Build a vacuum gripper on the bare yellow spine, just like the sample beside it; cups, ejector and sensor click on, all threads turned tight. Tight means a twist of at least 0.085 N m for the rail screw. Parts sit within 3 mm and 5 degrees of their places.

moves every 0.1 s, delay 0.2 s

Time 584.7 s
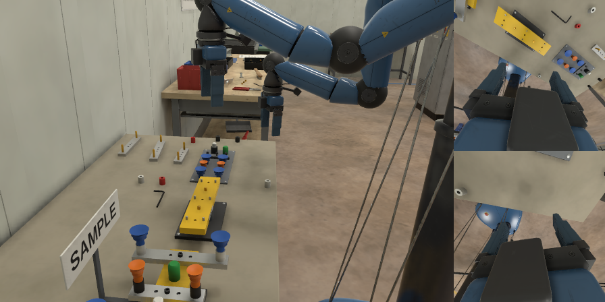C522 R543607562500600500474500597094e613563526 L493556471500600500474500597094e565523448

hold
R498500502500505500500 L501500498500500502500
R495501505500512500500 L501500496501500506500
R490501510500523500500 L502501492503500512500
R484502515500533500500 L503501488503500517500
R482503517500539500500 L506501481503500519500
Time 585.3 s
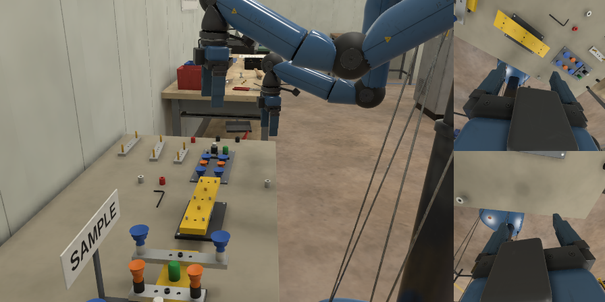C522 R541607563500600500487500599094e612563527 L493556470493600501474497597094e567526447

R482503518500540500500 L510502475503500518500
R484503515500534500500 L516503467501500514500
R489502511500525500500 L522504458498499509500
R494501506501515500500 L525505453496499504500
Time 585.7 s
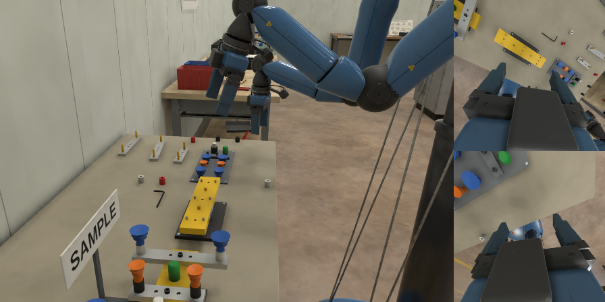C522 R533609572500600500549500587094e601563533 L498557458465593506477485596094e584545438

L527506452495499500500
R500499500500501501500 L527506451495499499500
L528506451495499498500
R500500500 L528506451495499498500
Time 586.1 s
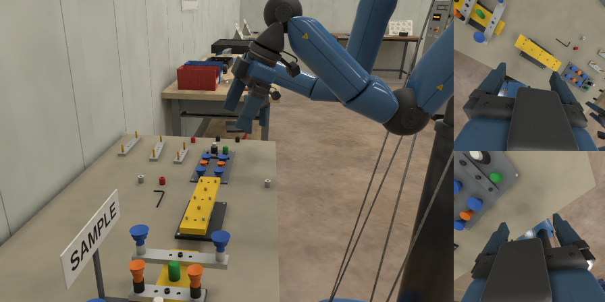C522 R531609573500600500560500580094e600562534 L509560437461592500476490597094e596553429

L527506451494499498500
L527505451494498498500
L528505451495498498500
L528506451495499498500
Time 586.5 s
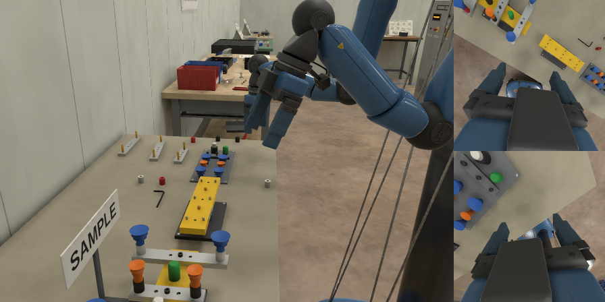C522 R531609573500600500560500580094e600562534 L519562418462592493475497597094e603556424

L527506451495499498500
L527506450495499498500
L527506451494499498500
L527505451494499498500
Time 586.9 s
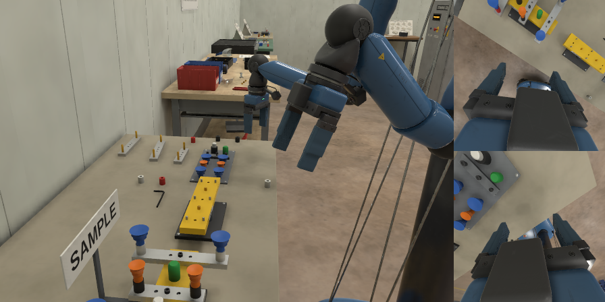C522 R531609573500600500560500580094e600562534 L532564393465592485474505596094e614560418

L528505451495499498500
L527505452496499498500
L526506454497499498500
L522506462499499497500
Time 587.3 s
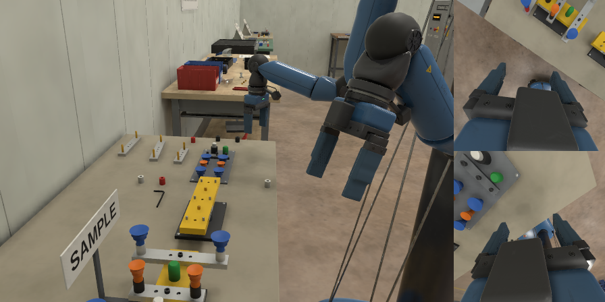C522 R531609573500600500560500580094e600562534 L544567371467592478473513595094e620561415

L516504473
L508502484
L503501494
hold
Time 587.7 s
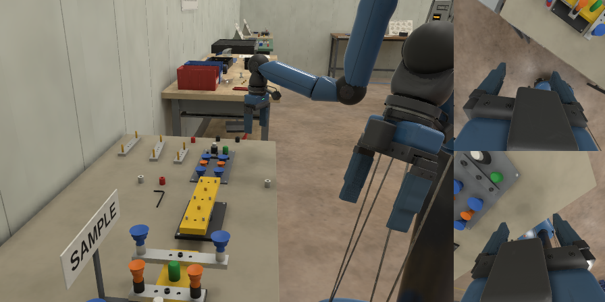C522 R531609573500600500560500580094e600562534 L551568359469593478472514595094e621561412

hold
L500500500500500499500
L500500500
B502499501
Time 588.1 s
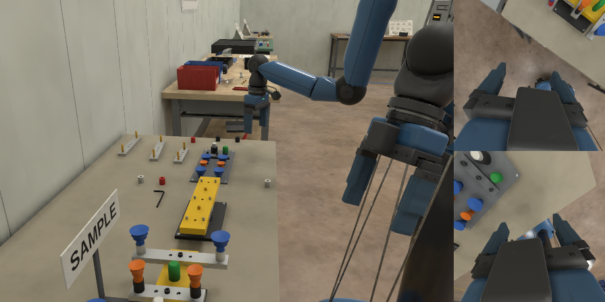C522 R531609573500600500560500580094e600562534 L551569359470593477472514595094e621561411

B506496502
B512491504
B517487506
B523483509
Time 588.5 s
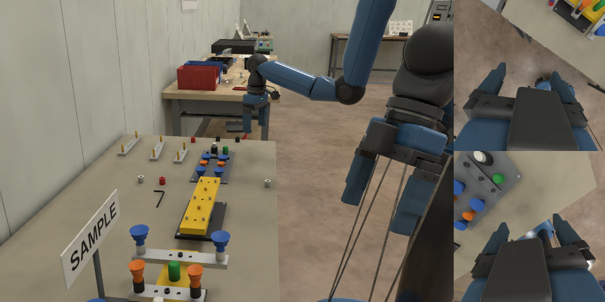C522 R528609573499600500560500580094e596562535 L550569359470593477472514595094e618561412

B527480510
B531477511
B534476512
B536475514
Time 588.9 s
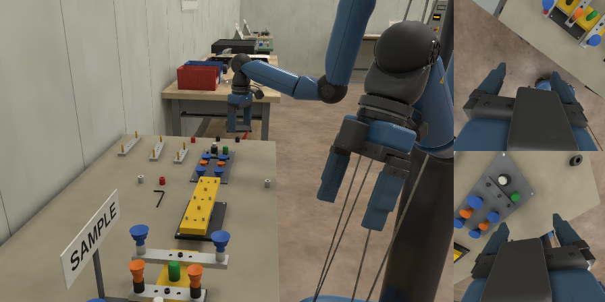C522 R514609575500600500558500582094e586562537 L541569361471593477469514594094e610561416

B536474514
B536474513
B535475513
B533476513
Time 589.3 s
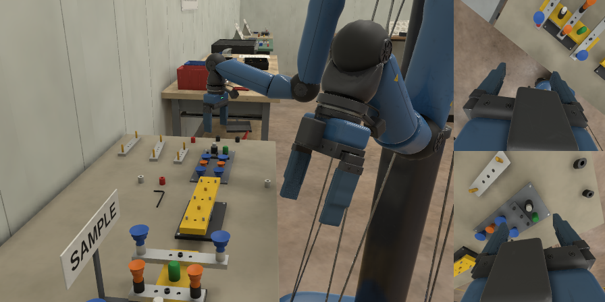C522 R492609577500600500554500584094e566562542 L528569364472593475466514593094e595561421

B530478511
B527481509
B522485508
B516488507
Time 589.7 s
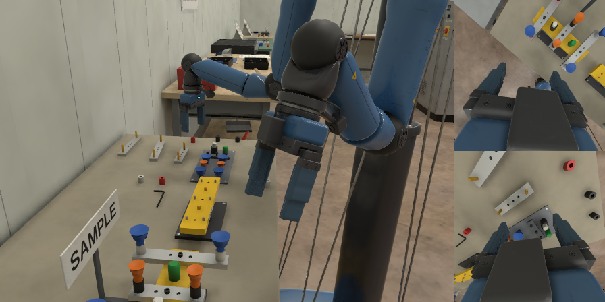C522 R470609577500600500551500586094e543562546 L514569366473593474462514591094e577561426

B510492504
B505496502
hold
hold
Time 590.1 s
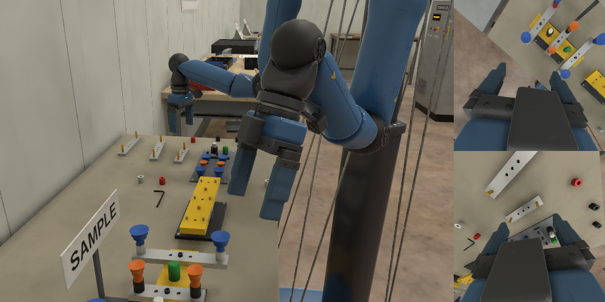C522 R462609577500600500549500587094e536562547 L509569367474593474461514591094e572561428

hold
hold
hold
hold
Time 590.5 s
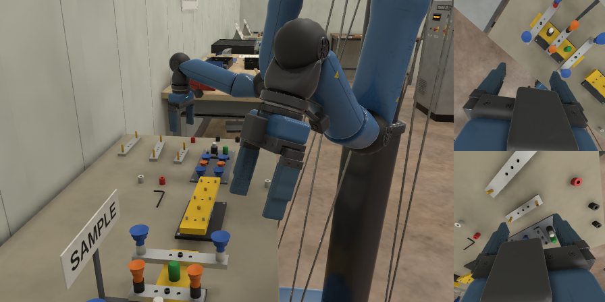C522 R463609577500600500549500587094e536562546 L510569367473593474461514591094e572561428

hold
hold
hold
R494502501500508500460
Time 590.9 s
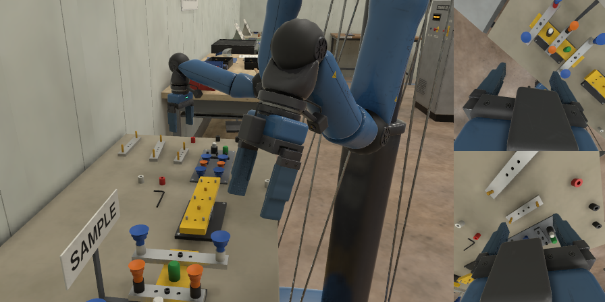C522 R463609577500600500549500587094e536562546 L510569367473593474461514591094e572561428

R486506502500517500460
R477510504500527500460
R470512506500536500500
R466513507500541500466
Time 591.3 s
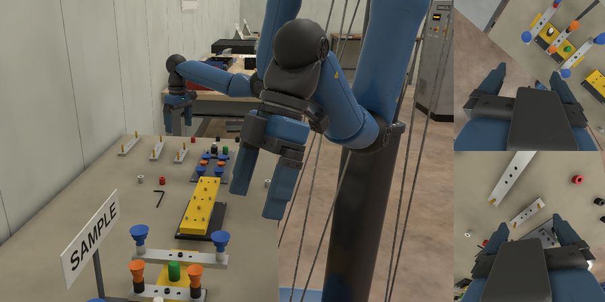C522 R459611578500600500564500577087e533562547 L510569367473593474461514591094e572561428

R466513506500542500500
R470514505500537501500
R477514504500529501500
R487515502500517501500
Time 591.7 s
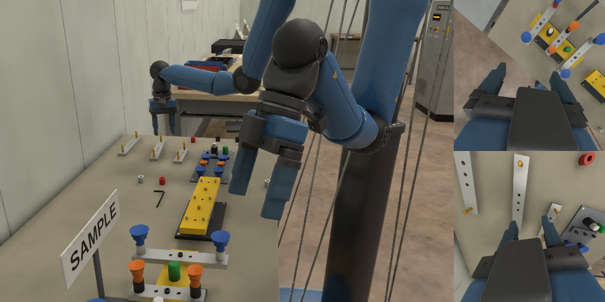C522 R444617581501600500597499525046e520559552 L510569367473593474461514591094e572561428

R494516501500507501500
R499510500500502500500
R500503500500501500500
hold
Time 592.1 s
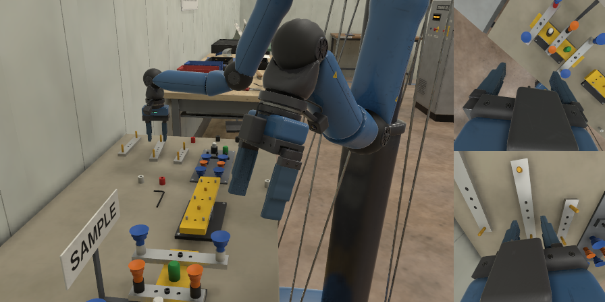C522 R439624582500600500600500503046e514556554 L510569367473593474461514591094e572561428

hold
R499505505500502500500
R498511509500503500500
R498516508500503500500
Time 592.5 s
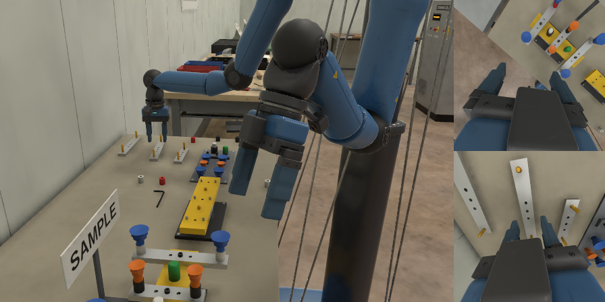C522 R439625582500600500600500502046e513556554 L510569367473593474461514591094e572561428

R499521504
R500520501
R500516500
R500509500
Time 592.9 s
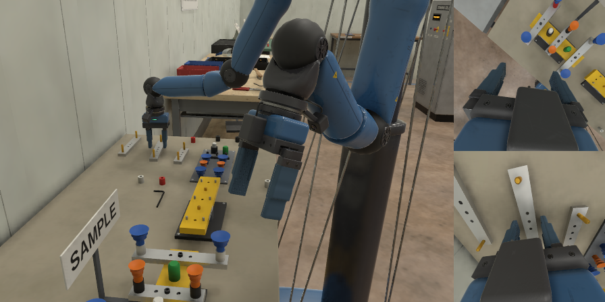C522 R438633585500600500600500498046e510555556 L510569367473593474461514591094e572561428

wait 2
R500499500500500500460
R500500500500500500460
R500500500500500500460
hold
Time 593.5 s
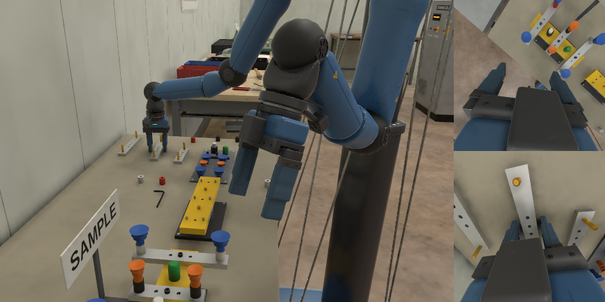C522 R438636585500600500600500499046e509554557 L510569367473593474461514591094e572561428

R500499500500500500463
hold
hold
hold
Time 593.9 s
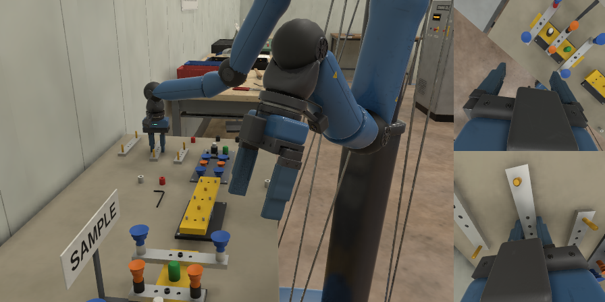C522 R438636585500600500600500499029e509554557 L510569367473593474461514591094e572561428

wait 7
R501490500
R502481497500499501500
R507479488500495500500
R513480477500490500500
R519480466500486500500
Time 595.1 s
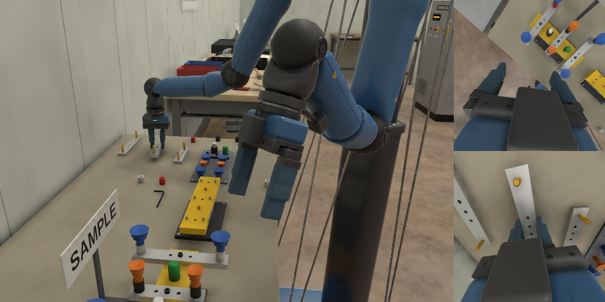C522 R438631584499600500600501500029e511555556 L510569367474593474461514591094e572561428

R524480459500483499500
R525480456500481499500
R525480455500480500500
R525483454499480500500
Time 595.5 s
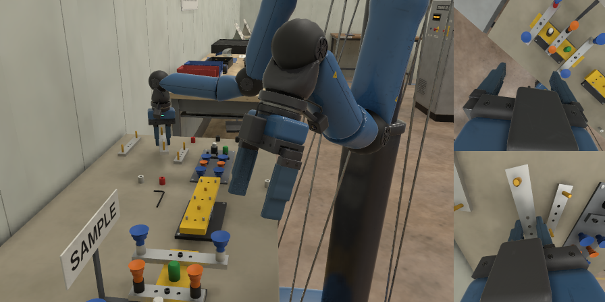C522 R447622568500600500597500523029e523560549 L510569367474593474461514591094e572561428

R526488454499480499500
R526492453500480499500
R526495452500480500500
R527498452499480500500
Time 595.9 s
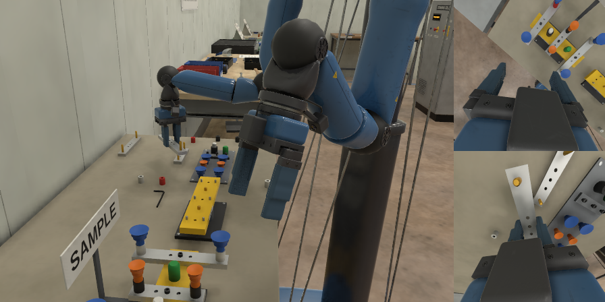C522 R459615545500600501584500555029e539563542 L510569367474593474461514591094e572561428

R527500452499479499500
R526499452499479499500
R527498451499479499500
R527497451499479500500
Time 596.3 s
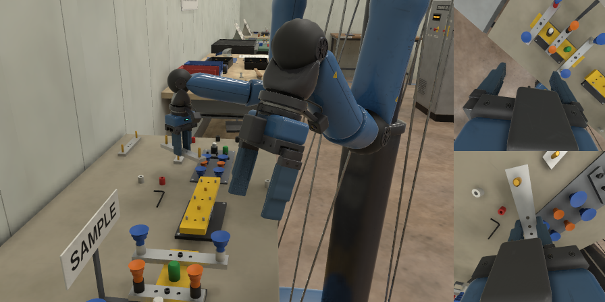C522 R469615526500600501565500576029e546563542 L510569367474593474461514591094e572561428

R526497452500480500500
R526496452500480499500
R526495452499480499500
R522496458499482499500
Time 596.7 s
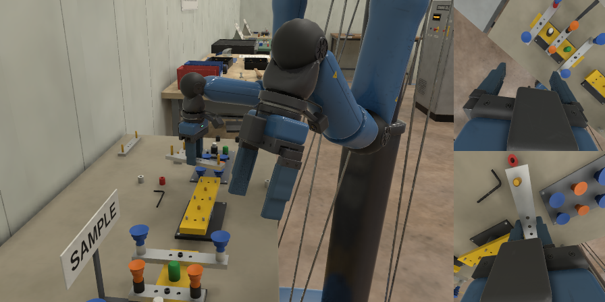C522 R482613502500600501535499594029e549563544 L510569367474593474461514591094e572561428

R518499466499486499500
R512506479499491500500
R505511490499496500500
R501508496
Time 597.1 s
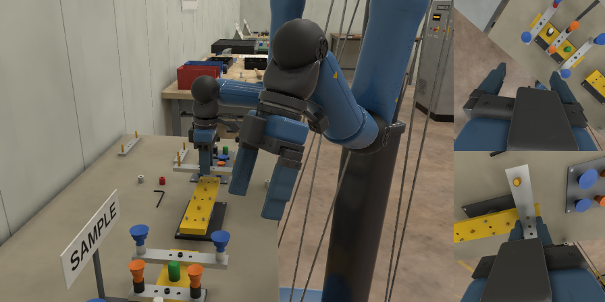C522 R490613487500600500514500599029e547563543 L510569366474593474461514591094e572561428

R500502499500499500500
hold
hold
hold
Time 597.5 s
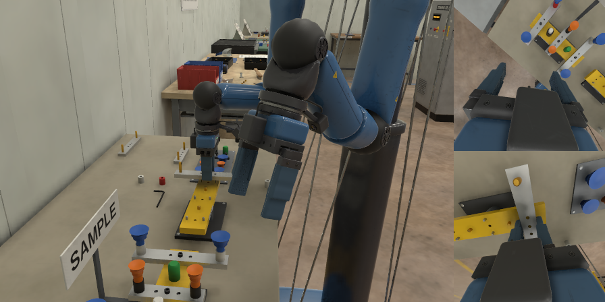C522 R490616486500600500513500599029e546563543 L510569367473593474461514591094e572561428

R500500502
R500503502
R500505501
R500505500
R500505500
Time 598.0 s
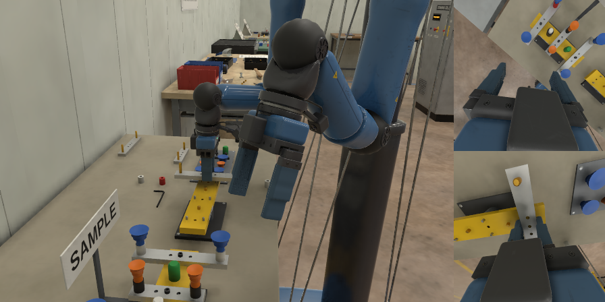C522 R490617487500600500513500599029e547563543 L510569367473593474461514591094e572561428

hold
hold
hold
R501501500
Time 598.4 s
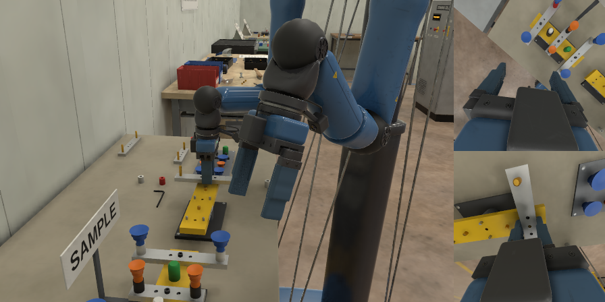C522 R490619487500600500513500599029e547563543 L510569367473593474461514591094e572561428

R501504500500500500513
R500503500
hold
hold
hold
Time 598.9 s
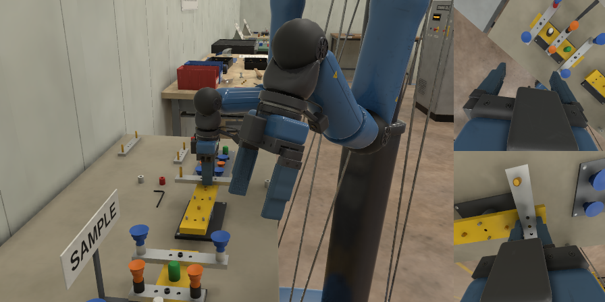C522 R490620487500600500513500599029e547563543 L510569367473593474461514591094e572561428

R500500500
R500498500
R501490500
R501482500
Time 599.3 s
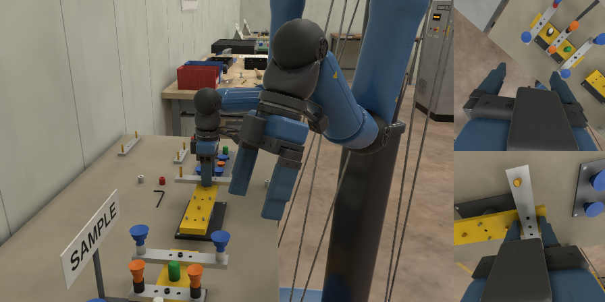C522 R490620487500600500513500599042e547563543 L510569367473593474461514591094e572561428

R500477501500501500500
R498476504500502500503
R495485513500507500500
R491497524500513500500
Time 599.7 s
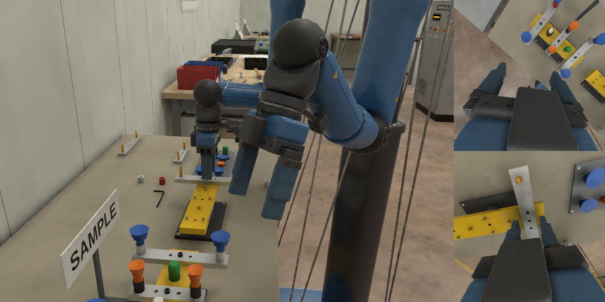C522 R490611487500600500514500599042e546563543 L510569367473593474461514591094e572561428

R487504537500520500500
R484506547500525500500
R483506551500527500500
R482505552501528500500
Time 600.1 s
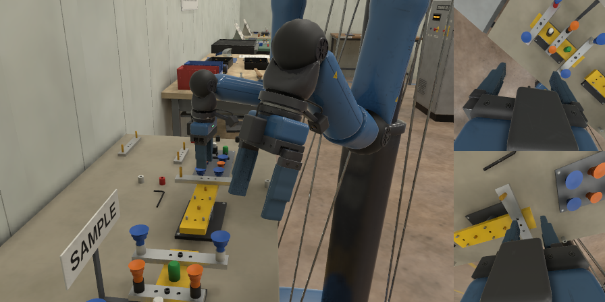C522 R486610500500600500537500593045e551563546 L510569367473593474461514591094e572561428

R481504552501528501500
R482503552501528501500
R482502552501528500500
R481503553501528500500
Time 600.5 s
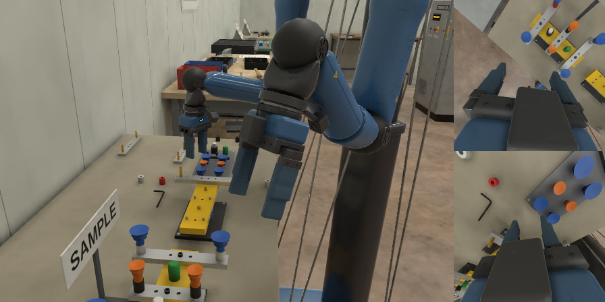C522 R479612520500600499568501573045e554563545 L510569367473593474461514591094e572561428

R481505553501528500500
R481507552501528500500
R481510552501528501500
R482511550502527501500
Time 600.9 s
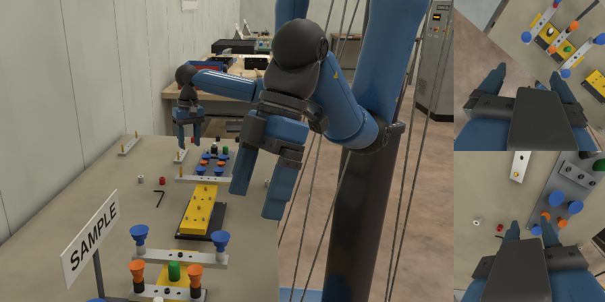C522 R472614543500600499592500538045e551563542 L510569367473593474461514591094e572561428

R484512544502523500500
R487512536501519500500
R491515523501512500500
R496516510501505500500
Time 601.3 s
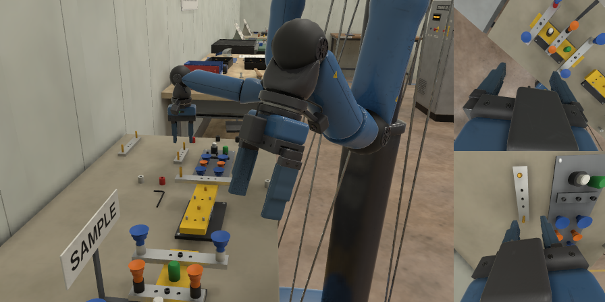C522 R464618565500600500600500499045e541563544 L510569367473593474461514591094e572561428

R499510503
hold
hold
hold
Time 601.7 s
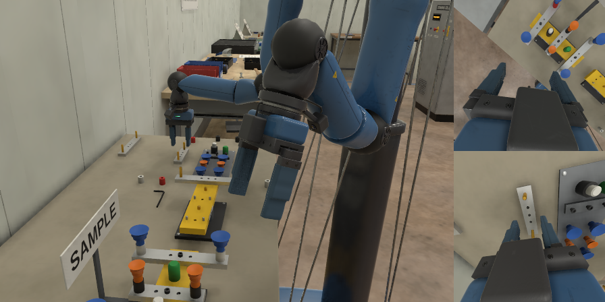C522 R462624571500600500599500488045e538563545 L510569367473593474461514591094e572561428

R500506500
R500513501
R499519501
R500521500
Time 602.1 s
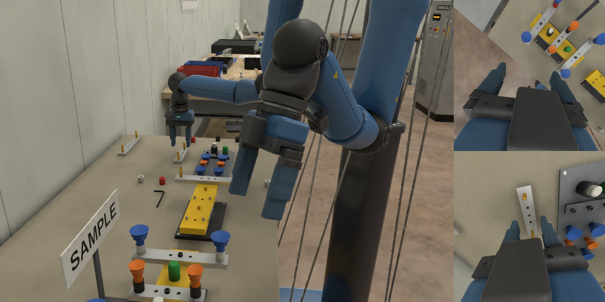C522 R462626571500600500599500488045e538563545 L510569367473593474461514591094e572561428

R500519500
R500515500
R500508500
hold
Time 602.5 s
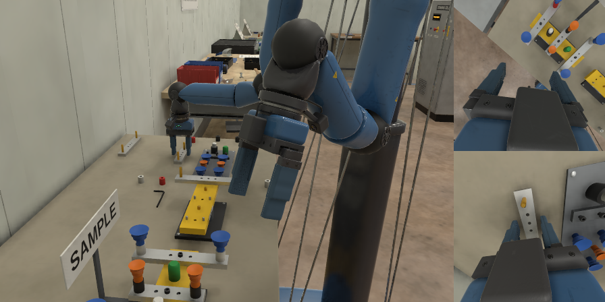C522 R462634571500600500599500488045e537562546 L510569367473593474461514591094e572561428

hold
R501499500500501500460
R501499500500501500460
R500500500500500500460
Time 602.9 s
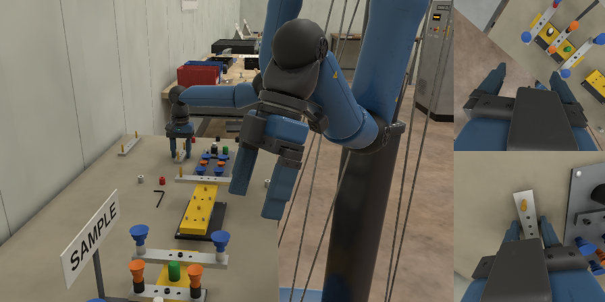C522 R462636571500600500599500487045e536562546 L510569367473593474461514591094e572561428

hold
R500500500500500500467
hold
hold
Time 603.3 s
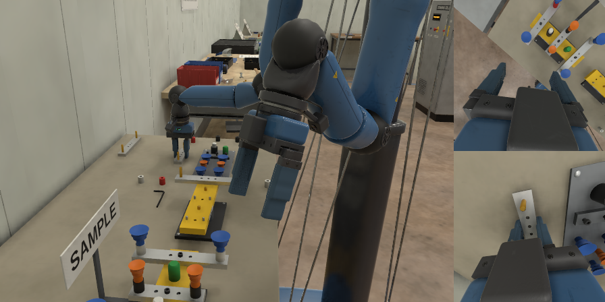C522 R462636571500600500599500487029e536562546 L510569367473593474461514591094e572561428

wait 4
R500491500
R501481498500499501500
R503474488500495502500
R505470477500490502500
R507466468500487503500
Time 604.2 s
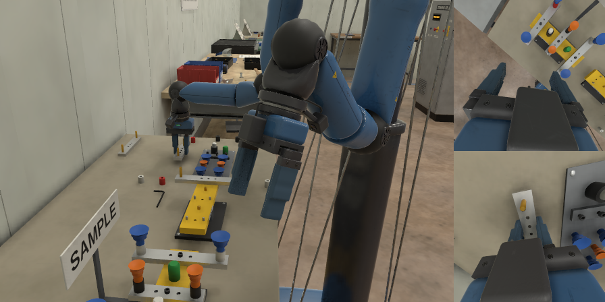C522 R462631570499600500599501489029e538563545 L510569367474593474461514591094e572561428

R508464463499485504500
R509464462500484504500
R509464462500484504500
R509466460500484504500
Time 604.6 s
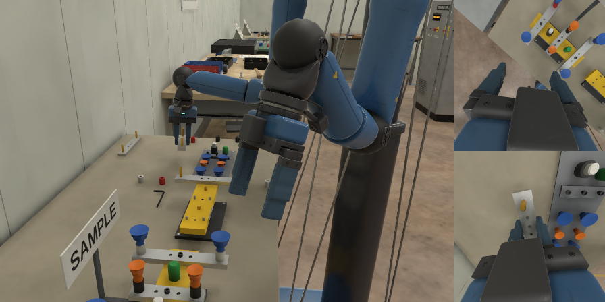C522 R466614554493600500599507513029e549563542 L510569367473593474461514591094e572561428

R509468459500483503500
R510473455500481503500
R510480451500480502500
R512488449500479501500
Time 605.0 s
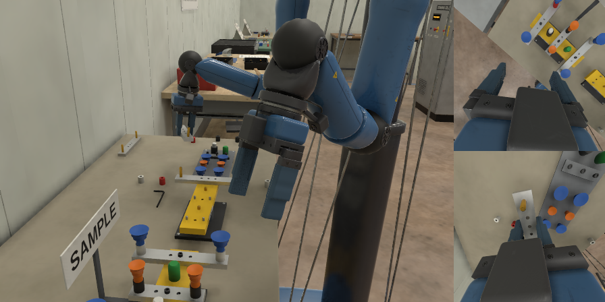C522 R469601538488599499593512535029e553563542 L510569367473593474461514591094e572561428

R513494448500479500500
R513499447500478500500
R513502447500478500500
R513506447500479499500
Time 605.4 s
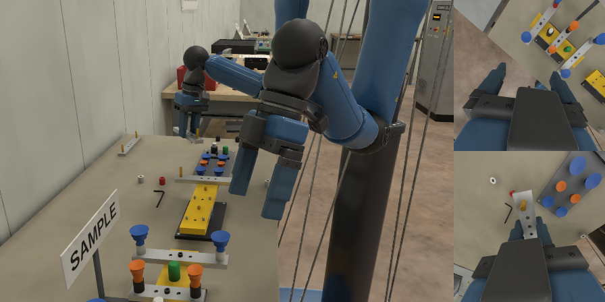C522 R475597512487599496574512566029e552563545 L510569367474593474461514591094e572561428

R512509448501479498500
R512513449503479498500
R513517450503479497500
R513520451503480496500
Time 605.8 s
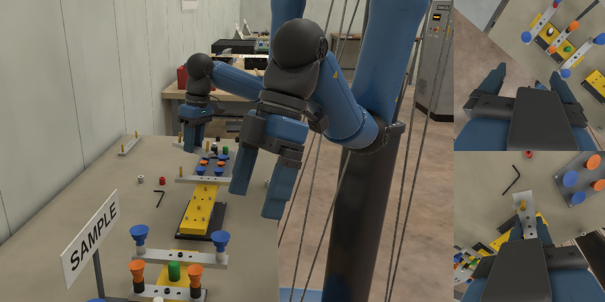C522 R480600489491599495550509586029e545563541 L510569367473593474461514591094e572561428

R513520452503480496500
R512519457503481496500
R510518463502484497500
R506517476501490498500
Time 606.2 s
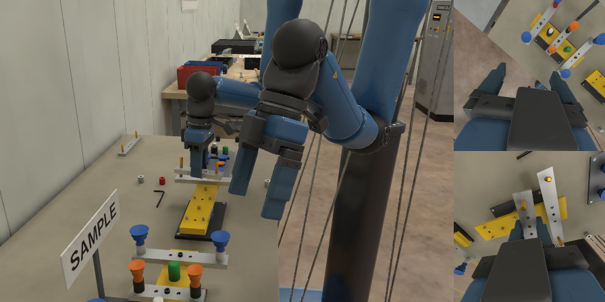C522 R485609469498600499522501598029e537562531 L510569367474593474461514591094e572561428

R502516489500496499500
R500510497
R500503500
R500500500500500500500
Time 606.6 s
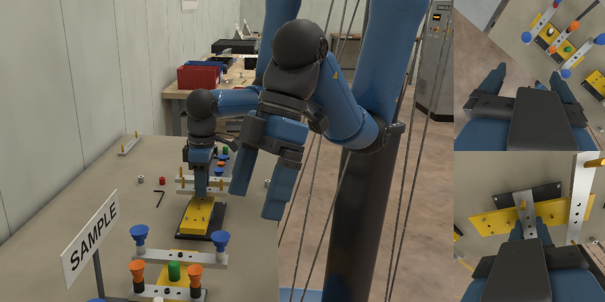C522 R487616462500600500513500599029e534561527 L510569366473593474461514591094e572561428

hold
hold
R500502500
R500505500
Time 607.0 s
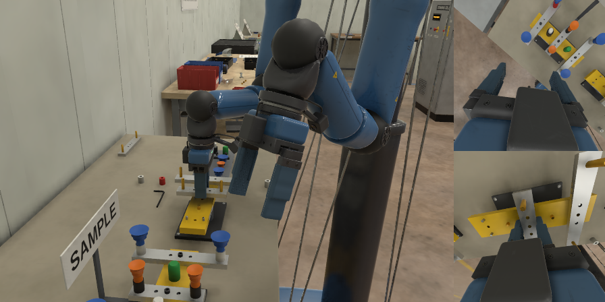C522 R487616462500600500513500599029e534561526 L510569367473593474461514591094e572561428

R500506500
R501505500
hold
hold
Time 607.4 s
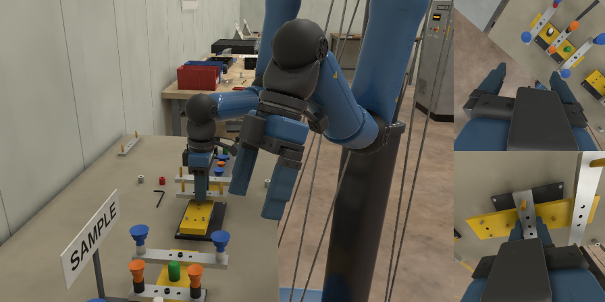C522 R487618462500600500513500599029e534561526 L510569367473593474461514591094e572561428

hold
hold
R500501500
R500504500500500500513
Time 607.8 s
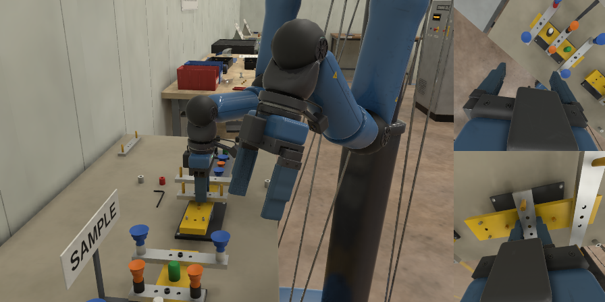C522 R487619462500600500513500599029e534561527 L510569367473593474461514591094e572561428

hold
hold
hold
hold
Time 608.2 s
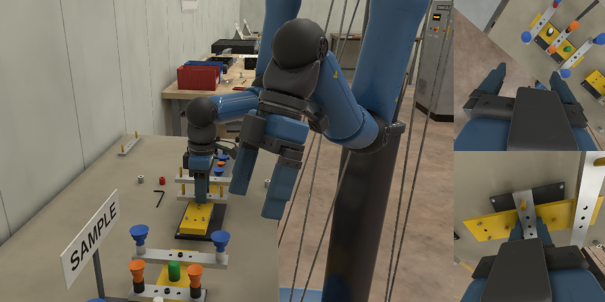C522 R487620462500600500513500599041e534561526 L510569367473593474461514591094e572561428

hold
R500498501
R500491501
R500482500
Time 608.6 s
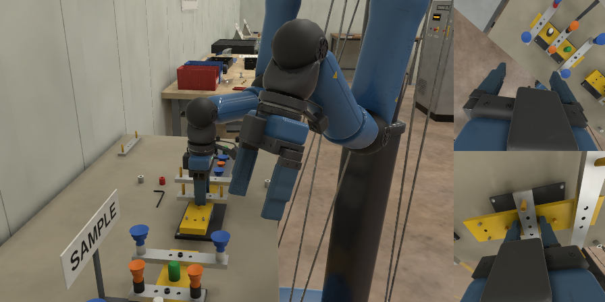C522 R487620462500600500513500599042e534561526 L510569367473593474461514591094e572561428

R500475500
R498472503500501500500
R492475513500503500500
R486480524500505500500
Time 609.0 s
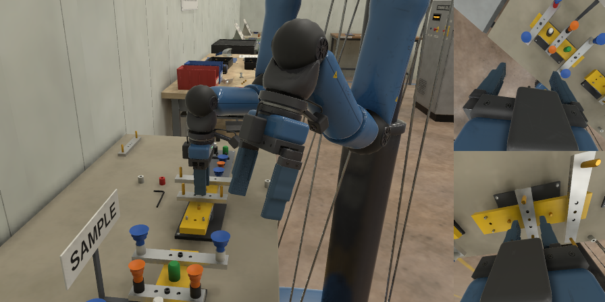C522 R487611462500600500513500599042e534561526 L510569367473593474461514591094e572561428

R480485535500507500500
R475489543500508500500
R473493546500509500500
R473495546501509500500
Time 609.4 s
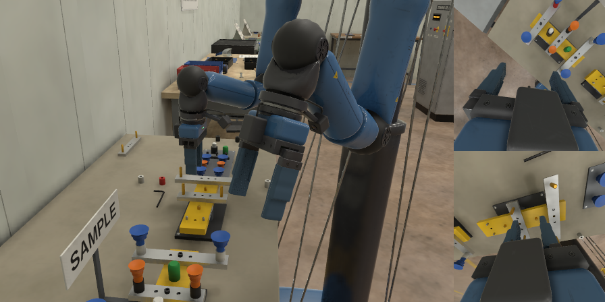C522 R480603475499600500522501598042e535561530 L510569367473593474461514591094e572561428

R473497546501509500500
R472497546501509500500
R472497546501509500500
R472496546501509500500
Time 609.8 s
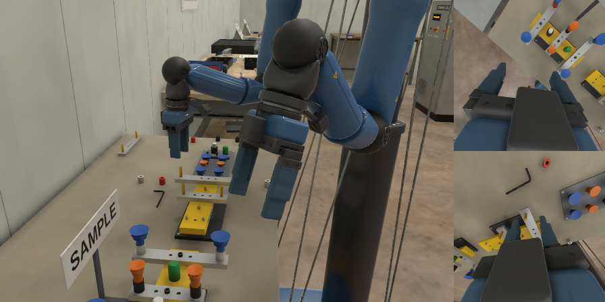C522 R468601495500600499535501594042e535562535 L510569367473593474461514591094e572561428

R472496547501510501500
R472497547500510501500
R472497546500509500500
R472497546501509500500
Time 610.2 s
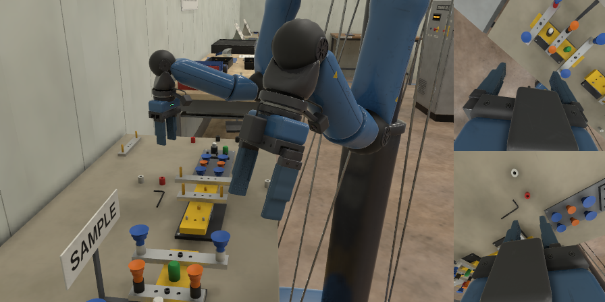C522 R457599516500600500548500587042e531562538 L510569367473593474461514591094e572561428

R472497547501509501500
R472497547501509501500
R472496546501509500500
R472496546501509500500
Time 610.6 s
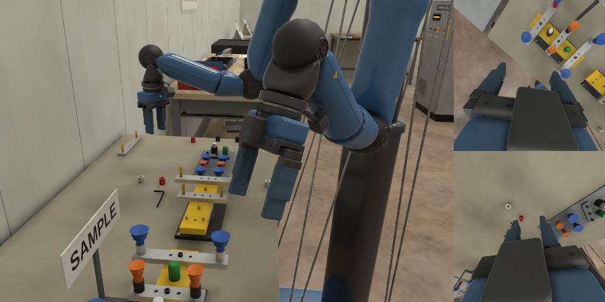C522 R445598537500600499560501580042e523560541 L510569367473593474461514591094e572561428

R471496547501510500500
R472496546500510500500
R473495544500509501500
R475495541501508501500
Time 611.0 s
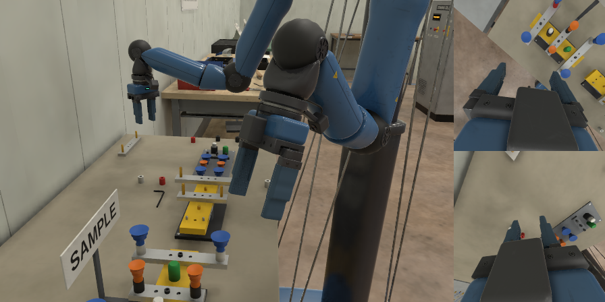C522 R431596560501600499572500569042e508555548 L510569367473593474461514591094e572561428

R481496532501506500500
R488496521500504500500
R494497510
R498499503501501501500
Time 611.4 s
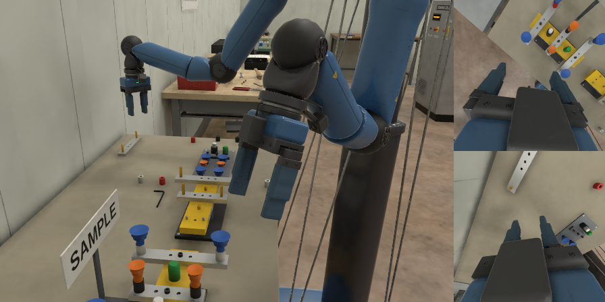C522 R424595574501600499578500562042e500550554 L510569367473593474461514591094e572561428

hold
hold
L500500500
R500504500e500504500 L500504500e500504500
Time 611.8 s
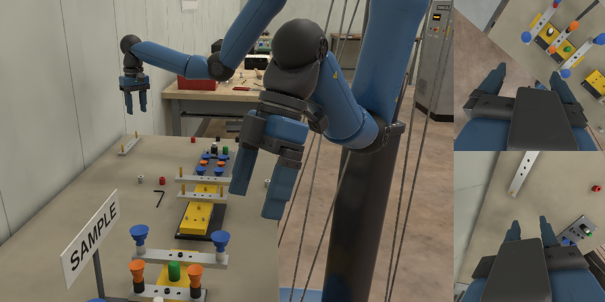C522 R423594576500600500579500561042e499549555 L510569367473593474461514591094e572561428

R500510500e500510500 L500510500e500511500
R500517500e500517500 L500517500e500517500
R500522500e500520500 L500522500e501520501
R500525500e501521500 L500525500e502521503
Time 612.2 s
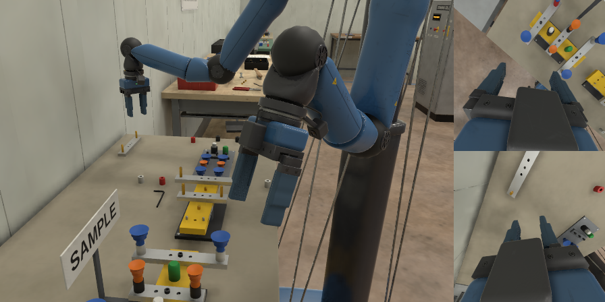C522 R423599576500600500579500561042e499553555 L510573367473593474461514591094e572565428

R500523500e500520500 L500523500e501520502
R501519500e500520500 L500520500e500520500
R500518500e500520500 L501518500e499520499
R500520500e500520500 L501519500e500520500
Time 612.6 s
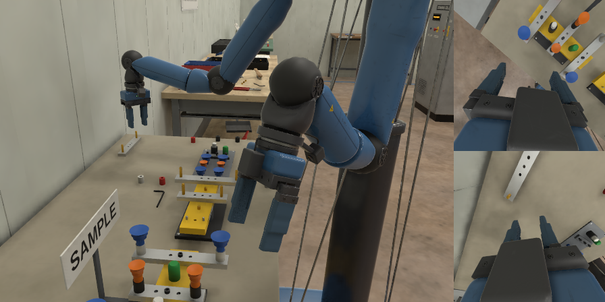C522 R423609576500600500579500561042e499562555 L510584367473593474461514591094e573574429

R500520500e500520500 L500520500e500520500
R500519500e500520500 L500519500e500520500
R500519500e500520500 L500519500e500520500
R500517500e499520500 L500518500e499520499
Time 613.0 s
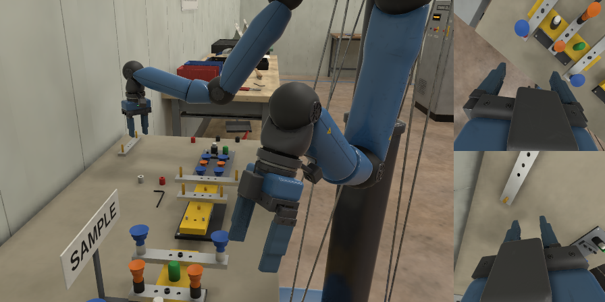C522 R423618576500600500579500561042e499571555 L510593367473593474461514591094e573583428

R501513500e499519501 L500513501e497519497
R500506500e499511501 L500505500e498511498
hold
L501500500
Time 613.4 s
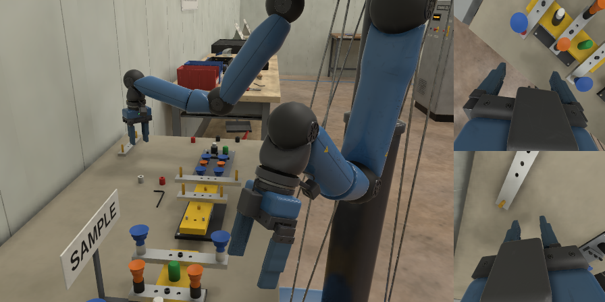C522 R423624576500600500579500561042e499578555 L510598367473593474461514591094e572589428

hold
hold
R497499506500506500504
R492498513500513500500
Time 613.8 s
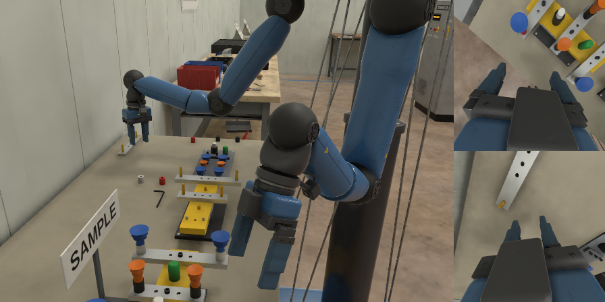C522 R423624576500600500579500561042e499578555 L510598367473593474461514591094e572590428

R486496521500521500500
R481495527500529500500
R478494531500533500500
R479494530500533500500
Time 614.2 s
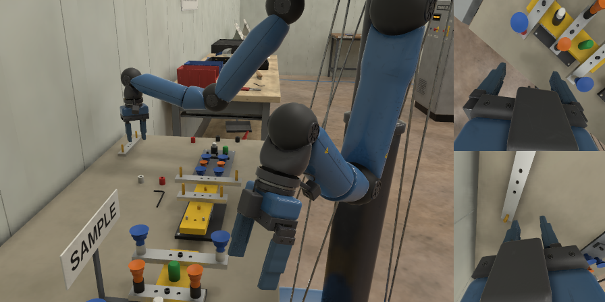C522 R418623583500600500592500539046e495575558 L510598367473593474461514591094e572590428

R483497525500528500500
R488501518500520500500
R493507510500511501500
R497511503500504501500
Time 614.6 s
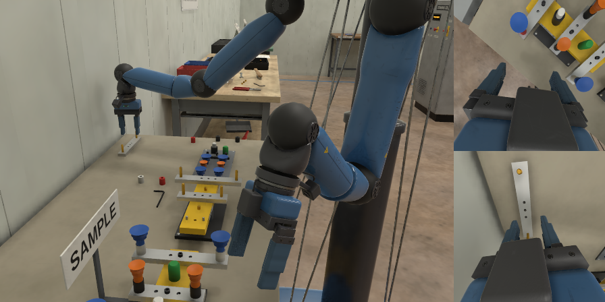C522 R410621596501600500600499492046e484563567 L510598367473593474461514591094e572590428

R499508501 L500500500
hold
hold
hold
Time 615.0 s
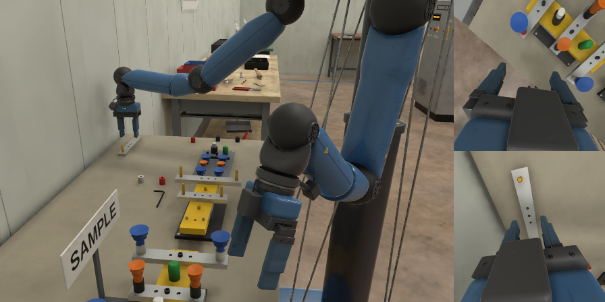C522 R409625597500600499599500488046e483562567 L510598367473593474461514591094e572590428

R501506499
R500512499
R500518499
R500521500
R500520500
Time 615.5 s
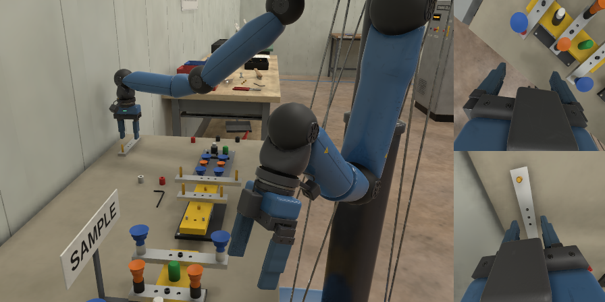C522 R409627596500600499599500488046e483562567 L510598367473593474461514591094e572590428

R500514500
R500507500
R500502500
hold
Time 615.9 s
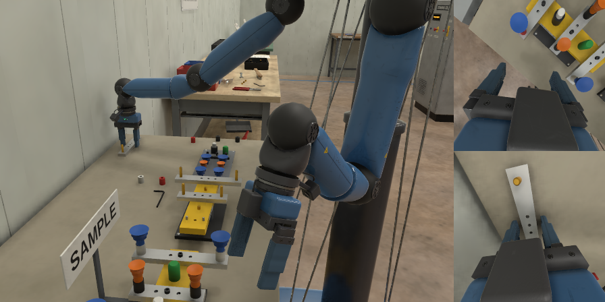C522 R409636596500600499599500488046e481560568 L510598367473593474461514591094e572590428

R500499500500500500460
R500499500500500500460
R500500500500500500460
R501500500500500500460
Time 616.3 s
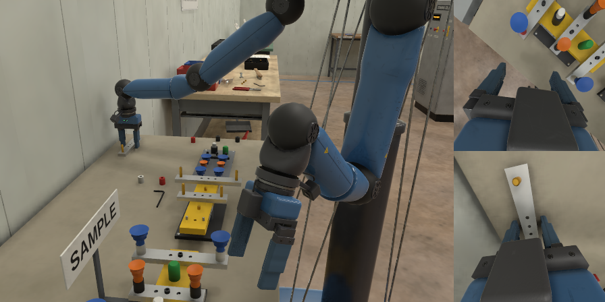C522 R409636596500600500599500488042e481560568 L510598367473593474461514591094e572590428

R501500500500500500470
hold
R500500500
hold
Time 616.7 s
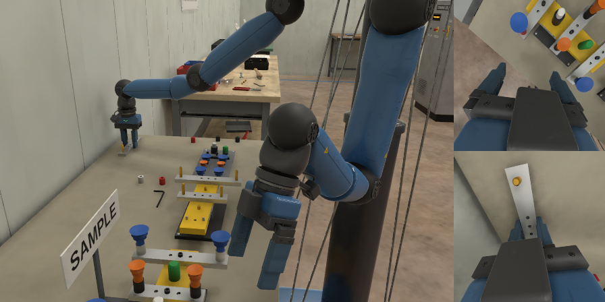C522 R409636596500600500599500488029e481560568 L510598367473593474461514591094e572590428

hold
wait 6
R500491499500500501500
R500482498501500502500
R500473495502499506500
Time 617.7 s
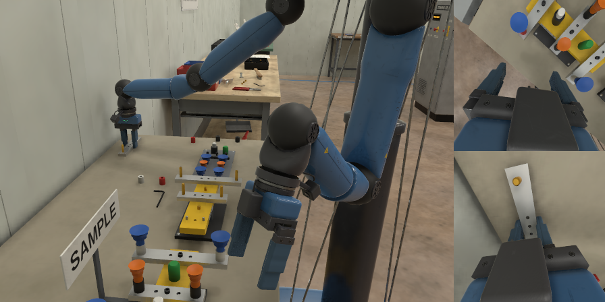C522 R409636596500600499599500488029e481560568 L510598367473593474461514591094e572590428

R501467492503498509500
R503463489504498512500
R503457486505498514500
R504453482505497515500
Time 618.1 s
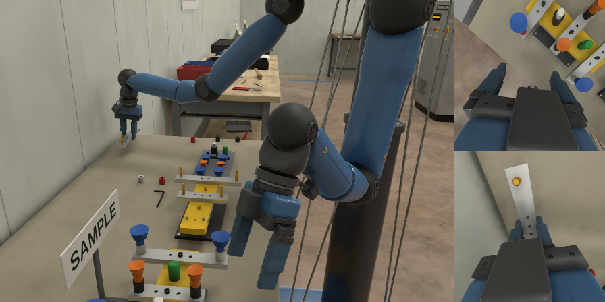C522 R409623594489599503599511490029e489569564 L510598367474593474461514591094e572590428

R507455475504496515500
R510464466503494512500
R514476458501493507500
R517487453500492503500
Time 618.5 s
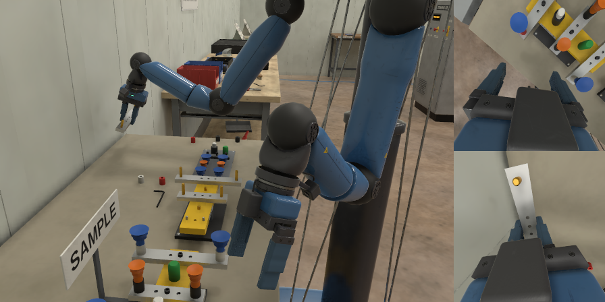C522 R412603582465593509594535499029e502580555 L510598367474593474461514591094e572590428

R519495450499492500500
R520499449498492498500
R520500449498491498500
R520500449498491499500
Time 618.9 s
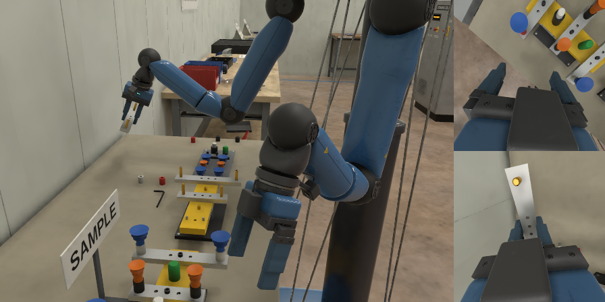C522 R420599560463593504593537509029e510585548 L510598367474593474461514591094e572590428

R520500449498492499500
R520500449498492499500
R520500449498491499500
R519500449497491499500
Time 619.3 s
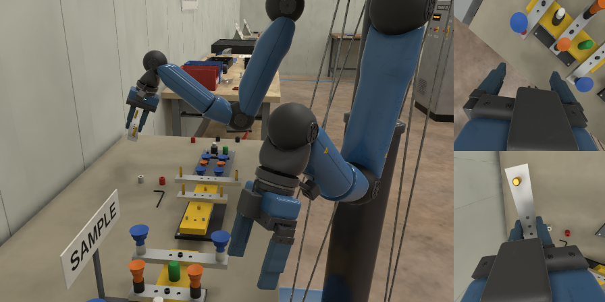C522 R427599540464593498591536519029e515587543 L510598367474593474461514591094e572590428

R519500449497491499500
R520500449498491499500
R521500448498491500500
R520500448497492500500
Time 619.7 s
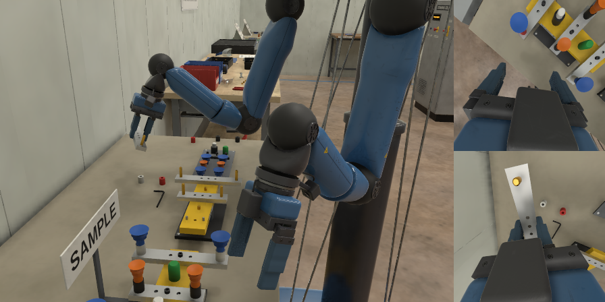C522 R436599515466593490588536531029e521589536 L510598367474593474461514591094e572590428

R520499449497492500500
R520499449498491500500
R520499449498491501500
R520501449498491500500
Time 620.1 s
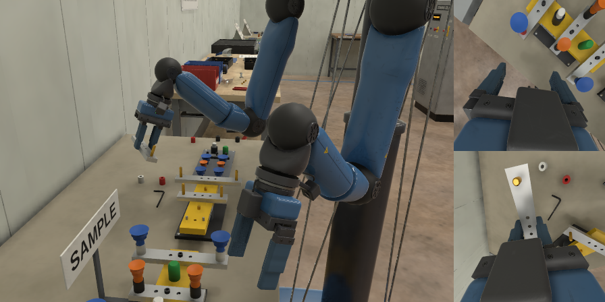C522 R445599492467593483583537541029e524589532 L510598367474593474461514591094e572590428

R520505450499492498500
R520512454503492495500
R519523460507493490500
R516530468511495486500
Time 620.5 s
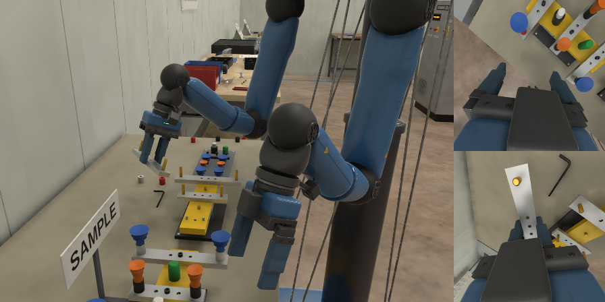C522 R453601473471593479579536550029e524589527 L510598367474593474461514591094e572590428

R513532477512496485500
R511528485511497487500
R508520491508498490500
R505512494505498494500
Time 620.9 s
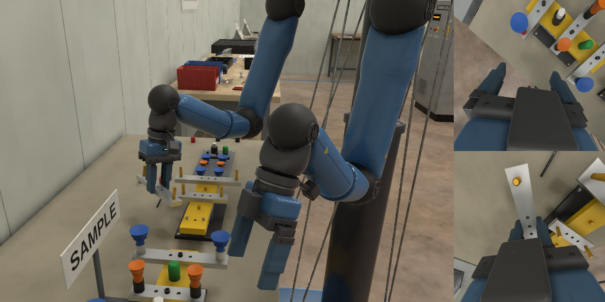C522 R459616459494600495580508560029e517583515 L510598366474593474461514591094e572590428

R503504497502499497500
R501500500
hold
hold
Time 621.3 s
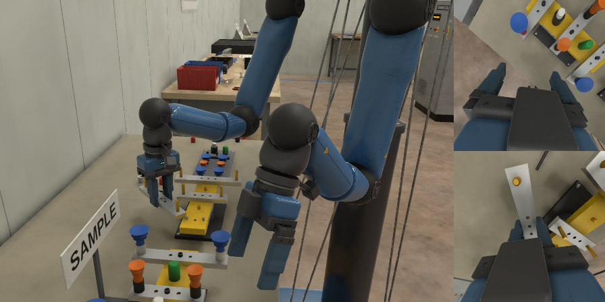C522 R461619457501600500579500562029e516582512 L510598367473593474461514591094e572590428

R500498500 L500499500
R500493500e500494500 L500494500e500494500
R500485500e500486500 L501486500e500486500
R501478500e500480499 L501478500e500480499
R501473501e499478499 L501474501e498478498
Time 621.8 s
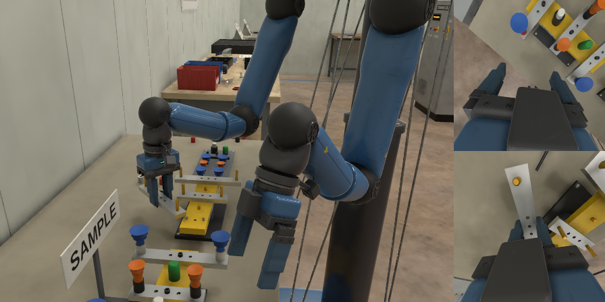C522 R461617458501600500579500562029e515579512 L510596366474593474461514591094e572587428

R500473501e499478499 L500474501e498478498
R500477500e500479499 L500478500e499479499
R500479500e500480499 L500480500e500480500
R500480500e500480500 L500480500e500480500
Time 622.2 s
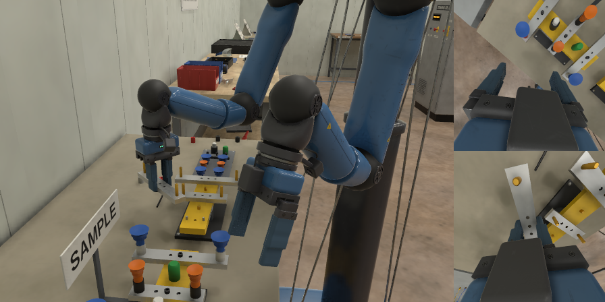C522 R461606458500600499579500562029e515569512 L510585367473593474461514591094e571578427

R500480500e500480500 L500480500e500480500
R501480500e500480500 L501481500e500480500
R501483500e501481500 L501484500e502481502
R501490500e501486501 L500491500e503486503
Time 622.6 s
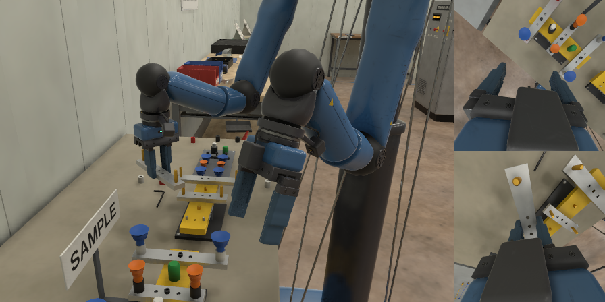C522 R461599458500600500579500562029e515563512 L510578367473593474461514591094e571571427

R500497501
hold
R500499500
hold
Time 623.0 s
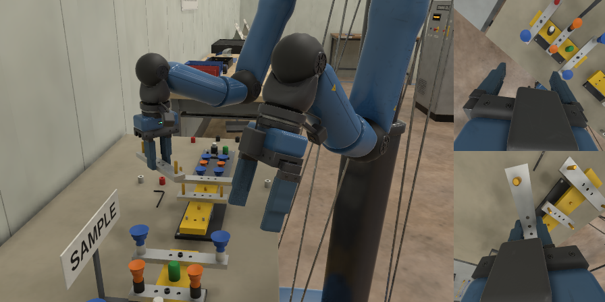C522 R461595458500600500579500562029e515557512 L510573367473593474461514591094e572565428

hold
R504501497500497500500 L501499501
R509505493500492500500
R517511486500484500500
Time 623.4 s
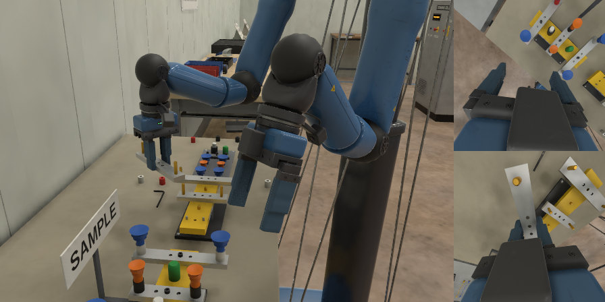C522 R461595457500600500578500562029e516557512 L510573366473593474461514591094e572565428

R526517479500476500500
R531521474500471501500
R533523472500469500500
R532523474500471500500
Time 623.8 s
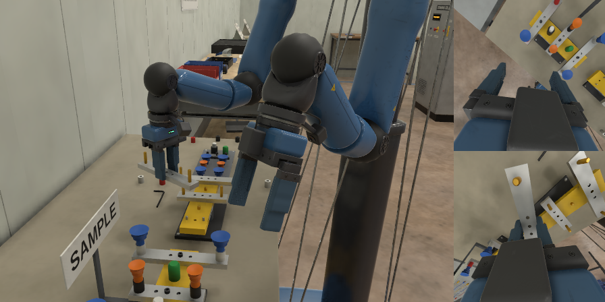C522 R468600451501600500562500579029e519558511 L510573367474593474461514591094e572565428

R528521477499474500500
R520519484499481500500
R510517492500491500500
R503511497500497500500
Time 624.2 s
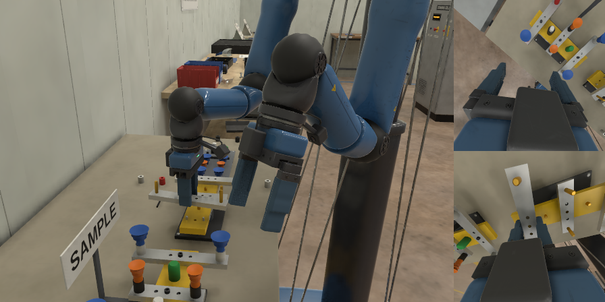C522 R481611440500600500522500598029e524558507 L510573367473593474461514591094e572565428

hold
R500499500
hold
hold
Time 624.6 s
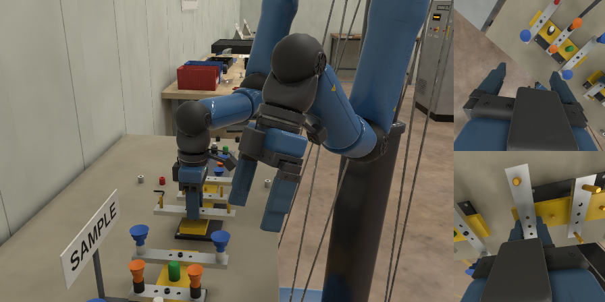C522 R484616437500600500513500599029e525557506 L510573367473593474461514591094e572565428

R501500501
hold
R501501501
R500503501500499500500
R500505501
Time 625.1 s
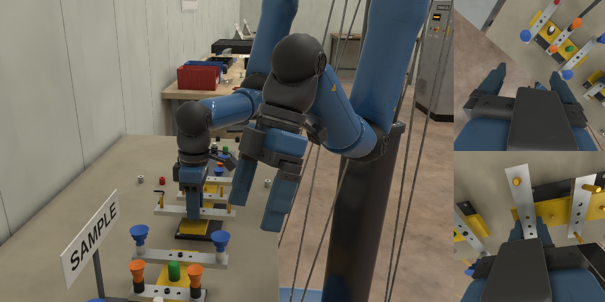C522 R484616437500600500513500599029e525557506 L510573367473593474461514591094e572565428

R500505500
R500504500
hold
hold
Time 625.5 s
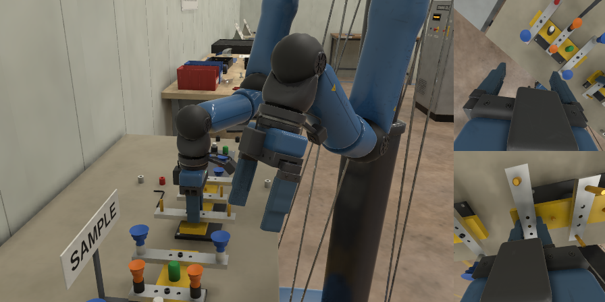C522 R484619437500600500513500599029e525558506 L510573367473593474461514591094e572565428

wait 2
R501501500
R501503500500500500513
R501502500
hold
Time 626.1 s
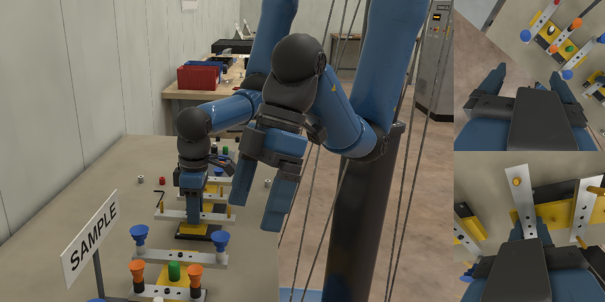C522 R484620437500600500513500599029e525557506 L510573367473593474461514591094e572565428

R500501500
R500499500
R500490500
R500482501
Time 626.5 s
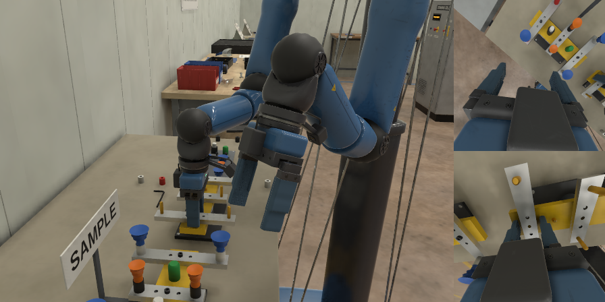C522 R484620437500600500513500599042e525557506 L510573367473593474461514591094e572565428

R500476502
R499473504
R497477515498498501500
R494483527496495503500
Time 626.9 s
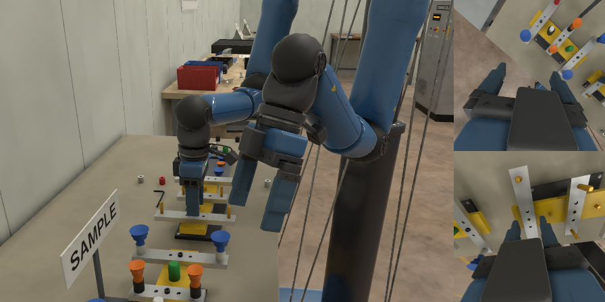C522 R484611438500600500513500599042e525558507 L510573367473593474461514591094e572565428

R491486540495493504500
R489486548495492505500
R489489552496492505500
R489492553499492504500
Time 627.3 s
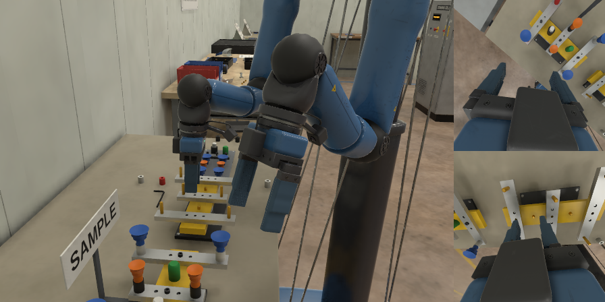C522 R481604451495600493504507600042e528562517 L510574366473593474461514591094e572565428

R489496554501491503500
R489499554502491503500
R489500554503492503500
R489500555504492502500
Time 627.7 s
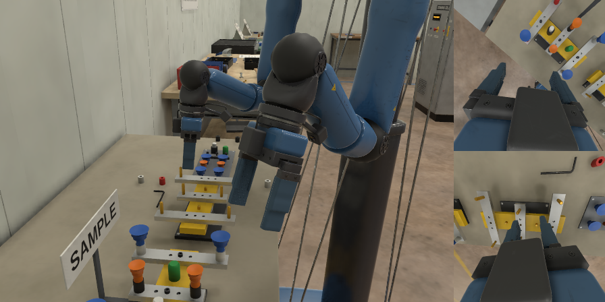C522 R477600475491599490491509599042e536567532 L510573367473593474461514591094e572565428

R489501556504491502500
R489501556504491502500
R489500555504492502500
R489501555504492502500
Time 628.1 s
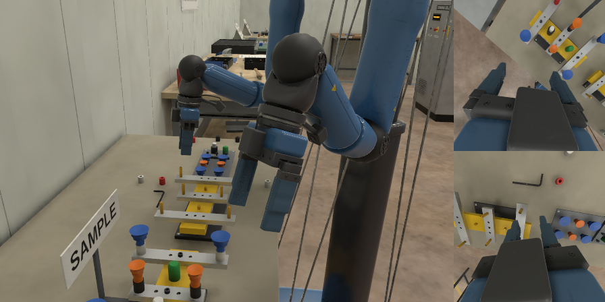C522 R472600502488599493476504597042e545568542 L510573367473593474461514591094e572565428

R490504554504491501500
R490507554504491500500
R490512553504492498500
R491518552504492496500
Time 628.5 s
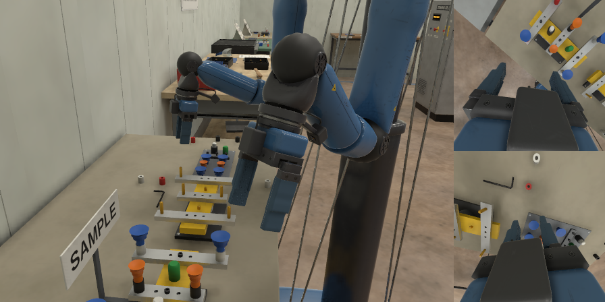C522 R468601523488599496465500594042e549568543 L510573367473593474461514591094e572565428

R492522549503493494500
R493523544502493494500
R494519534502495495500
R496514523502497496500
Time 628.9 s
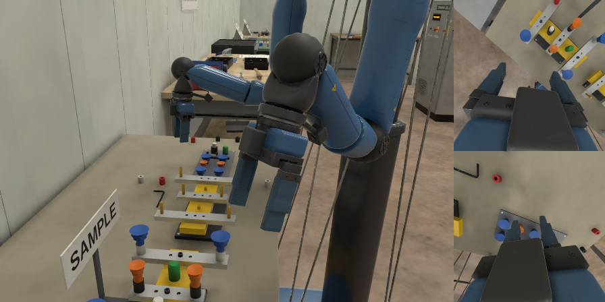C522 R465611547496600498453500588042e545568542 L510573367473593474461514591094e572565428

R498507512502498498500
R500502504
hold
hold
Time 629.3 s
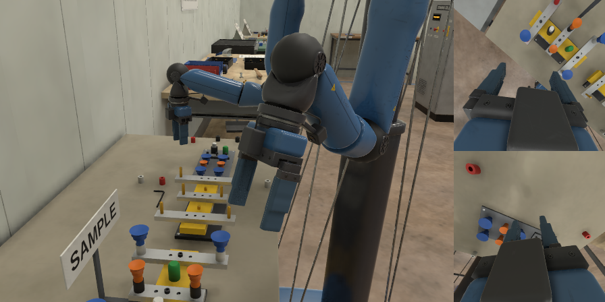C522 R464614553500600500450500587042e542568543 L510573367473593474461514591094e572565428

hold
B495503500
B485509500
B475514501
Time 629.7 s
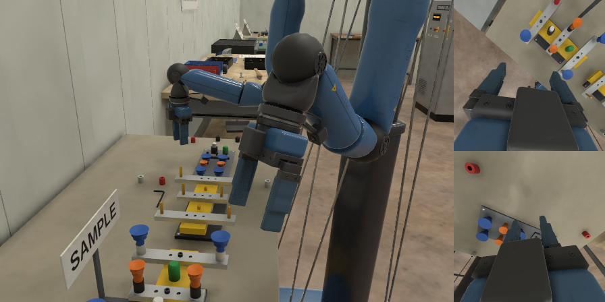C522 R464614553500600500450500587042e543568543 L510573367473593474461514591094e572565428

B467519502
B460523502
B457525501
B457524501
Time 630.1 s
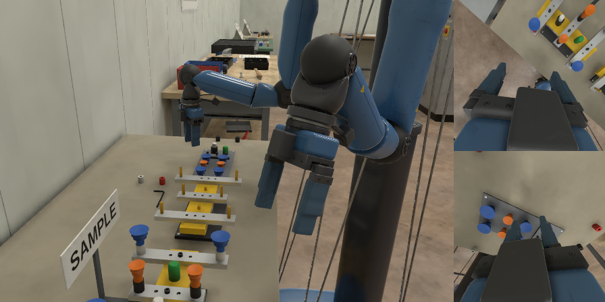C522 R477615551500600500450500586042e554568541 L524574365474593474460515591094e583565426

B460523501
B465520501
B472516501
B481510501
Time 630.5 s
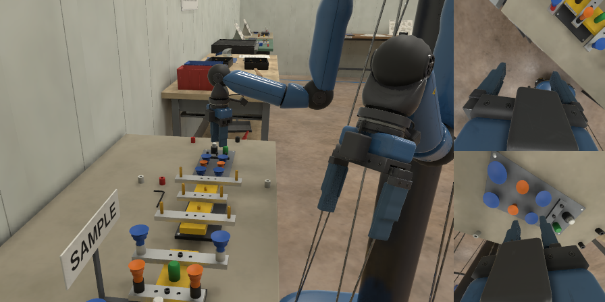C522 R501614547500600500449500586042e579568538 L549573361473593474460514591094e610565423

B491505500
hold
hold
hold
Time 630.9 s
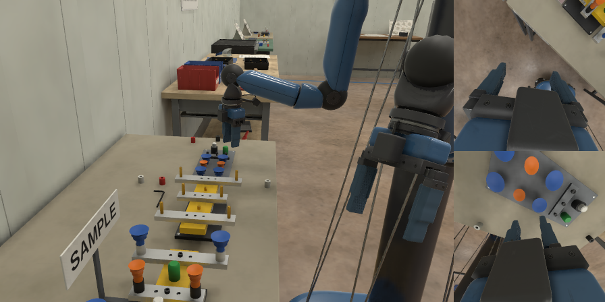C522 R508614547499600500449500586042e585568537 L555573360473593474460514590094e616565422

hold
hold
R503498500
hold
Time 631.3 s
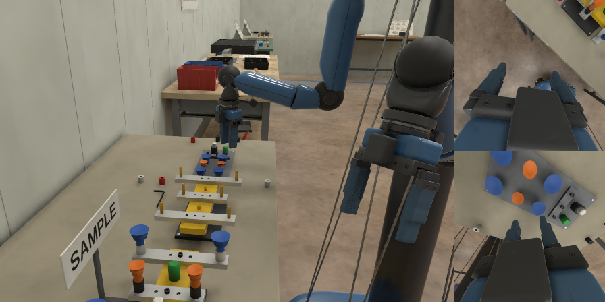C522 R506615547500600500449500586042e585568537 L553574361474593474460514590094e615565422

hold
hold
R495502508500493500481
R491503517500484500500
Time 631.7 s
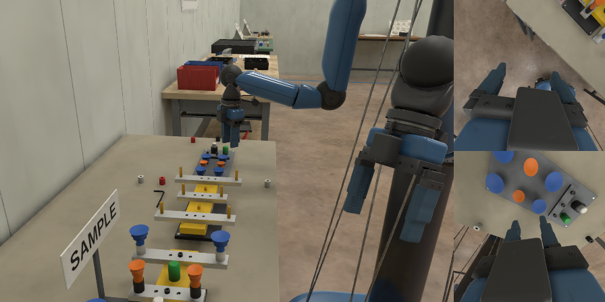C522 R507614547500600500449500586042e585568537 L554573360474593474460514590094e616565422

R485505527500475500500
R480507535500468500500
R480508536500468500500
R482509530501473500500
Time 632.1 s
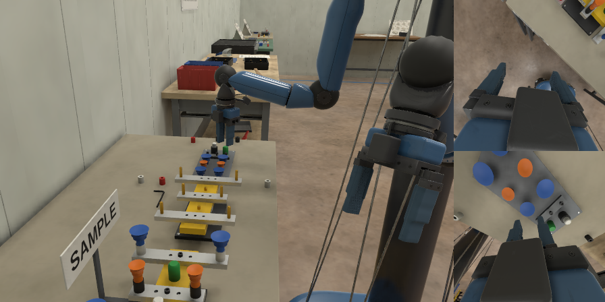C522 R502616556500600500426500568027e581567538 L554573360474593474460514590094e615565422

R489512518501483500500
R496514507501492501500
R500509502
R501502500500500500500
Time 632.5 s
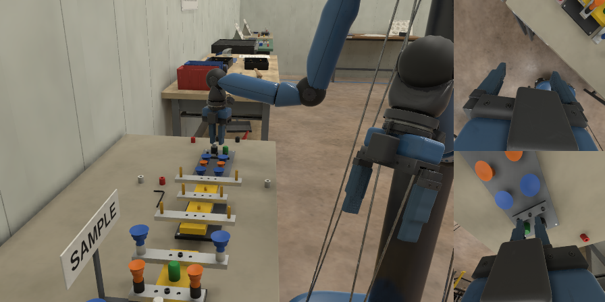C522 R496622567500600500408500538023e572566542 L554573361474593474460514590094e615565422

hold
hold
R499508500
R499516500
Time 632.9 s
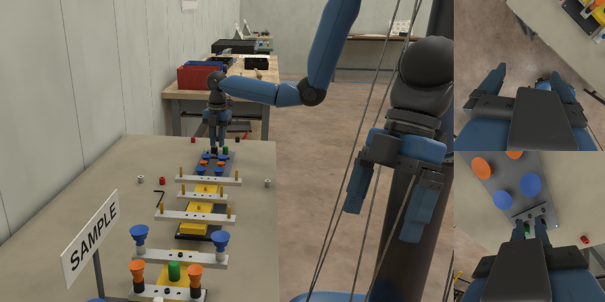C522 R496623567500600500408500538023e571566542 L554573360474593474460514590094e615565422

R499519499
R500517499
R500509500
hold
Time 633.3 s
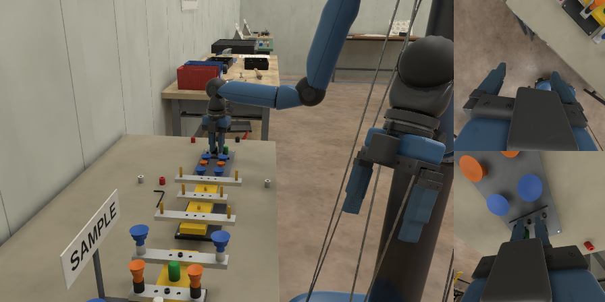C522 R495630567501600500408501538023e571566542 L554573361474593474460514590094e615565422

R500500500
R501500500500500500477
hold
hold
hold
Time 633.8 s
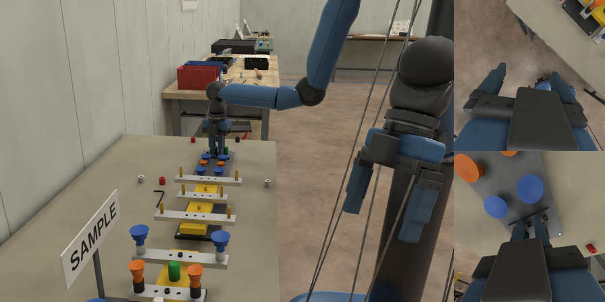C522 R496631567500600500408500538022e571566542 L554573361474593474460514590094e615565422

hold
hold
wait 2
R500492500
R500483500
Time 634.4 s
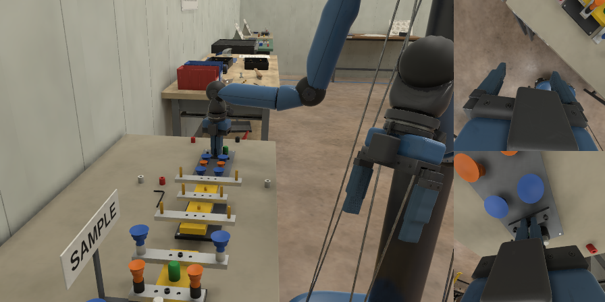C522 R496631567500600500408500538008e571566542 L554573361474593474460514590094e615565422

R500477499
R500476496500499500500
R500480486500496500500
R499486474500493500500
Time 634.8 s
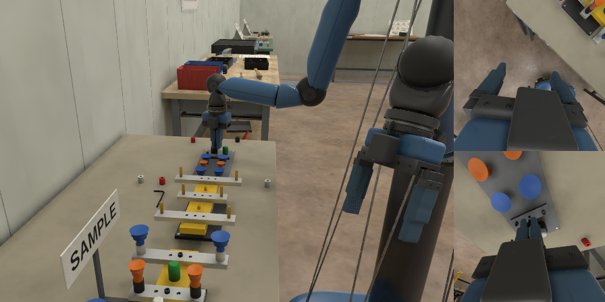C522 R495623567500600500408500538008e571566542 L554573361474593474460514590094e615565422

R498488462500490500500
R498487455500487500500
R498488452500486500500
R498491451499486500500
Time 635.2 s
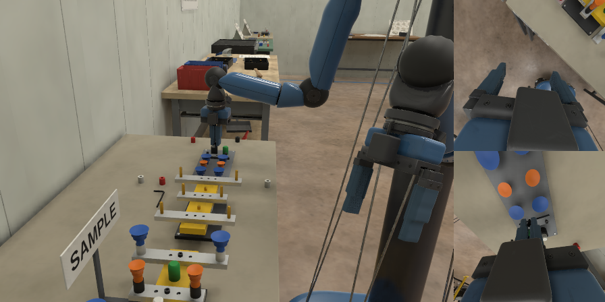C522 R494616551500600501403500524008e573566539 L554573361474593474460514590094e615565422

R498494450499486499500
R498496450499486500500
R498497450499486500500
R497497450499486500500
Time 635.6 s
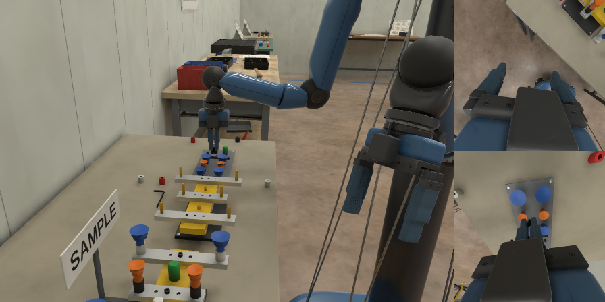C522 R493613529500600501400500502008e572566535 L554573361474593474460514590094e615565422

R497495450499486500500
R498494450499487500500
R499492451500487500500
R498491453500487500500
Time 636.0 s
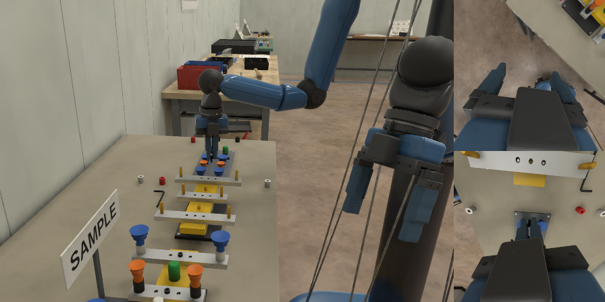C522 R492611509500600500401500484008e569565531 L554573361474593474460514590094e615565422

R498493461499489500500
R498497470499492500500
R499504482499495500500
R500510493
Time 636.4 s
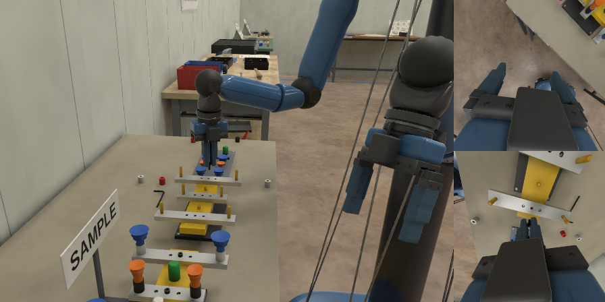C522 R491609489500600500406500465008e562563523 L554573360474593474460514590094e615565422

R500507498500499500500
R500502500
hold
hold
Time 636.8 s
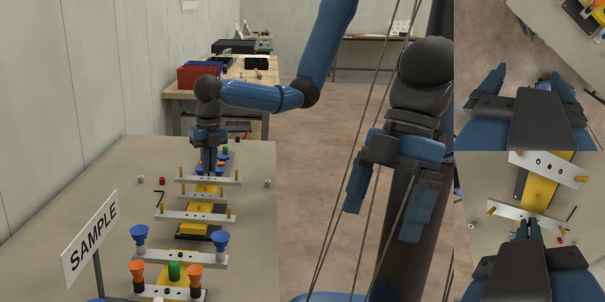C522 R490611487500600500407500463008e561562523 L554573361474593474460514590094e615565422

R500503500
R500506500
R500507500
R500506500
R500503500
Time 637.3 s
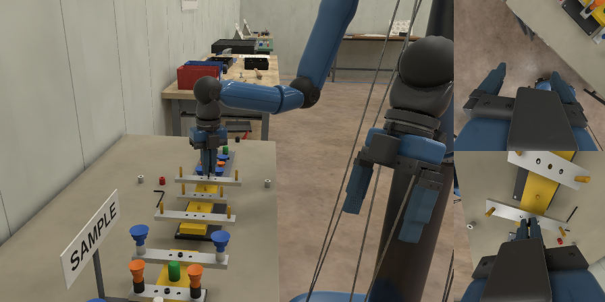C522 R490613487500600500407500463008e561562523 L554573360474593474460514590094e615565422

hold
hold
R500504500
R500507500500504500500
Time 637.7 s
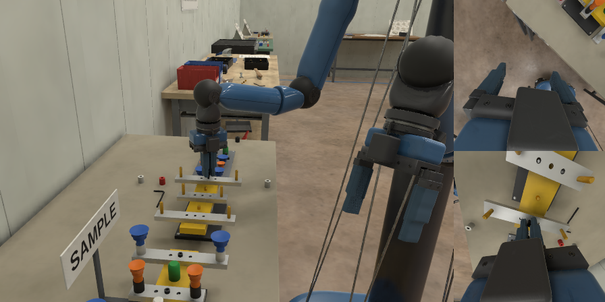C522 R490614487500600500407500463008e561562523 L554573361474593474460514590094e615565422

R500505501500522500500
R501502500499542500500
R500501500500551500500
R500501500500552500500
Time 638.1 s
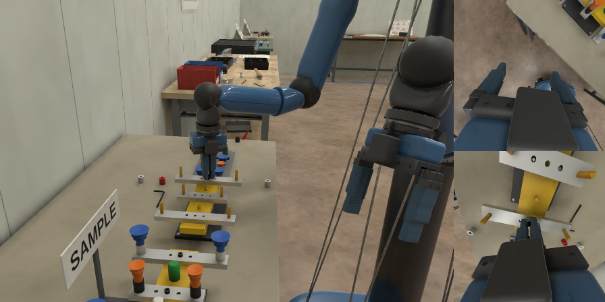C522 R490616487500600500401500486008e562563523 L554573361474593474460514590094e615565422

R501501500500552500500
R501501500500553500500
R501501500500553500500
R501501500499553500500
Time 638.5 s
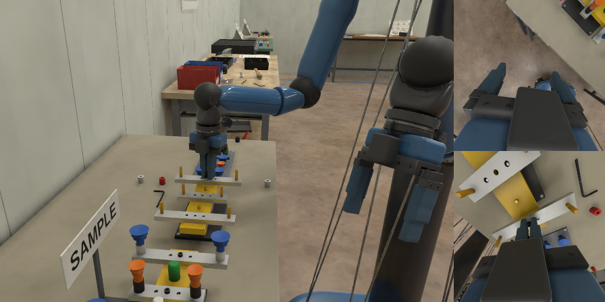C522 R490616487500600500415500552008e562562523 L554573361474593474460514590094e615565422

R501501500499552500500
R501501500500552499500
R501501500500553499500
R501501500500553500500
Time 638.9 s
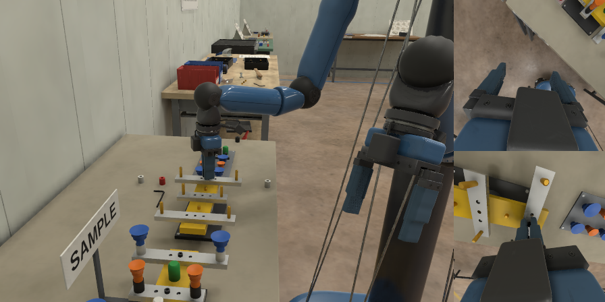C522 R490616487499600500488500599008e561562523 L554573361474593474460514590094e615565422

R501501500500553500500
R501501500499552500500
R501501500499552500500
R501501500500553500500
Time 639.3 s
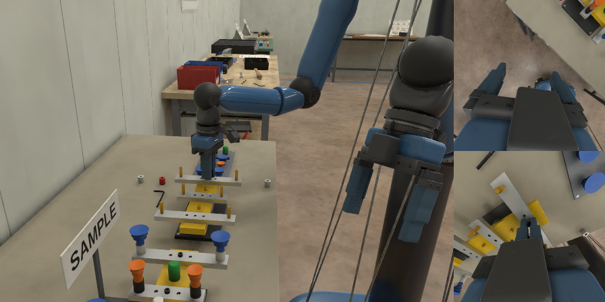C522 R490616487500600500564500577008e562563523 L554573361474593474460514590094e615565422

R501501500500553500500
R501501500500552500500
R501501500500552500500
R500502500500553500500
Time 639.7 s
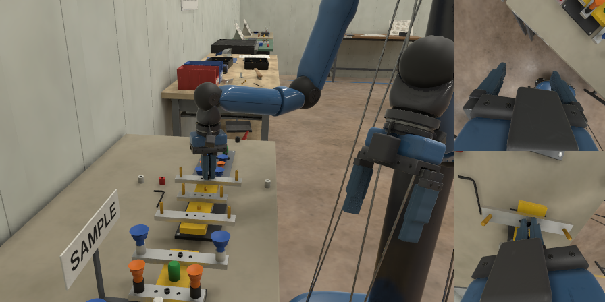C522 R490616487499600500598501518008e562563523 L554573361474593474460514590094e615565422

R500502500500553500500
R500502500500549500500
R500502500500530500500
R500501500500510500500
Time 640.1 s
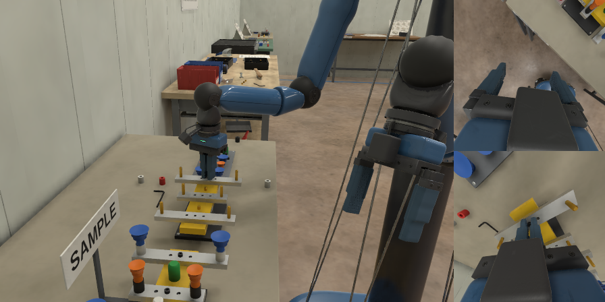C522 R490616487500600500575501434008e561562523 L554573361474593474460514590094e615565422

hold
hold
R500501500500500500510
R500501500500500500508
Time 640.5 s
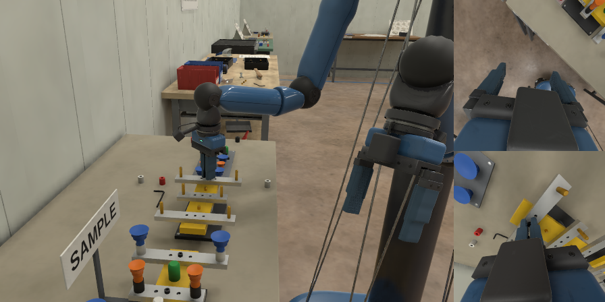C522 R490616487500600500563501422008e562563523 L554573361474593474460514590094e615565422

hold
R500501500
R500500500499487500500
R500500500500465500500
R500499500500451500500
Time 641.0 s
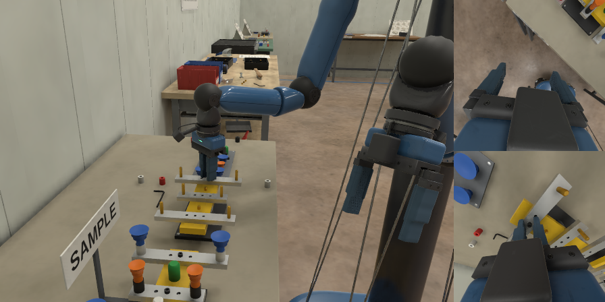C522 R490617487500600500562501422018e562563523 L554573361474593474460514590094e615565422

R500499500500446500500
R500499500500445500500
R501500500500445500500
R500500500500446500500
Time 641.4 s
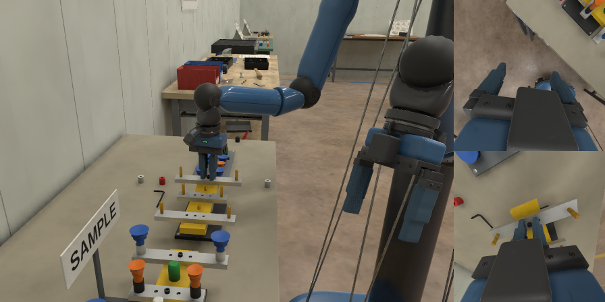C522 R490617487500600500597500477016e562563523 L554573361474593474460514590094e615565422

R500500500500446500500
R500499500500445500500
R500499500500446500500
R500500500500446500500
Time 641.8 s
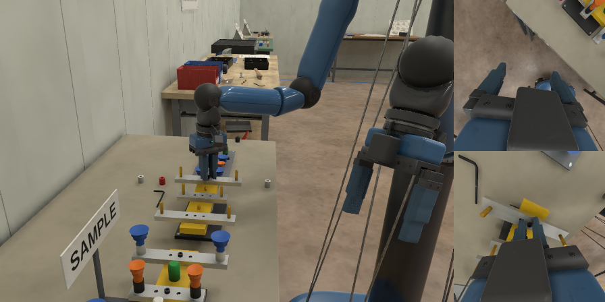C522 R490617487500600500576500565016e562563523 L554573361474593474460514590094e615565422

R500500500500445500500
R500500500500445500500
R500499500500446500500
R500499500500446500500
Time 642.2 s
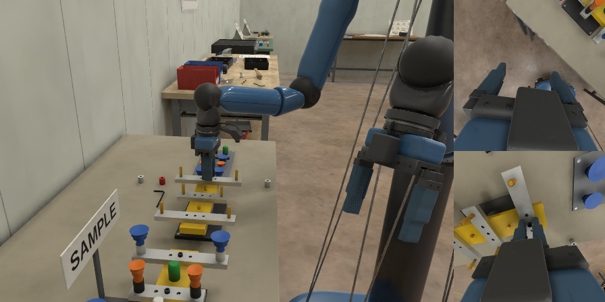C522 R490617487500600500502500600016e562563523 L554573361474593474460514590094e615565422

R501500500500446500500
R501500500501446500500
R500500500501445500500
R500499500500445500500
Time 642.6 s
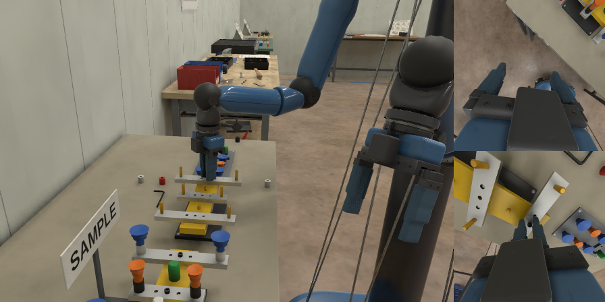C522 R490617487500600499435500576016e562563523 L554573361474593474460514590094e615565422

R500499501500446500500
R500500501500446500500
R500500500500445500500
R500500500500445500500
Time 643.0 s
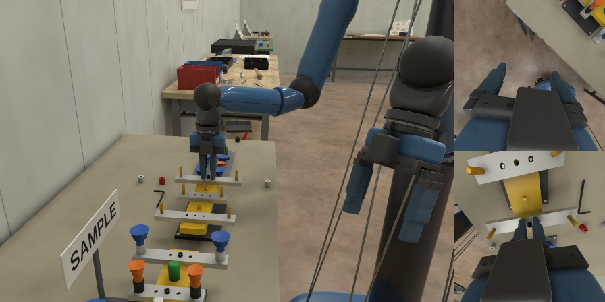C522 R490617487500600500400500503016e561562523 L554573361474593474460514590094e615565422

R500499500500446500500
R500499500500446500500
R500500500500445500500
R501500500500445500500
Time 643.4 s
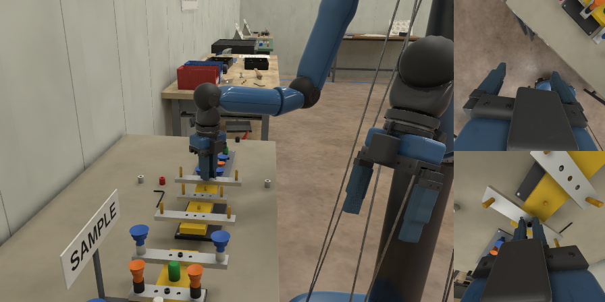C522 R490617487500600500431500427016e561562523 L554573361474593474460514590094e615565422

R501499500500445500500
R500500500500458500500
R500500500500481500500
hold
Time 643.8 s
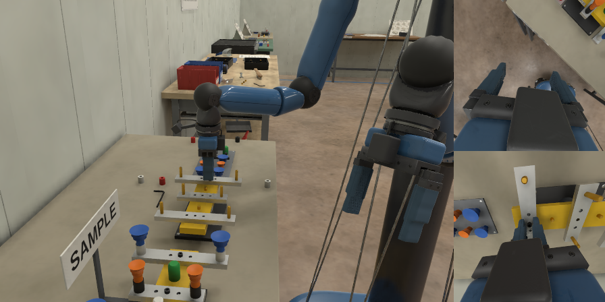C522 R490616487500600500508500400016e562563523 L554573361474593474460514590094e615565422

hold
R500500500500500500483
hold
hold
hold
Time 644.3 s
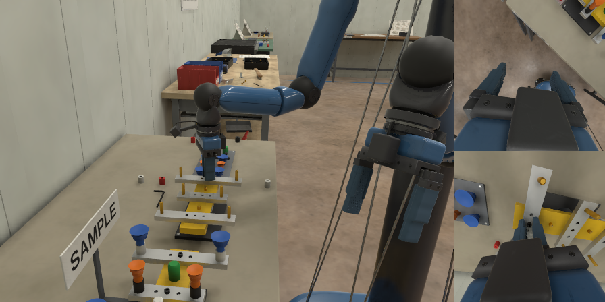C522 R490617487500600500525500403016e561562523 L554573361474593474460514590094e615565422

hold
hold
R500499500500512500500
R500499500500535500500
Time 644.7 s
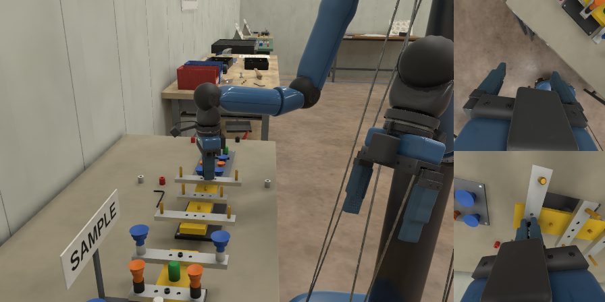C522 R490617487500600500525500403008e561562523 L554573361474593474460514590094e615565422

R500499500500550500500
R500499500500554500500
R500499500500554500500
R500499500500554501500
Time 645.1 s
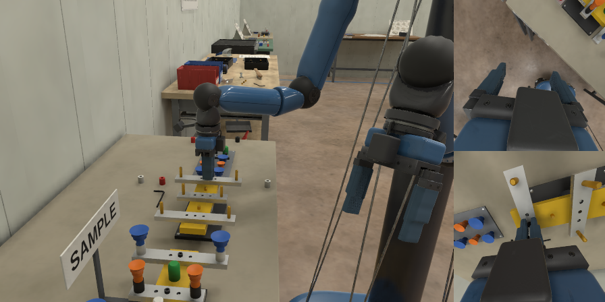C522 R490617487500600500470501405008e561562523 L554573361474593474460514590094e615565422

R500499500500555501500
R500499500500555500500
R500499500500554500500
R500499500500554500500
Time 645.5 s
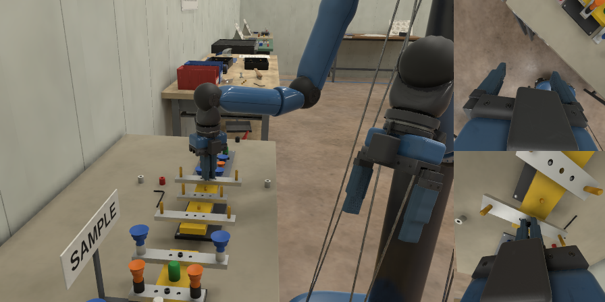C522 R490617487500600500405500469008e561562523 L554573361474593474460514590094e615565422

R501499500500555500500
R501499500500555500500
R501499500500554500500
R501499500500554500500
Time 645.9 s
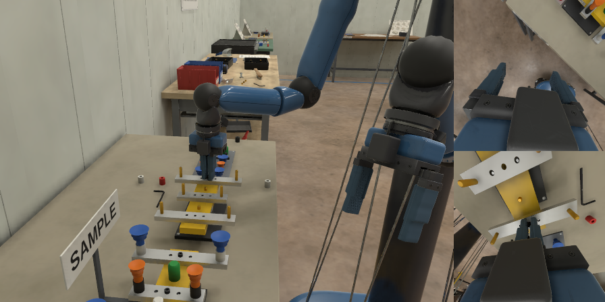C522 R490617487500600500413500549008e561562523 L554573361474593474460514590094e615565422

R501499500500555500500
R501499500500555500500
R501499500500554500500
R501499500500554500500
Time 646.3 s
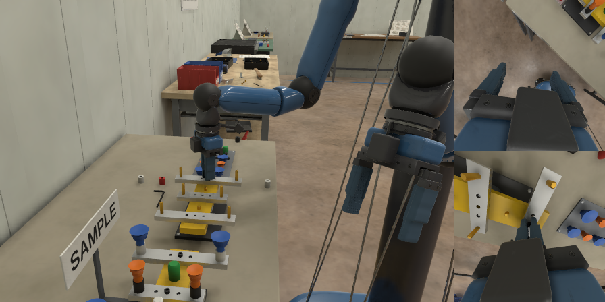C522 R490617487500600500479500598008e561562523 L554573361474593474460514590094e615565422

R501499500500555500500
R501499500500554500500
R501499500500554500500
R501499500500555500500
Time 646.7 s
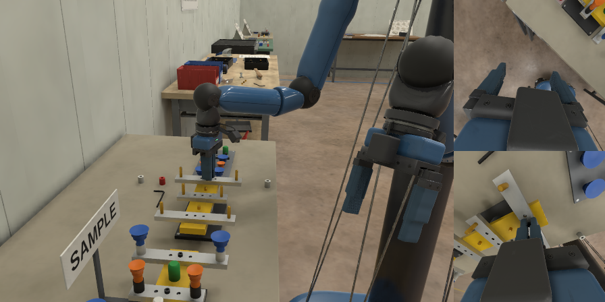C522 R490617487500600500558500582008e562563523 L554573361474593474460514590094e615565422

R501499500500555500500
R500499500500554500500
R500499500500554500500
R500499500500555500500
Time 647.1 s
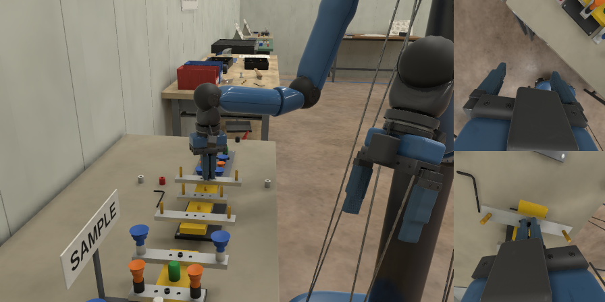C522 R490617487500600500598500522008e562563523 L554573361474593474460514590094e615565422

R500499500500555500500
R500499500500554500500
R500499500500542500500
R500498500500520500500
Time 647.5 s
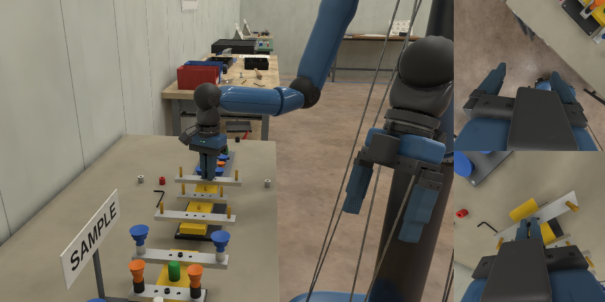C522 R490617487500600500582500442008e562563523 L554573361474593474460514590094e615565422

hold
hold
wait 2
R501497500
hold
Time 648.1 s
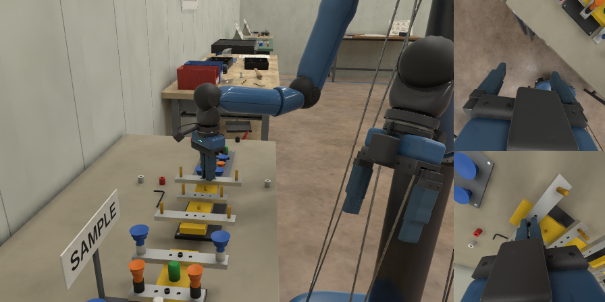C522 R490617487500600500563500422008e562563523 L554573361474593474460514590094e615565422

hold
hold
R501496500500500500510
R501496500500500500509
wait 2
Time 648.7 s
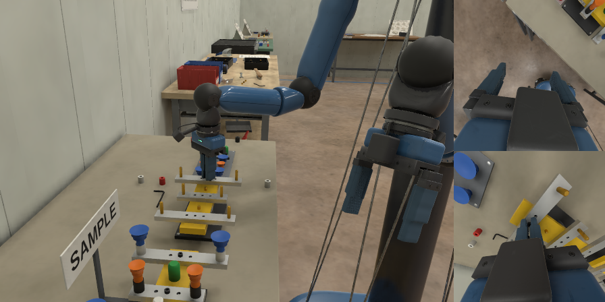C522 R490617487500600500563500422008e562563523 L554573361474593474460514590094e615565422

hold
hold
R501501500500496500500
R500502500500477500500
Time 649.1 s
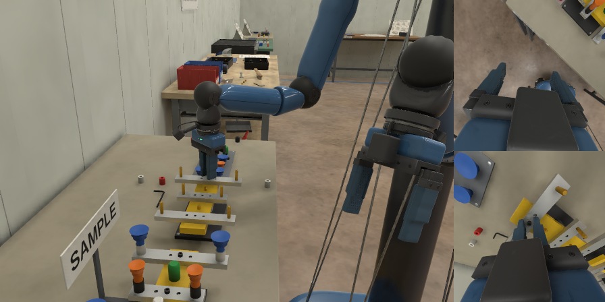C522 R490616487500600500563500422018e562562523 L554573361474593474460514590094e615565422

R500501500500457500500
R500500500500448500500
R500500500500446500500
R500499501500445500500
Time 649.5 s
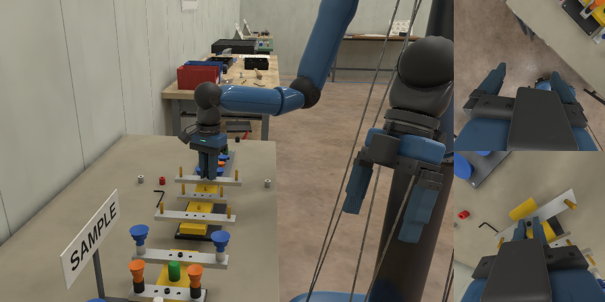C522 R490616487500600500590500457017e562563523 L554573361474593474460514590094e615565422

R500499501500445500500
R500500500500445500500
R500500500500445500500
R500500500500446500500
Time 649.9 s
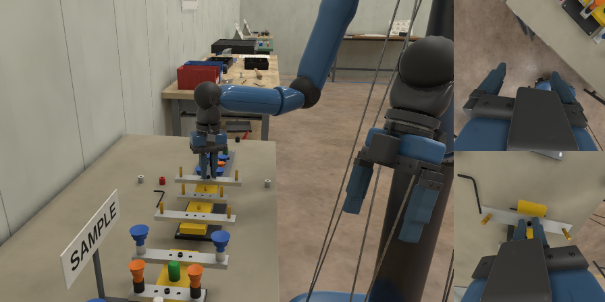C522 R490616487500600500588500548017e562563523 L554573361474593474460514590094e615565422

R501500500500446500500
R501500500500446500500
R500500500500445500500
R500500500500445500500
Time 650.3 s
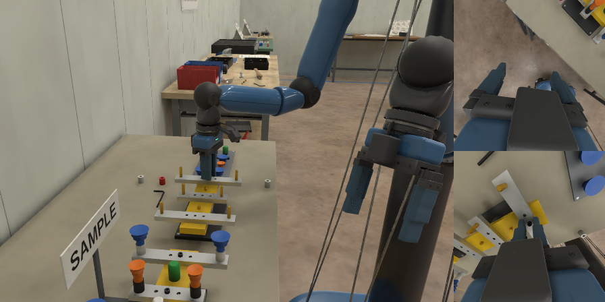C522 R490616487500600500533500594017e562563523 L554573361474593474460514590094e615565422

R500499500500446500500
R500499500500446500500
R500500500500445500500
R500500500500445500500
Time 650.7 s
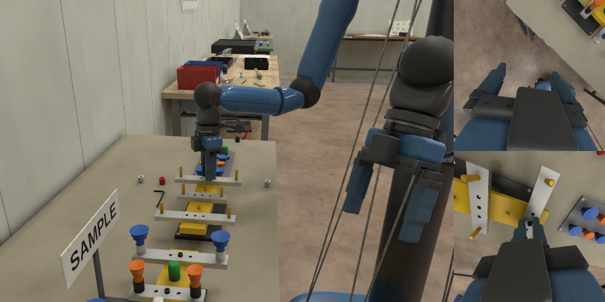C522 R490616487500600500452500588017e562563523 L554573361474593474460514590094e615565422

R500500500500446500500
R500500500500446500500
R500500500500445500500
R500499500500445500500
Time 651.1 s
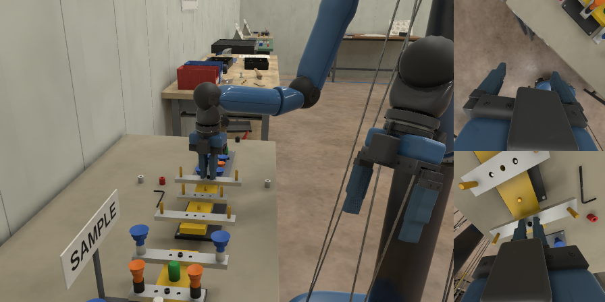C522 R490616487500600500403500524017e561562523 L554573361474593474460514590094e615565422

R501499501500446500500
R501500501500446501500
R500500500500445500500
R500500500500445500500
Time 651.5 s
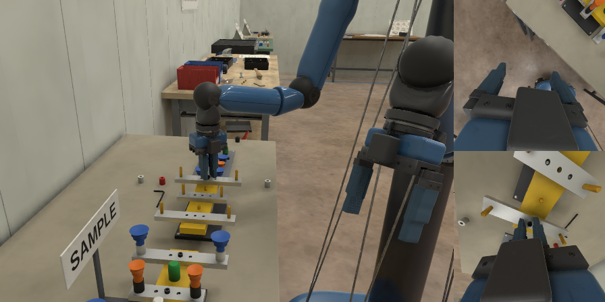C522 R490616487500600500418500443017e561562523 L554573361474593474460514590094e615565422

R500500500500446500500
R500500500500446500500
R500499500500449500500
R500500500500468500500
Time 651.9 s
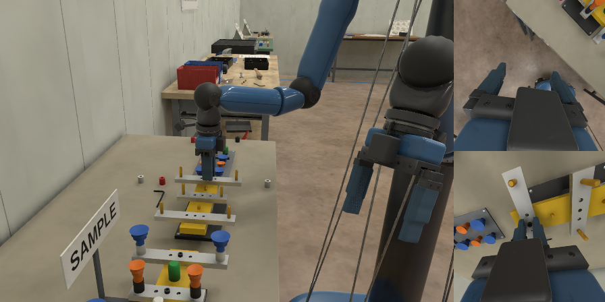C522 R490616487500600500497500400017e562563523 L554573361474593474460514590094e615565422

hold
hold
R500499500499500500483
hold
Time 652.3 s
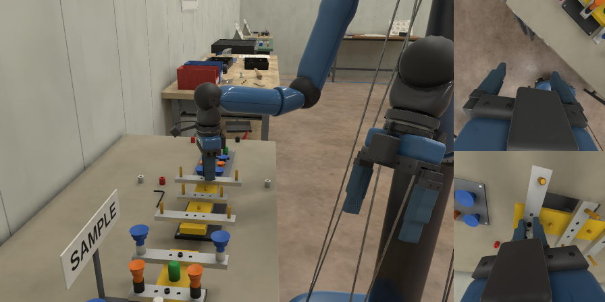C522 R490616487500600500525501403017e562563523 L554573361474593474460514590094e615565422

hold
hold
hold
hold
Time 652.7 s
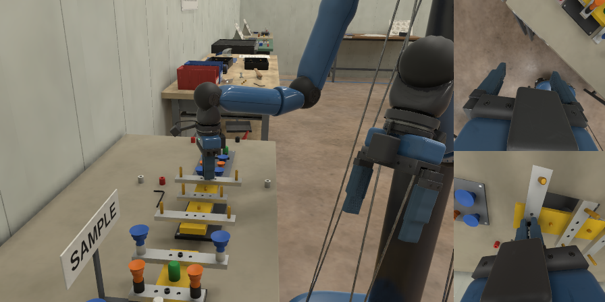C522 R490616487500600500525500403009e562563523 L554573361474593474460514590094e615565422

R501500500500504500500
R501500500500523500500
R501500500500544500500
R501500500500553500500
R501500500500554500500
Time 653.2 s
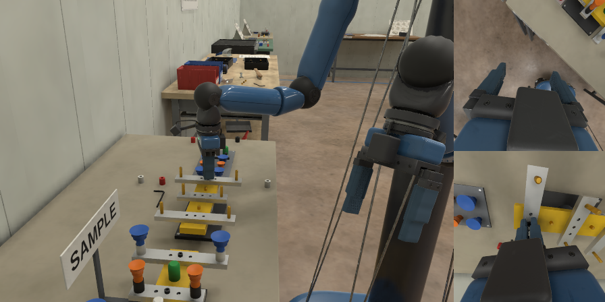C522 R490616487500600500501500400009e562563523 L554573361474593474460514590094e615565422

R501500500500554499500
R501500500500555499500
R501500500500555500500
R501500500500555500500
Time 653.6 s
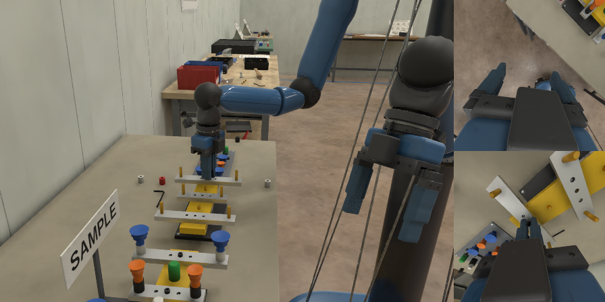C522 R490616487500600500427500432009e562563523 L554573361474593474460514590094e615565422

R501500500500554500500
R501500500500554500500
R501500500500554499500
R501500500500554499500
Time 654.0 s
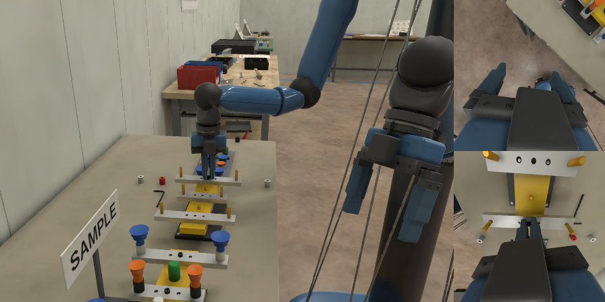C522 R490616487500600500400500509009e562563523 L554573361474593474460514590094e615565422

R501500500500555500500
R501499500500555500500
R501499500500554500500
R501499500500554500500
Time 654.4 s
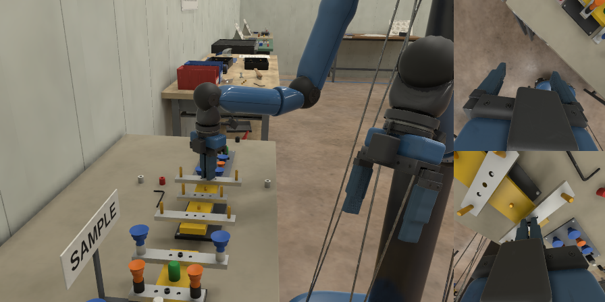C522 R490616487500600500432500574009e561562523 L554573361474593474460514590094e615565422

R501499500500555500500
R501499500499555500500
R501499500499555500500
R501499500500554500500
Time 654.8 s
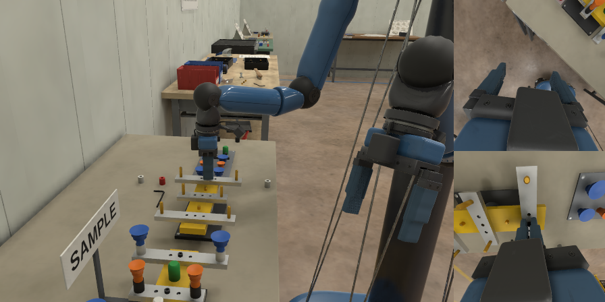C522 R490616487500600500520500598009e562563523 L554573361474593474460514590094e615565422

R501499500500554500500
R501499500500555500500
R501499499500555500500
R501499499500554500500
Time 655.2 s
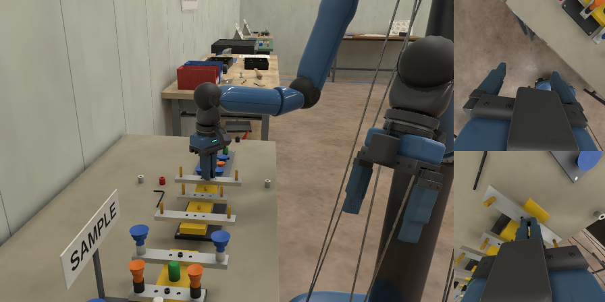C522 R490616487500600500580500560009e562563523 L554573361474593474460514590094e615565422

R501499500500554500500
R501499500500555500500
R501499500500555500500
R501499500500551500500
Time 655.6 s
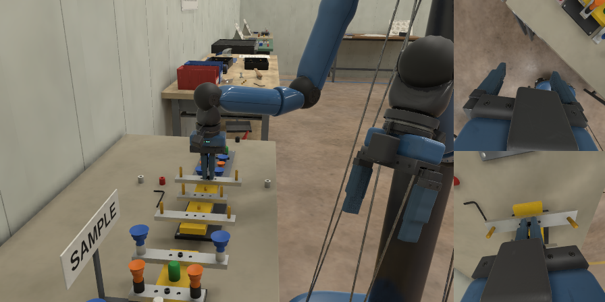C522 R490616487500600500598500481009e562563523 L554573361474593474460514590094e615565422

R501499500500531500500
R501499500500510500500
hold
hold
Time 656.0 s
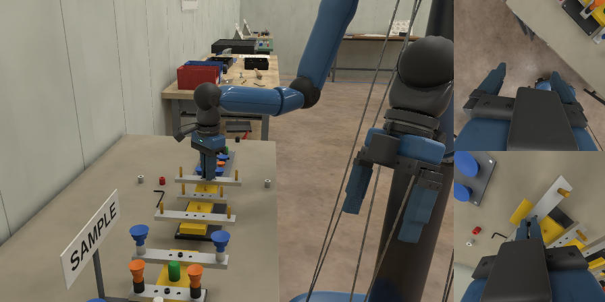C522 R490617487500600500563500422009e562563523 L554573361474593474460514590094e615565422

R501499499500500500510
R501499500500500500508
hold
hold
hold
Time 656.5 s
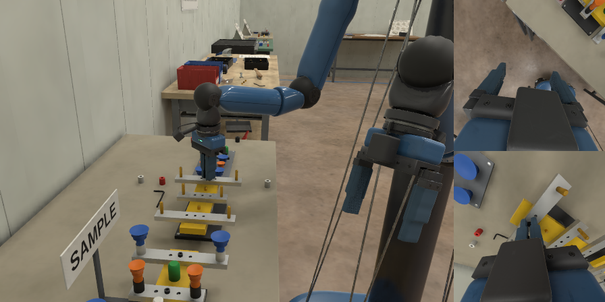C522 R490617487500600500562500422009e562563523 L554573361474593474460514590094e615565422

hold
R499500500500487500500
R499500500500465500500
R500499500500450500500
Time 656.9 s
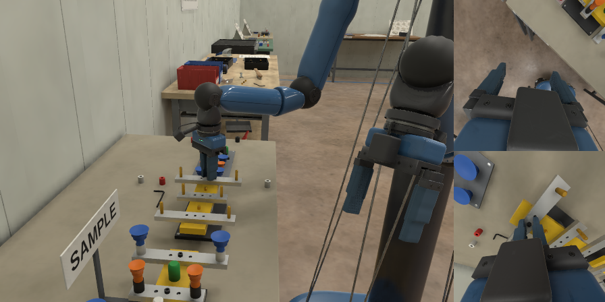C522 R491616487500600500562500422017e562563523 L554573360474593474460514590094e615565422

R500499500500446500500
R500500500500446500500
R500500500500446500500
R500499500500445500500
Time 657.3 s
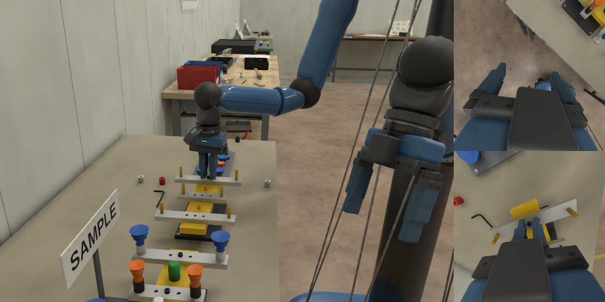C522 R490616487500600500597500477017e562563523 L554573361474593474460514590094e615565422

R500500500500445500500
R501500500500445500500
R501500500500446499500
R500499500500446499500
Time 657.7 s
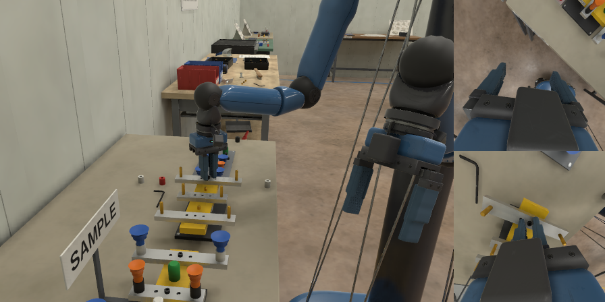C522 R490616487500600500576500565017e562563523 L554573361474593474460514590094e615565422

R500499500500445500500
R500500500500445500500
R500500500500446500500
R500500500500446500500
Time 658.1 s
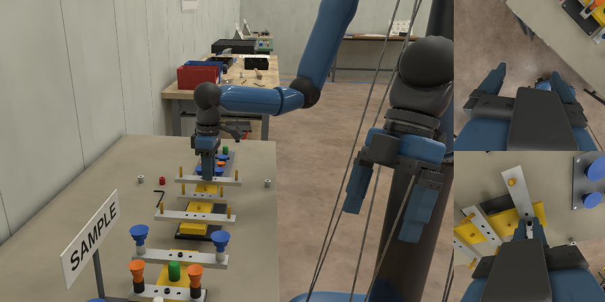C522 R490616487500600500513500599017e562563523 L554573361474593474460514590094e615565422

R500500500500446500500
R500500500500445500500
R500499500500445500500
R500499501500446500500
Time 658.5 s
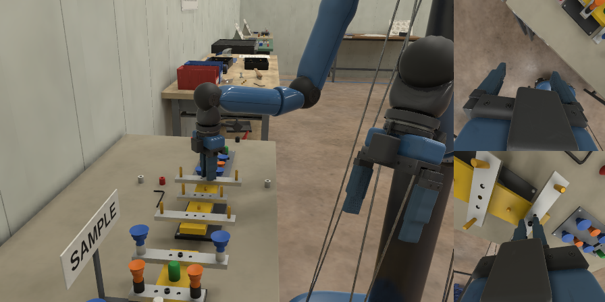C522 R490616487500600500428500569017e561562523 L554573361474593474460514590094e615565422

R500500501500446500500
R501500500500445500500
R501500500500445500500
R500499500500446500500
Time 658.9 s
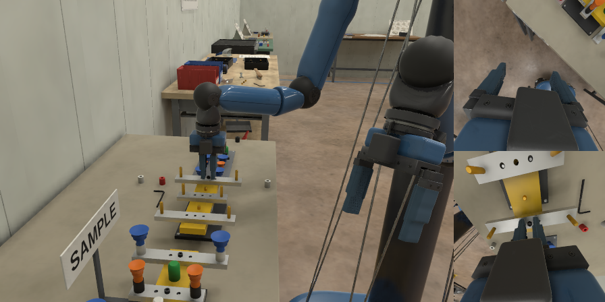C522 R490616487500600500400500503017e561562523 L554573361474593474460514590094e615565422

R500499500500446500500
R500500500500446500500
R500500500500445500500
R500500500500445500500
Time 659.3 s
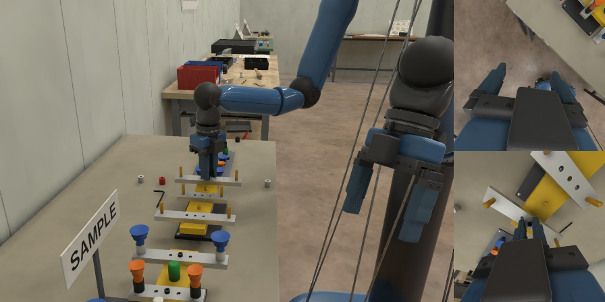C522 R490616487500600500431500428017e561562523 L554573361474593474460514590094e615565422

R500500500500445500500
R500500500500458500500
R500499500499481500500
hold
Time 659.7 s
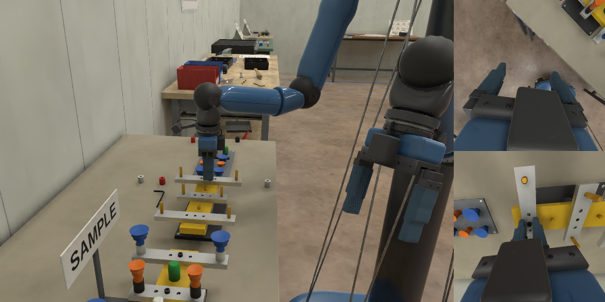C522 R490616487500600501508501400017e561562523 L554573361474593474460514590094e615565422

R500500500500500500500
R500500500500500500483
hold
hold
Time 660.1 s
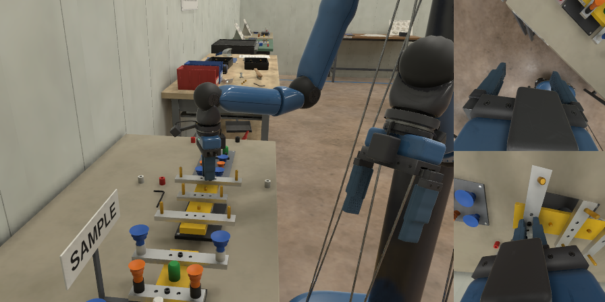C522 R490616487500600500525500403017e562563523 L554573361474593474460514590094e615565422

hold
hold
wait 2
R501500500
R501500500500512500500
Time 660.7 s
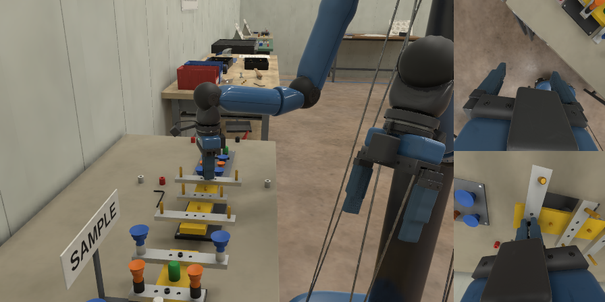C522 R490616487500600500525500403008e562563523 L554573361474593474460514590094e615565422

R501500500500535500500
R501500500500550500500
R501500500500554500500
R501500500500554500500
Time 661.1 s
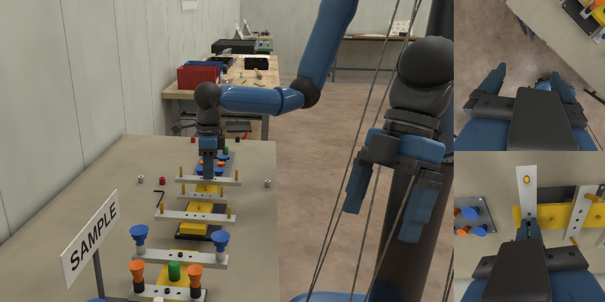C522 R490616487500600500490500401008e562563523 L554573361474593474460514590094e615565422

R501500500500554499500
R501500500500554499500
R501500500500555500500
R501500500500555500500
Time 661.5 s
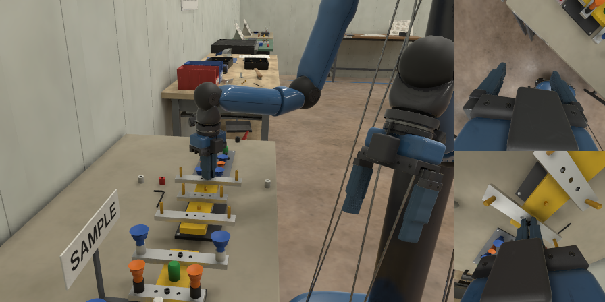C522 R490616487500600500420500440008e562563523 L554573361474593474460514590094e615565422

R501500500500554500500
R501500500500554499500
R501500500500555499500
R501500500500555500500
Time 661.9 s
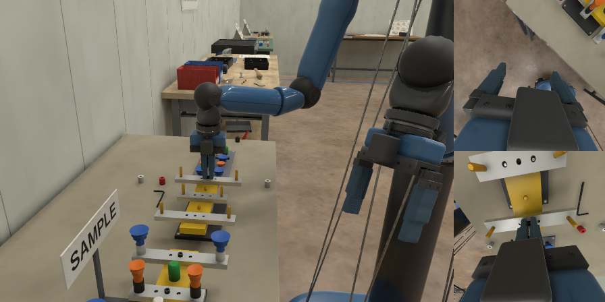C522 R490616487500600500405500530008e562563523 L554573361474593474460514590094e615565422

R501500500500554500500
R501500500500554500500
R501500500500555500500
R501500500500555500500
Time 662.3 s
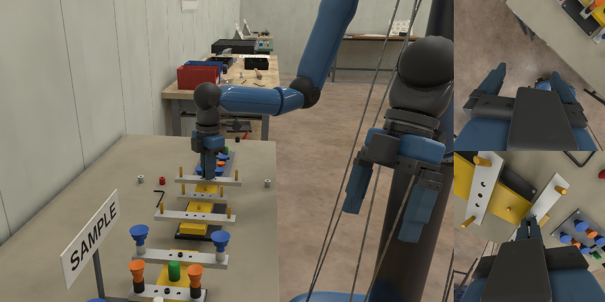C522 R490616487500600500458500591008e561562523 L554573361474593474460514590094e615565422

R501500500500555500500
R501500500500554500500
R501500500500554500500
R501500500500555500500
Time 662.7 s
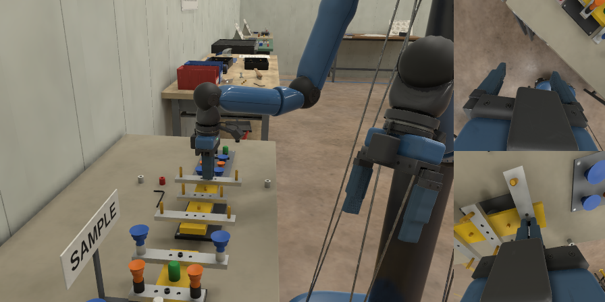C522 R490616487500600500530500595008e561562523 L554573361474593474460514590094e615565422

R501500500500555500500
R501500500500554500500
R501500500500554500500
R501500500500555500500
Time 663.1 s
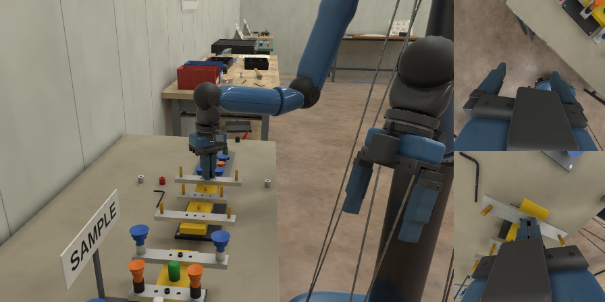C522 R490616487500600500595500532008e561562523 L554573361474593474460514590094e615565422

R501500500500555500500
R501500500500554500500
R501500500500554500500
R501499500500542500500
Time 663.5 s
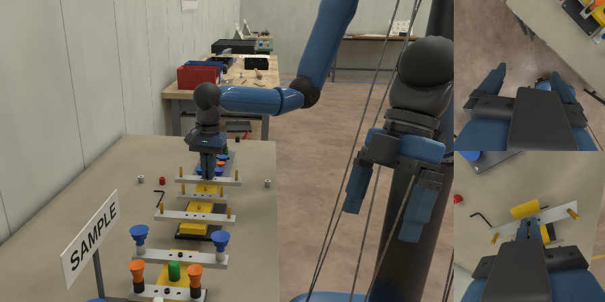C522 R490616487500600500592500460008e561562523 L554573361474593474460514590094e615565422

R501499500500520500500
hold
hold
R501499500500500500510
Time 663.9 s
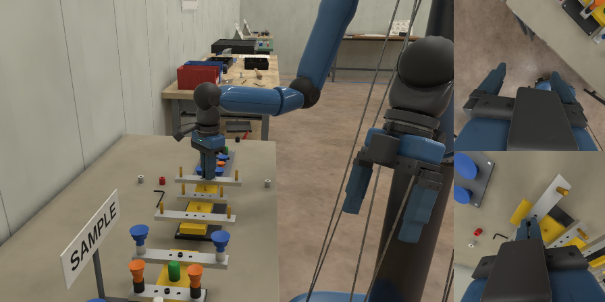C522 R490616487500600500562500422008e562563523 L554573361474593474460514590094e615565422

hold
hold
hold
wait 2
R499500500500496500500
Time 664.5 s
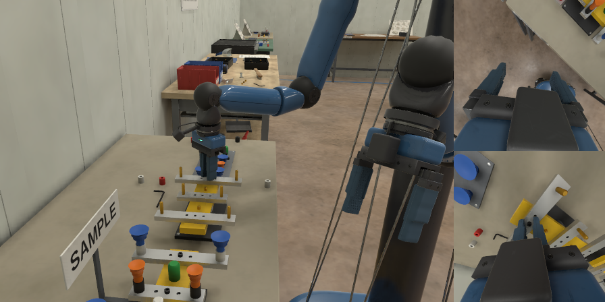C522 R490616487500600500562500422018e562563523 L554573361474593474460514590094e615565422

R499500500500477500500
R500500500500457500500
R500500500500448500500
R500499500500447500500
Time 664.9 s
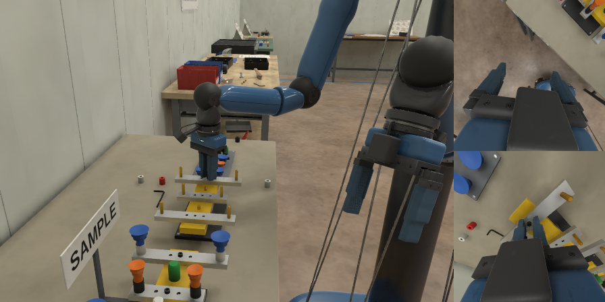C522 R490616487500600500579500439018e561562523 L554573361474593474460514590094e615565422

R500499500500446500500
R500500500500446500500
R500500500499447500500
R501500500499447500500
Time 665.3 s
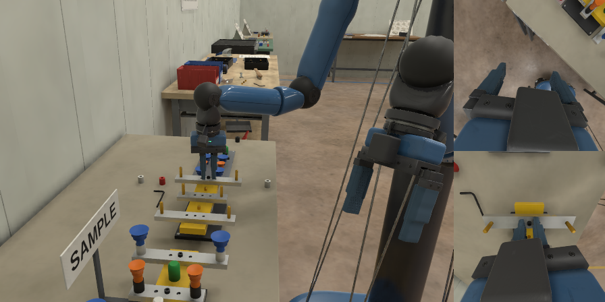C522 R490616487500600500596500527018e561562523 L554573361474593474460514590094e615565422

R501500500500446500500
R500499500500446500500
R500499500500447500500
R500500500500447500500
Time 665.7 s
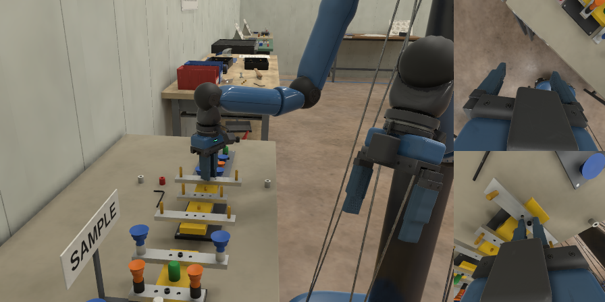C522 R490616487500600500555500584018e562563523 L554573361474593474460514590094e615565422

R500500500500447500500
R500500500500446500500
R500500501500446500500
R500499500500447500500
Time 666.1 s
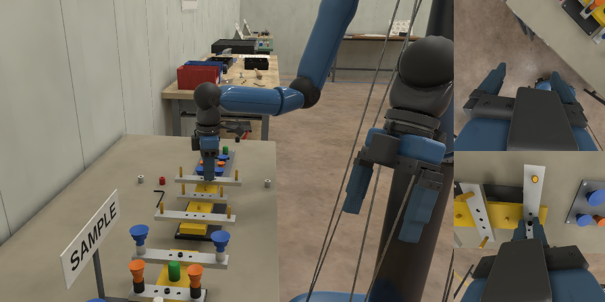C522 R490616487500600500466500594018e561563523 L554573361474593474460514590094e615565422

R500499500500447500500
R500500500500446500500
R500500500500446500500
R500500500500447501500
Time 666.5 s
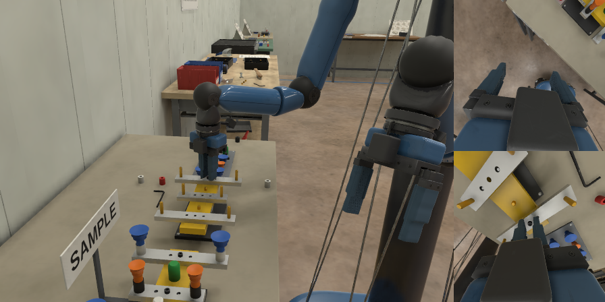C522 R490616487501600500413500549018e561562523 L554573361474593474460514590094e615565422

R501500500500447501500
R501500500500446500500
R500499500500447500500
R500499501500447500500
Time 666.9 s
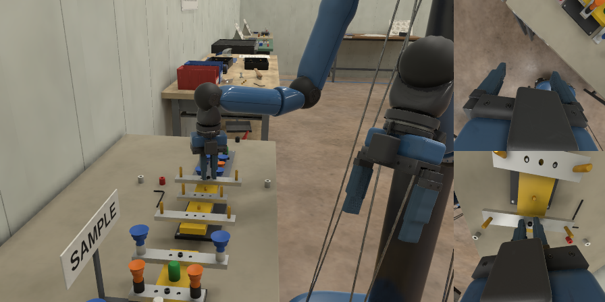C522 R490616487500600500405500470018e562563523 L554573361474593474460514590094e615565422

R500500501500447500500
R500500500500446500500
R500500500500446500500
R500499500500451500500
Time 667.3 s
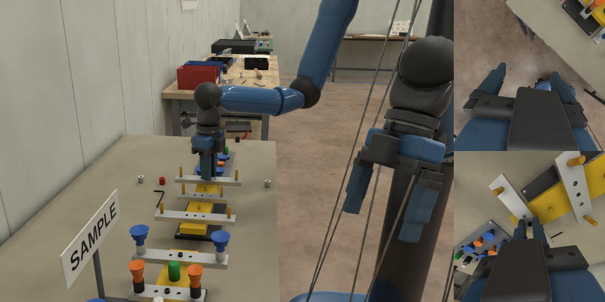C522 R490616487500600500457500410018e562563523 L554573361474593474460514590094e615565422

R500499500500470500500
R500500500500489500500
hold
R500500500500500500482
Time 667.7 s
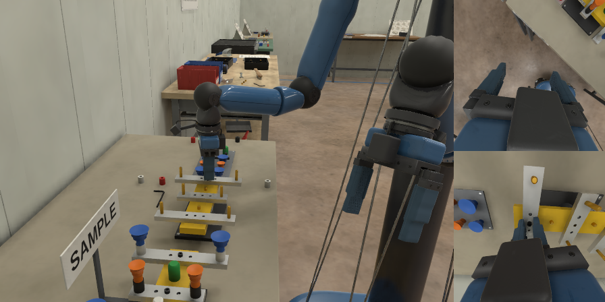C522 R490616487500600500514500401018e562563523 L554573361474593474460514590094e615565422

hold
hold
hold
hold
hold
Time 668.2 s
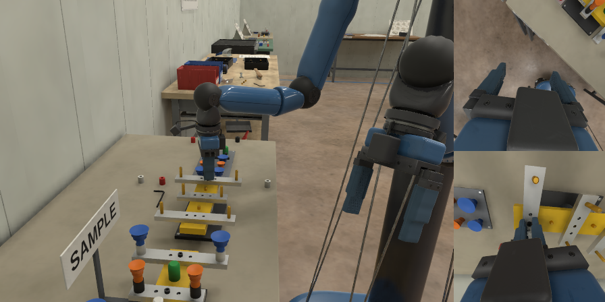C522 R490616487500600500514500401009e561562523 L554573361474593474460514590094e615565422

R500499500500504500500
R500499500500523500500
R500499500500543500500
R500499500500552500500
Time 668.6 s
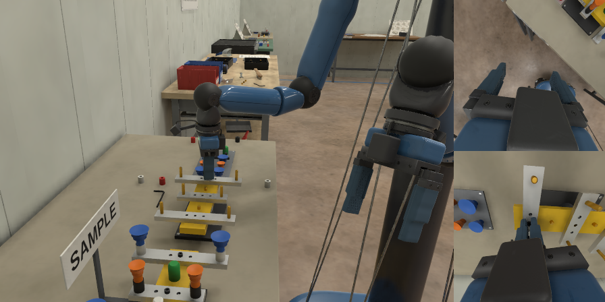C522 R490616487500600500507500400009e561563523 L554573361474593474460514590094e615565422

R500499500500553500500
R501499500500554500500
R501499500500554500500
R501499500500553500500
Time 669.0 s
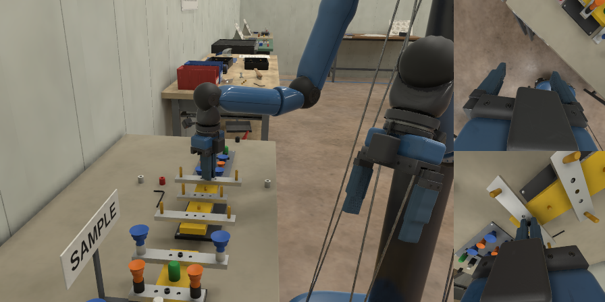C522 R490616487500600500427500432009e562563523 L554573361474593474460514590094e615565422

R501499500500553500500
R501499500500554500500
R501499500500554500500
R501499500500553500500
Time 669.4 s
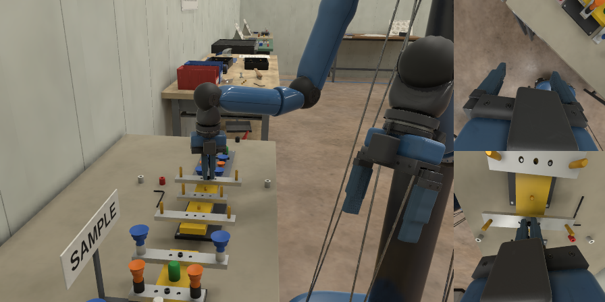C522 R490616487500600500400500496009e562563523 L554573361474593474460514590094e615565422

R501499500500553499500
R501499500500554499500
R501499500500554500500
R501499500500553500500
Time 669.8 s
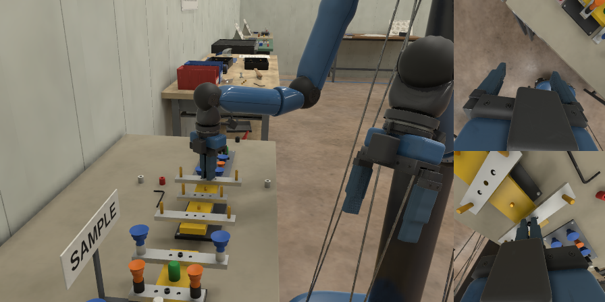C522 R490617487500600500437500578009e561562523 L554573361474593474460514590094e615565422

R501499500500553500500
R501499500500553500500
R501499500500553500500
R501499500500554500500
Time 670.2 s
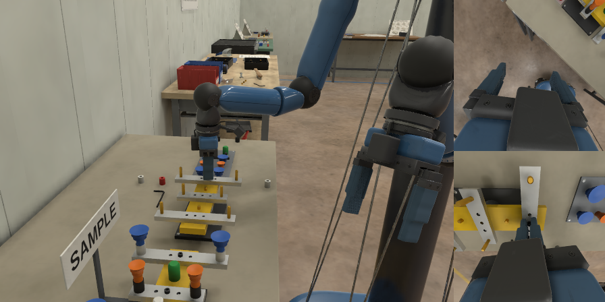C522 R490617487500600500503500600009e562563523 L554573361474593474460514590094e615565422

R500499500499554500500
R500499500500554500500
R500499500500554500500
R500499500500554500500
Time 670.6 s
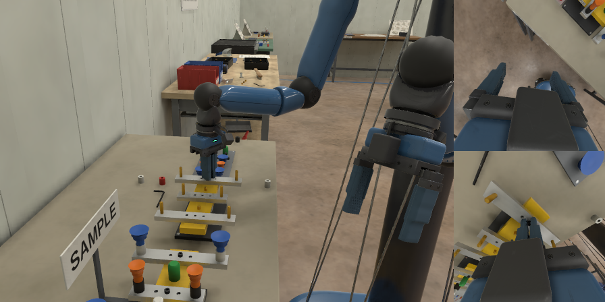C522 R490616487500600500575500566008e562563523 L554573360474593474460514590094e615565422

R500499501500554500500
R501499501500554500500
R501499500500554500500
R501499500500553500500
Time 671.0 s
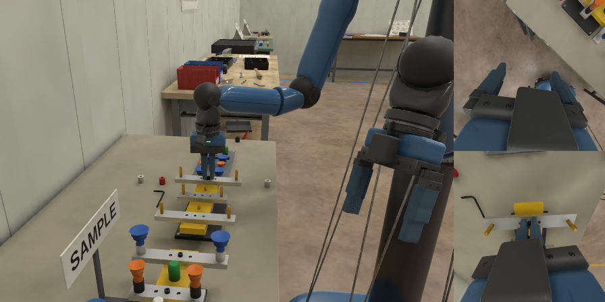C522 R490616487500600500599500490008e561563523 L554573361474593474460514590094e615565422

R501499500500550500500
R501499500500532500500
hold
hold
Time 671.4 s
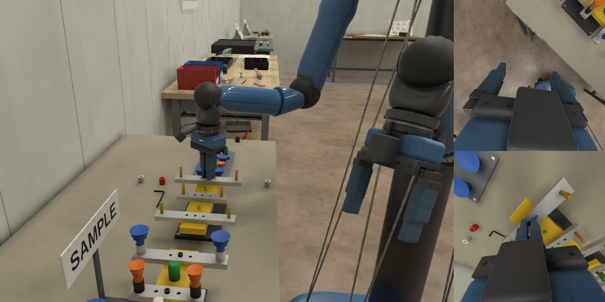C522 R490616487500600500566500425008e562563523 L554573361474593474460514590094e615565422

hold
R501500499500500500513
hold
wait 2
R500499500
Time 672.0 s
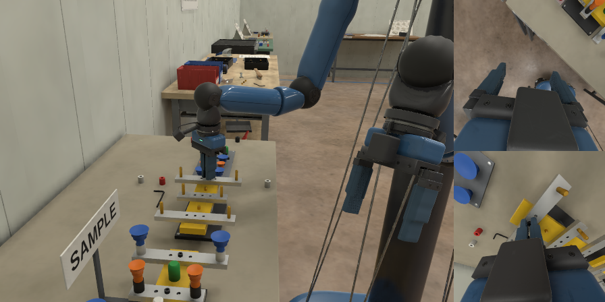C522 R490616487500600500563500422008e562563523 L554573361474593474460514590094e615565422

hold
R500495501
R500487501
R501485505500498500500
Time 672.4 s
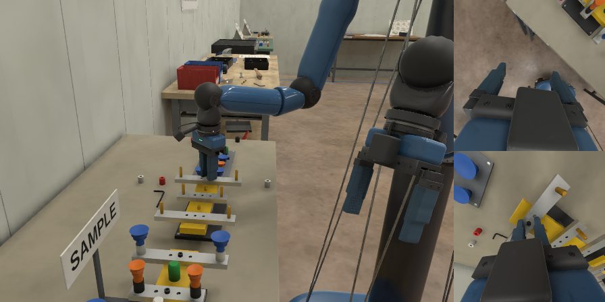C522 R490616487500600500563500422021e562563523 L554573360474593474460514590094e615565422

R502489511500495500500
R504495523500490500500
R506501536500483500500
R507504545500479500500
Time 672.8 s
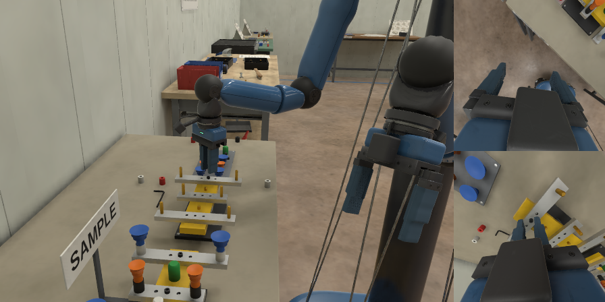C522 R491611489499600500565500424021e562563524 L554573360474593474460514590094e615565422

R508505550500477500500
R508504552501476500500
R508503552501476500500
R508502551501476500500
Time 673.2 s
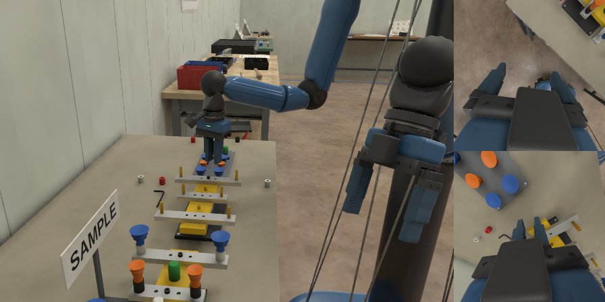C522 R495612511500600499587500451021e572566532 L554573361474593474460514590094e615565422

R508502551501476500500
R508503551501476500500
R509506552501476499500
R508508551501476500500
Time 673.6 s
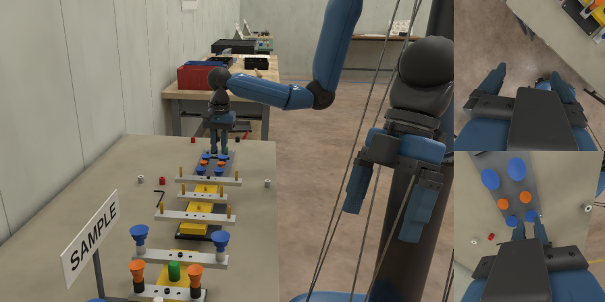C522 R499613533499600499599500486021e579567536 L554573360474593474460514590094e615565422

R507511550500476500500
R507513546501478500500
R506513540501482500500
R504514528501487500500
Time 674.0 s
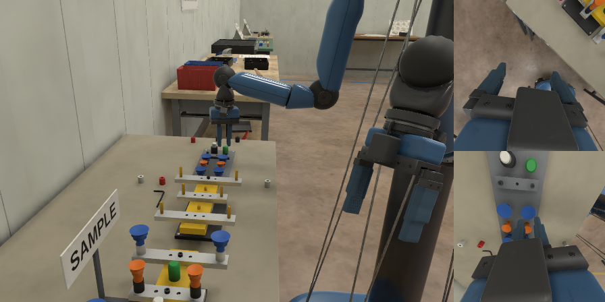C522 R503618556500600499597500522021e580567539 L554573361474593474460514590094e615565422

R501516514501493500500
R500513505
R500506501
hold
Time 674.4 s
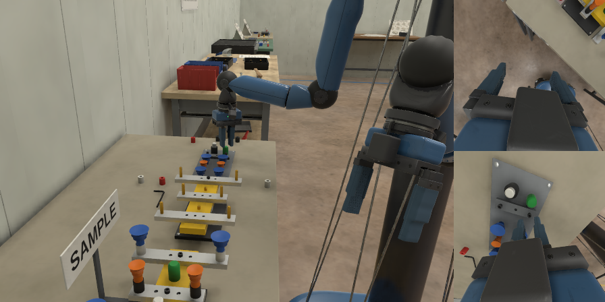C522 R504623565500600499593500538021e580567539 L554573361474593474460514590094e615565422

hold
hold
hold
hold
R500501500
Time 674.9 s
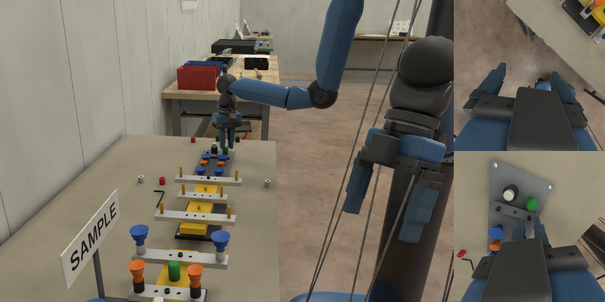C522 R504625566500600500593500538021e580567539 L554573361474593474460514590094e615565422

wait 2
R500500500
hold
R500501500
R500505500
R500510500
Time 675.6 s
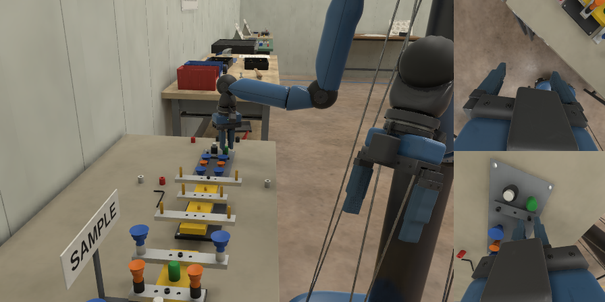C522 R504625566500600500593500538021e580567539 L554573361474593474460514590094e615565422

R500512500
R500511500
R500507500
hold
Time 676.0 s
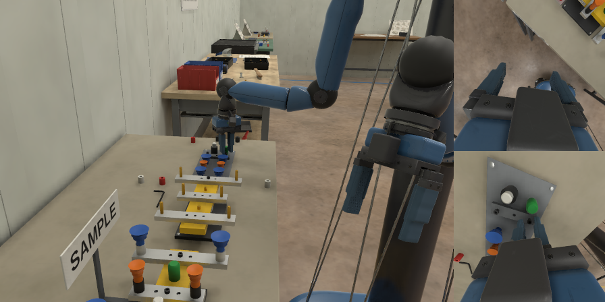C522 R504630566500600500593500538021e580567540 L554573361474593474460514590094e615565422

hold
R501500500500500500478
hold
hold
hold
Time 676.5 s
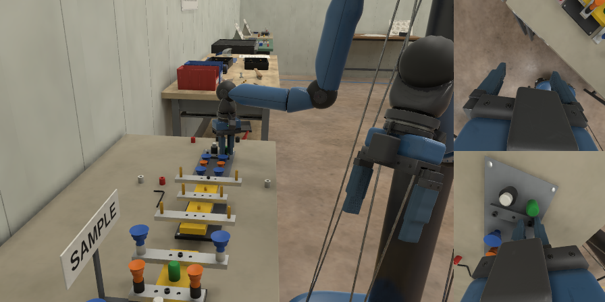C522 R504631566500600500593500538021e580567540 L554573361474593474460514590094e615565422

hold
hold
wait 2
R500491500
R500481500
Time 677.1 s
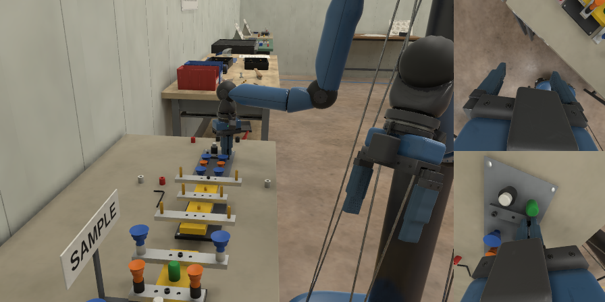C522 R504631566500600500593500538008e580567540 L554573361474593474460514590094e615565422

R500474500
R499472497500497500500
R498476488500489500500
R497481477500479500500
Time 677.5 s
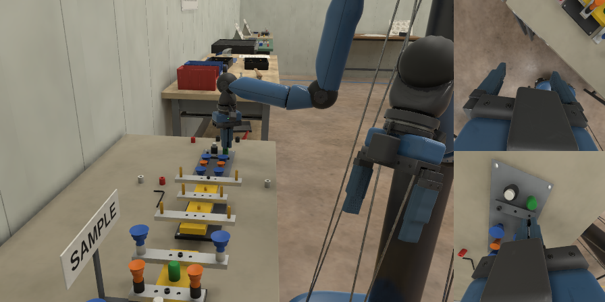C522 R504621565500600500592500540008e580567539 L554573361474593474460514590094e615565422

R495481465500468499500
R493480456500460499500
R492480452499456500500
R493481451499455500500
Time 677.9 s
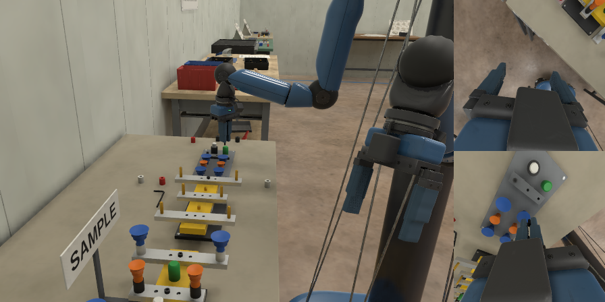C522 R502612551500600501565499576008e579567538 L554573361474593474460514590094e615565422

R493483450499454500500
R492487449499454500500
R492492449499454500500
R492496449500454500500
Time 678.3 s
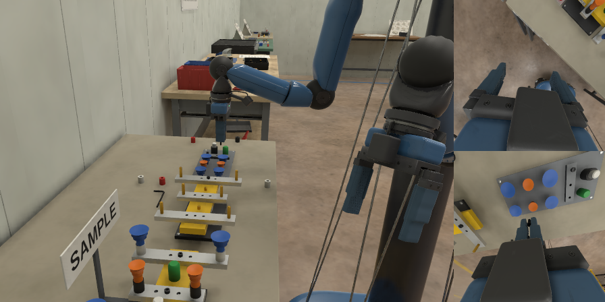C522 R499605532500600500509500600008e577567536 L554573361474593474460514590094e615565422

R492498449500454500500
R492500449499454500500
R492501450499454500500
R493502450499454500500
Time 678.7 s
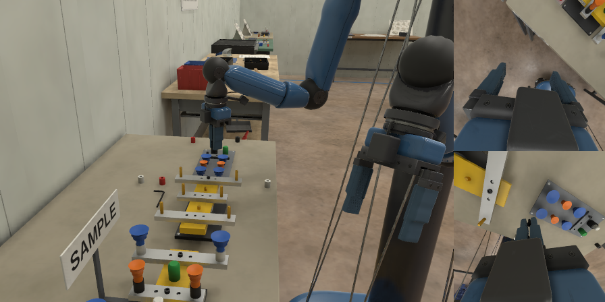C522 R495604509500600501442499581008e570566531 L554573361474593474460514590094e615565422

R493502450500454500500
R492503449500454500500
R492504449499454500500
R493505451499455500500
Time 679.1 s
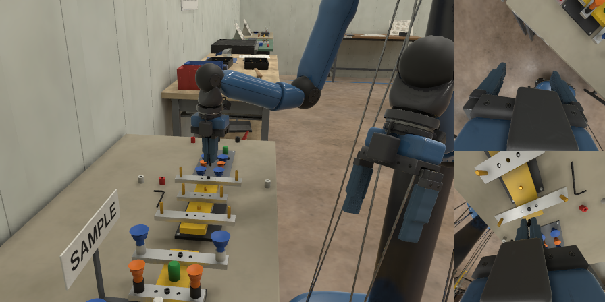C522 R491605487500600501403500523008e562563523 L554573361474593474460514590094e615565422

R494505457499461500500
R495505465499468500500
R497509479499480500500
R498513491500491501500
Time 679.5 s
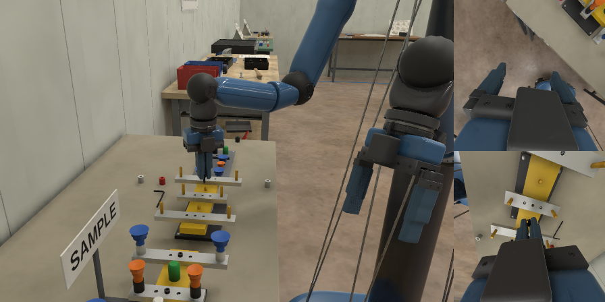C522 R487608465501600501410501456008e552556511 L554573360474593474460514590094e615565422

R499509497500497501500
hold
hold
hold
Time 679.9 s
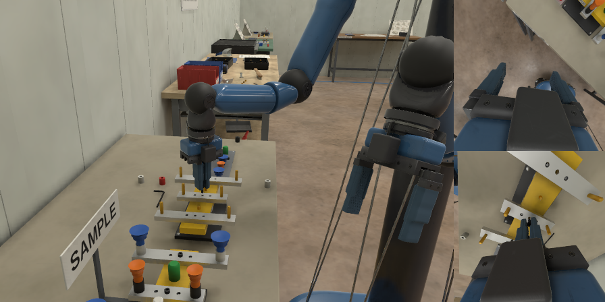C522 R487611462500600500414500448008e551555509 L554573361474593474460514590094e615565422

R500503501
R500506501
R500507501
R500506501
R500504500
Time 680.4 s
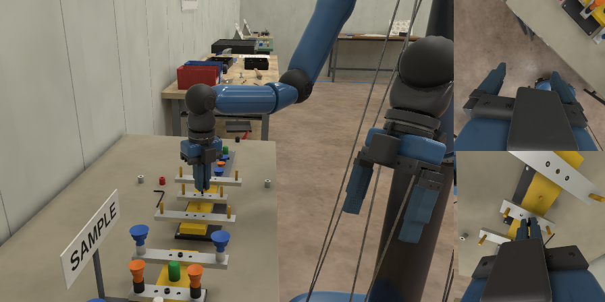C522 R487613462500600501414500449008e551555509 L554573360474593474460514590094e615565422

hold
hold
hold
R500503501
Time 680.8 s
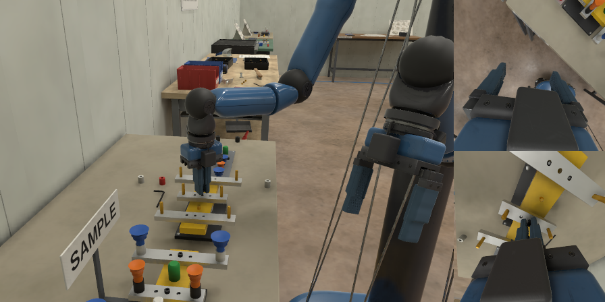C522 R487614462500600500414500449008e551555509 L554573361474593474460514590094e615565422

R500507501500503500500
R500505500500522500500
R500501500500542500500
R500501500500551500500
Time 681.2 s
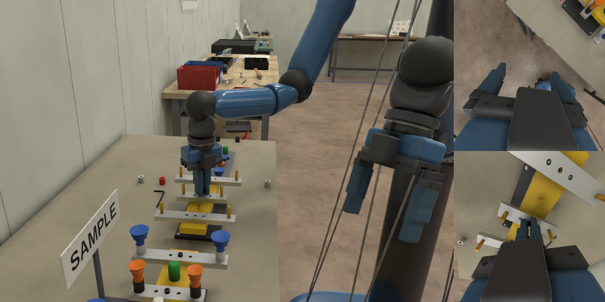C522 R487616462500600500411500454008e551555509 L554573360474593474460514590094e615565422

R500501500500552500500
R500501500500552500500
R500501500500552500500
R500501500500553500500
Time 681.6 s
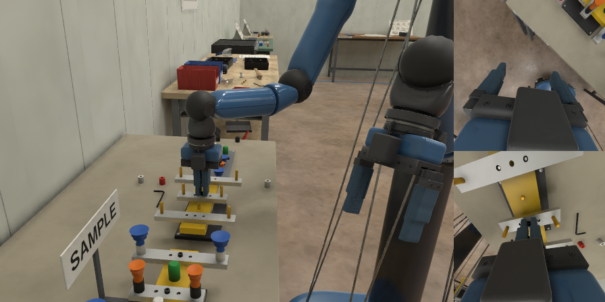C522 R487616462500600500404500529008e551555509 L554573361474593474460514590094e615565422

R500501500500553500500
R500501500500552500500
R500501501500552500500
R500501501500552500500
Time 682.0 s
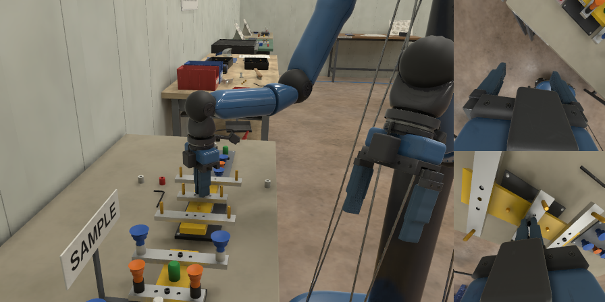C522 R487616462500600500455500589008e551555509 L554573361474593474460514590094e615565422

R499501501500552500500
R499501501500552500500
R499501501500552501500
R500501501500553501500
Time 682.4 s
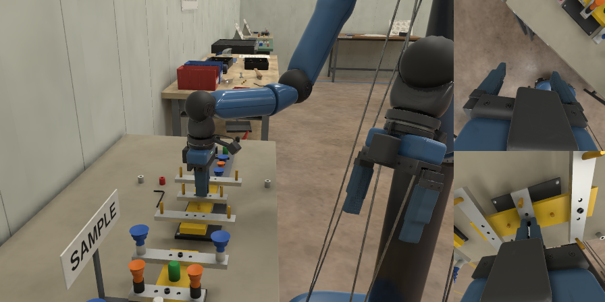C522 R487616462501600500532500595008e551555509 L554573360474593474460514590094e615565422

R500501501500553500500
R500501501500552500500
R500501501500552500500
R500502501500552500500
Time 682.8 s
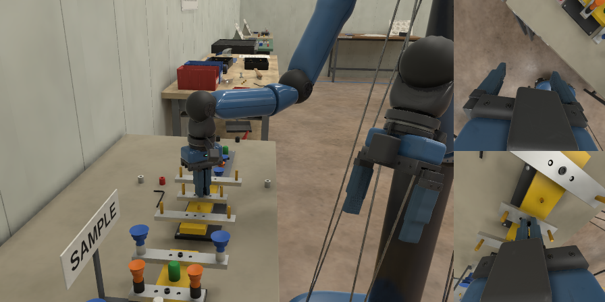C522 R487616462500600500594500533008e552555509 L554573360474593474460514590094e615565422

R500502501500552500500
R500502501500553500500
R500502501500549500500
R500502501500530499500
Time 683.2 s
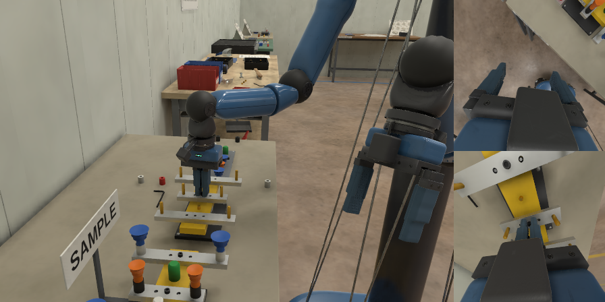C522 R487616462499600500589500455008e552555509 L554573361474593474460514590094e615565422

hold
R500501501501501500500
hold
hold
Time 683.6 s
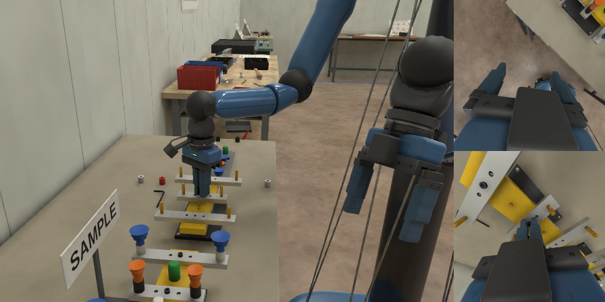C522 R487616462500600500574500433008e551555509 L554573361474593474460514590094e615565422

R500501501500500500510
R500501501500500500509
hold
hold
hold
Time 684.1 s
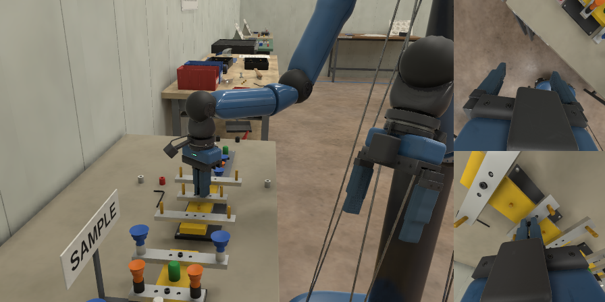C522 R487616462500600500574500433017e551555509 L554573360474593474460514590094e615565422

hold
R501500500500496500500
R501500500500476500500
R500499500500456500500
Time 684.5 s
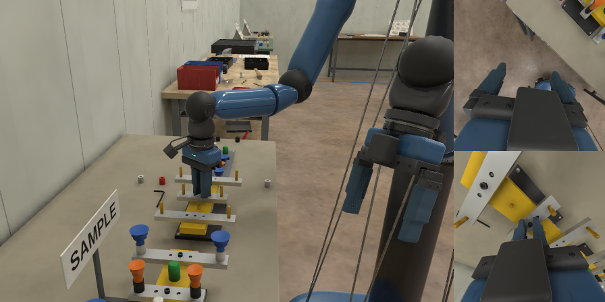C522 R487617462500600500576500435017e552555509 L554573361474593474460514590094e615565422

R500499500500447500500
R500500500500446500500
R500500500500445500500
R500499500500445500500
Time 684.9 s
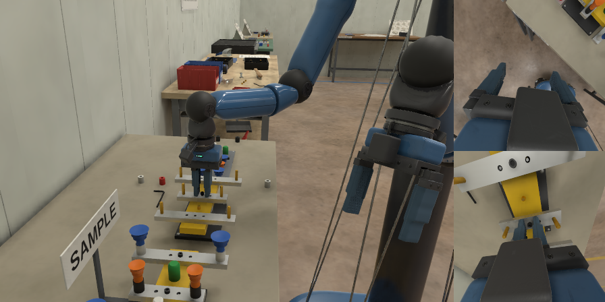C522 R487617462500600500600500493017e552555509 L554573361474593474460514590094e615565422

R500499500500446500500
R500500500500446500500
R500500500500445500500
R500500501500445500500
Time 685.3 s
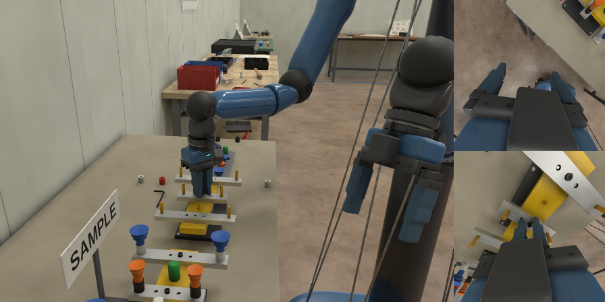C522 R487617462500600500564500577017e552555509 L554573361474593474460514590094e615565422

R500499501500446500500
R500499500500446500500
R501500500500445500500
R501500500500445500500
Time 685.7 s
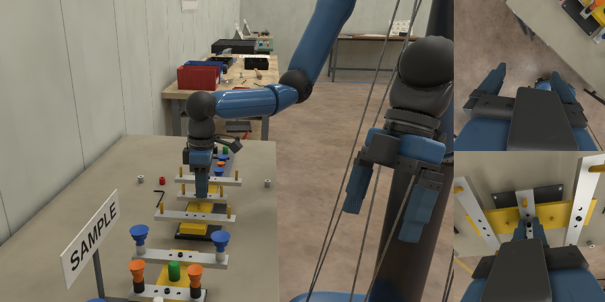C522 R487617462500600500487500599017e552555510 L554573361474593474460514590094e615565422

R500500500500446500500
R500499500501446500500
R500499500501446500500
R500500500500445500500
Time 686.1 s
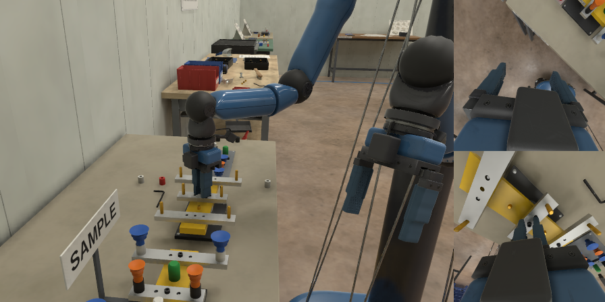C522 R487617462500600500423500564017e552555510 L554573361474593474460514590094e615565422

R500500500500445500500
R500499500500446500500
R500499500500446500500
R500500500500445500500
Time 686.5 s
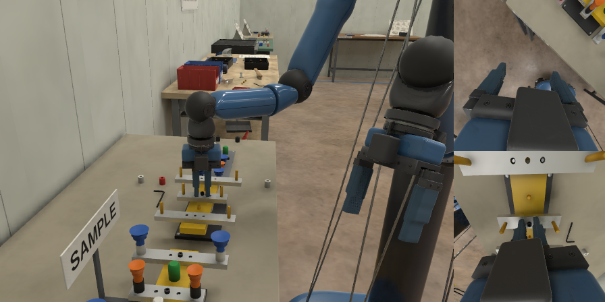C522 R487617462500600500401500486017e551555509 L554573361474593474460514590094e615565422

R500500500500445500500
R500499500500446500500
R501499501500446500500
R501500501500445500500
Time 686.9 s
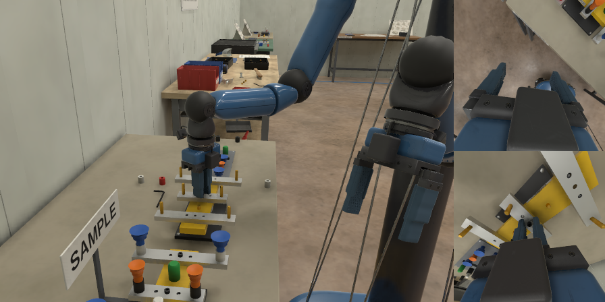C522 R487616462500600500453500412017e551555509 L554573361474593474460514590094e615565422

R500500500500445500500
R500500500500450500500
R500500500500469500500
hold
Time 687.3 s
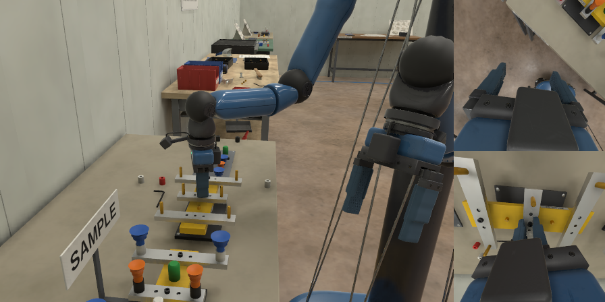C522 R487616462500600500523500403017e551555509 L554573361474593474460514590094e615565422

R500499500
R500499500500500500483
hold
hold
hold
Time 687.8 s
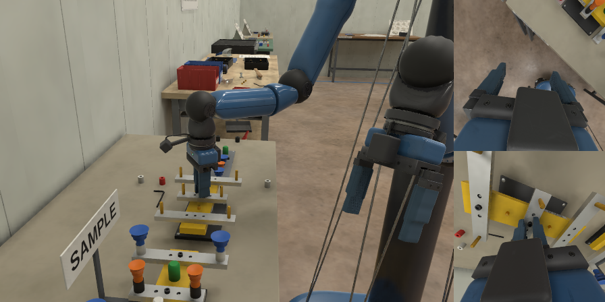C522 R487616462500600500541500409017e551555509 L554573361474593474460514590094e615565422

hold
hold
R500500501500504500500
R500500501500523500500
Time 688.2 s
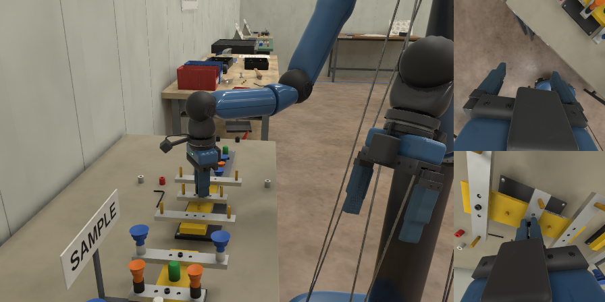C522 R487616462500600500541500409009e551555509 L554573360474593474460514590094e615565422

R500500501500544500500
R500500501500553500500
R500500501500554500500
R500500501500554500500
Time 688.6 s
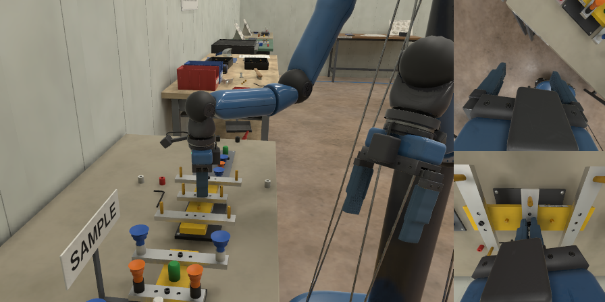C522 R487616462500600500486500401009e551555509 L554573360474593474460514590094e615565422

R500500501500554500500
R500500501500555500500
R500500501500555500500
R500500501500554500500
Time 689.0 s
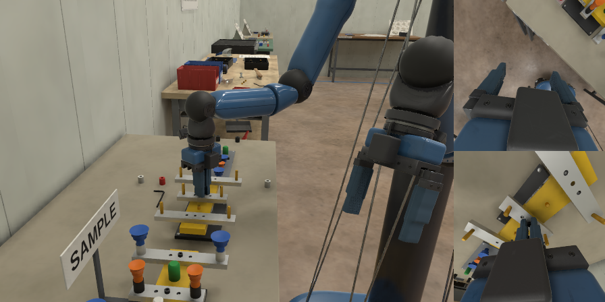C522 R487616462500600500424500436009e551555509 L554573360474593474460514590094e615565422

R500500501501554500500
R500500501501555500500
R500499501500555500500
R500499501500554500500
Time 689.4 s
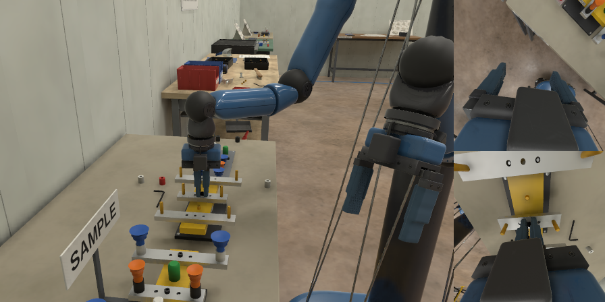C522 R487616462500600500401500514009e551555509 L554573360474593474460514590094e615565422

R500499501500554500500
R500499501500554500500
R500499501500555500500
R500499501500555500500
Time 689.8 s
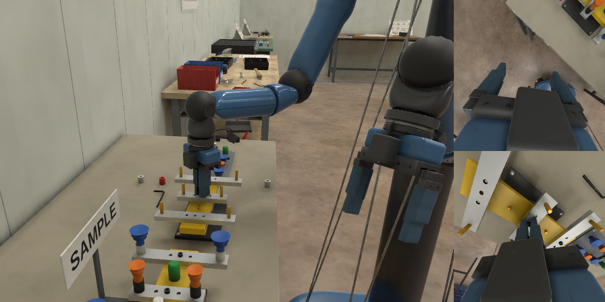C522 R487616462500600500444500583009e552555509 L554573360474593474460514590094e615565422

R500499501500555500500
R500499501500554500500
R500499501500554500500
R500499501500555500500
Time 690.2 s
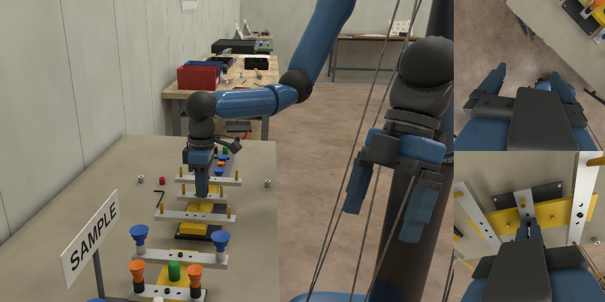C522 R487617462500600500524500597009e552555509 L554573360474593474460514590094e615565422

R500499501500555500500
R500499501500554500500
R500499501500554500500
R500499501500554500500
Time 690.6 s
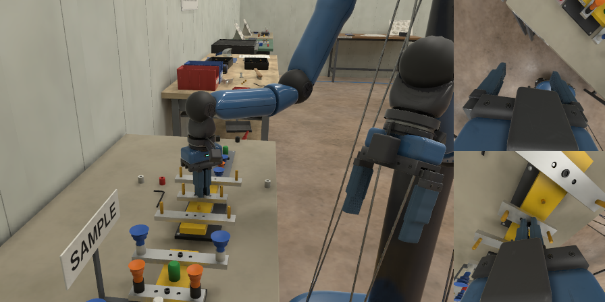C522 R487617462500600500588500547009e552555510 L554573360474593474460514590094e615565422

R500499501500554500500
R500499501500555500500
R500499501500551500500
R500499501500531500500
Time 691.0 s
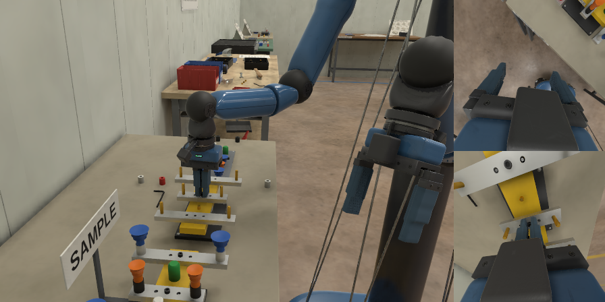C522 R487617462500600500594500466009e552556510 L554573360474593474460514590094e615565422

R500499501500511500500
hold
hold
R500499501500499500510
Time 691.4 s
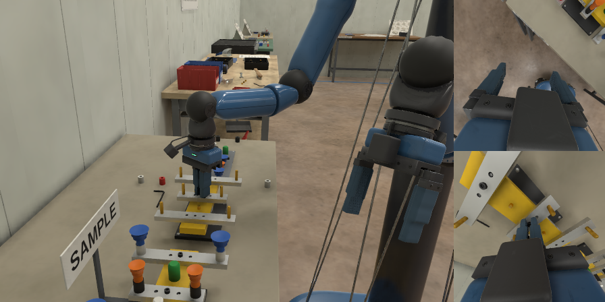C522 R487617462500600500574500433009e552556510 L554573360474593474460514590094e615565422

R500499501500499500508
hold
hold
R500499500500496500500
R500500500501477500500
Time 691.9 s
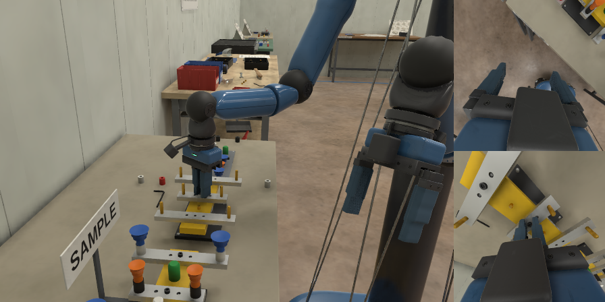C522 R487616462500600500574500433019e552556510 L554573361474593474460514590094e615565422

R500500499501456500500
R500499499500447500500
R500499500500445500500
R501500501500445500500
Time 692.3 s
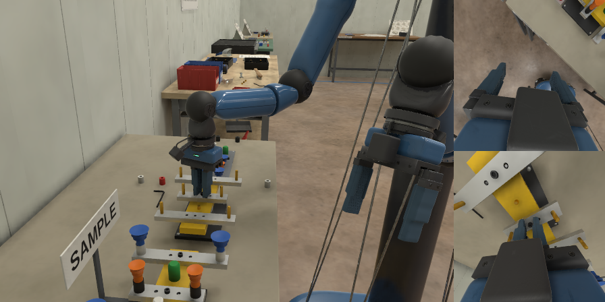C522 R487617462500600500593500462017e552555509 L554573361474593474460514590094e615565422

R501500500500446499500
R500500500500446499500
R500500500500445500500
R500500500500445500500
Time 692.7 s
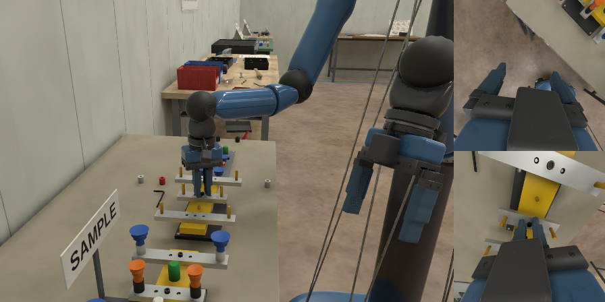C522 R487616462500600500585500553017e551555509 L554573361474593474460514590094e615565422

R500500500500445500500
R500499500500446500500
R500499500500446500500
R500500500500446500500
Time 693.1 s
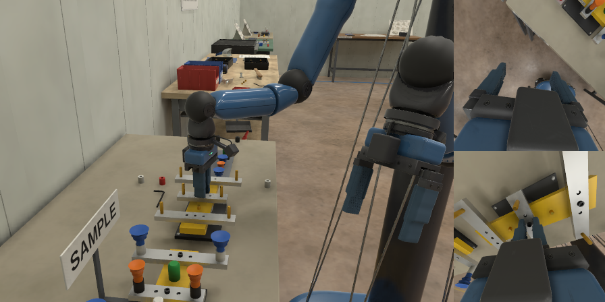C522 R487617462500600500517500599017e551555509 L554573360474593474460514590094e615565422

R500500500500445500500
R500500501500445500500
R501500501500446500500
R501500500500446500500
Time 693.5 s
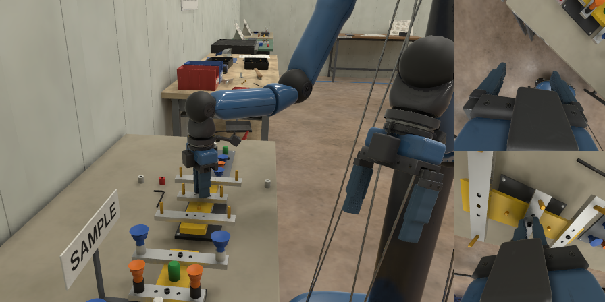C522 R487617462500600500438500579017e551555509 L554573361474593474460514590094e615565422

R500499500500445500500
R500499500500445500500
R500500500500445500500
R500500500500446500500
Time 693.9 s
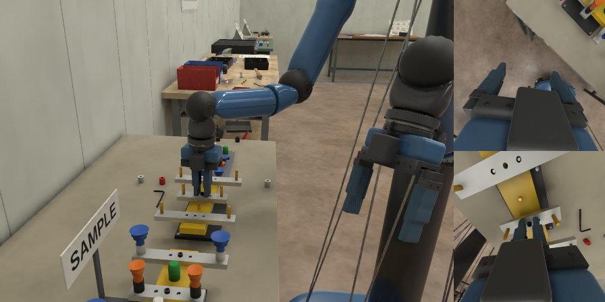C522 R487617462500600500402500518017e552555509 L554573361474593474460514590094e615565422

R500500500500446500500
R500500500500446500500
R500500500500446500500
R500500500500445500500
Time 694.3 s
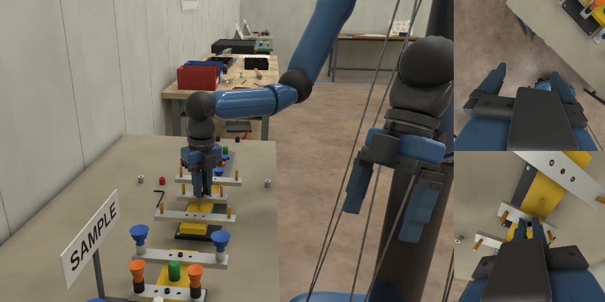C522 R487617462500600500421500439017e551555509 L554573361474593474460514590094e615565422

R500500500500445500500
R500500500500446500500
R501500500500450500500
R501499500500468500500
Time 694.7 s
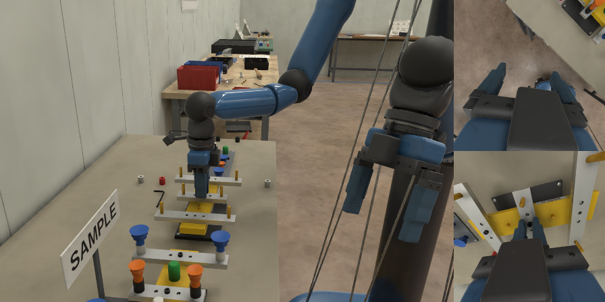C522 R487617462500600500493500400017e551555509 L554573361474593474460514590094e615565422

hold
hold
R500500501499500500483
hold
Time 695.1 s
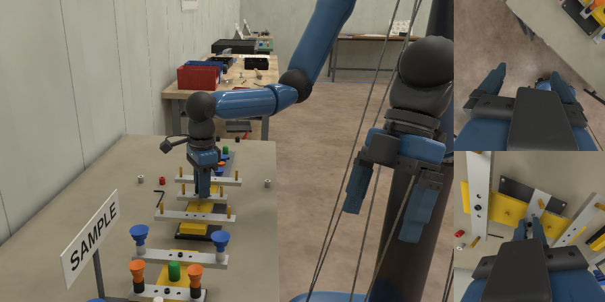C522 R487617462500600501541500409017e551555509 L554573361474593474460514590094e615565422

hold
hold
hold
hold
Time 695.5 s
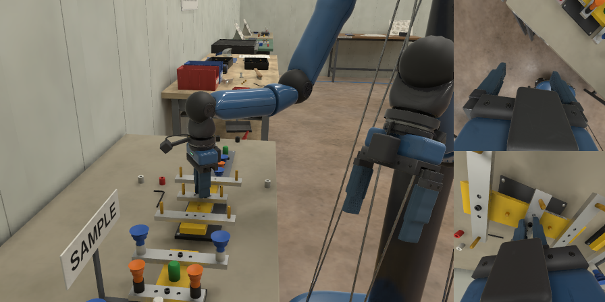C522 R487617462500600500541499409009e552555509 L554573361474593474460514590094e615565422

R499500500501504500500
R499500500501523500500
R499500500500544501500
R499500501500553501500
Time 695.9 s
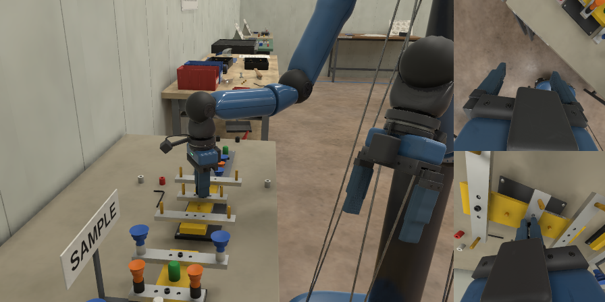C522 R487617462500600500538500408009e551555509 L554573360474593474460514590094e615565422

R499499501500555500500
R499499501500555500500
R499499501500555500500
R500499501500555500500
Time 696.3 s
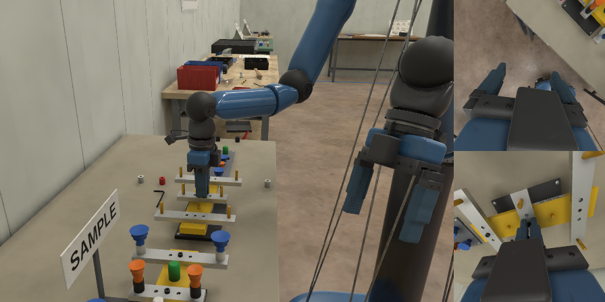C522 R487617462500600500457500410008e552555509 L554573360474593474460514590094e615565422

R500499501501555500500
R500499501501555500500
R500499501500555500500
R500499501500555500500
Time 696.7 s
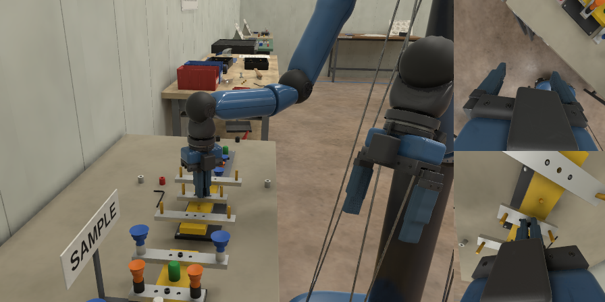C522 R487617462500600500408500462008e552555509 L554573360474593474460514590094e615565422

R500499501500555500500
R500499501500555500500
R500499501500555500500
R500499501500554500500
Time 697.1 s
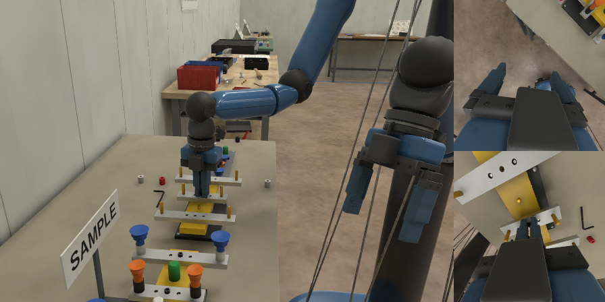C522 R487617462500600500410500543008e552555509 L554573360474593474460514590094e615565422

R500499501500554500500
R501499501500555499500
R501499501500555499500
R501499501500554500500
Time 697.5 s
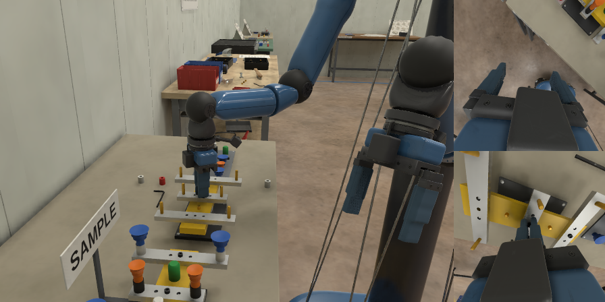C522 R487617462500600500472500596008e552555509 L554573360474593474460514590094e615565422

R501499501500554500500
R501499501500555500500
R500499501500555500500
R500499500500554500500
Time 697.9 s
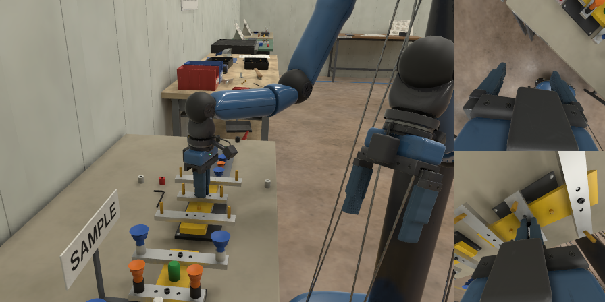C522 R487617462500600500553500585008e552555510 L554573360474593474460514590094e615565422

R500499500500554500500
R500499500500555500500
R500499500500555500500
R500499500500555500500
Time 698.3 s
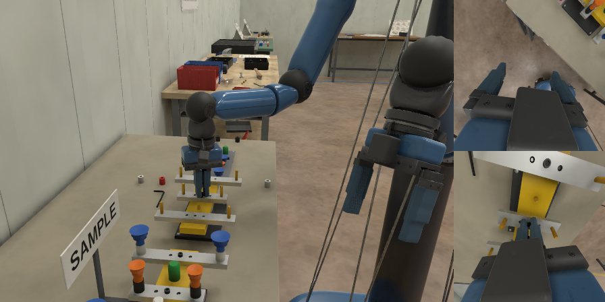C522 R487617462500600500600500507008e552555509 L554573361474593474460514590094e615565422

R500499500500550500500
R500499500500531500500
R500499500500511500500
hold
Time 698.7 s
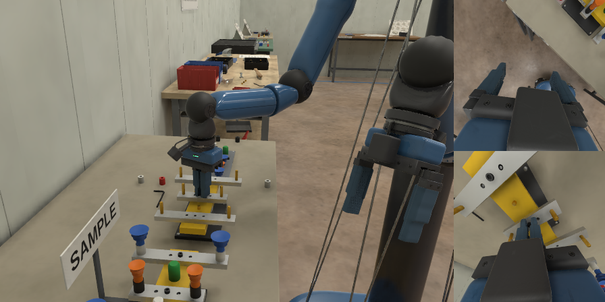C522 R487617462500600500580500441008e552555509 L554573361474593474460514590094e615565422

hold
R500499500500500500510
R500499500500500500508
hold
hold
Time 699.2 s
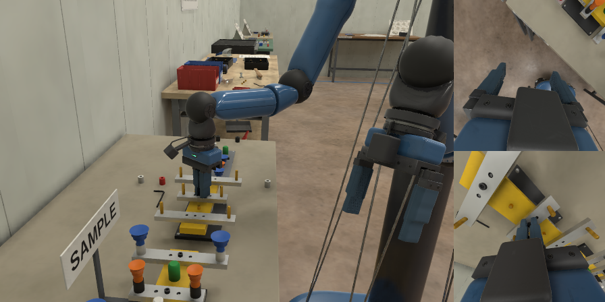C522 R487617462500600500574500433008e552555509 L554573361474593474460514590094e615565422

R500500501500496500500
R500500501500476500500
R500500500500456500500
R500499500500447500500
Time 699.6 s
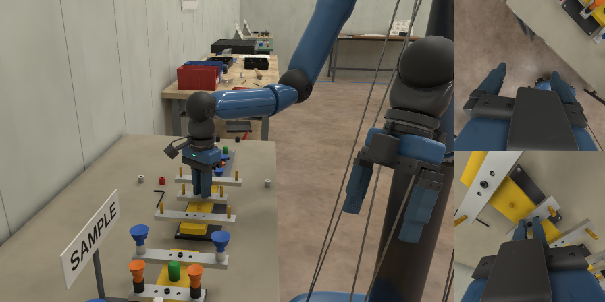C522 R487617462500600500579500439016e551555509 L554573361474593474460514590094e615565422

R501499500500446500500
R501500500500446500500
R500500500500445500500
R500500500500445500500
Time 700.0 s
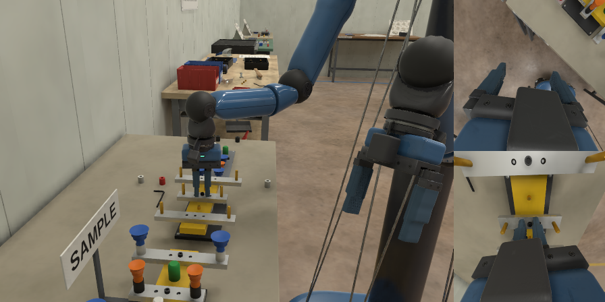C522 R487617462500600500597500524016e552555509 L554573361474593474460514590094e615565422

R500500500500446500500
R500500501500446500500
R500499501500445500500
R500499500500445500500
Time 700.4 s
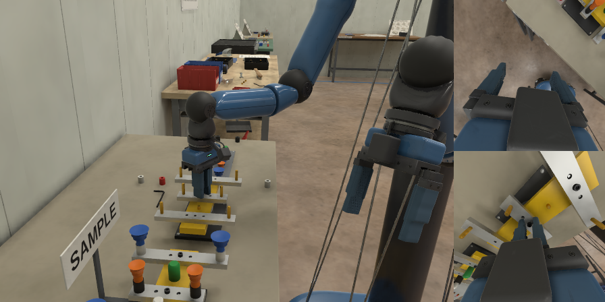C522 R487617462500600500547500588016e552555509 L554573361474593474460514590094e615565422

R500500500500446500500
R500500500500446500500
R501500500500445500500
R501499500500446500500
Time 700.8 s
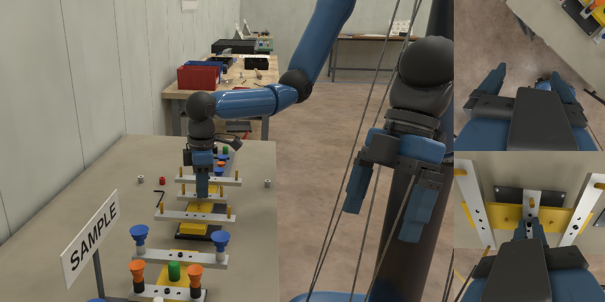C522 R487617462500600500476500597016e552555509 L554573361474593474460514590094e615565422

R500499500500446500500
R500500500500445500500
R500500500500445500500
R500500500500446500500
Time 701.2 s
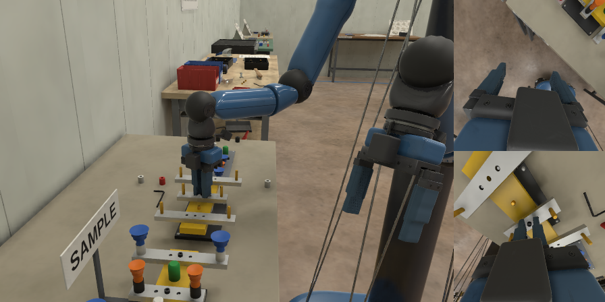C522 R487617462500600500407500537016e551555509 L554573361474593474460514590094e615565422

R500499500500446500500
R500499501500446501500
R500500500500446501500
R501500500500445500500
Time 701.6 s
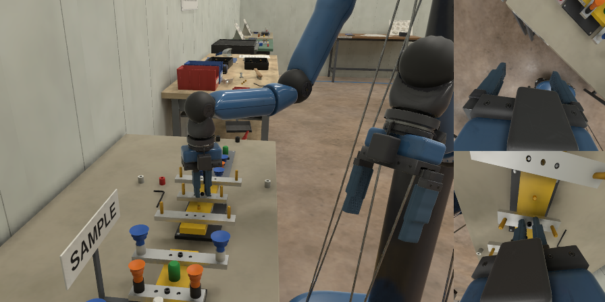C522 R487617462500600500410500456016e551555509 L554573360474593474460514590094e615565422

R500499500500445500500
R500500500500446500500
R500500500500446500500
R500500500500445500500
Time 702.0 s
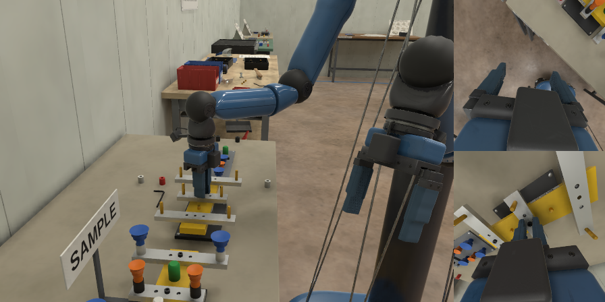C522 R487617462500600500462500407016e551555509 L554573361474593474460514590094e615565422

R500500500500449500500
R500499500500469500500
R500499500500490500500
hold
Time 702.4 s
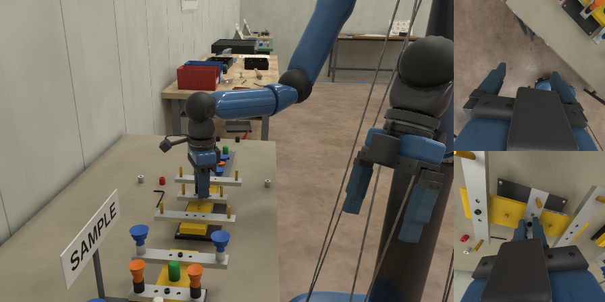C522 R487617462500600500537500407016e551555509 L554573361474593474460514590094e615565422

R501500501500500500483
hold
R500500500
hold
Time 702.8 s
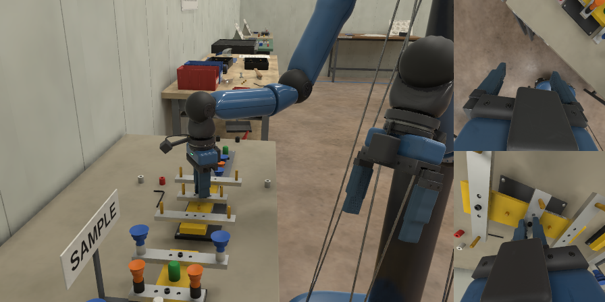C522 R487617462500600500541500409016e551555509 L554573361474593474460514590094e615565422

hold
hold
R500500501500504500500
R500500501500523500500
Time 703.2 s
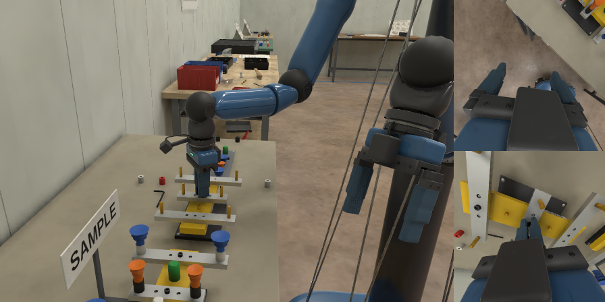C522 R487617462500600500541500409008e551555509 L554573360474593474460514590094e615565422

R500500501500544500500
R500500501500553500500
R500500501500554500500
R500500501500554500500
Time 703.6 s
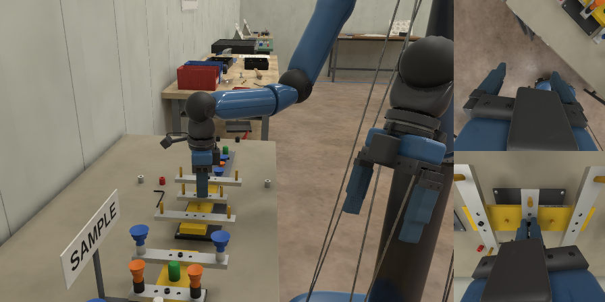C522 R487617462500600500486500401008e551555509 L554573360474593474460514590094e615565422

R500500501500555500500
R500499501500555500500
R500499501500554500500
R500499501501554500500
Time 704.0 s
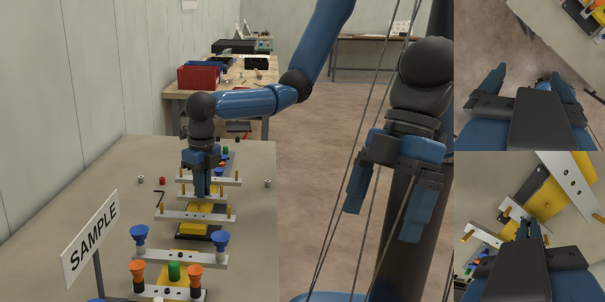C522 R487617462500600500423500436008e551555509 L554573360474593474460514590094e615565422

R500499501501555500500
R500499501500555500500
R500499501500555500500
R500499501500554500500
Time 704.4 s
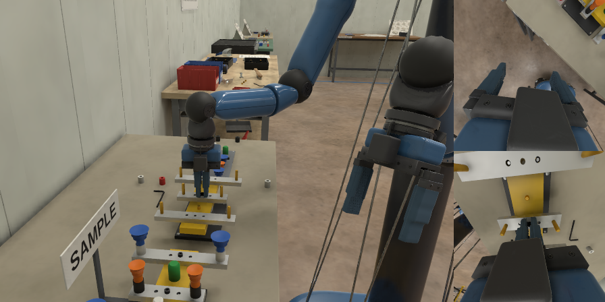C522 R487617462500600500401500514008e551555509 L554573360474593474460514590094e615565422

R500499501500554500500
R500499501500555500500
R500499501500555500500
R500499501500554500500
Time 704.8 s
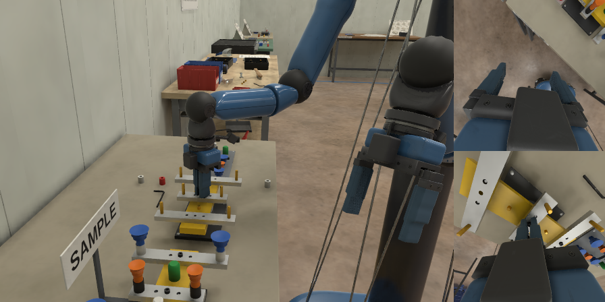C522 R487617462500600500444500583008e552555509 L554573360474593474460514590094e615565422

R500499501500554500500
R500499501500554500500
R500499501500555500500
R500499501500555500500
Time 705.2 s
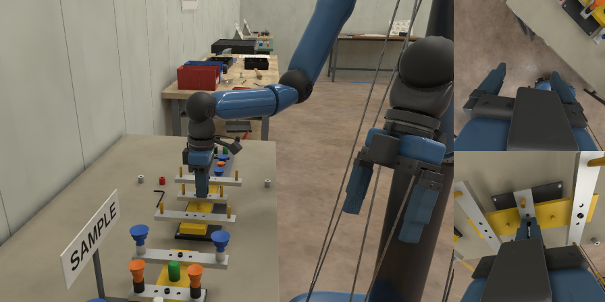C522 R487617462500600500524500597008e552555509 L554573360474593474460514590094e615565422

R500499501500555500500
R500499501500554500500
R500499501500554500500
R500499501500555500500
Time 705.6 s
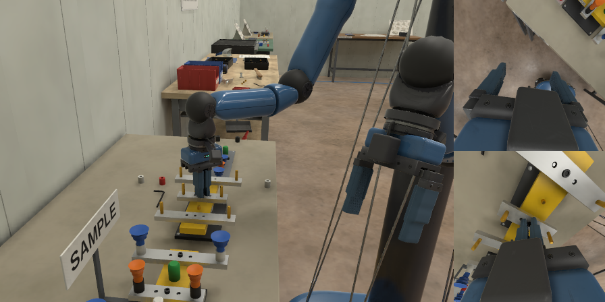C522 R487617462500600500588500547008e552555509 L554573360474593474460514590094e615565422

R500499501500555500500
R500499501500554500500
R500499501500550500500
R500499501500531500500
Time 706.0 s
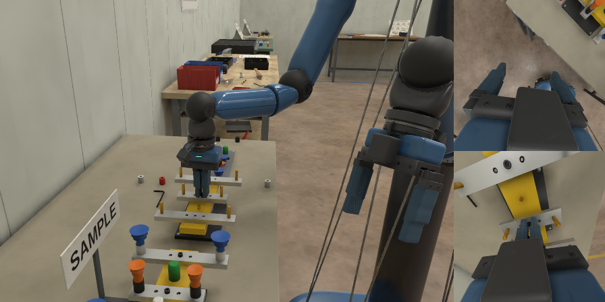C522 R487617462500600500594500466008e552555510 L554573360474593474460514590094e615565422

R500499501500511500500
hold
hold
R500499501500499500510
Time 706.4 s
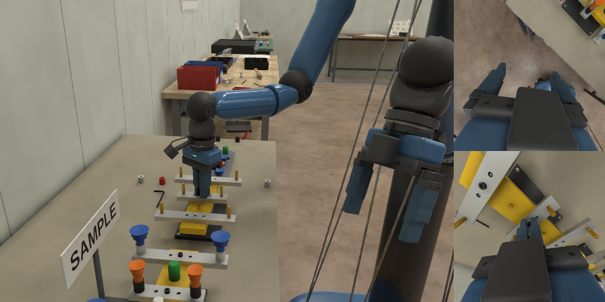C522 R487617462500600500574500433008e552555510 L554573360474593474460514590094e615565422

R500499501500499500509
hold
hold
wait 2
R500499499500496500500
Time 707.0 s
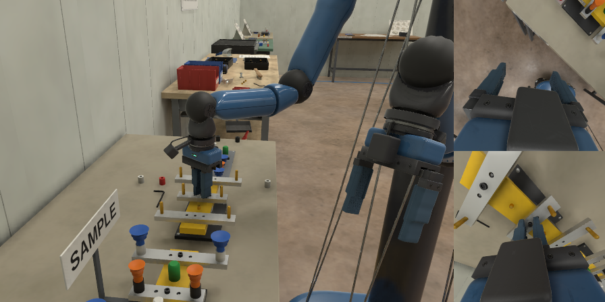C522 R487617462500600500574500433017e552556510 L554573361474593474460514590094e615565422

R500499499501477500500
R500500500501457500500
R500500500500448500500
R500500500500447500500
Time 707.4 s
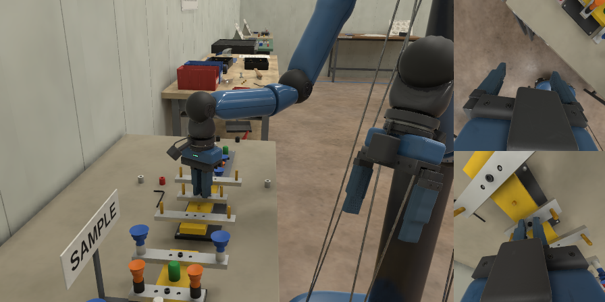C522 R487617462500600500588500453017e552555509 L554573361474593474460514590094e615565422

R501499500500447500500
R501499500500447500500
R500500500500446500500
R500500500500446499500
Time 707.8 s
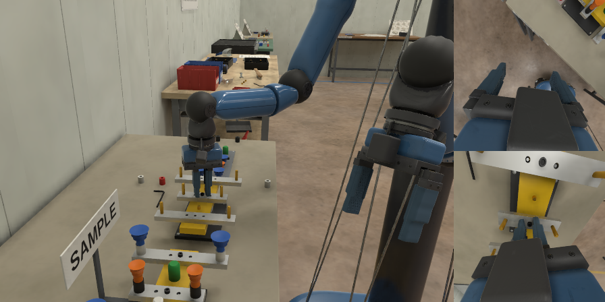C522 R487617462500600500591500541017e552555509 L554573361474593474460514590094e615565422

R500500500500447499500
R500499501500447500500
R500499501500447500500
R500500500500447500500
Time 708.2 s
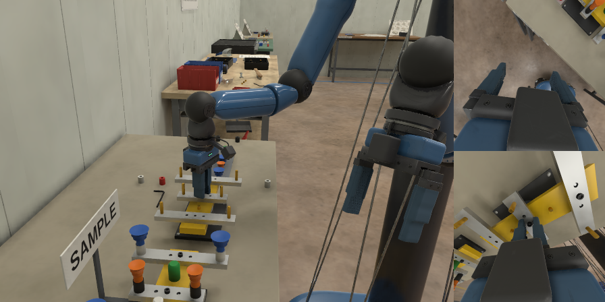C522 R487617462500600500541500591017e551555509 L554573360474593474460514590094e615565422

R500500500500446500500
R500500500500446500500
R500500500500447500500
R500499500500447500500
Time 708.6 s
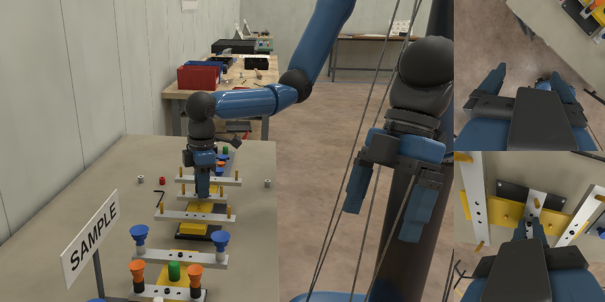C522 R487617462500600500461500592017e551555509 L554573361474593474460514590094e615565422

R501499500500446500500
R501500500500446500500
R500500500500447500500
R500500500500447500500
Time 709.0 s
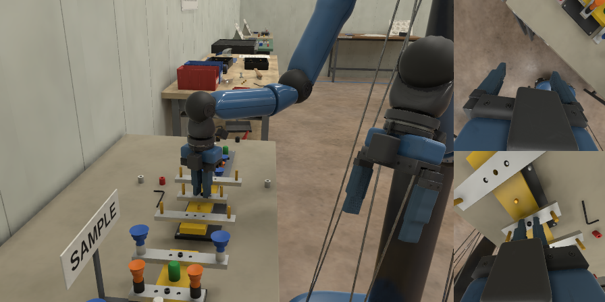C522 R487617462500600500406500534017e551555509 L554573361474593474460514590094e615565422

R500500500500447500500
R500500501500446500500
R500499500500446500500
R500499500500447500500
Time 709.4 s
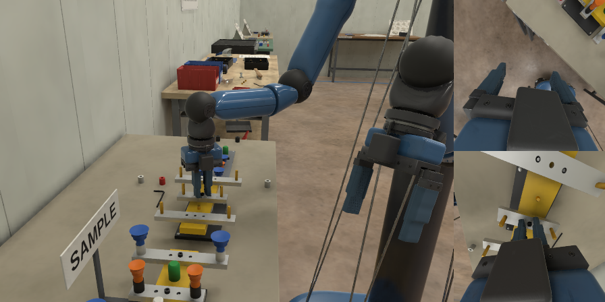C522 R487617462500600500411500455017e551555509 L554573361474593474460514590094e615565422

R500500500500447500500
R500500501500446500500
R500500500500446500500
R501500500500451500500
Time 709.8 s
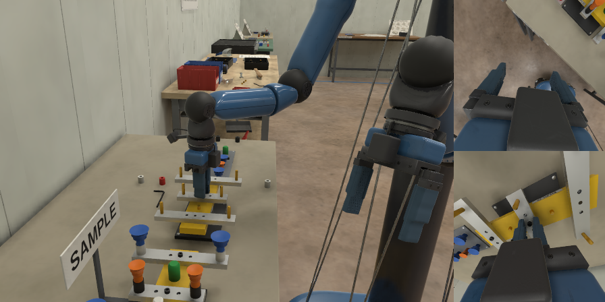C522 R487617462500600500483500401017e551555509 L554573361474593474460514590094e615565422

R501499500500470500500
R500499500500489500500
hold
R500500500499500500483
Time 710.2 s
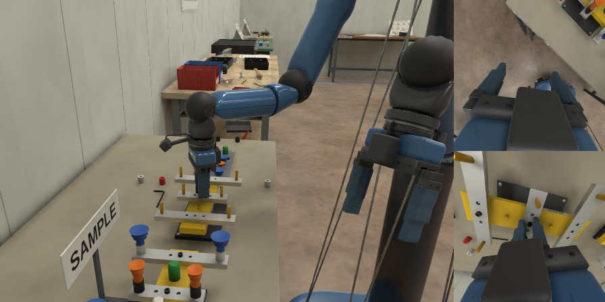C522 R487617462500600501530501405017e551555509 L554573361474593474460514590094e615565422

hold
R500500501500501500500
hold
hold
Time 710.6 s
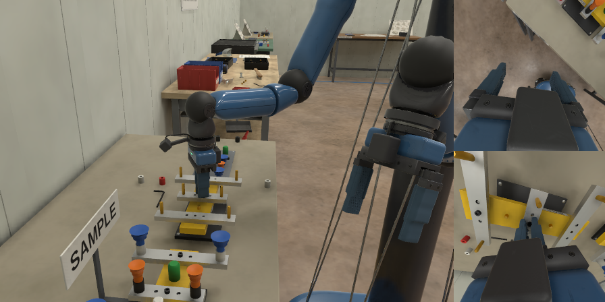C522 R487617462500600500530500405009e552555509 L554573360474593474460514590094e615565422

hold
R500499501500504500500
R500499501500523500500
R500499501500543500500
R500499501500552500500
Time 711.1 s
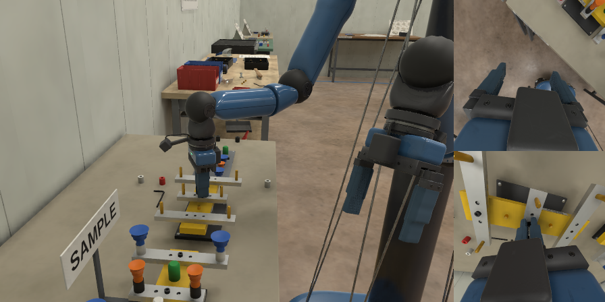C522 R487617462500600500523500403009e552555509 L554573360474593474460514590094e615565422

R500499501501553500500
R500499501501554500500
R500499501500555500500
R500499501500554500500
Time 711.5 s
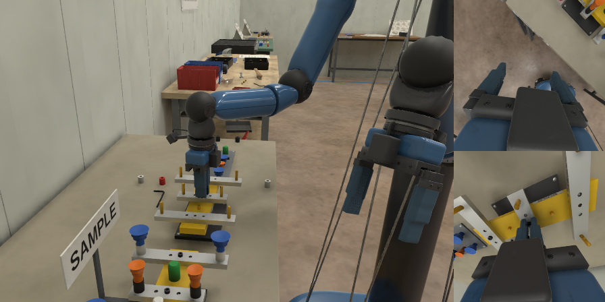C522 R487617462500600500458500409009e551555509 L554573360474593474460514590094e615565422

R500499501500554500500
R500499501501554500500
R500499501501554500500
R500499501500554500500
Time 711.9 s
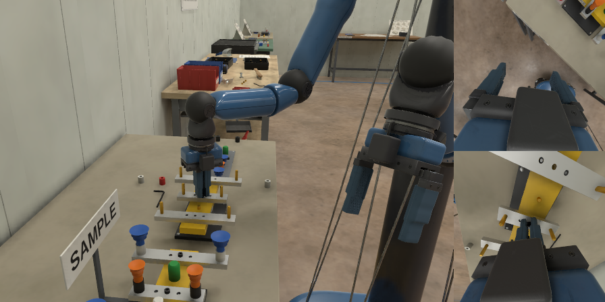C522 R487617462500600500405500470009e552555510 L554573360474593474460514590094e615565422

R500499501500554500500
R500499501500554500500
R500499501500554500500
R500499501500554500500
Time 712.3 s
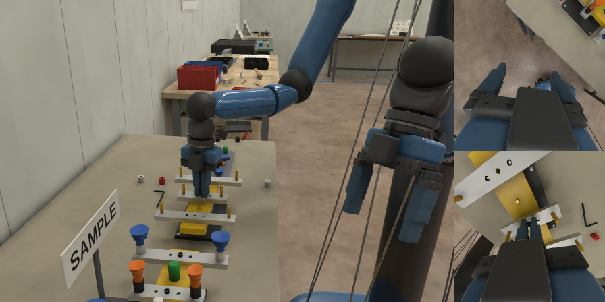C522 R487617462500600500413500549009e552555509 L554573360474593474460514590094e615565422

R500499501500554500500
R500499501500554500500
R500499501500554500500
R500499501500554500500
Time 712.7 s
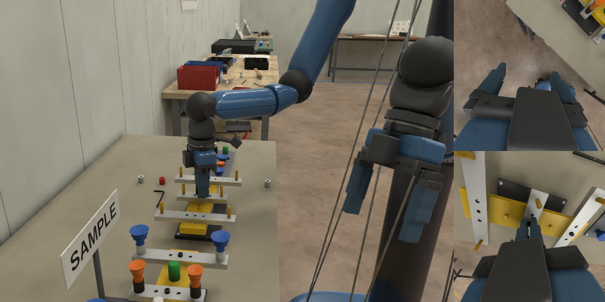C522 R487617462500600500477500597009e552555509 L554573360474593474460514590094e615565422

R500499501500554500500
R500499501500554500500
R500499501500554500500
R500499501500554500500
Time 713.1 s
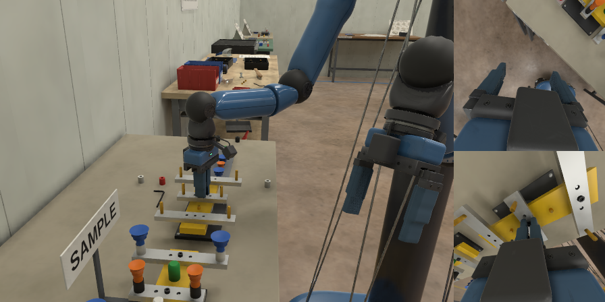C522 R487617462500600500555500583009e552555510 L554573360474593474460514590094e615565422

R501499500500554500500
R501499500500554500500
R500499500500554500500
R500499500500554500500
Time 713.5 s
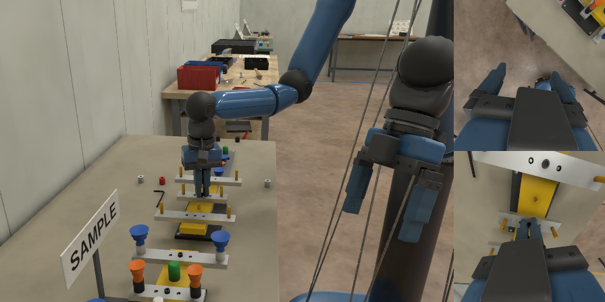C522 R487617462500600500600500506009e552555510 L554573361474593474460514590094e615565422

R500499500500550500500
R499499500500531500500
R499499500500511500500
hold
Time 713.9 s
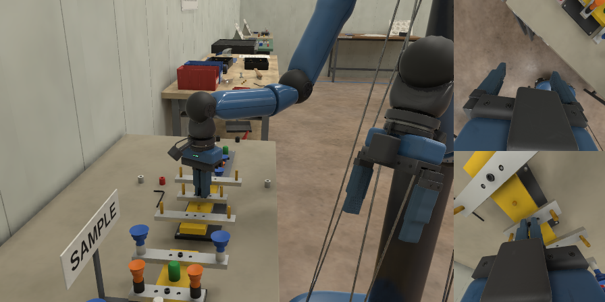C522 R487617462500600500577500436009e552555509 L554573360474593474460514590094e615565422

hold
R499499500500500501514
hold
hold
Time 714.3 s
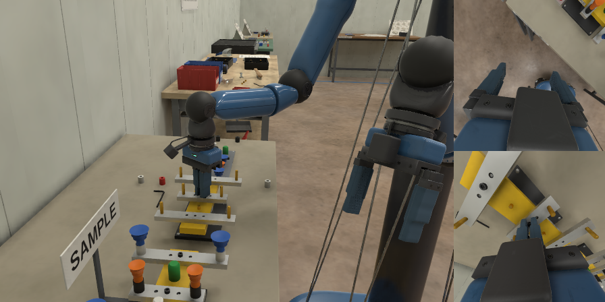C522 R487617462500600500574500433008e552555509 L554573360474593474460514590094e615565422

hold
hold
hold
R501499500
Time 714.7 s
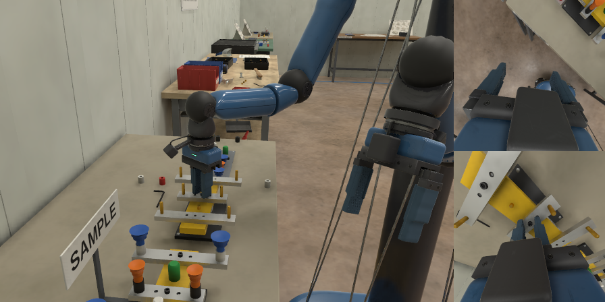C522 R487617462500600500574500433022e552555509 L554573361474593474460514590094e615565422

R501492500
R501484502500498500500
R500485509500493500500
R500490519500487499500
R500496533500477499500
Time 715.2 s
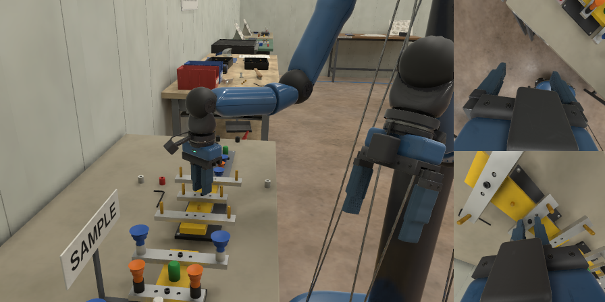C522 R487613463499600500575500434022e552556510 L554573360474593474460514590094e615565422

R499499544500468500500
R499501550500464500500
R499501552501462500500
R499501553501461500500
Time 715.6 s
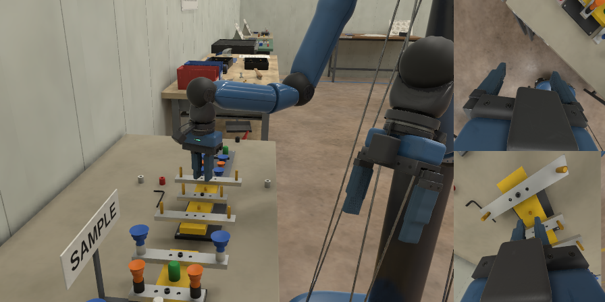C522 R487610476500600499593500462022e556559517 L554574360474593474460514590094e615565422

R499501553500461500500
R499500553500460500500
R499500552501460500500
R499500553501461500500
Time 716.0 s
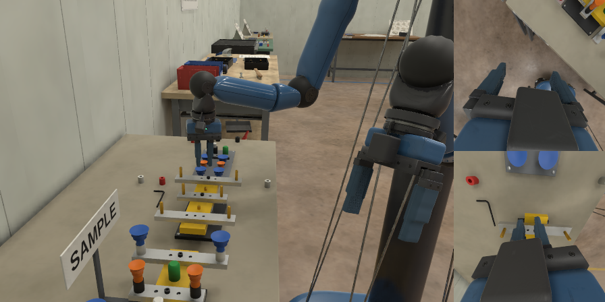C522 R487611500500600499598500520022e561563527 L554573361474593474460514590094e615565422

R499501553501461500500
R499502553501461500500
R499504553501461500500
R499507552500461500500
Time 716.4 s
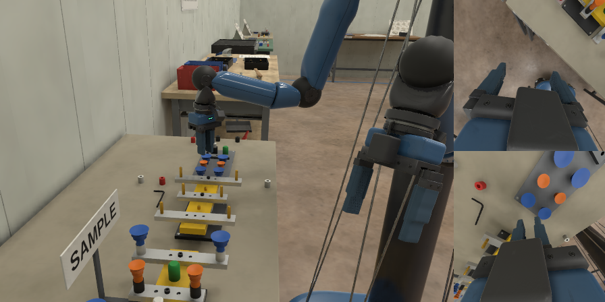C522 R487611523500600499569501572022e565565533 L554573361474593474460514590094e615565422

R499509552500461500500
R498510552501462500500
R498510551501463500500
R499510545501467501500
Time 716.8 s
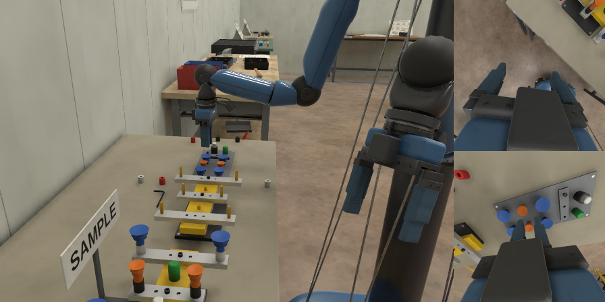C522 R487614546500600499516501599022e566565539 L554573361474593474460514590094e615565422

R499511536501473501500
R499513521501484500500
R499515508501493500500
R500510502
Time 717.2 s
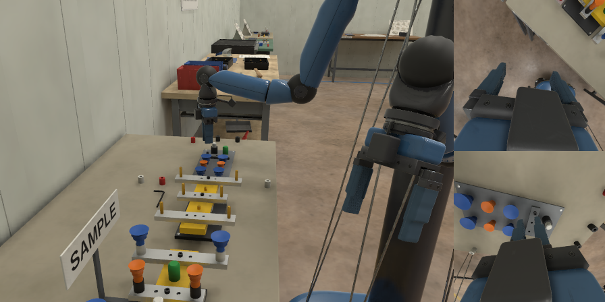C522 R487619567500600499465501594022e563564544 L554573361474593474460514590094e615565422

hold
hold
hold
R500508499
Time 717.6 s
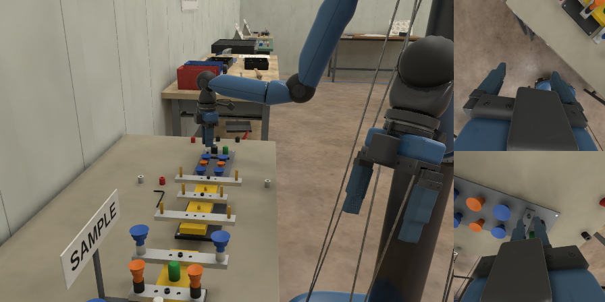C522 R487623568500600500462500592022e563564544 L554573360474593474460514590094e615565422

R499516499
R499518499
R500516499
R500510500
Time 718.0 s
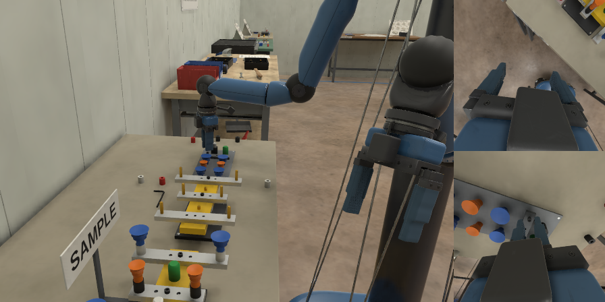C522 R487627568500600500462500592022e563564544 L554573361474593474460514590094e615565422

hold
hold
R500499500500500500478
hold
R500500500
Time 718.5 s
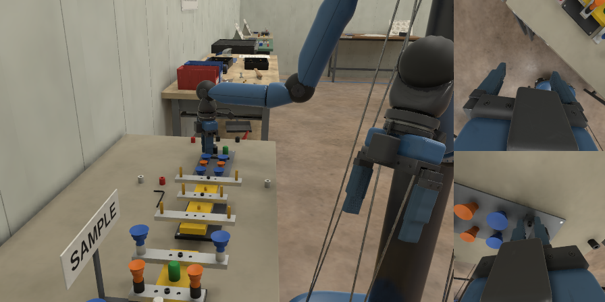C522 R487631568500600500462500592022e563564544 L554573361474593474460514590094e615565422

hold
hold
hold
hold
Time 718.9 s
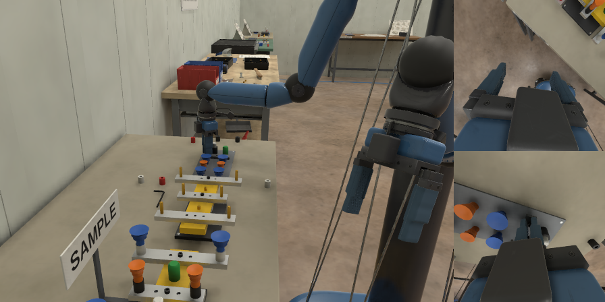C522 R487631568500600500462500592009e563564544 L554573361474593474460514590094e615565422

hold
R500491500
R500481500
R501475499
R501473497500499500500
R500475489500495500500
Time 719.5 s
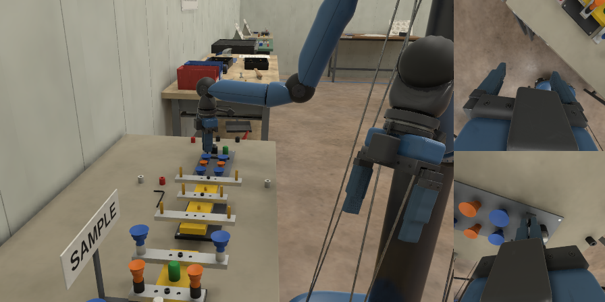C522 R487627568500600500462500592009e563564544 L554573361474593474460514590094e615565422

R500480478500491499500
R500481465500486499500
R500480456499482500500
R500482451499480500500
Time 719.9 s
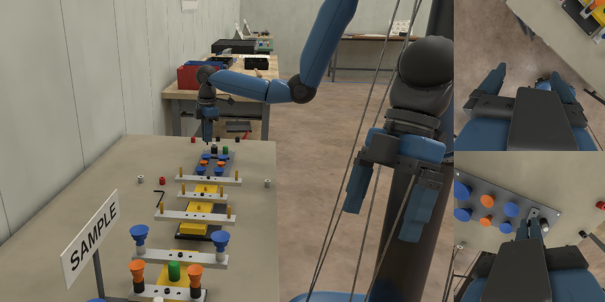C522 R487615561500600501453500588009e564564542 L554573361474593474460514590094e615565422

R500485449500480500500
R500489449500480500500
R500493449499479500500
R499497448499478499500
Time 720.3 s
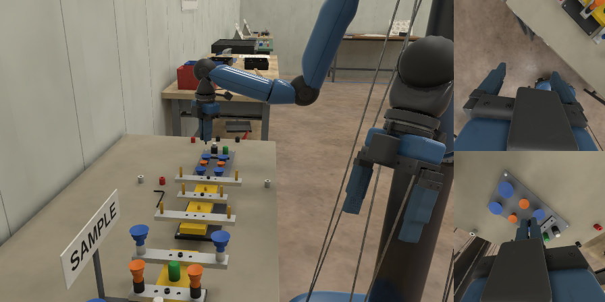C522 R486608542500600501431499572009e565565538 L554573360474593474460514590094e615565422

R499499447499478500500
R500500447499479500500
R500500447500479500500
R500500447500479500500
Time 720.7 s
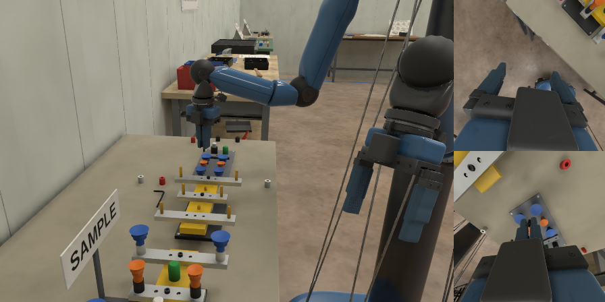C522 R486607518500600500411500546009e563564532 L554573361474593474460514590094e615565422

R500500447499479500500
R500499448499479500500
R500499448499478500500
R500500448499478500500
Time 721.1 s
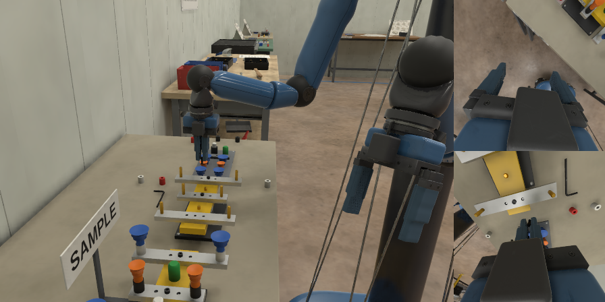C522 R485607492500600501401500511009e557561522 L554573361474593474460514590094e615565422

R500500447499479500500
R500500447500479500500
R500500447500479500500
R500499448499479500500
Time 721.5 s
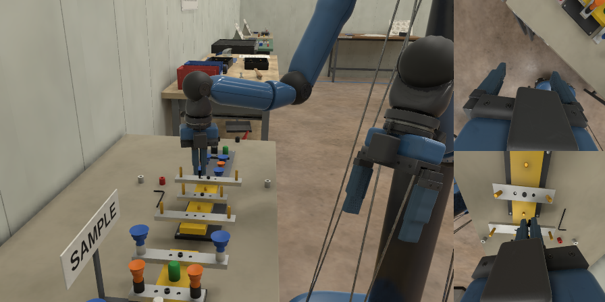C522 R485607468500600500403501477009e550555510 L554573361474593474460514590094e615565422

R499500449499479500500
R499501456499482501500
R500502465499486501500
R500507478499491500500
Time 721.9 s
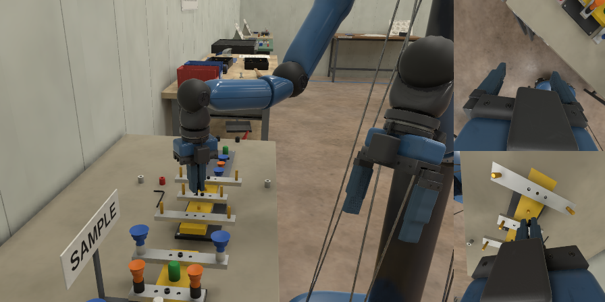C522 R484607448501600501413501451009e545547499 L554573360474593474460514590094e615565422

R500511490500496500500
R500509498
hold
hold
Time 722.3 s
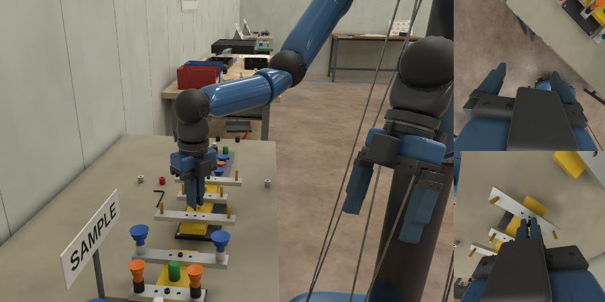C522 R484611437500600501421501438009e541540491 L554573360474593474460514590094e615565422

hold
R500500501
R499501501
R499503501
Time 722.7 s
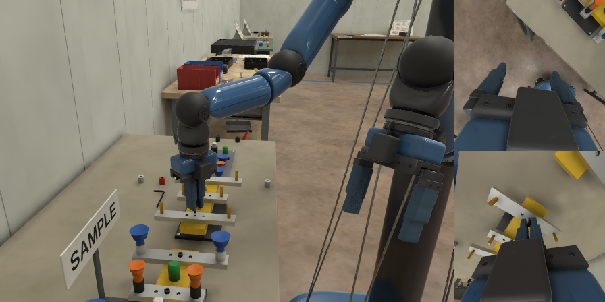C522 R484611437500600500421500438009e541540491 L554573361474593474460514590094e615565422

R500505501
R500506500
R500505500
R500502500
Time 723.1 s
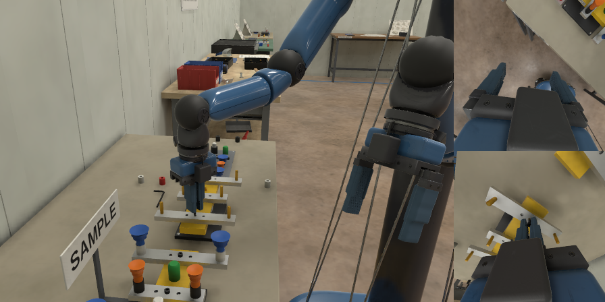C522 R484614437500600501421500438009e541539491 L554573361474593474460514590094e615565422

hold
hold
R500504500
R501508500500503500500
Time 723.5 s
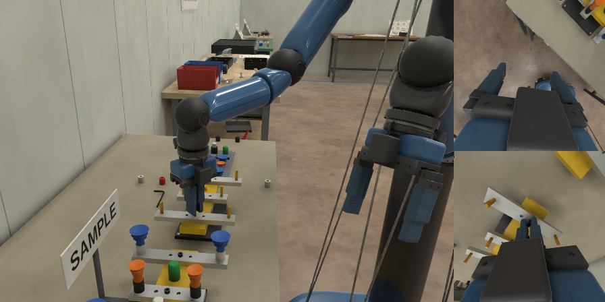C522 R484614437500600501421500438009e541539491 L554573360474593474460514590094e615565422

R500505500499522500500
R500501500499542500500
R500501501500550500500
R500501501500552500500
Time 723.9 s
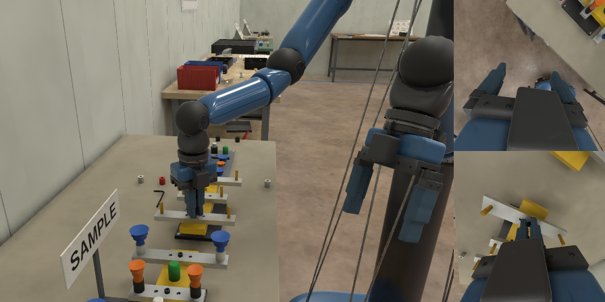C522 R484616437500600500409500458009e540539491 L554573360474593474460514590094e615565422

R500501501500552500500
R500501501500553500500
R500501501500553500500
R500501501500552500500
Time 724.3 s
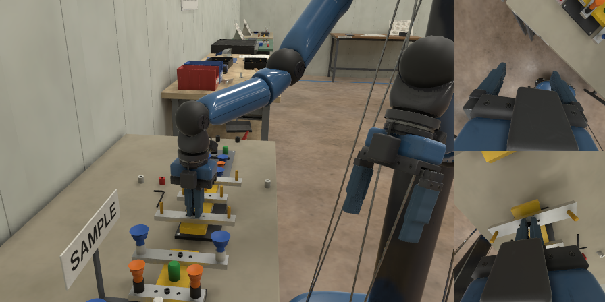C522 R484616437500600500407500536009e540539491 L554573360474593474460514590094e615565422

R500501501500552500500
R500501500500552500500
R500501500500552500500
R500501500500552500500
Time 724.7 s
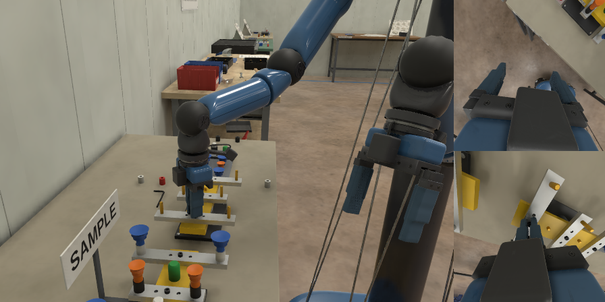C522 R484616437500600500461500592009e540539491 L554573360474593474460514590094e615565422

R500501501500552499500
R500501500500552500500
R500501500500553500500
R500501500500553500500
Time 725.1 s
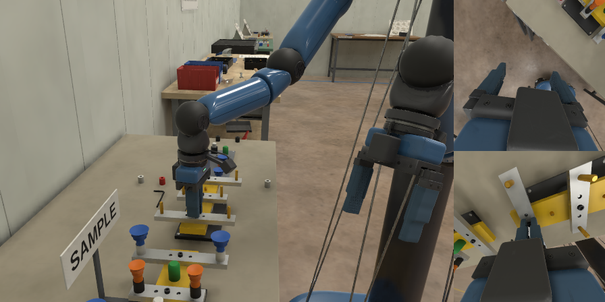C522 R484616437500600500539500592009e540539491 L554573361474593474460514590094e615565422

R500501500500552500500
R500501500500552500500
R500501500500552500500
R500501500500552500500
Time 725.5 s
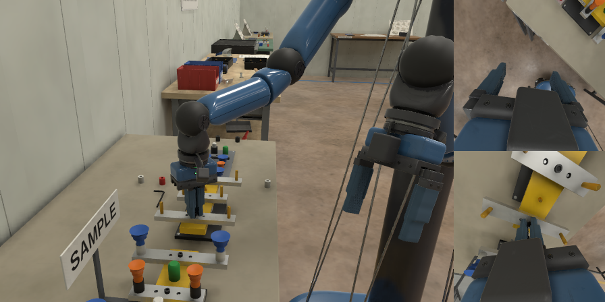C522 R484616437500600500593500536009e540539491 L554573361474593474460514590094e615565422

R500501500500552500500
R500501500500549500500
R500501500500530500500
R500501500500510500500
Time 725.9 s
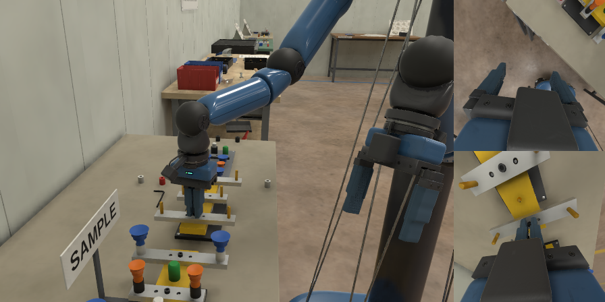C522 R484616437500600500587500451009e540539491 L554573361474593474460514590094e615565422

hold
hold
R500501500500500500510
R500501500500500500508
hold
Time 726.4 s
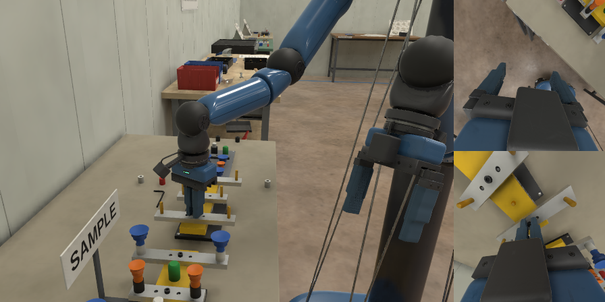C522 R484616437500600500582500443009e540539491 L554573361474593474460514590094e615565422

hold
hold
hold
R500499500500487500500
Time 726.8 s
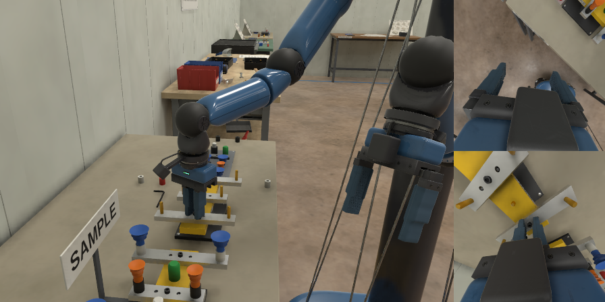C522 R484617437500600500582500443017e540539491 L554573360474593474460514590094e615565422

R500499500500465500500
R500500500500450500500
R500500500500446500500
R500499500500446500500
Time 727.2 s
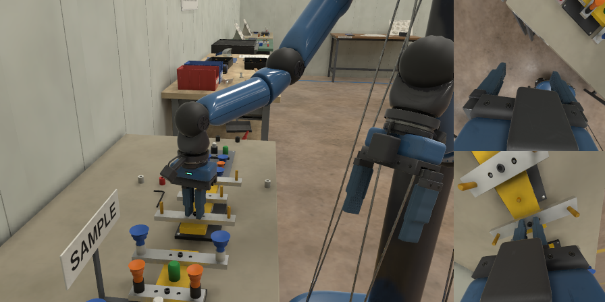C522 R484617437500600500597500475017e540539491 L554573361474593474460514590094e615565422

R501499501500446500500
R501500501500445500500
R500500500500445500500
R500499500500445500500
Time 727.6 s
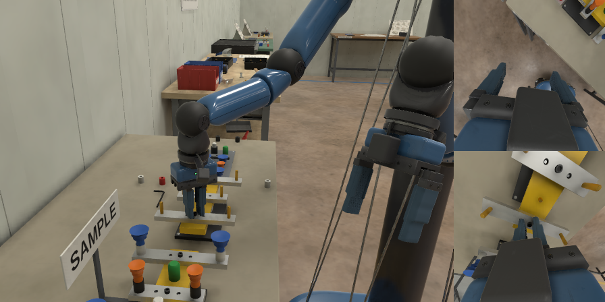C522 R484617437500600500584500555017e540539491 L554573360474593474460514590094e615565422

R500499500500446500500
R500500500500446499500
R500500500500445500500
R500500500500445500500
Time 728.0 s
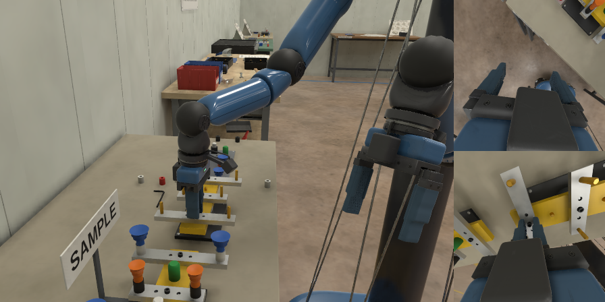C522 R484616437500600500515500599017e540539491 L554573361474593474460514590094e615565422

R501500501500446500500
R500499500500446500500
R500500500500445500500
R500499500500446500500
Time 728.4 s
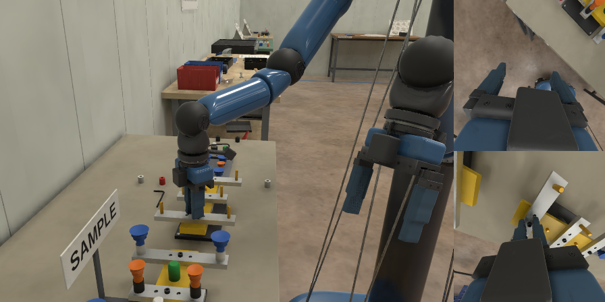C522 R484617438500600500429500570017e540539491 L554573361474593474460514590094e615565422

R500499500500446500500
R500500500500445500500
R500500500500445500500
R501499501500446500500
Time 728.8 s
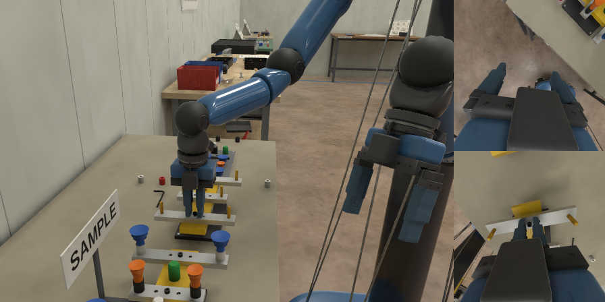C522 R484616437500600500400500494017e540539491 L554573361474593474460514590094e615565422

R501499500500446500500
R500500500500446500500
R500500500500445500500
R500500500500445500500
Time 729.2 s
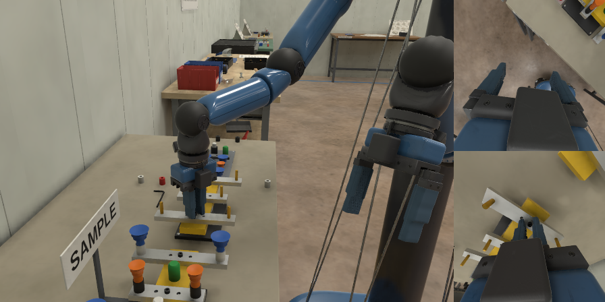C522 R484616437500600500429500429017e540539491 L554573361474593474460514590094e615565422

R500499500500446500500
R500499500499446500500
R500500501499445500500
R500500501500458500500
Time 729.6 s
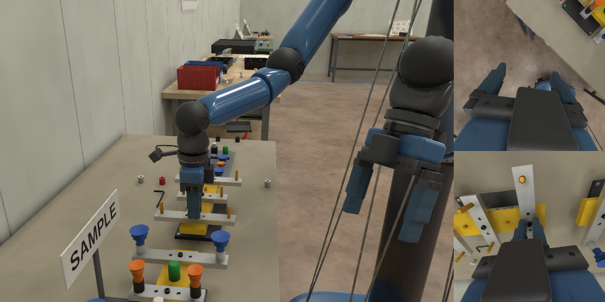C522 R484616437500600500516500401017e540539491 L554573360474593474460514590094e615565422

R500499500500480500500
hold
hold
R500500500500501500483
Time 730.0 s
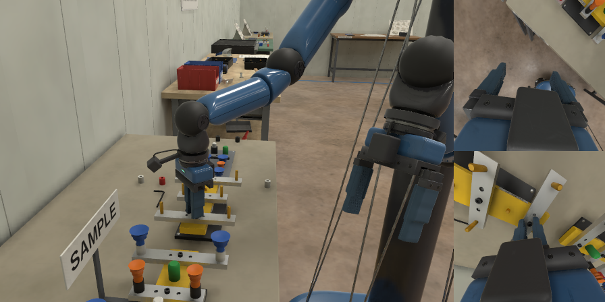C522 R484616437500600500552500415017e540539491 L554573361474593474460514590094e615565422

hold
hold
hold
hold
hold
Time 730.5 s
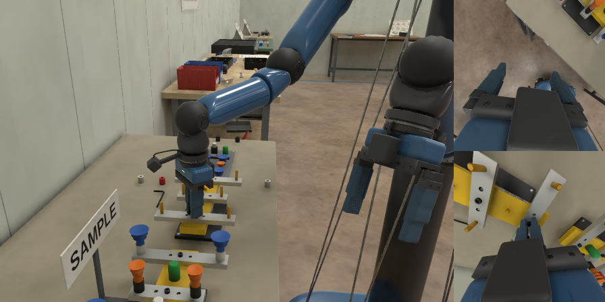C522 R484616437500600500552500414008e540539491 L554573360474593474460514590094e615565422

R500500501500512501500
R500500501500534501500
R500500501500549500500
R501500500500554500500
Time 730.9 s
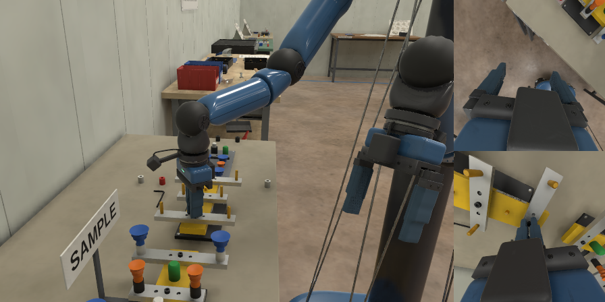C522 R484616437500600500529500404008e540539491 L554573360474593474460514590094e615565422

R501500500500555500500
R501500500500555499500
R500500500500554499500
R500500500500554500500
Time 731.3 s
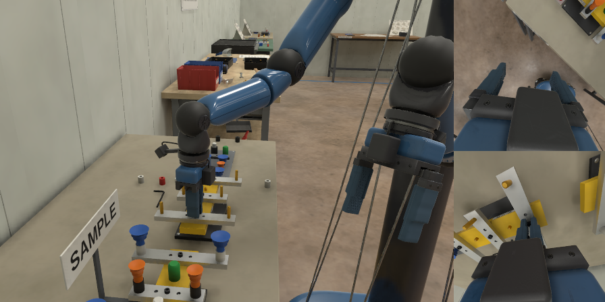C522 R484616437500600500458500409008e541539491 L554573361474593474460514590094e615565422

R500500500500554500500
R500500500500554500500
R500499500500555500500
R500499500500555500500
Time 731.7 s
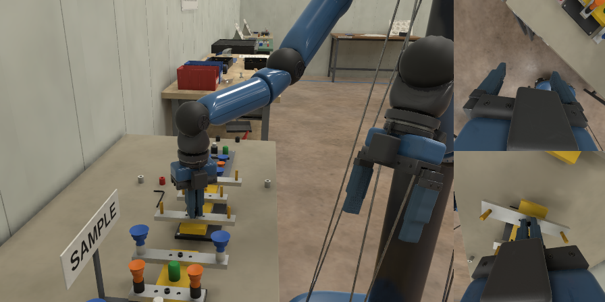C522 R484616437500600500405500470008e540539491 L554573361474593474460514590094e615565422

R500499500500555500500
R500499500500555500500
R500499500500554500500
R500499500500554500500
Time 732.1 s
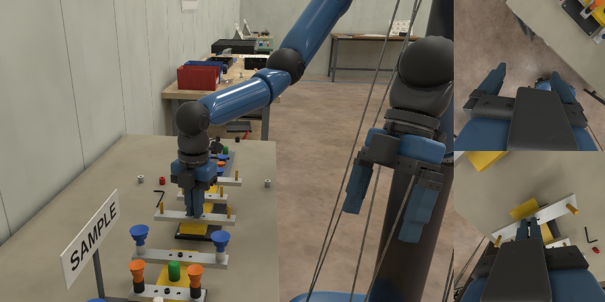C522 R484616437500600500414500551008e540539491 L554573361474593474460514590094e615565422

R500499500500555500500
R500499500500555500500
R500499500500555500500
R500499500500554500500
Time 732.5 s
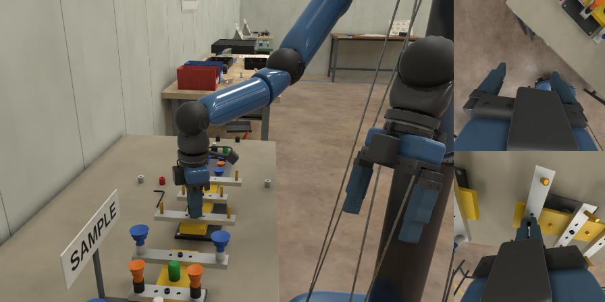C522 R484616437500600500480500598008e540539491 L554573360474593474460514590094e615565422

R500499500500554500500
R500499500500555500500
R500499501500555500500
R500499501500554500500
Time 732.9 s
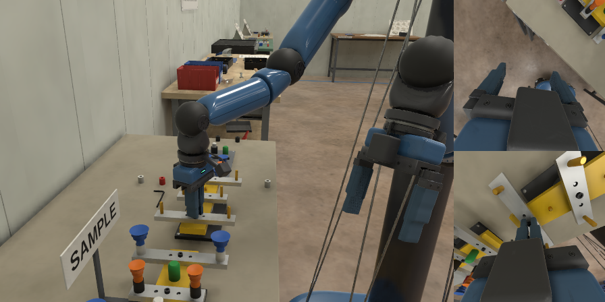C522 R484616437500600500560500580008e540539491 L554573360474593474460514590094e615565422

R500499501501554500500
R500499501501555500500
R500499501500555500500
R500499501500555500500
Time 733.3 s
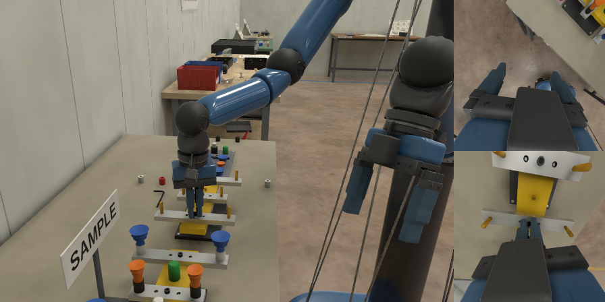C522 R484616437500600500600500499008e540539491 L554573360474593474460514590094e615565422

R500499501500542500500
R500499501500519500500
hold
hold
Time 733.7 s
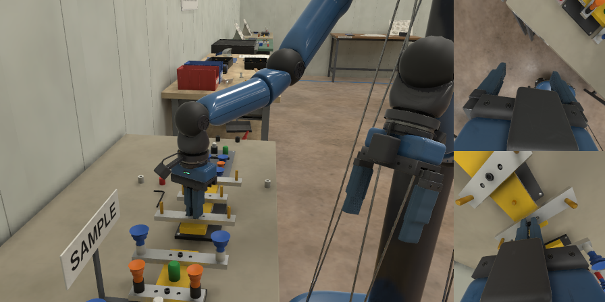C522 R484616437500600499582500443008e540539491 L554573360474593474460514590094e615565422

R500499501501500500510
R500499501501500500509
hold
hold
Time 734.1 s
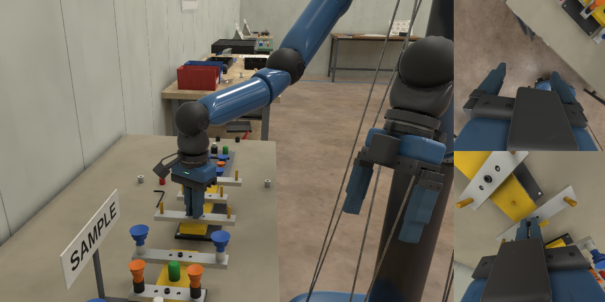C522 R484616437500600500582500443011e540539491 L554573360474593474460514590094e615565422

R501500500500496500500
R501500499500477500500
R501500499500456500500
R500499500499447500500
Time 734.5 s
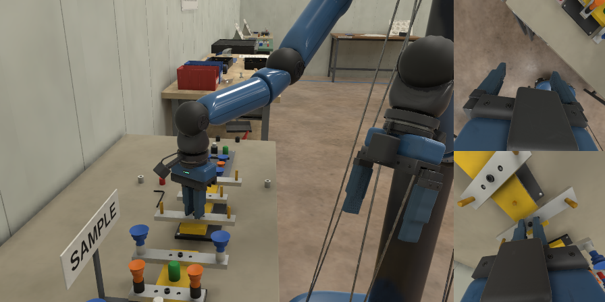C522 R484616437500600500590500456017e540539491 L554573361474593474460514590094e615565422

R500500501499446500500
R500500501500446500500
R500500500500445500500
R500499500500445500500
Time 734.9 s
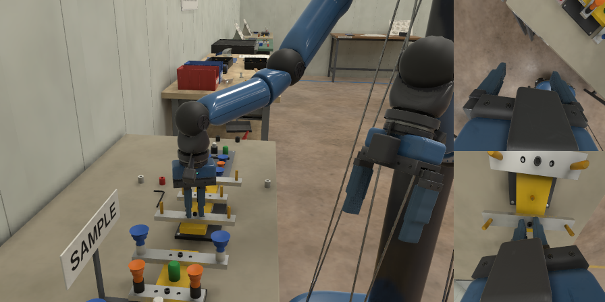C522 R484616437500600500597500526017e540539491 L554573360474593474460514590094e615565422

R500500500500446500500
R500500500500446500500
R500499500500445500500
R501499500500445500500
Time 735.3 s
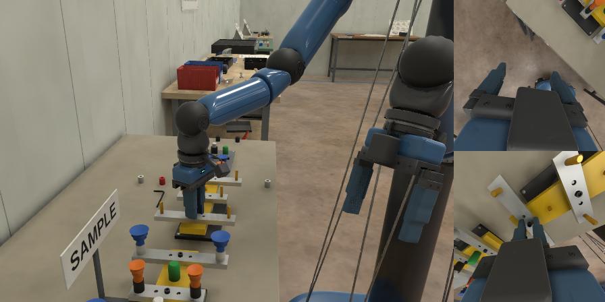C522 R484616437500600500536500593017e540539491 L554573360474593474460514590094e615565422

R501500500500446500500
R500500500500446500500
R500500500500445500500
R500500500500445500500
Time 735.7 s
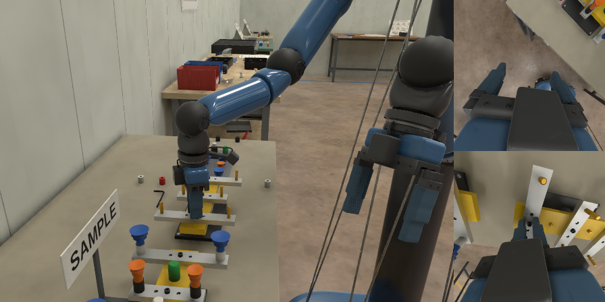C522 R484616437500600500464500593017e540539491 L554573361474593474460514590094e615565422

R500500501500446500500
R500499500500446500500
R500500500500445500500
R500500500500445500500
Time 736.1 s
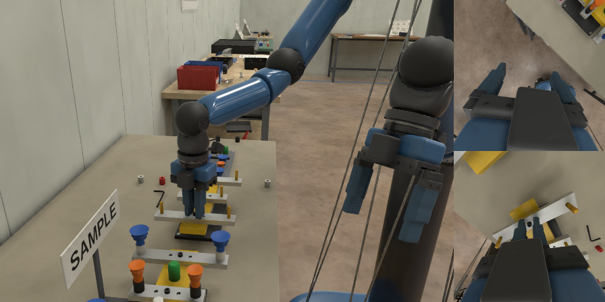C522 R484616437500600500403500526017e540539491 L554573360474593474460514590094e615565422

R500500501500445500500
R501500500500446500500
R501500500500446500500
R500499500500445500500
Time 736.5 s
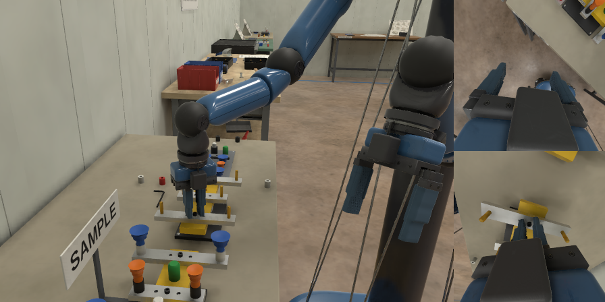C522 R484617437500600500411500454017e540538491 L554573361474593474460514590094e615565422

R500499500500445500500
R500500500500446500500
R500500500500446500500
R500500500499445500500
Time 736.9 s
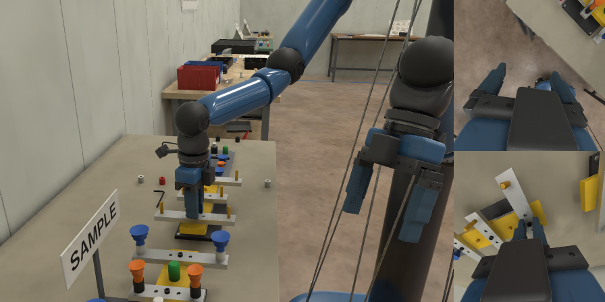C522 R484617437500600500474500403017e540538490 L554573361474593474460514590094e615565422

R500500500499449500500
R500500501500469500500
R500499501500490500500
hold
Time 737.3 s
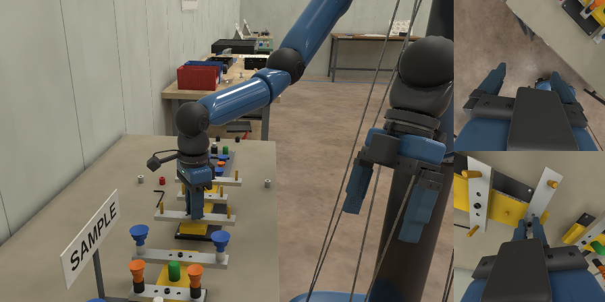C522 R484617437500600500549500413017e540539491 L554573361474593474460514590094e615565422

R500500500500500500483
hold
hold
hold
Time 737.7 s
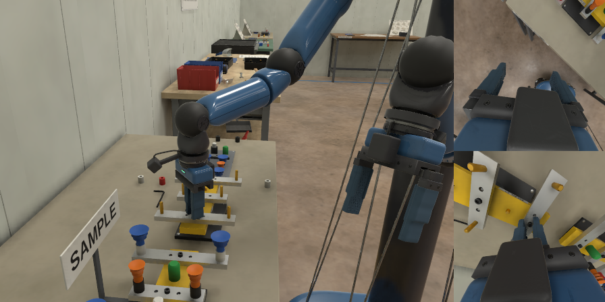C522 R484617437500600500552500415017e540539491 L554573361474593474460514590094e615565422

hold
hold
R500500501500504500500
R500500500500523500500
R500500500500544500500
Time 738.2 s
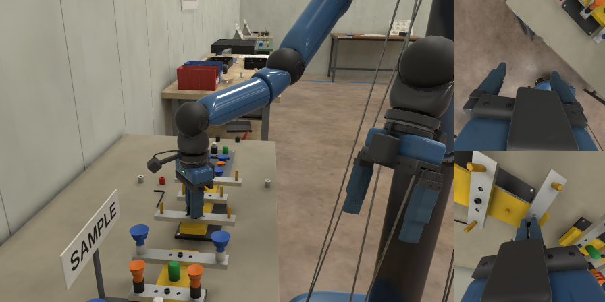C522 R484617437500600500551500414009e540539491 L554573360474593474460514590094e615565422

R500500500500553500500
R500499501500554500500
R500499501501554500500
R500499500501554500500
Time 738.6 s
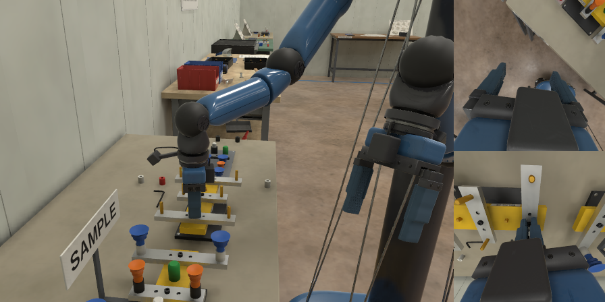C522 R484617437500600500488500401009e540539491 L554573361474593474460514590094e615565422

R500499500500555500500
R500499500500555500500
R500499500500555500500
R500499500500554500500
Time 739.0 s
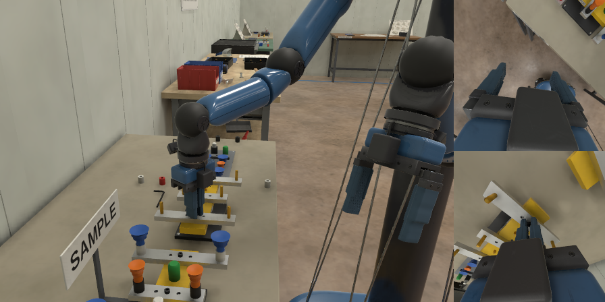C522 R484617437500600500425500434009e540539491 L554573360474593474460514590094e615565422

R500499500500554500500
R500499500500555500500
R500499500500555500500
R500499500500554500500
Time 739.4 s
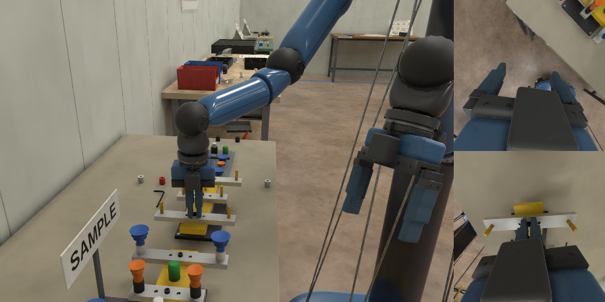C522 R484617437500600500401500511009e540539491 L554573361474593474460514590094e615565422

R500499500500554500500
R500499500500555500500
R500499500500555500500
R500499500500554500500
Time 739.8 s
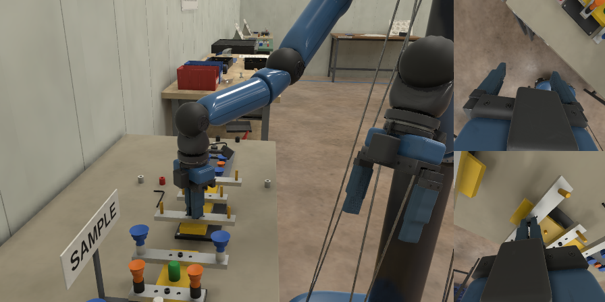C522 R484617437500600500451500587009e540539491 L554573360474593474460514590094e615565422

R500499500500554500500
R500499500500555500500
R500499500500555500500
R500499500501554500500
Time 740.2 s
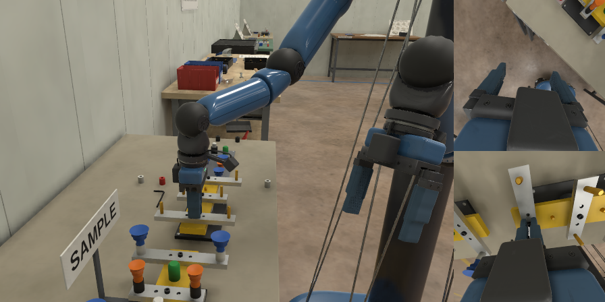C522 R484617437500600500522500598009e540539491 L554573360474593474460514590094e615565422

R500499501501554500500
R500499501500555500500
R500499501500555500500
R500499501500554500500
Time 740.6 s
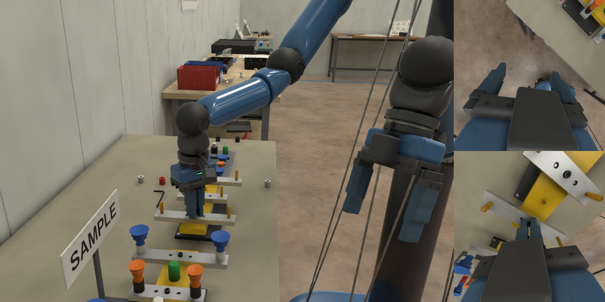C522 R484617437500600500592500540009e540539491 L554573360474593474460514590094e615565422

R500499501500554500500
R500499501500551500500
R500499500500532500500
hold
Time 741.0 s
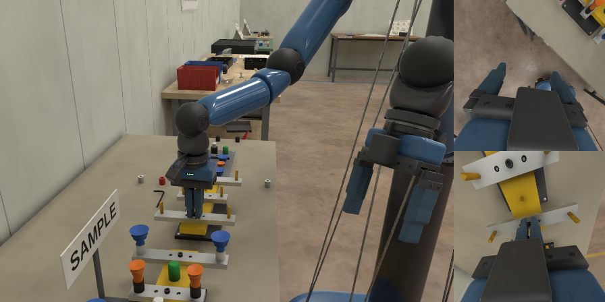C522 R484617437500600500595500468009e540539491 L554573360474593474460514590094e615565422

hold
hold
hold
hold
R501498501
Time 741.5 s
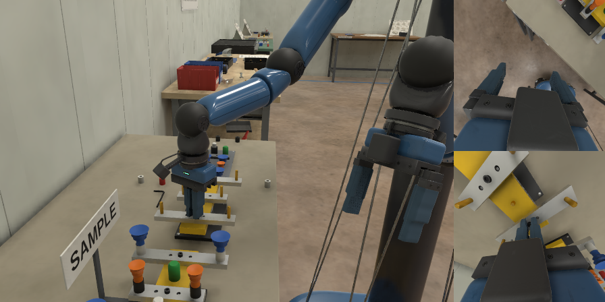C522 R484617437500600500582500443009e540539491 L554573360474593474460514590094e615565422

hold
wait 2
R501498501500500500510
R501498501500500500508
hold
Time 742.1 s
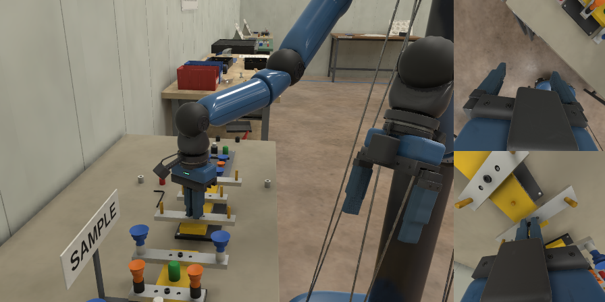C522 R484617437500600500582500443009e540539491 L554574360474593474460514590094e615565422

hold
R500500500501496500500
R500500500501477500500
R500500499500457500500
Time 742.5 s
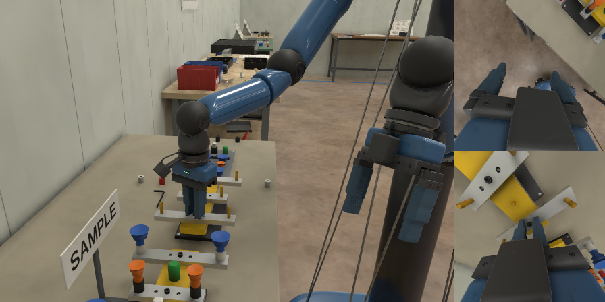C522 R484616438500600500583500444017e540539491 L554573361474593474460514590094e615565422

R500500500500447500500
R500499500500446500500
R501499500500446500500
R501500500500445500500
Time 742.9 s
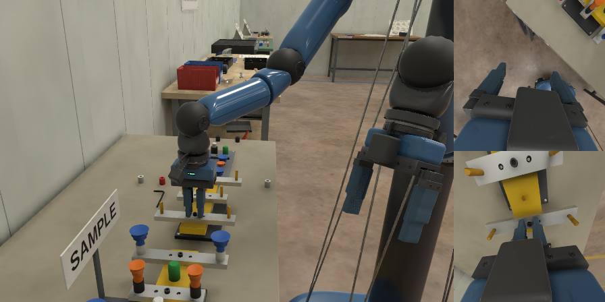C522 R484617437500600500600500495017e540539491 L554573360474593474460514590094e615565422

R500500501500445500500
R500500500500445499500
R500500500500446499500
R500499500500446500500
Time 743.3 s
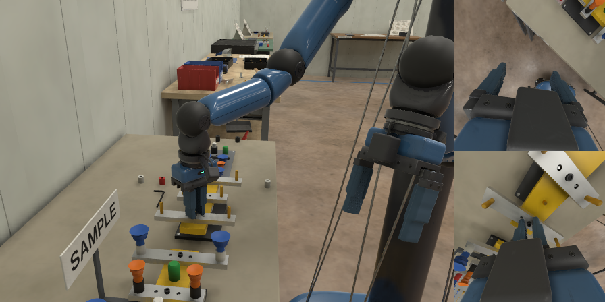C522 R484616437500600500563500578017e540539491 L554573361474593474460514590094e615565422

R500500501500446500500
R500500500500445500500
R500499500500445500500
R500499500500445500500
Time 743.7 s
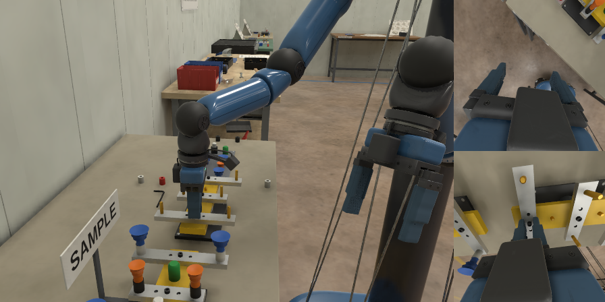C522 R484617437500600500484500599017e540539491 L554573360474593474460514590094e615565422

R500500500500446500500
R500500500500446500500
R501499500500445500500
R501499500500445500500
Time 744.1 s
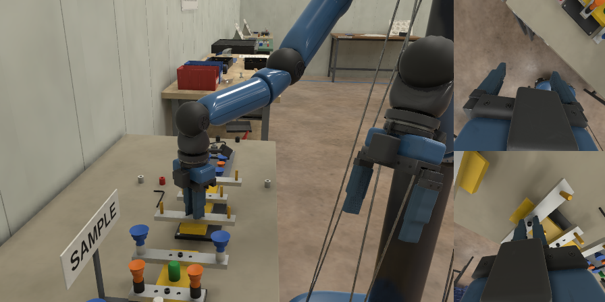C522 R484617437500600500422500563017e540539491 L554573361474593474460514590094e615565422

R500500501500446500500
R500500501500446500500
R500500500500446500500
R500500500500445500500
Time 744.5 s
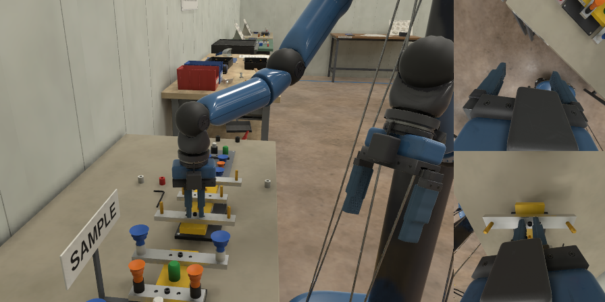C522 R484616437500600500403500474017e540539491 L554573361474593474460514590094e615565422

R500499500500445500500
R500499500500446500500
R500500500500446500500
R500500500500446500500
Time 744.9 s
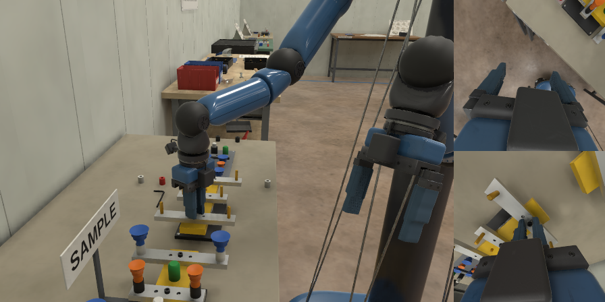C522 R484616437500600500446500416017e540539491 L554573361474593474460514590094e615565422

R500500500500445500500
R500499500500449500500
R501499500500469500500
R501500500499489500500
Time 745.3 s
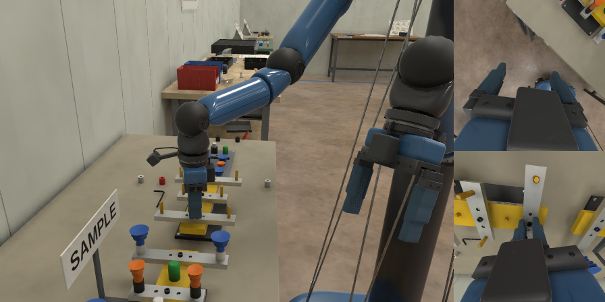C522 R484617437500600500535500406017e540539490 L554573361474593474460514590094e615565422

hold
R500500501500501500483
hold
hold
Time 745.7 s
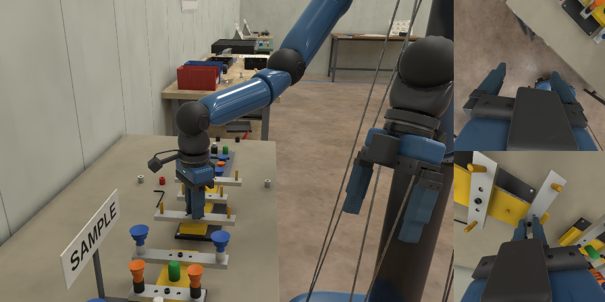C522 R484616437500600500552500415017e540539491 L554573360474593474460514590094e615565422

hold
hold
hold
R500499500500503500500
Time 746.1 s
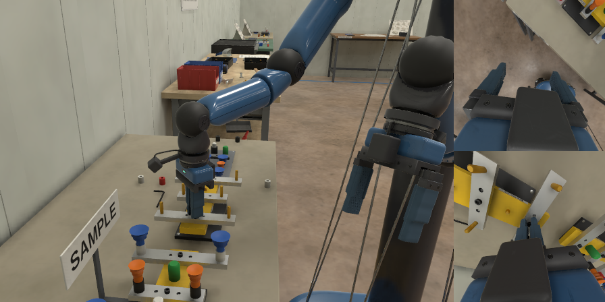C522 R484617437500600500551500414009e540539491 L554573360474593474460514590094e615565422

R500499500500523500500
R500499500500544500500
R500499500500553500500
R500499500500554500500
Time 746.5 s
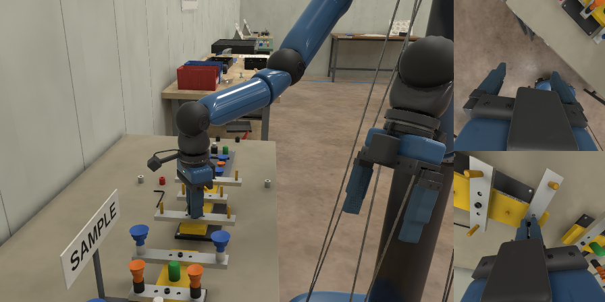C522 R484617437500600500529500404008e540539491 L554573360474593474460514590094e615565422

R500499500500554500500
R500499501500554500500
R500499501500554500500
R500499501501555500500
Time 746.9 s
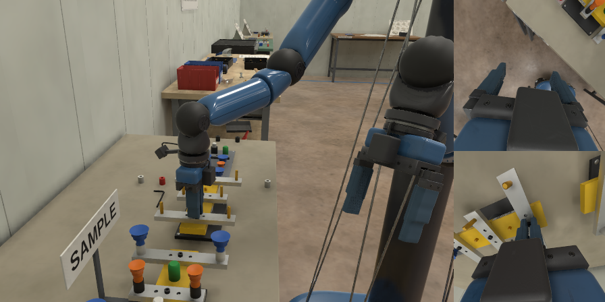C522 R484617437500600500449500414008e540539491 L554573360474593474460514590094e615565422

R500499501501555500500
R500499501500555500500
R500499501500555500500
R500499501500554500500
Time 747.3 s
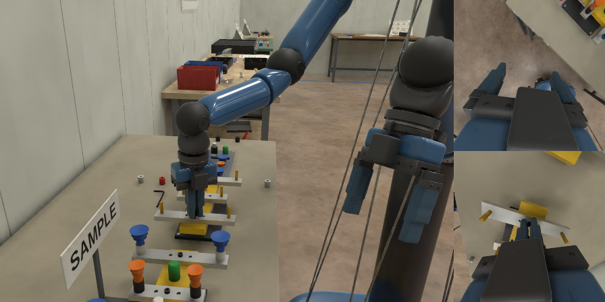C522 R484617437500600500405500470008e540539491 L554573360474593474460514590094e615565422

R501499501500554500500
R501499501500555500500
R501499501500555500500
R501499501500554500500
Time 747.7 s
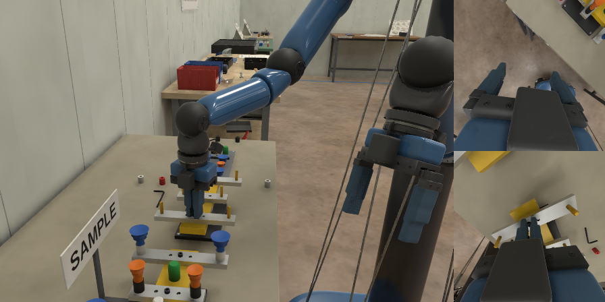C522 R484617437500600500414500551008e540539491 L554573360474593474460514590094e615565422

R501499501500554500500
R501499501500554500500
R501499501500555499500
R501499500500555499500
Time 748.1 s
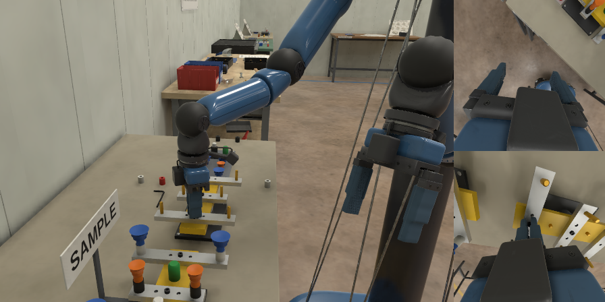C522 R483617437500600500491500600008e540539491 L554573360474593474460514590094e615565422

R501499500500554500500
R501499500500554500500
R501499500500555500500
R501499500500555500500
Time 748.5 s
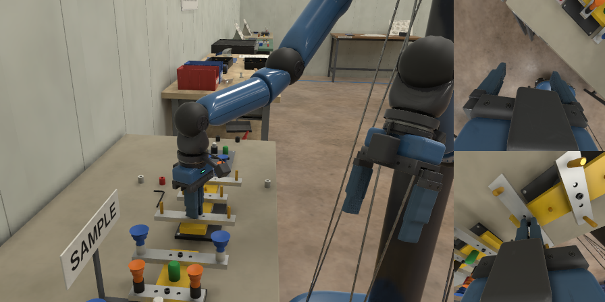C522 R484617437500600500560500580008e540539491 L554573361474593474460514590094e615565422

R501499500500555500500
R501499500500554500500
R501499500500554500500
R500498500500550500500
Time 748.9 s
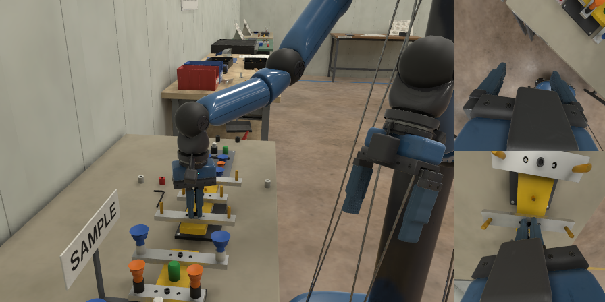C522 R484617438500600500600500509008e540539491 L554573361474593474460514590094e615565422

R500498500500531500500
R500498500500511500500
hold
hold
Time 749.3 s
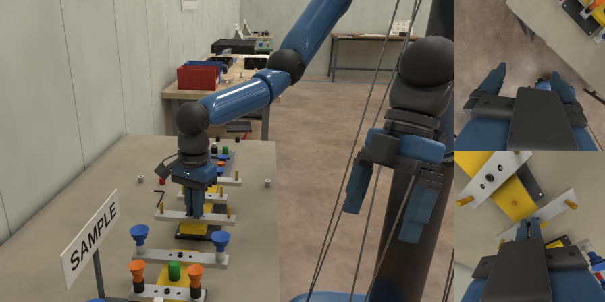C522 R484617438500600500583500445008e540539491 L554573360474593474460514590094e615565422

hold
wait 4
R500497500500500501510
R500497500500500501508
R500497500500500500500
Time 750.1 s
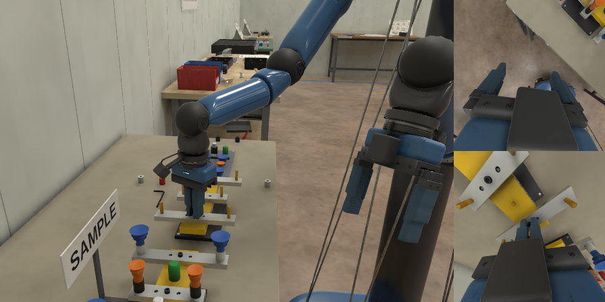C522 R484617438500600500582500443008e540539491 L554573360474593474460514590094e615565422

hold
hold
hold
R501501500500488500500
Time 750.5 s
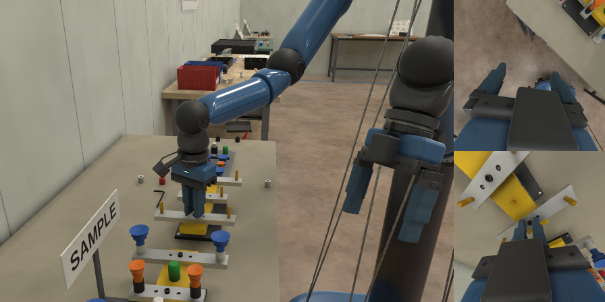C522 R484616437500600500582500443016e540539491 L554573361474593474460514590094e615565422

R500501500500466500500
R500501500500451500500
R500500500500447500500
R501499500500447500500
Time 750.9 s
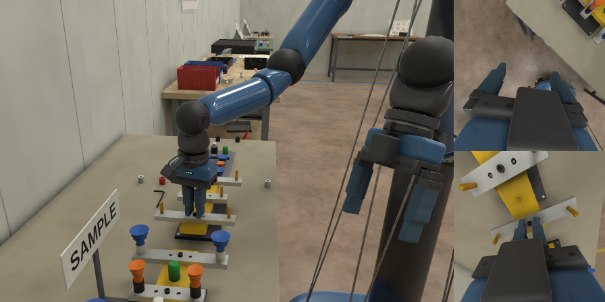C522 R484616437500600500599500484016e540539491 L554573360474593474460514590094e615565422

R501499501500447500500
R501500501500446500500
R500500500500446500500
R500500500500447500500
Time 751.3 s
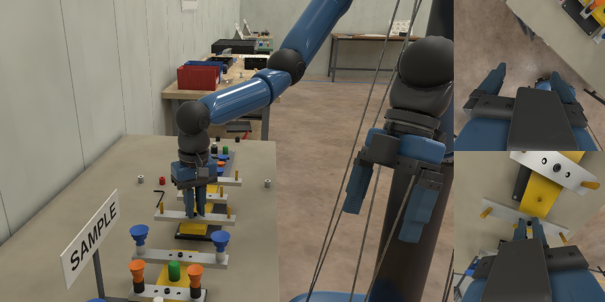C522 R484616437500600500585500553016e540539491 L554573361474593474460514590094e615565422

R500500500500447500500
R500500500500447500500
R500499500500447500500
R500499500500447500500
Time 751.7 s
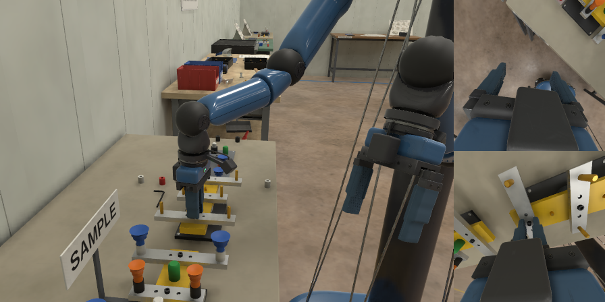C522 R484616437500600500519500598016e540539491 L554573360474593474460514590094e615565422

R500500500500446500500
R500500501500446500500
R500499501500447500500
R500499500500447500500
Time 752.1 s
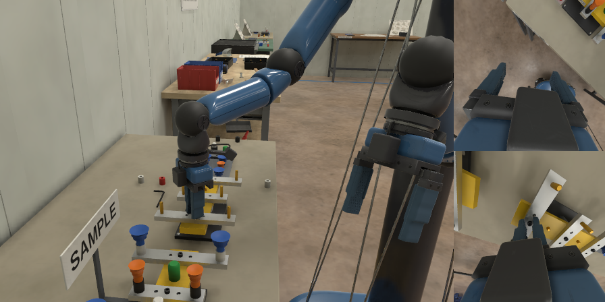C522 R484616437500600500441500581016e540539491 L554573361474593474460514590094e615565422

R500500500500446500500
R501500500500446500500
R501500500500447500500
R500500500500447500500
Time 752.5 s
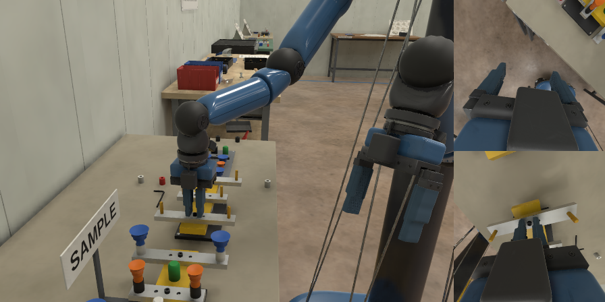C522 R484616437500600500400500502016e540539491 L554573361474593474460514590094e615565422

R500499500500446501500
R500499500500446501500
R500500500500447500500
R500500500500447500500
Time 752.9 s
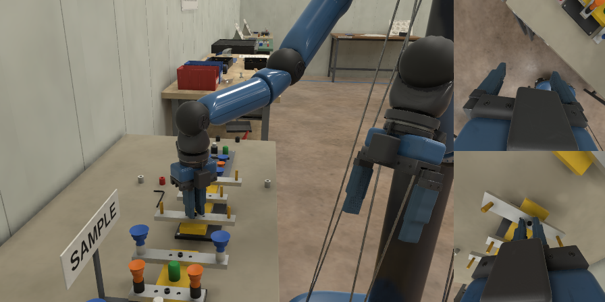C522 R484616437500600500431500428016e541539491 L554573361474593474460514590094e615565422

R500500501500447500500
R500500500500446500500
R500499500500446500500
R500499500500459500500
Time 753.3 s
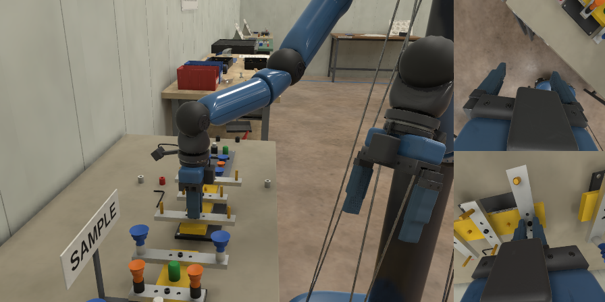C522 R484616437500600500495500400016e540539491 L554573361474593474460514590094e615565422

R501500500500481500500
hold
hold
R500499500500500500483
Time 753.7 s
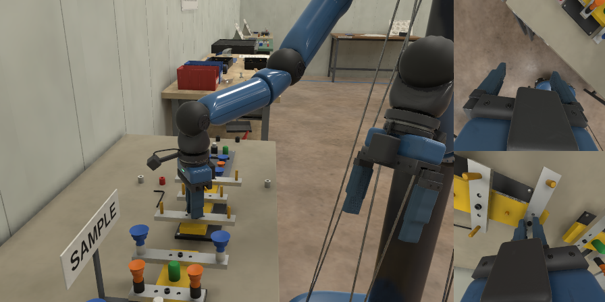C522 R484616437500600500542500409016e540539491 L554573361474593474460514590094e615565422

hold
hold
R500500501
hold
hold
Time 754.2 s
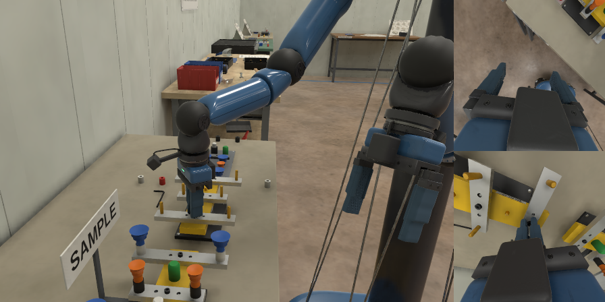C522 R484616437500600500542500409008e540539491 L554573361474593474460514590094e615565422

R500500500500512500500
R500500500500534500500
R500500500500549500500
R500500500500553500500
R500500500500553500500
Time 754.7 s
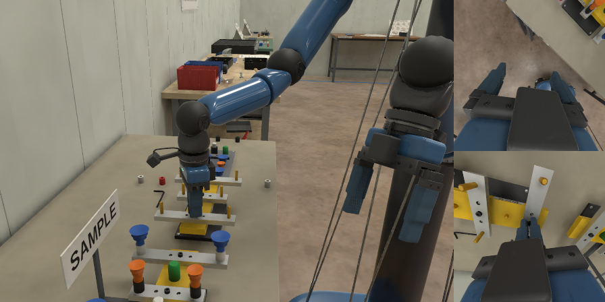C522 R484616437500600500509500400008e540539491 L554573361474593474460514590094e615565422

R500500500500553500500
R500500500500553500500
R500500501500554500500
R500500501500554500500
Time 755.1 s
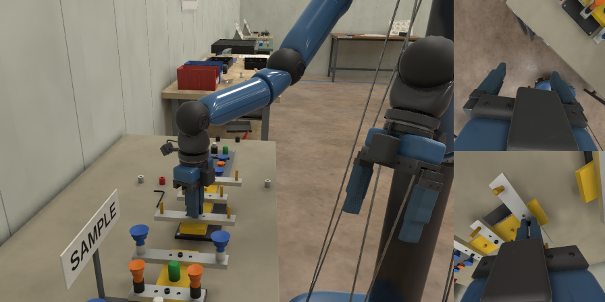C522 R484616437500600500441500419008e540539491 L554573361474593474460514590094e615565422

R500500501500553500500
R500500501500553500500
R501500501500554500500
R501500501500554500500
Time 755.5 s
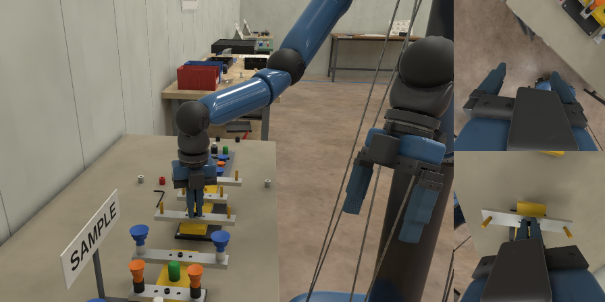C522 R484616437500600500401500488008e540539491 L554573360474593474460514590094e615565422

R501500501500553500500
R501500501500553499500
R501500501500554499500
R501499501500553500500
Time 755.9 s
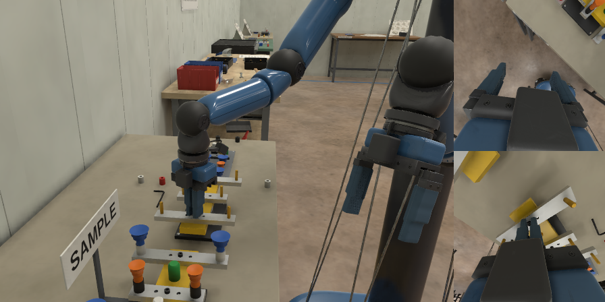C522 R484616437500600500423500564008e541539491 L554573360474593474460514590094e615565422

R501499501500553500500
R501499500500554499500
R501499500500554499500
R500499500500554500500
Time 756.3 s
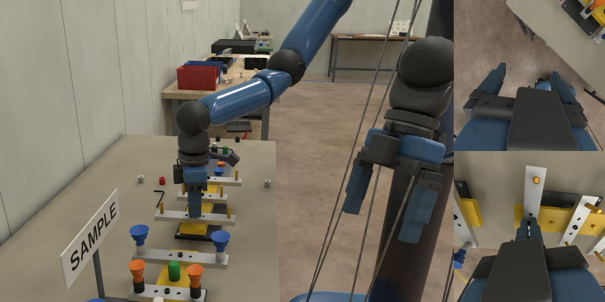C522 R484616437500600500495500600008e541540491 L554574360474593474460514590094e615565422

R499499501500553500500
R500500501500553500500
R500500501500554500500
R500500501500554500500
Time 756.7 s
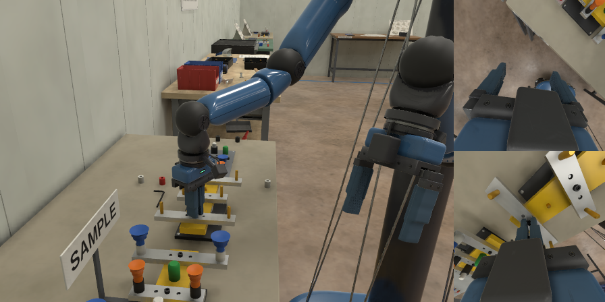C522 R484616437500600500576500565008e540539491 L554573360474593474460514590094e615565422

R500500501501554500500
R501499500501554500500
R500499499500554500500
R500500499500541500500
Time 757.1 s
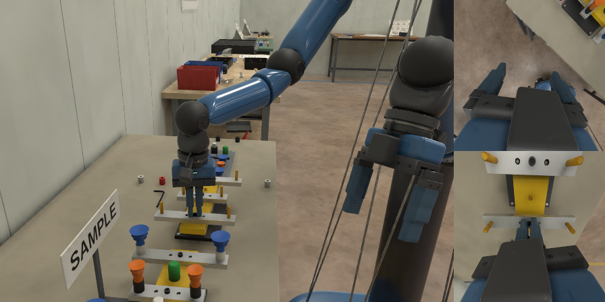C522 R484616438500600500600500498008e540539491 L554573361474593474460514590094e615565422

R500500500500520500500
hold
hold
hold
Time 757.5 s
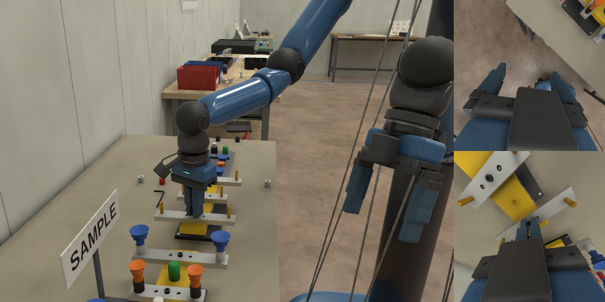C522 R484616437500600500583500444008e540539491 L554573360474593474460514590094e615565422

hold
hold
R501501501
hold
hold
R501502501500500500514
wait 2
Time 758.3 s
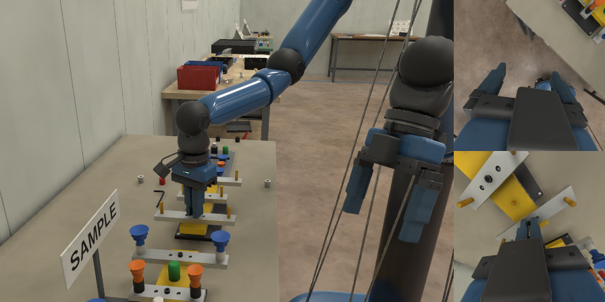C522 R484616437500600500582500443008e540539491 L554573360474593474460514590094e615565422

hold
hold
hold
R500494500
R500485500
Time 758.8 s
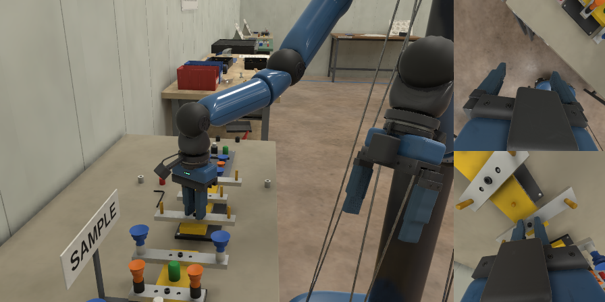C522 R484617438500600500582500443022e540539491 L554573361474593474460514590094e615565422

R501482506500498500513
R503484516500495500500
R505488529500491500500
R507489541500487500500
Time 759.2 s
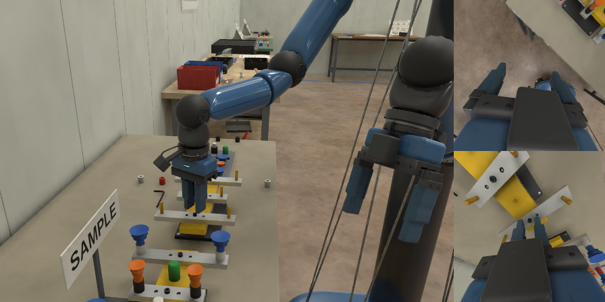C522 R484612438500600500583500444022e542541493 L554573360474593474460514590094e615565422

R509490550500484500500
R510490554501482499500
R510491554501482499500
R509493553501482500500
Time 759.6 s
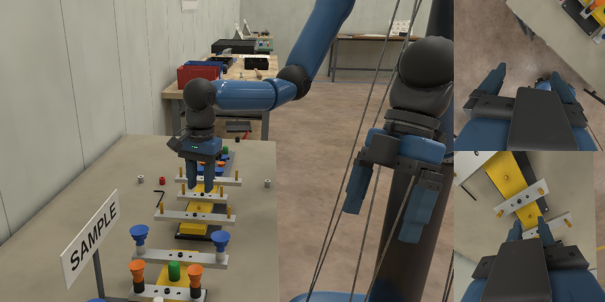C522 R488606458499600499593500464035e552555509 L554573361474593474460514590094e615565422

R509496554501482500500
R509498555501482499500
R509499555500482499500
R510500554500482500500
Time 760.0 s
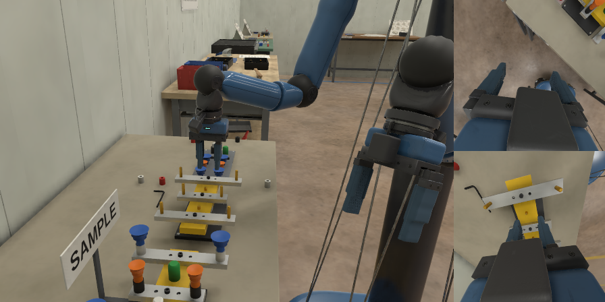C522 R492603478499600500599501487035e559561519 L554573361474593474460514590094e615565422

R510500554501482500500
R509500555501482500500
R509500555501482500500
R509501554501482500500
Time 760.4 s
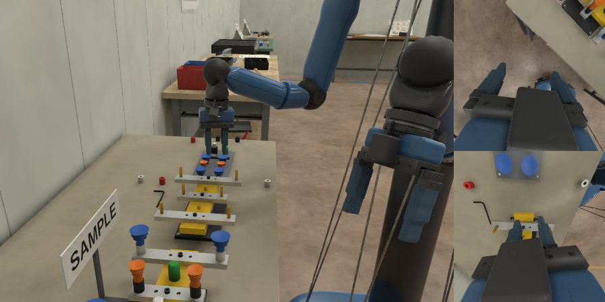C522 R497603505500600499598500518035e571566531 L554573361474593474460514590094e615565422

R509501554501482500500
R509500555501482500500
R510500555501482500500
R509501555501482500500
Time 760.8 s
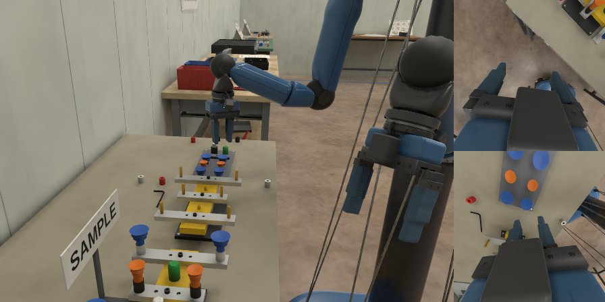C522 R501603529500600499590501544035e579567536 L554573361474593474460514590094e615565422

R509501554501482499500
R509500554501482499500
R509501555501482500500
R509502555501482500500
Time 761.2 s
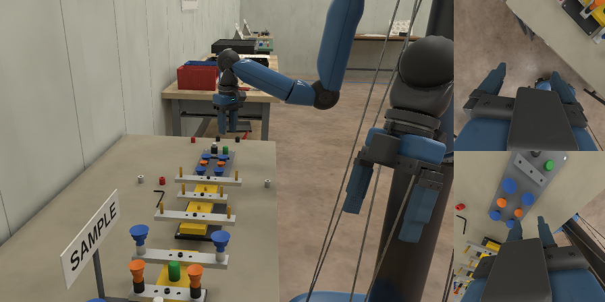C522 R505603550500600499577501564035e581567538 L554573361474593474460514590094e615565422

R509505554501482500500
R509510554501482500500
R508516553501483500500
R508521551501484500500
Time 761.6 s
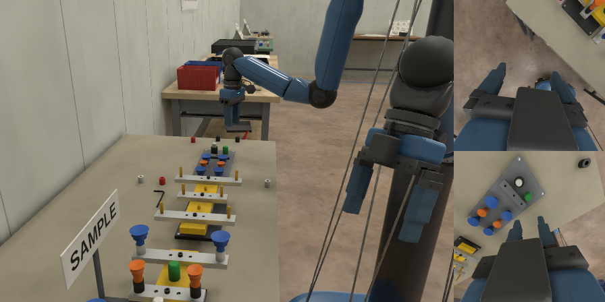C522 R510604573500600499556501583035e579567541 L554573361474593474460514590094e615565422

R508525549501484500500
R508526548501484500500
R508525546501485500500
R507524540501487500500
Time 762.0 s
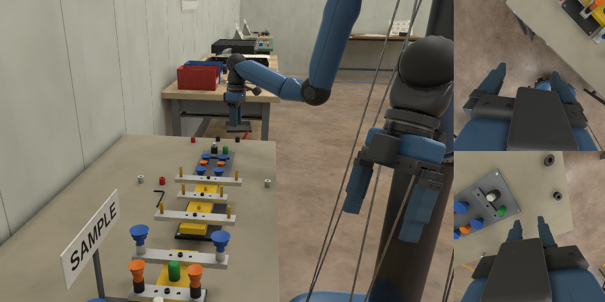C522 R514613595500600499534501594035e576566547 L554573361474593474460514590094e615565422

R505522530501490500500
R502520516
R501515506501498500500
R500507501
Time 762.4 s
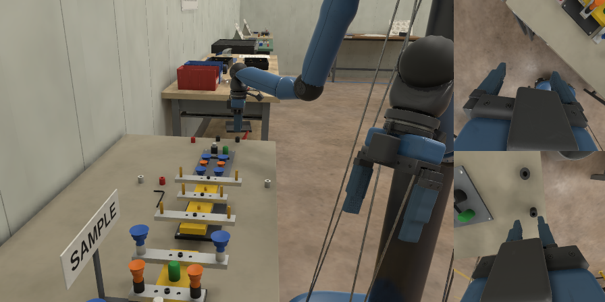C522 R517623612500600499515501599035e572564554 L554573361474593474460514590094e615565422

hold
hold
hold
R499508501
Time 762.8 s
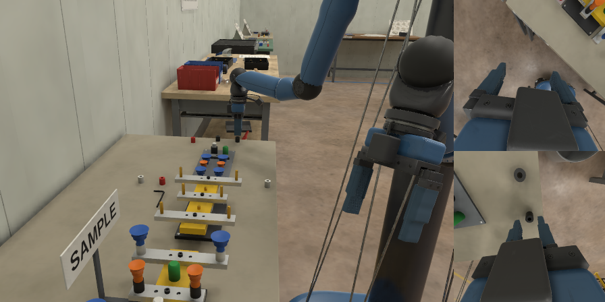C522 R517627613500600499513501599035e571564555 L554573360474593474460514590094e615565422

R499516501
R499519500
R500517500
R500510500
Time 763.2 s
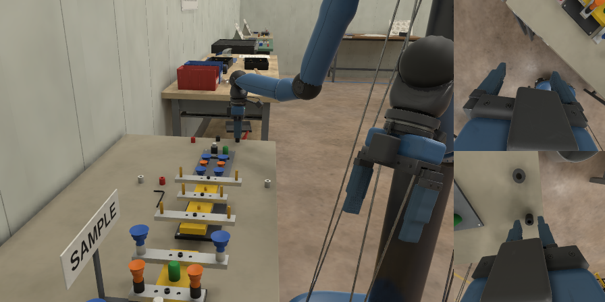C522 R517631614500600499513500599035e571564556 L554573361474593474460514590094e615565422

hold
hold
R500499500500500500465
hold
R500500500
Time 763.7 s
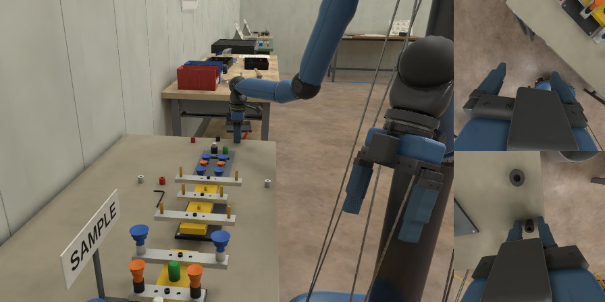C522 R517636614500600500513500599035e570564556 L554573361474593474460514590094e615565422

hold
hold
hold
hold
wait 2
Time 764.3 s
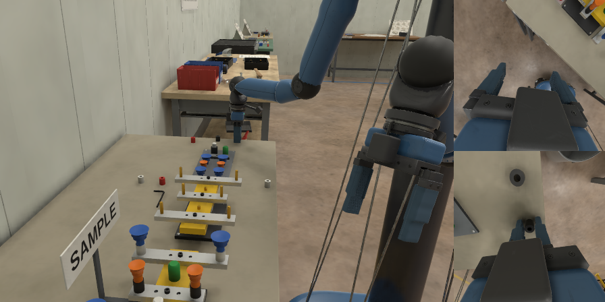C522 R517636614500600499513500599019e570564556 L554573361474593474460514590094e615565422

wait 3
R500491500
R500482497
R499481487
R498483475500500500500
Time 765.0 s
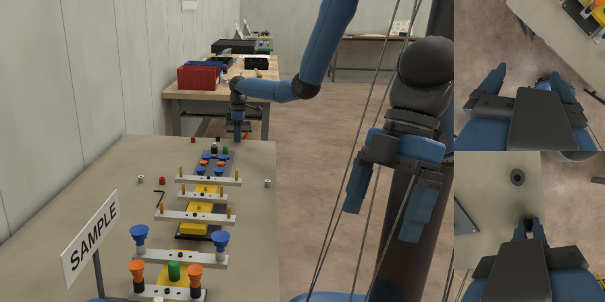C522 R517633614500600500513500599017e571564555 L554573361474593474460514590094e615565422

R497481463
R496480455
R496480452
R496480451
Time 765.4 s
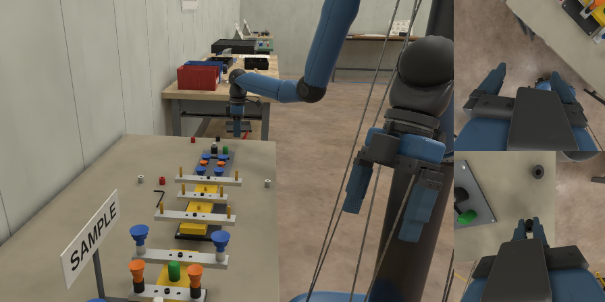C522 R515625601500600500513500599017e576566547 L554573361474593474460514590094e615565422

R496479450
R495480450
R495482450
R495485449
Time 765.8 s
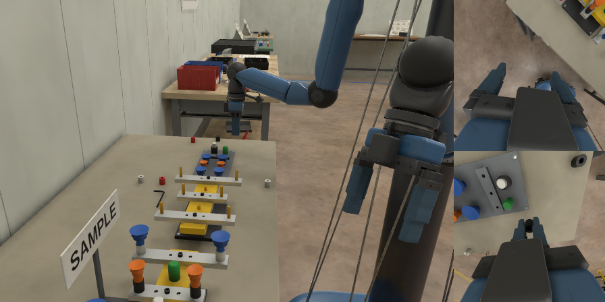C522 R513616582500600501513499599017e581567541 L554573360474593474460514590094e615565422

R495489448
R495492448
R495496447
R495499446
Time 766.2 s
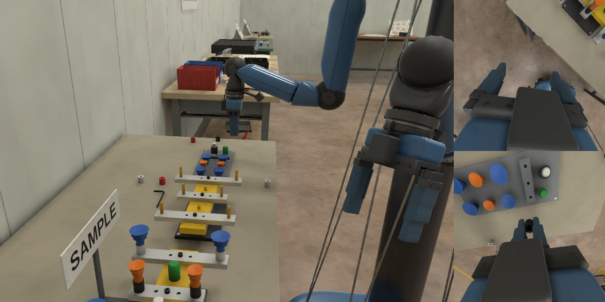C522 R511610559500600501513499599017e586568537 L554573361474593474460514590094e615565422

R494500446
R494500447
R494500446
R495500446
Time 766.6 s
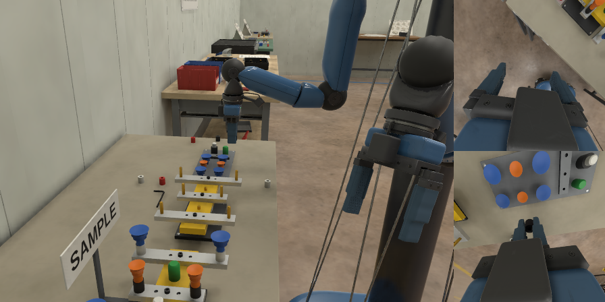C522 R508608536500600501513499599017e586568536 L554573361474593474460514590094e615565422

R495498446
R494497446
R494496446
R494495446
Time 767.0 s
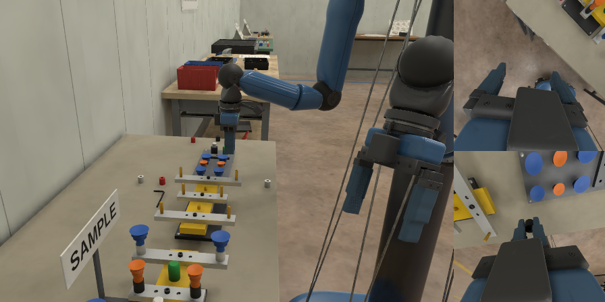C522 R506608513500600501513499599017e580567534 L554573361474593474460514590094e615565422

R494495446
R494495446
R495494446
R495494447
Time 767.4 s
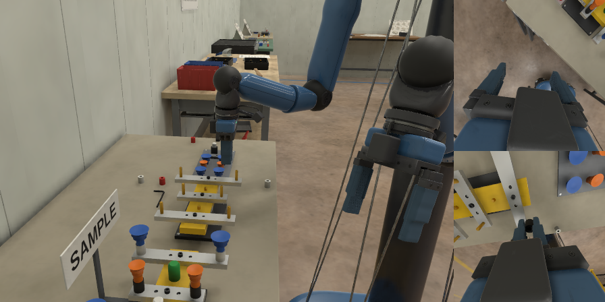C522 R502606486500600500513500599017e568565524 L554573361474593474460514590094e615565422

R496495455
R496498464
R497505478
R499510490
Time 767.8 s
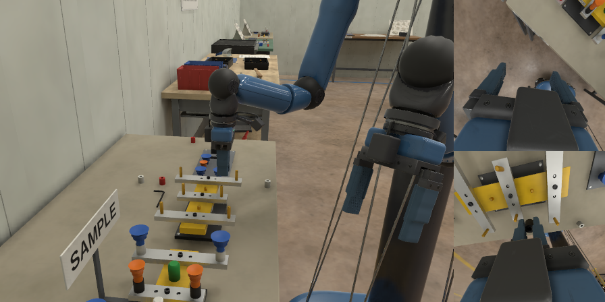C522 R500604465500600500513500599017e560560513 L554573360474593474460514590094e615565422

R500508497
hold
hold
hold
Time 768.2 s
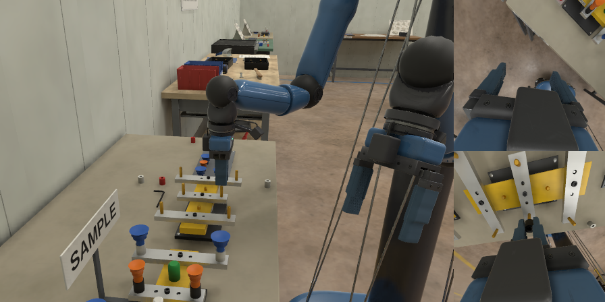C522 R500607460500600500513500599017e560559512 L554573360474593474460514590094e615565422

hold
hold
R500505500
R500509500
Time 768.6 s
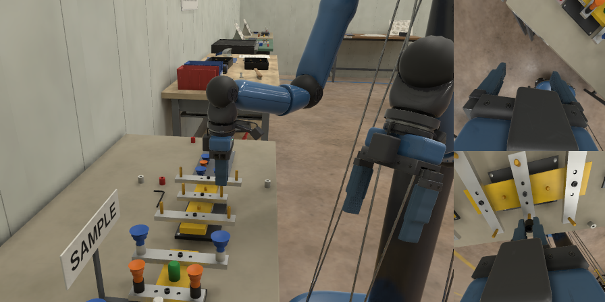C522 R500607460500600500513500599017e560560512 L554573360474593474460514590094e615565422

R500507501
hold
hold
hold
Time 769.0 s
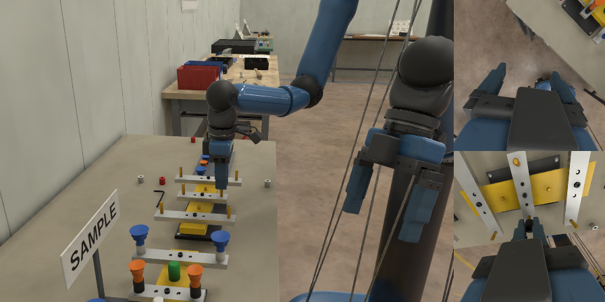C522 R499610461500600500513500599017e560560512 L554573361474593474460514590094e615565422

R500506500
R500512500
R500514500
R500514500500500500514
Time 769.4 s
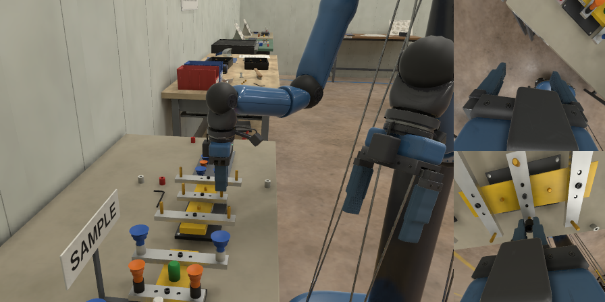C522 R499613461500600500513500599017e560560512 L554573361474593474460514590094e615565422

R501508500
R501502500
hold
R500498500
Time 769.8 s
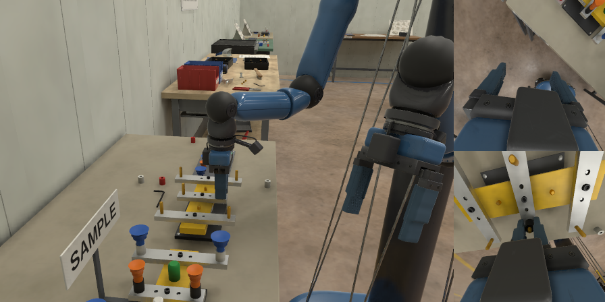C522 R499616460500600500513500599027e560560512 L554573361474593474460514590094e615565422

R500491500
R500483500
R500476500
R501474502500501501504
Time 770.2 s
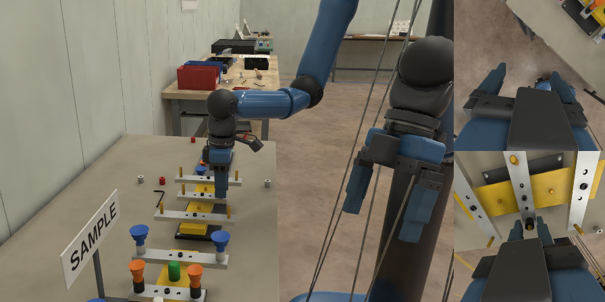C522 R499614460500600500513500599031e560560512 L554573361474593474460514590094e615565422

R504479507500505502500
R510487514499511503500
R517493525498519506500
R522496535497525508500
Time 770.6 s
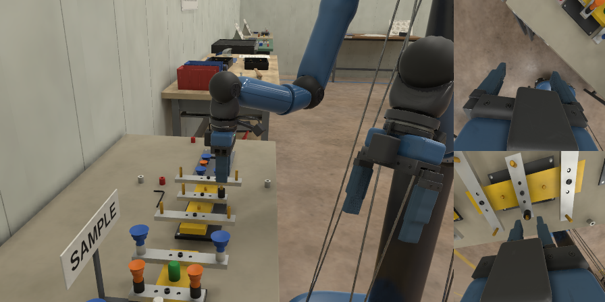C522 R501604462498600499519501598035e561560513 L554573360474593474460514590094e615565422

R526497540497529508500
R528498542498531507500
R528501543500531505500
R528505543501531504500
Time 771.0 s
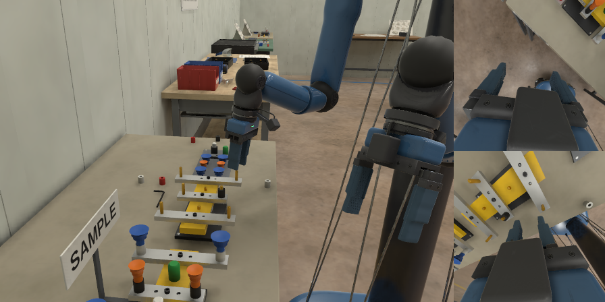C522 R513602480485599499559510580035e581567530 L554573361474593474460514590094e615565422

R528513542503530501500
R527521540505528498500
R526528537507526497500
R524532534508524496500
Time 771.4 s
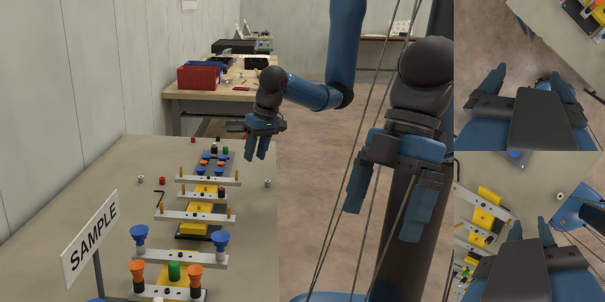C522 R524606496484598508586510550035e592568539 L554573361474593474460514590094e615565422

R521532529507520496500
R517529523506516497500
R510524514504510499500
R504518505502504500500
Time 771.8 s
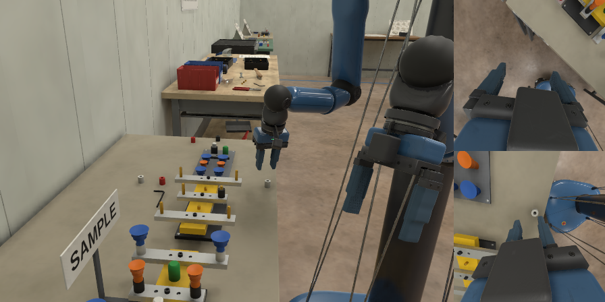C522 R535620510494597522598501519035e600566546 L554573361474593474460514590094e615565422

R501510501
hold
R500500500
hold
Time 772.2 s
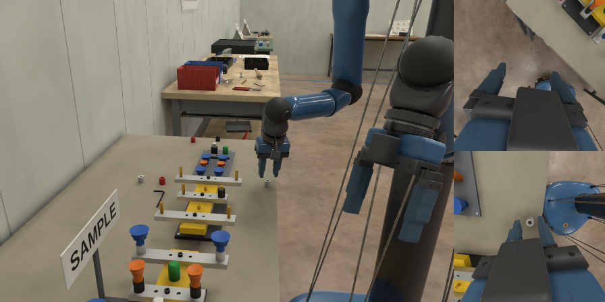C522 R536626512496597526599500513035e601566546 L554573361474593474460514590094e615565422

R500501500
R500508500
R500515499
R500518499
R500517500
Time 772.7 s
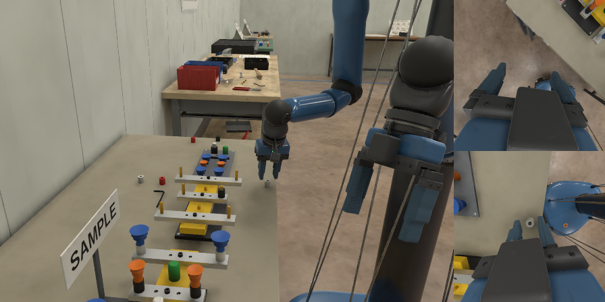C522 R536629512496597526599500513035e601566546 L554573361474593474460514590094e615565422

R500510500
hold
R500500500
R500500500500500500465
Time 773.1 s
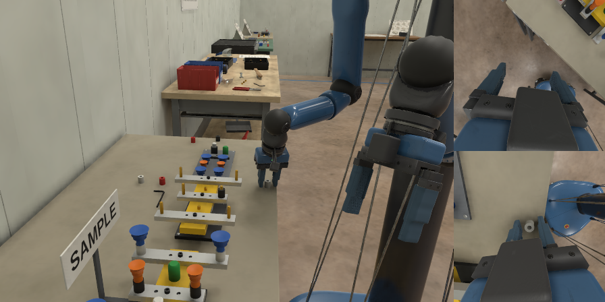C522 R536635512496597526599500513035e601566546 L554573361474593474460514590094e615565422

hold
hold
hold
hold
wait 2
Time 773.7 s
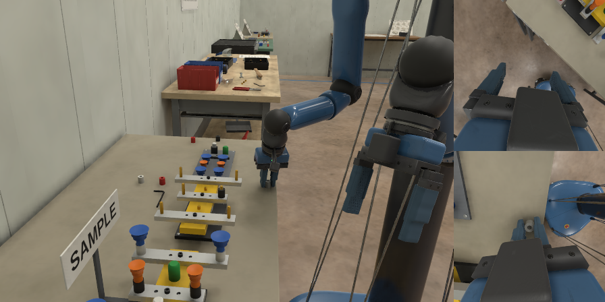C522 R536635512496597526599500513017e601566546 L554573361474593474460514590094e615565422

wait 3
R499490500500499500500
R498480498499496501500
R492469491497489502500
R485461485496481504500
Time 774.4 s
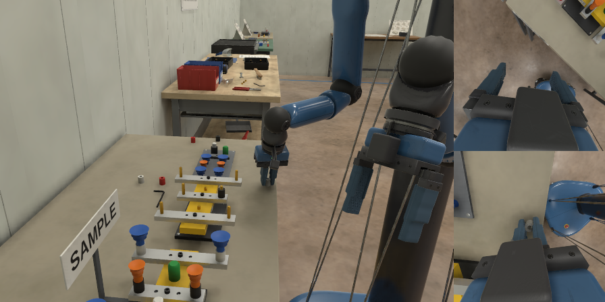C522 R536632512496597525599501514017e601566546 L554573361474593474460514590094e615565422

R481457480496474505500
R478459477497469504500
R475469474499465502500
R473480471502462500500
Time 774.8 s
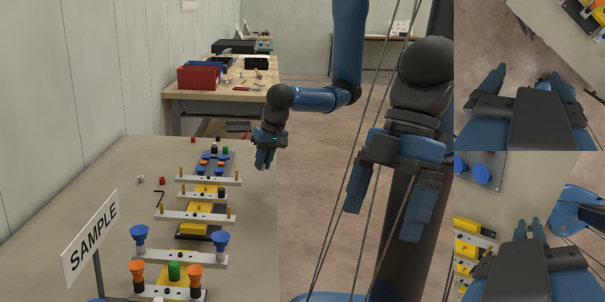C522 R528613504482597514586509551017e600567545 L554573361474593474460514590094e615565422

R472487469505459498500
R472489468506458498500
R476489473504464500500
R482491480503473501500
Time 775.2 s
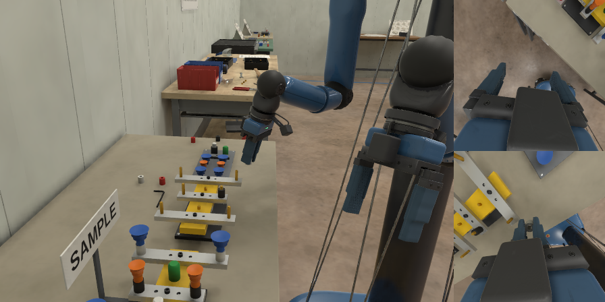C522 R515606490477597507541503591017e588568536 L554573361474593474460514590094e615565422

R489500489502483501500
R495508495501492501500
R499507498
hold
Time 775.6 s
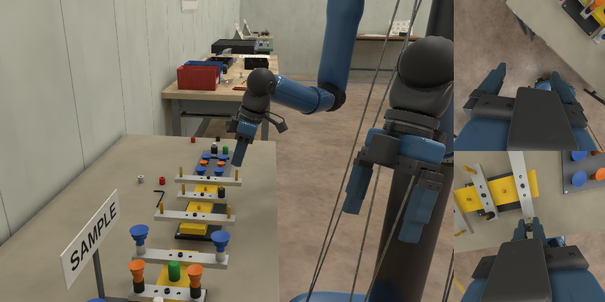C522 R509605485475597504514500599017e584567532 L554573360474593474460514590094e615565422

hold
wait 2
R500502500
R500505500500499500500
R500506501
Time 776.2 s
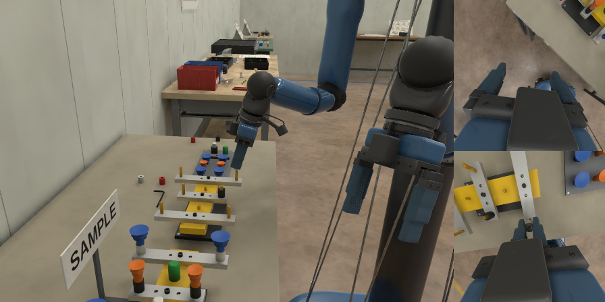C522 R509606484474597503513500599017e584568533 L554573360474593474460514590094e615565422

R500506501
R500504500
hold
hold
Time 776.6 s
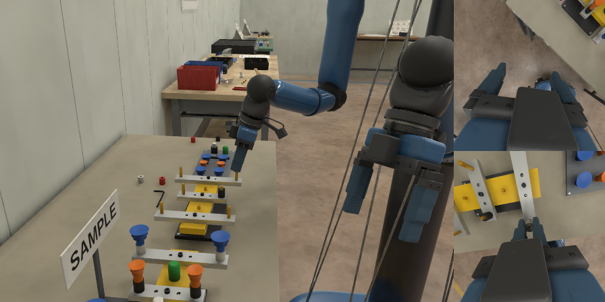C522 R509609484474597503513500599017e585568533 L554573361474593474460514590094e615565422

hold
hold
R500499500
hold
R499499500
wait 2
R500506500
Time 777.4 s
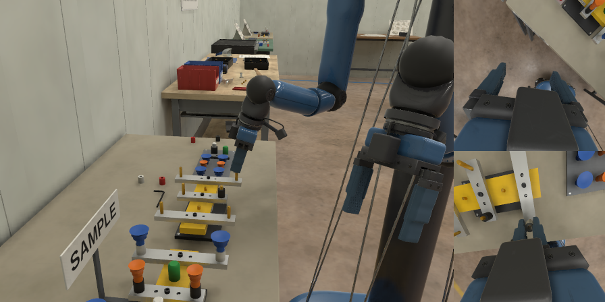C522 R509609484474597503513500599017e584568533 L554573361474593474460514590094e615565422

R500513500
R500515500
R500514500500500500514
R500508500
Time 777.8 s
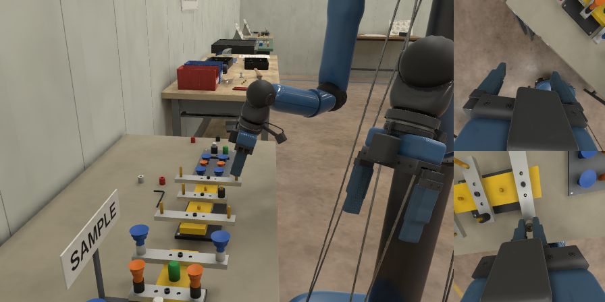C522 R509612484474597503513500599017e585568533 L554573361474593474460514590094e615565422

hold
R500500500
R500499500
R500491500
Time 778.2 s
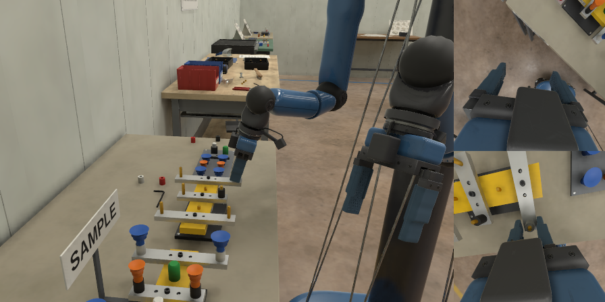C522 R509615484474597503513500599031e585568533 L554573361474593474460514590094e615565422

R500482500
R500475500
R500473502500500500504
R500479510500499500500
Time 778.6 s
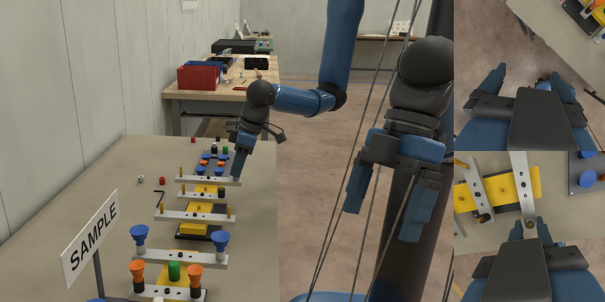C522 R509608484474597503513500599031e584568533 L554573361474593474460514590094e615565422

R499486520500497499500
R497492534500494499500
R495495545500493500500
R496497550500492500500
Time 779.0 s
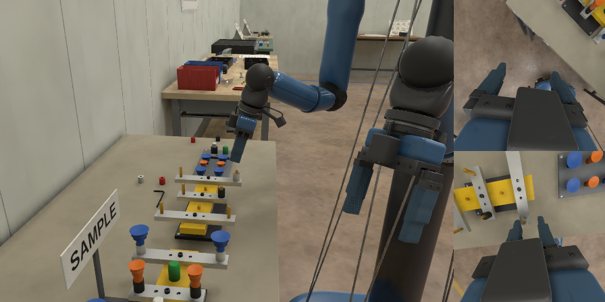C522 R509602490475597502509500600035e585568534 L554573360474593474460514590094e615565422

R496497552501491500500
R495498552501491500500
R495500552501492500500
R495501552501492500500
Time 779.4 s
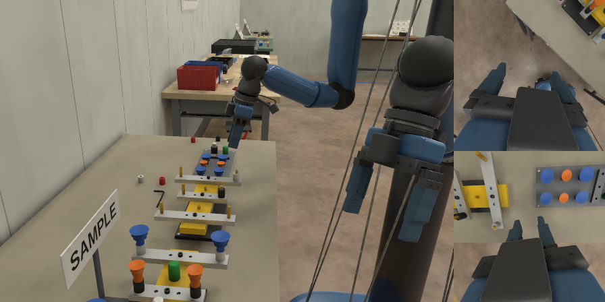C522 R507600513475597498496501600035e593568538 L554573361474593474460514590094e615565422

R495500552501491500500
R495500553500491500500
R495502553500492500500
R495507552501492500500
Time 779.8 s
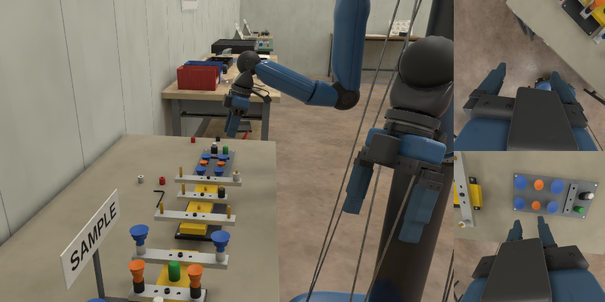C522 R505600539476597494481501598035e596567536 L554573360474593474460514590094e615565422

R495513551501492501500
R495522547501492501500
R496529543501493500500
R496531537501494500500
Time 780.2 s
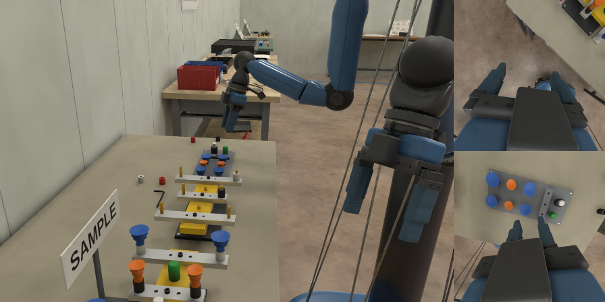C522 R504604559475597491470501595035e591568535 L554573361474593474460514590094e615565422

R497529530501496500500
R498525517501498500500
R499520507
R500511502
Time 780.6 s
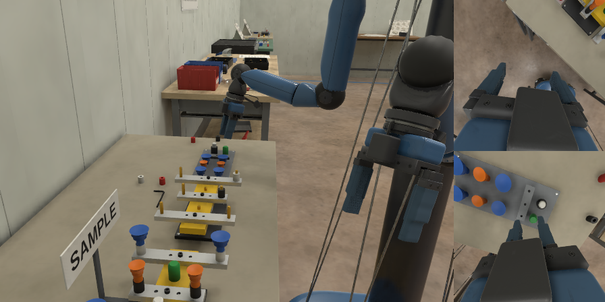C522 R503617573476597490462501593035e586568538 L554573361474593474460514590094e615565422

R500503500
hold
hold
R500509500
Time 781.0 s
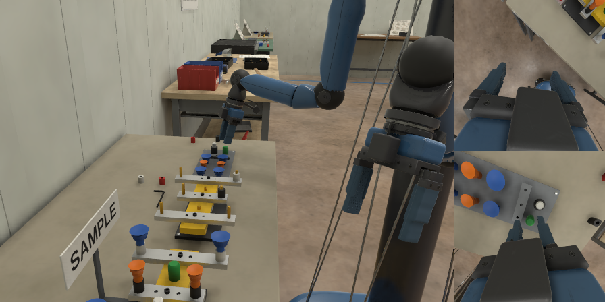C522 R503622574476597490462500593035e585568539 L554573360474593474460514590094e615565422

R500518500
R500521500
R500519500
R501511500
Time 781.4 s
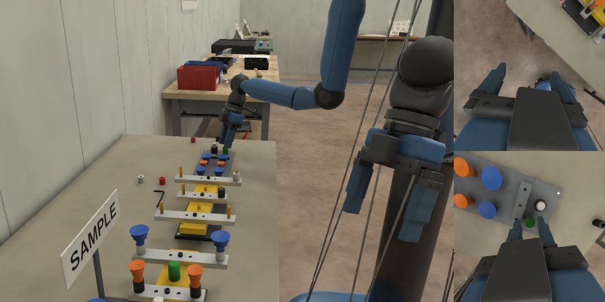C522 R503627574477597490462500593035e585568539 L554573361474593474460514590094e615565422

R501503500
hold
R500500500500500500465
hold
hold
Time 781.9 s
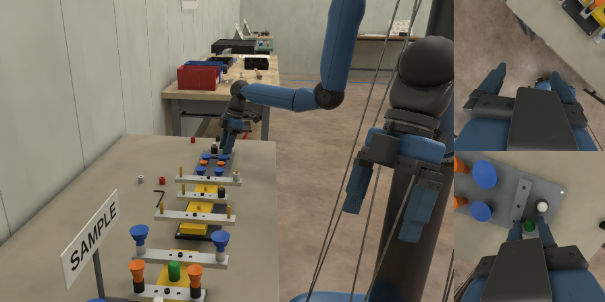C522 R503631574476597490462500593035e585568539 L554573361474593474460514590094e615565422

hold
hold
hold
hold
hold
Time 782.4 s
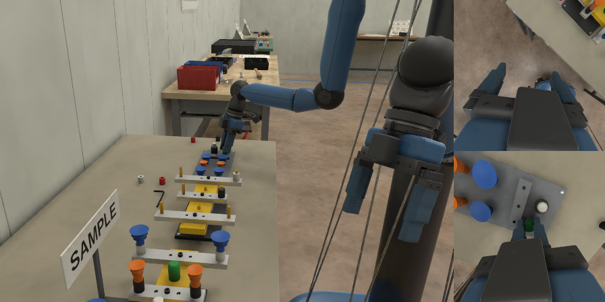C522 R503631574476597490462500593020e585568539 L554573361474593474460514590094e615565422

R500491500
R500482500
R500476499
R500473498
R499476491500501500500
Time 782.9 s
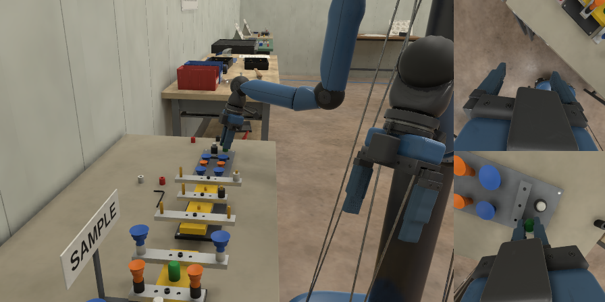C522 R503626574476597490462500593020e585568538 L554573361474593474460514590094e615565422

R498481481500503500500
R496482468500505500500
R495482459500506500500
R494482455499506500500
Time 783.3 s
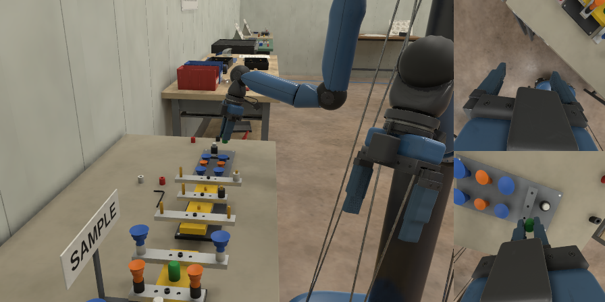C522 R502616568476597492465500594020e587568537 L554573361474593474460514590094e615565422

R494482453499506500500
R494484453499507500500
R494488452499507499500
R493491451499507499500
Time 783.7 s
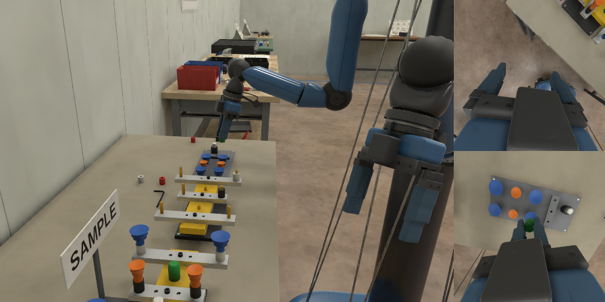C522 R499608548475597494475499597020e590568536 L554573360474593474460514590094e615565422

R492494450499507500500
R493498449500508500500
R494500450500508500500
R493501450499507501500
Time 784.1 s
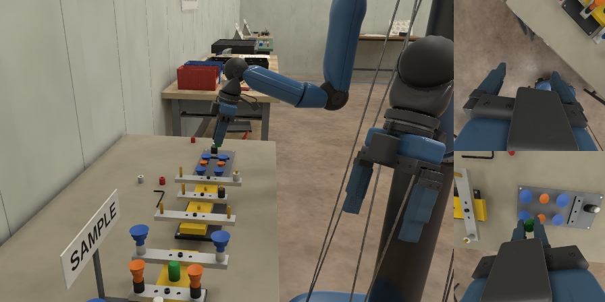C522 R495605523476597498488499599020e586568536 L554573361474593474460514590094e615565422

R493502450499507500500
R493503449499507500500
R493504450499507500500
R493505450499507500500
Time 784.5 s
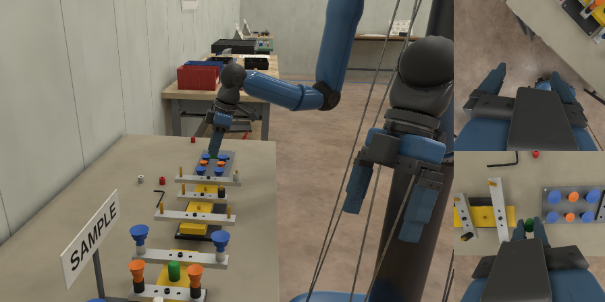C522 R492605504475597500498499600020e580567533 L554573361474593474460514590094e615565422

R493505452499507501500
R495505458500506501500
R496505466500505500500
R497509480499503500500
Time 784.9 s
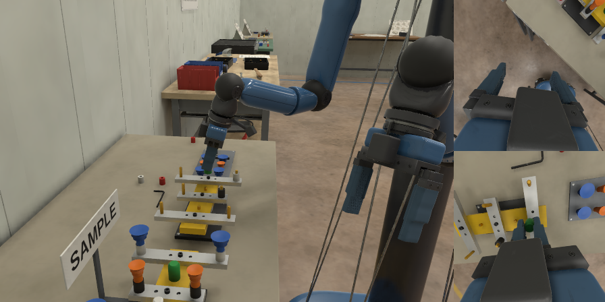C522 R489608480474597503510500599020e569565523 L554573360474593474460514590094e615565422

R499513492
R500509498
hold
hold
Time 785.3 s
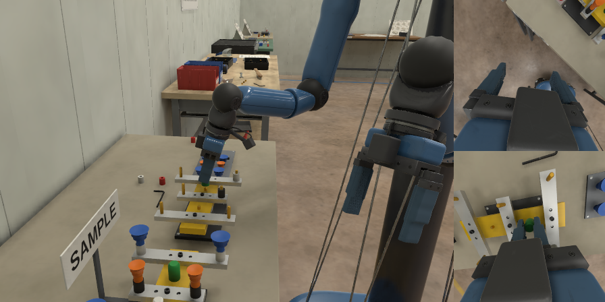C522 R488612474474597503513500599020e567564520 L554573360474593474460514590094e615565422

hold
R500505500
R500509500
R500506501
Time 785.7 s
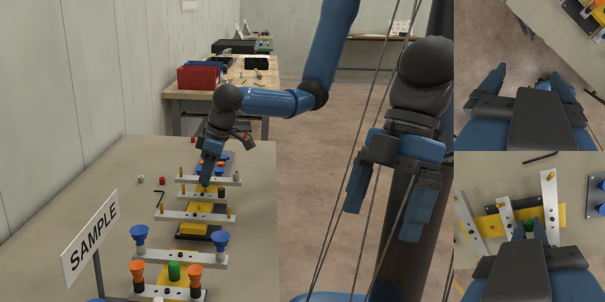C522 R488613474474597503513500599020e567564520 L554573361474593474460514590094e615565422

hold
hold
R501500500
hold
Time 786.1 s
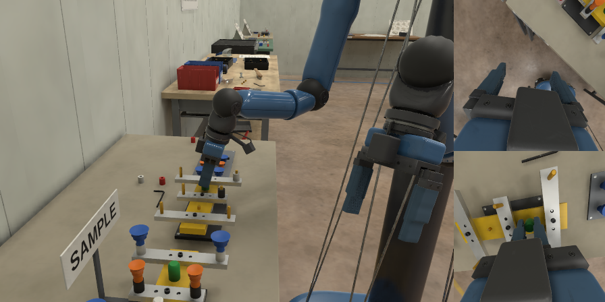C522 R488615475474597503513500599020e567564520 L554573361474593474460514590094e615565422

hold
R500503500
R500507500
R500509500
R500513500
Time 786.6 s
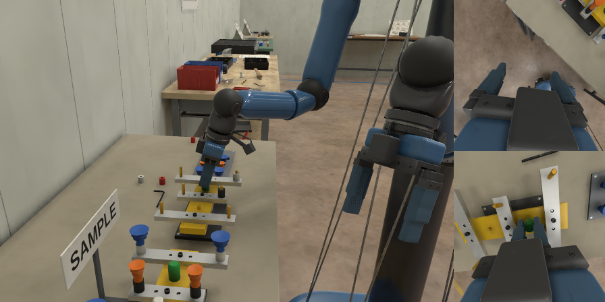C522 R488616475474597503513500599020e567564520 L554573361474593474460514590094e615565422

R500514500
hold
R500509500
R500505500
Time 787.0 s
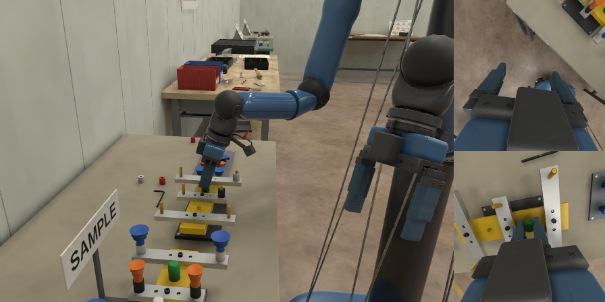C522 R488616475473596503513501599020e567563520 L555573361473593474460514590094e616565422

R500501500
R500497500500500499500
hold
hold
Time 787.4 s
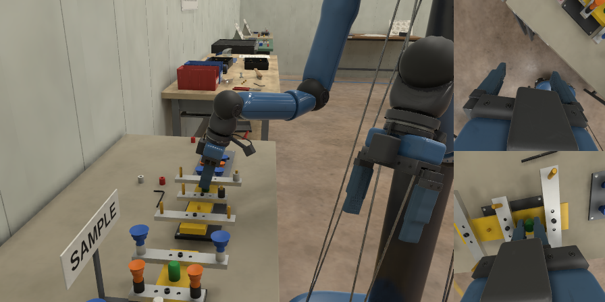C522 R488616475474596503513500599020e567564520 L554574361474593474460514590094e615565422

hold
hold
R500497500500500500514
hold
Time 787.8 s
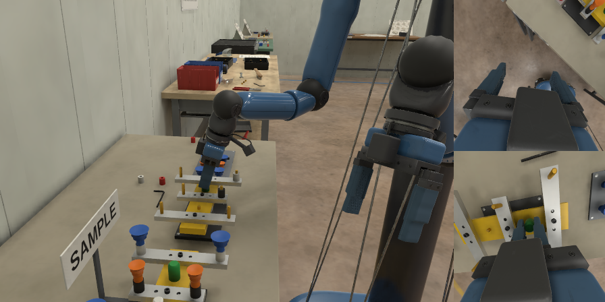C522 R488616475474597503513500599020e567564520 L554573360474593474460514590094e615565422

hold
hold
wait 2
R501499500
R501492500
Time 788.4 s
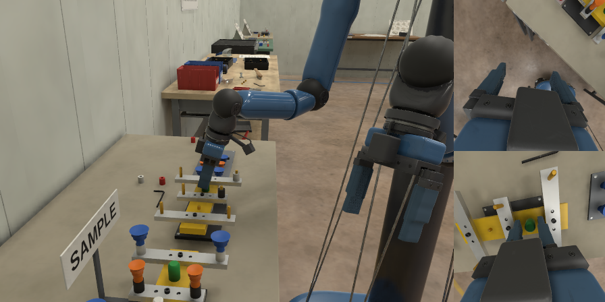C522 R488615475474597503513500599034e567564520 L554573361474593474460514590094e615565422

R500484500
R499478501
R497477503500500501500
R488485509499500503500
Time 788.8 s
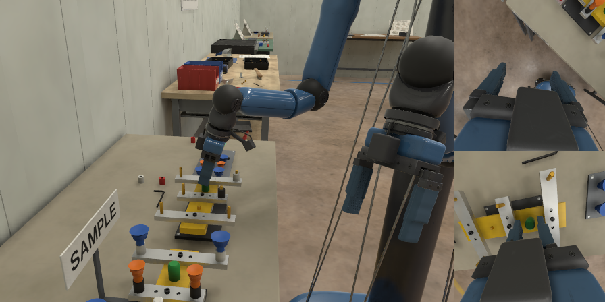C522 R488612475474597503513500599034e567564520 L554573361474593474460514590094e615565422

R478493517499500506500
R468498524499500509500
R461499529498499510500
R458499532499499508500
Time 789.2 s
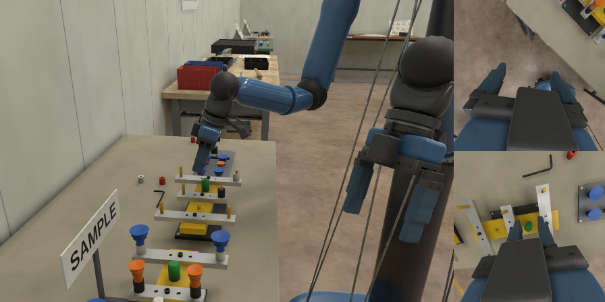C522 R481605480468595502513502599034e565564522 L554573360474593474460514590094e615565422

R458499533500500506500
R459501532502501504500
R460504532503501502500
R461509532
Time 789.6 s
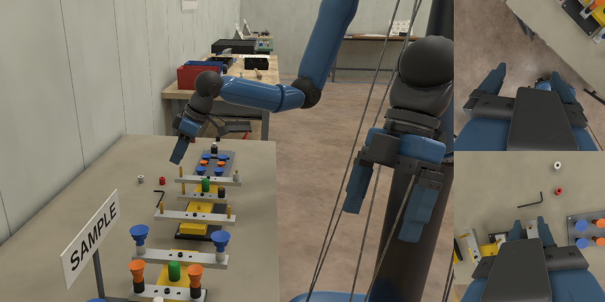C522 R463604494458591501512505599034e559562525 L554573361474593474460514590094e615565422

R462516531502500501500
R464523530502500502500
R467527527501500503500
R472527523501501503500
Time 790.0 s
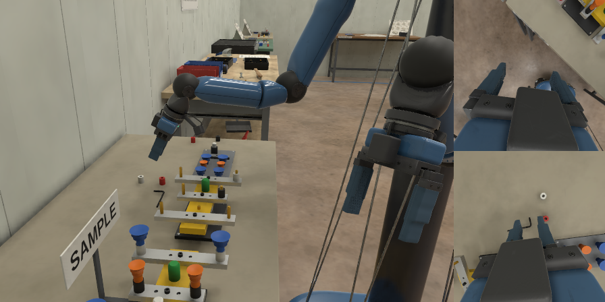C522 R448609507457590504513502599034e550558526 L554573360474593474460514590094e615565422

R477525519
R486522511
R495518504
R500510500
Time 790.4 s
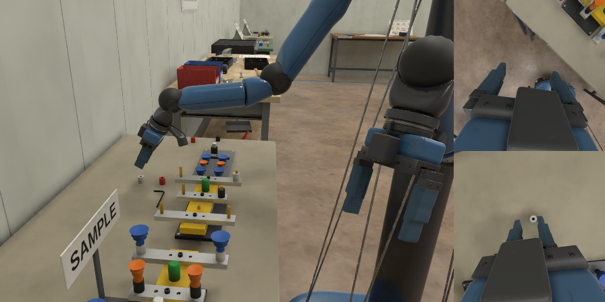C522 R434622519454589506514500599034e537551528 L554573361474593474460514590094e615565422

R500503500
hold
hold
R501508500
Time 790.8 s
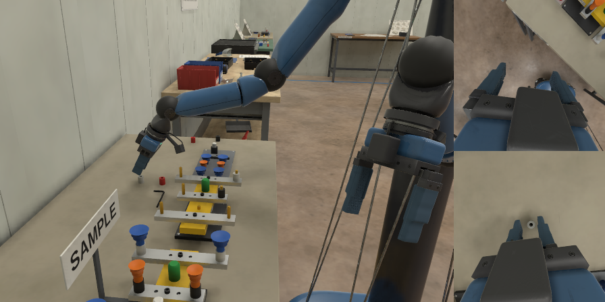C522 R433626519454589506513500599034e536550528 L554573361474593474460514590094e615565422

R501516501
R500519501
R500517500
R500510500
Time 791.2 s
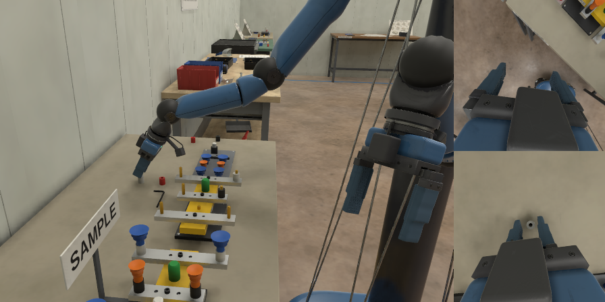C522 R434629519454589506513500599034e535549528 L554573361474593474460514590094e615565422

hold
hold
R501499500500500500466
hold
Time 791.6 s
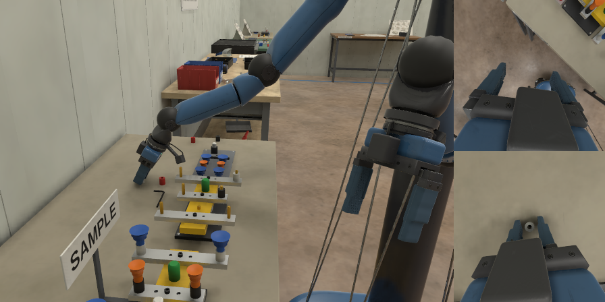C522 R433634519454589506513500599034e531547527 L554573361474593474460514590094e615565422

hold
hold
hold
hold
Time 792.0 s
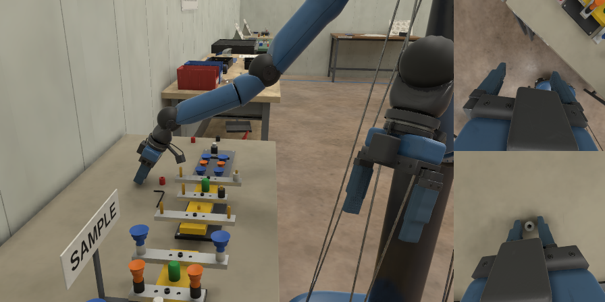C522 R434634519454589506513500599034e532547527 L554573361474593474460514590094e615565422

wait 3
R500500500
hold
hold
R501492500
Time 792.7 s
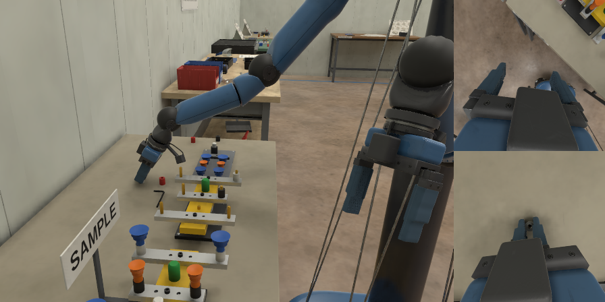C522 R433634519454589506513500599017e532547527 L554573361474593474460514590094e615565422

R501483499
R505474496
R510469492
R519470485
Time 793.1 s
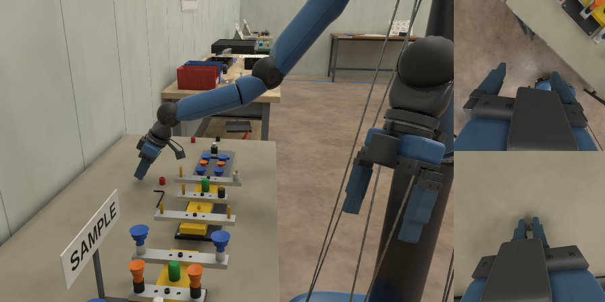C522 R434629519454589506514500599017e534549527 L554573361474593474460514590094e615565422

R528472478
R533476474
R535479472
R536481471
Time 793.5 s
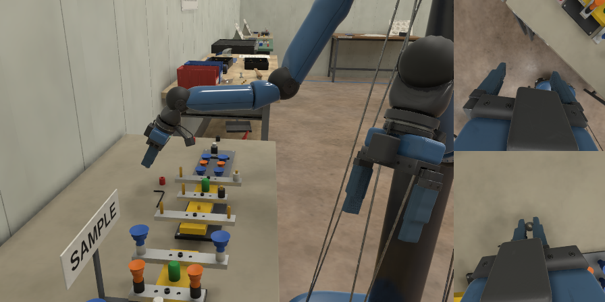C522 R443616511454588506513500599017e546557527 L554573361474593474460514590094e615565422

R536482472
R535483473
R532484474500499500500
R526487479
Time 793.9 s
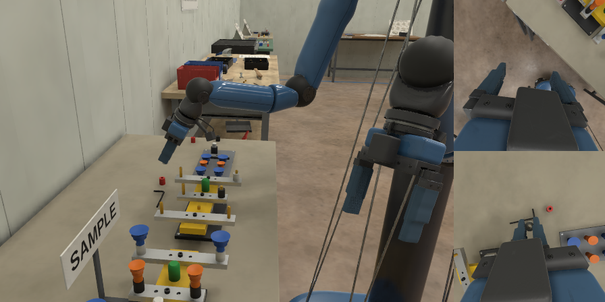C522 R459607498454588506513500599017e559562525 L554573360474593474460514590094e615565422

R518493486
R509502492
R504509497
R501508499
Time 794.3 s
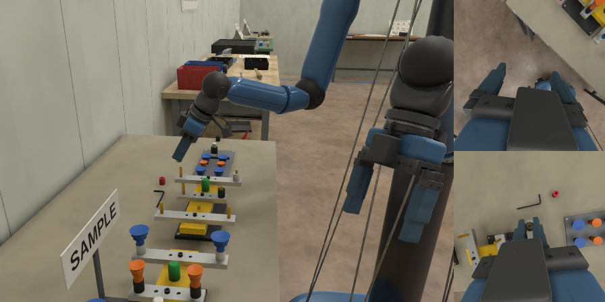C522 R469603490453588506513500599017e566564524 L554573360474593474460514590094e615565422

hold
hold
hold
R501504500
R500509500
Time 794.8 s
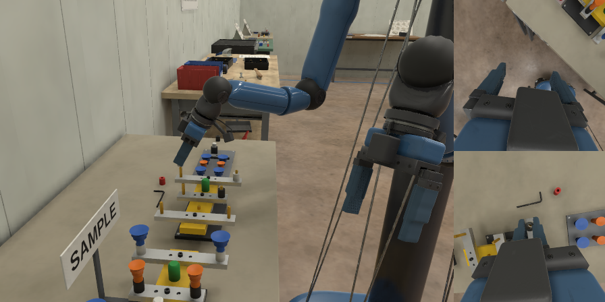C522 R469605489454588506513500599017e566564524 L554573361474593474460514590094e615565422

R500507500
hold
hold
hold
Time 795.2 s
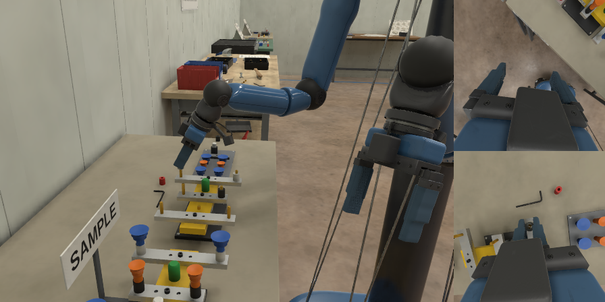C522 R469608489454588506513500599017e566564524 L554573361474593474460514590094e615565422

R500506500
R500512500
R500515500
R500514500500500500514
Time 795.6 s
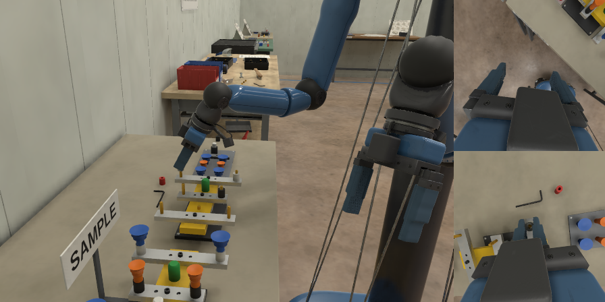C522 R469611489454588506513500599017e567564524 L554573361474593474460514590094e615565422

R501508500
hold
hold
hold
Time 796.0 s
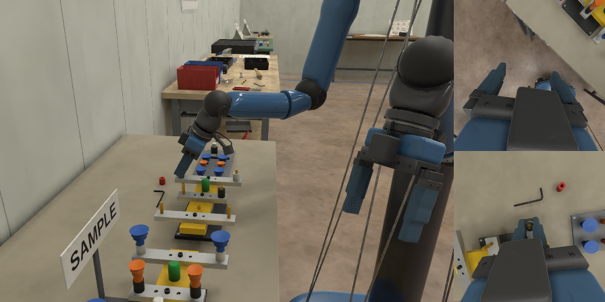C522 R469614489454588506513500599017e567564524 L554573361474593474460514590094e615565422

hold
R500498501
R500491501
R500482500
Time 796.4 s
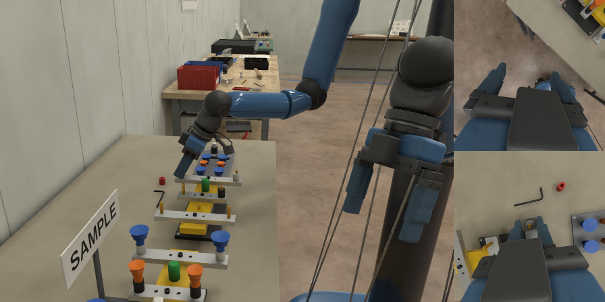C522 R469614489454588506513500599031e567564524 L554573361474593474460514590094e615565422

R500475500
R500473502500500500504
R502480510500500499500
R504488521500500498500
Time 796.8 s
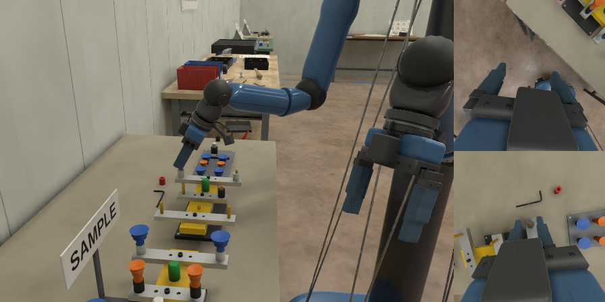C522 R470604490454588506513500599031e566564524 L554573361474593474460514590094e615565422

R506494535500500496500
R508496547500500495500
R510497552499501494500
R511497553499501494500
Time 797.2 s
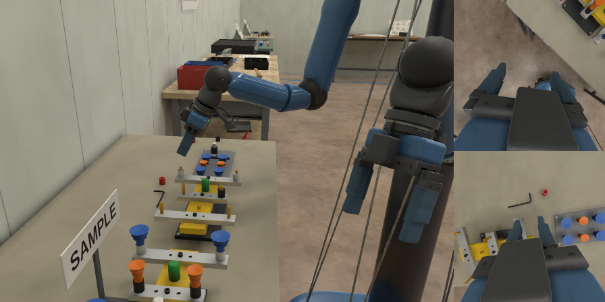C522 R472601501458590505512500599035e568565527 L554573360474593474460514590094e615565422

R510497553500500494500
R510498552500500494500
R510498552500500494500
R510499553500500494500
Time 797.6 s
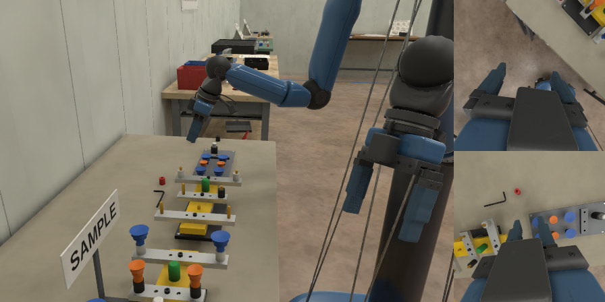C522 R478599528467594503513501599035e573566535 L554573361474593474460514590094e615565422

R510500553500500494500
R510500553500501494500
R510500553500501494500
R510501553500500494500
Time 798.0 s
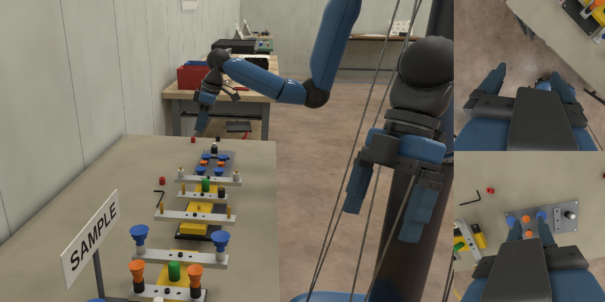C522 R482599548474597502513501599035e573566538 L554573360474593474460514590094e615565422

R510505553500500494500
R509509552500500494500
R509515551501500494500
R509519550501501494500
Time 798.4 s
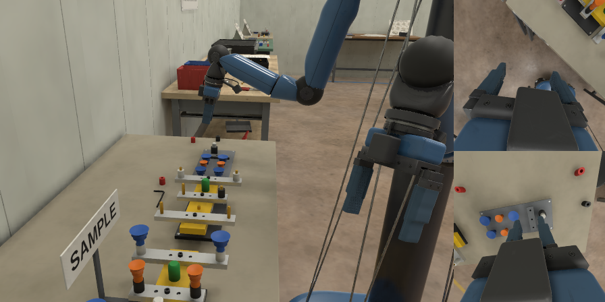C522 R487601574484599501513501599035e568565545 L554573361474593474460514590094e615565422

R509523548500501495500
R509525547500500495500
R509525546500500495500
R508525546500500495500
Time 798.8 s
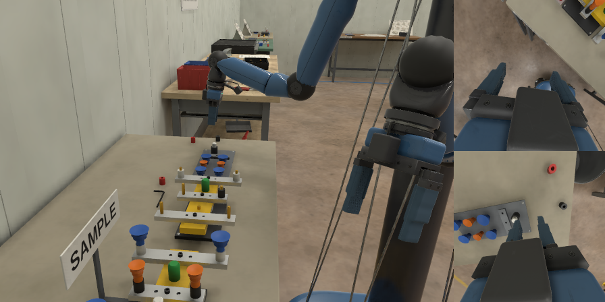C522 R492610593491600500513501599035e565563551 L554573361474593474460514590094e615565422

R508524542501500495500
R506521534501500496500
R503520521
R501518508
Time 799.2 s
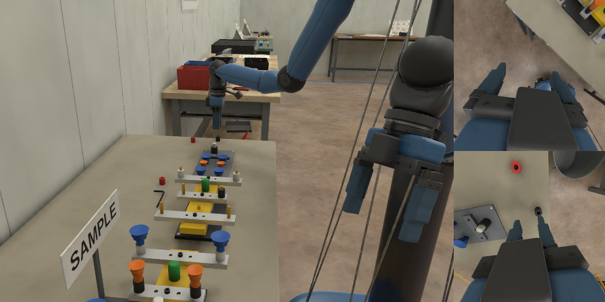C522 R496622614499600499513501599035e557558563 L554573361474593474460514590094e615565422

R501510501
R500502500
hold
hold
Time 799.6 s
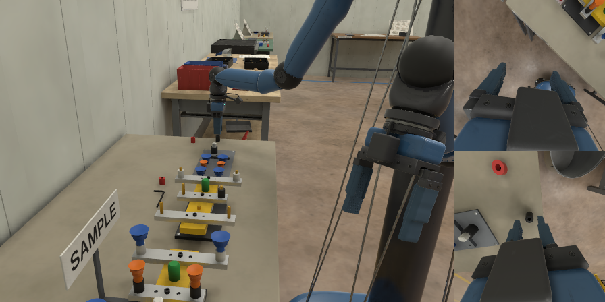C522 R496627616500600500513500599035e556557564 L554573361474593474460514590094e615565422

R500509500
R499517500
R499519500
R500517500
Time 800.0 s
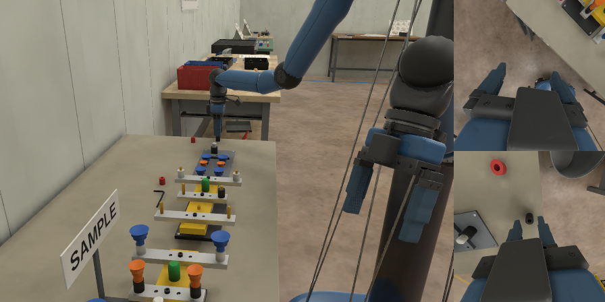C522 R496631616500600500513500599035e556557565 L554573361474593474460514590094e615565422

R501511499
hold
hold
R500499500500500500465
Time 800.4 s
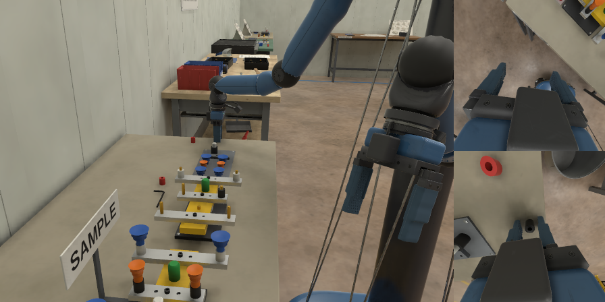C522 R496636616500600500513500599035e555556566 L554573361474593474460514590094e615565422

hold
hold
hold
hold
hold
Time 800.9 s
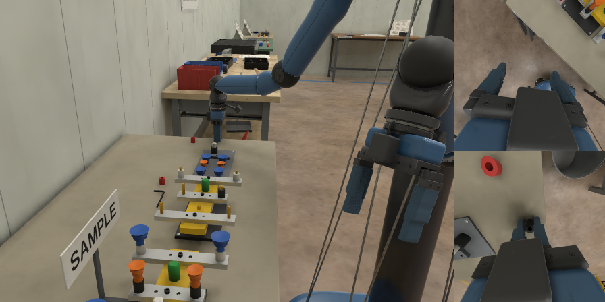C522 R496636616500600500513500599018e555556566 L554573361474593474460514590094e615565422

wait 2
R500491500
R500483497
R499481487
R497482476
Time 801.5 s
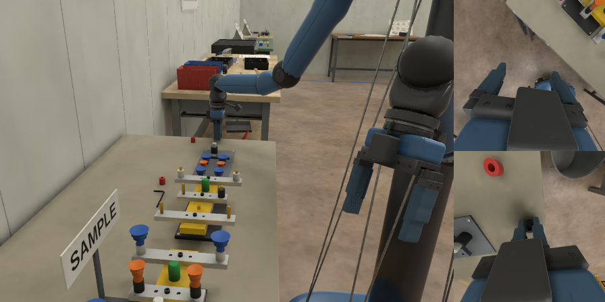C522 R496633616500600500513500599017e555556565 L554573361474593474460514590094e615565422

R496482464
R495480455
R494479451
R494479451
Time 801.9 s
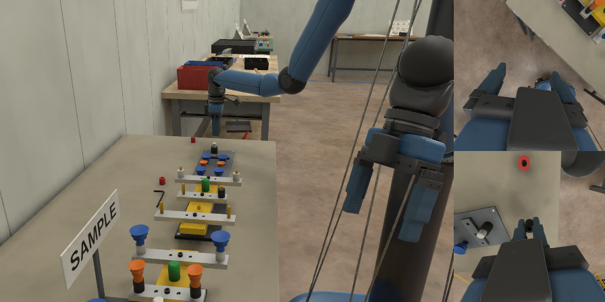C522 R494623601500600501513499599017e560561556 L554573361474593474460514590094e615565422

R494480451
R494480451
R494482450
R493485449
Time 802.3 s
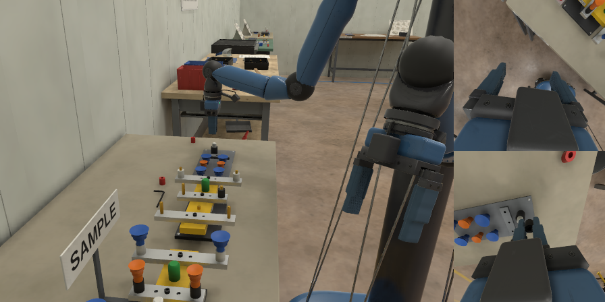C522 R491614579500600501513499599017e564564547 L554573361474593474460514590094e615565422

R494489448
R494492447
R493496447
R493499447
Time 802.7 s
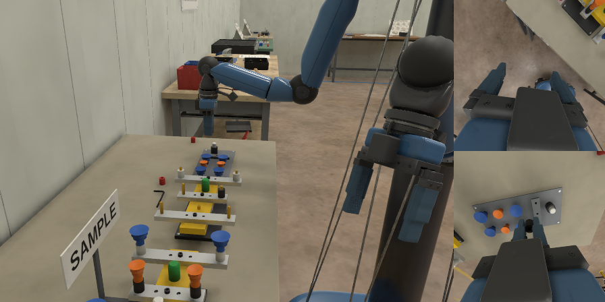C522 R488609559500600501513499599017e565564542 L554573361474593474460514590094e615565422

R493500447
R493500447
R493499446
R493499446
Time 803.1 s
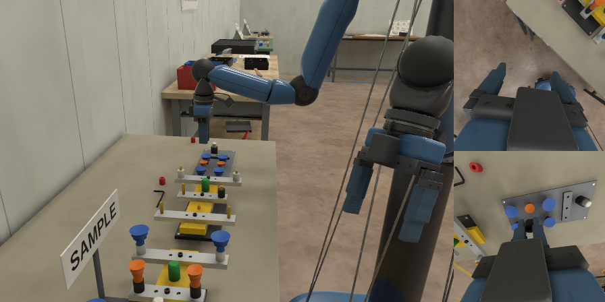C522 R484609533500600501513499599017e563564535 L554573361474593474460514590094e615565422

R493498447
R493497448
R494496447
R494495447
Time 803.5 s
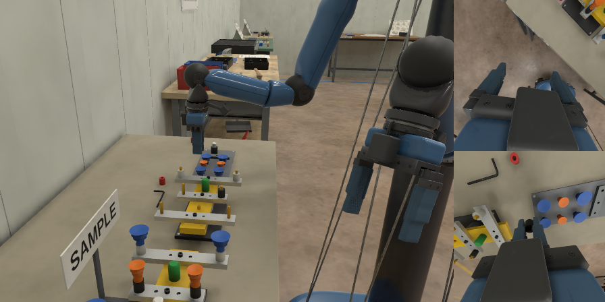C522 R481608512500600501513499599017e559563530 L554573361474593474460514590094e615565422

R493494448
R493493448
R494493447
R494494449
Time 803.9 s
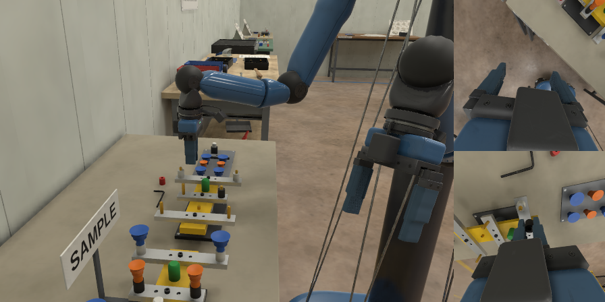C522 R477606486500600500513500599017e550557519 L554573361474593474460514590094e615565422

R495495456
R496497465
R498505479
R499511491
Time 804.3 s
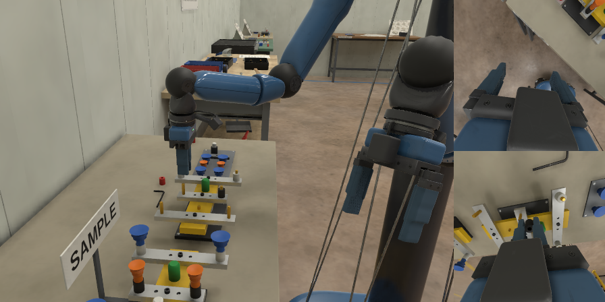C522 R475604468500600501513499599017e544551510 L554573360474593474460514590094e615565422

R499508498
hold
hold
hold
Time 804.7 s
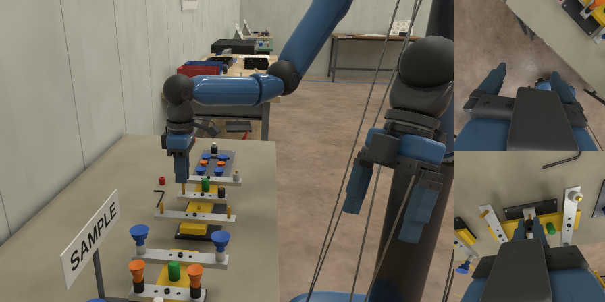C522 R474607464500600500513500599017e542549507 L554573361474593474460514590094e615565422

R501500500
R502502501
R502505501
R501508501
R500506500
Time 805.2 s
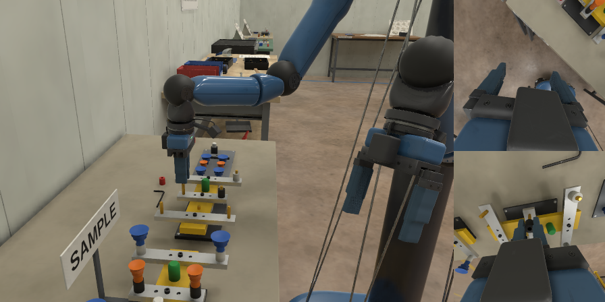C522 R475607464500600500513500599017e542549507 L554573360474593474460514590094e615565422

hold
hold
hold
R500506500
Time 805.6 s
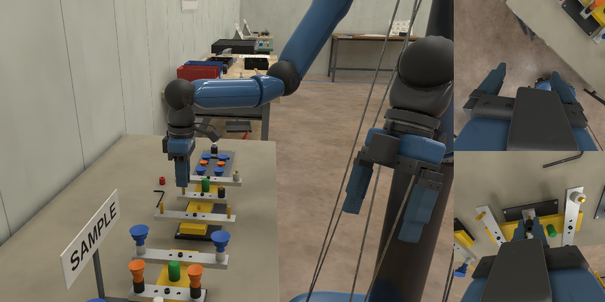C522 R475610464500600500513500599017e542549507 L554573361474593474460514590094e615565422

R500512500
R500514500
R501513500500500500513
R500508500
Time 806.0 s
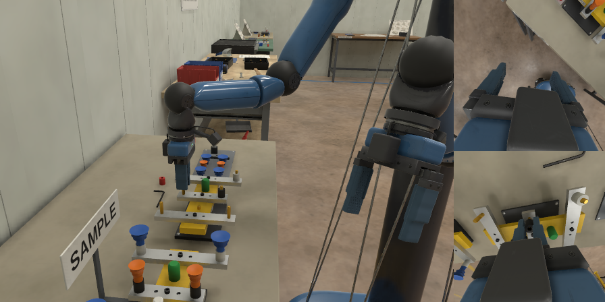C522 R475613464500600500513500599017e542549507 L554573361474593474460514590094e615565422

hold
hold
R501500501
hold
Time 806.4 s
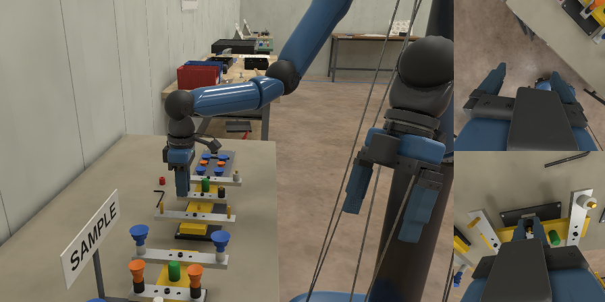C522 R475616464500600500513500599026e542549506 L554573361474593474460514590094e615565422

R500498500
R500491500
R500482500
R500476500
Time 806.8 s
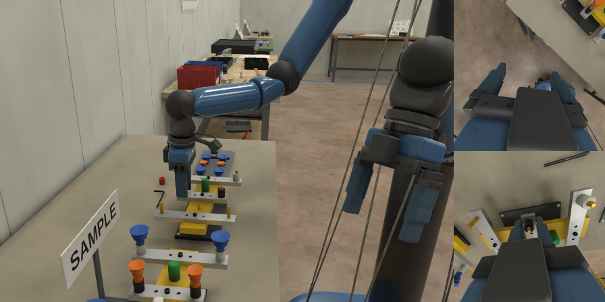C522 R475616464500600500513500599030e542549507 L554573361474593474460514590094e615565422

R500474502500500500508
R502480509
R503488519499500501500
R504494532499500503500
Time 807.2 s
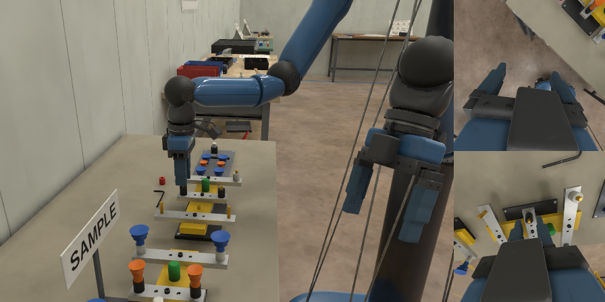C522 R475605465499600500513500599030e543550508 L554573360474593474460514590094e615565422

R505497543499500505500
R506498549498500505500
R506498551498500505500
R506498552499500504500
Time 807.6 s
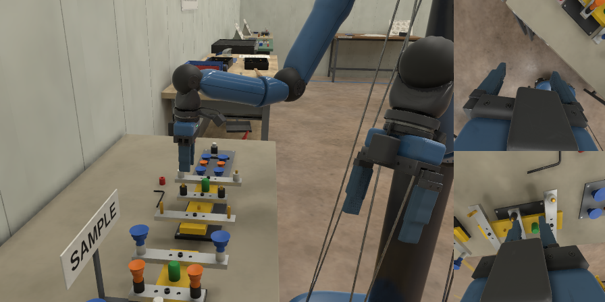C522 R477603480494600498513503599038e552558519 L554573360474593474460514590094e615565422

R506499552500500503500
R506500551501500503500
R507500551
R507500552502500501500
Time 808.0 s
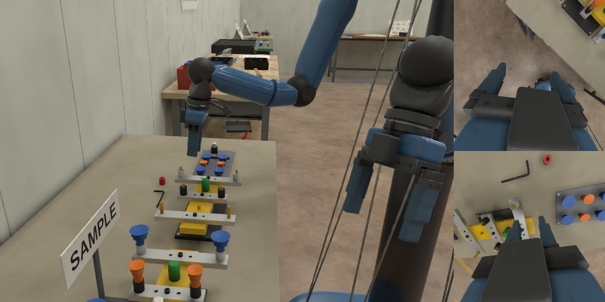C522 R480602500488599496512506599038e560563527 L554573361474593474460514590094e615565422

R507500553
R508502553502501500500
R507503552503501499500
R507507551503500498500
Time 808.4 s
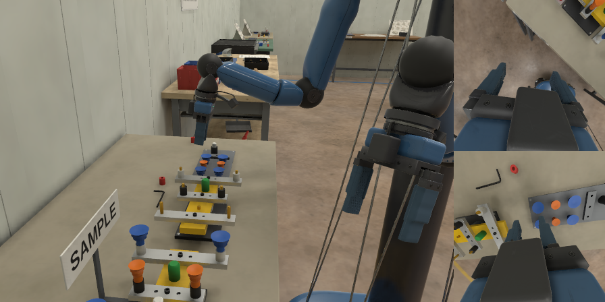C522 R484602526486599497512504599038e569566535 L554573361474593474460514590094e615565422

R507510551502500497500
R508513550501500496500
R508516549501500495500
R508517549501500495500
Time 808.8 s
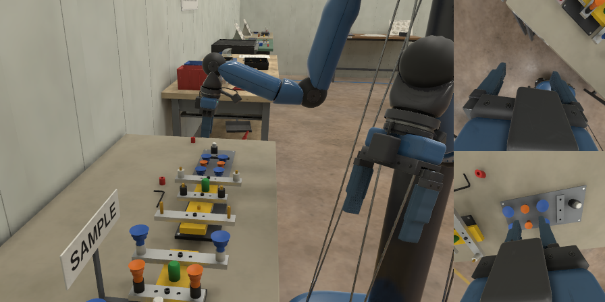C522 R487605546489599500513502599038e571566538 L554573361474593474460514590094e615565422

R507517548500500495500
R506516542500500496500
R506516534501500497500
R503516521501501498500
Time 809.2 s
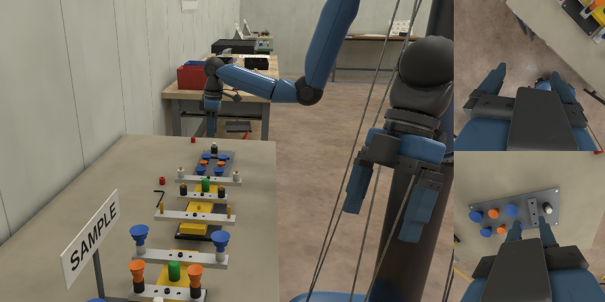C522 R491612567496600499513501599038e568565543 L554573361474593474460514590094e615565422

R502516508
R500509502
R500503500
R500500500
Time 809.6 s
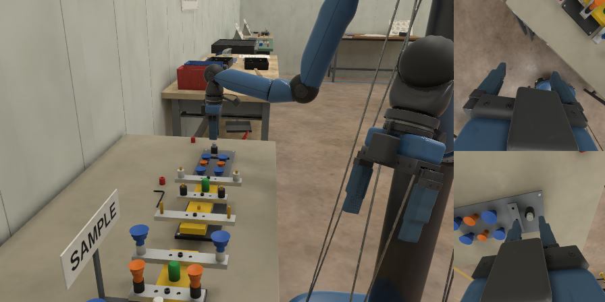C522 R493620577500600499513501599038e567564546 L554573361474593474460514590094e615565422

hold
R500500500
R500506500
R500513500
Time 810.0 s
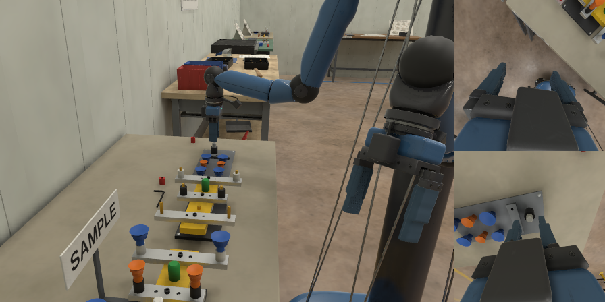C522 R493620578500600500513500599038e567564546 L554573361474593474460514590094e615565422

R500517500
R500520500
R500518500
R500514500
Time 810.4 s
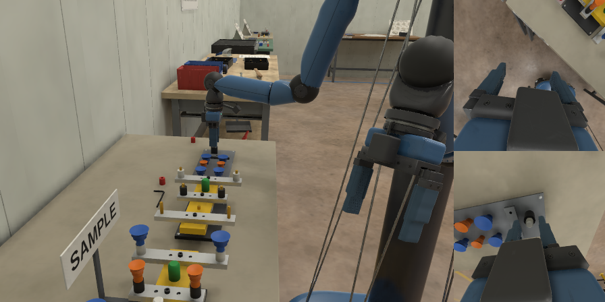C522 R493626578500600500513500599038e567564546 L554573361474593474460514590094e615565422

R500508500
hold
hold
R500499500500500500461
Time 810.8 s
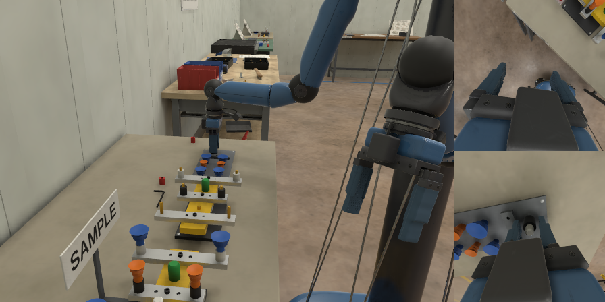C522 R493632577500600500513500599038e566564546 L554573361474593474460514590094e615565422

hold
R500500500
hold
hold
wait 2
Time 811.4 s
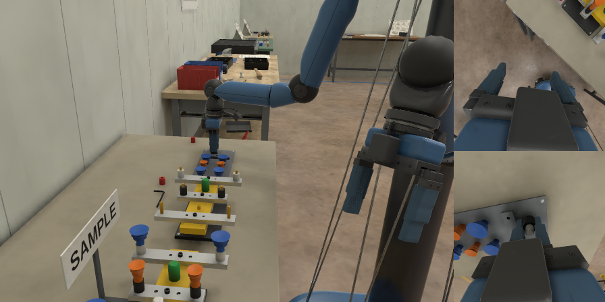C522 R493632577500600500513500599024e566564546 L554573361474593474460514590094e615565422

hold
R500491500
R500482500
R501475500
R501472498
R500474488500500500500
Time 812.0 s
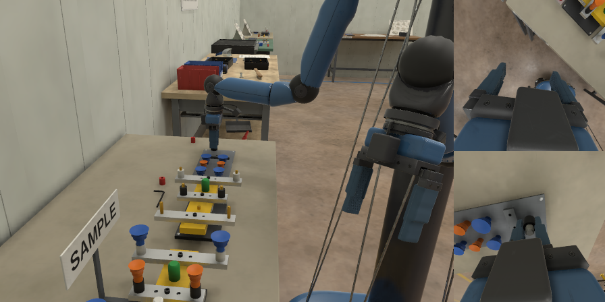C522 R493625577499600500513500599024e567565546 L554573361474593474460514590094e615565422

R498479477500500502500
R497480465500500503500
R497477457500500504500
R498476453499499504500
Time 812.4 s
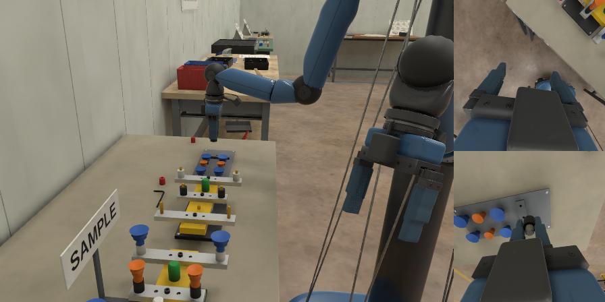C522 R492616570497600500514500599024e568565544 L554573361474593474460514590094e615565422

R497477453499499504500
R497478452499500504500
R497479452499500504500
R497483450499500503500
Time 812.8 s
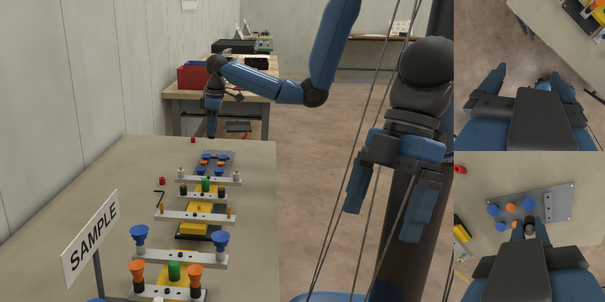C522 R491605550491600500513501599024e572566539 L554573360474593474460514590094e615565422

R497488448498500502500
R497492448
R497496447498500500500
R497499446497500500500
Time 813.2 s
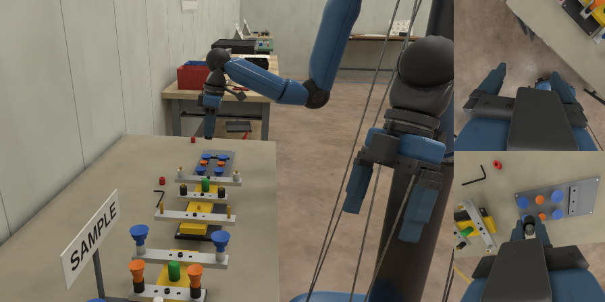C522 R489599527487599499513502599024e573566535 L554573361474593474460514590094e615565422

R498500447497500500500
R498501447498500499500
R498503447
R498505447499500498500
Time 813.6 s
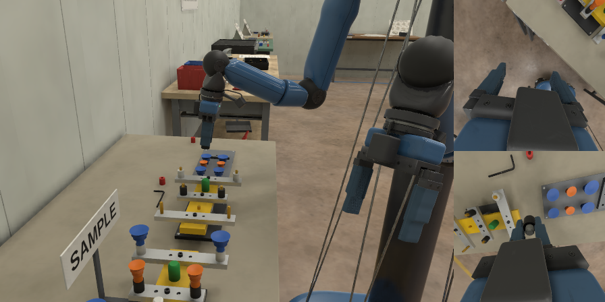C522 R488598504487599497513505599024e568565530 L554573361474593474460514590094e615565422

R498508448499500497500
R498510449500499497500
R499512449501499496500
R499512449501500496500
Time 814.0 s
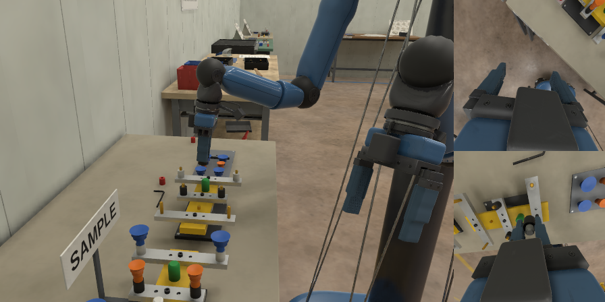C522 R486602478492600497513504599024e559561519 L554573361474593474460514590094e615565422

R498512451501500496500
R498512456501500496500
R499511463501500497500
R500513477
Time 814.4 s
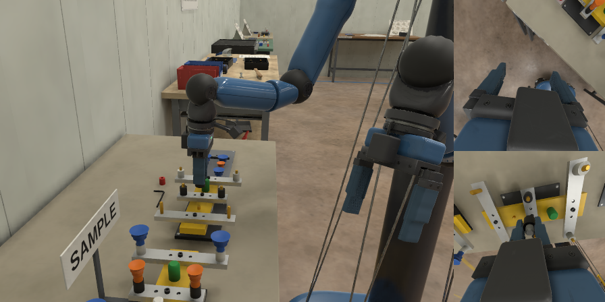C522 R486607459497600499513501599024e552555509 L554573361474593474460514590094e615565422

R500515490500500499500
R499510498
R499502500
hold
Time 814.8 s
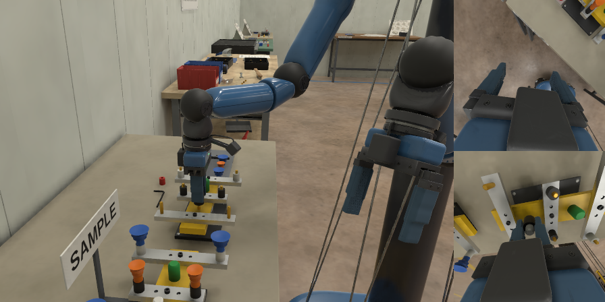C522 R485613450500600500513500599024e547549501 L554573360474593474460514590094e615565422

hold
R501502500
R501505500
R501506500
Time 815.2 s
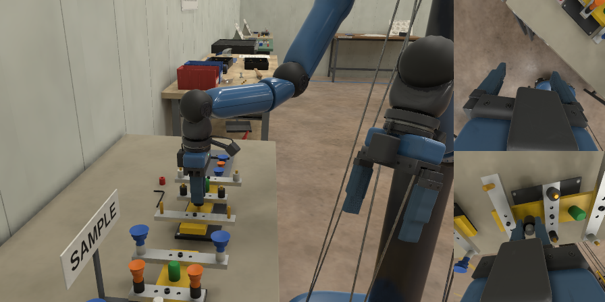C522 R485613450500600500513500599024e546549501 L554573361474593474460514590094e615565422

R500505501
R500503501
hold
R500500500
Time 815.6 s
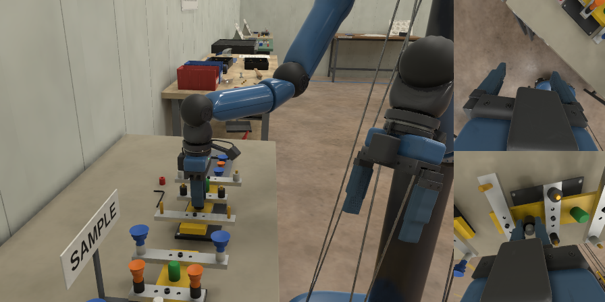C522 R485616450500600500513500599024e546549501 L554573361474593474460514590094e615565422

hold
R500500500
R500503500
R500506500
R500509500
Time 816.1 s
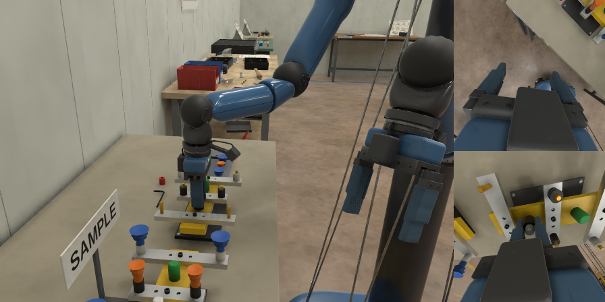C522 R485616450500600500513500599024e546549501 L554573361474593474460514590094e615565422

R501514501
R501515501
R501513501
R501510501
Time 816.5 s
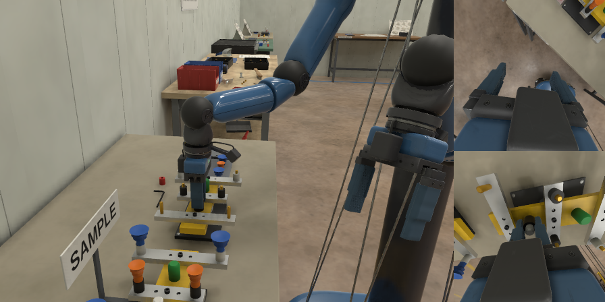C522 R485617450499600500513500599024e546548500 L555573361473593474460514590094e615565422

R501506501
R501501501
R501498500
R501497500
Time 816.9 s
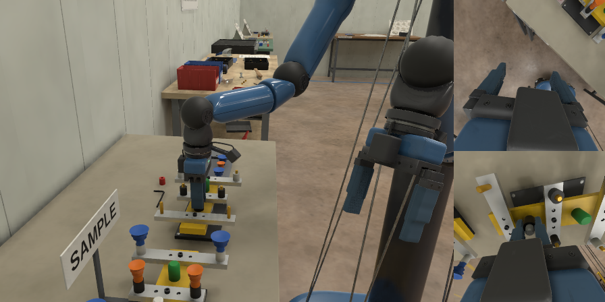C522 R485617450500600500513500599024e546549501 L554573361474593474460514590094e616565422

hold
hold
R500497500500500500514
hold
hold
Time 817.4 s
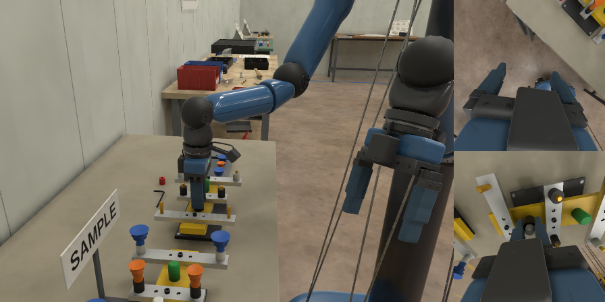C522 R485617450500600500513500599024e546549501 L554573360474593474460514590094e615565422

hold
R501500501
hold
R500496500
R500487500
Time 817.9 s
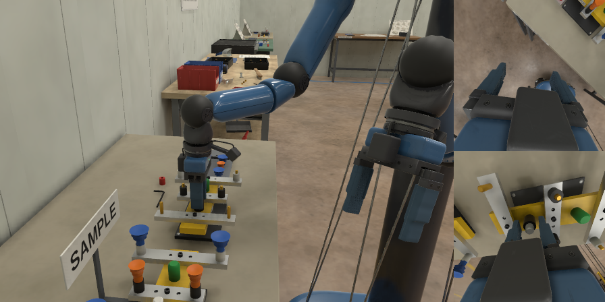C522 R485616450500600500513500599038e546549501 L554573361474593474460514590094e615565422

R501479500
R501474500
R499476504500500500497
R496482509
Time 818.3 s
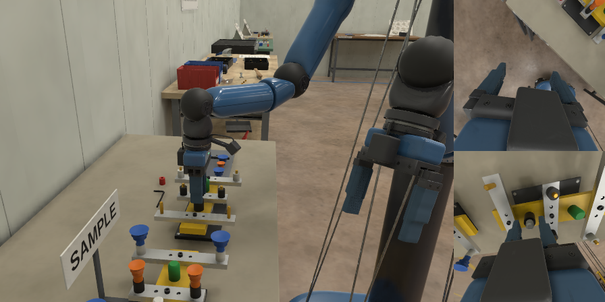C522 R485611450500600500513500599038e547550501 L554573360474593474460514590094e615565422

R490489519501500502500
R483496530501500503500
R479500539501500504500
R477500545501500505500
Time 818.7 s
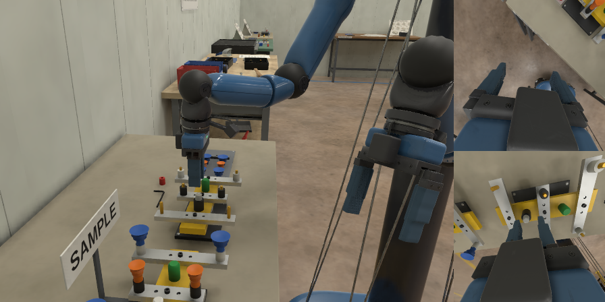C522 R482602456497600500513500599035e547551505 L554573360474593474460514590094e615565422

R476499547501500506500
R475499546501500506500
R475501546501500505500
R476505546501500505500
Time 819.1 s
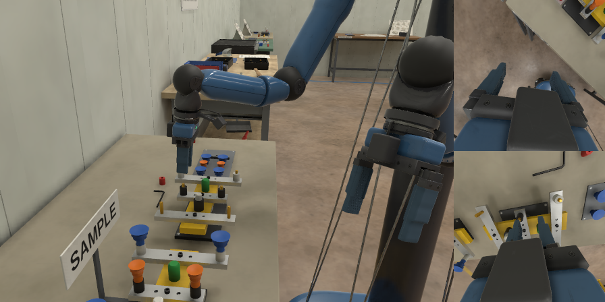C522 R472602476490599501513500599035e547555515 L554573361474593474460514590094e615565422

R477511544501500505500
R477518542500500505500
R479525540500500505500
R480529538501500505500
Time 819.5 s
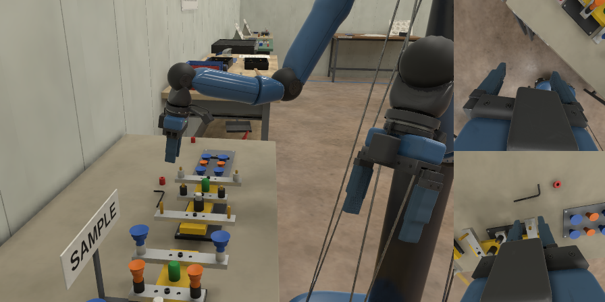C522 R463604493484599502513500599035e547556521 L554573360474593474460514590094e615565422

R482530534501500505500
R485528529501500504500
R489525520
R494521509500500502500
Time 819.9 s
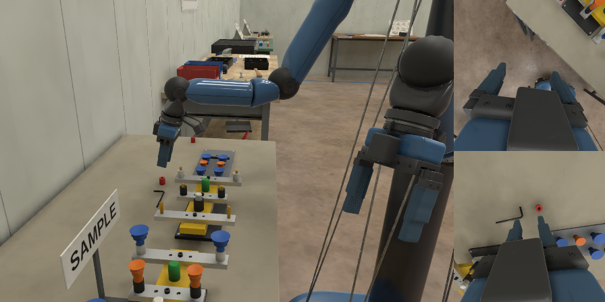C522 R454617511477597503513500599035e546557527 L554573361474593474460514590094e615565422

R499514503
hold
hold
R500500499
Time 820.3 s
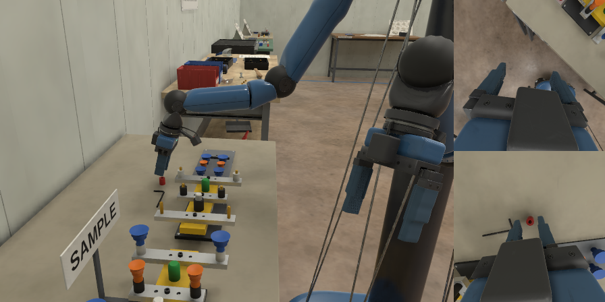C522 R451626516474597503513500599035e544556529 L554573361474593474460514590094e615565422

hold
hold
hold
R500507500
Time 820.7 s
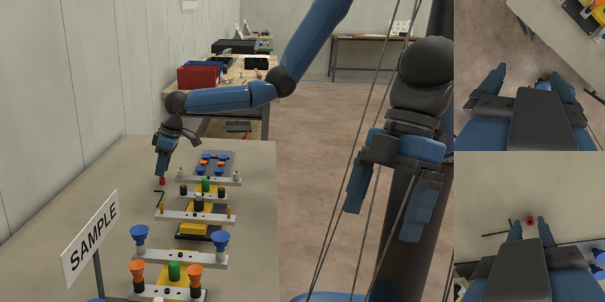C522 R451626516474597503513500599035e544556528 L554573361474593474460514590094e615565422

R500515500
R500518500
R500517500
R500511501
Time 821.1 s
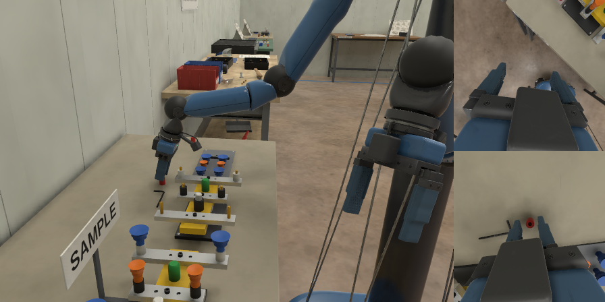C522 R451631516474597503513500599035e543555528 L554573361474593474460514590094e615565422

hold
R500499500
R501499500500500500465
hold
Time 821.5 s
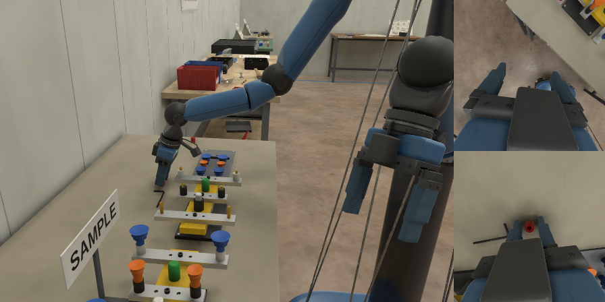C522 R451635516474597503513500599035e542554528 L554573361474593474460514590094e615565422

hold
hold
hold
hold
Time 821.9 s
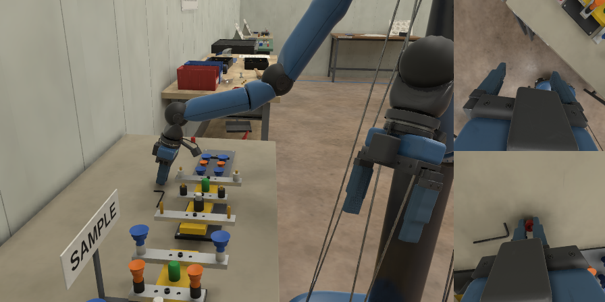C522 R451635516474597503513500599017e542554528 L554573361474593474460514590094e615565422

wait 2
R500492499
R501483497
R503478489
R504476479
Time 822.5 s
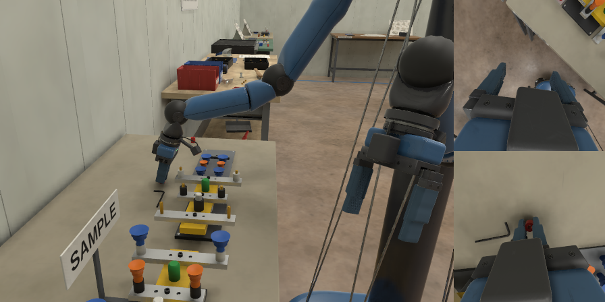C522 R451631516474597503512500599017e543555528 L554573361474593474460514590094e615565422

R505473468
R507471461
R508473457
R507476455
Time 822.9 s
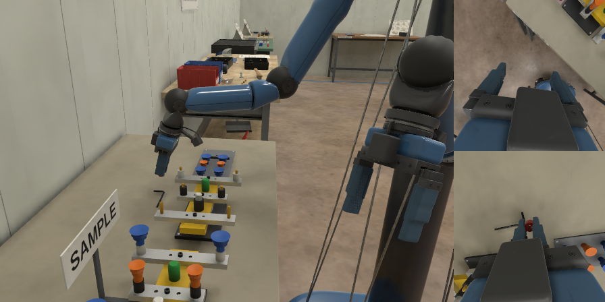C522 R453621505474597503513500599017e545556525 L554573361474593474460514590094e615565422

R507482453
R509488451
R509493450
R509495450
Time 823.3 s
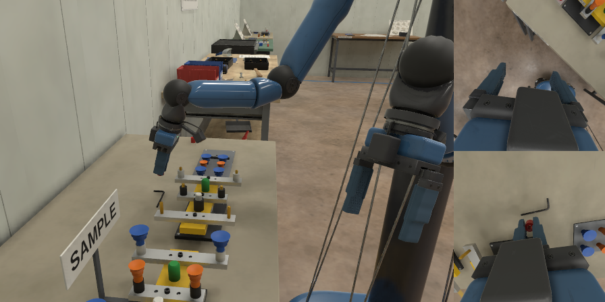C522 R456612484474597503513500599017e544554517 L554573361474593474460514590094e615565422

R509493450
R509490450
R509487451
R508485455
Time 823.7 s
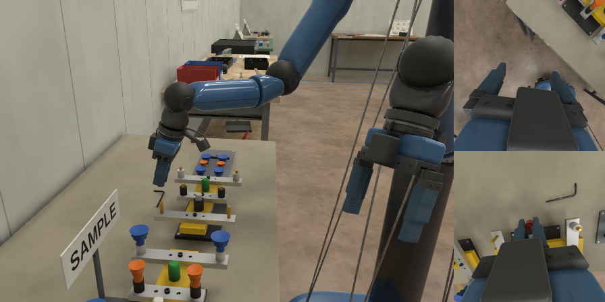C522 R460609462474597503513500599017e542549506 L554573361474593474460514590094e615565422

R507487462
R505492471
R503502483
R501509493
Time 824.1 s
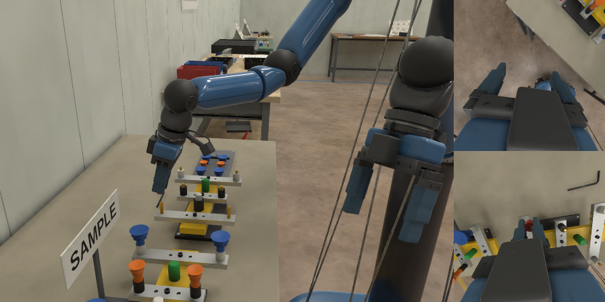C522 R463603443474597503513500599017e539540494 L554573360474593474460514590094e615565422

R500507498
hold
hold
R501500501
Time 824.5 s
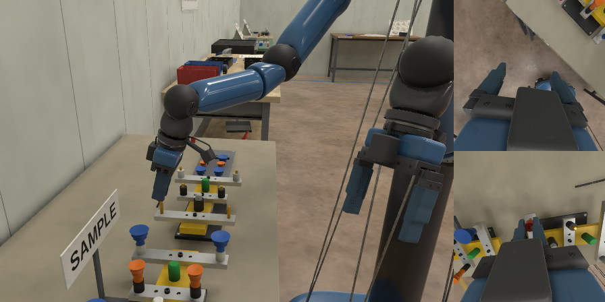C522 R463606440474597503513500599017e537536491 L554573361474593474460514590094e615565422

R502502501
R501506501
R500508501
R500505501
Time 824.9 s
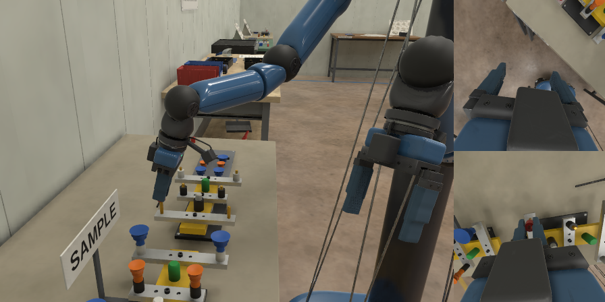C522 R463607440474597503513500599017e537537491 L554573360474593474460514590094e615565422

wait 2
R501500500
hold
R501501500
R500506500
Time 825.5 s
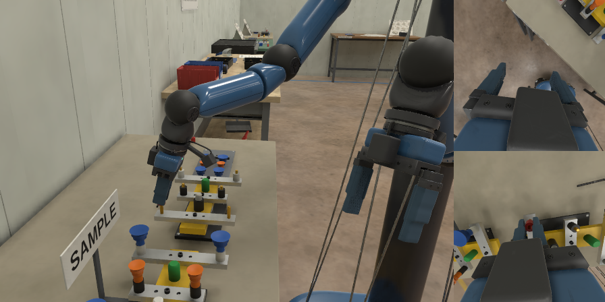C522 R463608440474597503513500599017e537536491 L554573360474593474460514590094e615565422

R500512501
R501514501
R501513500500500500514
R501508501
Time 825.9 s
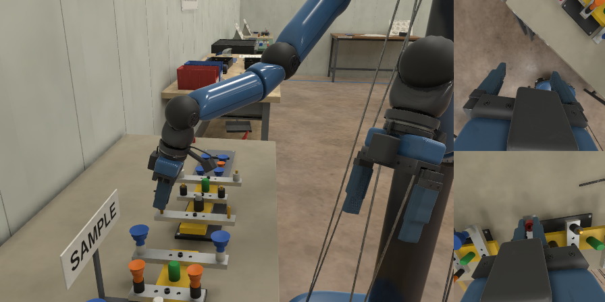C522 R463612440474597503512500599017e536535490 L554573360474593474460514590094e615565422

hold
hold
R500500500
hold
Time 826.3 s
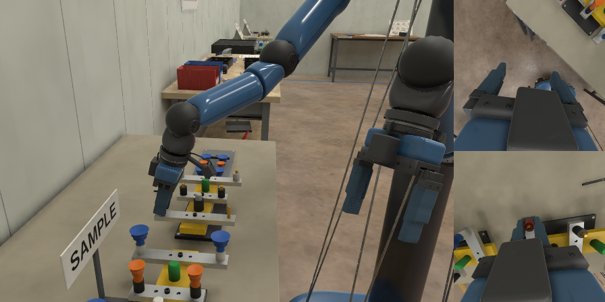C522 R464615440474597503512500599029e536534489 L554573360474593474460514590094e615565422

R500497499
R500490500
R500483500
R500477501
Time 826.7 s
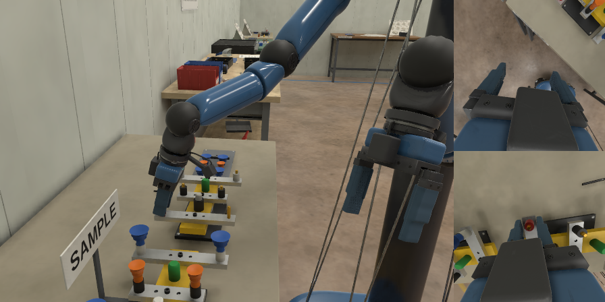C522 R463614440474597503512500599031e536534489 L554573360474593474460514590094e615565422

R500473502500500500504
R500479510
R500488520
R501494534
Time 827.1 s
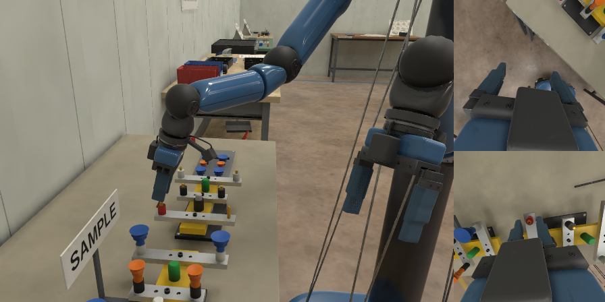C522 R463604441474597503512501599031e538538491 L554573361474593474460514590094e615565422

R501496544
R501497551
R501497553
R501497553
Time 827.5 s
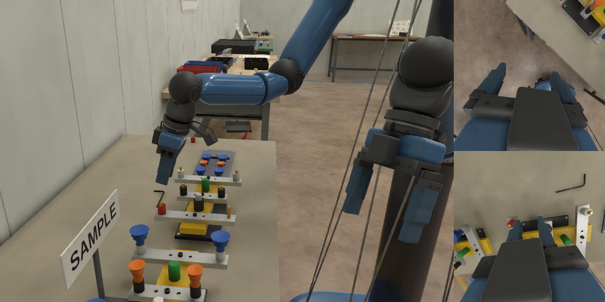C522 R464601457474597502512501599035e543547501 L554573360474593474460514590094e615565422

R501497552
R501497552
R500497552
R500498553
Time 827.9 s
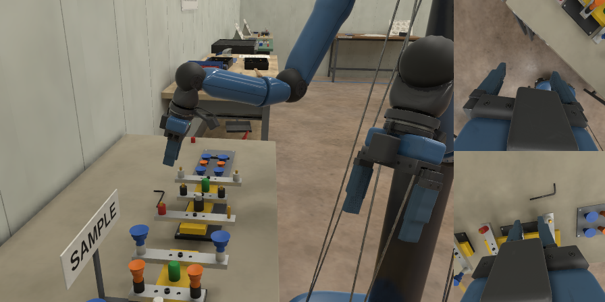C522 R465599483474597502512501599035e551557517 L554573361474593474460514590094e615565422

R501499553
R501499552
R501499552501501500500
R501499552
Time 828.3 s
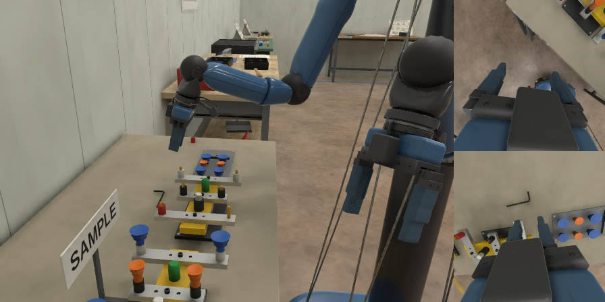C522 R466599504474597502512501599035e555560525 L554573361474593474460514590094e615565422

R501500552
R501500552
R501500552
R501501552
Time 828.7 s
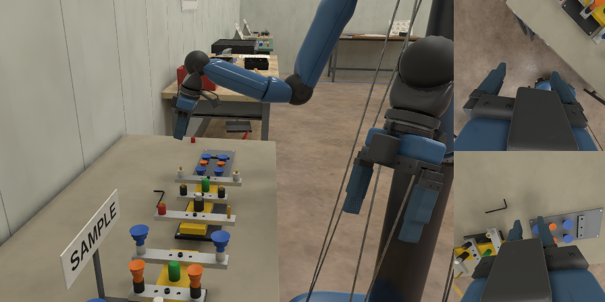C522 R467599527474597503513500599035e558562532 L554573360474593474460514590094e615565422

R501502552
R501505551
R501509551
R501513550
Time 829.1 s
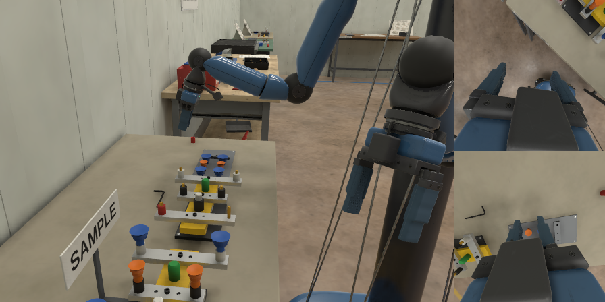C522 R467599550474597503513500599035e560563539 L554573361474593474460514590094e615565422

R501516550
R500518549
R501519548
R501519548
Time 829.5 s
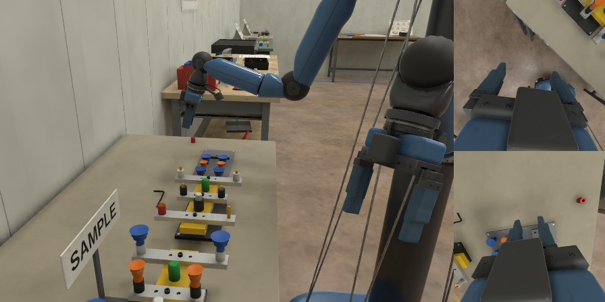C522 R468606572474597503513500599035e559562545 L554573361474593474460514590094e615565422

R501518548
R501519549
R501519547
R501517542
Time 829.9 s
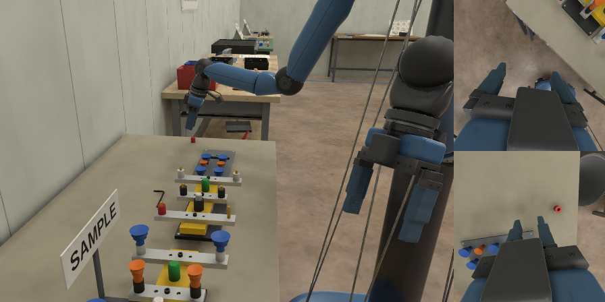C522 R469615594474597503513500599035e555560553 L554573361474593474460514590094e615565422

R500516534
R500517520
R500516508
R500509501
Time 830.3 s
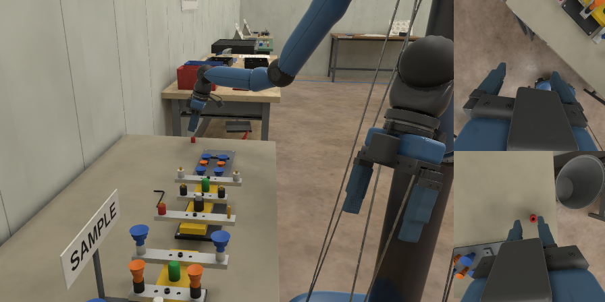C522 R470624612474597503513500599035e549554564 L554573361474593474460514590094e615565422

hold
R501500499
hold
R500500500
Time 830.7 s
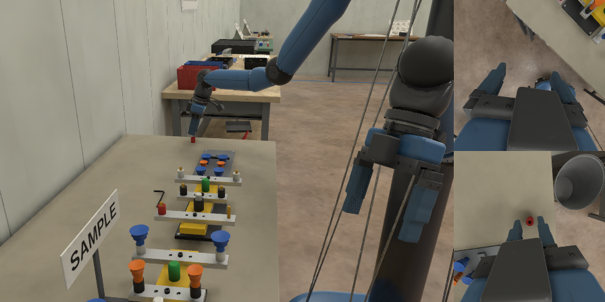C522 R470626612474597503513500599035e549554565 L554573360474593474460514590094e615565422

hold
R499500500
hold
hold
hold
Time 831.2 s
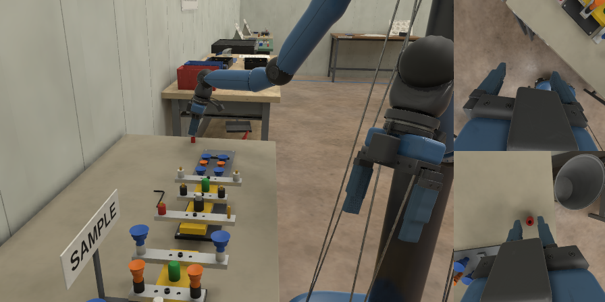C522 R470626612474597503513500599035e549554565 L554573361474593474460514590094e615565422

R500508500
R500516500
R500519500
R500517500
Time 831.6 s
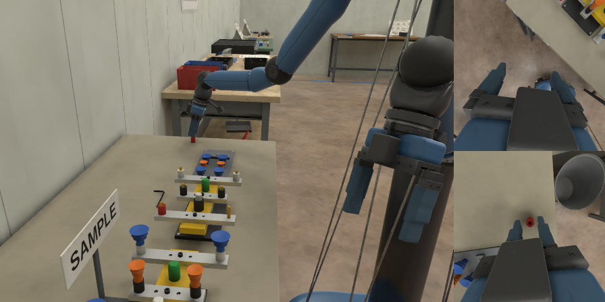C522 R470629612474597503513500599035e548553565 L554573361474593474460514590094e615565422

R500510500
hold
hold
R501499500500500500465
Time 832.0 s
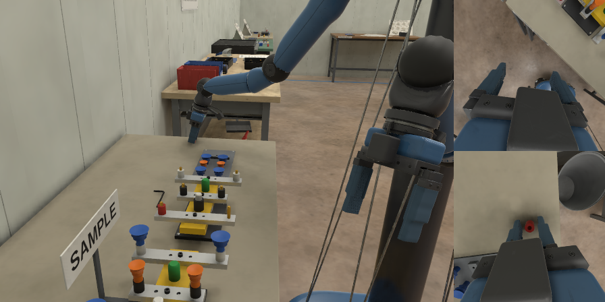C522 R469635612474597503513500599035e546552566 L554573361474593474460514590094e615565422

hold
R500500500
hold
hold
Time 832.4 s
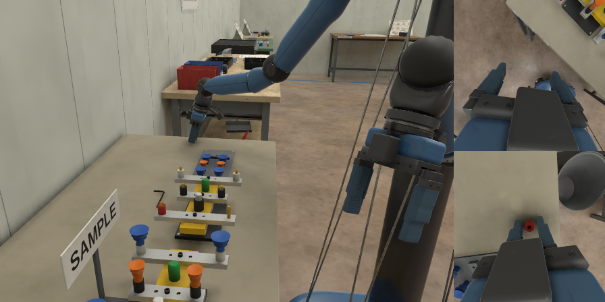C522 R470635612474597503513500599019e546552566 L554573361474593474460514590094e615565422

hold
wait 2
R500491499
R501482497
R503481487
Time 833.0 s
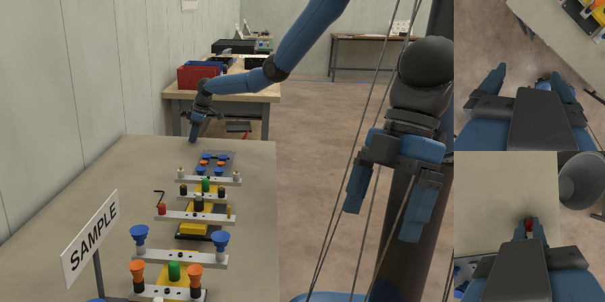C522 R470635612474597503513500599017e546552566 L554573361474593474460514590094e615565422

R505482475
R508481463
R510480455
R510480451
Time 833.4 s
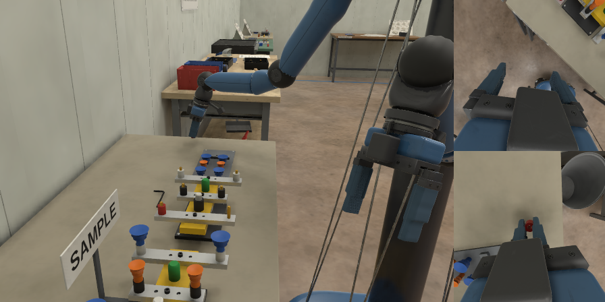C522 R471627606474597504513500599017e552556561 L554573361474593474460514590094e615565422

R510480451
R510480451
R510480451
R510480451
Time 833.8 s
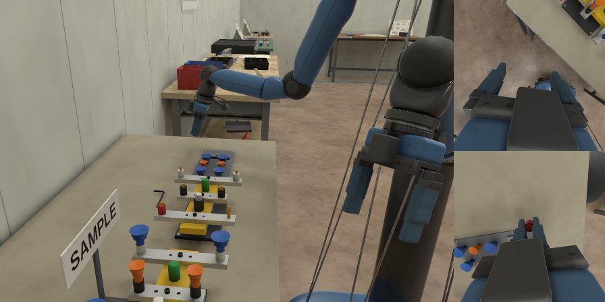C522 R475617583474596504513499599017e564564547 L554573360474593474460514590094e615565422

R510481450
R510484449
R511487448
R511491448
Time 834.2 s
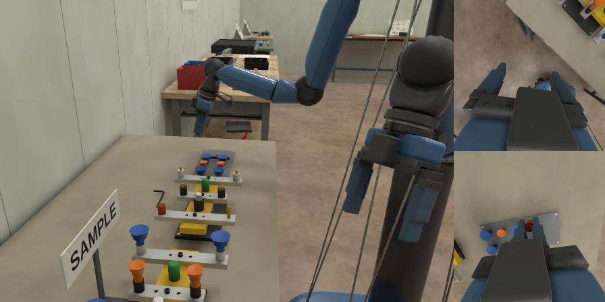C522 R479609564474596504513499599017e570566541 L554573361474593474460514590094e615565422

R510495447
R511498447
R511500446
R511501446
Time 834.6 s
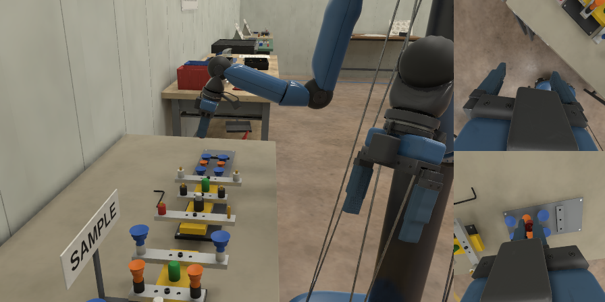C522 R484604537474596504513499599017e577567536 L554573361474593474460514590094e615565422

R511500447
R511500447
R510500446
R510500446
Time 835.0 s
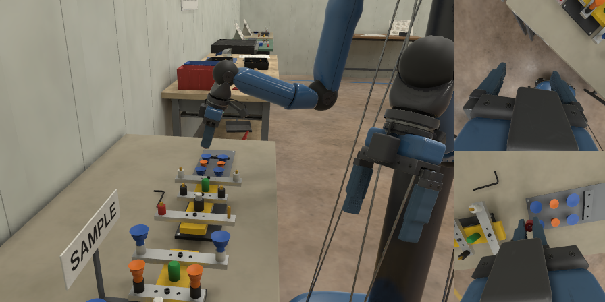C522 R488604517474596504513499599017e578567534 L554573361474593474460514590094e615565422

R511499447
R511499447
R511498447
R511498446
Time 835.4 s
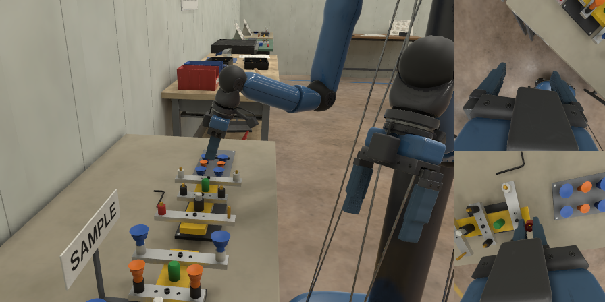C522 R492604493474596504513499599017e575566529 L554573361474593474460514590094e615565422

R511498446
R511497447
R511497447
R511497447
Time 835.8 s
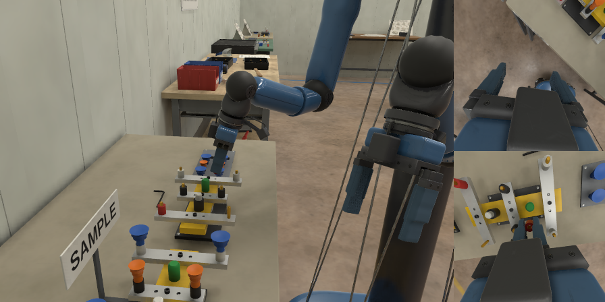C522 R497604466474596504513499599017e568563516 L554573361474593474460514590094e615565422

R510497449
R509498455
R508500464
R505507478
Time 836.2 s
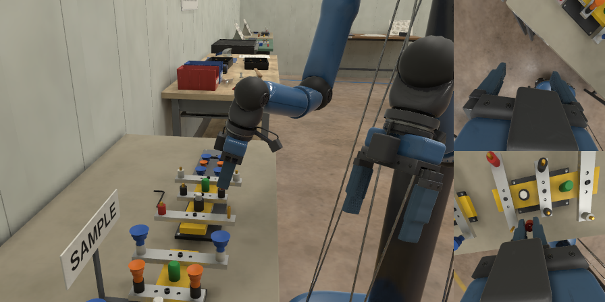C522 R500603446474596504513500599017e565559506 L554573361474593474460514590094e615565422

R502512490
R501508497
R500502500
hold
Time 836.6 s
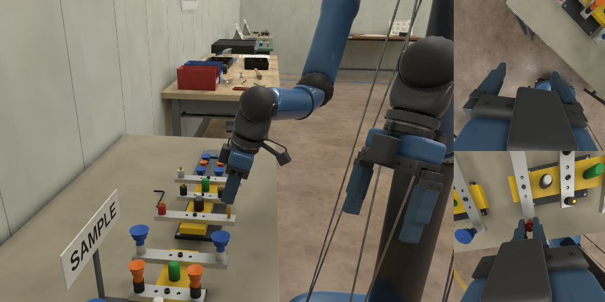C522 R503606435474597504513500599017e563555499 L554573360474593474460514590094e615565422

hold
R501500501
R501501501
R501504501
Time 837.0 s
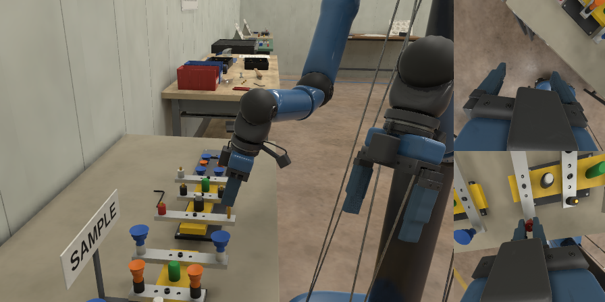C522 R503606435474597503513500599017e563555499 L554573361474593474460514590094e615565422

R501507501
R500506500
hold
hold
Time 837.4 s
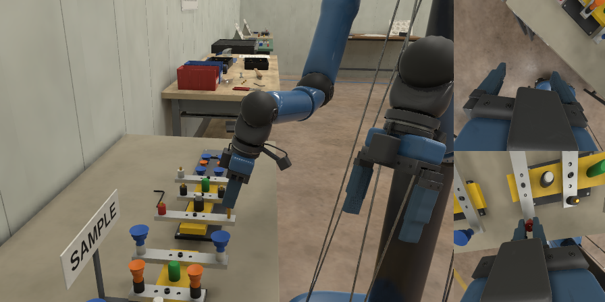C522 R503608435474597503513500599017e563556499 L554573361474593474460514590094e615565422

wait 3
R501499500
hold
hold
R501506501
R501513501
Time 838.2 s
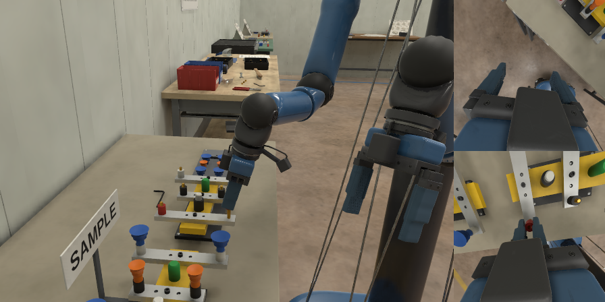C522 R503609435474597503513500599017e563556499 L554573361474593474460514590094e615565422

R501515500
R501514500500500499514
R501508500
R501502501500500500500
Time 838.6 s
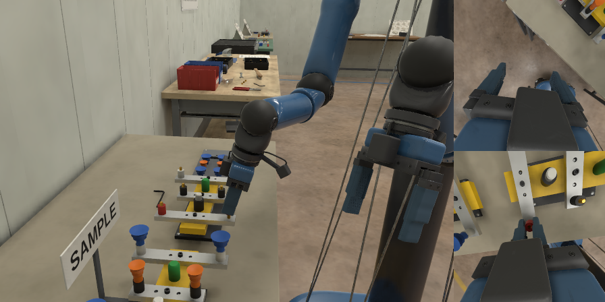C522 R503614435474597503513500599017e563556499 L554573360474593474460514590094e615565422

hold
R500498500
R500492500
R500484500
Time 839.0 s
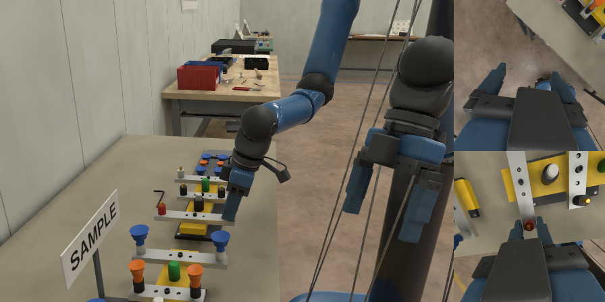C522 R503615435474597503513500599031e563556499 L554573361474593474460514590094e615565422

R500478501
R500475503500500500520
R499481512500501500500
R498490523
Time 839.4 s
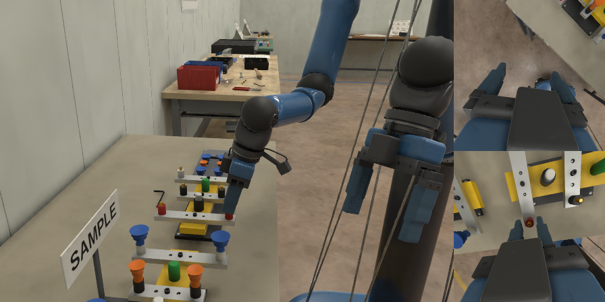C522 R503609435474597503513500599031e563556499 L554573360474593474460514590094e615565422

R496494536500502500500
R495495545500503500500
R496496549500504500500
R496496550501503500500
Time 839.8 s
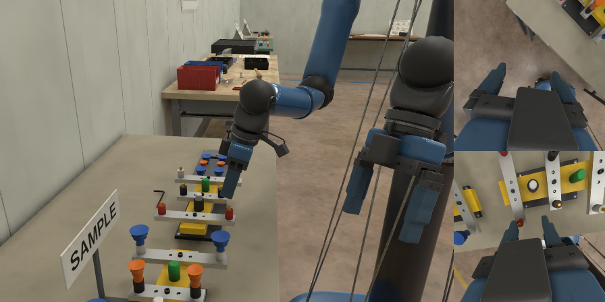C522 R502603445474597503515500599051e565559506 L554573360474593474460514590094e615565422

R496497551501503500500
R495498550500504500500
R495500550501504500500
R495501551501503500500
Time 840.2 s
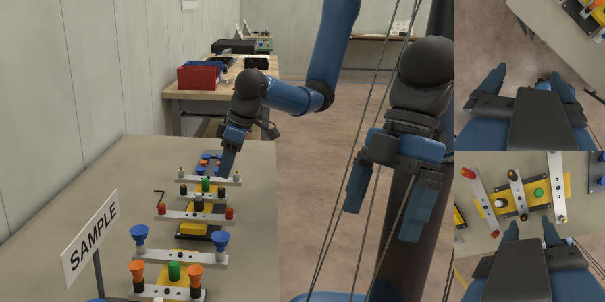C522 R501601467475597505520501598051e571564519 L554573361474593474460514590094e615565422

R495505550501503500500
R495510549501503500500
R496515548500503500500
R496518547500503500500
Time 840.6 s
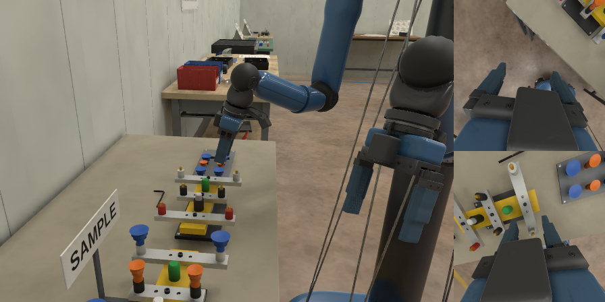C522 R499602489475597506525500597051e578567529 L554573361474593474460514590094e615565422

R496522546501503500500
R496524543501503501500
R496523537501503501500
R497522530
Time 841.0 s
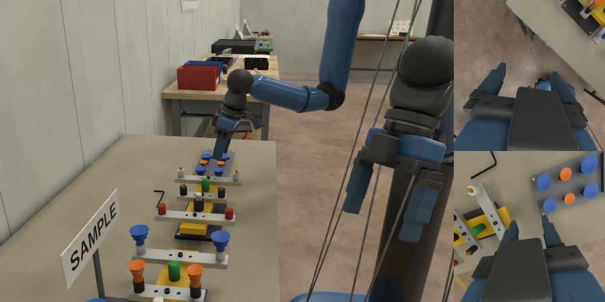C522 R498610511476597507529500596051e585568535 L554573361474593474460514590094e615565422

R499520518500501500500
R500517507500501500500
R499510501
hold
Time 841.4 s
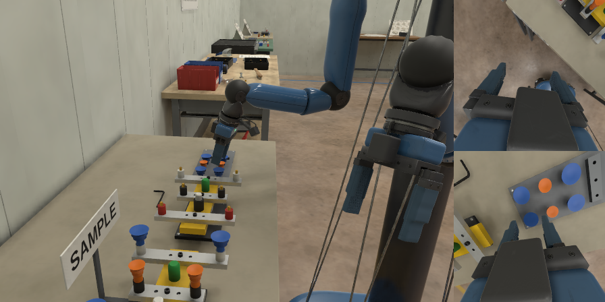C522 R497620524476597508532500595051e589568537 L554573361474593474460514590094e615565422

R500499500
hold
R500501500
R500508500
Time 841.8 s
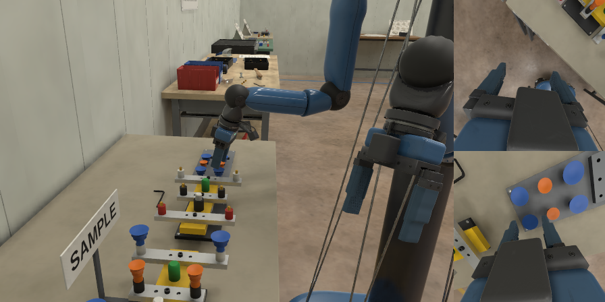C522 R497622524476597508532500595051e589568537 L554573360474593474460514590094e615565422

R499515500
R499519500
R500517500
R501510500
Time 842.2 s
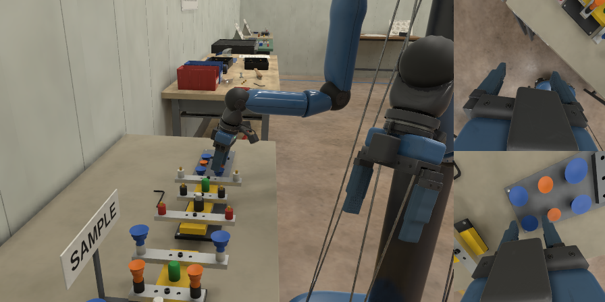C522 R497626524476597508532500595051e589568537 L554573361474593474460514590094e615565422

hold
hold
R500500500500500500497
hold
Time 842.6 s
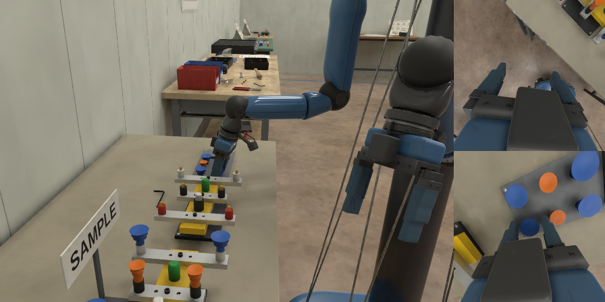C522 R497631524476597508532500595051e589568536 L554573361474593474460514590094e615565422

hold
hold
hold
R500499500500500500497
hold
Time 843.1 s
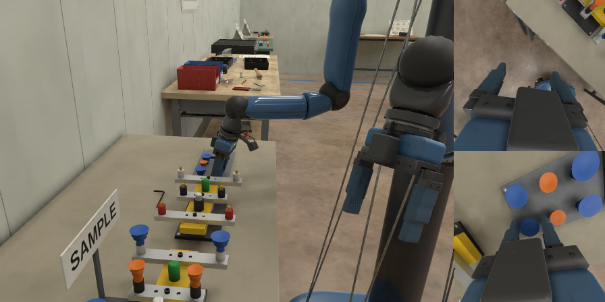C522 R497631524476597508532500595048e589568536 L554573361474593474460514590094e615565422

R500500500500500500497
hold
R500500501500500500497
hold
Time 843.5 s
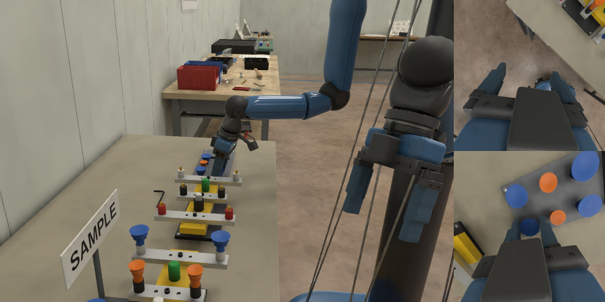C522 R497631524476597508532500595042e589568536 L554573361474593474460514590094e615565422

R501500500500500500497
hold
R500500500500500500497
hold
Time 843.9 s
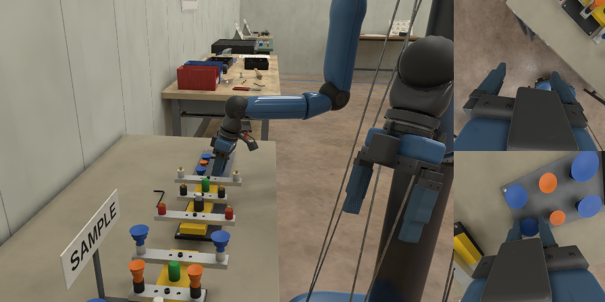C522 R497631524476597508532500595036e589568536 L554573361474593474460514590094e615565422

hold
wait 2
R500492500
R500483500
R501477499
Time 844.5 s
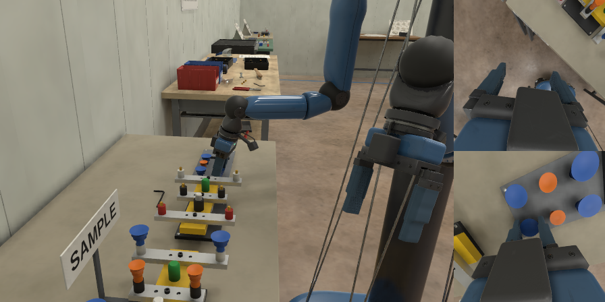C522 R497629524476597508532500595036e589568536 L554573361474593474460514590094e615565422

R501474497
R504473488500498500500
R508474477500496500500
R511476467500495500500
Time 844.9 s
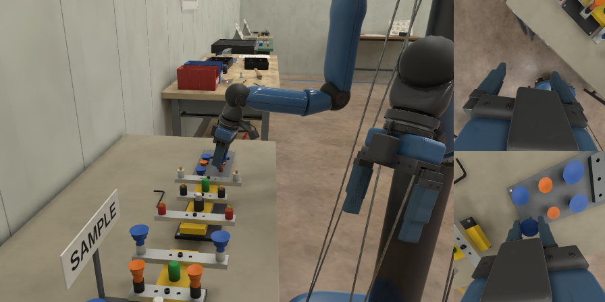C522 R497620523476597508532500595036e589568537 L554573361474593474460514590094e615565422

R513478461500495500500
R514481457500494500500
R515483456500493500500
R515484458500494499500
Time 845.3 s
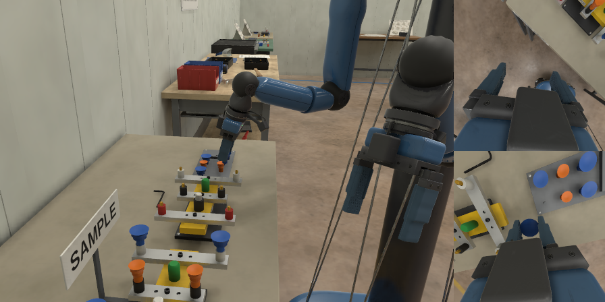C522 R502609508475596506524500597036e589568536 L554573361474593474460514590094e615565422

R513484461499495499500
R510487468499495500500
R508492477499496500500
R505501487
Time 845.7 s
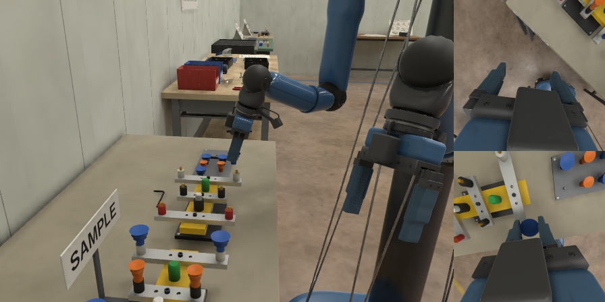C522 R508602490474597504516500599036e585568534 L554573361474593474460514590094e615565422

R502508494
R501507498
hold
R500500500500499500500
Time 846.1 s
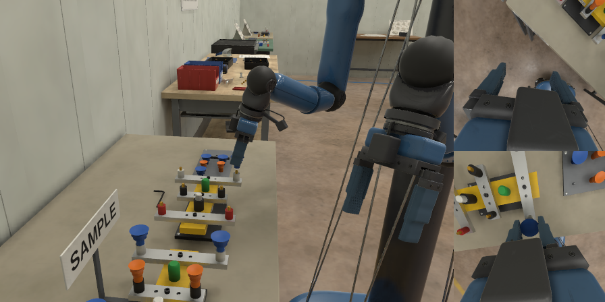C522 R509603485474597503513500599036e584567532 L554573360474593474460514590094e615565422

hold
hold
R500500500
R499501500
R499505500
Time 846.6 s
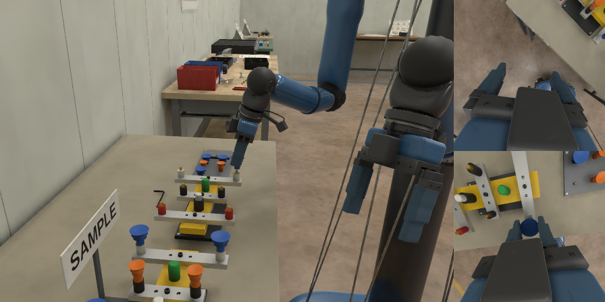C522 R509604484474597503512500599036e584567532 L554573360474593474460514590094e615565422

R500508500
R501506500
hold
hold
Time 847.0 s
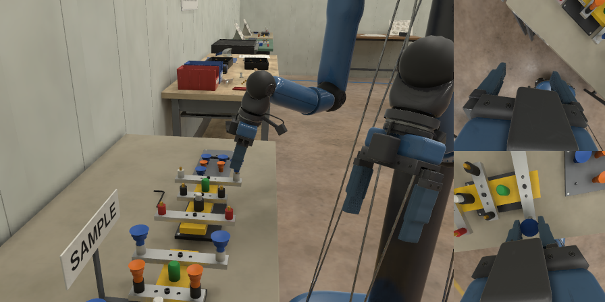C522 R509606484474597503512500599036e584568532 L554573361474593474460514590094e615565422

R500499500500500500490
R500499500500500500490
R500500500500500500490
R500500500
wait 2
R500500500
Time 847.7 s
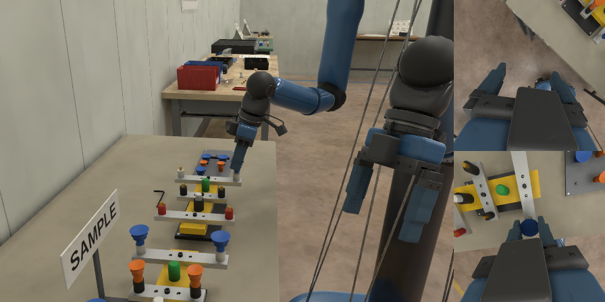C522 R509606484474597503512500599035e584568532 L554573361474593474460514590094e615565422

R500503500
R500507500
R500510500
R501513500
R501514500
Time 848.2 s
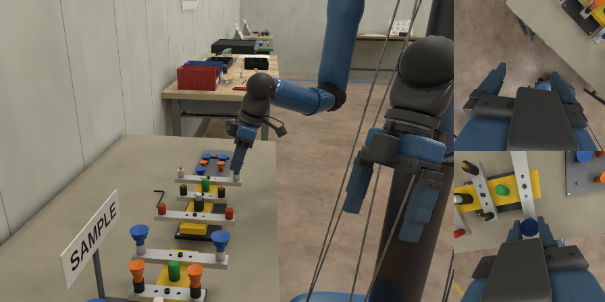C522 R509607484474596503513500599035e584567533 L554573361474593474460514590094e615565422

R501513500
R501509500
R501505500
R501501500
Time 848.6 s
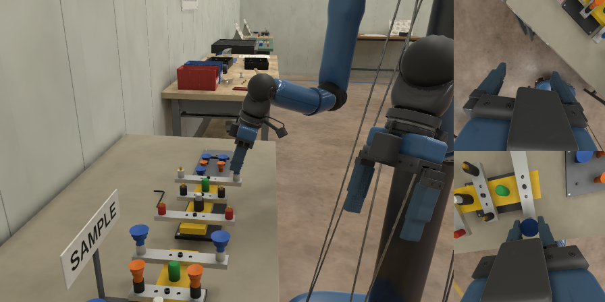C522 R509607484473596503513501599035e584567533 L555573361474593474460514590094e616565422

R501497500
hold
hold
hold
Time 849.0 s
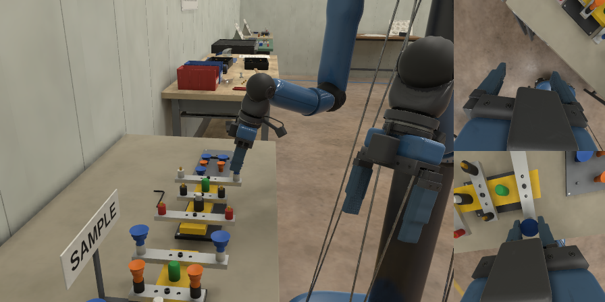C522 R509607484474597503513500599035e584568533 L554573360474593474460514590094e615565422

R501496500500500500515
hold
hold
hold
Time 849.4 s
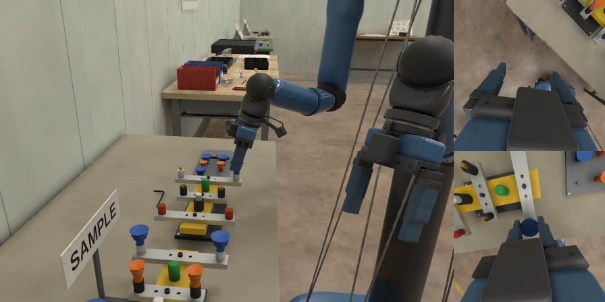C522 R509607484474597503513500599035e584568533 L554573360474593474460514590094e615565422

R501500500
hold
R500496500
R500487500
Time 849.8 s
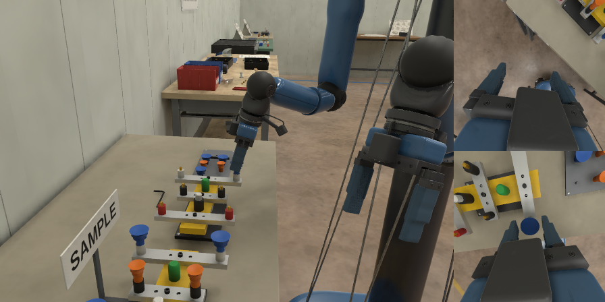C522 R509606484474597503513500599050e584567533 L554573361474593474460514590094e615565422

R500479501
R500475502
R499479508500499499500
R497489519501498498500
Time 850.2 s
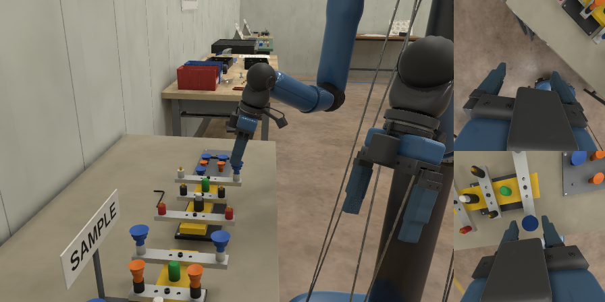C522 R509598485474597503513500599050e582567531 L554573361474593474460514590094e615565422

R495497532501498496500
R494500544500497495500
R493501551500496494500
R493501553501496494500
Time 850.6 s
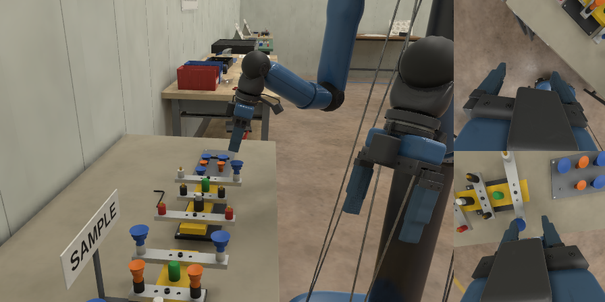C522 R507595498479598502509500600050e584568534 L554573360474593474460514590094e615565422

R493502553501496494500
R492505552501496494500
R492511550501496494500
R493520548500496495500
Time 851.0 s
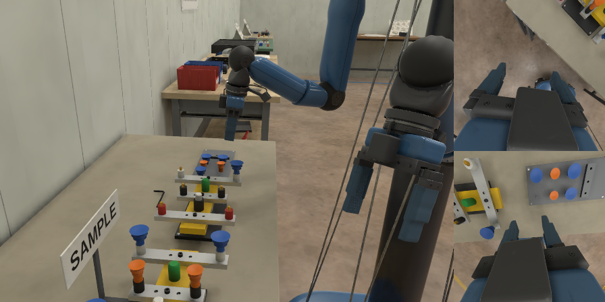C522 R505596518488599501503499600050e585568535 L554573361474593474460514590094e615565422

R494529545500496495500
R494535541501497496500
R494536536501497497500
R496534531501497497500
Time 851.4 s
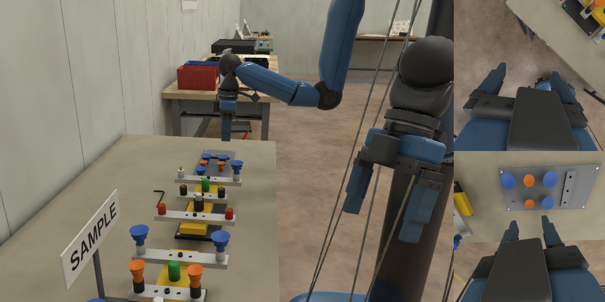C522 R502606539496600500497500600050e583568536 L554573361474593474460514590094e615565422

R497530522501498498500
R498524511
R499516503
R500507500500500500500
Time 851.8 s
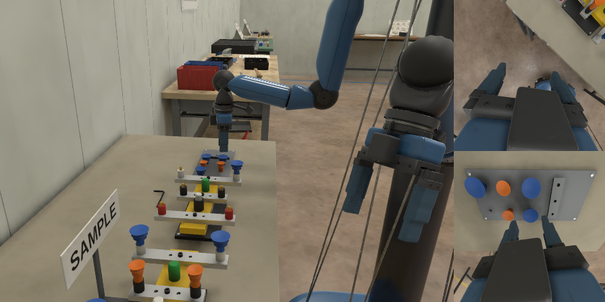C522 R501621551500600500493500600050e580567538 L554573361474593474460514590094e615565422

hold
hold
R501507500
R501514499
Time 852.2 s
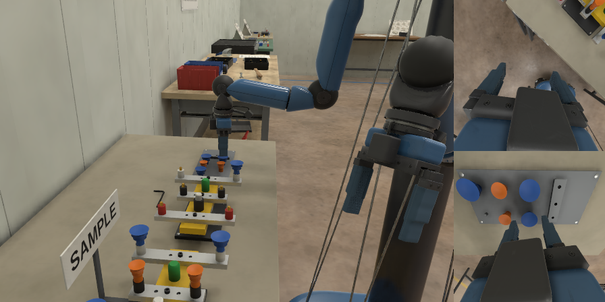C522 R501623551500600500493500600050e580567538 L554573361474593474460514590094e615565422

R500517499
R500515500
R500509500
hold
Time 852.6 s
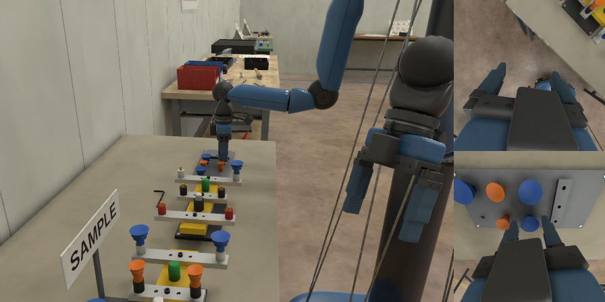C522 R501630551500600500493500600050e580567538 L554573361474593474460514590094e615565422

hold
R500499500500500500497
hold
hold
hold
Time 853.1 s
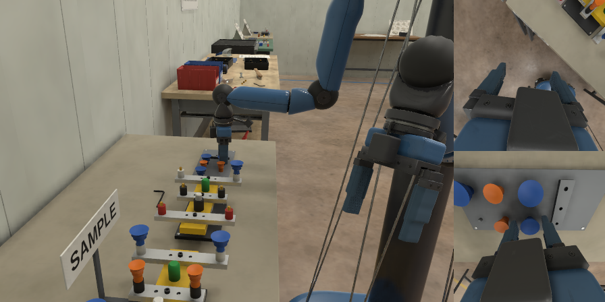C522 R501631551500600500493500600050e580567538 L554573361474593474460514590094e615565422

R500500501500500500497
hold
R501500500500500500497
hold
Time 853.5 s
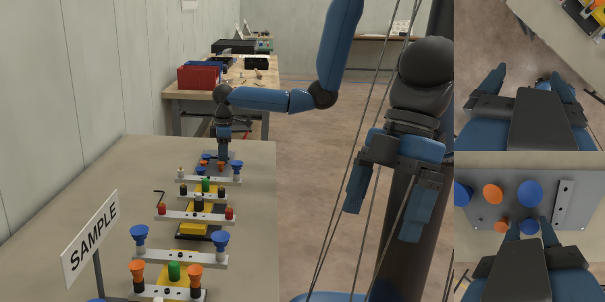C522 R501631551500600500493500600044e580567538 L554573361474593474460514590094e615565422

R500500500500500500497
hold
R500499500500500500497
hold
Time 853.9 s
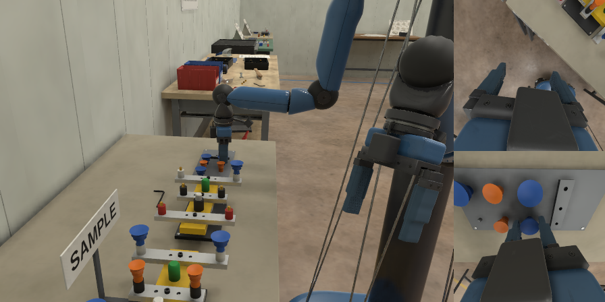C522 R501631551500600500493500600038e580567538 L554573361474593474460514590094e615565422

R500500500500500500497
R500500500
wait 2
R500491500
R500482500
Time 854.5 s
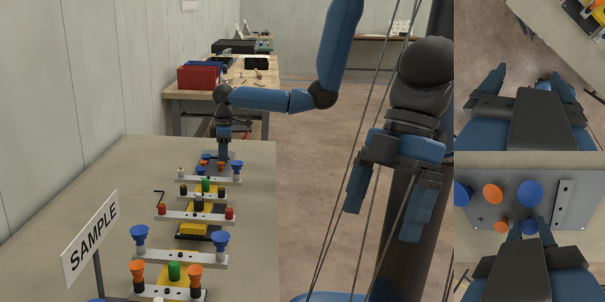C522 R501631551500600500493500600036e580567538 L554573361474593474460514590094e615565422

R500475500
R500473498
R496479490500501500500
R491486480500502499500
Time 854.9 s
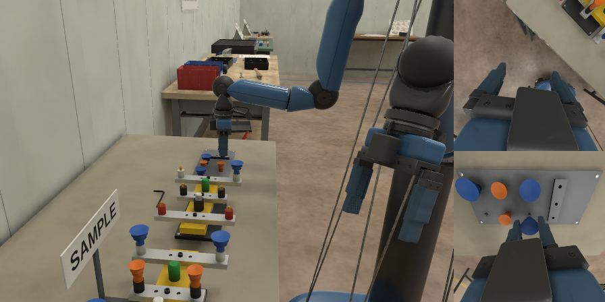C522 R501622551500600500493500600036e580567538 L554573361474593474460514590094e615565422

R484489469500503499500
R480489460500504500500
R479488455500504500500
R478487454500504500500
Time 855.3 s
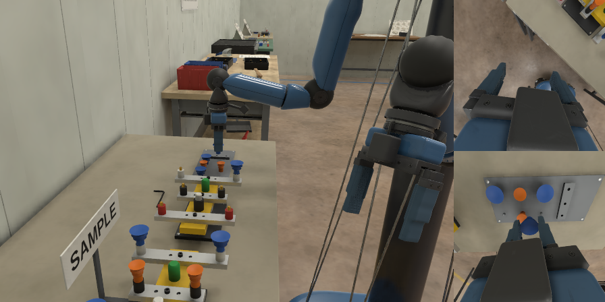C522 R496616540500600500497500600036e576567537 L554573361474593474460514590094e615565422

R478486454499504500500
R479486454499504500500
R479485454499504500500
R478485454499504500500
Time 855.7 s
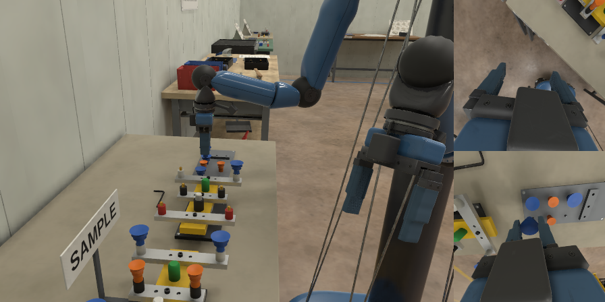C522 R484609518500600500504500600036e562564532 L554573361474593474460514590094e615565422

R478485455500504500500
R479485457500504501500
R483487464499503501500
R487492472499502500500
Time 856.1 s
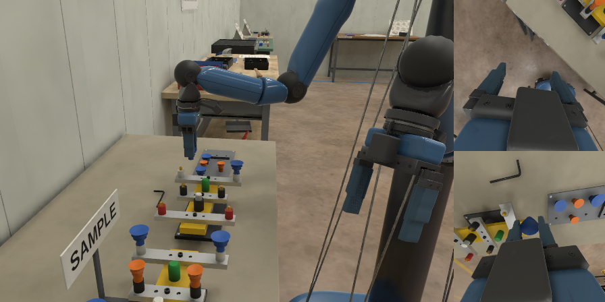C522 R476604500500600501510499600036e552559525 L554573361474593474460514590094e615565422

R492501484
R497508493
R500507498
R500502500
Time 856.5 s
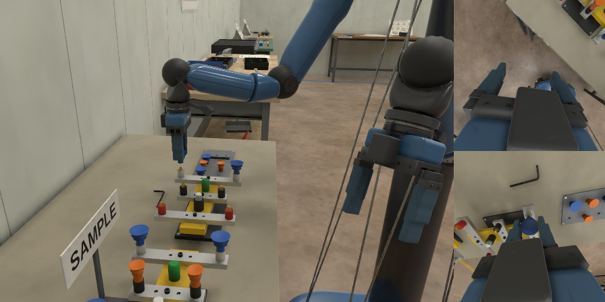C522 R470603489500600500512500599036e544554519 L554573360474593474460514590094e615565422

hold
hold
R500505500500501500500
R501509500
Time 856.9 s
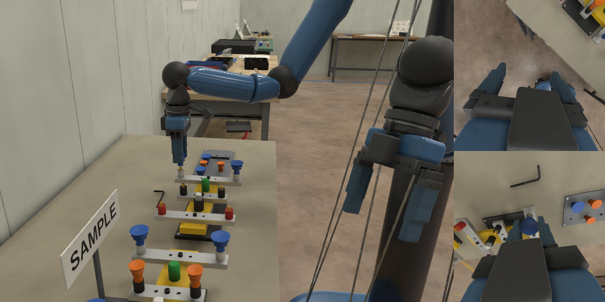C522 R470603489500600500512500599036e544554519 L554573361474593474460514590094e615565422

R501507500
hold
hold
hold
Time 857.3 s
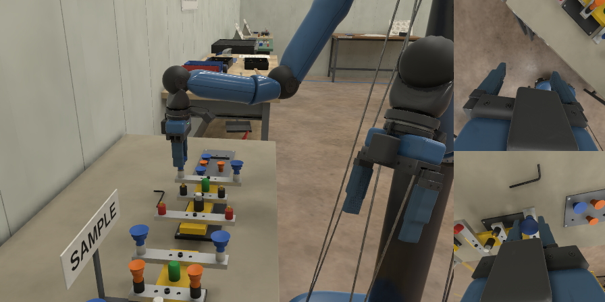C522 R470606489500600500513500599036e544554519 L554573361474593474460514590094e615565422

R500499500500500500490
R500500501500500500490
R500500501500500500490
hold
R500501500
R500504500
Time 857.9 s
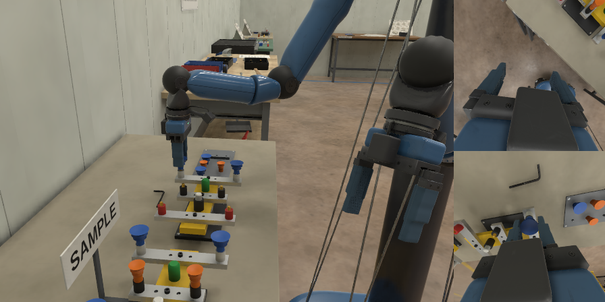C522 R470606489500600500513500599035e544554519 L554573361474593474460514590094e615565422

R500508500
R500512500
R501514500
hold
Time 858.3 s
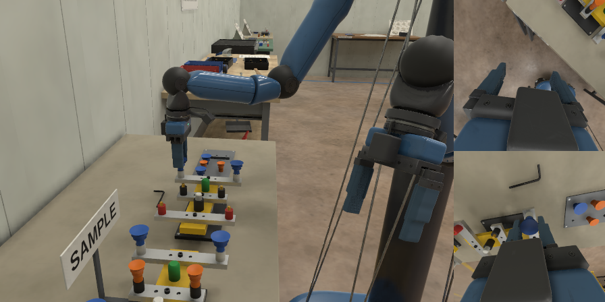C522 R470607489500600500513500599035e544554519 L554573361473593474460514590094e615565422

R500511500
R501507500
R501503500
R501499500
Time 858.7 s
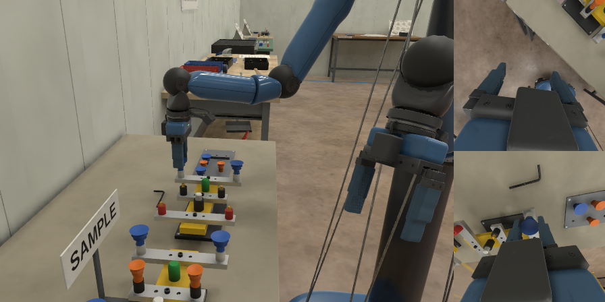C522 R470607489499600500513500599035e544554519 L555573361473593474460514590094e616565422

R500497500
hold
hold
R500497500500500500515
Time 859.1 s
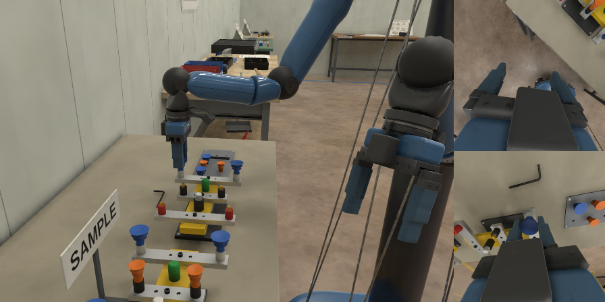C522 R470607489500600500513500599035e545555519 L554573361474593474460514590094e615565422

hold
hold
hold
hold
hold
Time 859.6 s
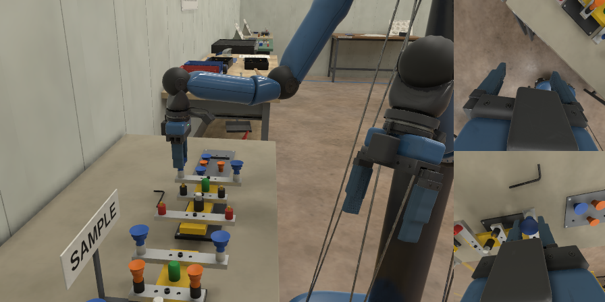C522 R470607489500600500513500599036e545554519 L554573360474593474460514590094e615565422

R501496500
R500487500
R500480501
R501477502500499500500
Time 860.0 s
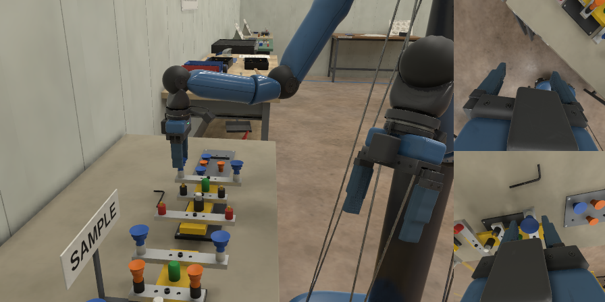C522 R470606489500600500513500599050e544554519 L554573361474593474460514590094e615565422

R503482507500496500491
R505492517500491500500
R508501529501484500500
R510505539501478500500
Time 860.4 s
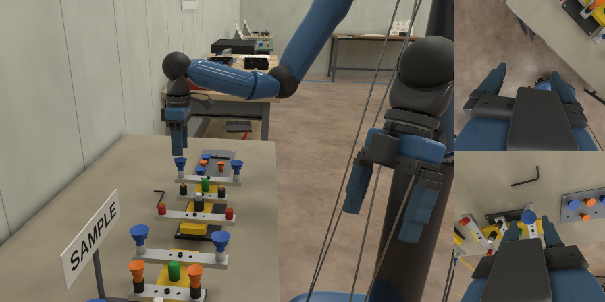C522 R471597491500600500510500599050e544554519 L554573360474593474460514590094e615565422

R512505546500474500500
R513504549500473500500
R513508548500473500500
R512516546501474500500
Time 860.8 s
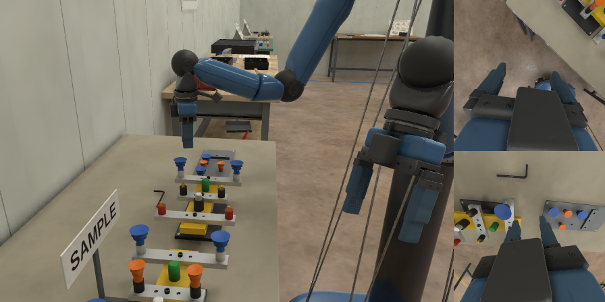C522 R475598507500600500479500598041e551559527 L554573360474593474460514590094e615565422

R511524542501476500500
R509531537501479500500
R508535532501482500500
R507534526500485500500
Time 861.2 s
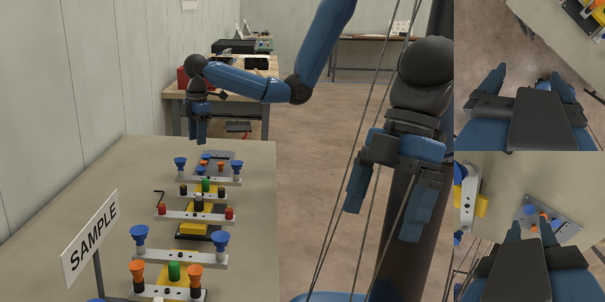C522 R482607529500600500440500580041e561563535 L554573361474593474460514590094e615565422

R505528518500490500500
R503522509501495500500
R501514503
hold
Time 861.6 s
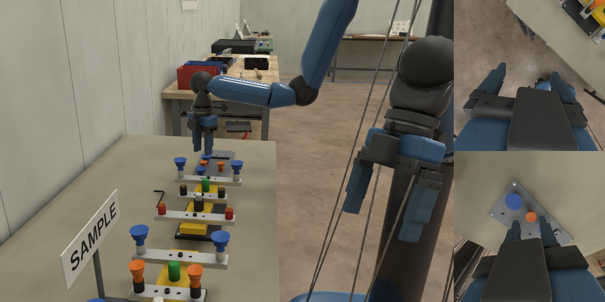C522 R484619539500600499426501567041e564564537 L554573361474593474460514590094e615565422

R500501500
hold
hold
R500507500
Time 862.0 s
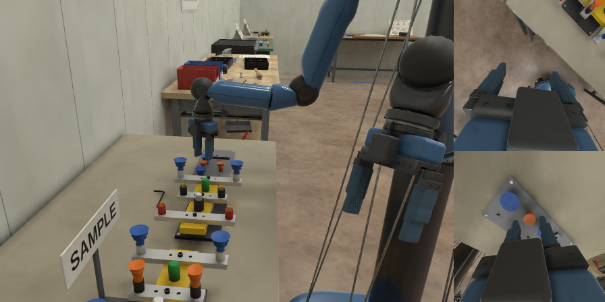C522 R484623539500600500425500566041e564564537 L554573360474593474460514590094e615565422

R500514500
R500516500
R500515500
R500509500
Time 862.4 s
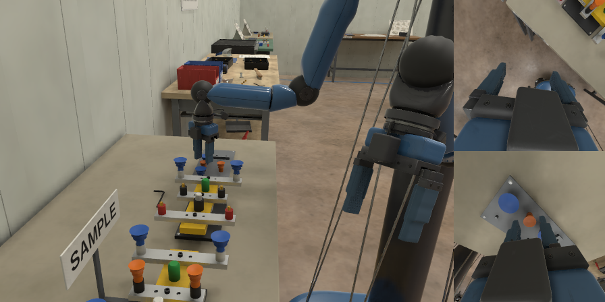C522 R485627539500600500425500566041e564564537 L554573361474593474460514590094e615565422

hold
R500500500
R500500500500500500497
hold
hold
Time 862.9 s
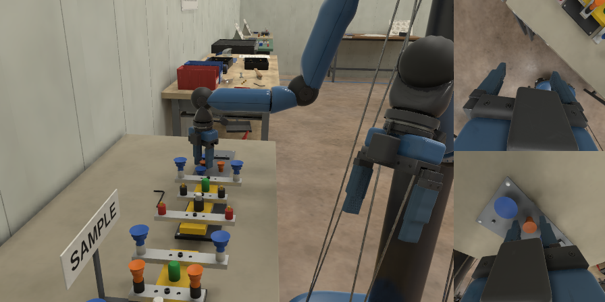C522 R484631539500600500425500566041e564564537 L554573361474593474460514590094e615565422

R500500500500500500497
hold
R501499500500500500497
hold
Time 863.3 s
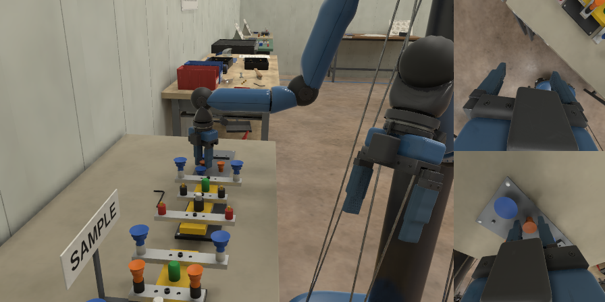C522 R484631539500600500425500566035e564564537 L554573361474593474460514590094e615565422

R500500500500500500497
hold
R500500500500500500497
hold
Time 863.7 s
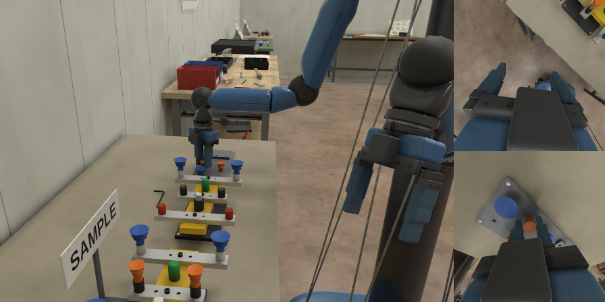C522 R485631539500600500425500566029e564564537 L554573361474593474460514590094e615565422

R500500500500500500497
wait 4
R500491500
R500482500
R500476499
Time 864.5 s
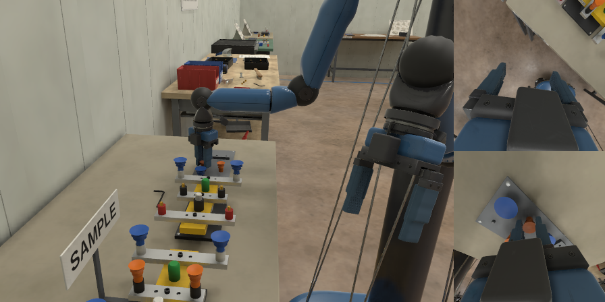C522 R484631539500600500425500566027e564564537 L554573361474593474460514590094e615565422

R500473496499501501500
R498470486499505502500
R497469476499509503500
R495467469499511504500
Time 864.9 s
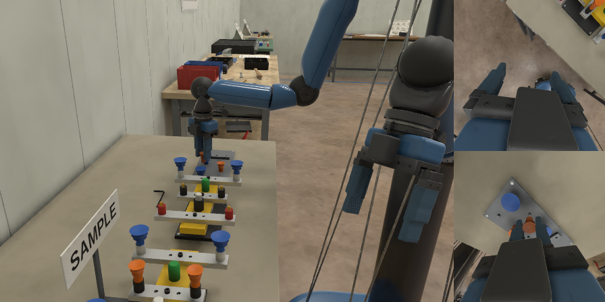C522 R484619538499600500426499568027e565565536 L554573361474593474460514590094e615565422

R495465465498513505500
R495465463497514505500
R495468461497514504500
R494475457497515503500
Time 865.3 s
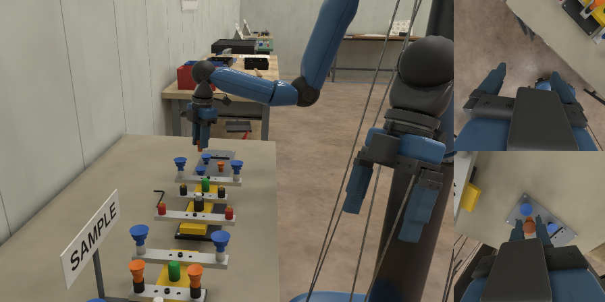C522 R482604524492600499440496580027e564564533 L554573361474593474460514590094e615565422

R494483454496517502500
R494491451496518500500
R495497450496518498500
R495502450497518497500
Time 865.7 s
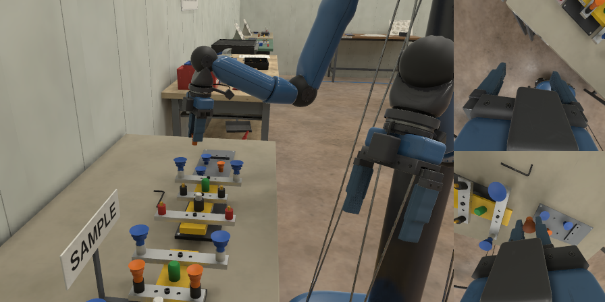C522 R479594504487599497461498592027e558562527 L554573361474593474460514590094e615565422

R495505450498519496500
R496507451499519494500
R497509453500518494500
R497509459501515494500
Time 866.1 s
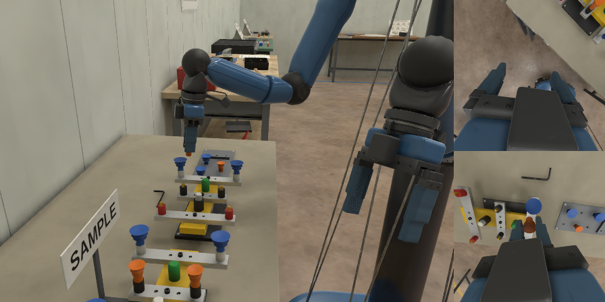C522 R476596482491600497489502599027e549556516 L554573361474593474460514590094e615565422

R497510467501512495500
R499512480501508497500
R500514491500504499500
R500509498
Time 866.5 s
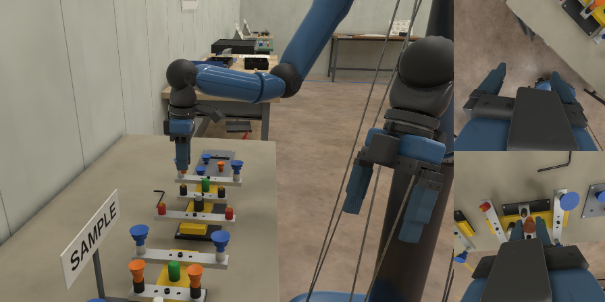C522 R475600466499600500509500600027e543550508 L554573360474593474460514590094e615565422

hold
hold
hold
R499500500
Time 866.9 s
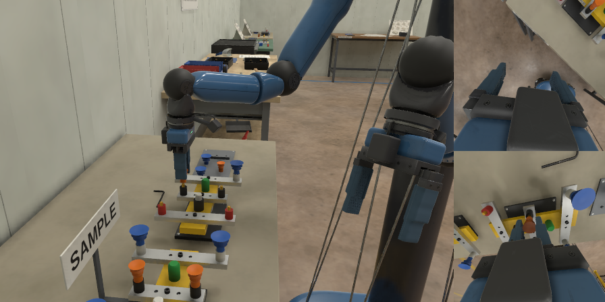C522 R475604464500600500513500599027e542549507 L554573361474593474460514590094e615565422

R499501501
R500505501
R500509501
R500506500
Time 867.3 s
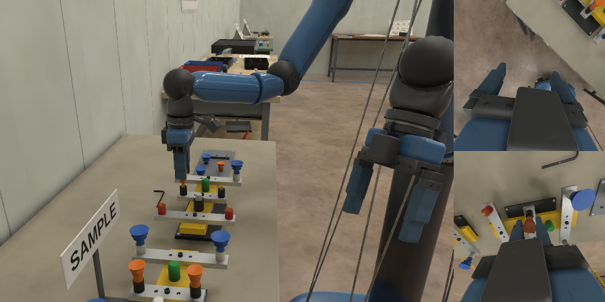C522 R474604464500600500513500599027e542549507 L554573360474593474460514590094e615565422

R500501500
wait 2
R500500500500500500490
R500500500500500500490
R500499500500500500490
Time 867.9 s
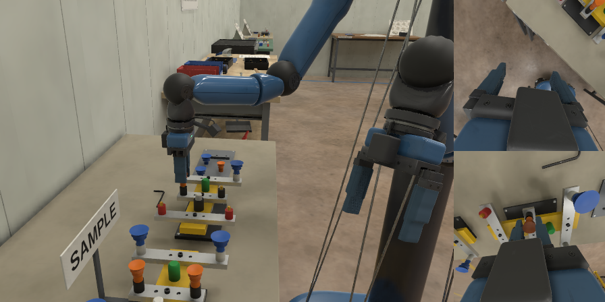C522 R474606464500600500513500599027e542549507 L554573360474593474460514590094e615565422

hold
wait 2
R500502500
R500505500
R500508500
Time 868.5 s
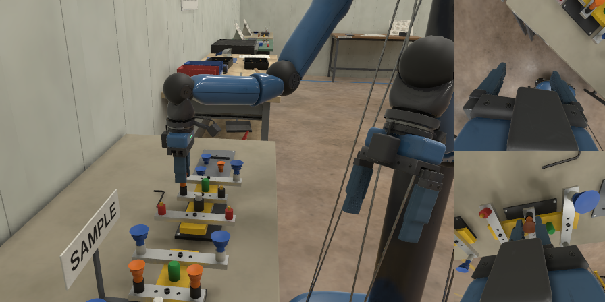C522 R474606464500600500513500599026e542549507 L554573361474593474460514590094e615565422

R500512500
R500514501
R500514500
R500512501
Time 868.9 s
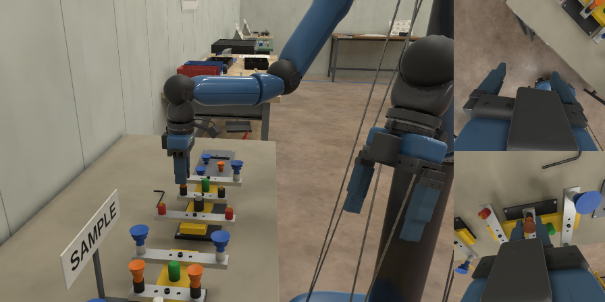C522 R474607464499600500513500599026e542548507 L555573361473593474460514590094e616565422

R500508501
R500503501
R500499501
R500497500
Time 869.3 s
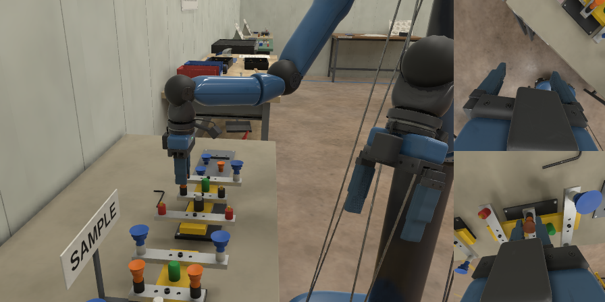C522 R474607464499600500513500599026e542549507 L555573361473593474460514590094e616565422

hold
hold
R500497500500500500514
hold
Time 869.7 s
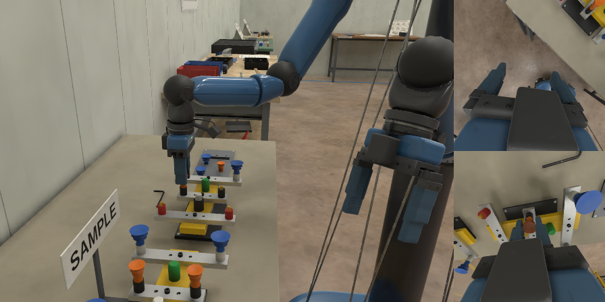C522 R475607464500600500513500599026e542549507 L554573360474593474460514590094e615565422

hold
hold
R501499501
hold
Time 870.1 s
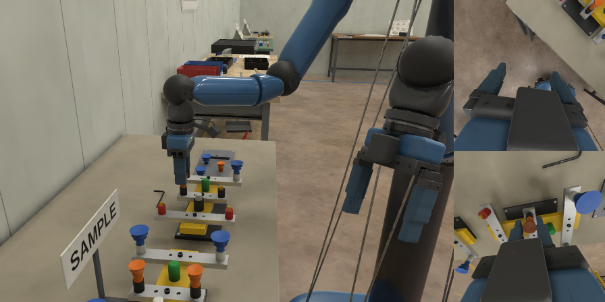C522 R474607464500600500513500599040e542549507 L554573360474593474460514590094e615565422

R500499501
R500492500
R500484500
R501479502
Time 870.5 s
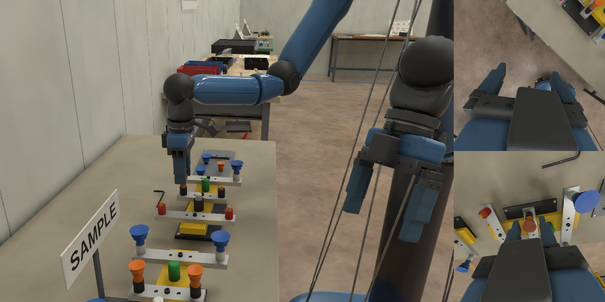C522 R474606464500600500513500599040e542549507 L554573361474593474460514590094e615565422

R502480505
R505488515500499500500
R508496526500498500500
R512502537500497500500
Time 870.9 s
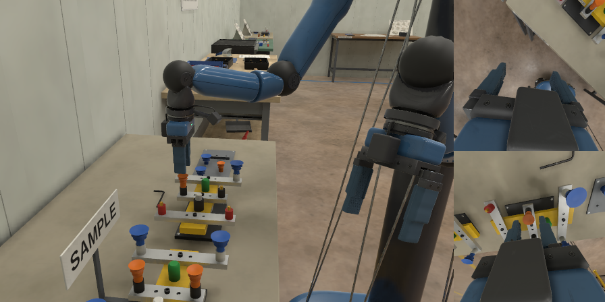C522 R475598465500600500513500599040e542549507 L554573360474593474460514590094e615565422

R514503544501496500500
R516503548501496499500
R516503549500497499500
R515502548500497500500
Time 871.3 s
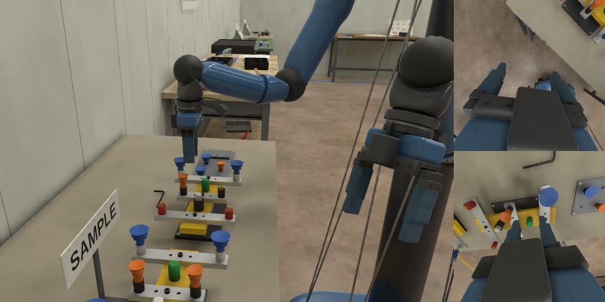C522 R480598480500600500509500600040e549556516 L554573360474593474460514590094e615565422

R515502548501496500500
R515506548501496500500
R515510547501497500500
R514516545500497500500
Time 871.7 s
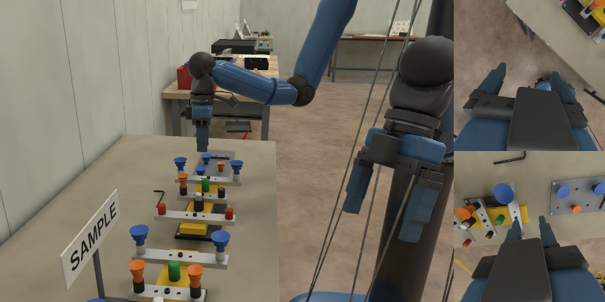C522 R488599504500600500502500600040e562563529 L554573361474593474460514590094e615565422

R514522543500497500500
R513527541501497500500
R512530538501497500500
R510529533501497500500
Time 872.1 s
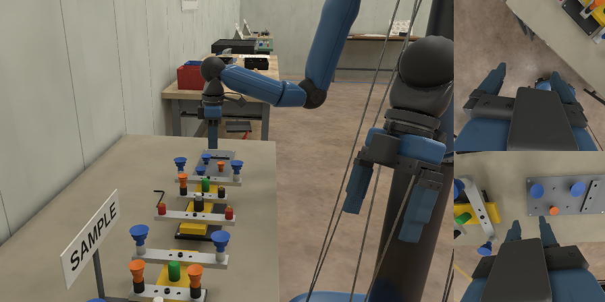C522 R495607523500600499497501600040e573566535 L554573361474593474460514590094e615565422

R508526527
R505522516500499500500
R502518506
R501510501
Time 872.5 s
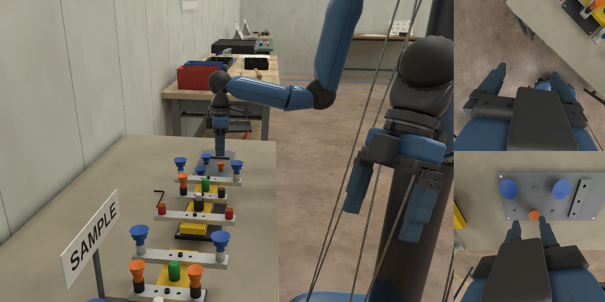C522 R499620537500600500494500600040e579567537 L554573361474593474460514590094e615565422

hold
hold
hold
R500507500
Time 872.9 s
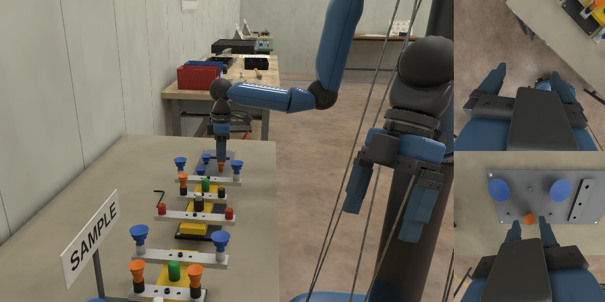C522 R499623537500600500493500600040e579567537 L554573361474593474460514590094e615565422

R500514500
R500516500
R500515500
R500509500
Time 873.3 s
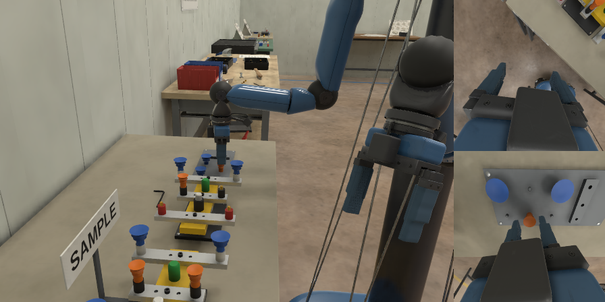C522 R499626537500600500494500600040e579567537 L554573361474593474460514590094e615565422

hold
hold
R500500500500500500497
R500500500
hold
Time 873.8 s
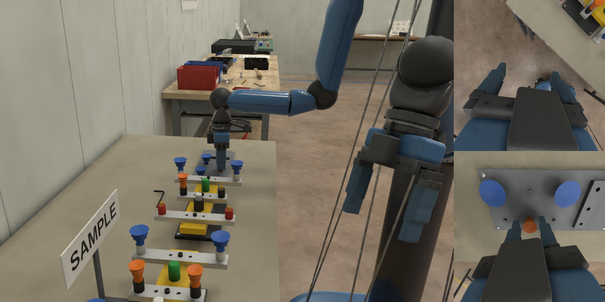C522 R499631537500600500494500600040e579567537 L554573361474593474460514590094e615565422

R500499500500500500497
hold
R501500500500500500497
hold
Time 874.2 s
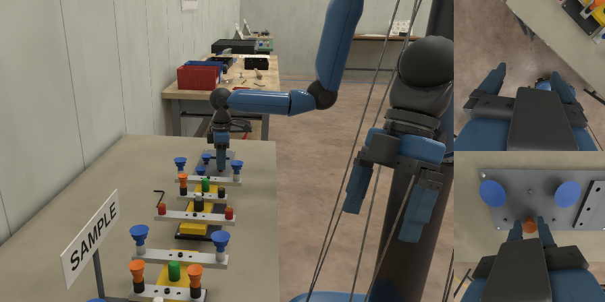C522 R499631537500600500494500600034e579567537 L554573361474593474460514590094e615565422

R500500500500500500497
hold
R500500500500500500497
hold
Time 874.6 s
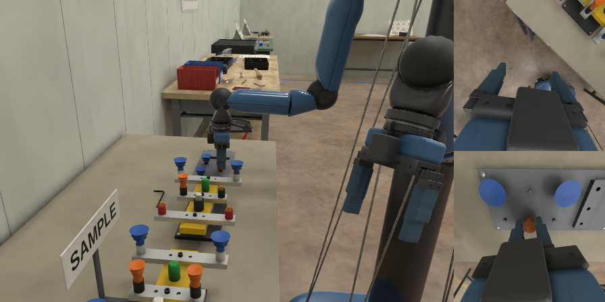C522 R499631537500600500494500600028e579567537 L554573361474593474460514590094e615565422

hold
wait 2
R500491500
R500482500
R500476500
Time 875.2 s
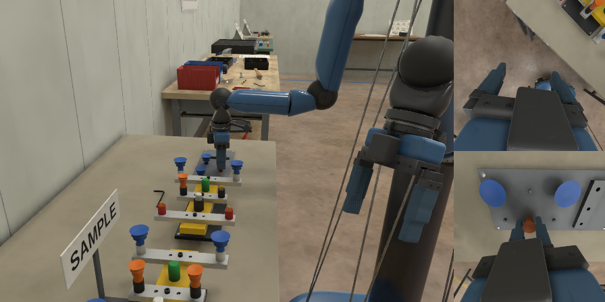C522 R499631537500600500494500600026e579567537 L554573361474593474460514590094e615565422

R500473498
R500474490500501501500
R499475481499502503500
R499474470499502505500
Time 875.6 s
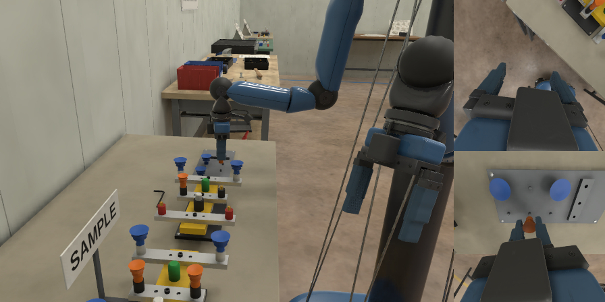C522 R499621537500600500494500600026e579567536 L554573361474593474460514590094e615565422

R500473462498502505500
R500473458498503505500
R499475455497503505500
R500481452497503503500
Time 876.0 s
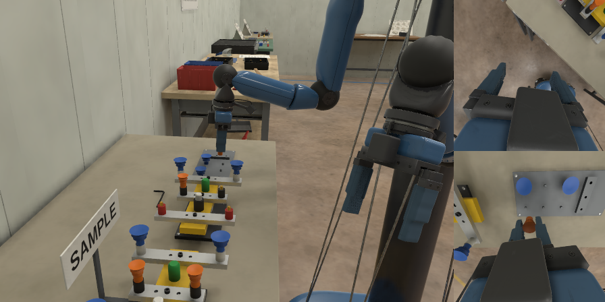C522 R499609525493600498496501600026e580567535 L554573361474593474460514590094e615565422

R500487451497504502500
R500493450497504500500
R501498449498503499500
R501499449499503498500
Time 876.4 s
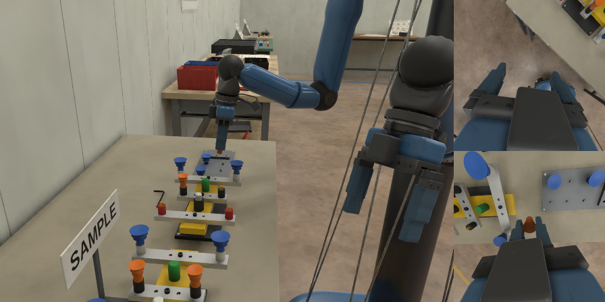C522 R498600501487599495503505600026e576567531 L554573361474593474460514590094e615565422

R502499449500504496500
R502499449501504494500
R502499452502503494500
R502499459502503495500
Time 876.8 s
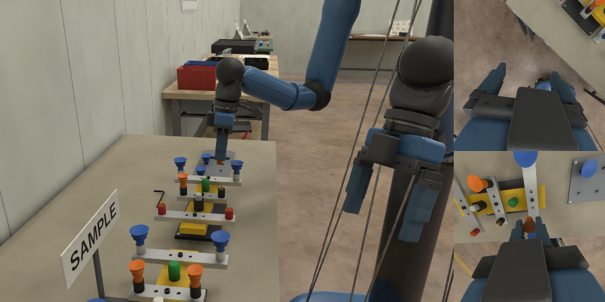C522 R499600481491599496508505600026e569565524 L554573361474593474460514590094e615565422

R502501468502502495500
R502507481501501497500
R501511492500501499500
R500508498
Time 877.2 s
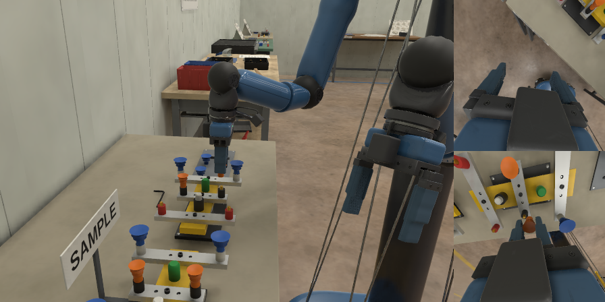C522 R499600463499600500512500599026e560560513 L554573360474593474460514590094e615565422

hold
hold
hold
R501503500
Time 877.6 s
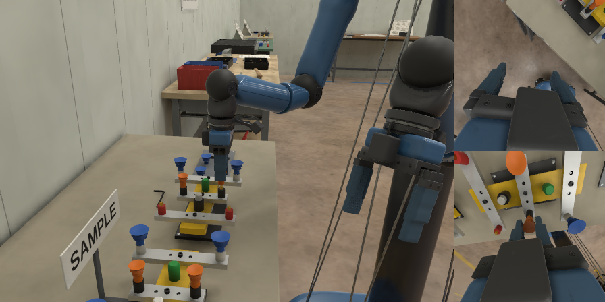C522 R499603461500600500513500599026e559559511 L554573361474593474460514590094e615565422

R501505500
R501506500
R500506500
hold
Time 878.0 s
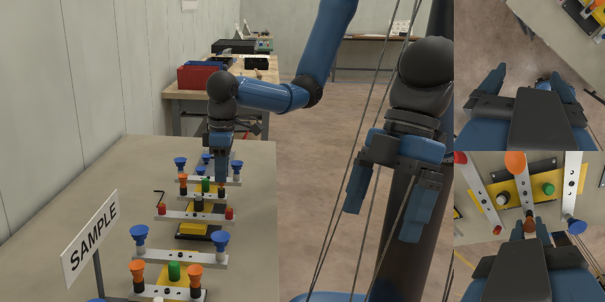C522 R499605460500600500513500599026e560559512 L554573360474593474460514590094e615565422

hold
hold
R500500500500500500490
R501500501500500500490
R500500501500500500490
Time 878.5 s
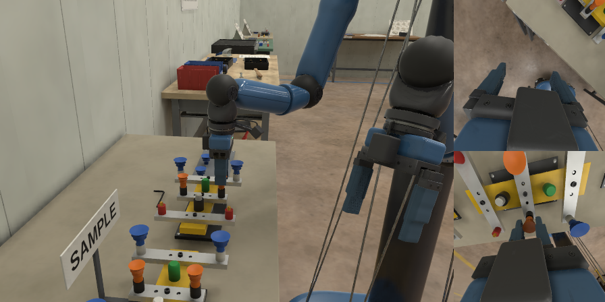C522 R499606460500600500513500599026e560559512 L554573361474593474460514590094e615565422

R500500500
hold
hold
R500501500
R500504500
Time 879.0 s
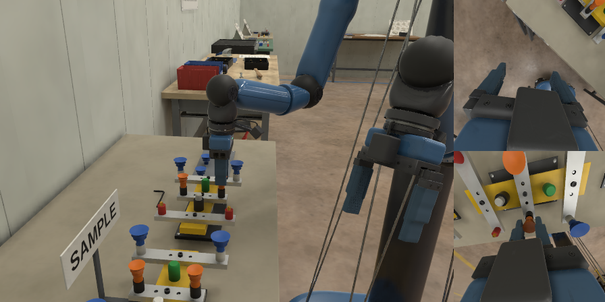C522 R499606461500600500513500599026e560559512 L554573361474593474460514590094e615565422

R500508500
R501512500
R501514501
R500514501
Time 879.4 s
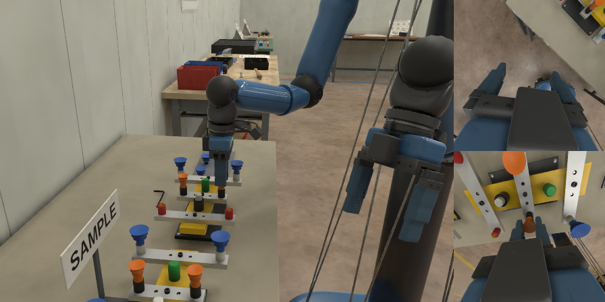C522 R499607460500600500513500599026e560559512 L554573361474593474460514590094e615565422

R500512501
R501508501
R501504501
R501499501
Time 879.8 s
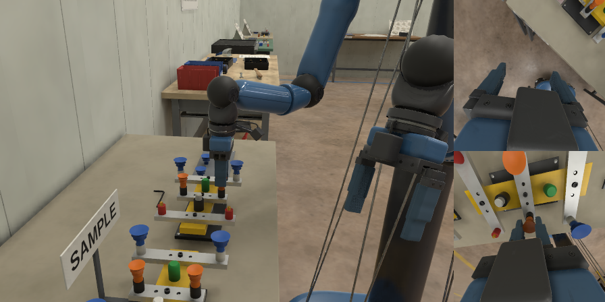C522 R499607460499600499513501599026e560559512 L555573361473593474460514590094e616565422

R501497501
hold
hold
R501497500501500500514
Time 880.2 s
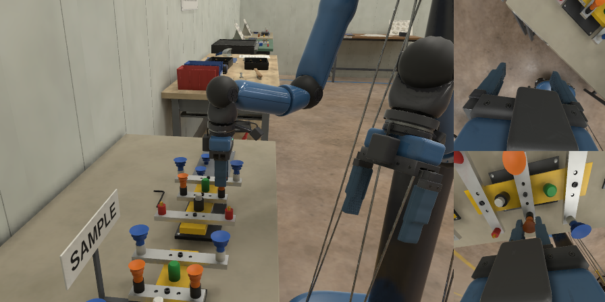C522 R499607460500600499513501599026e560560512 L554574360474593474460514590094e615565422

hold
hold
hold
hold
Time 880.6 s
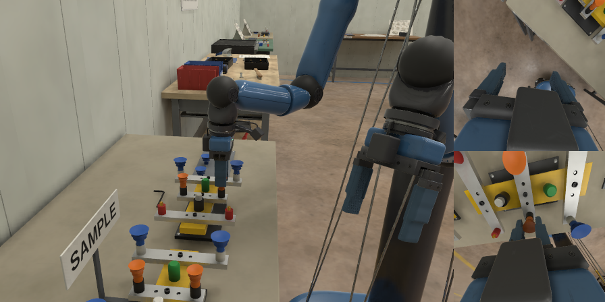C522 R499607460500600500513501599026e560560512 L554573360474593474460514590094e615565422

hold
R500499501
R499491501
R499483500
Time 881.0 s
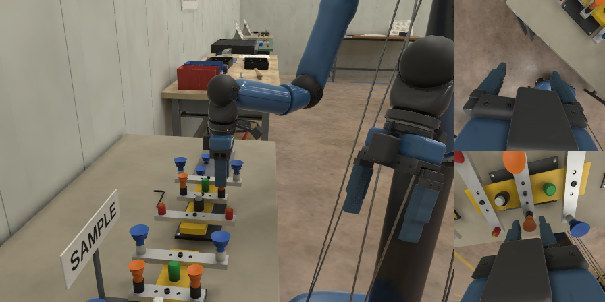C522 R500606460500600500513500599040e560559512 L554573361474593474460514590094e615565422

R500477501
R501475503500500500511
R499484512500499501500
R496495523
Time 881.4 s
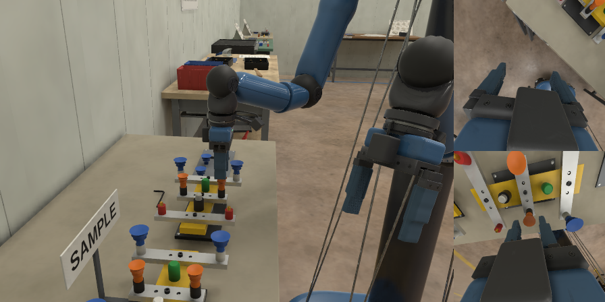C522 R499600461500600500513500599040e559559511 L554573361474593474460514590094e615565422

R494502537500498502500
R492504547500497504500
R491505551500497504500
R491504553500497504500
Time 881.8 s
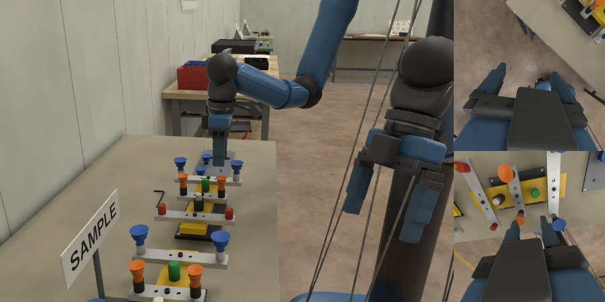C522 R498596470497600500511501599050e561561516 L554573360474593474460514590094e615565422

R491503553500497505500
R491502552501497505500
R491502552501497504500
R491503552500497504500
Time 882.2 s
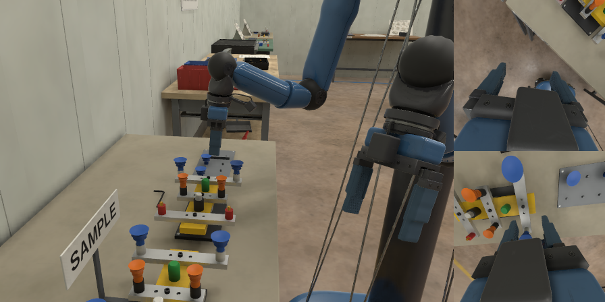C522 R494598494491600499506502600051e568565527 L554573361474593474460514590094e615565422

R491506552500497505500
R491510551501497505500
R491516550501497504500
R491522548501497504500
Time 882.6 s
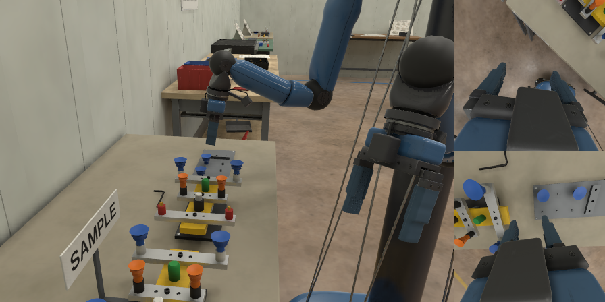C522 R491599517484599498501502600051e574567534 L554573360474593474460514590094e615565422

R492527545501497504500
R492528543501498504500
R493527539501498504500
R494525533501498503500
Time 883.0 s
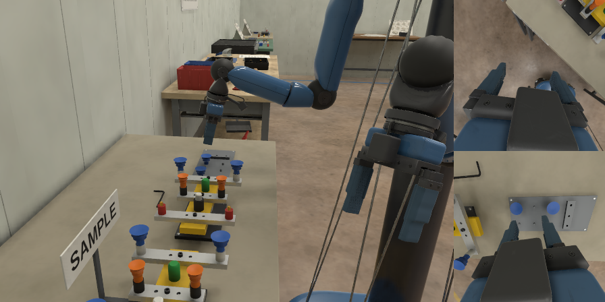C522 R488608538479598498496502600051e578567537 L554573361474593474460514590094e615565422

R497522520501499502500
R498518508
R500511502
hold
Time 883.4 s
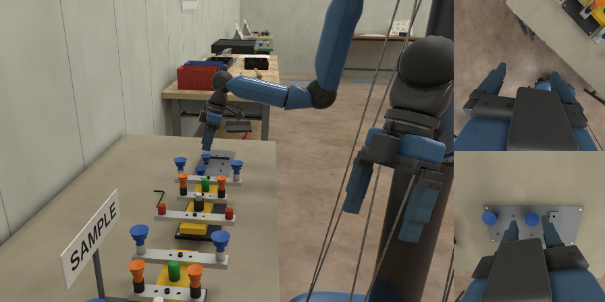C522 R486621553475597498493501600051e579567538 L554573361474593474460514590094e615565422

R500500499
hold
hold
hold
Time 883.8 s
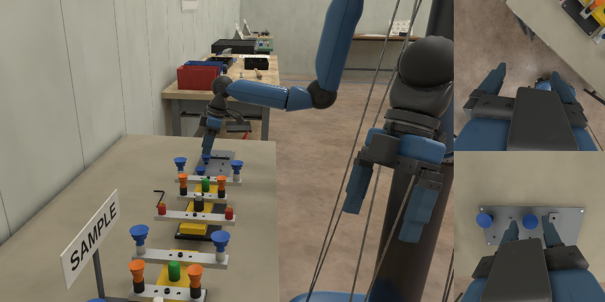C522 R486622553474597498494500600051e579567538 L554573360474593474460514590094e615565422

R499508501
R499516501
R500518501
R500517500
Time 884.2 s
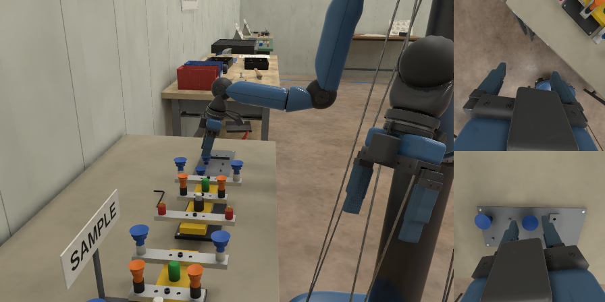C522 R485625553474597498494500600051e579567538 L554573361474593474460514590094e615565422

R500510500
R500503500
hold
R500499500500500500497
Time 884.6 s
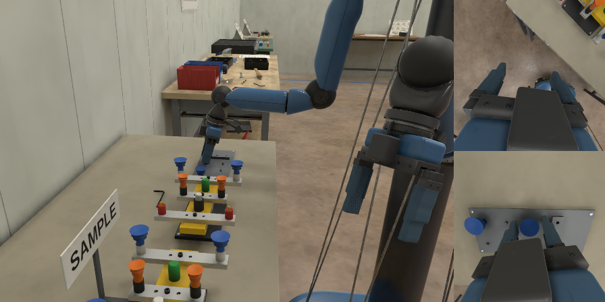C522 R485631553474597498494500600051e578567538 L554573361474593474460514590094e615565422

hold
R500500500
hold
R501500500500500500497
hold
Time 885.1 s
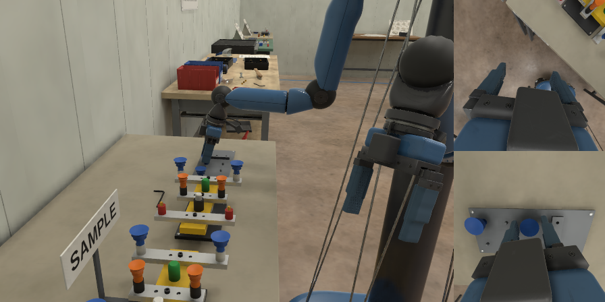C522 R485631553474597498494500600048e578567538 L554573361474593474460514590094e615565422

R500500500500500500497
hold
R500499500500500500497
hold
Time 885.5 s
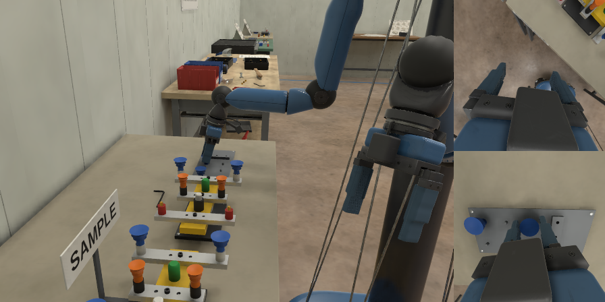C522 R485631553474597498494500600042e578567538 L554573361474593474460514590094e615565422

R500500500500500500497
hold
R500500500500500500497
hold
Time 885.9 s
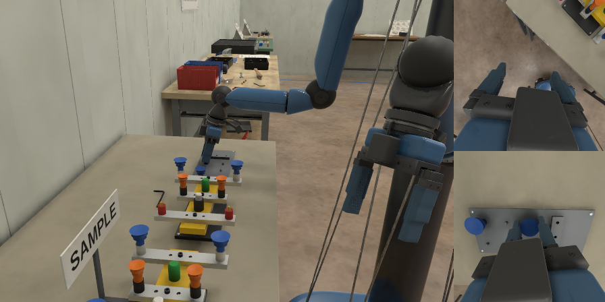C522 R485631553474597498494500600036e578567538 L554573361474593474460514590094e615565422

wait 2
R500491500
R500482500
R500475500
R500471498
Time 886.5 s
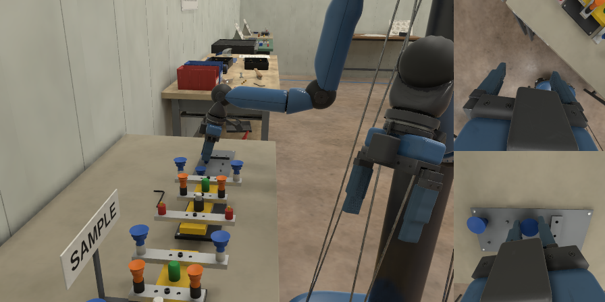C522 R485628553474597498494500600036e578567538 L554573361474593474460514590094e615565422

R498471488
R496474477500501500500
R494473467500502500500
R493470461500502500500
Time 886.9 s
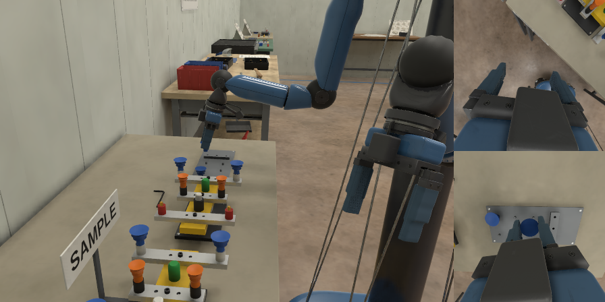C522 R484614548474597499494500600036e578567538 L554573361474593474460514590094e615565422

R492469458500502500500
R493470457500502500500
R492471456499502500500
R492474455499502499500
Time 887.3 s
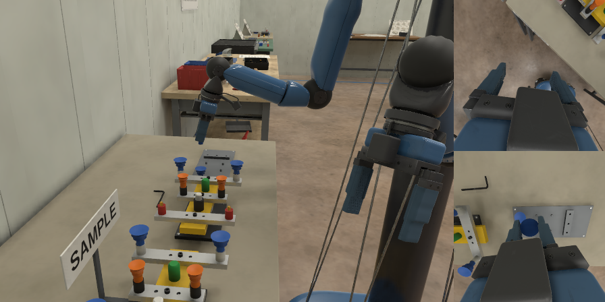C522 R481603532474597500497499600036e574567536 L554573361474593474460514590094e615565422

R492479453499502499500
R491485451500502500500
R491492449500502500500
R491497448500502500500
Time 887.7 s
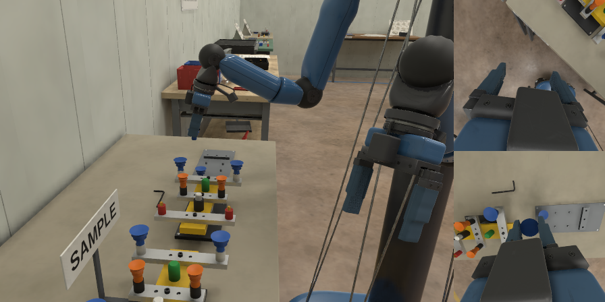C522 R477592512474597500501500600036e565565531 L554573361474593474460514590094e615565422

R491499447499503500500
R491500448499503500500
R491503449499502500500
R491505448499502500500
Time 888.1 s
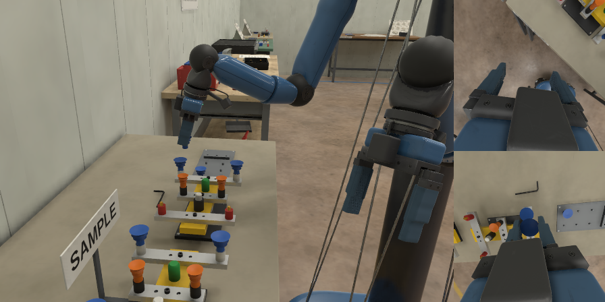C522 R472591488475597502505500600036e556561522 L554573361474593474460514590094e615565422

R491507449500502501500
R491509449500502501500
R491511449499502500500
R491511451499502500500
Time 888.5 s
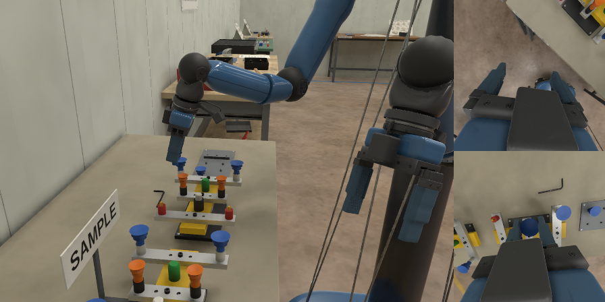C522 R468594465474597503509499600036e548554510 L554573361474593474460514590094e615565422

R493510456499502500500
R494510463499502501500
R495513477
R498515490
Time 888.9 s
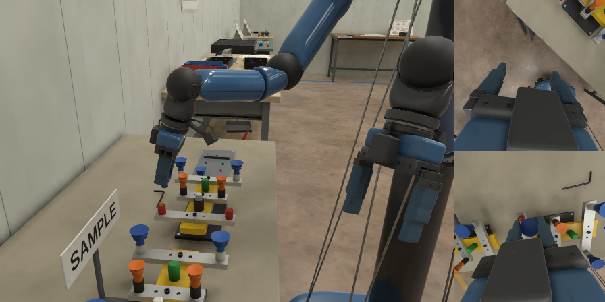C522 R464599443474597504513500599036e539540493 L554573360474593474460514590094e615565422

R499510498
hold
hold
hold
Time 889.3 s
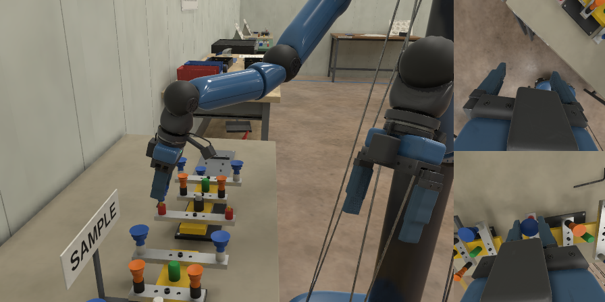C522 R463603440474597503513500599036e537537491 L554573360474593474460514590094e615565422

R500505501
R500509501
R500506501
hold
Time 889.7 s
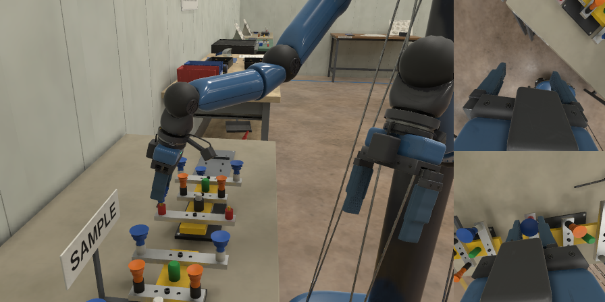C522 R463605440474597503513500599036e537537491 L554573361474593474460514590094e615565422

hold
R501500500500500500490
R501500500500500500490
R500500500500500500490
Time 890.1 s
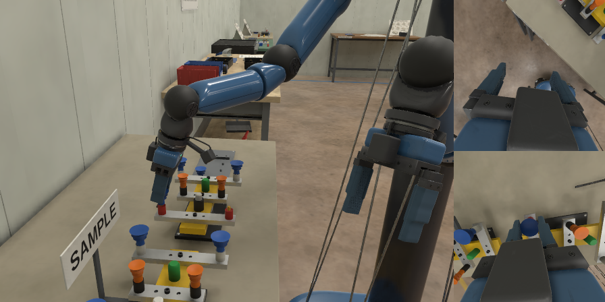C522 R463606440474597503513500599036e537537491 L554573360474593474460514590094e615565422

hold
hold
R500503501
R501507501
R500509500
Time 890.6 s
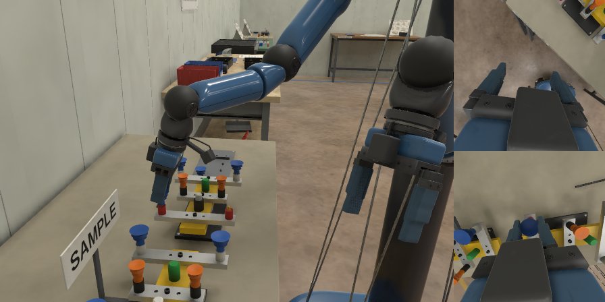C522 R463606440474597503513500599035e537536491 L554573360474593474460514590094e615565422

R501514501
R501514501
hold
R501510501
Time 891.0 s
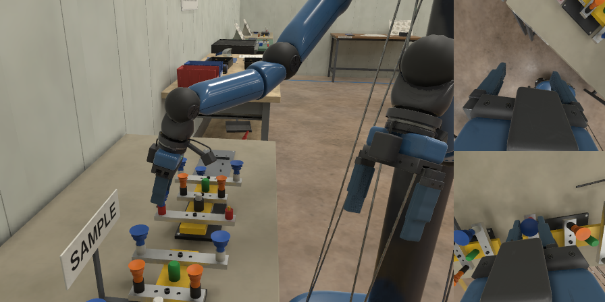C522 R463607440473596503513501599035e537535490 L555573361473593474460514590094e616565422

R501505501
R501501501
R501498501500500499500
R501497501
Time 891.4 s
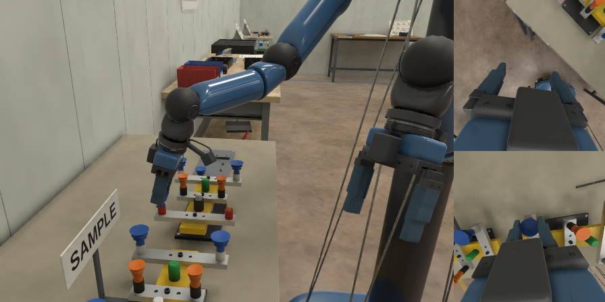C522 R463607440473596503513500599035e537536490 L554573361474593474460514590094e616565422

hold
hold
R501497501500500500515
hold
hold
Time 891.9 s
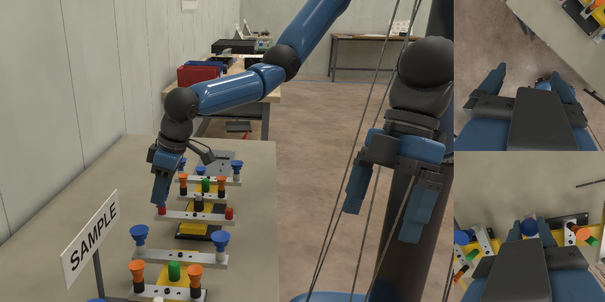C522 R463607440474597503513500599035e537537491 L554573360474593474460514590094e615565422

hold
hold
R500500500
R499495499
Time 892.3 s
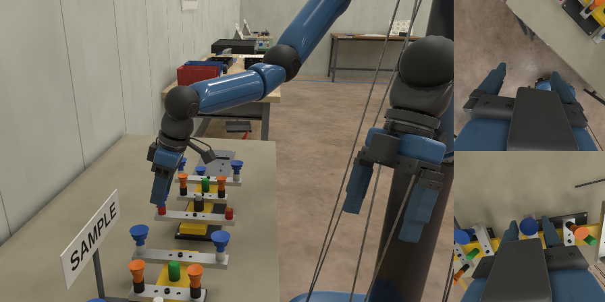C522 R463606440474597503513500599050e537537491 L554573361474593474460514590094e615565422

R499487499
R500480500
R501475502
R502477508500500499500
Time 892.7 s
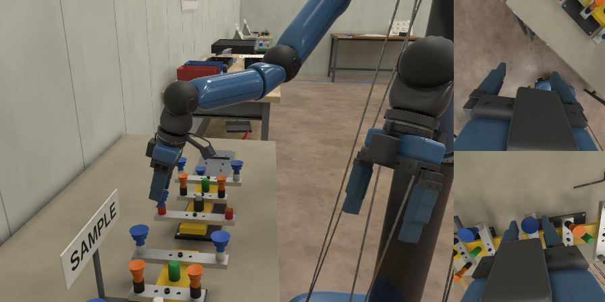C522 R463601440474597503513500599050e538537491 L554574360474593474460514590094e615565422

R504485518500499498500
R507493531501498497500
R508496542501497496500
R509497549500497495500
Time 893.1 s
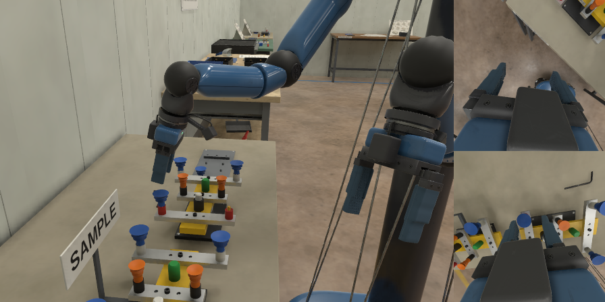C522 R464594446476597503512500599050e539541494 L554573360474593474460514590094e615565422

R511497552500497495500
R511498552501497495500
R511499552501497495500
R511500552501497495500
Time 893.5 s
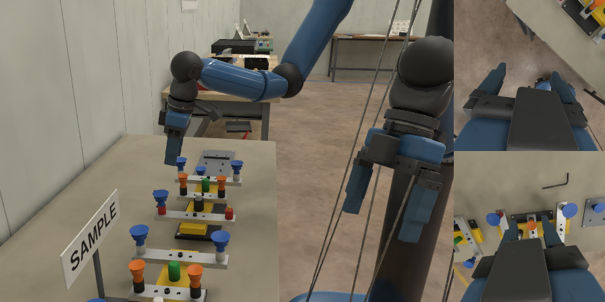C522 R470593470483599502506499600050e546553510 L554573361474593474460514590094e615565422

R511503551500497495500
R510508551500497496500
R510515550500497496500
R509521547501497495500
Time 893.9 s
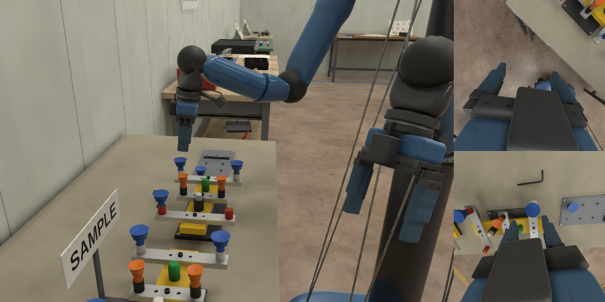C522 R474593489489599501502500600050e550557519 L554573360474593474460514590094e615565422

R509527542501497496500
R509532539500498497500
R508534539500498497500
R507533536500498497500
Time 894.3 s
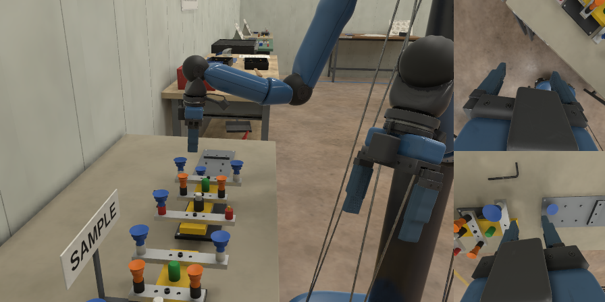C522 R479604509495600500497500600050e557561528 L554573361474593474460514590094e615565422

R507531531500498497500
R505527522
R502522511501499499500
R501514503
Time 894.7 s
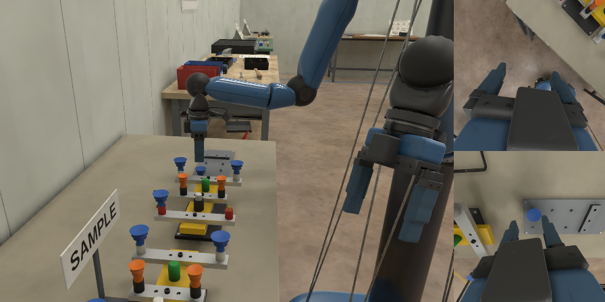C522 R482618524500600499494501600050e561563533 L554573361474593474460514590094e615565422

R500505500
hold
hold
hold
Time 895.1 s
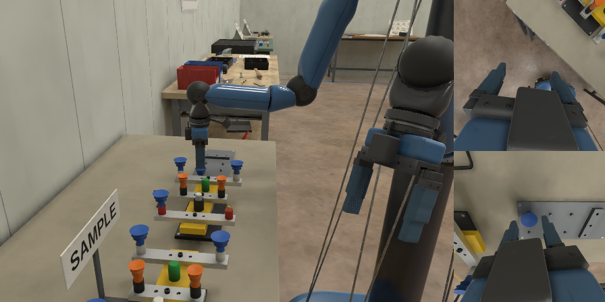C522 R482623526500600500494500600050e562564534 L554573360474593474460514590094e615565422

R501507500
R501514500
R500517500
R500515500
R500509500
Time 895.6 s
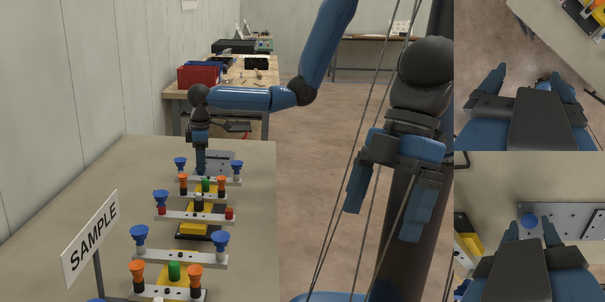C522 R483627526500600500494500600050e562564534 L554573361474593474460514590094e615565422

R500503500
hold
R501499500500500500497
hold
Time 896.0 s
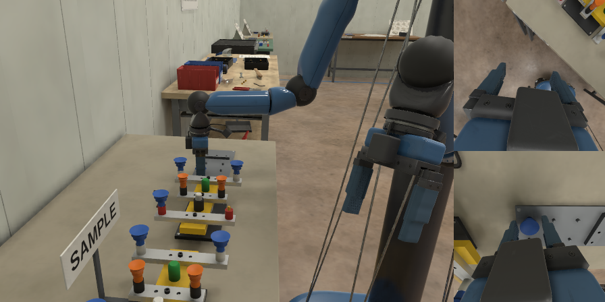C522 R483631526500600500494500600050e562564534 L554573361474593474460514590094e615565422

R500500500
hold
R500500500500500500497
hold
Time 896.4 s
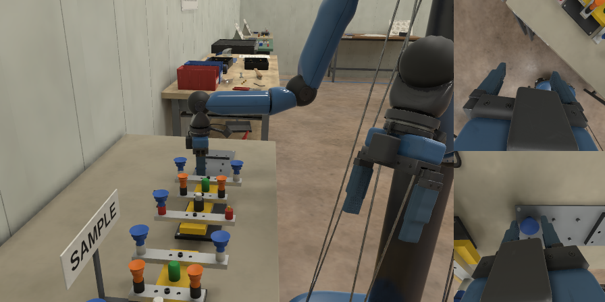C522 R483631526500600500494500600047e562564534 L554573361474593474460514590094e615565422

R500499500500500500497
hold
R500500500500500500497
R500500500
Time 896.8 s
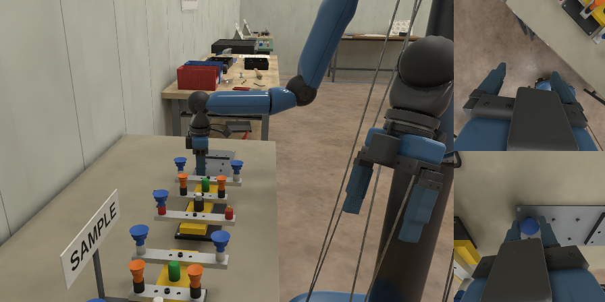C522 R483631526500600500494500600041e562564534 L554573361474593474460514590094e615565422

R500500500500500500497
hold
R500500500500500500497
hold
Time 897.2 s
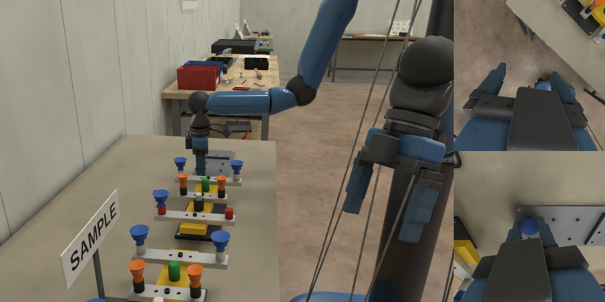C522 R483631526500600500494500600036e562564534 L554573361474593474460514590094e615565422

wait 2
R500491500
R500481500
R501474498
R502471495499501501500
R504469484499501502500
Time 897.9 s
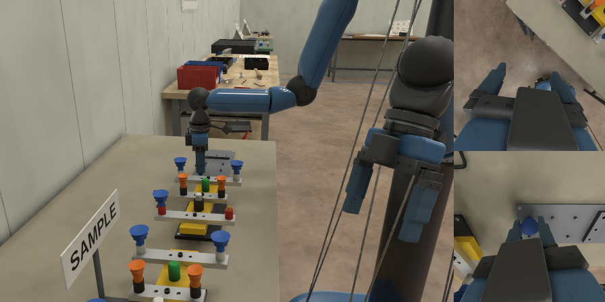C522 R483625526500600500494500600036e562564534 L554573361474593474460514590094e615565422

R506468472499502503500
R508466465498502504500
R508465463497502504500
R508465461498502504500
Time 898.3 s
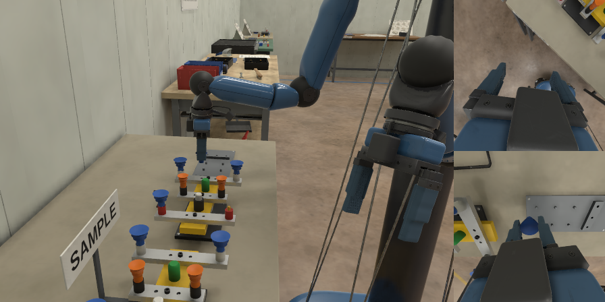C522 R484613519497600499495501600036e564564532 L554573361474593474460514590094e615565422

R509466460498503504500
R510471457497503503500
R511478454497503502500
R512486451497503500500
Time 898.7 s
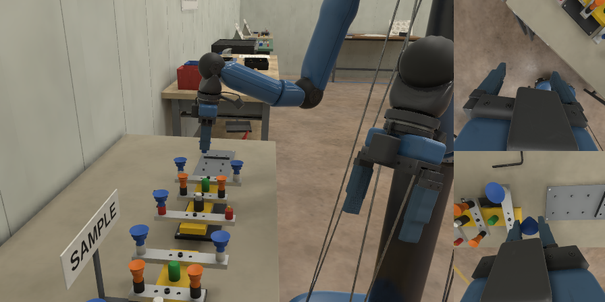C522 R488596499489599496500504600036e565564527 L554573361474593474460514590094e615565422

R513493449498502499500
R513499448498502499500
R513503448499503498500
R513506449500503497500
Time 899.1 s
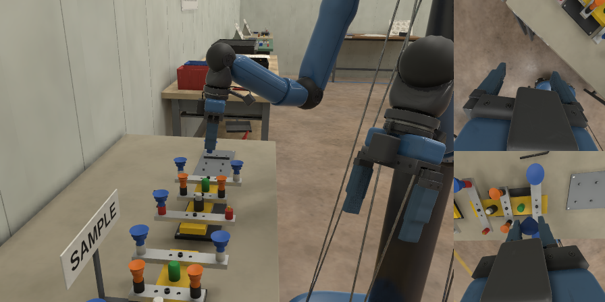C522 R492591480488599494503507600036e563563521 L554573361474593474460514590094e615565422

R514509450501503496500
R514511451502503495500
R513513452503503495500
R512513457503503496500
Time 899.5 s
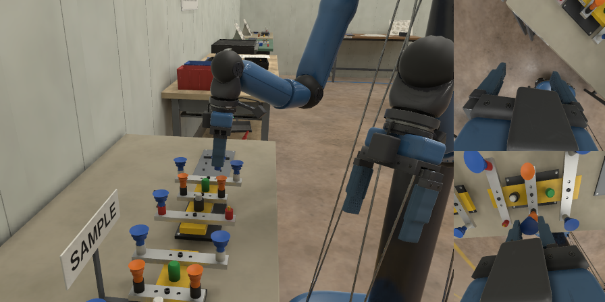C522 R499594454493600495509505599036e558557507 L554573361474593474460514590094e615565422

R510513464502502496500
R506515478501501497500
R503515491500501499500
R501510498
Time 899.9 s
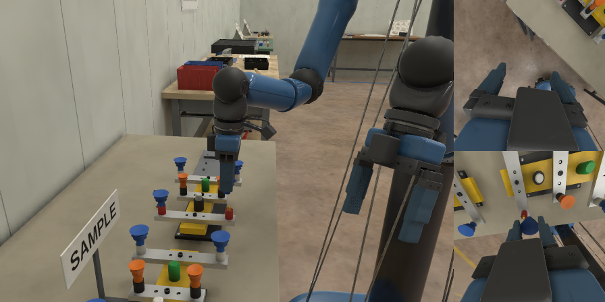C522 R503599437499600500512500599036e555552498 L554573360474593474460514590094e615565422

hold
hold
hold
R500505500
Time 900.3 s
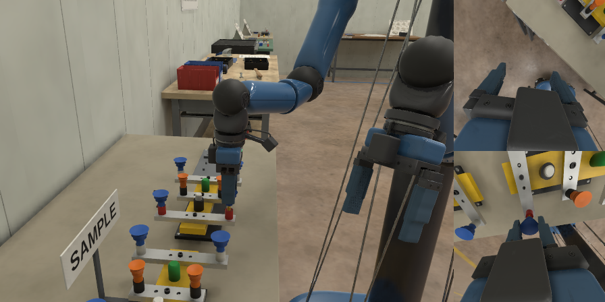C522 R504604435500600500513500599036e555551496 L554573361474593474460514590094e615565422

R500509500
R500507500
hold
hold
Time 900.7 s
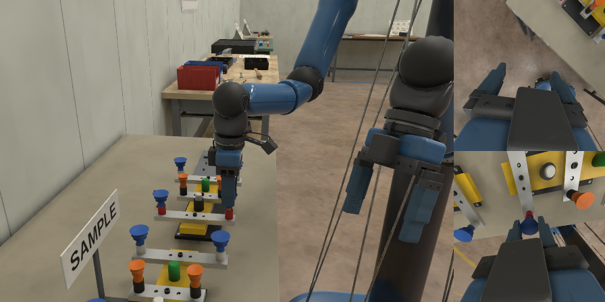C522 R504606435500600500513500599036e555551496 L554573360474593474460514590094e615565422

hold
R500499500500500500490
R500499500500500500490
R500500500500500500490
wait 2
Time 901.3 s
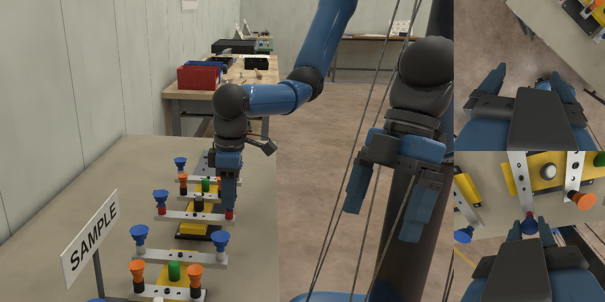C522 R504606435500600500513500599036e555551496 L554573360474593474460514590094e615565422

hold
R500501501
R500504501
R500508500
R500512500
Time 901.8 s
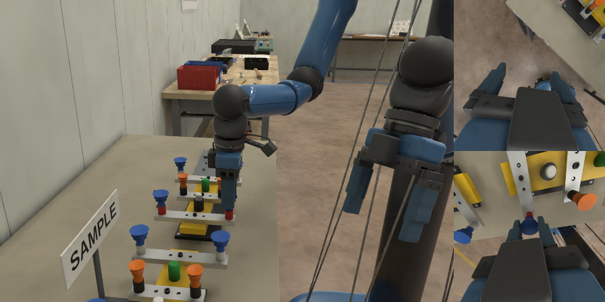C522 R504607435500600500513500599035e555551496 L554573361474593474460514590094e615565422

R500515500
hold
R500512501
R500508501
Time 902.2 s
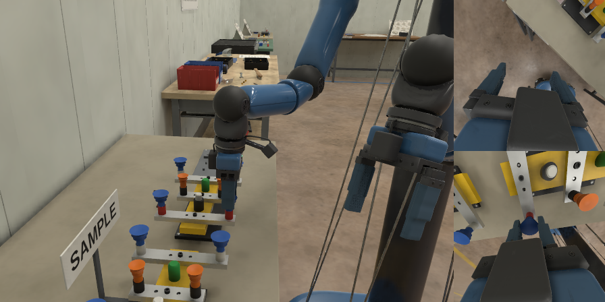C522 R504607435499600500513500599035e554550496 L555573361473593473460514590094e616565422

R500503501
R500499501
R500497501
hold
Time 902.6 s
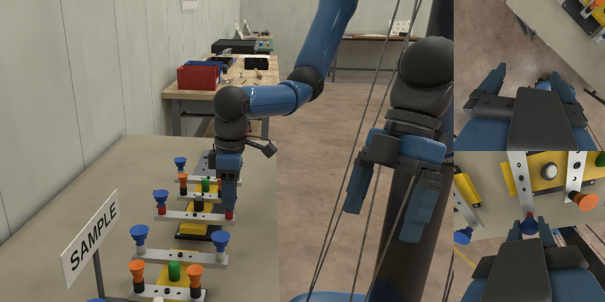C522 R504607435500600500513500599035e555551496 L554574360474593474460514590094e616565422

hold
R500497500501500500515
hold
hold
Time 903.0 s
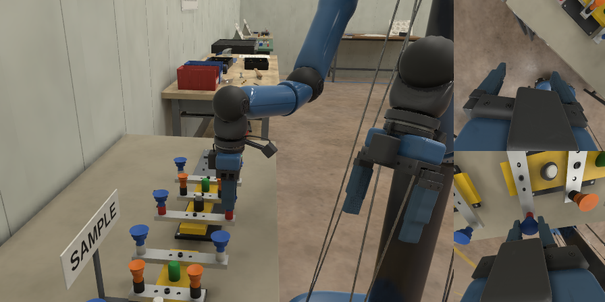C522 R504607435500600500513500599035e555551497 L554573360474593474460514590094e615565422

hold
R501499501
R500494500
R500488500
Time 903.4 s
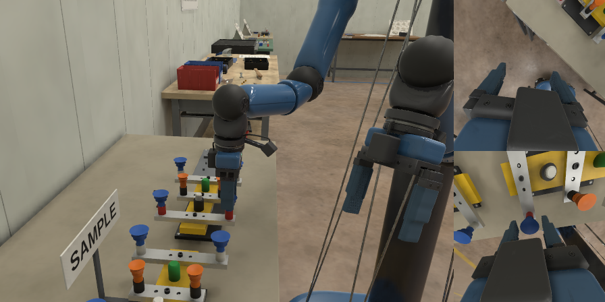C522 R504606435500600500513500599050e555551496 L554573361474593474460514590094e615565422

R500482500
R500477500
R500473500
R501472501
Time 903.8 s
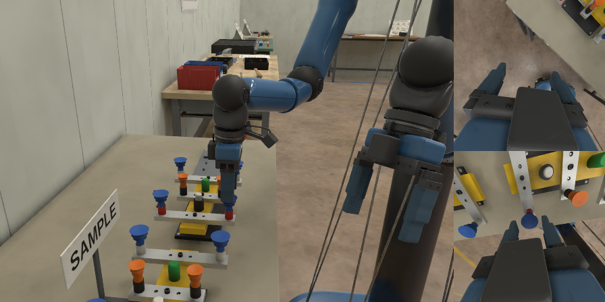C522 R503600435500600500513500599050e555551496 L554573360474593474460514590094e615565422

R501477501
R500484500
R500492500
hold
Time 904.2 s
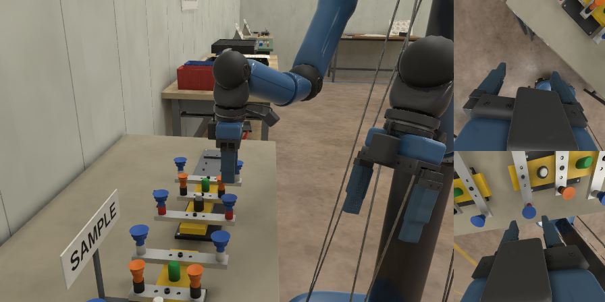C522 R504589435500600500513500599050e554550495 L554573361474593474460514590094e615565422

hold
hold
hold
hold
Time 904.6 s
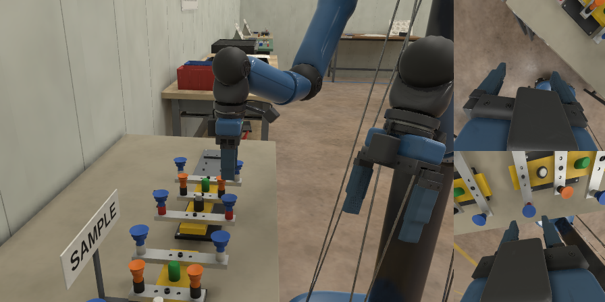C522 R504588435500600500513500599050e553549494 L554573361474593474460514590094e615565422

hold
hold
hold
hold
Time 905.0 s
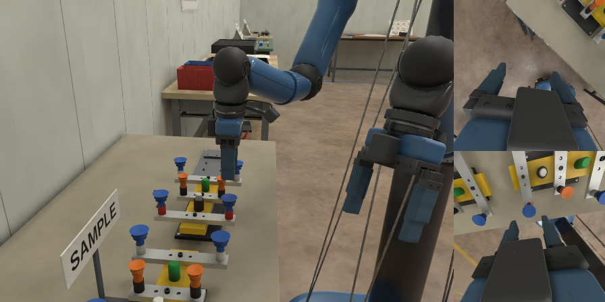C522 R504588435500600500513500599050e553549494 L554573361474593474460514590094e615565422

done
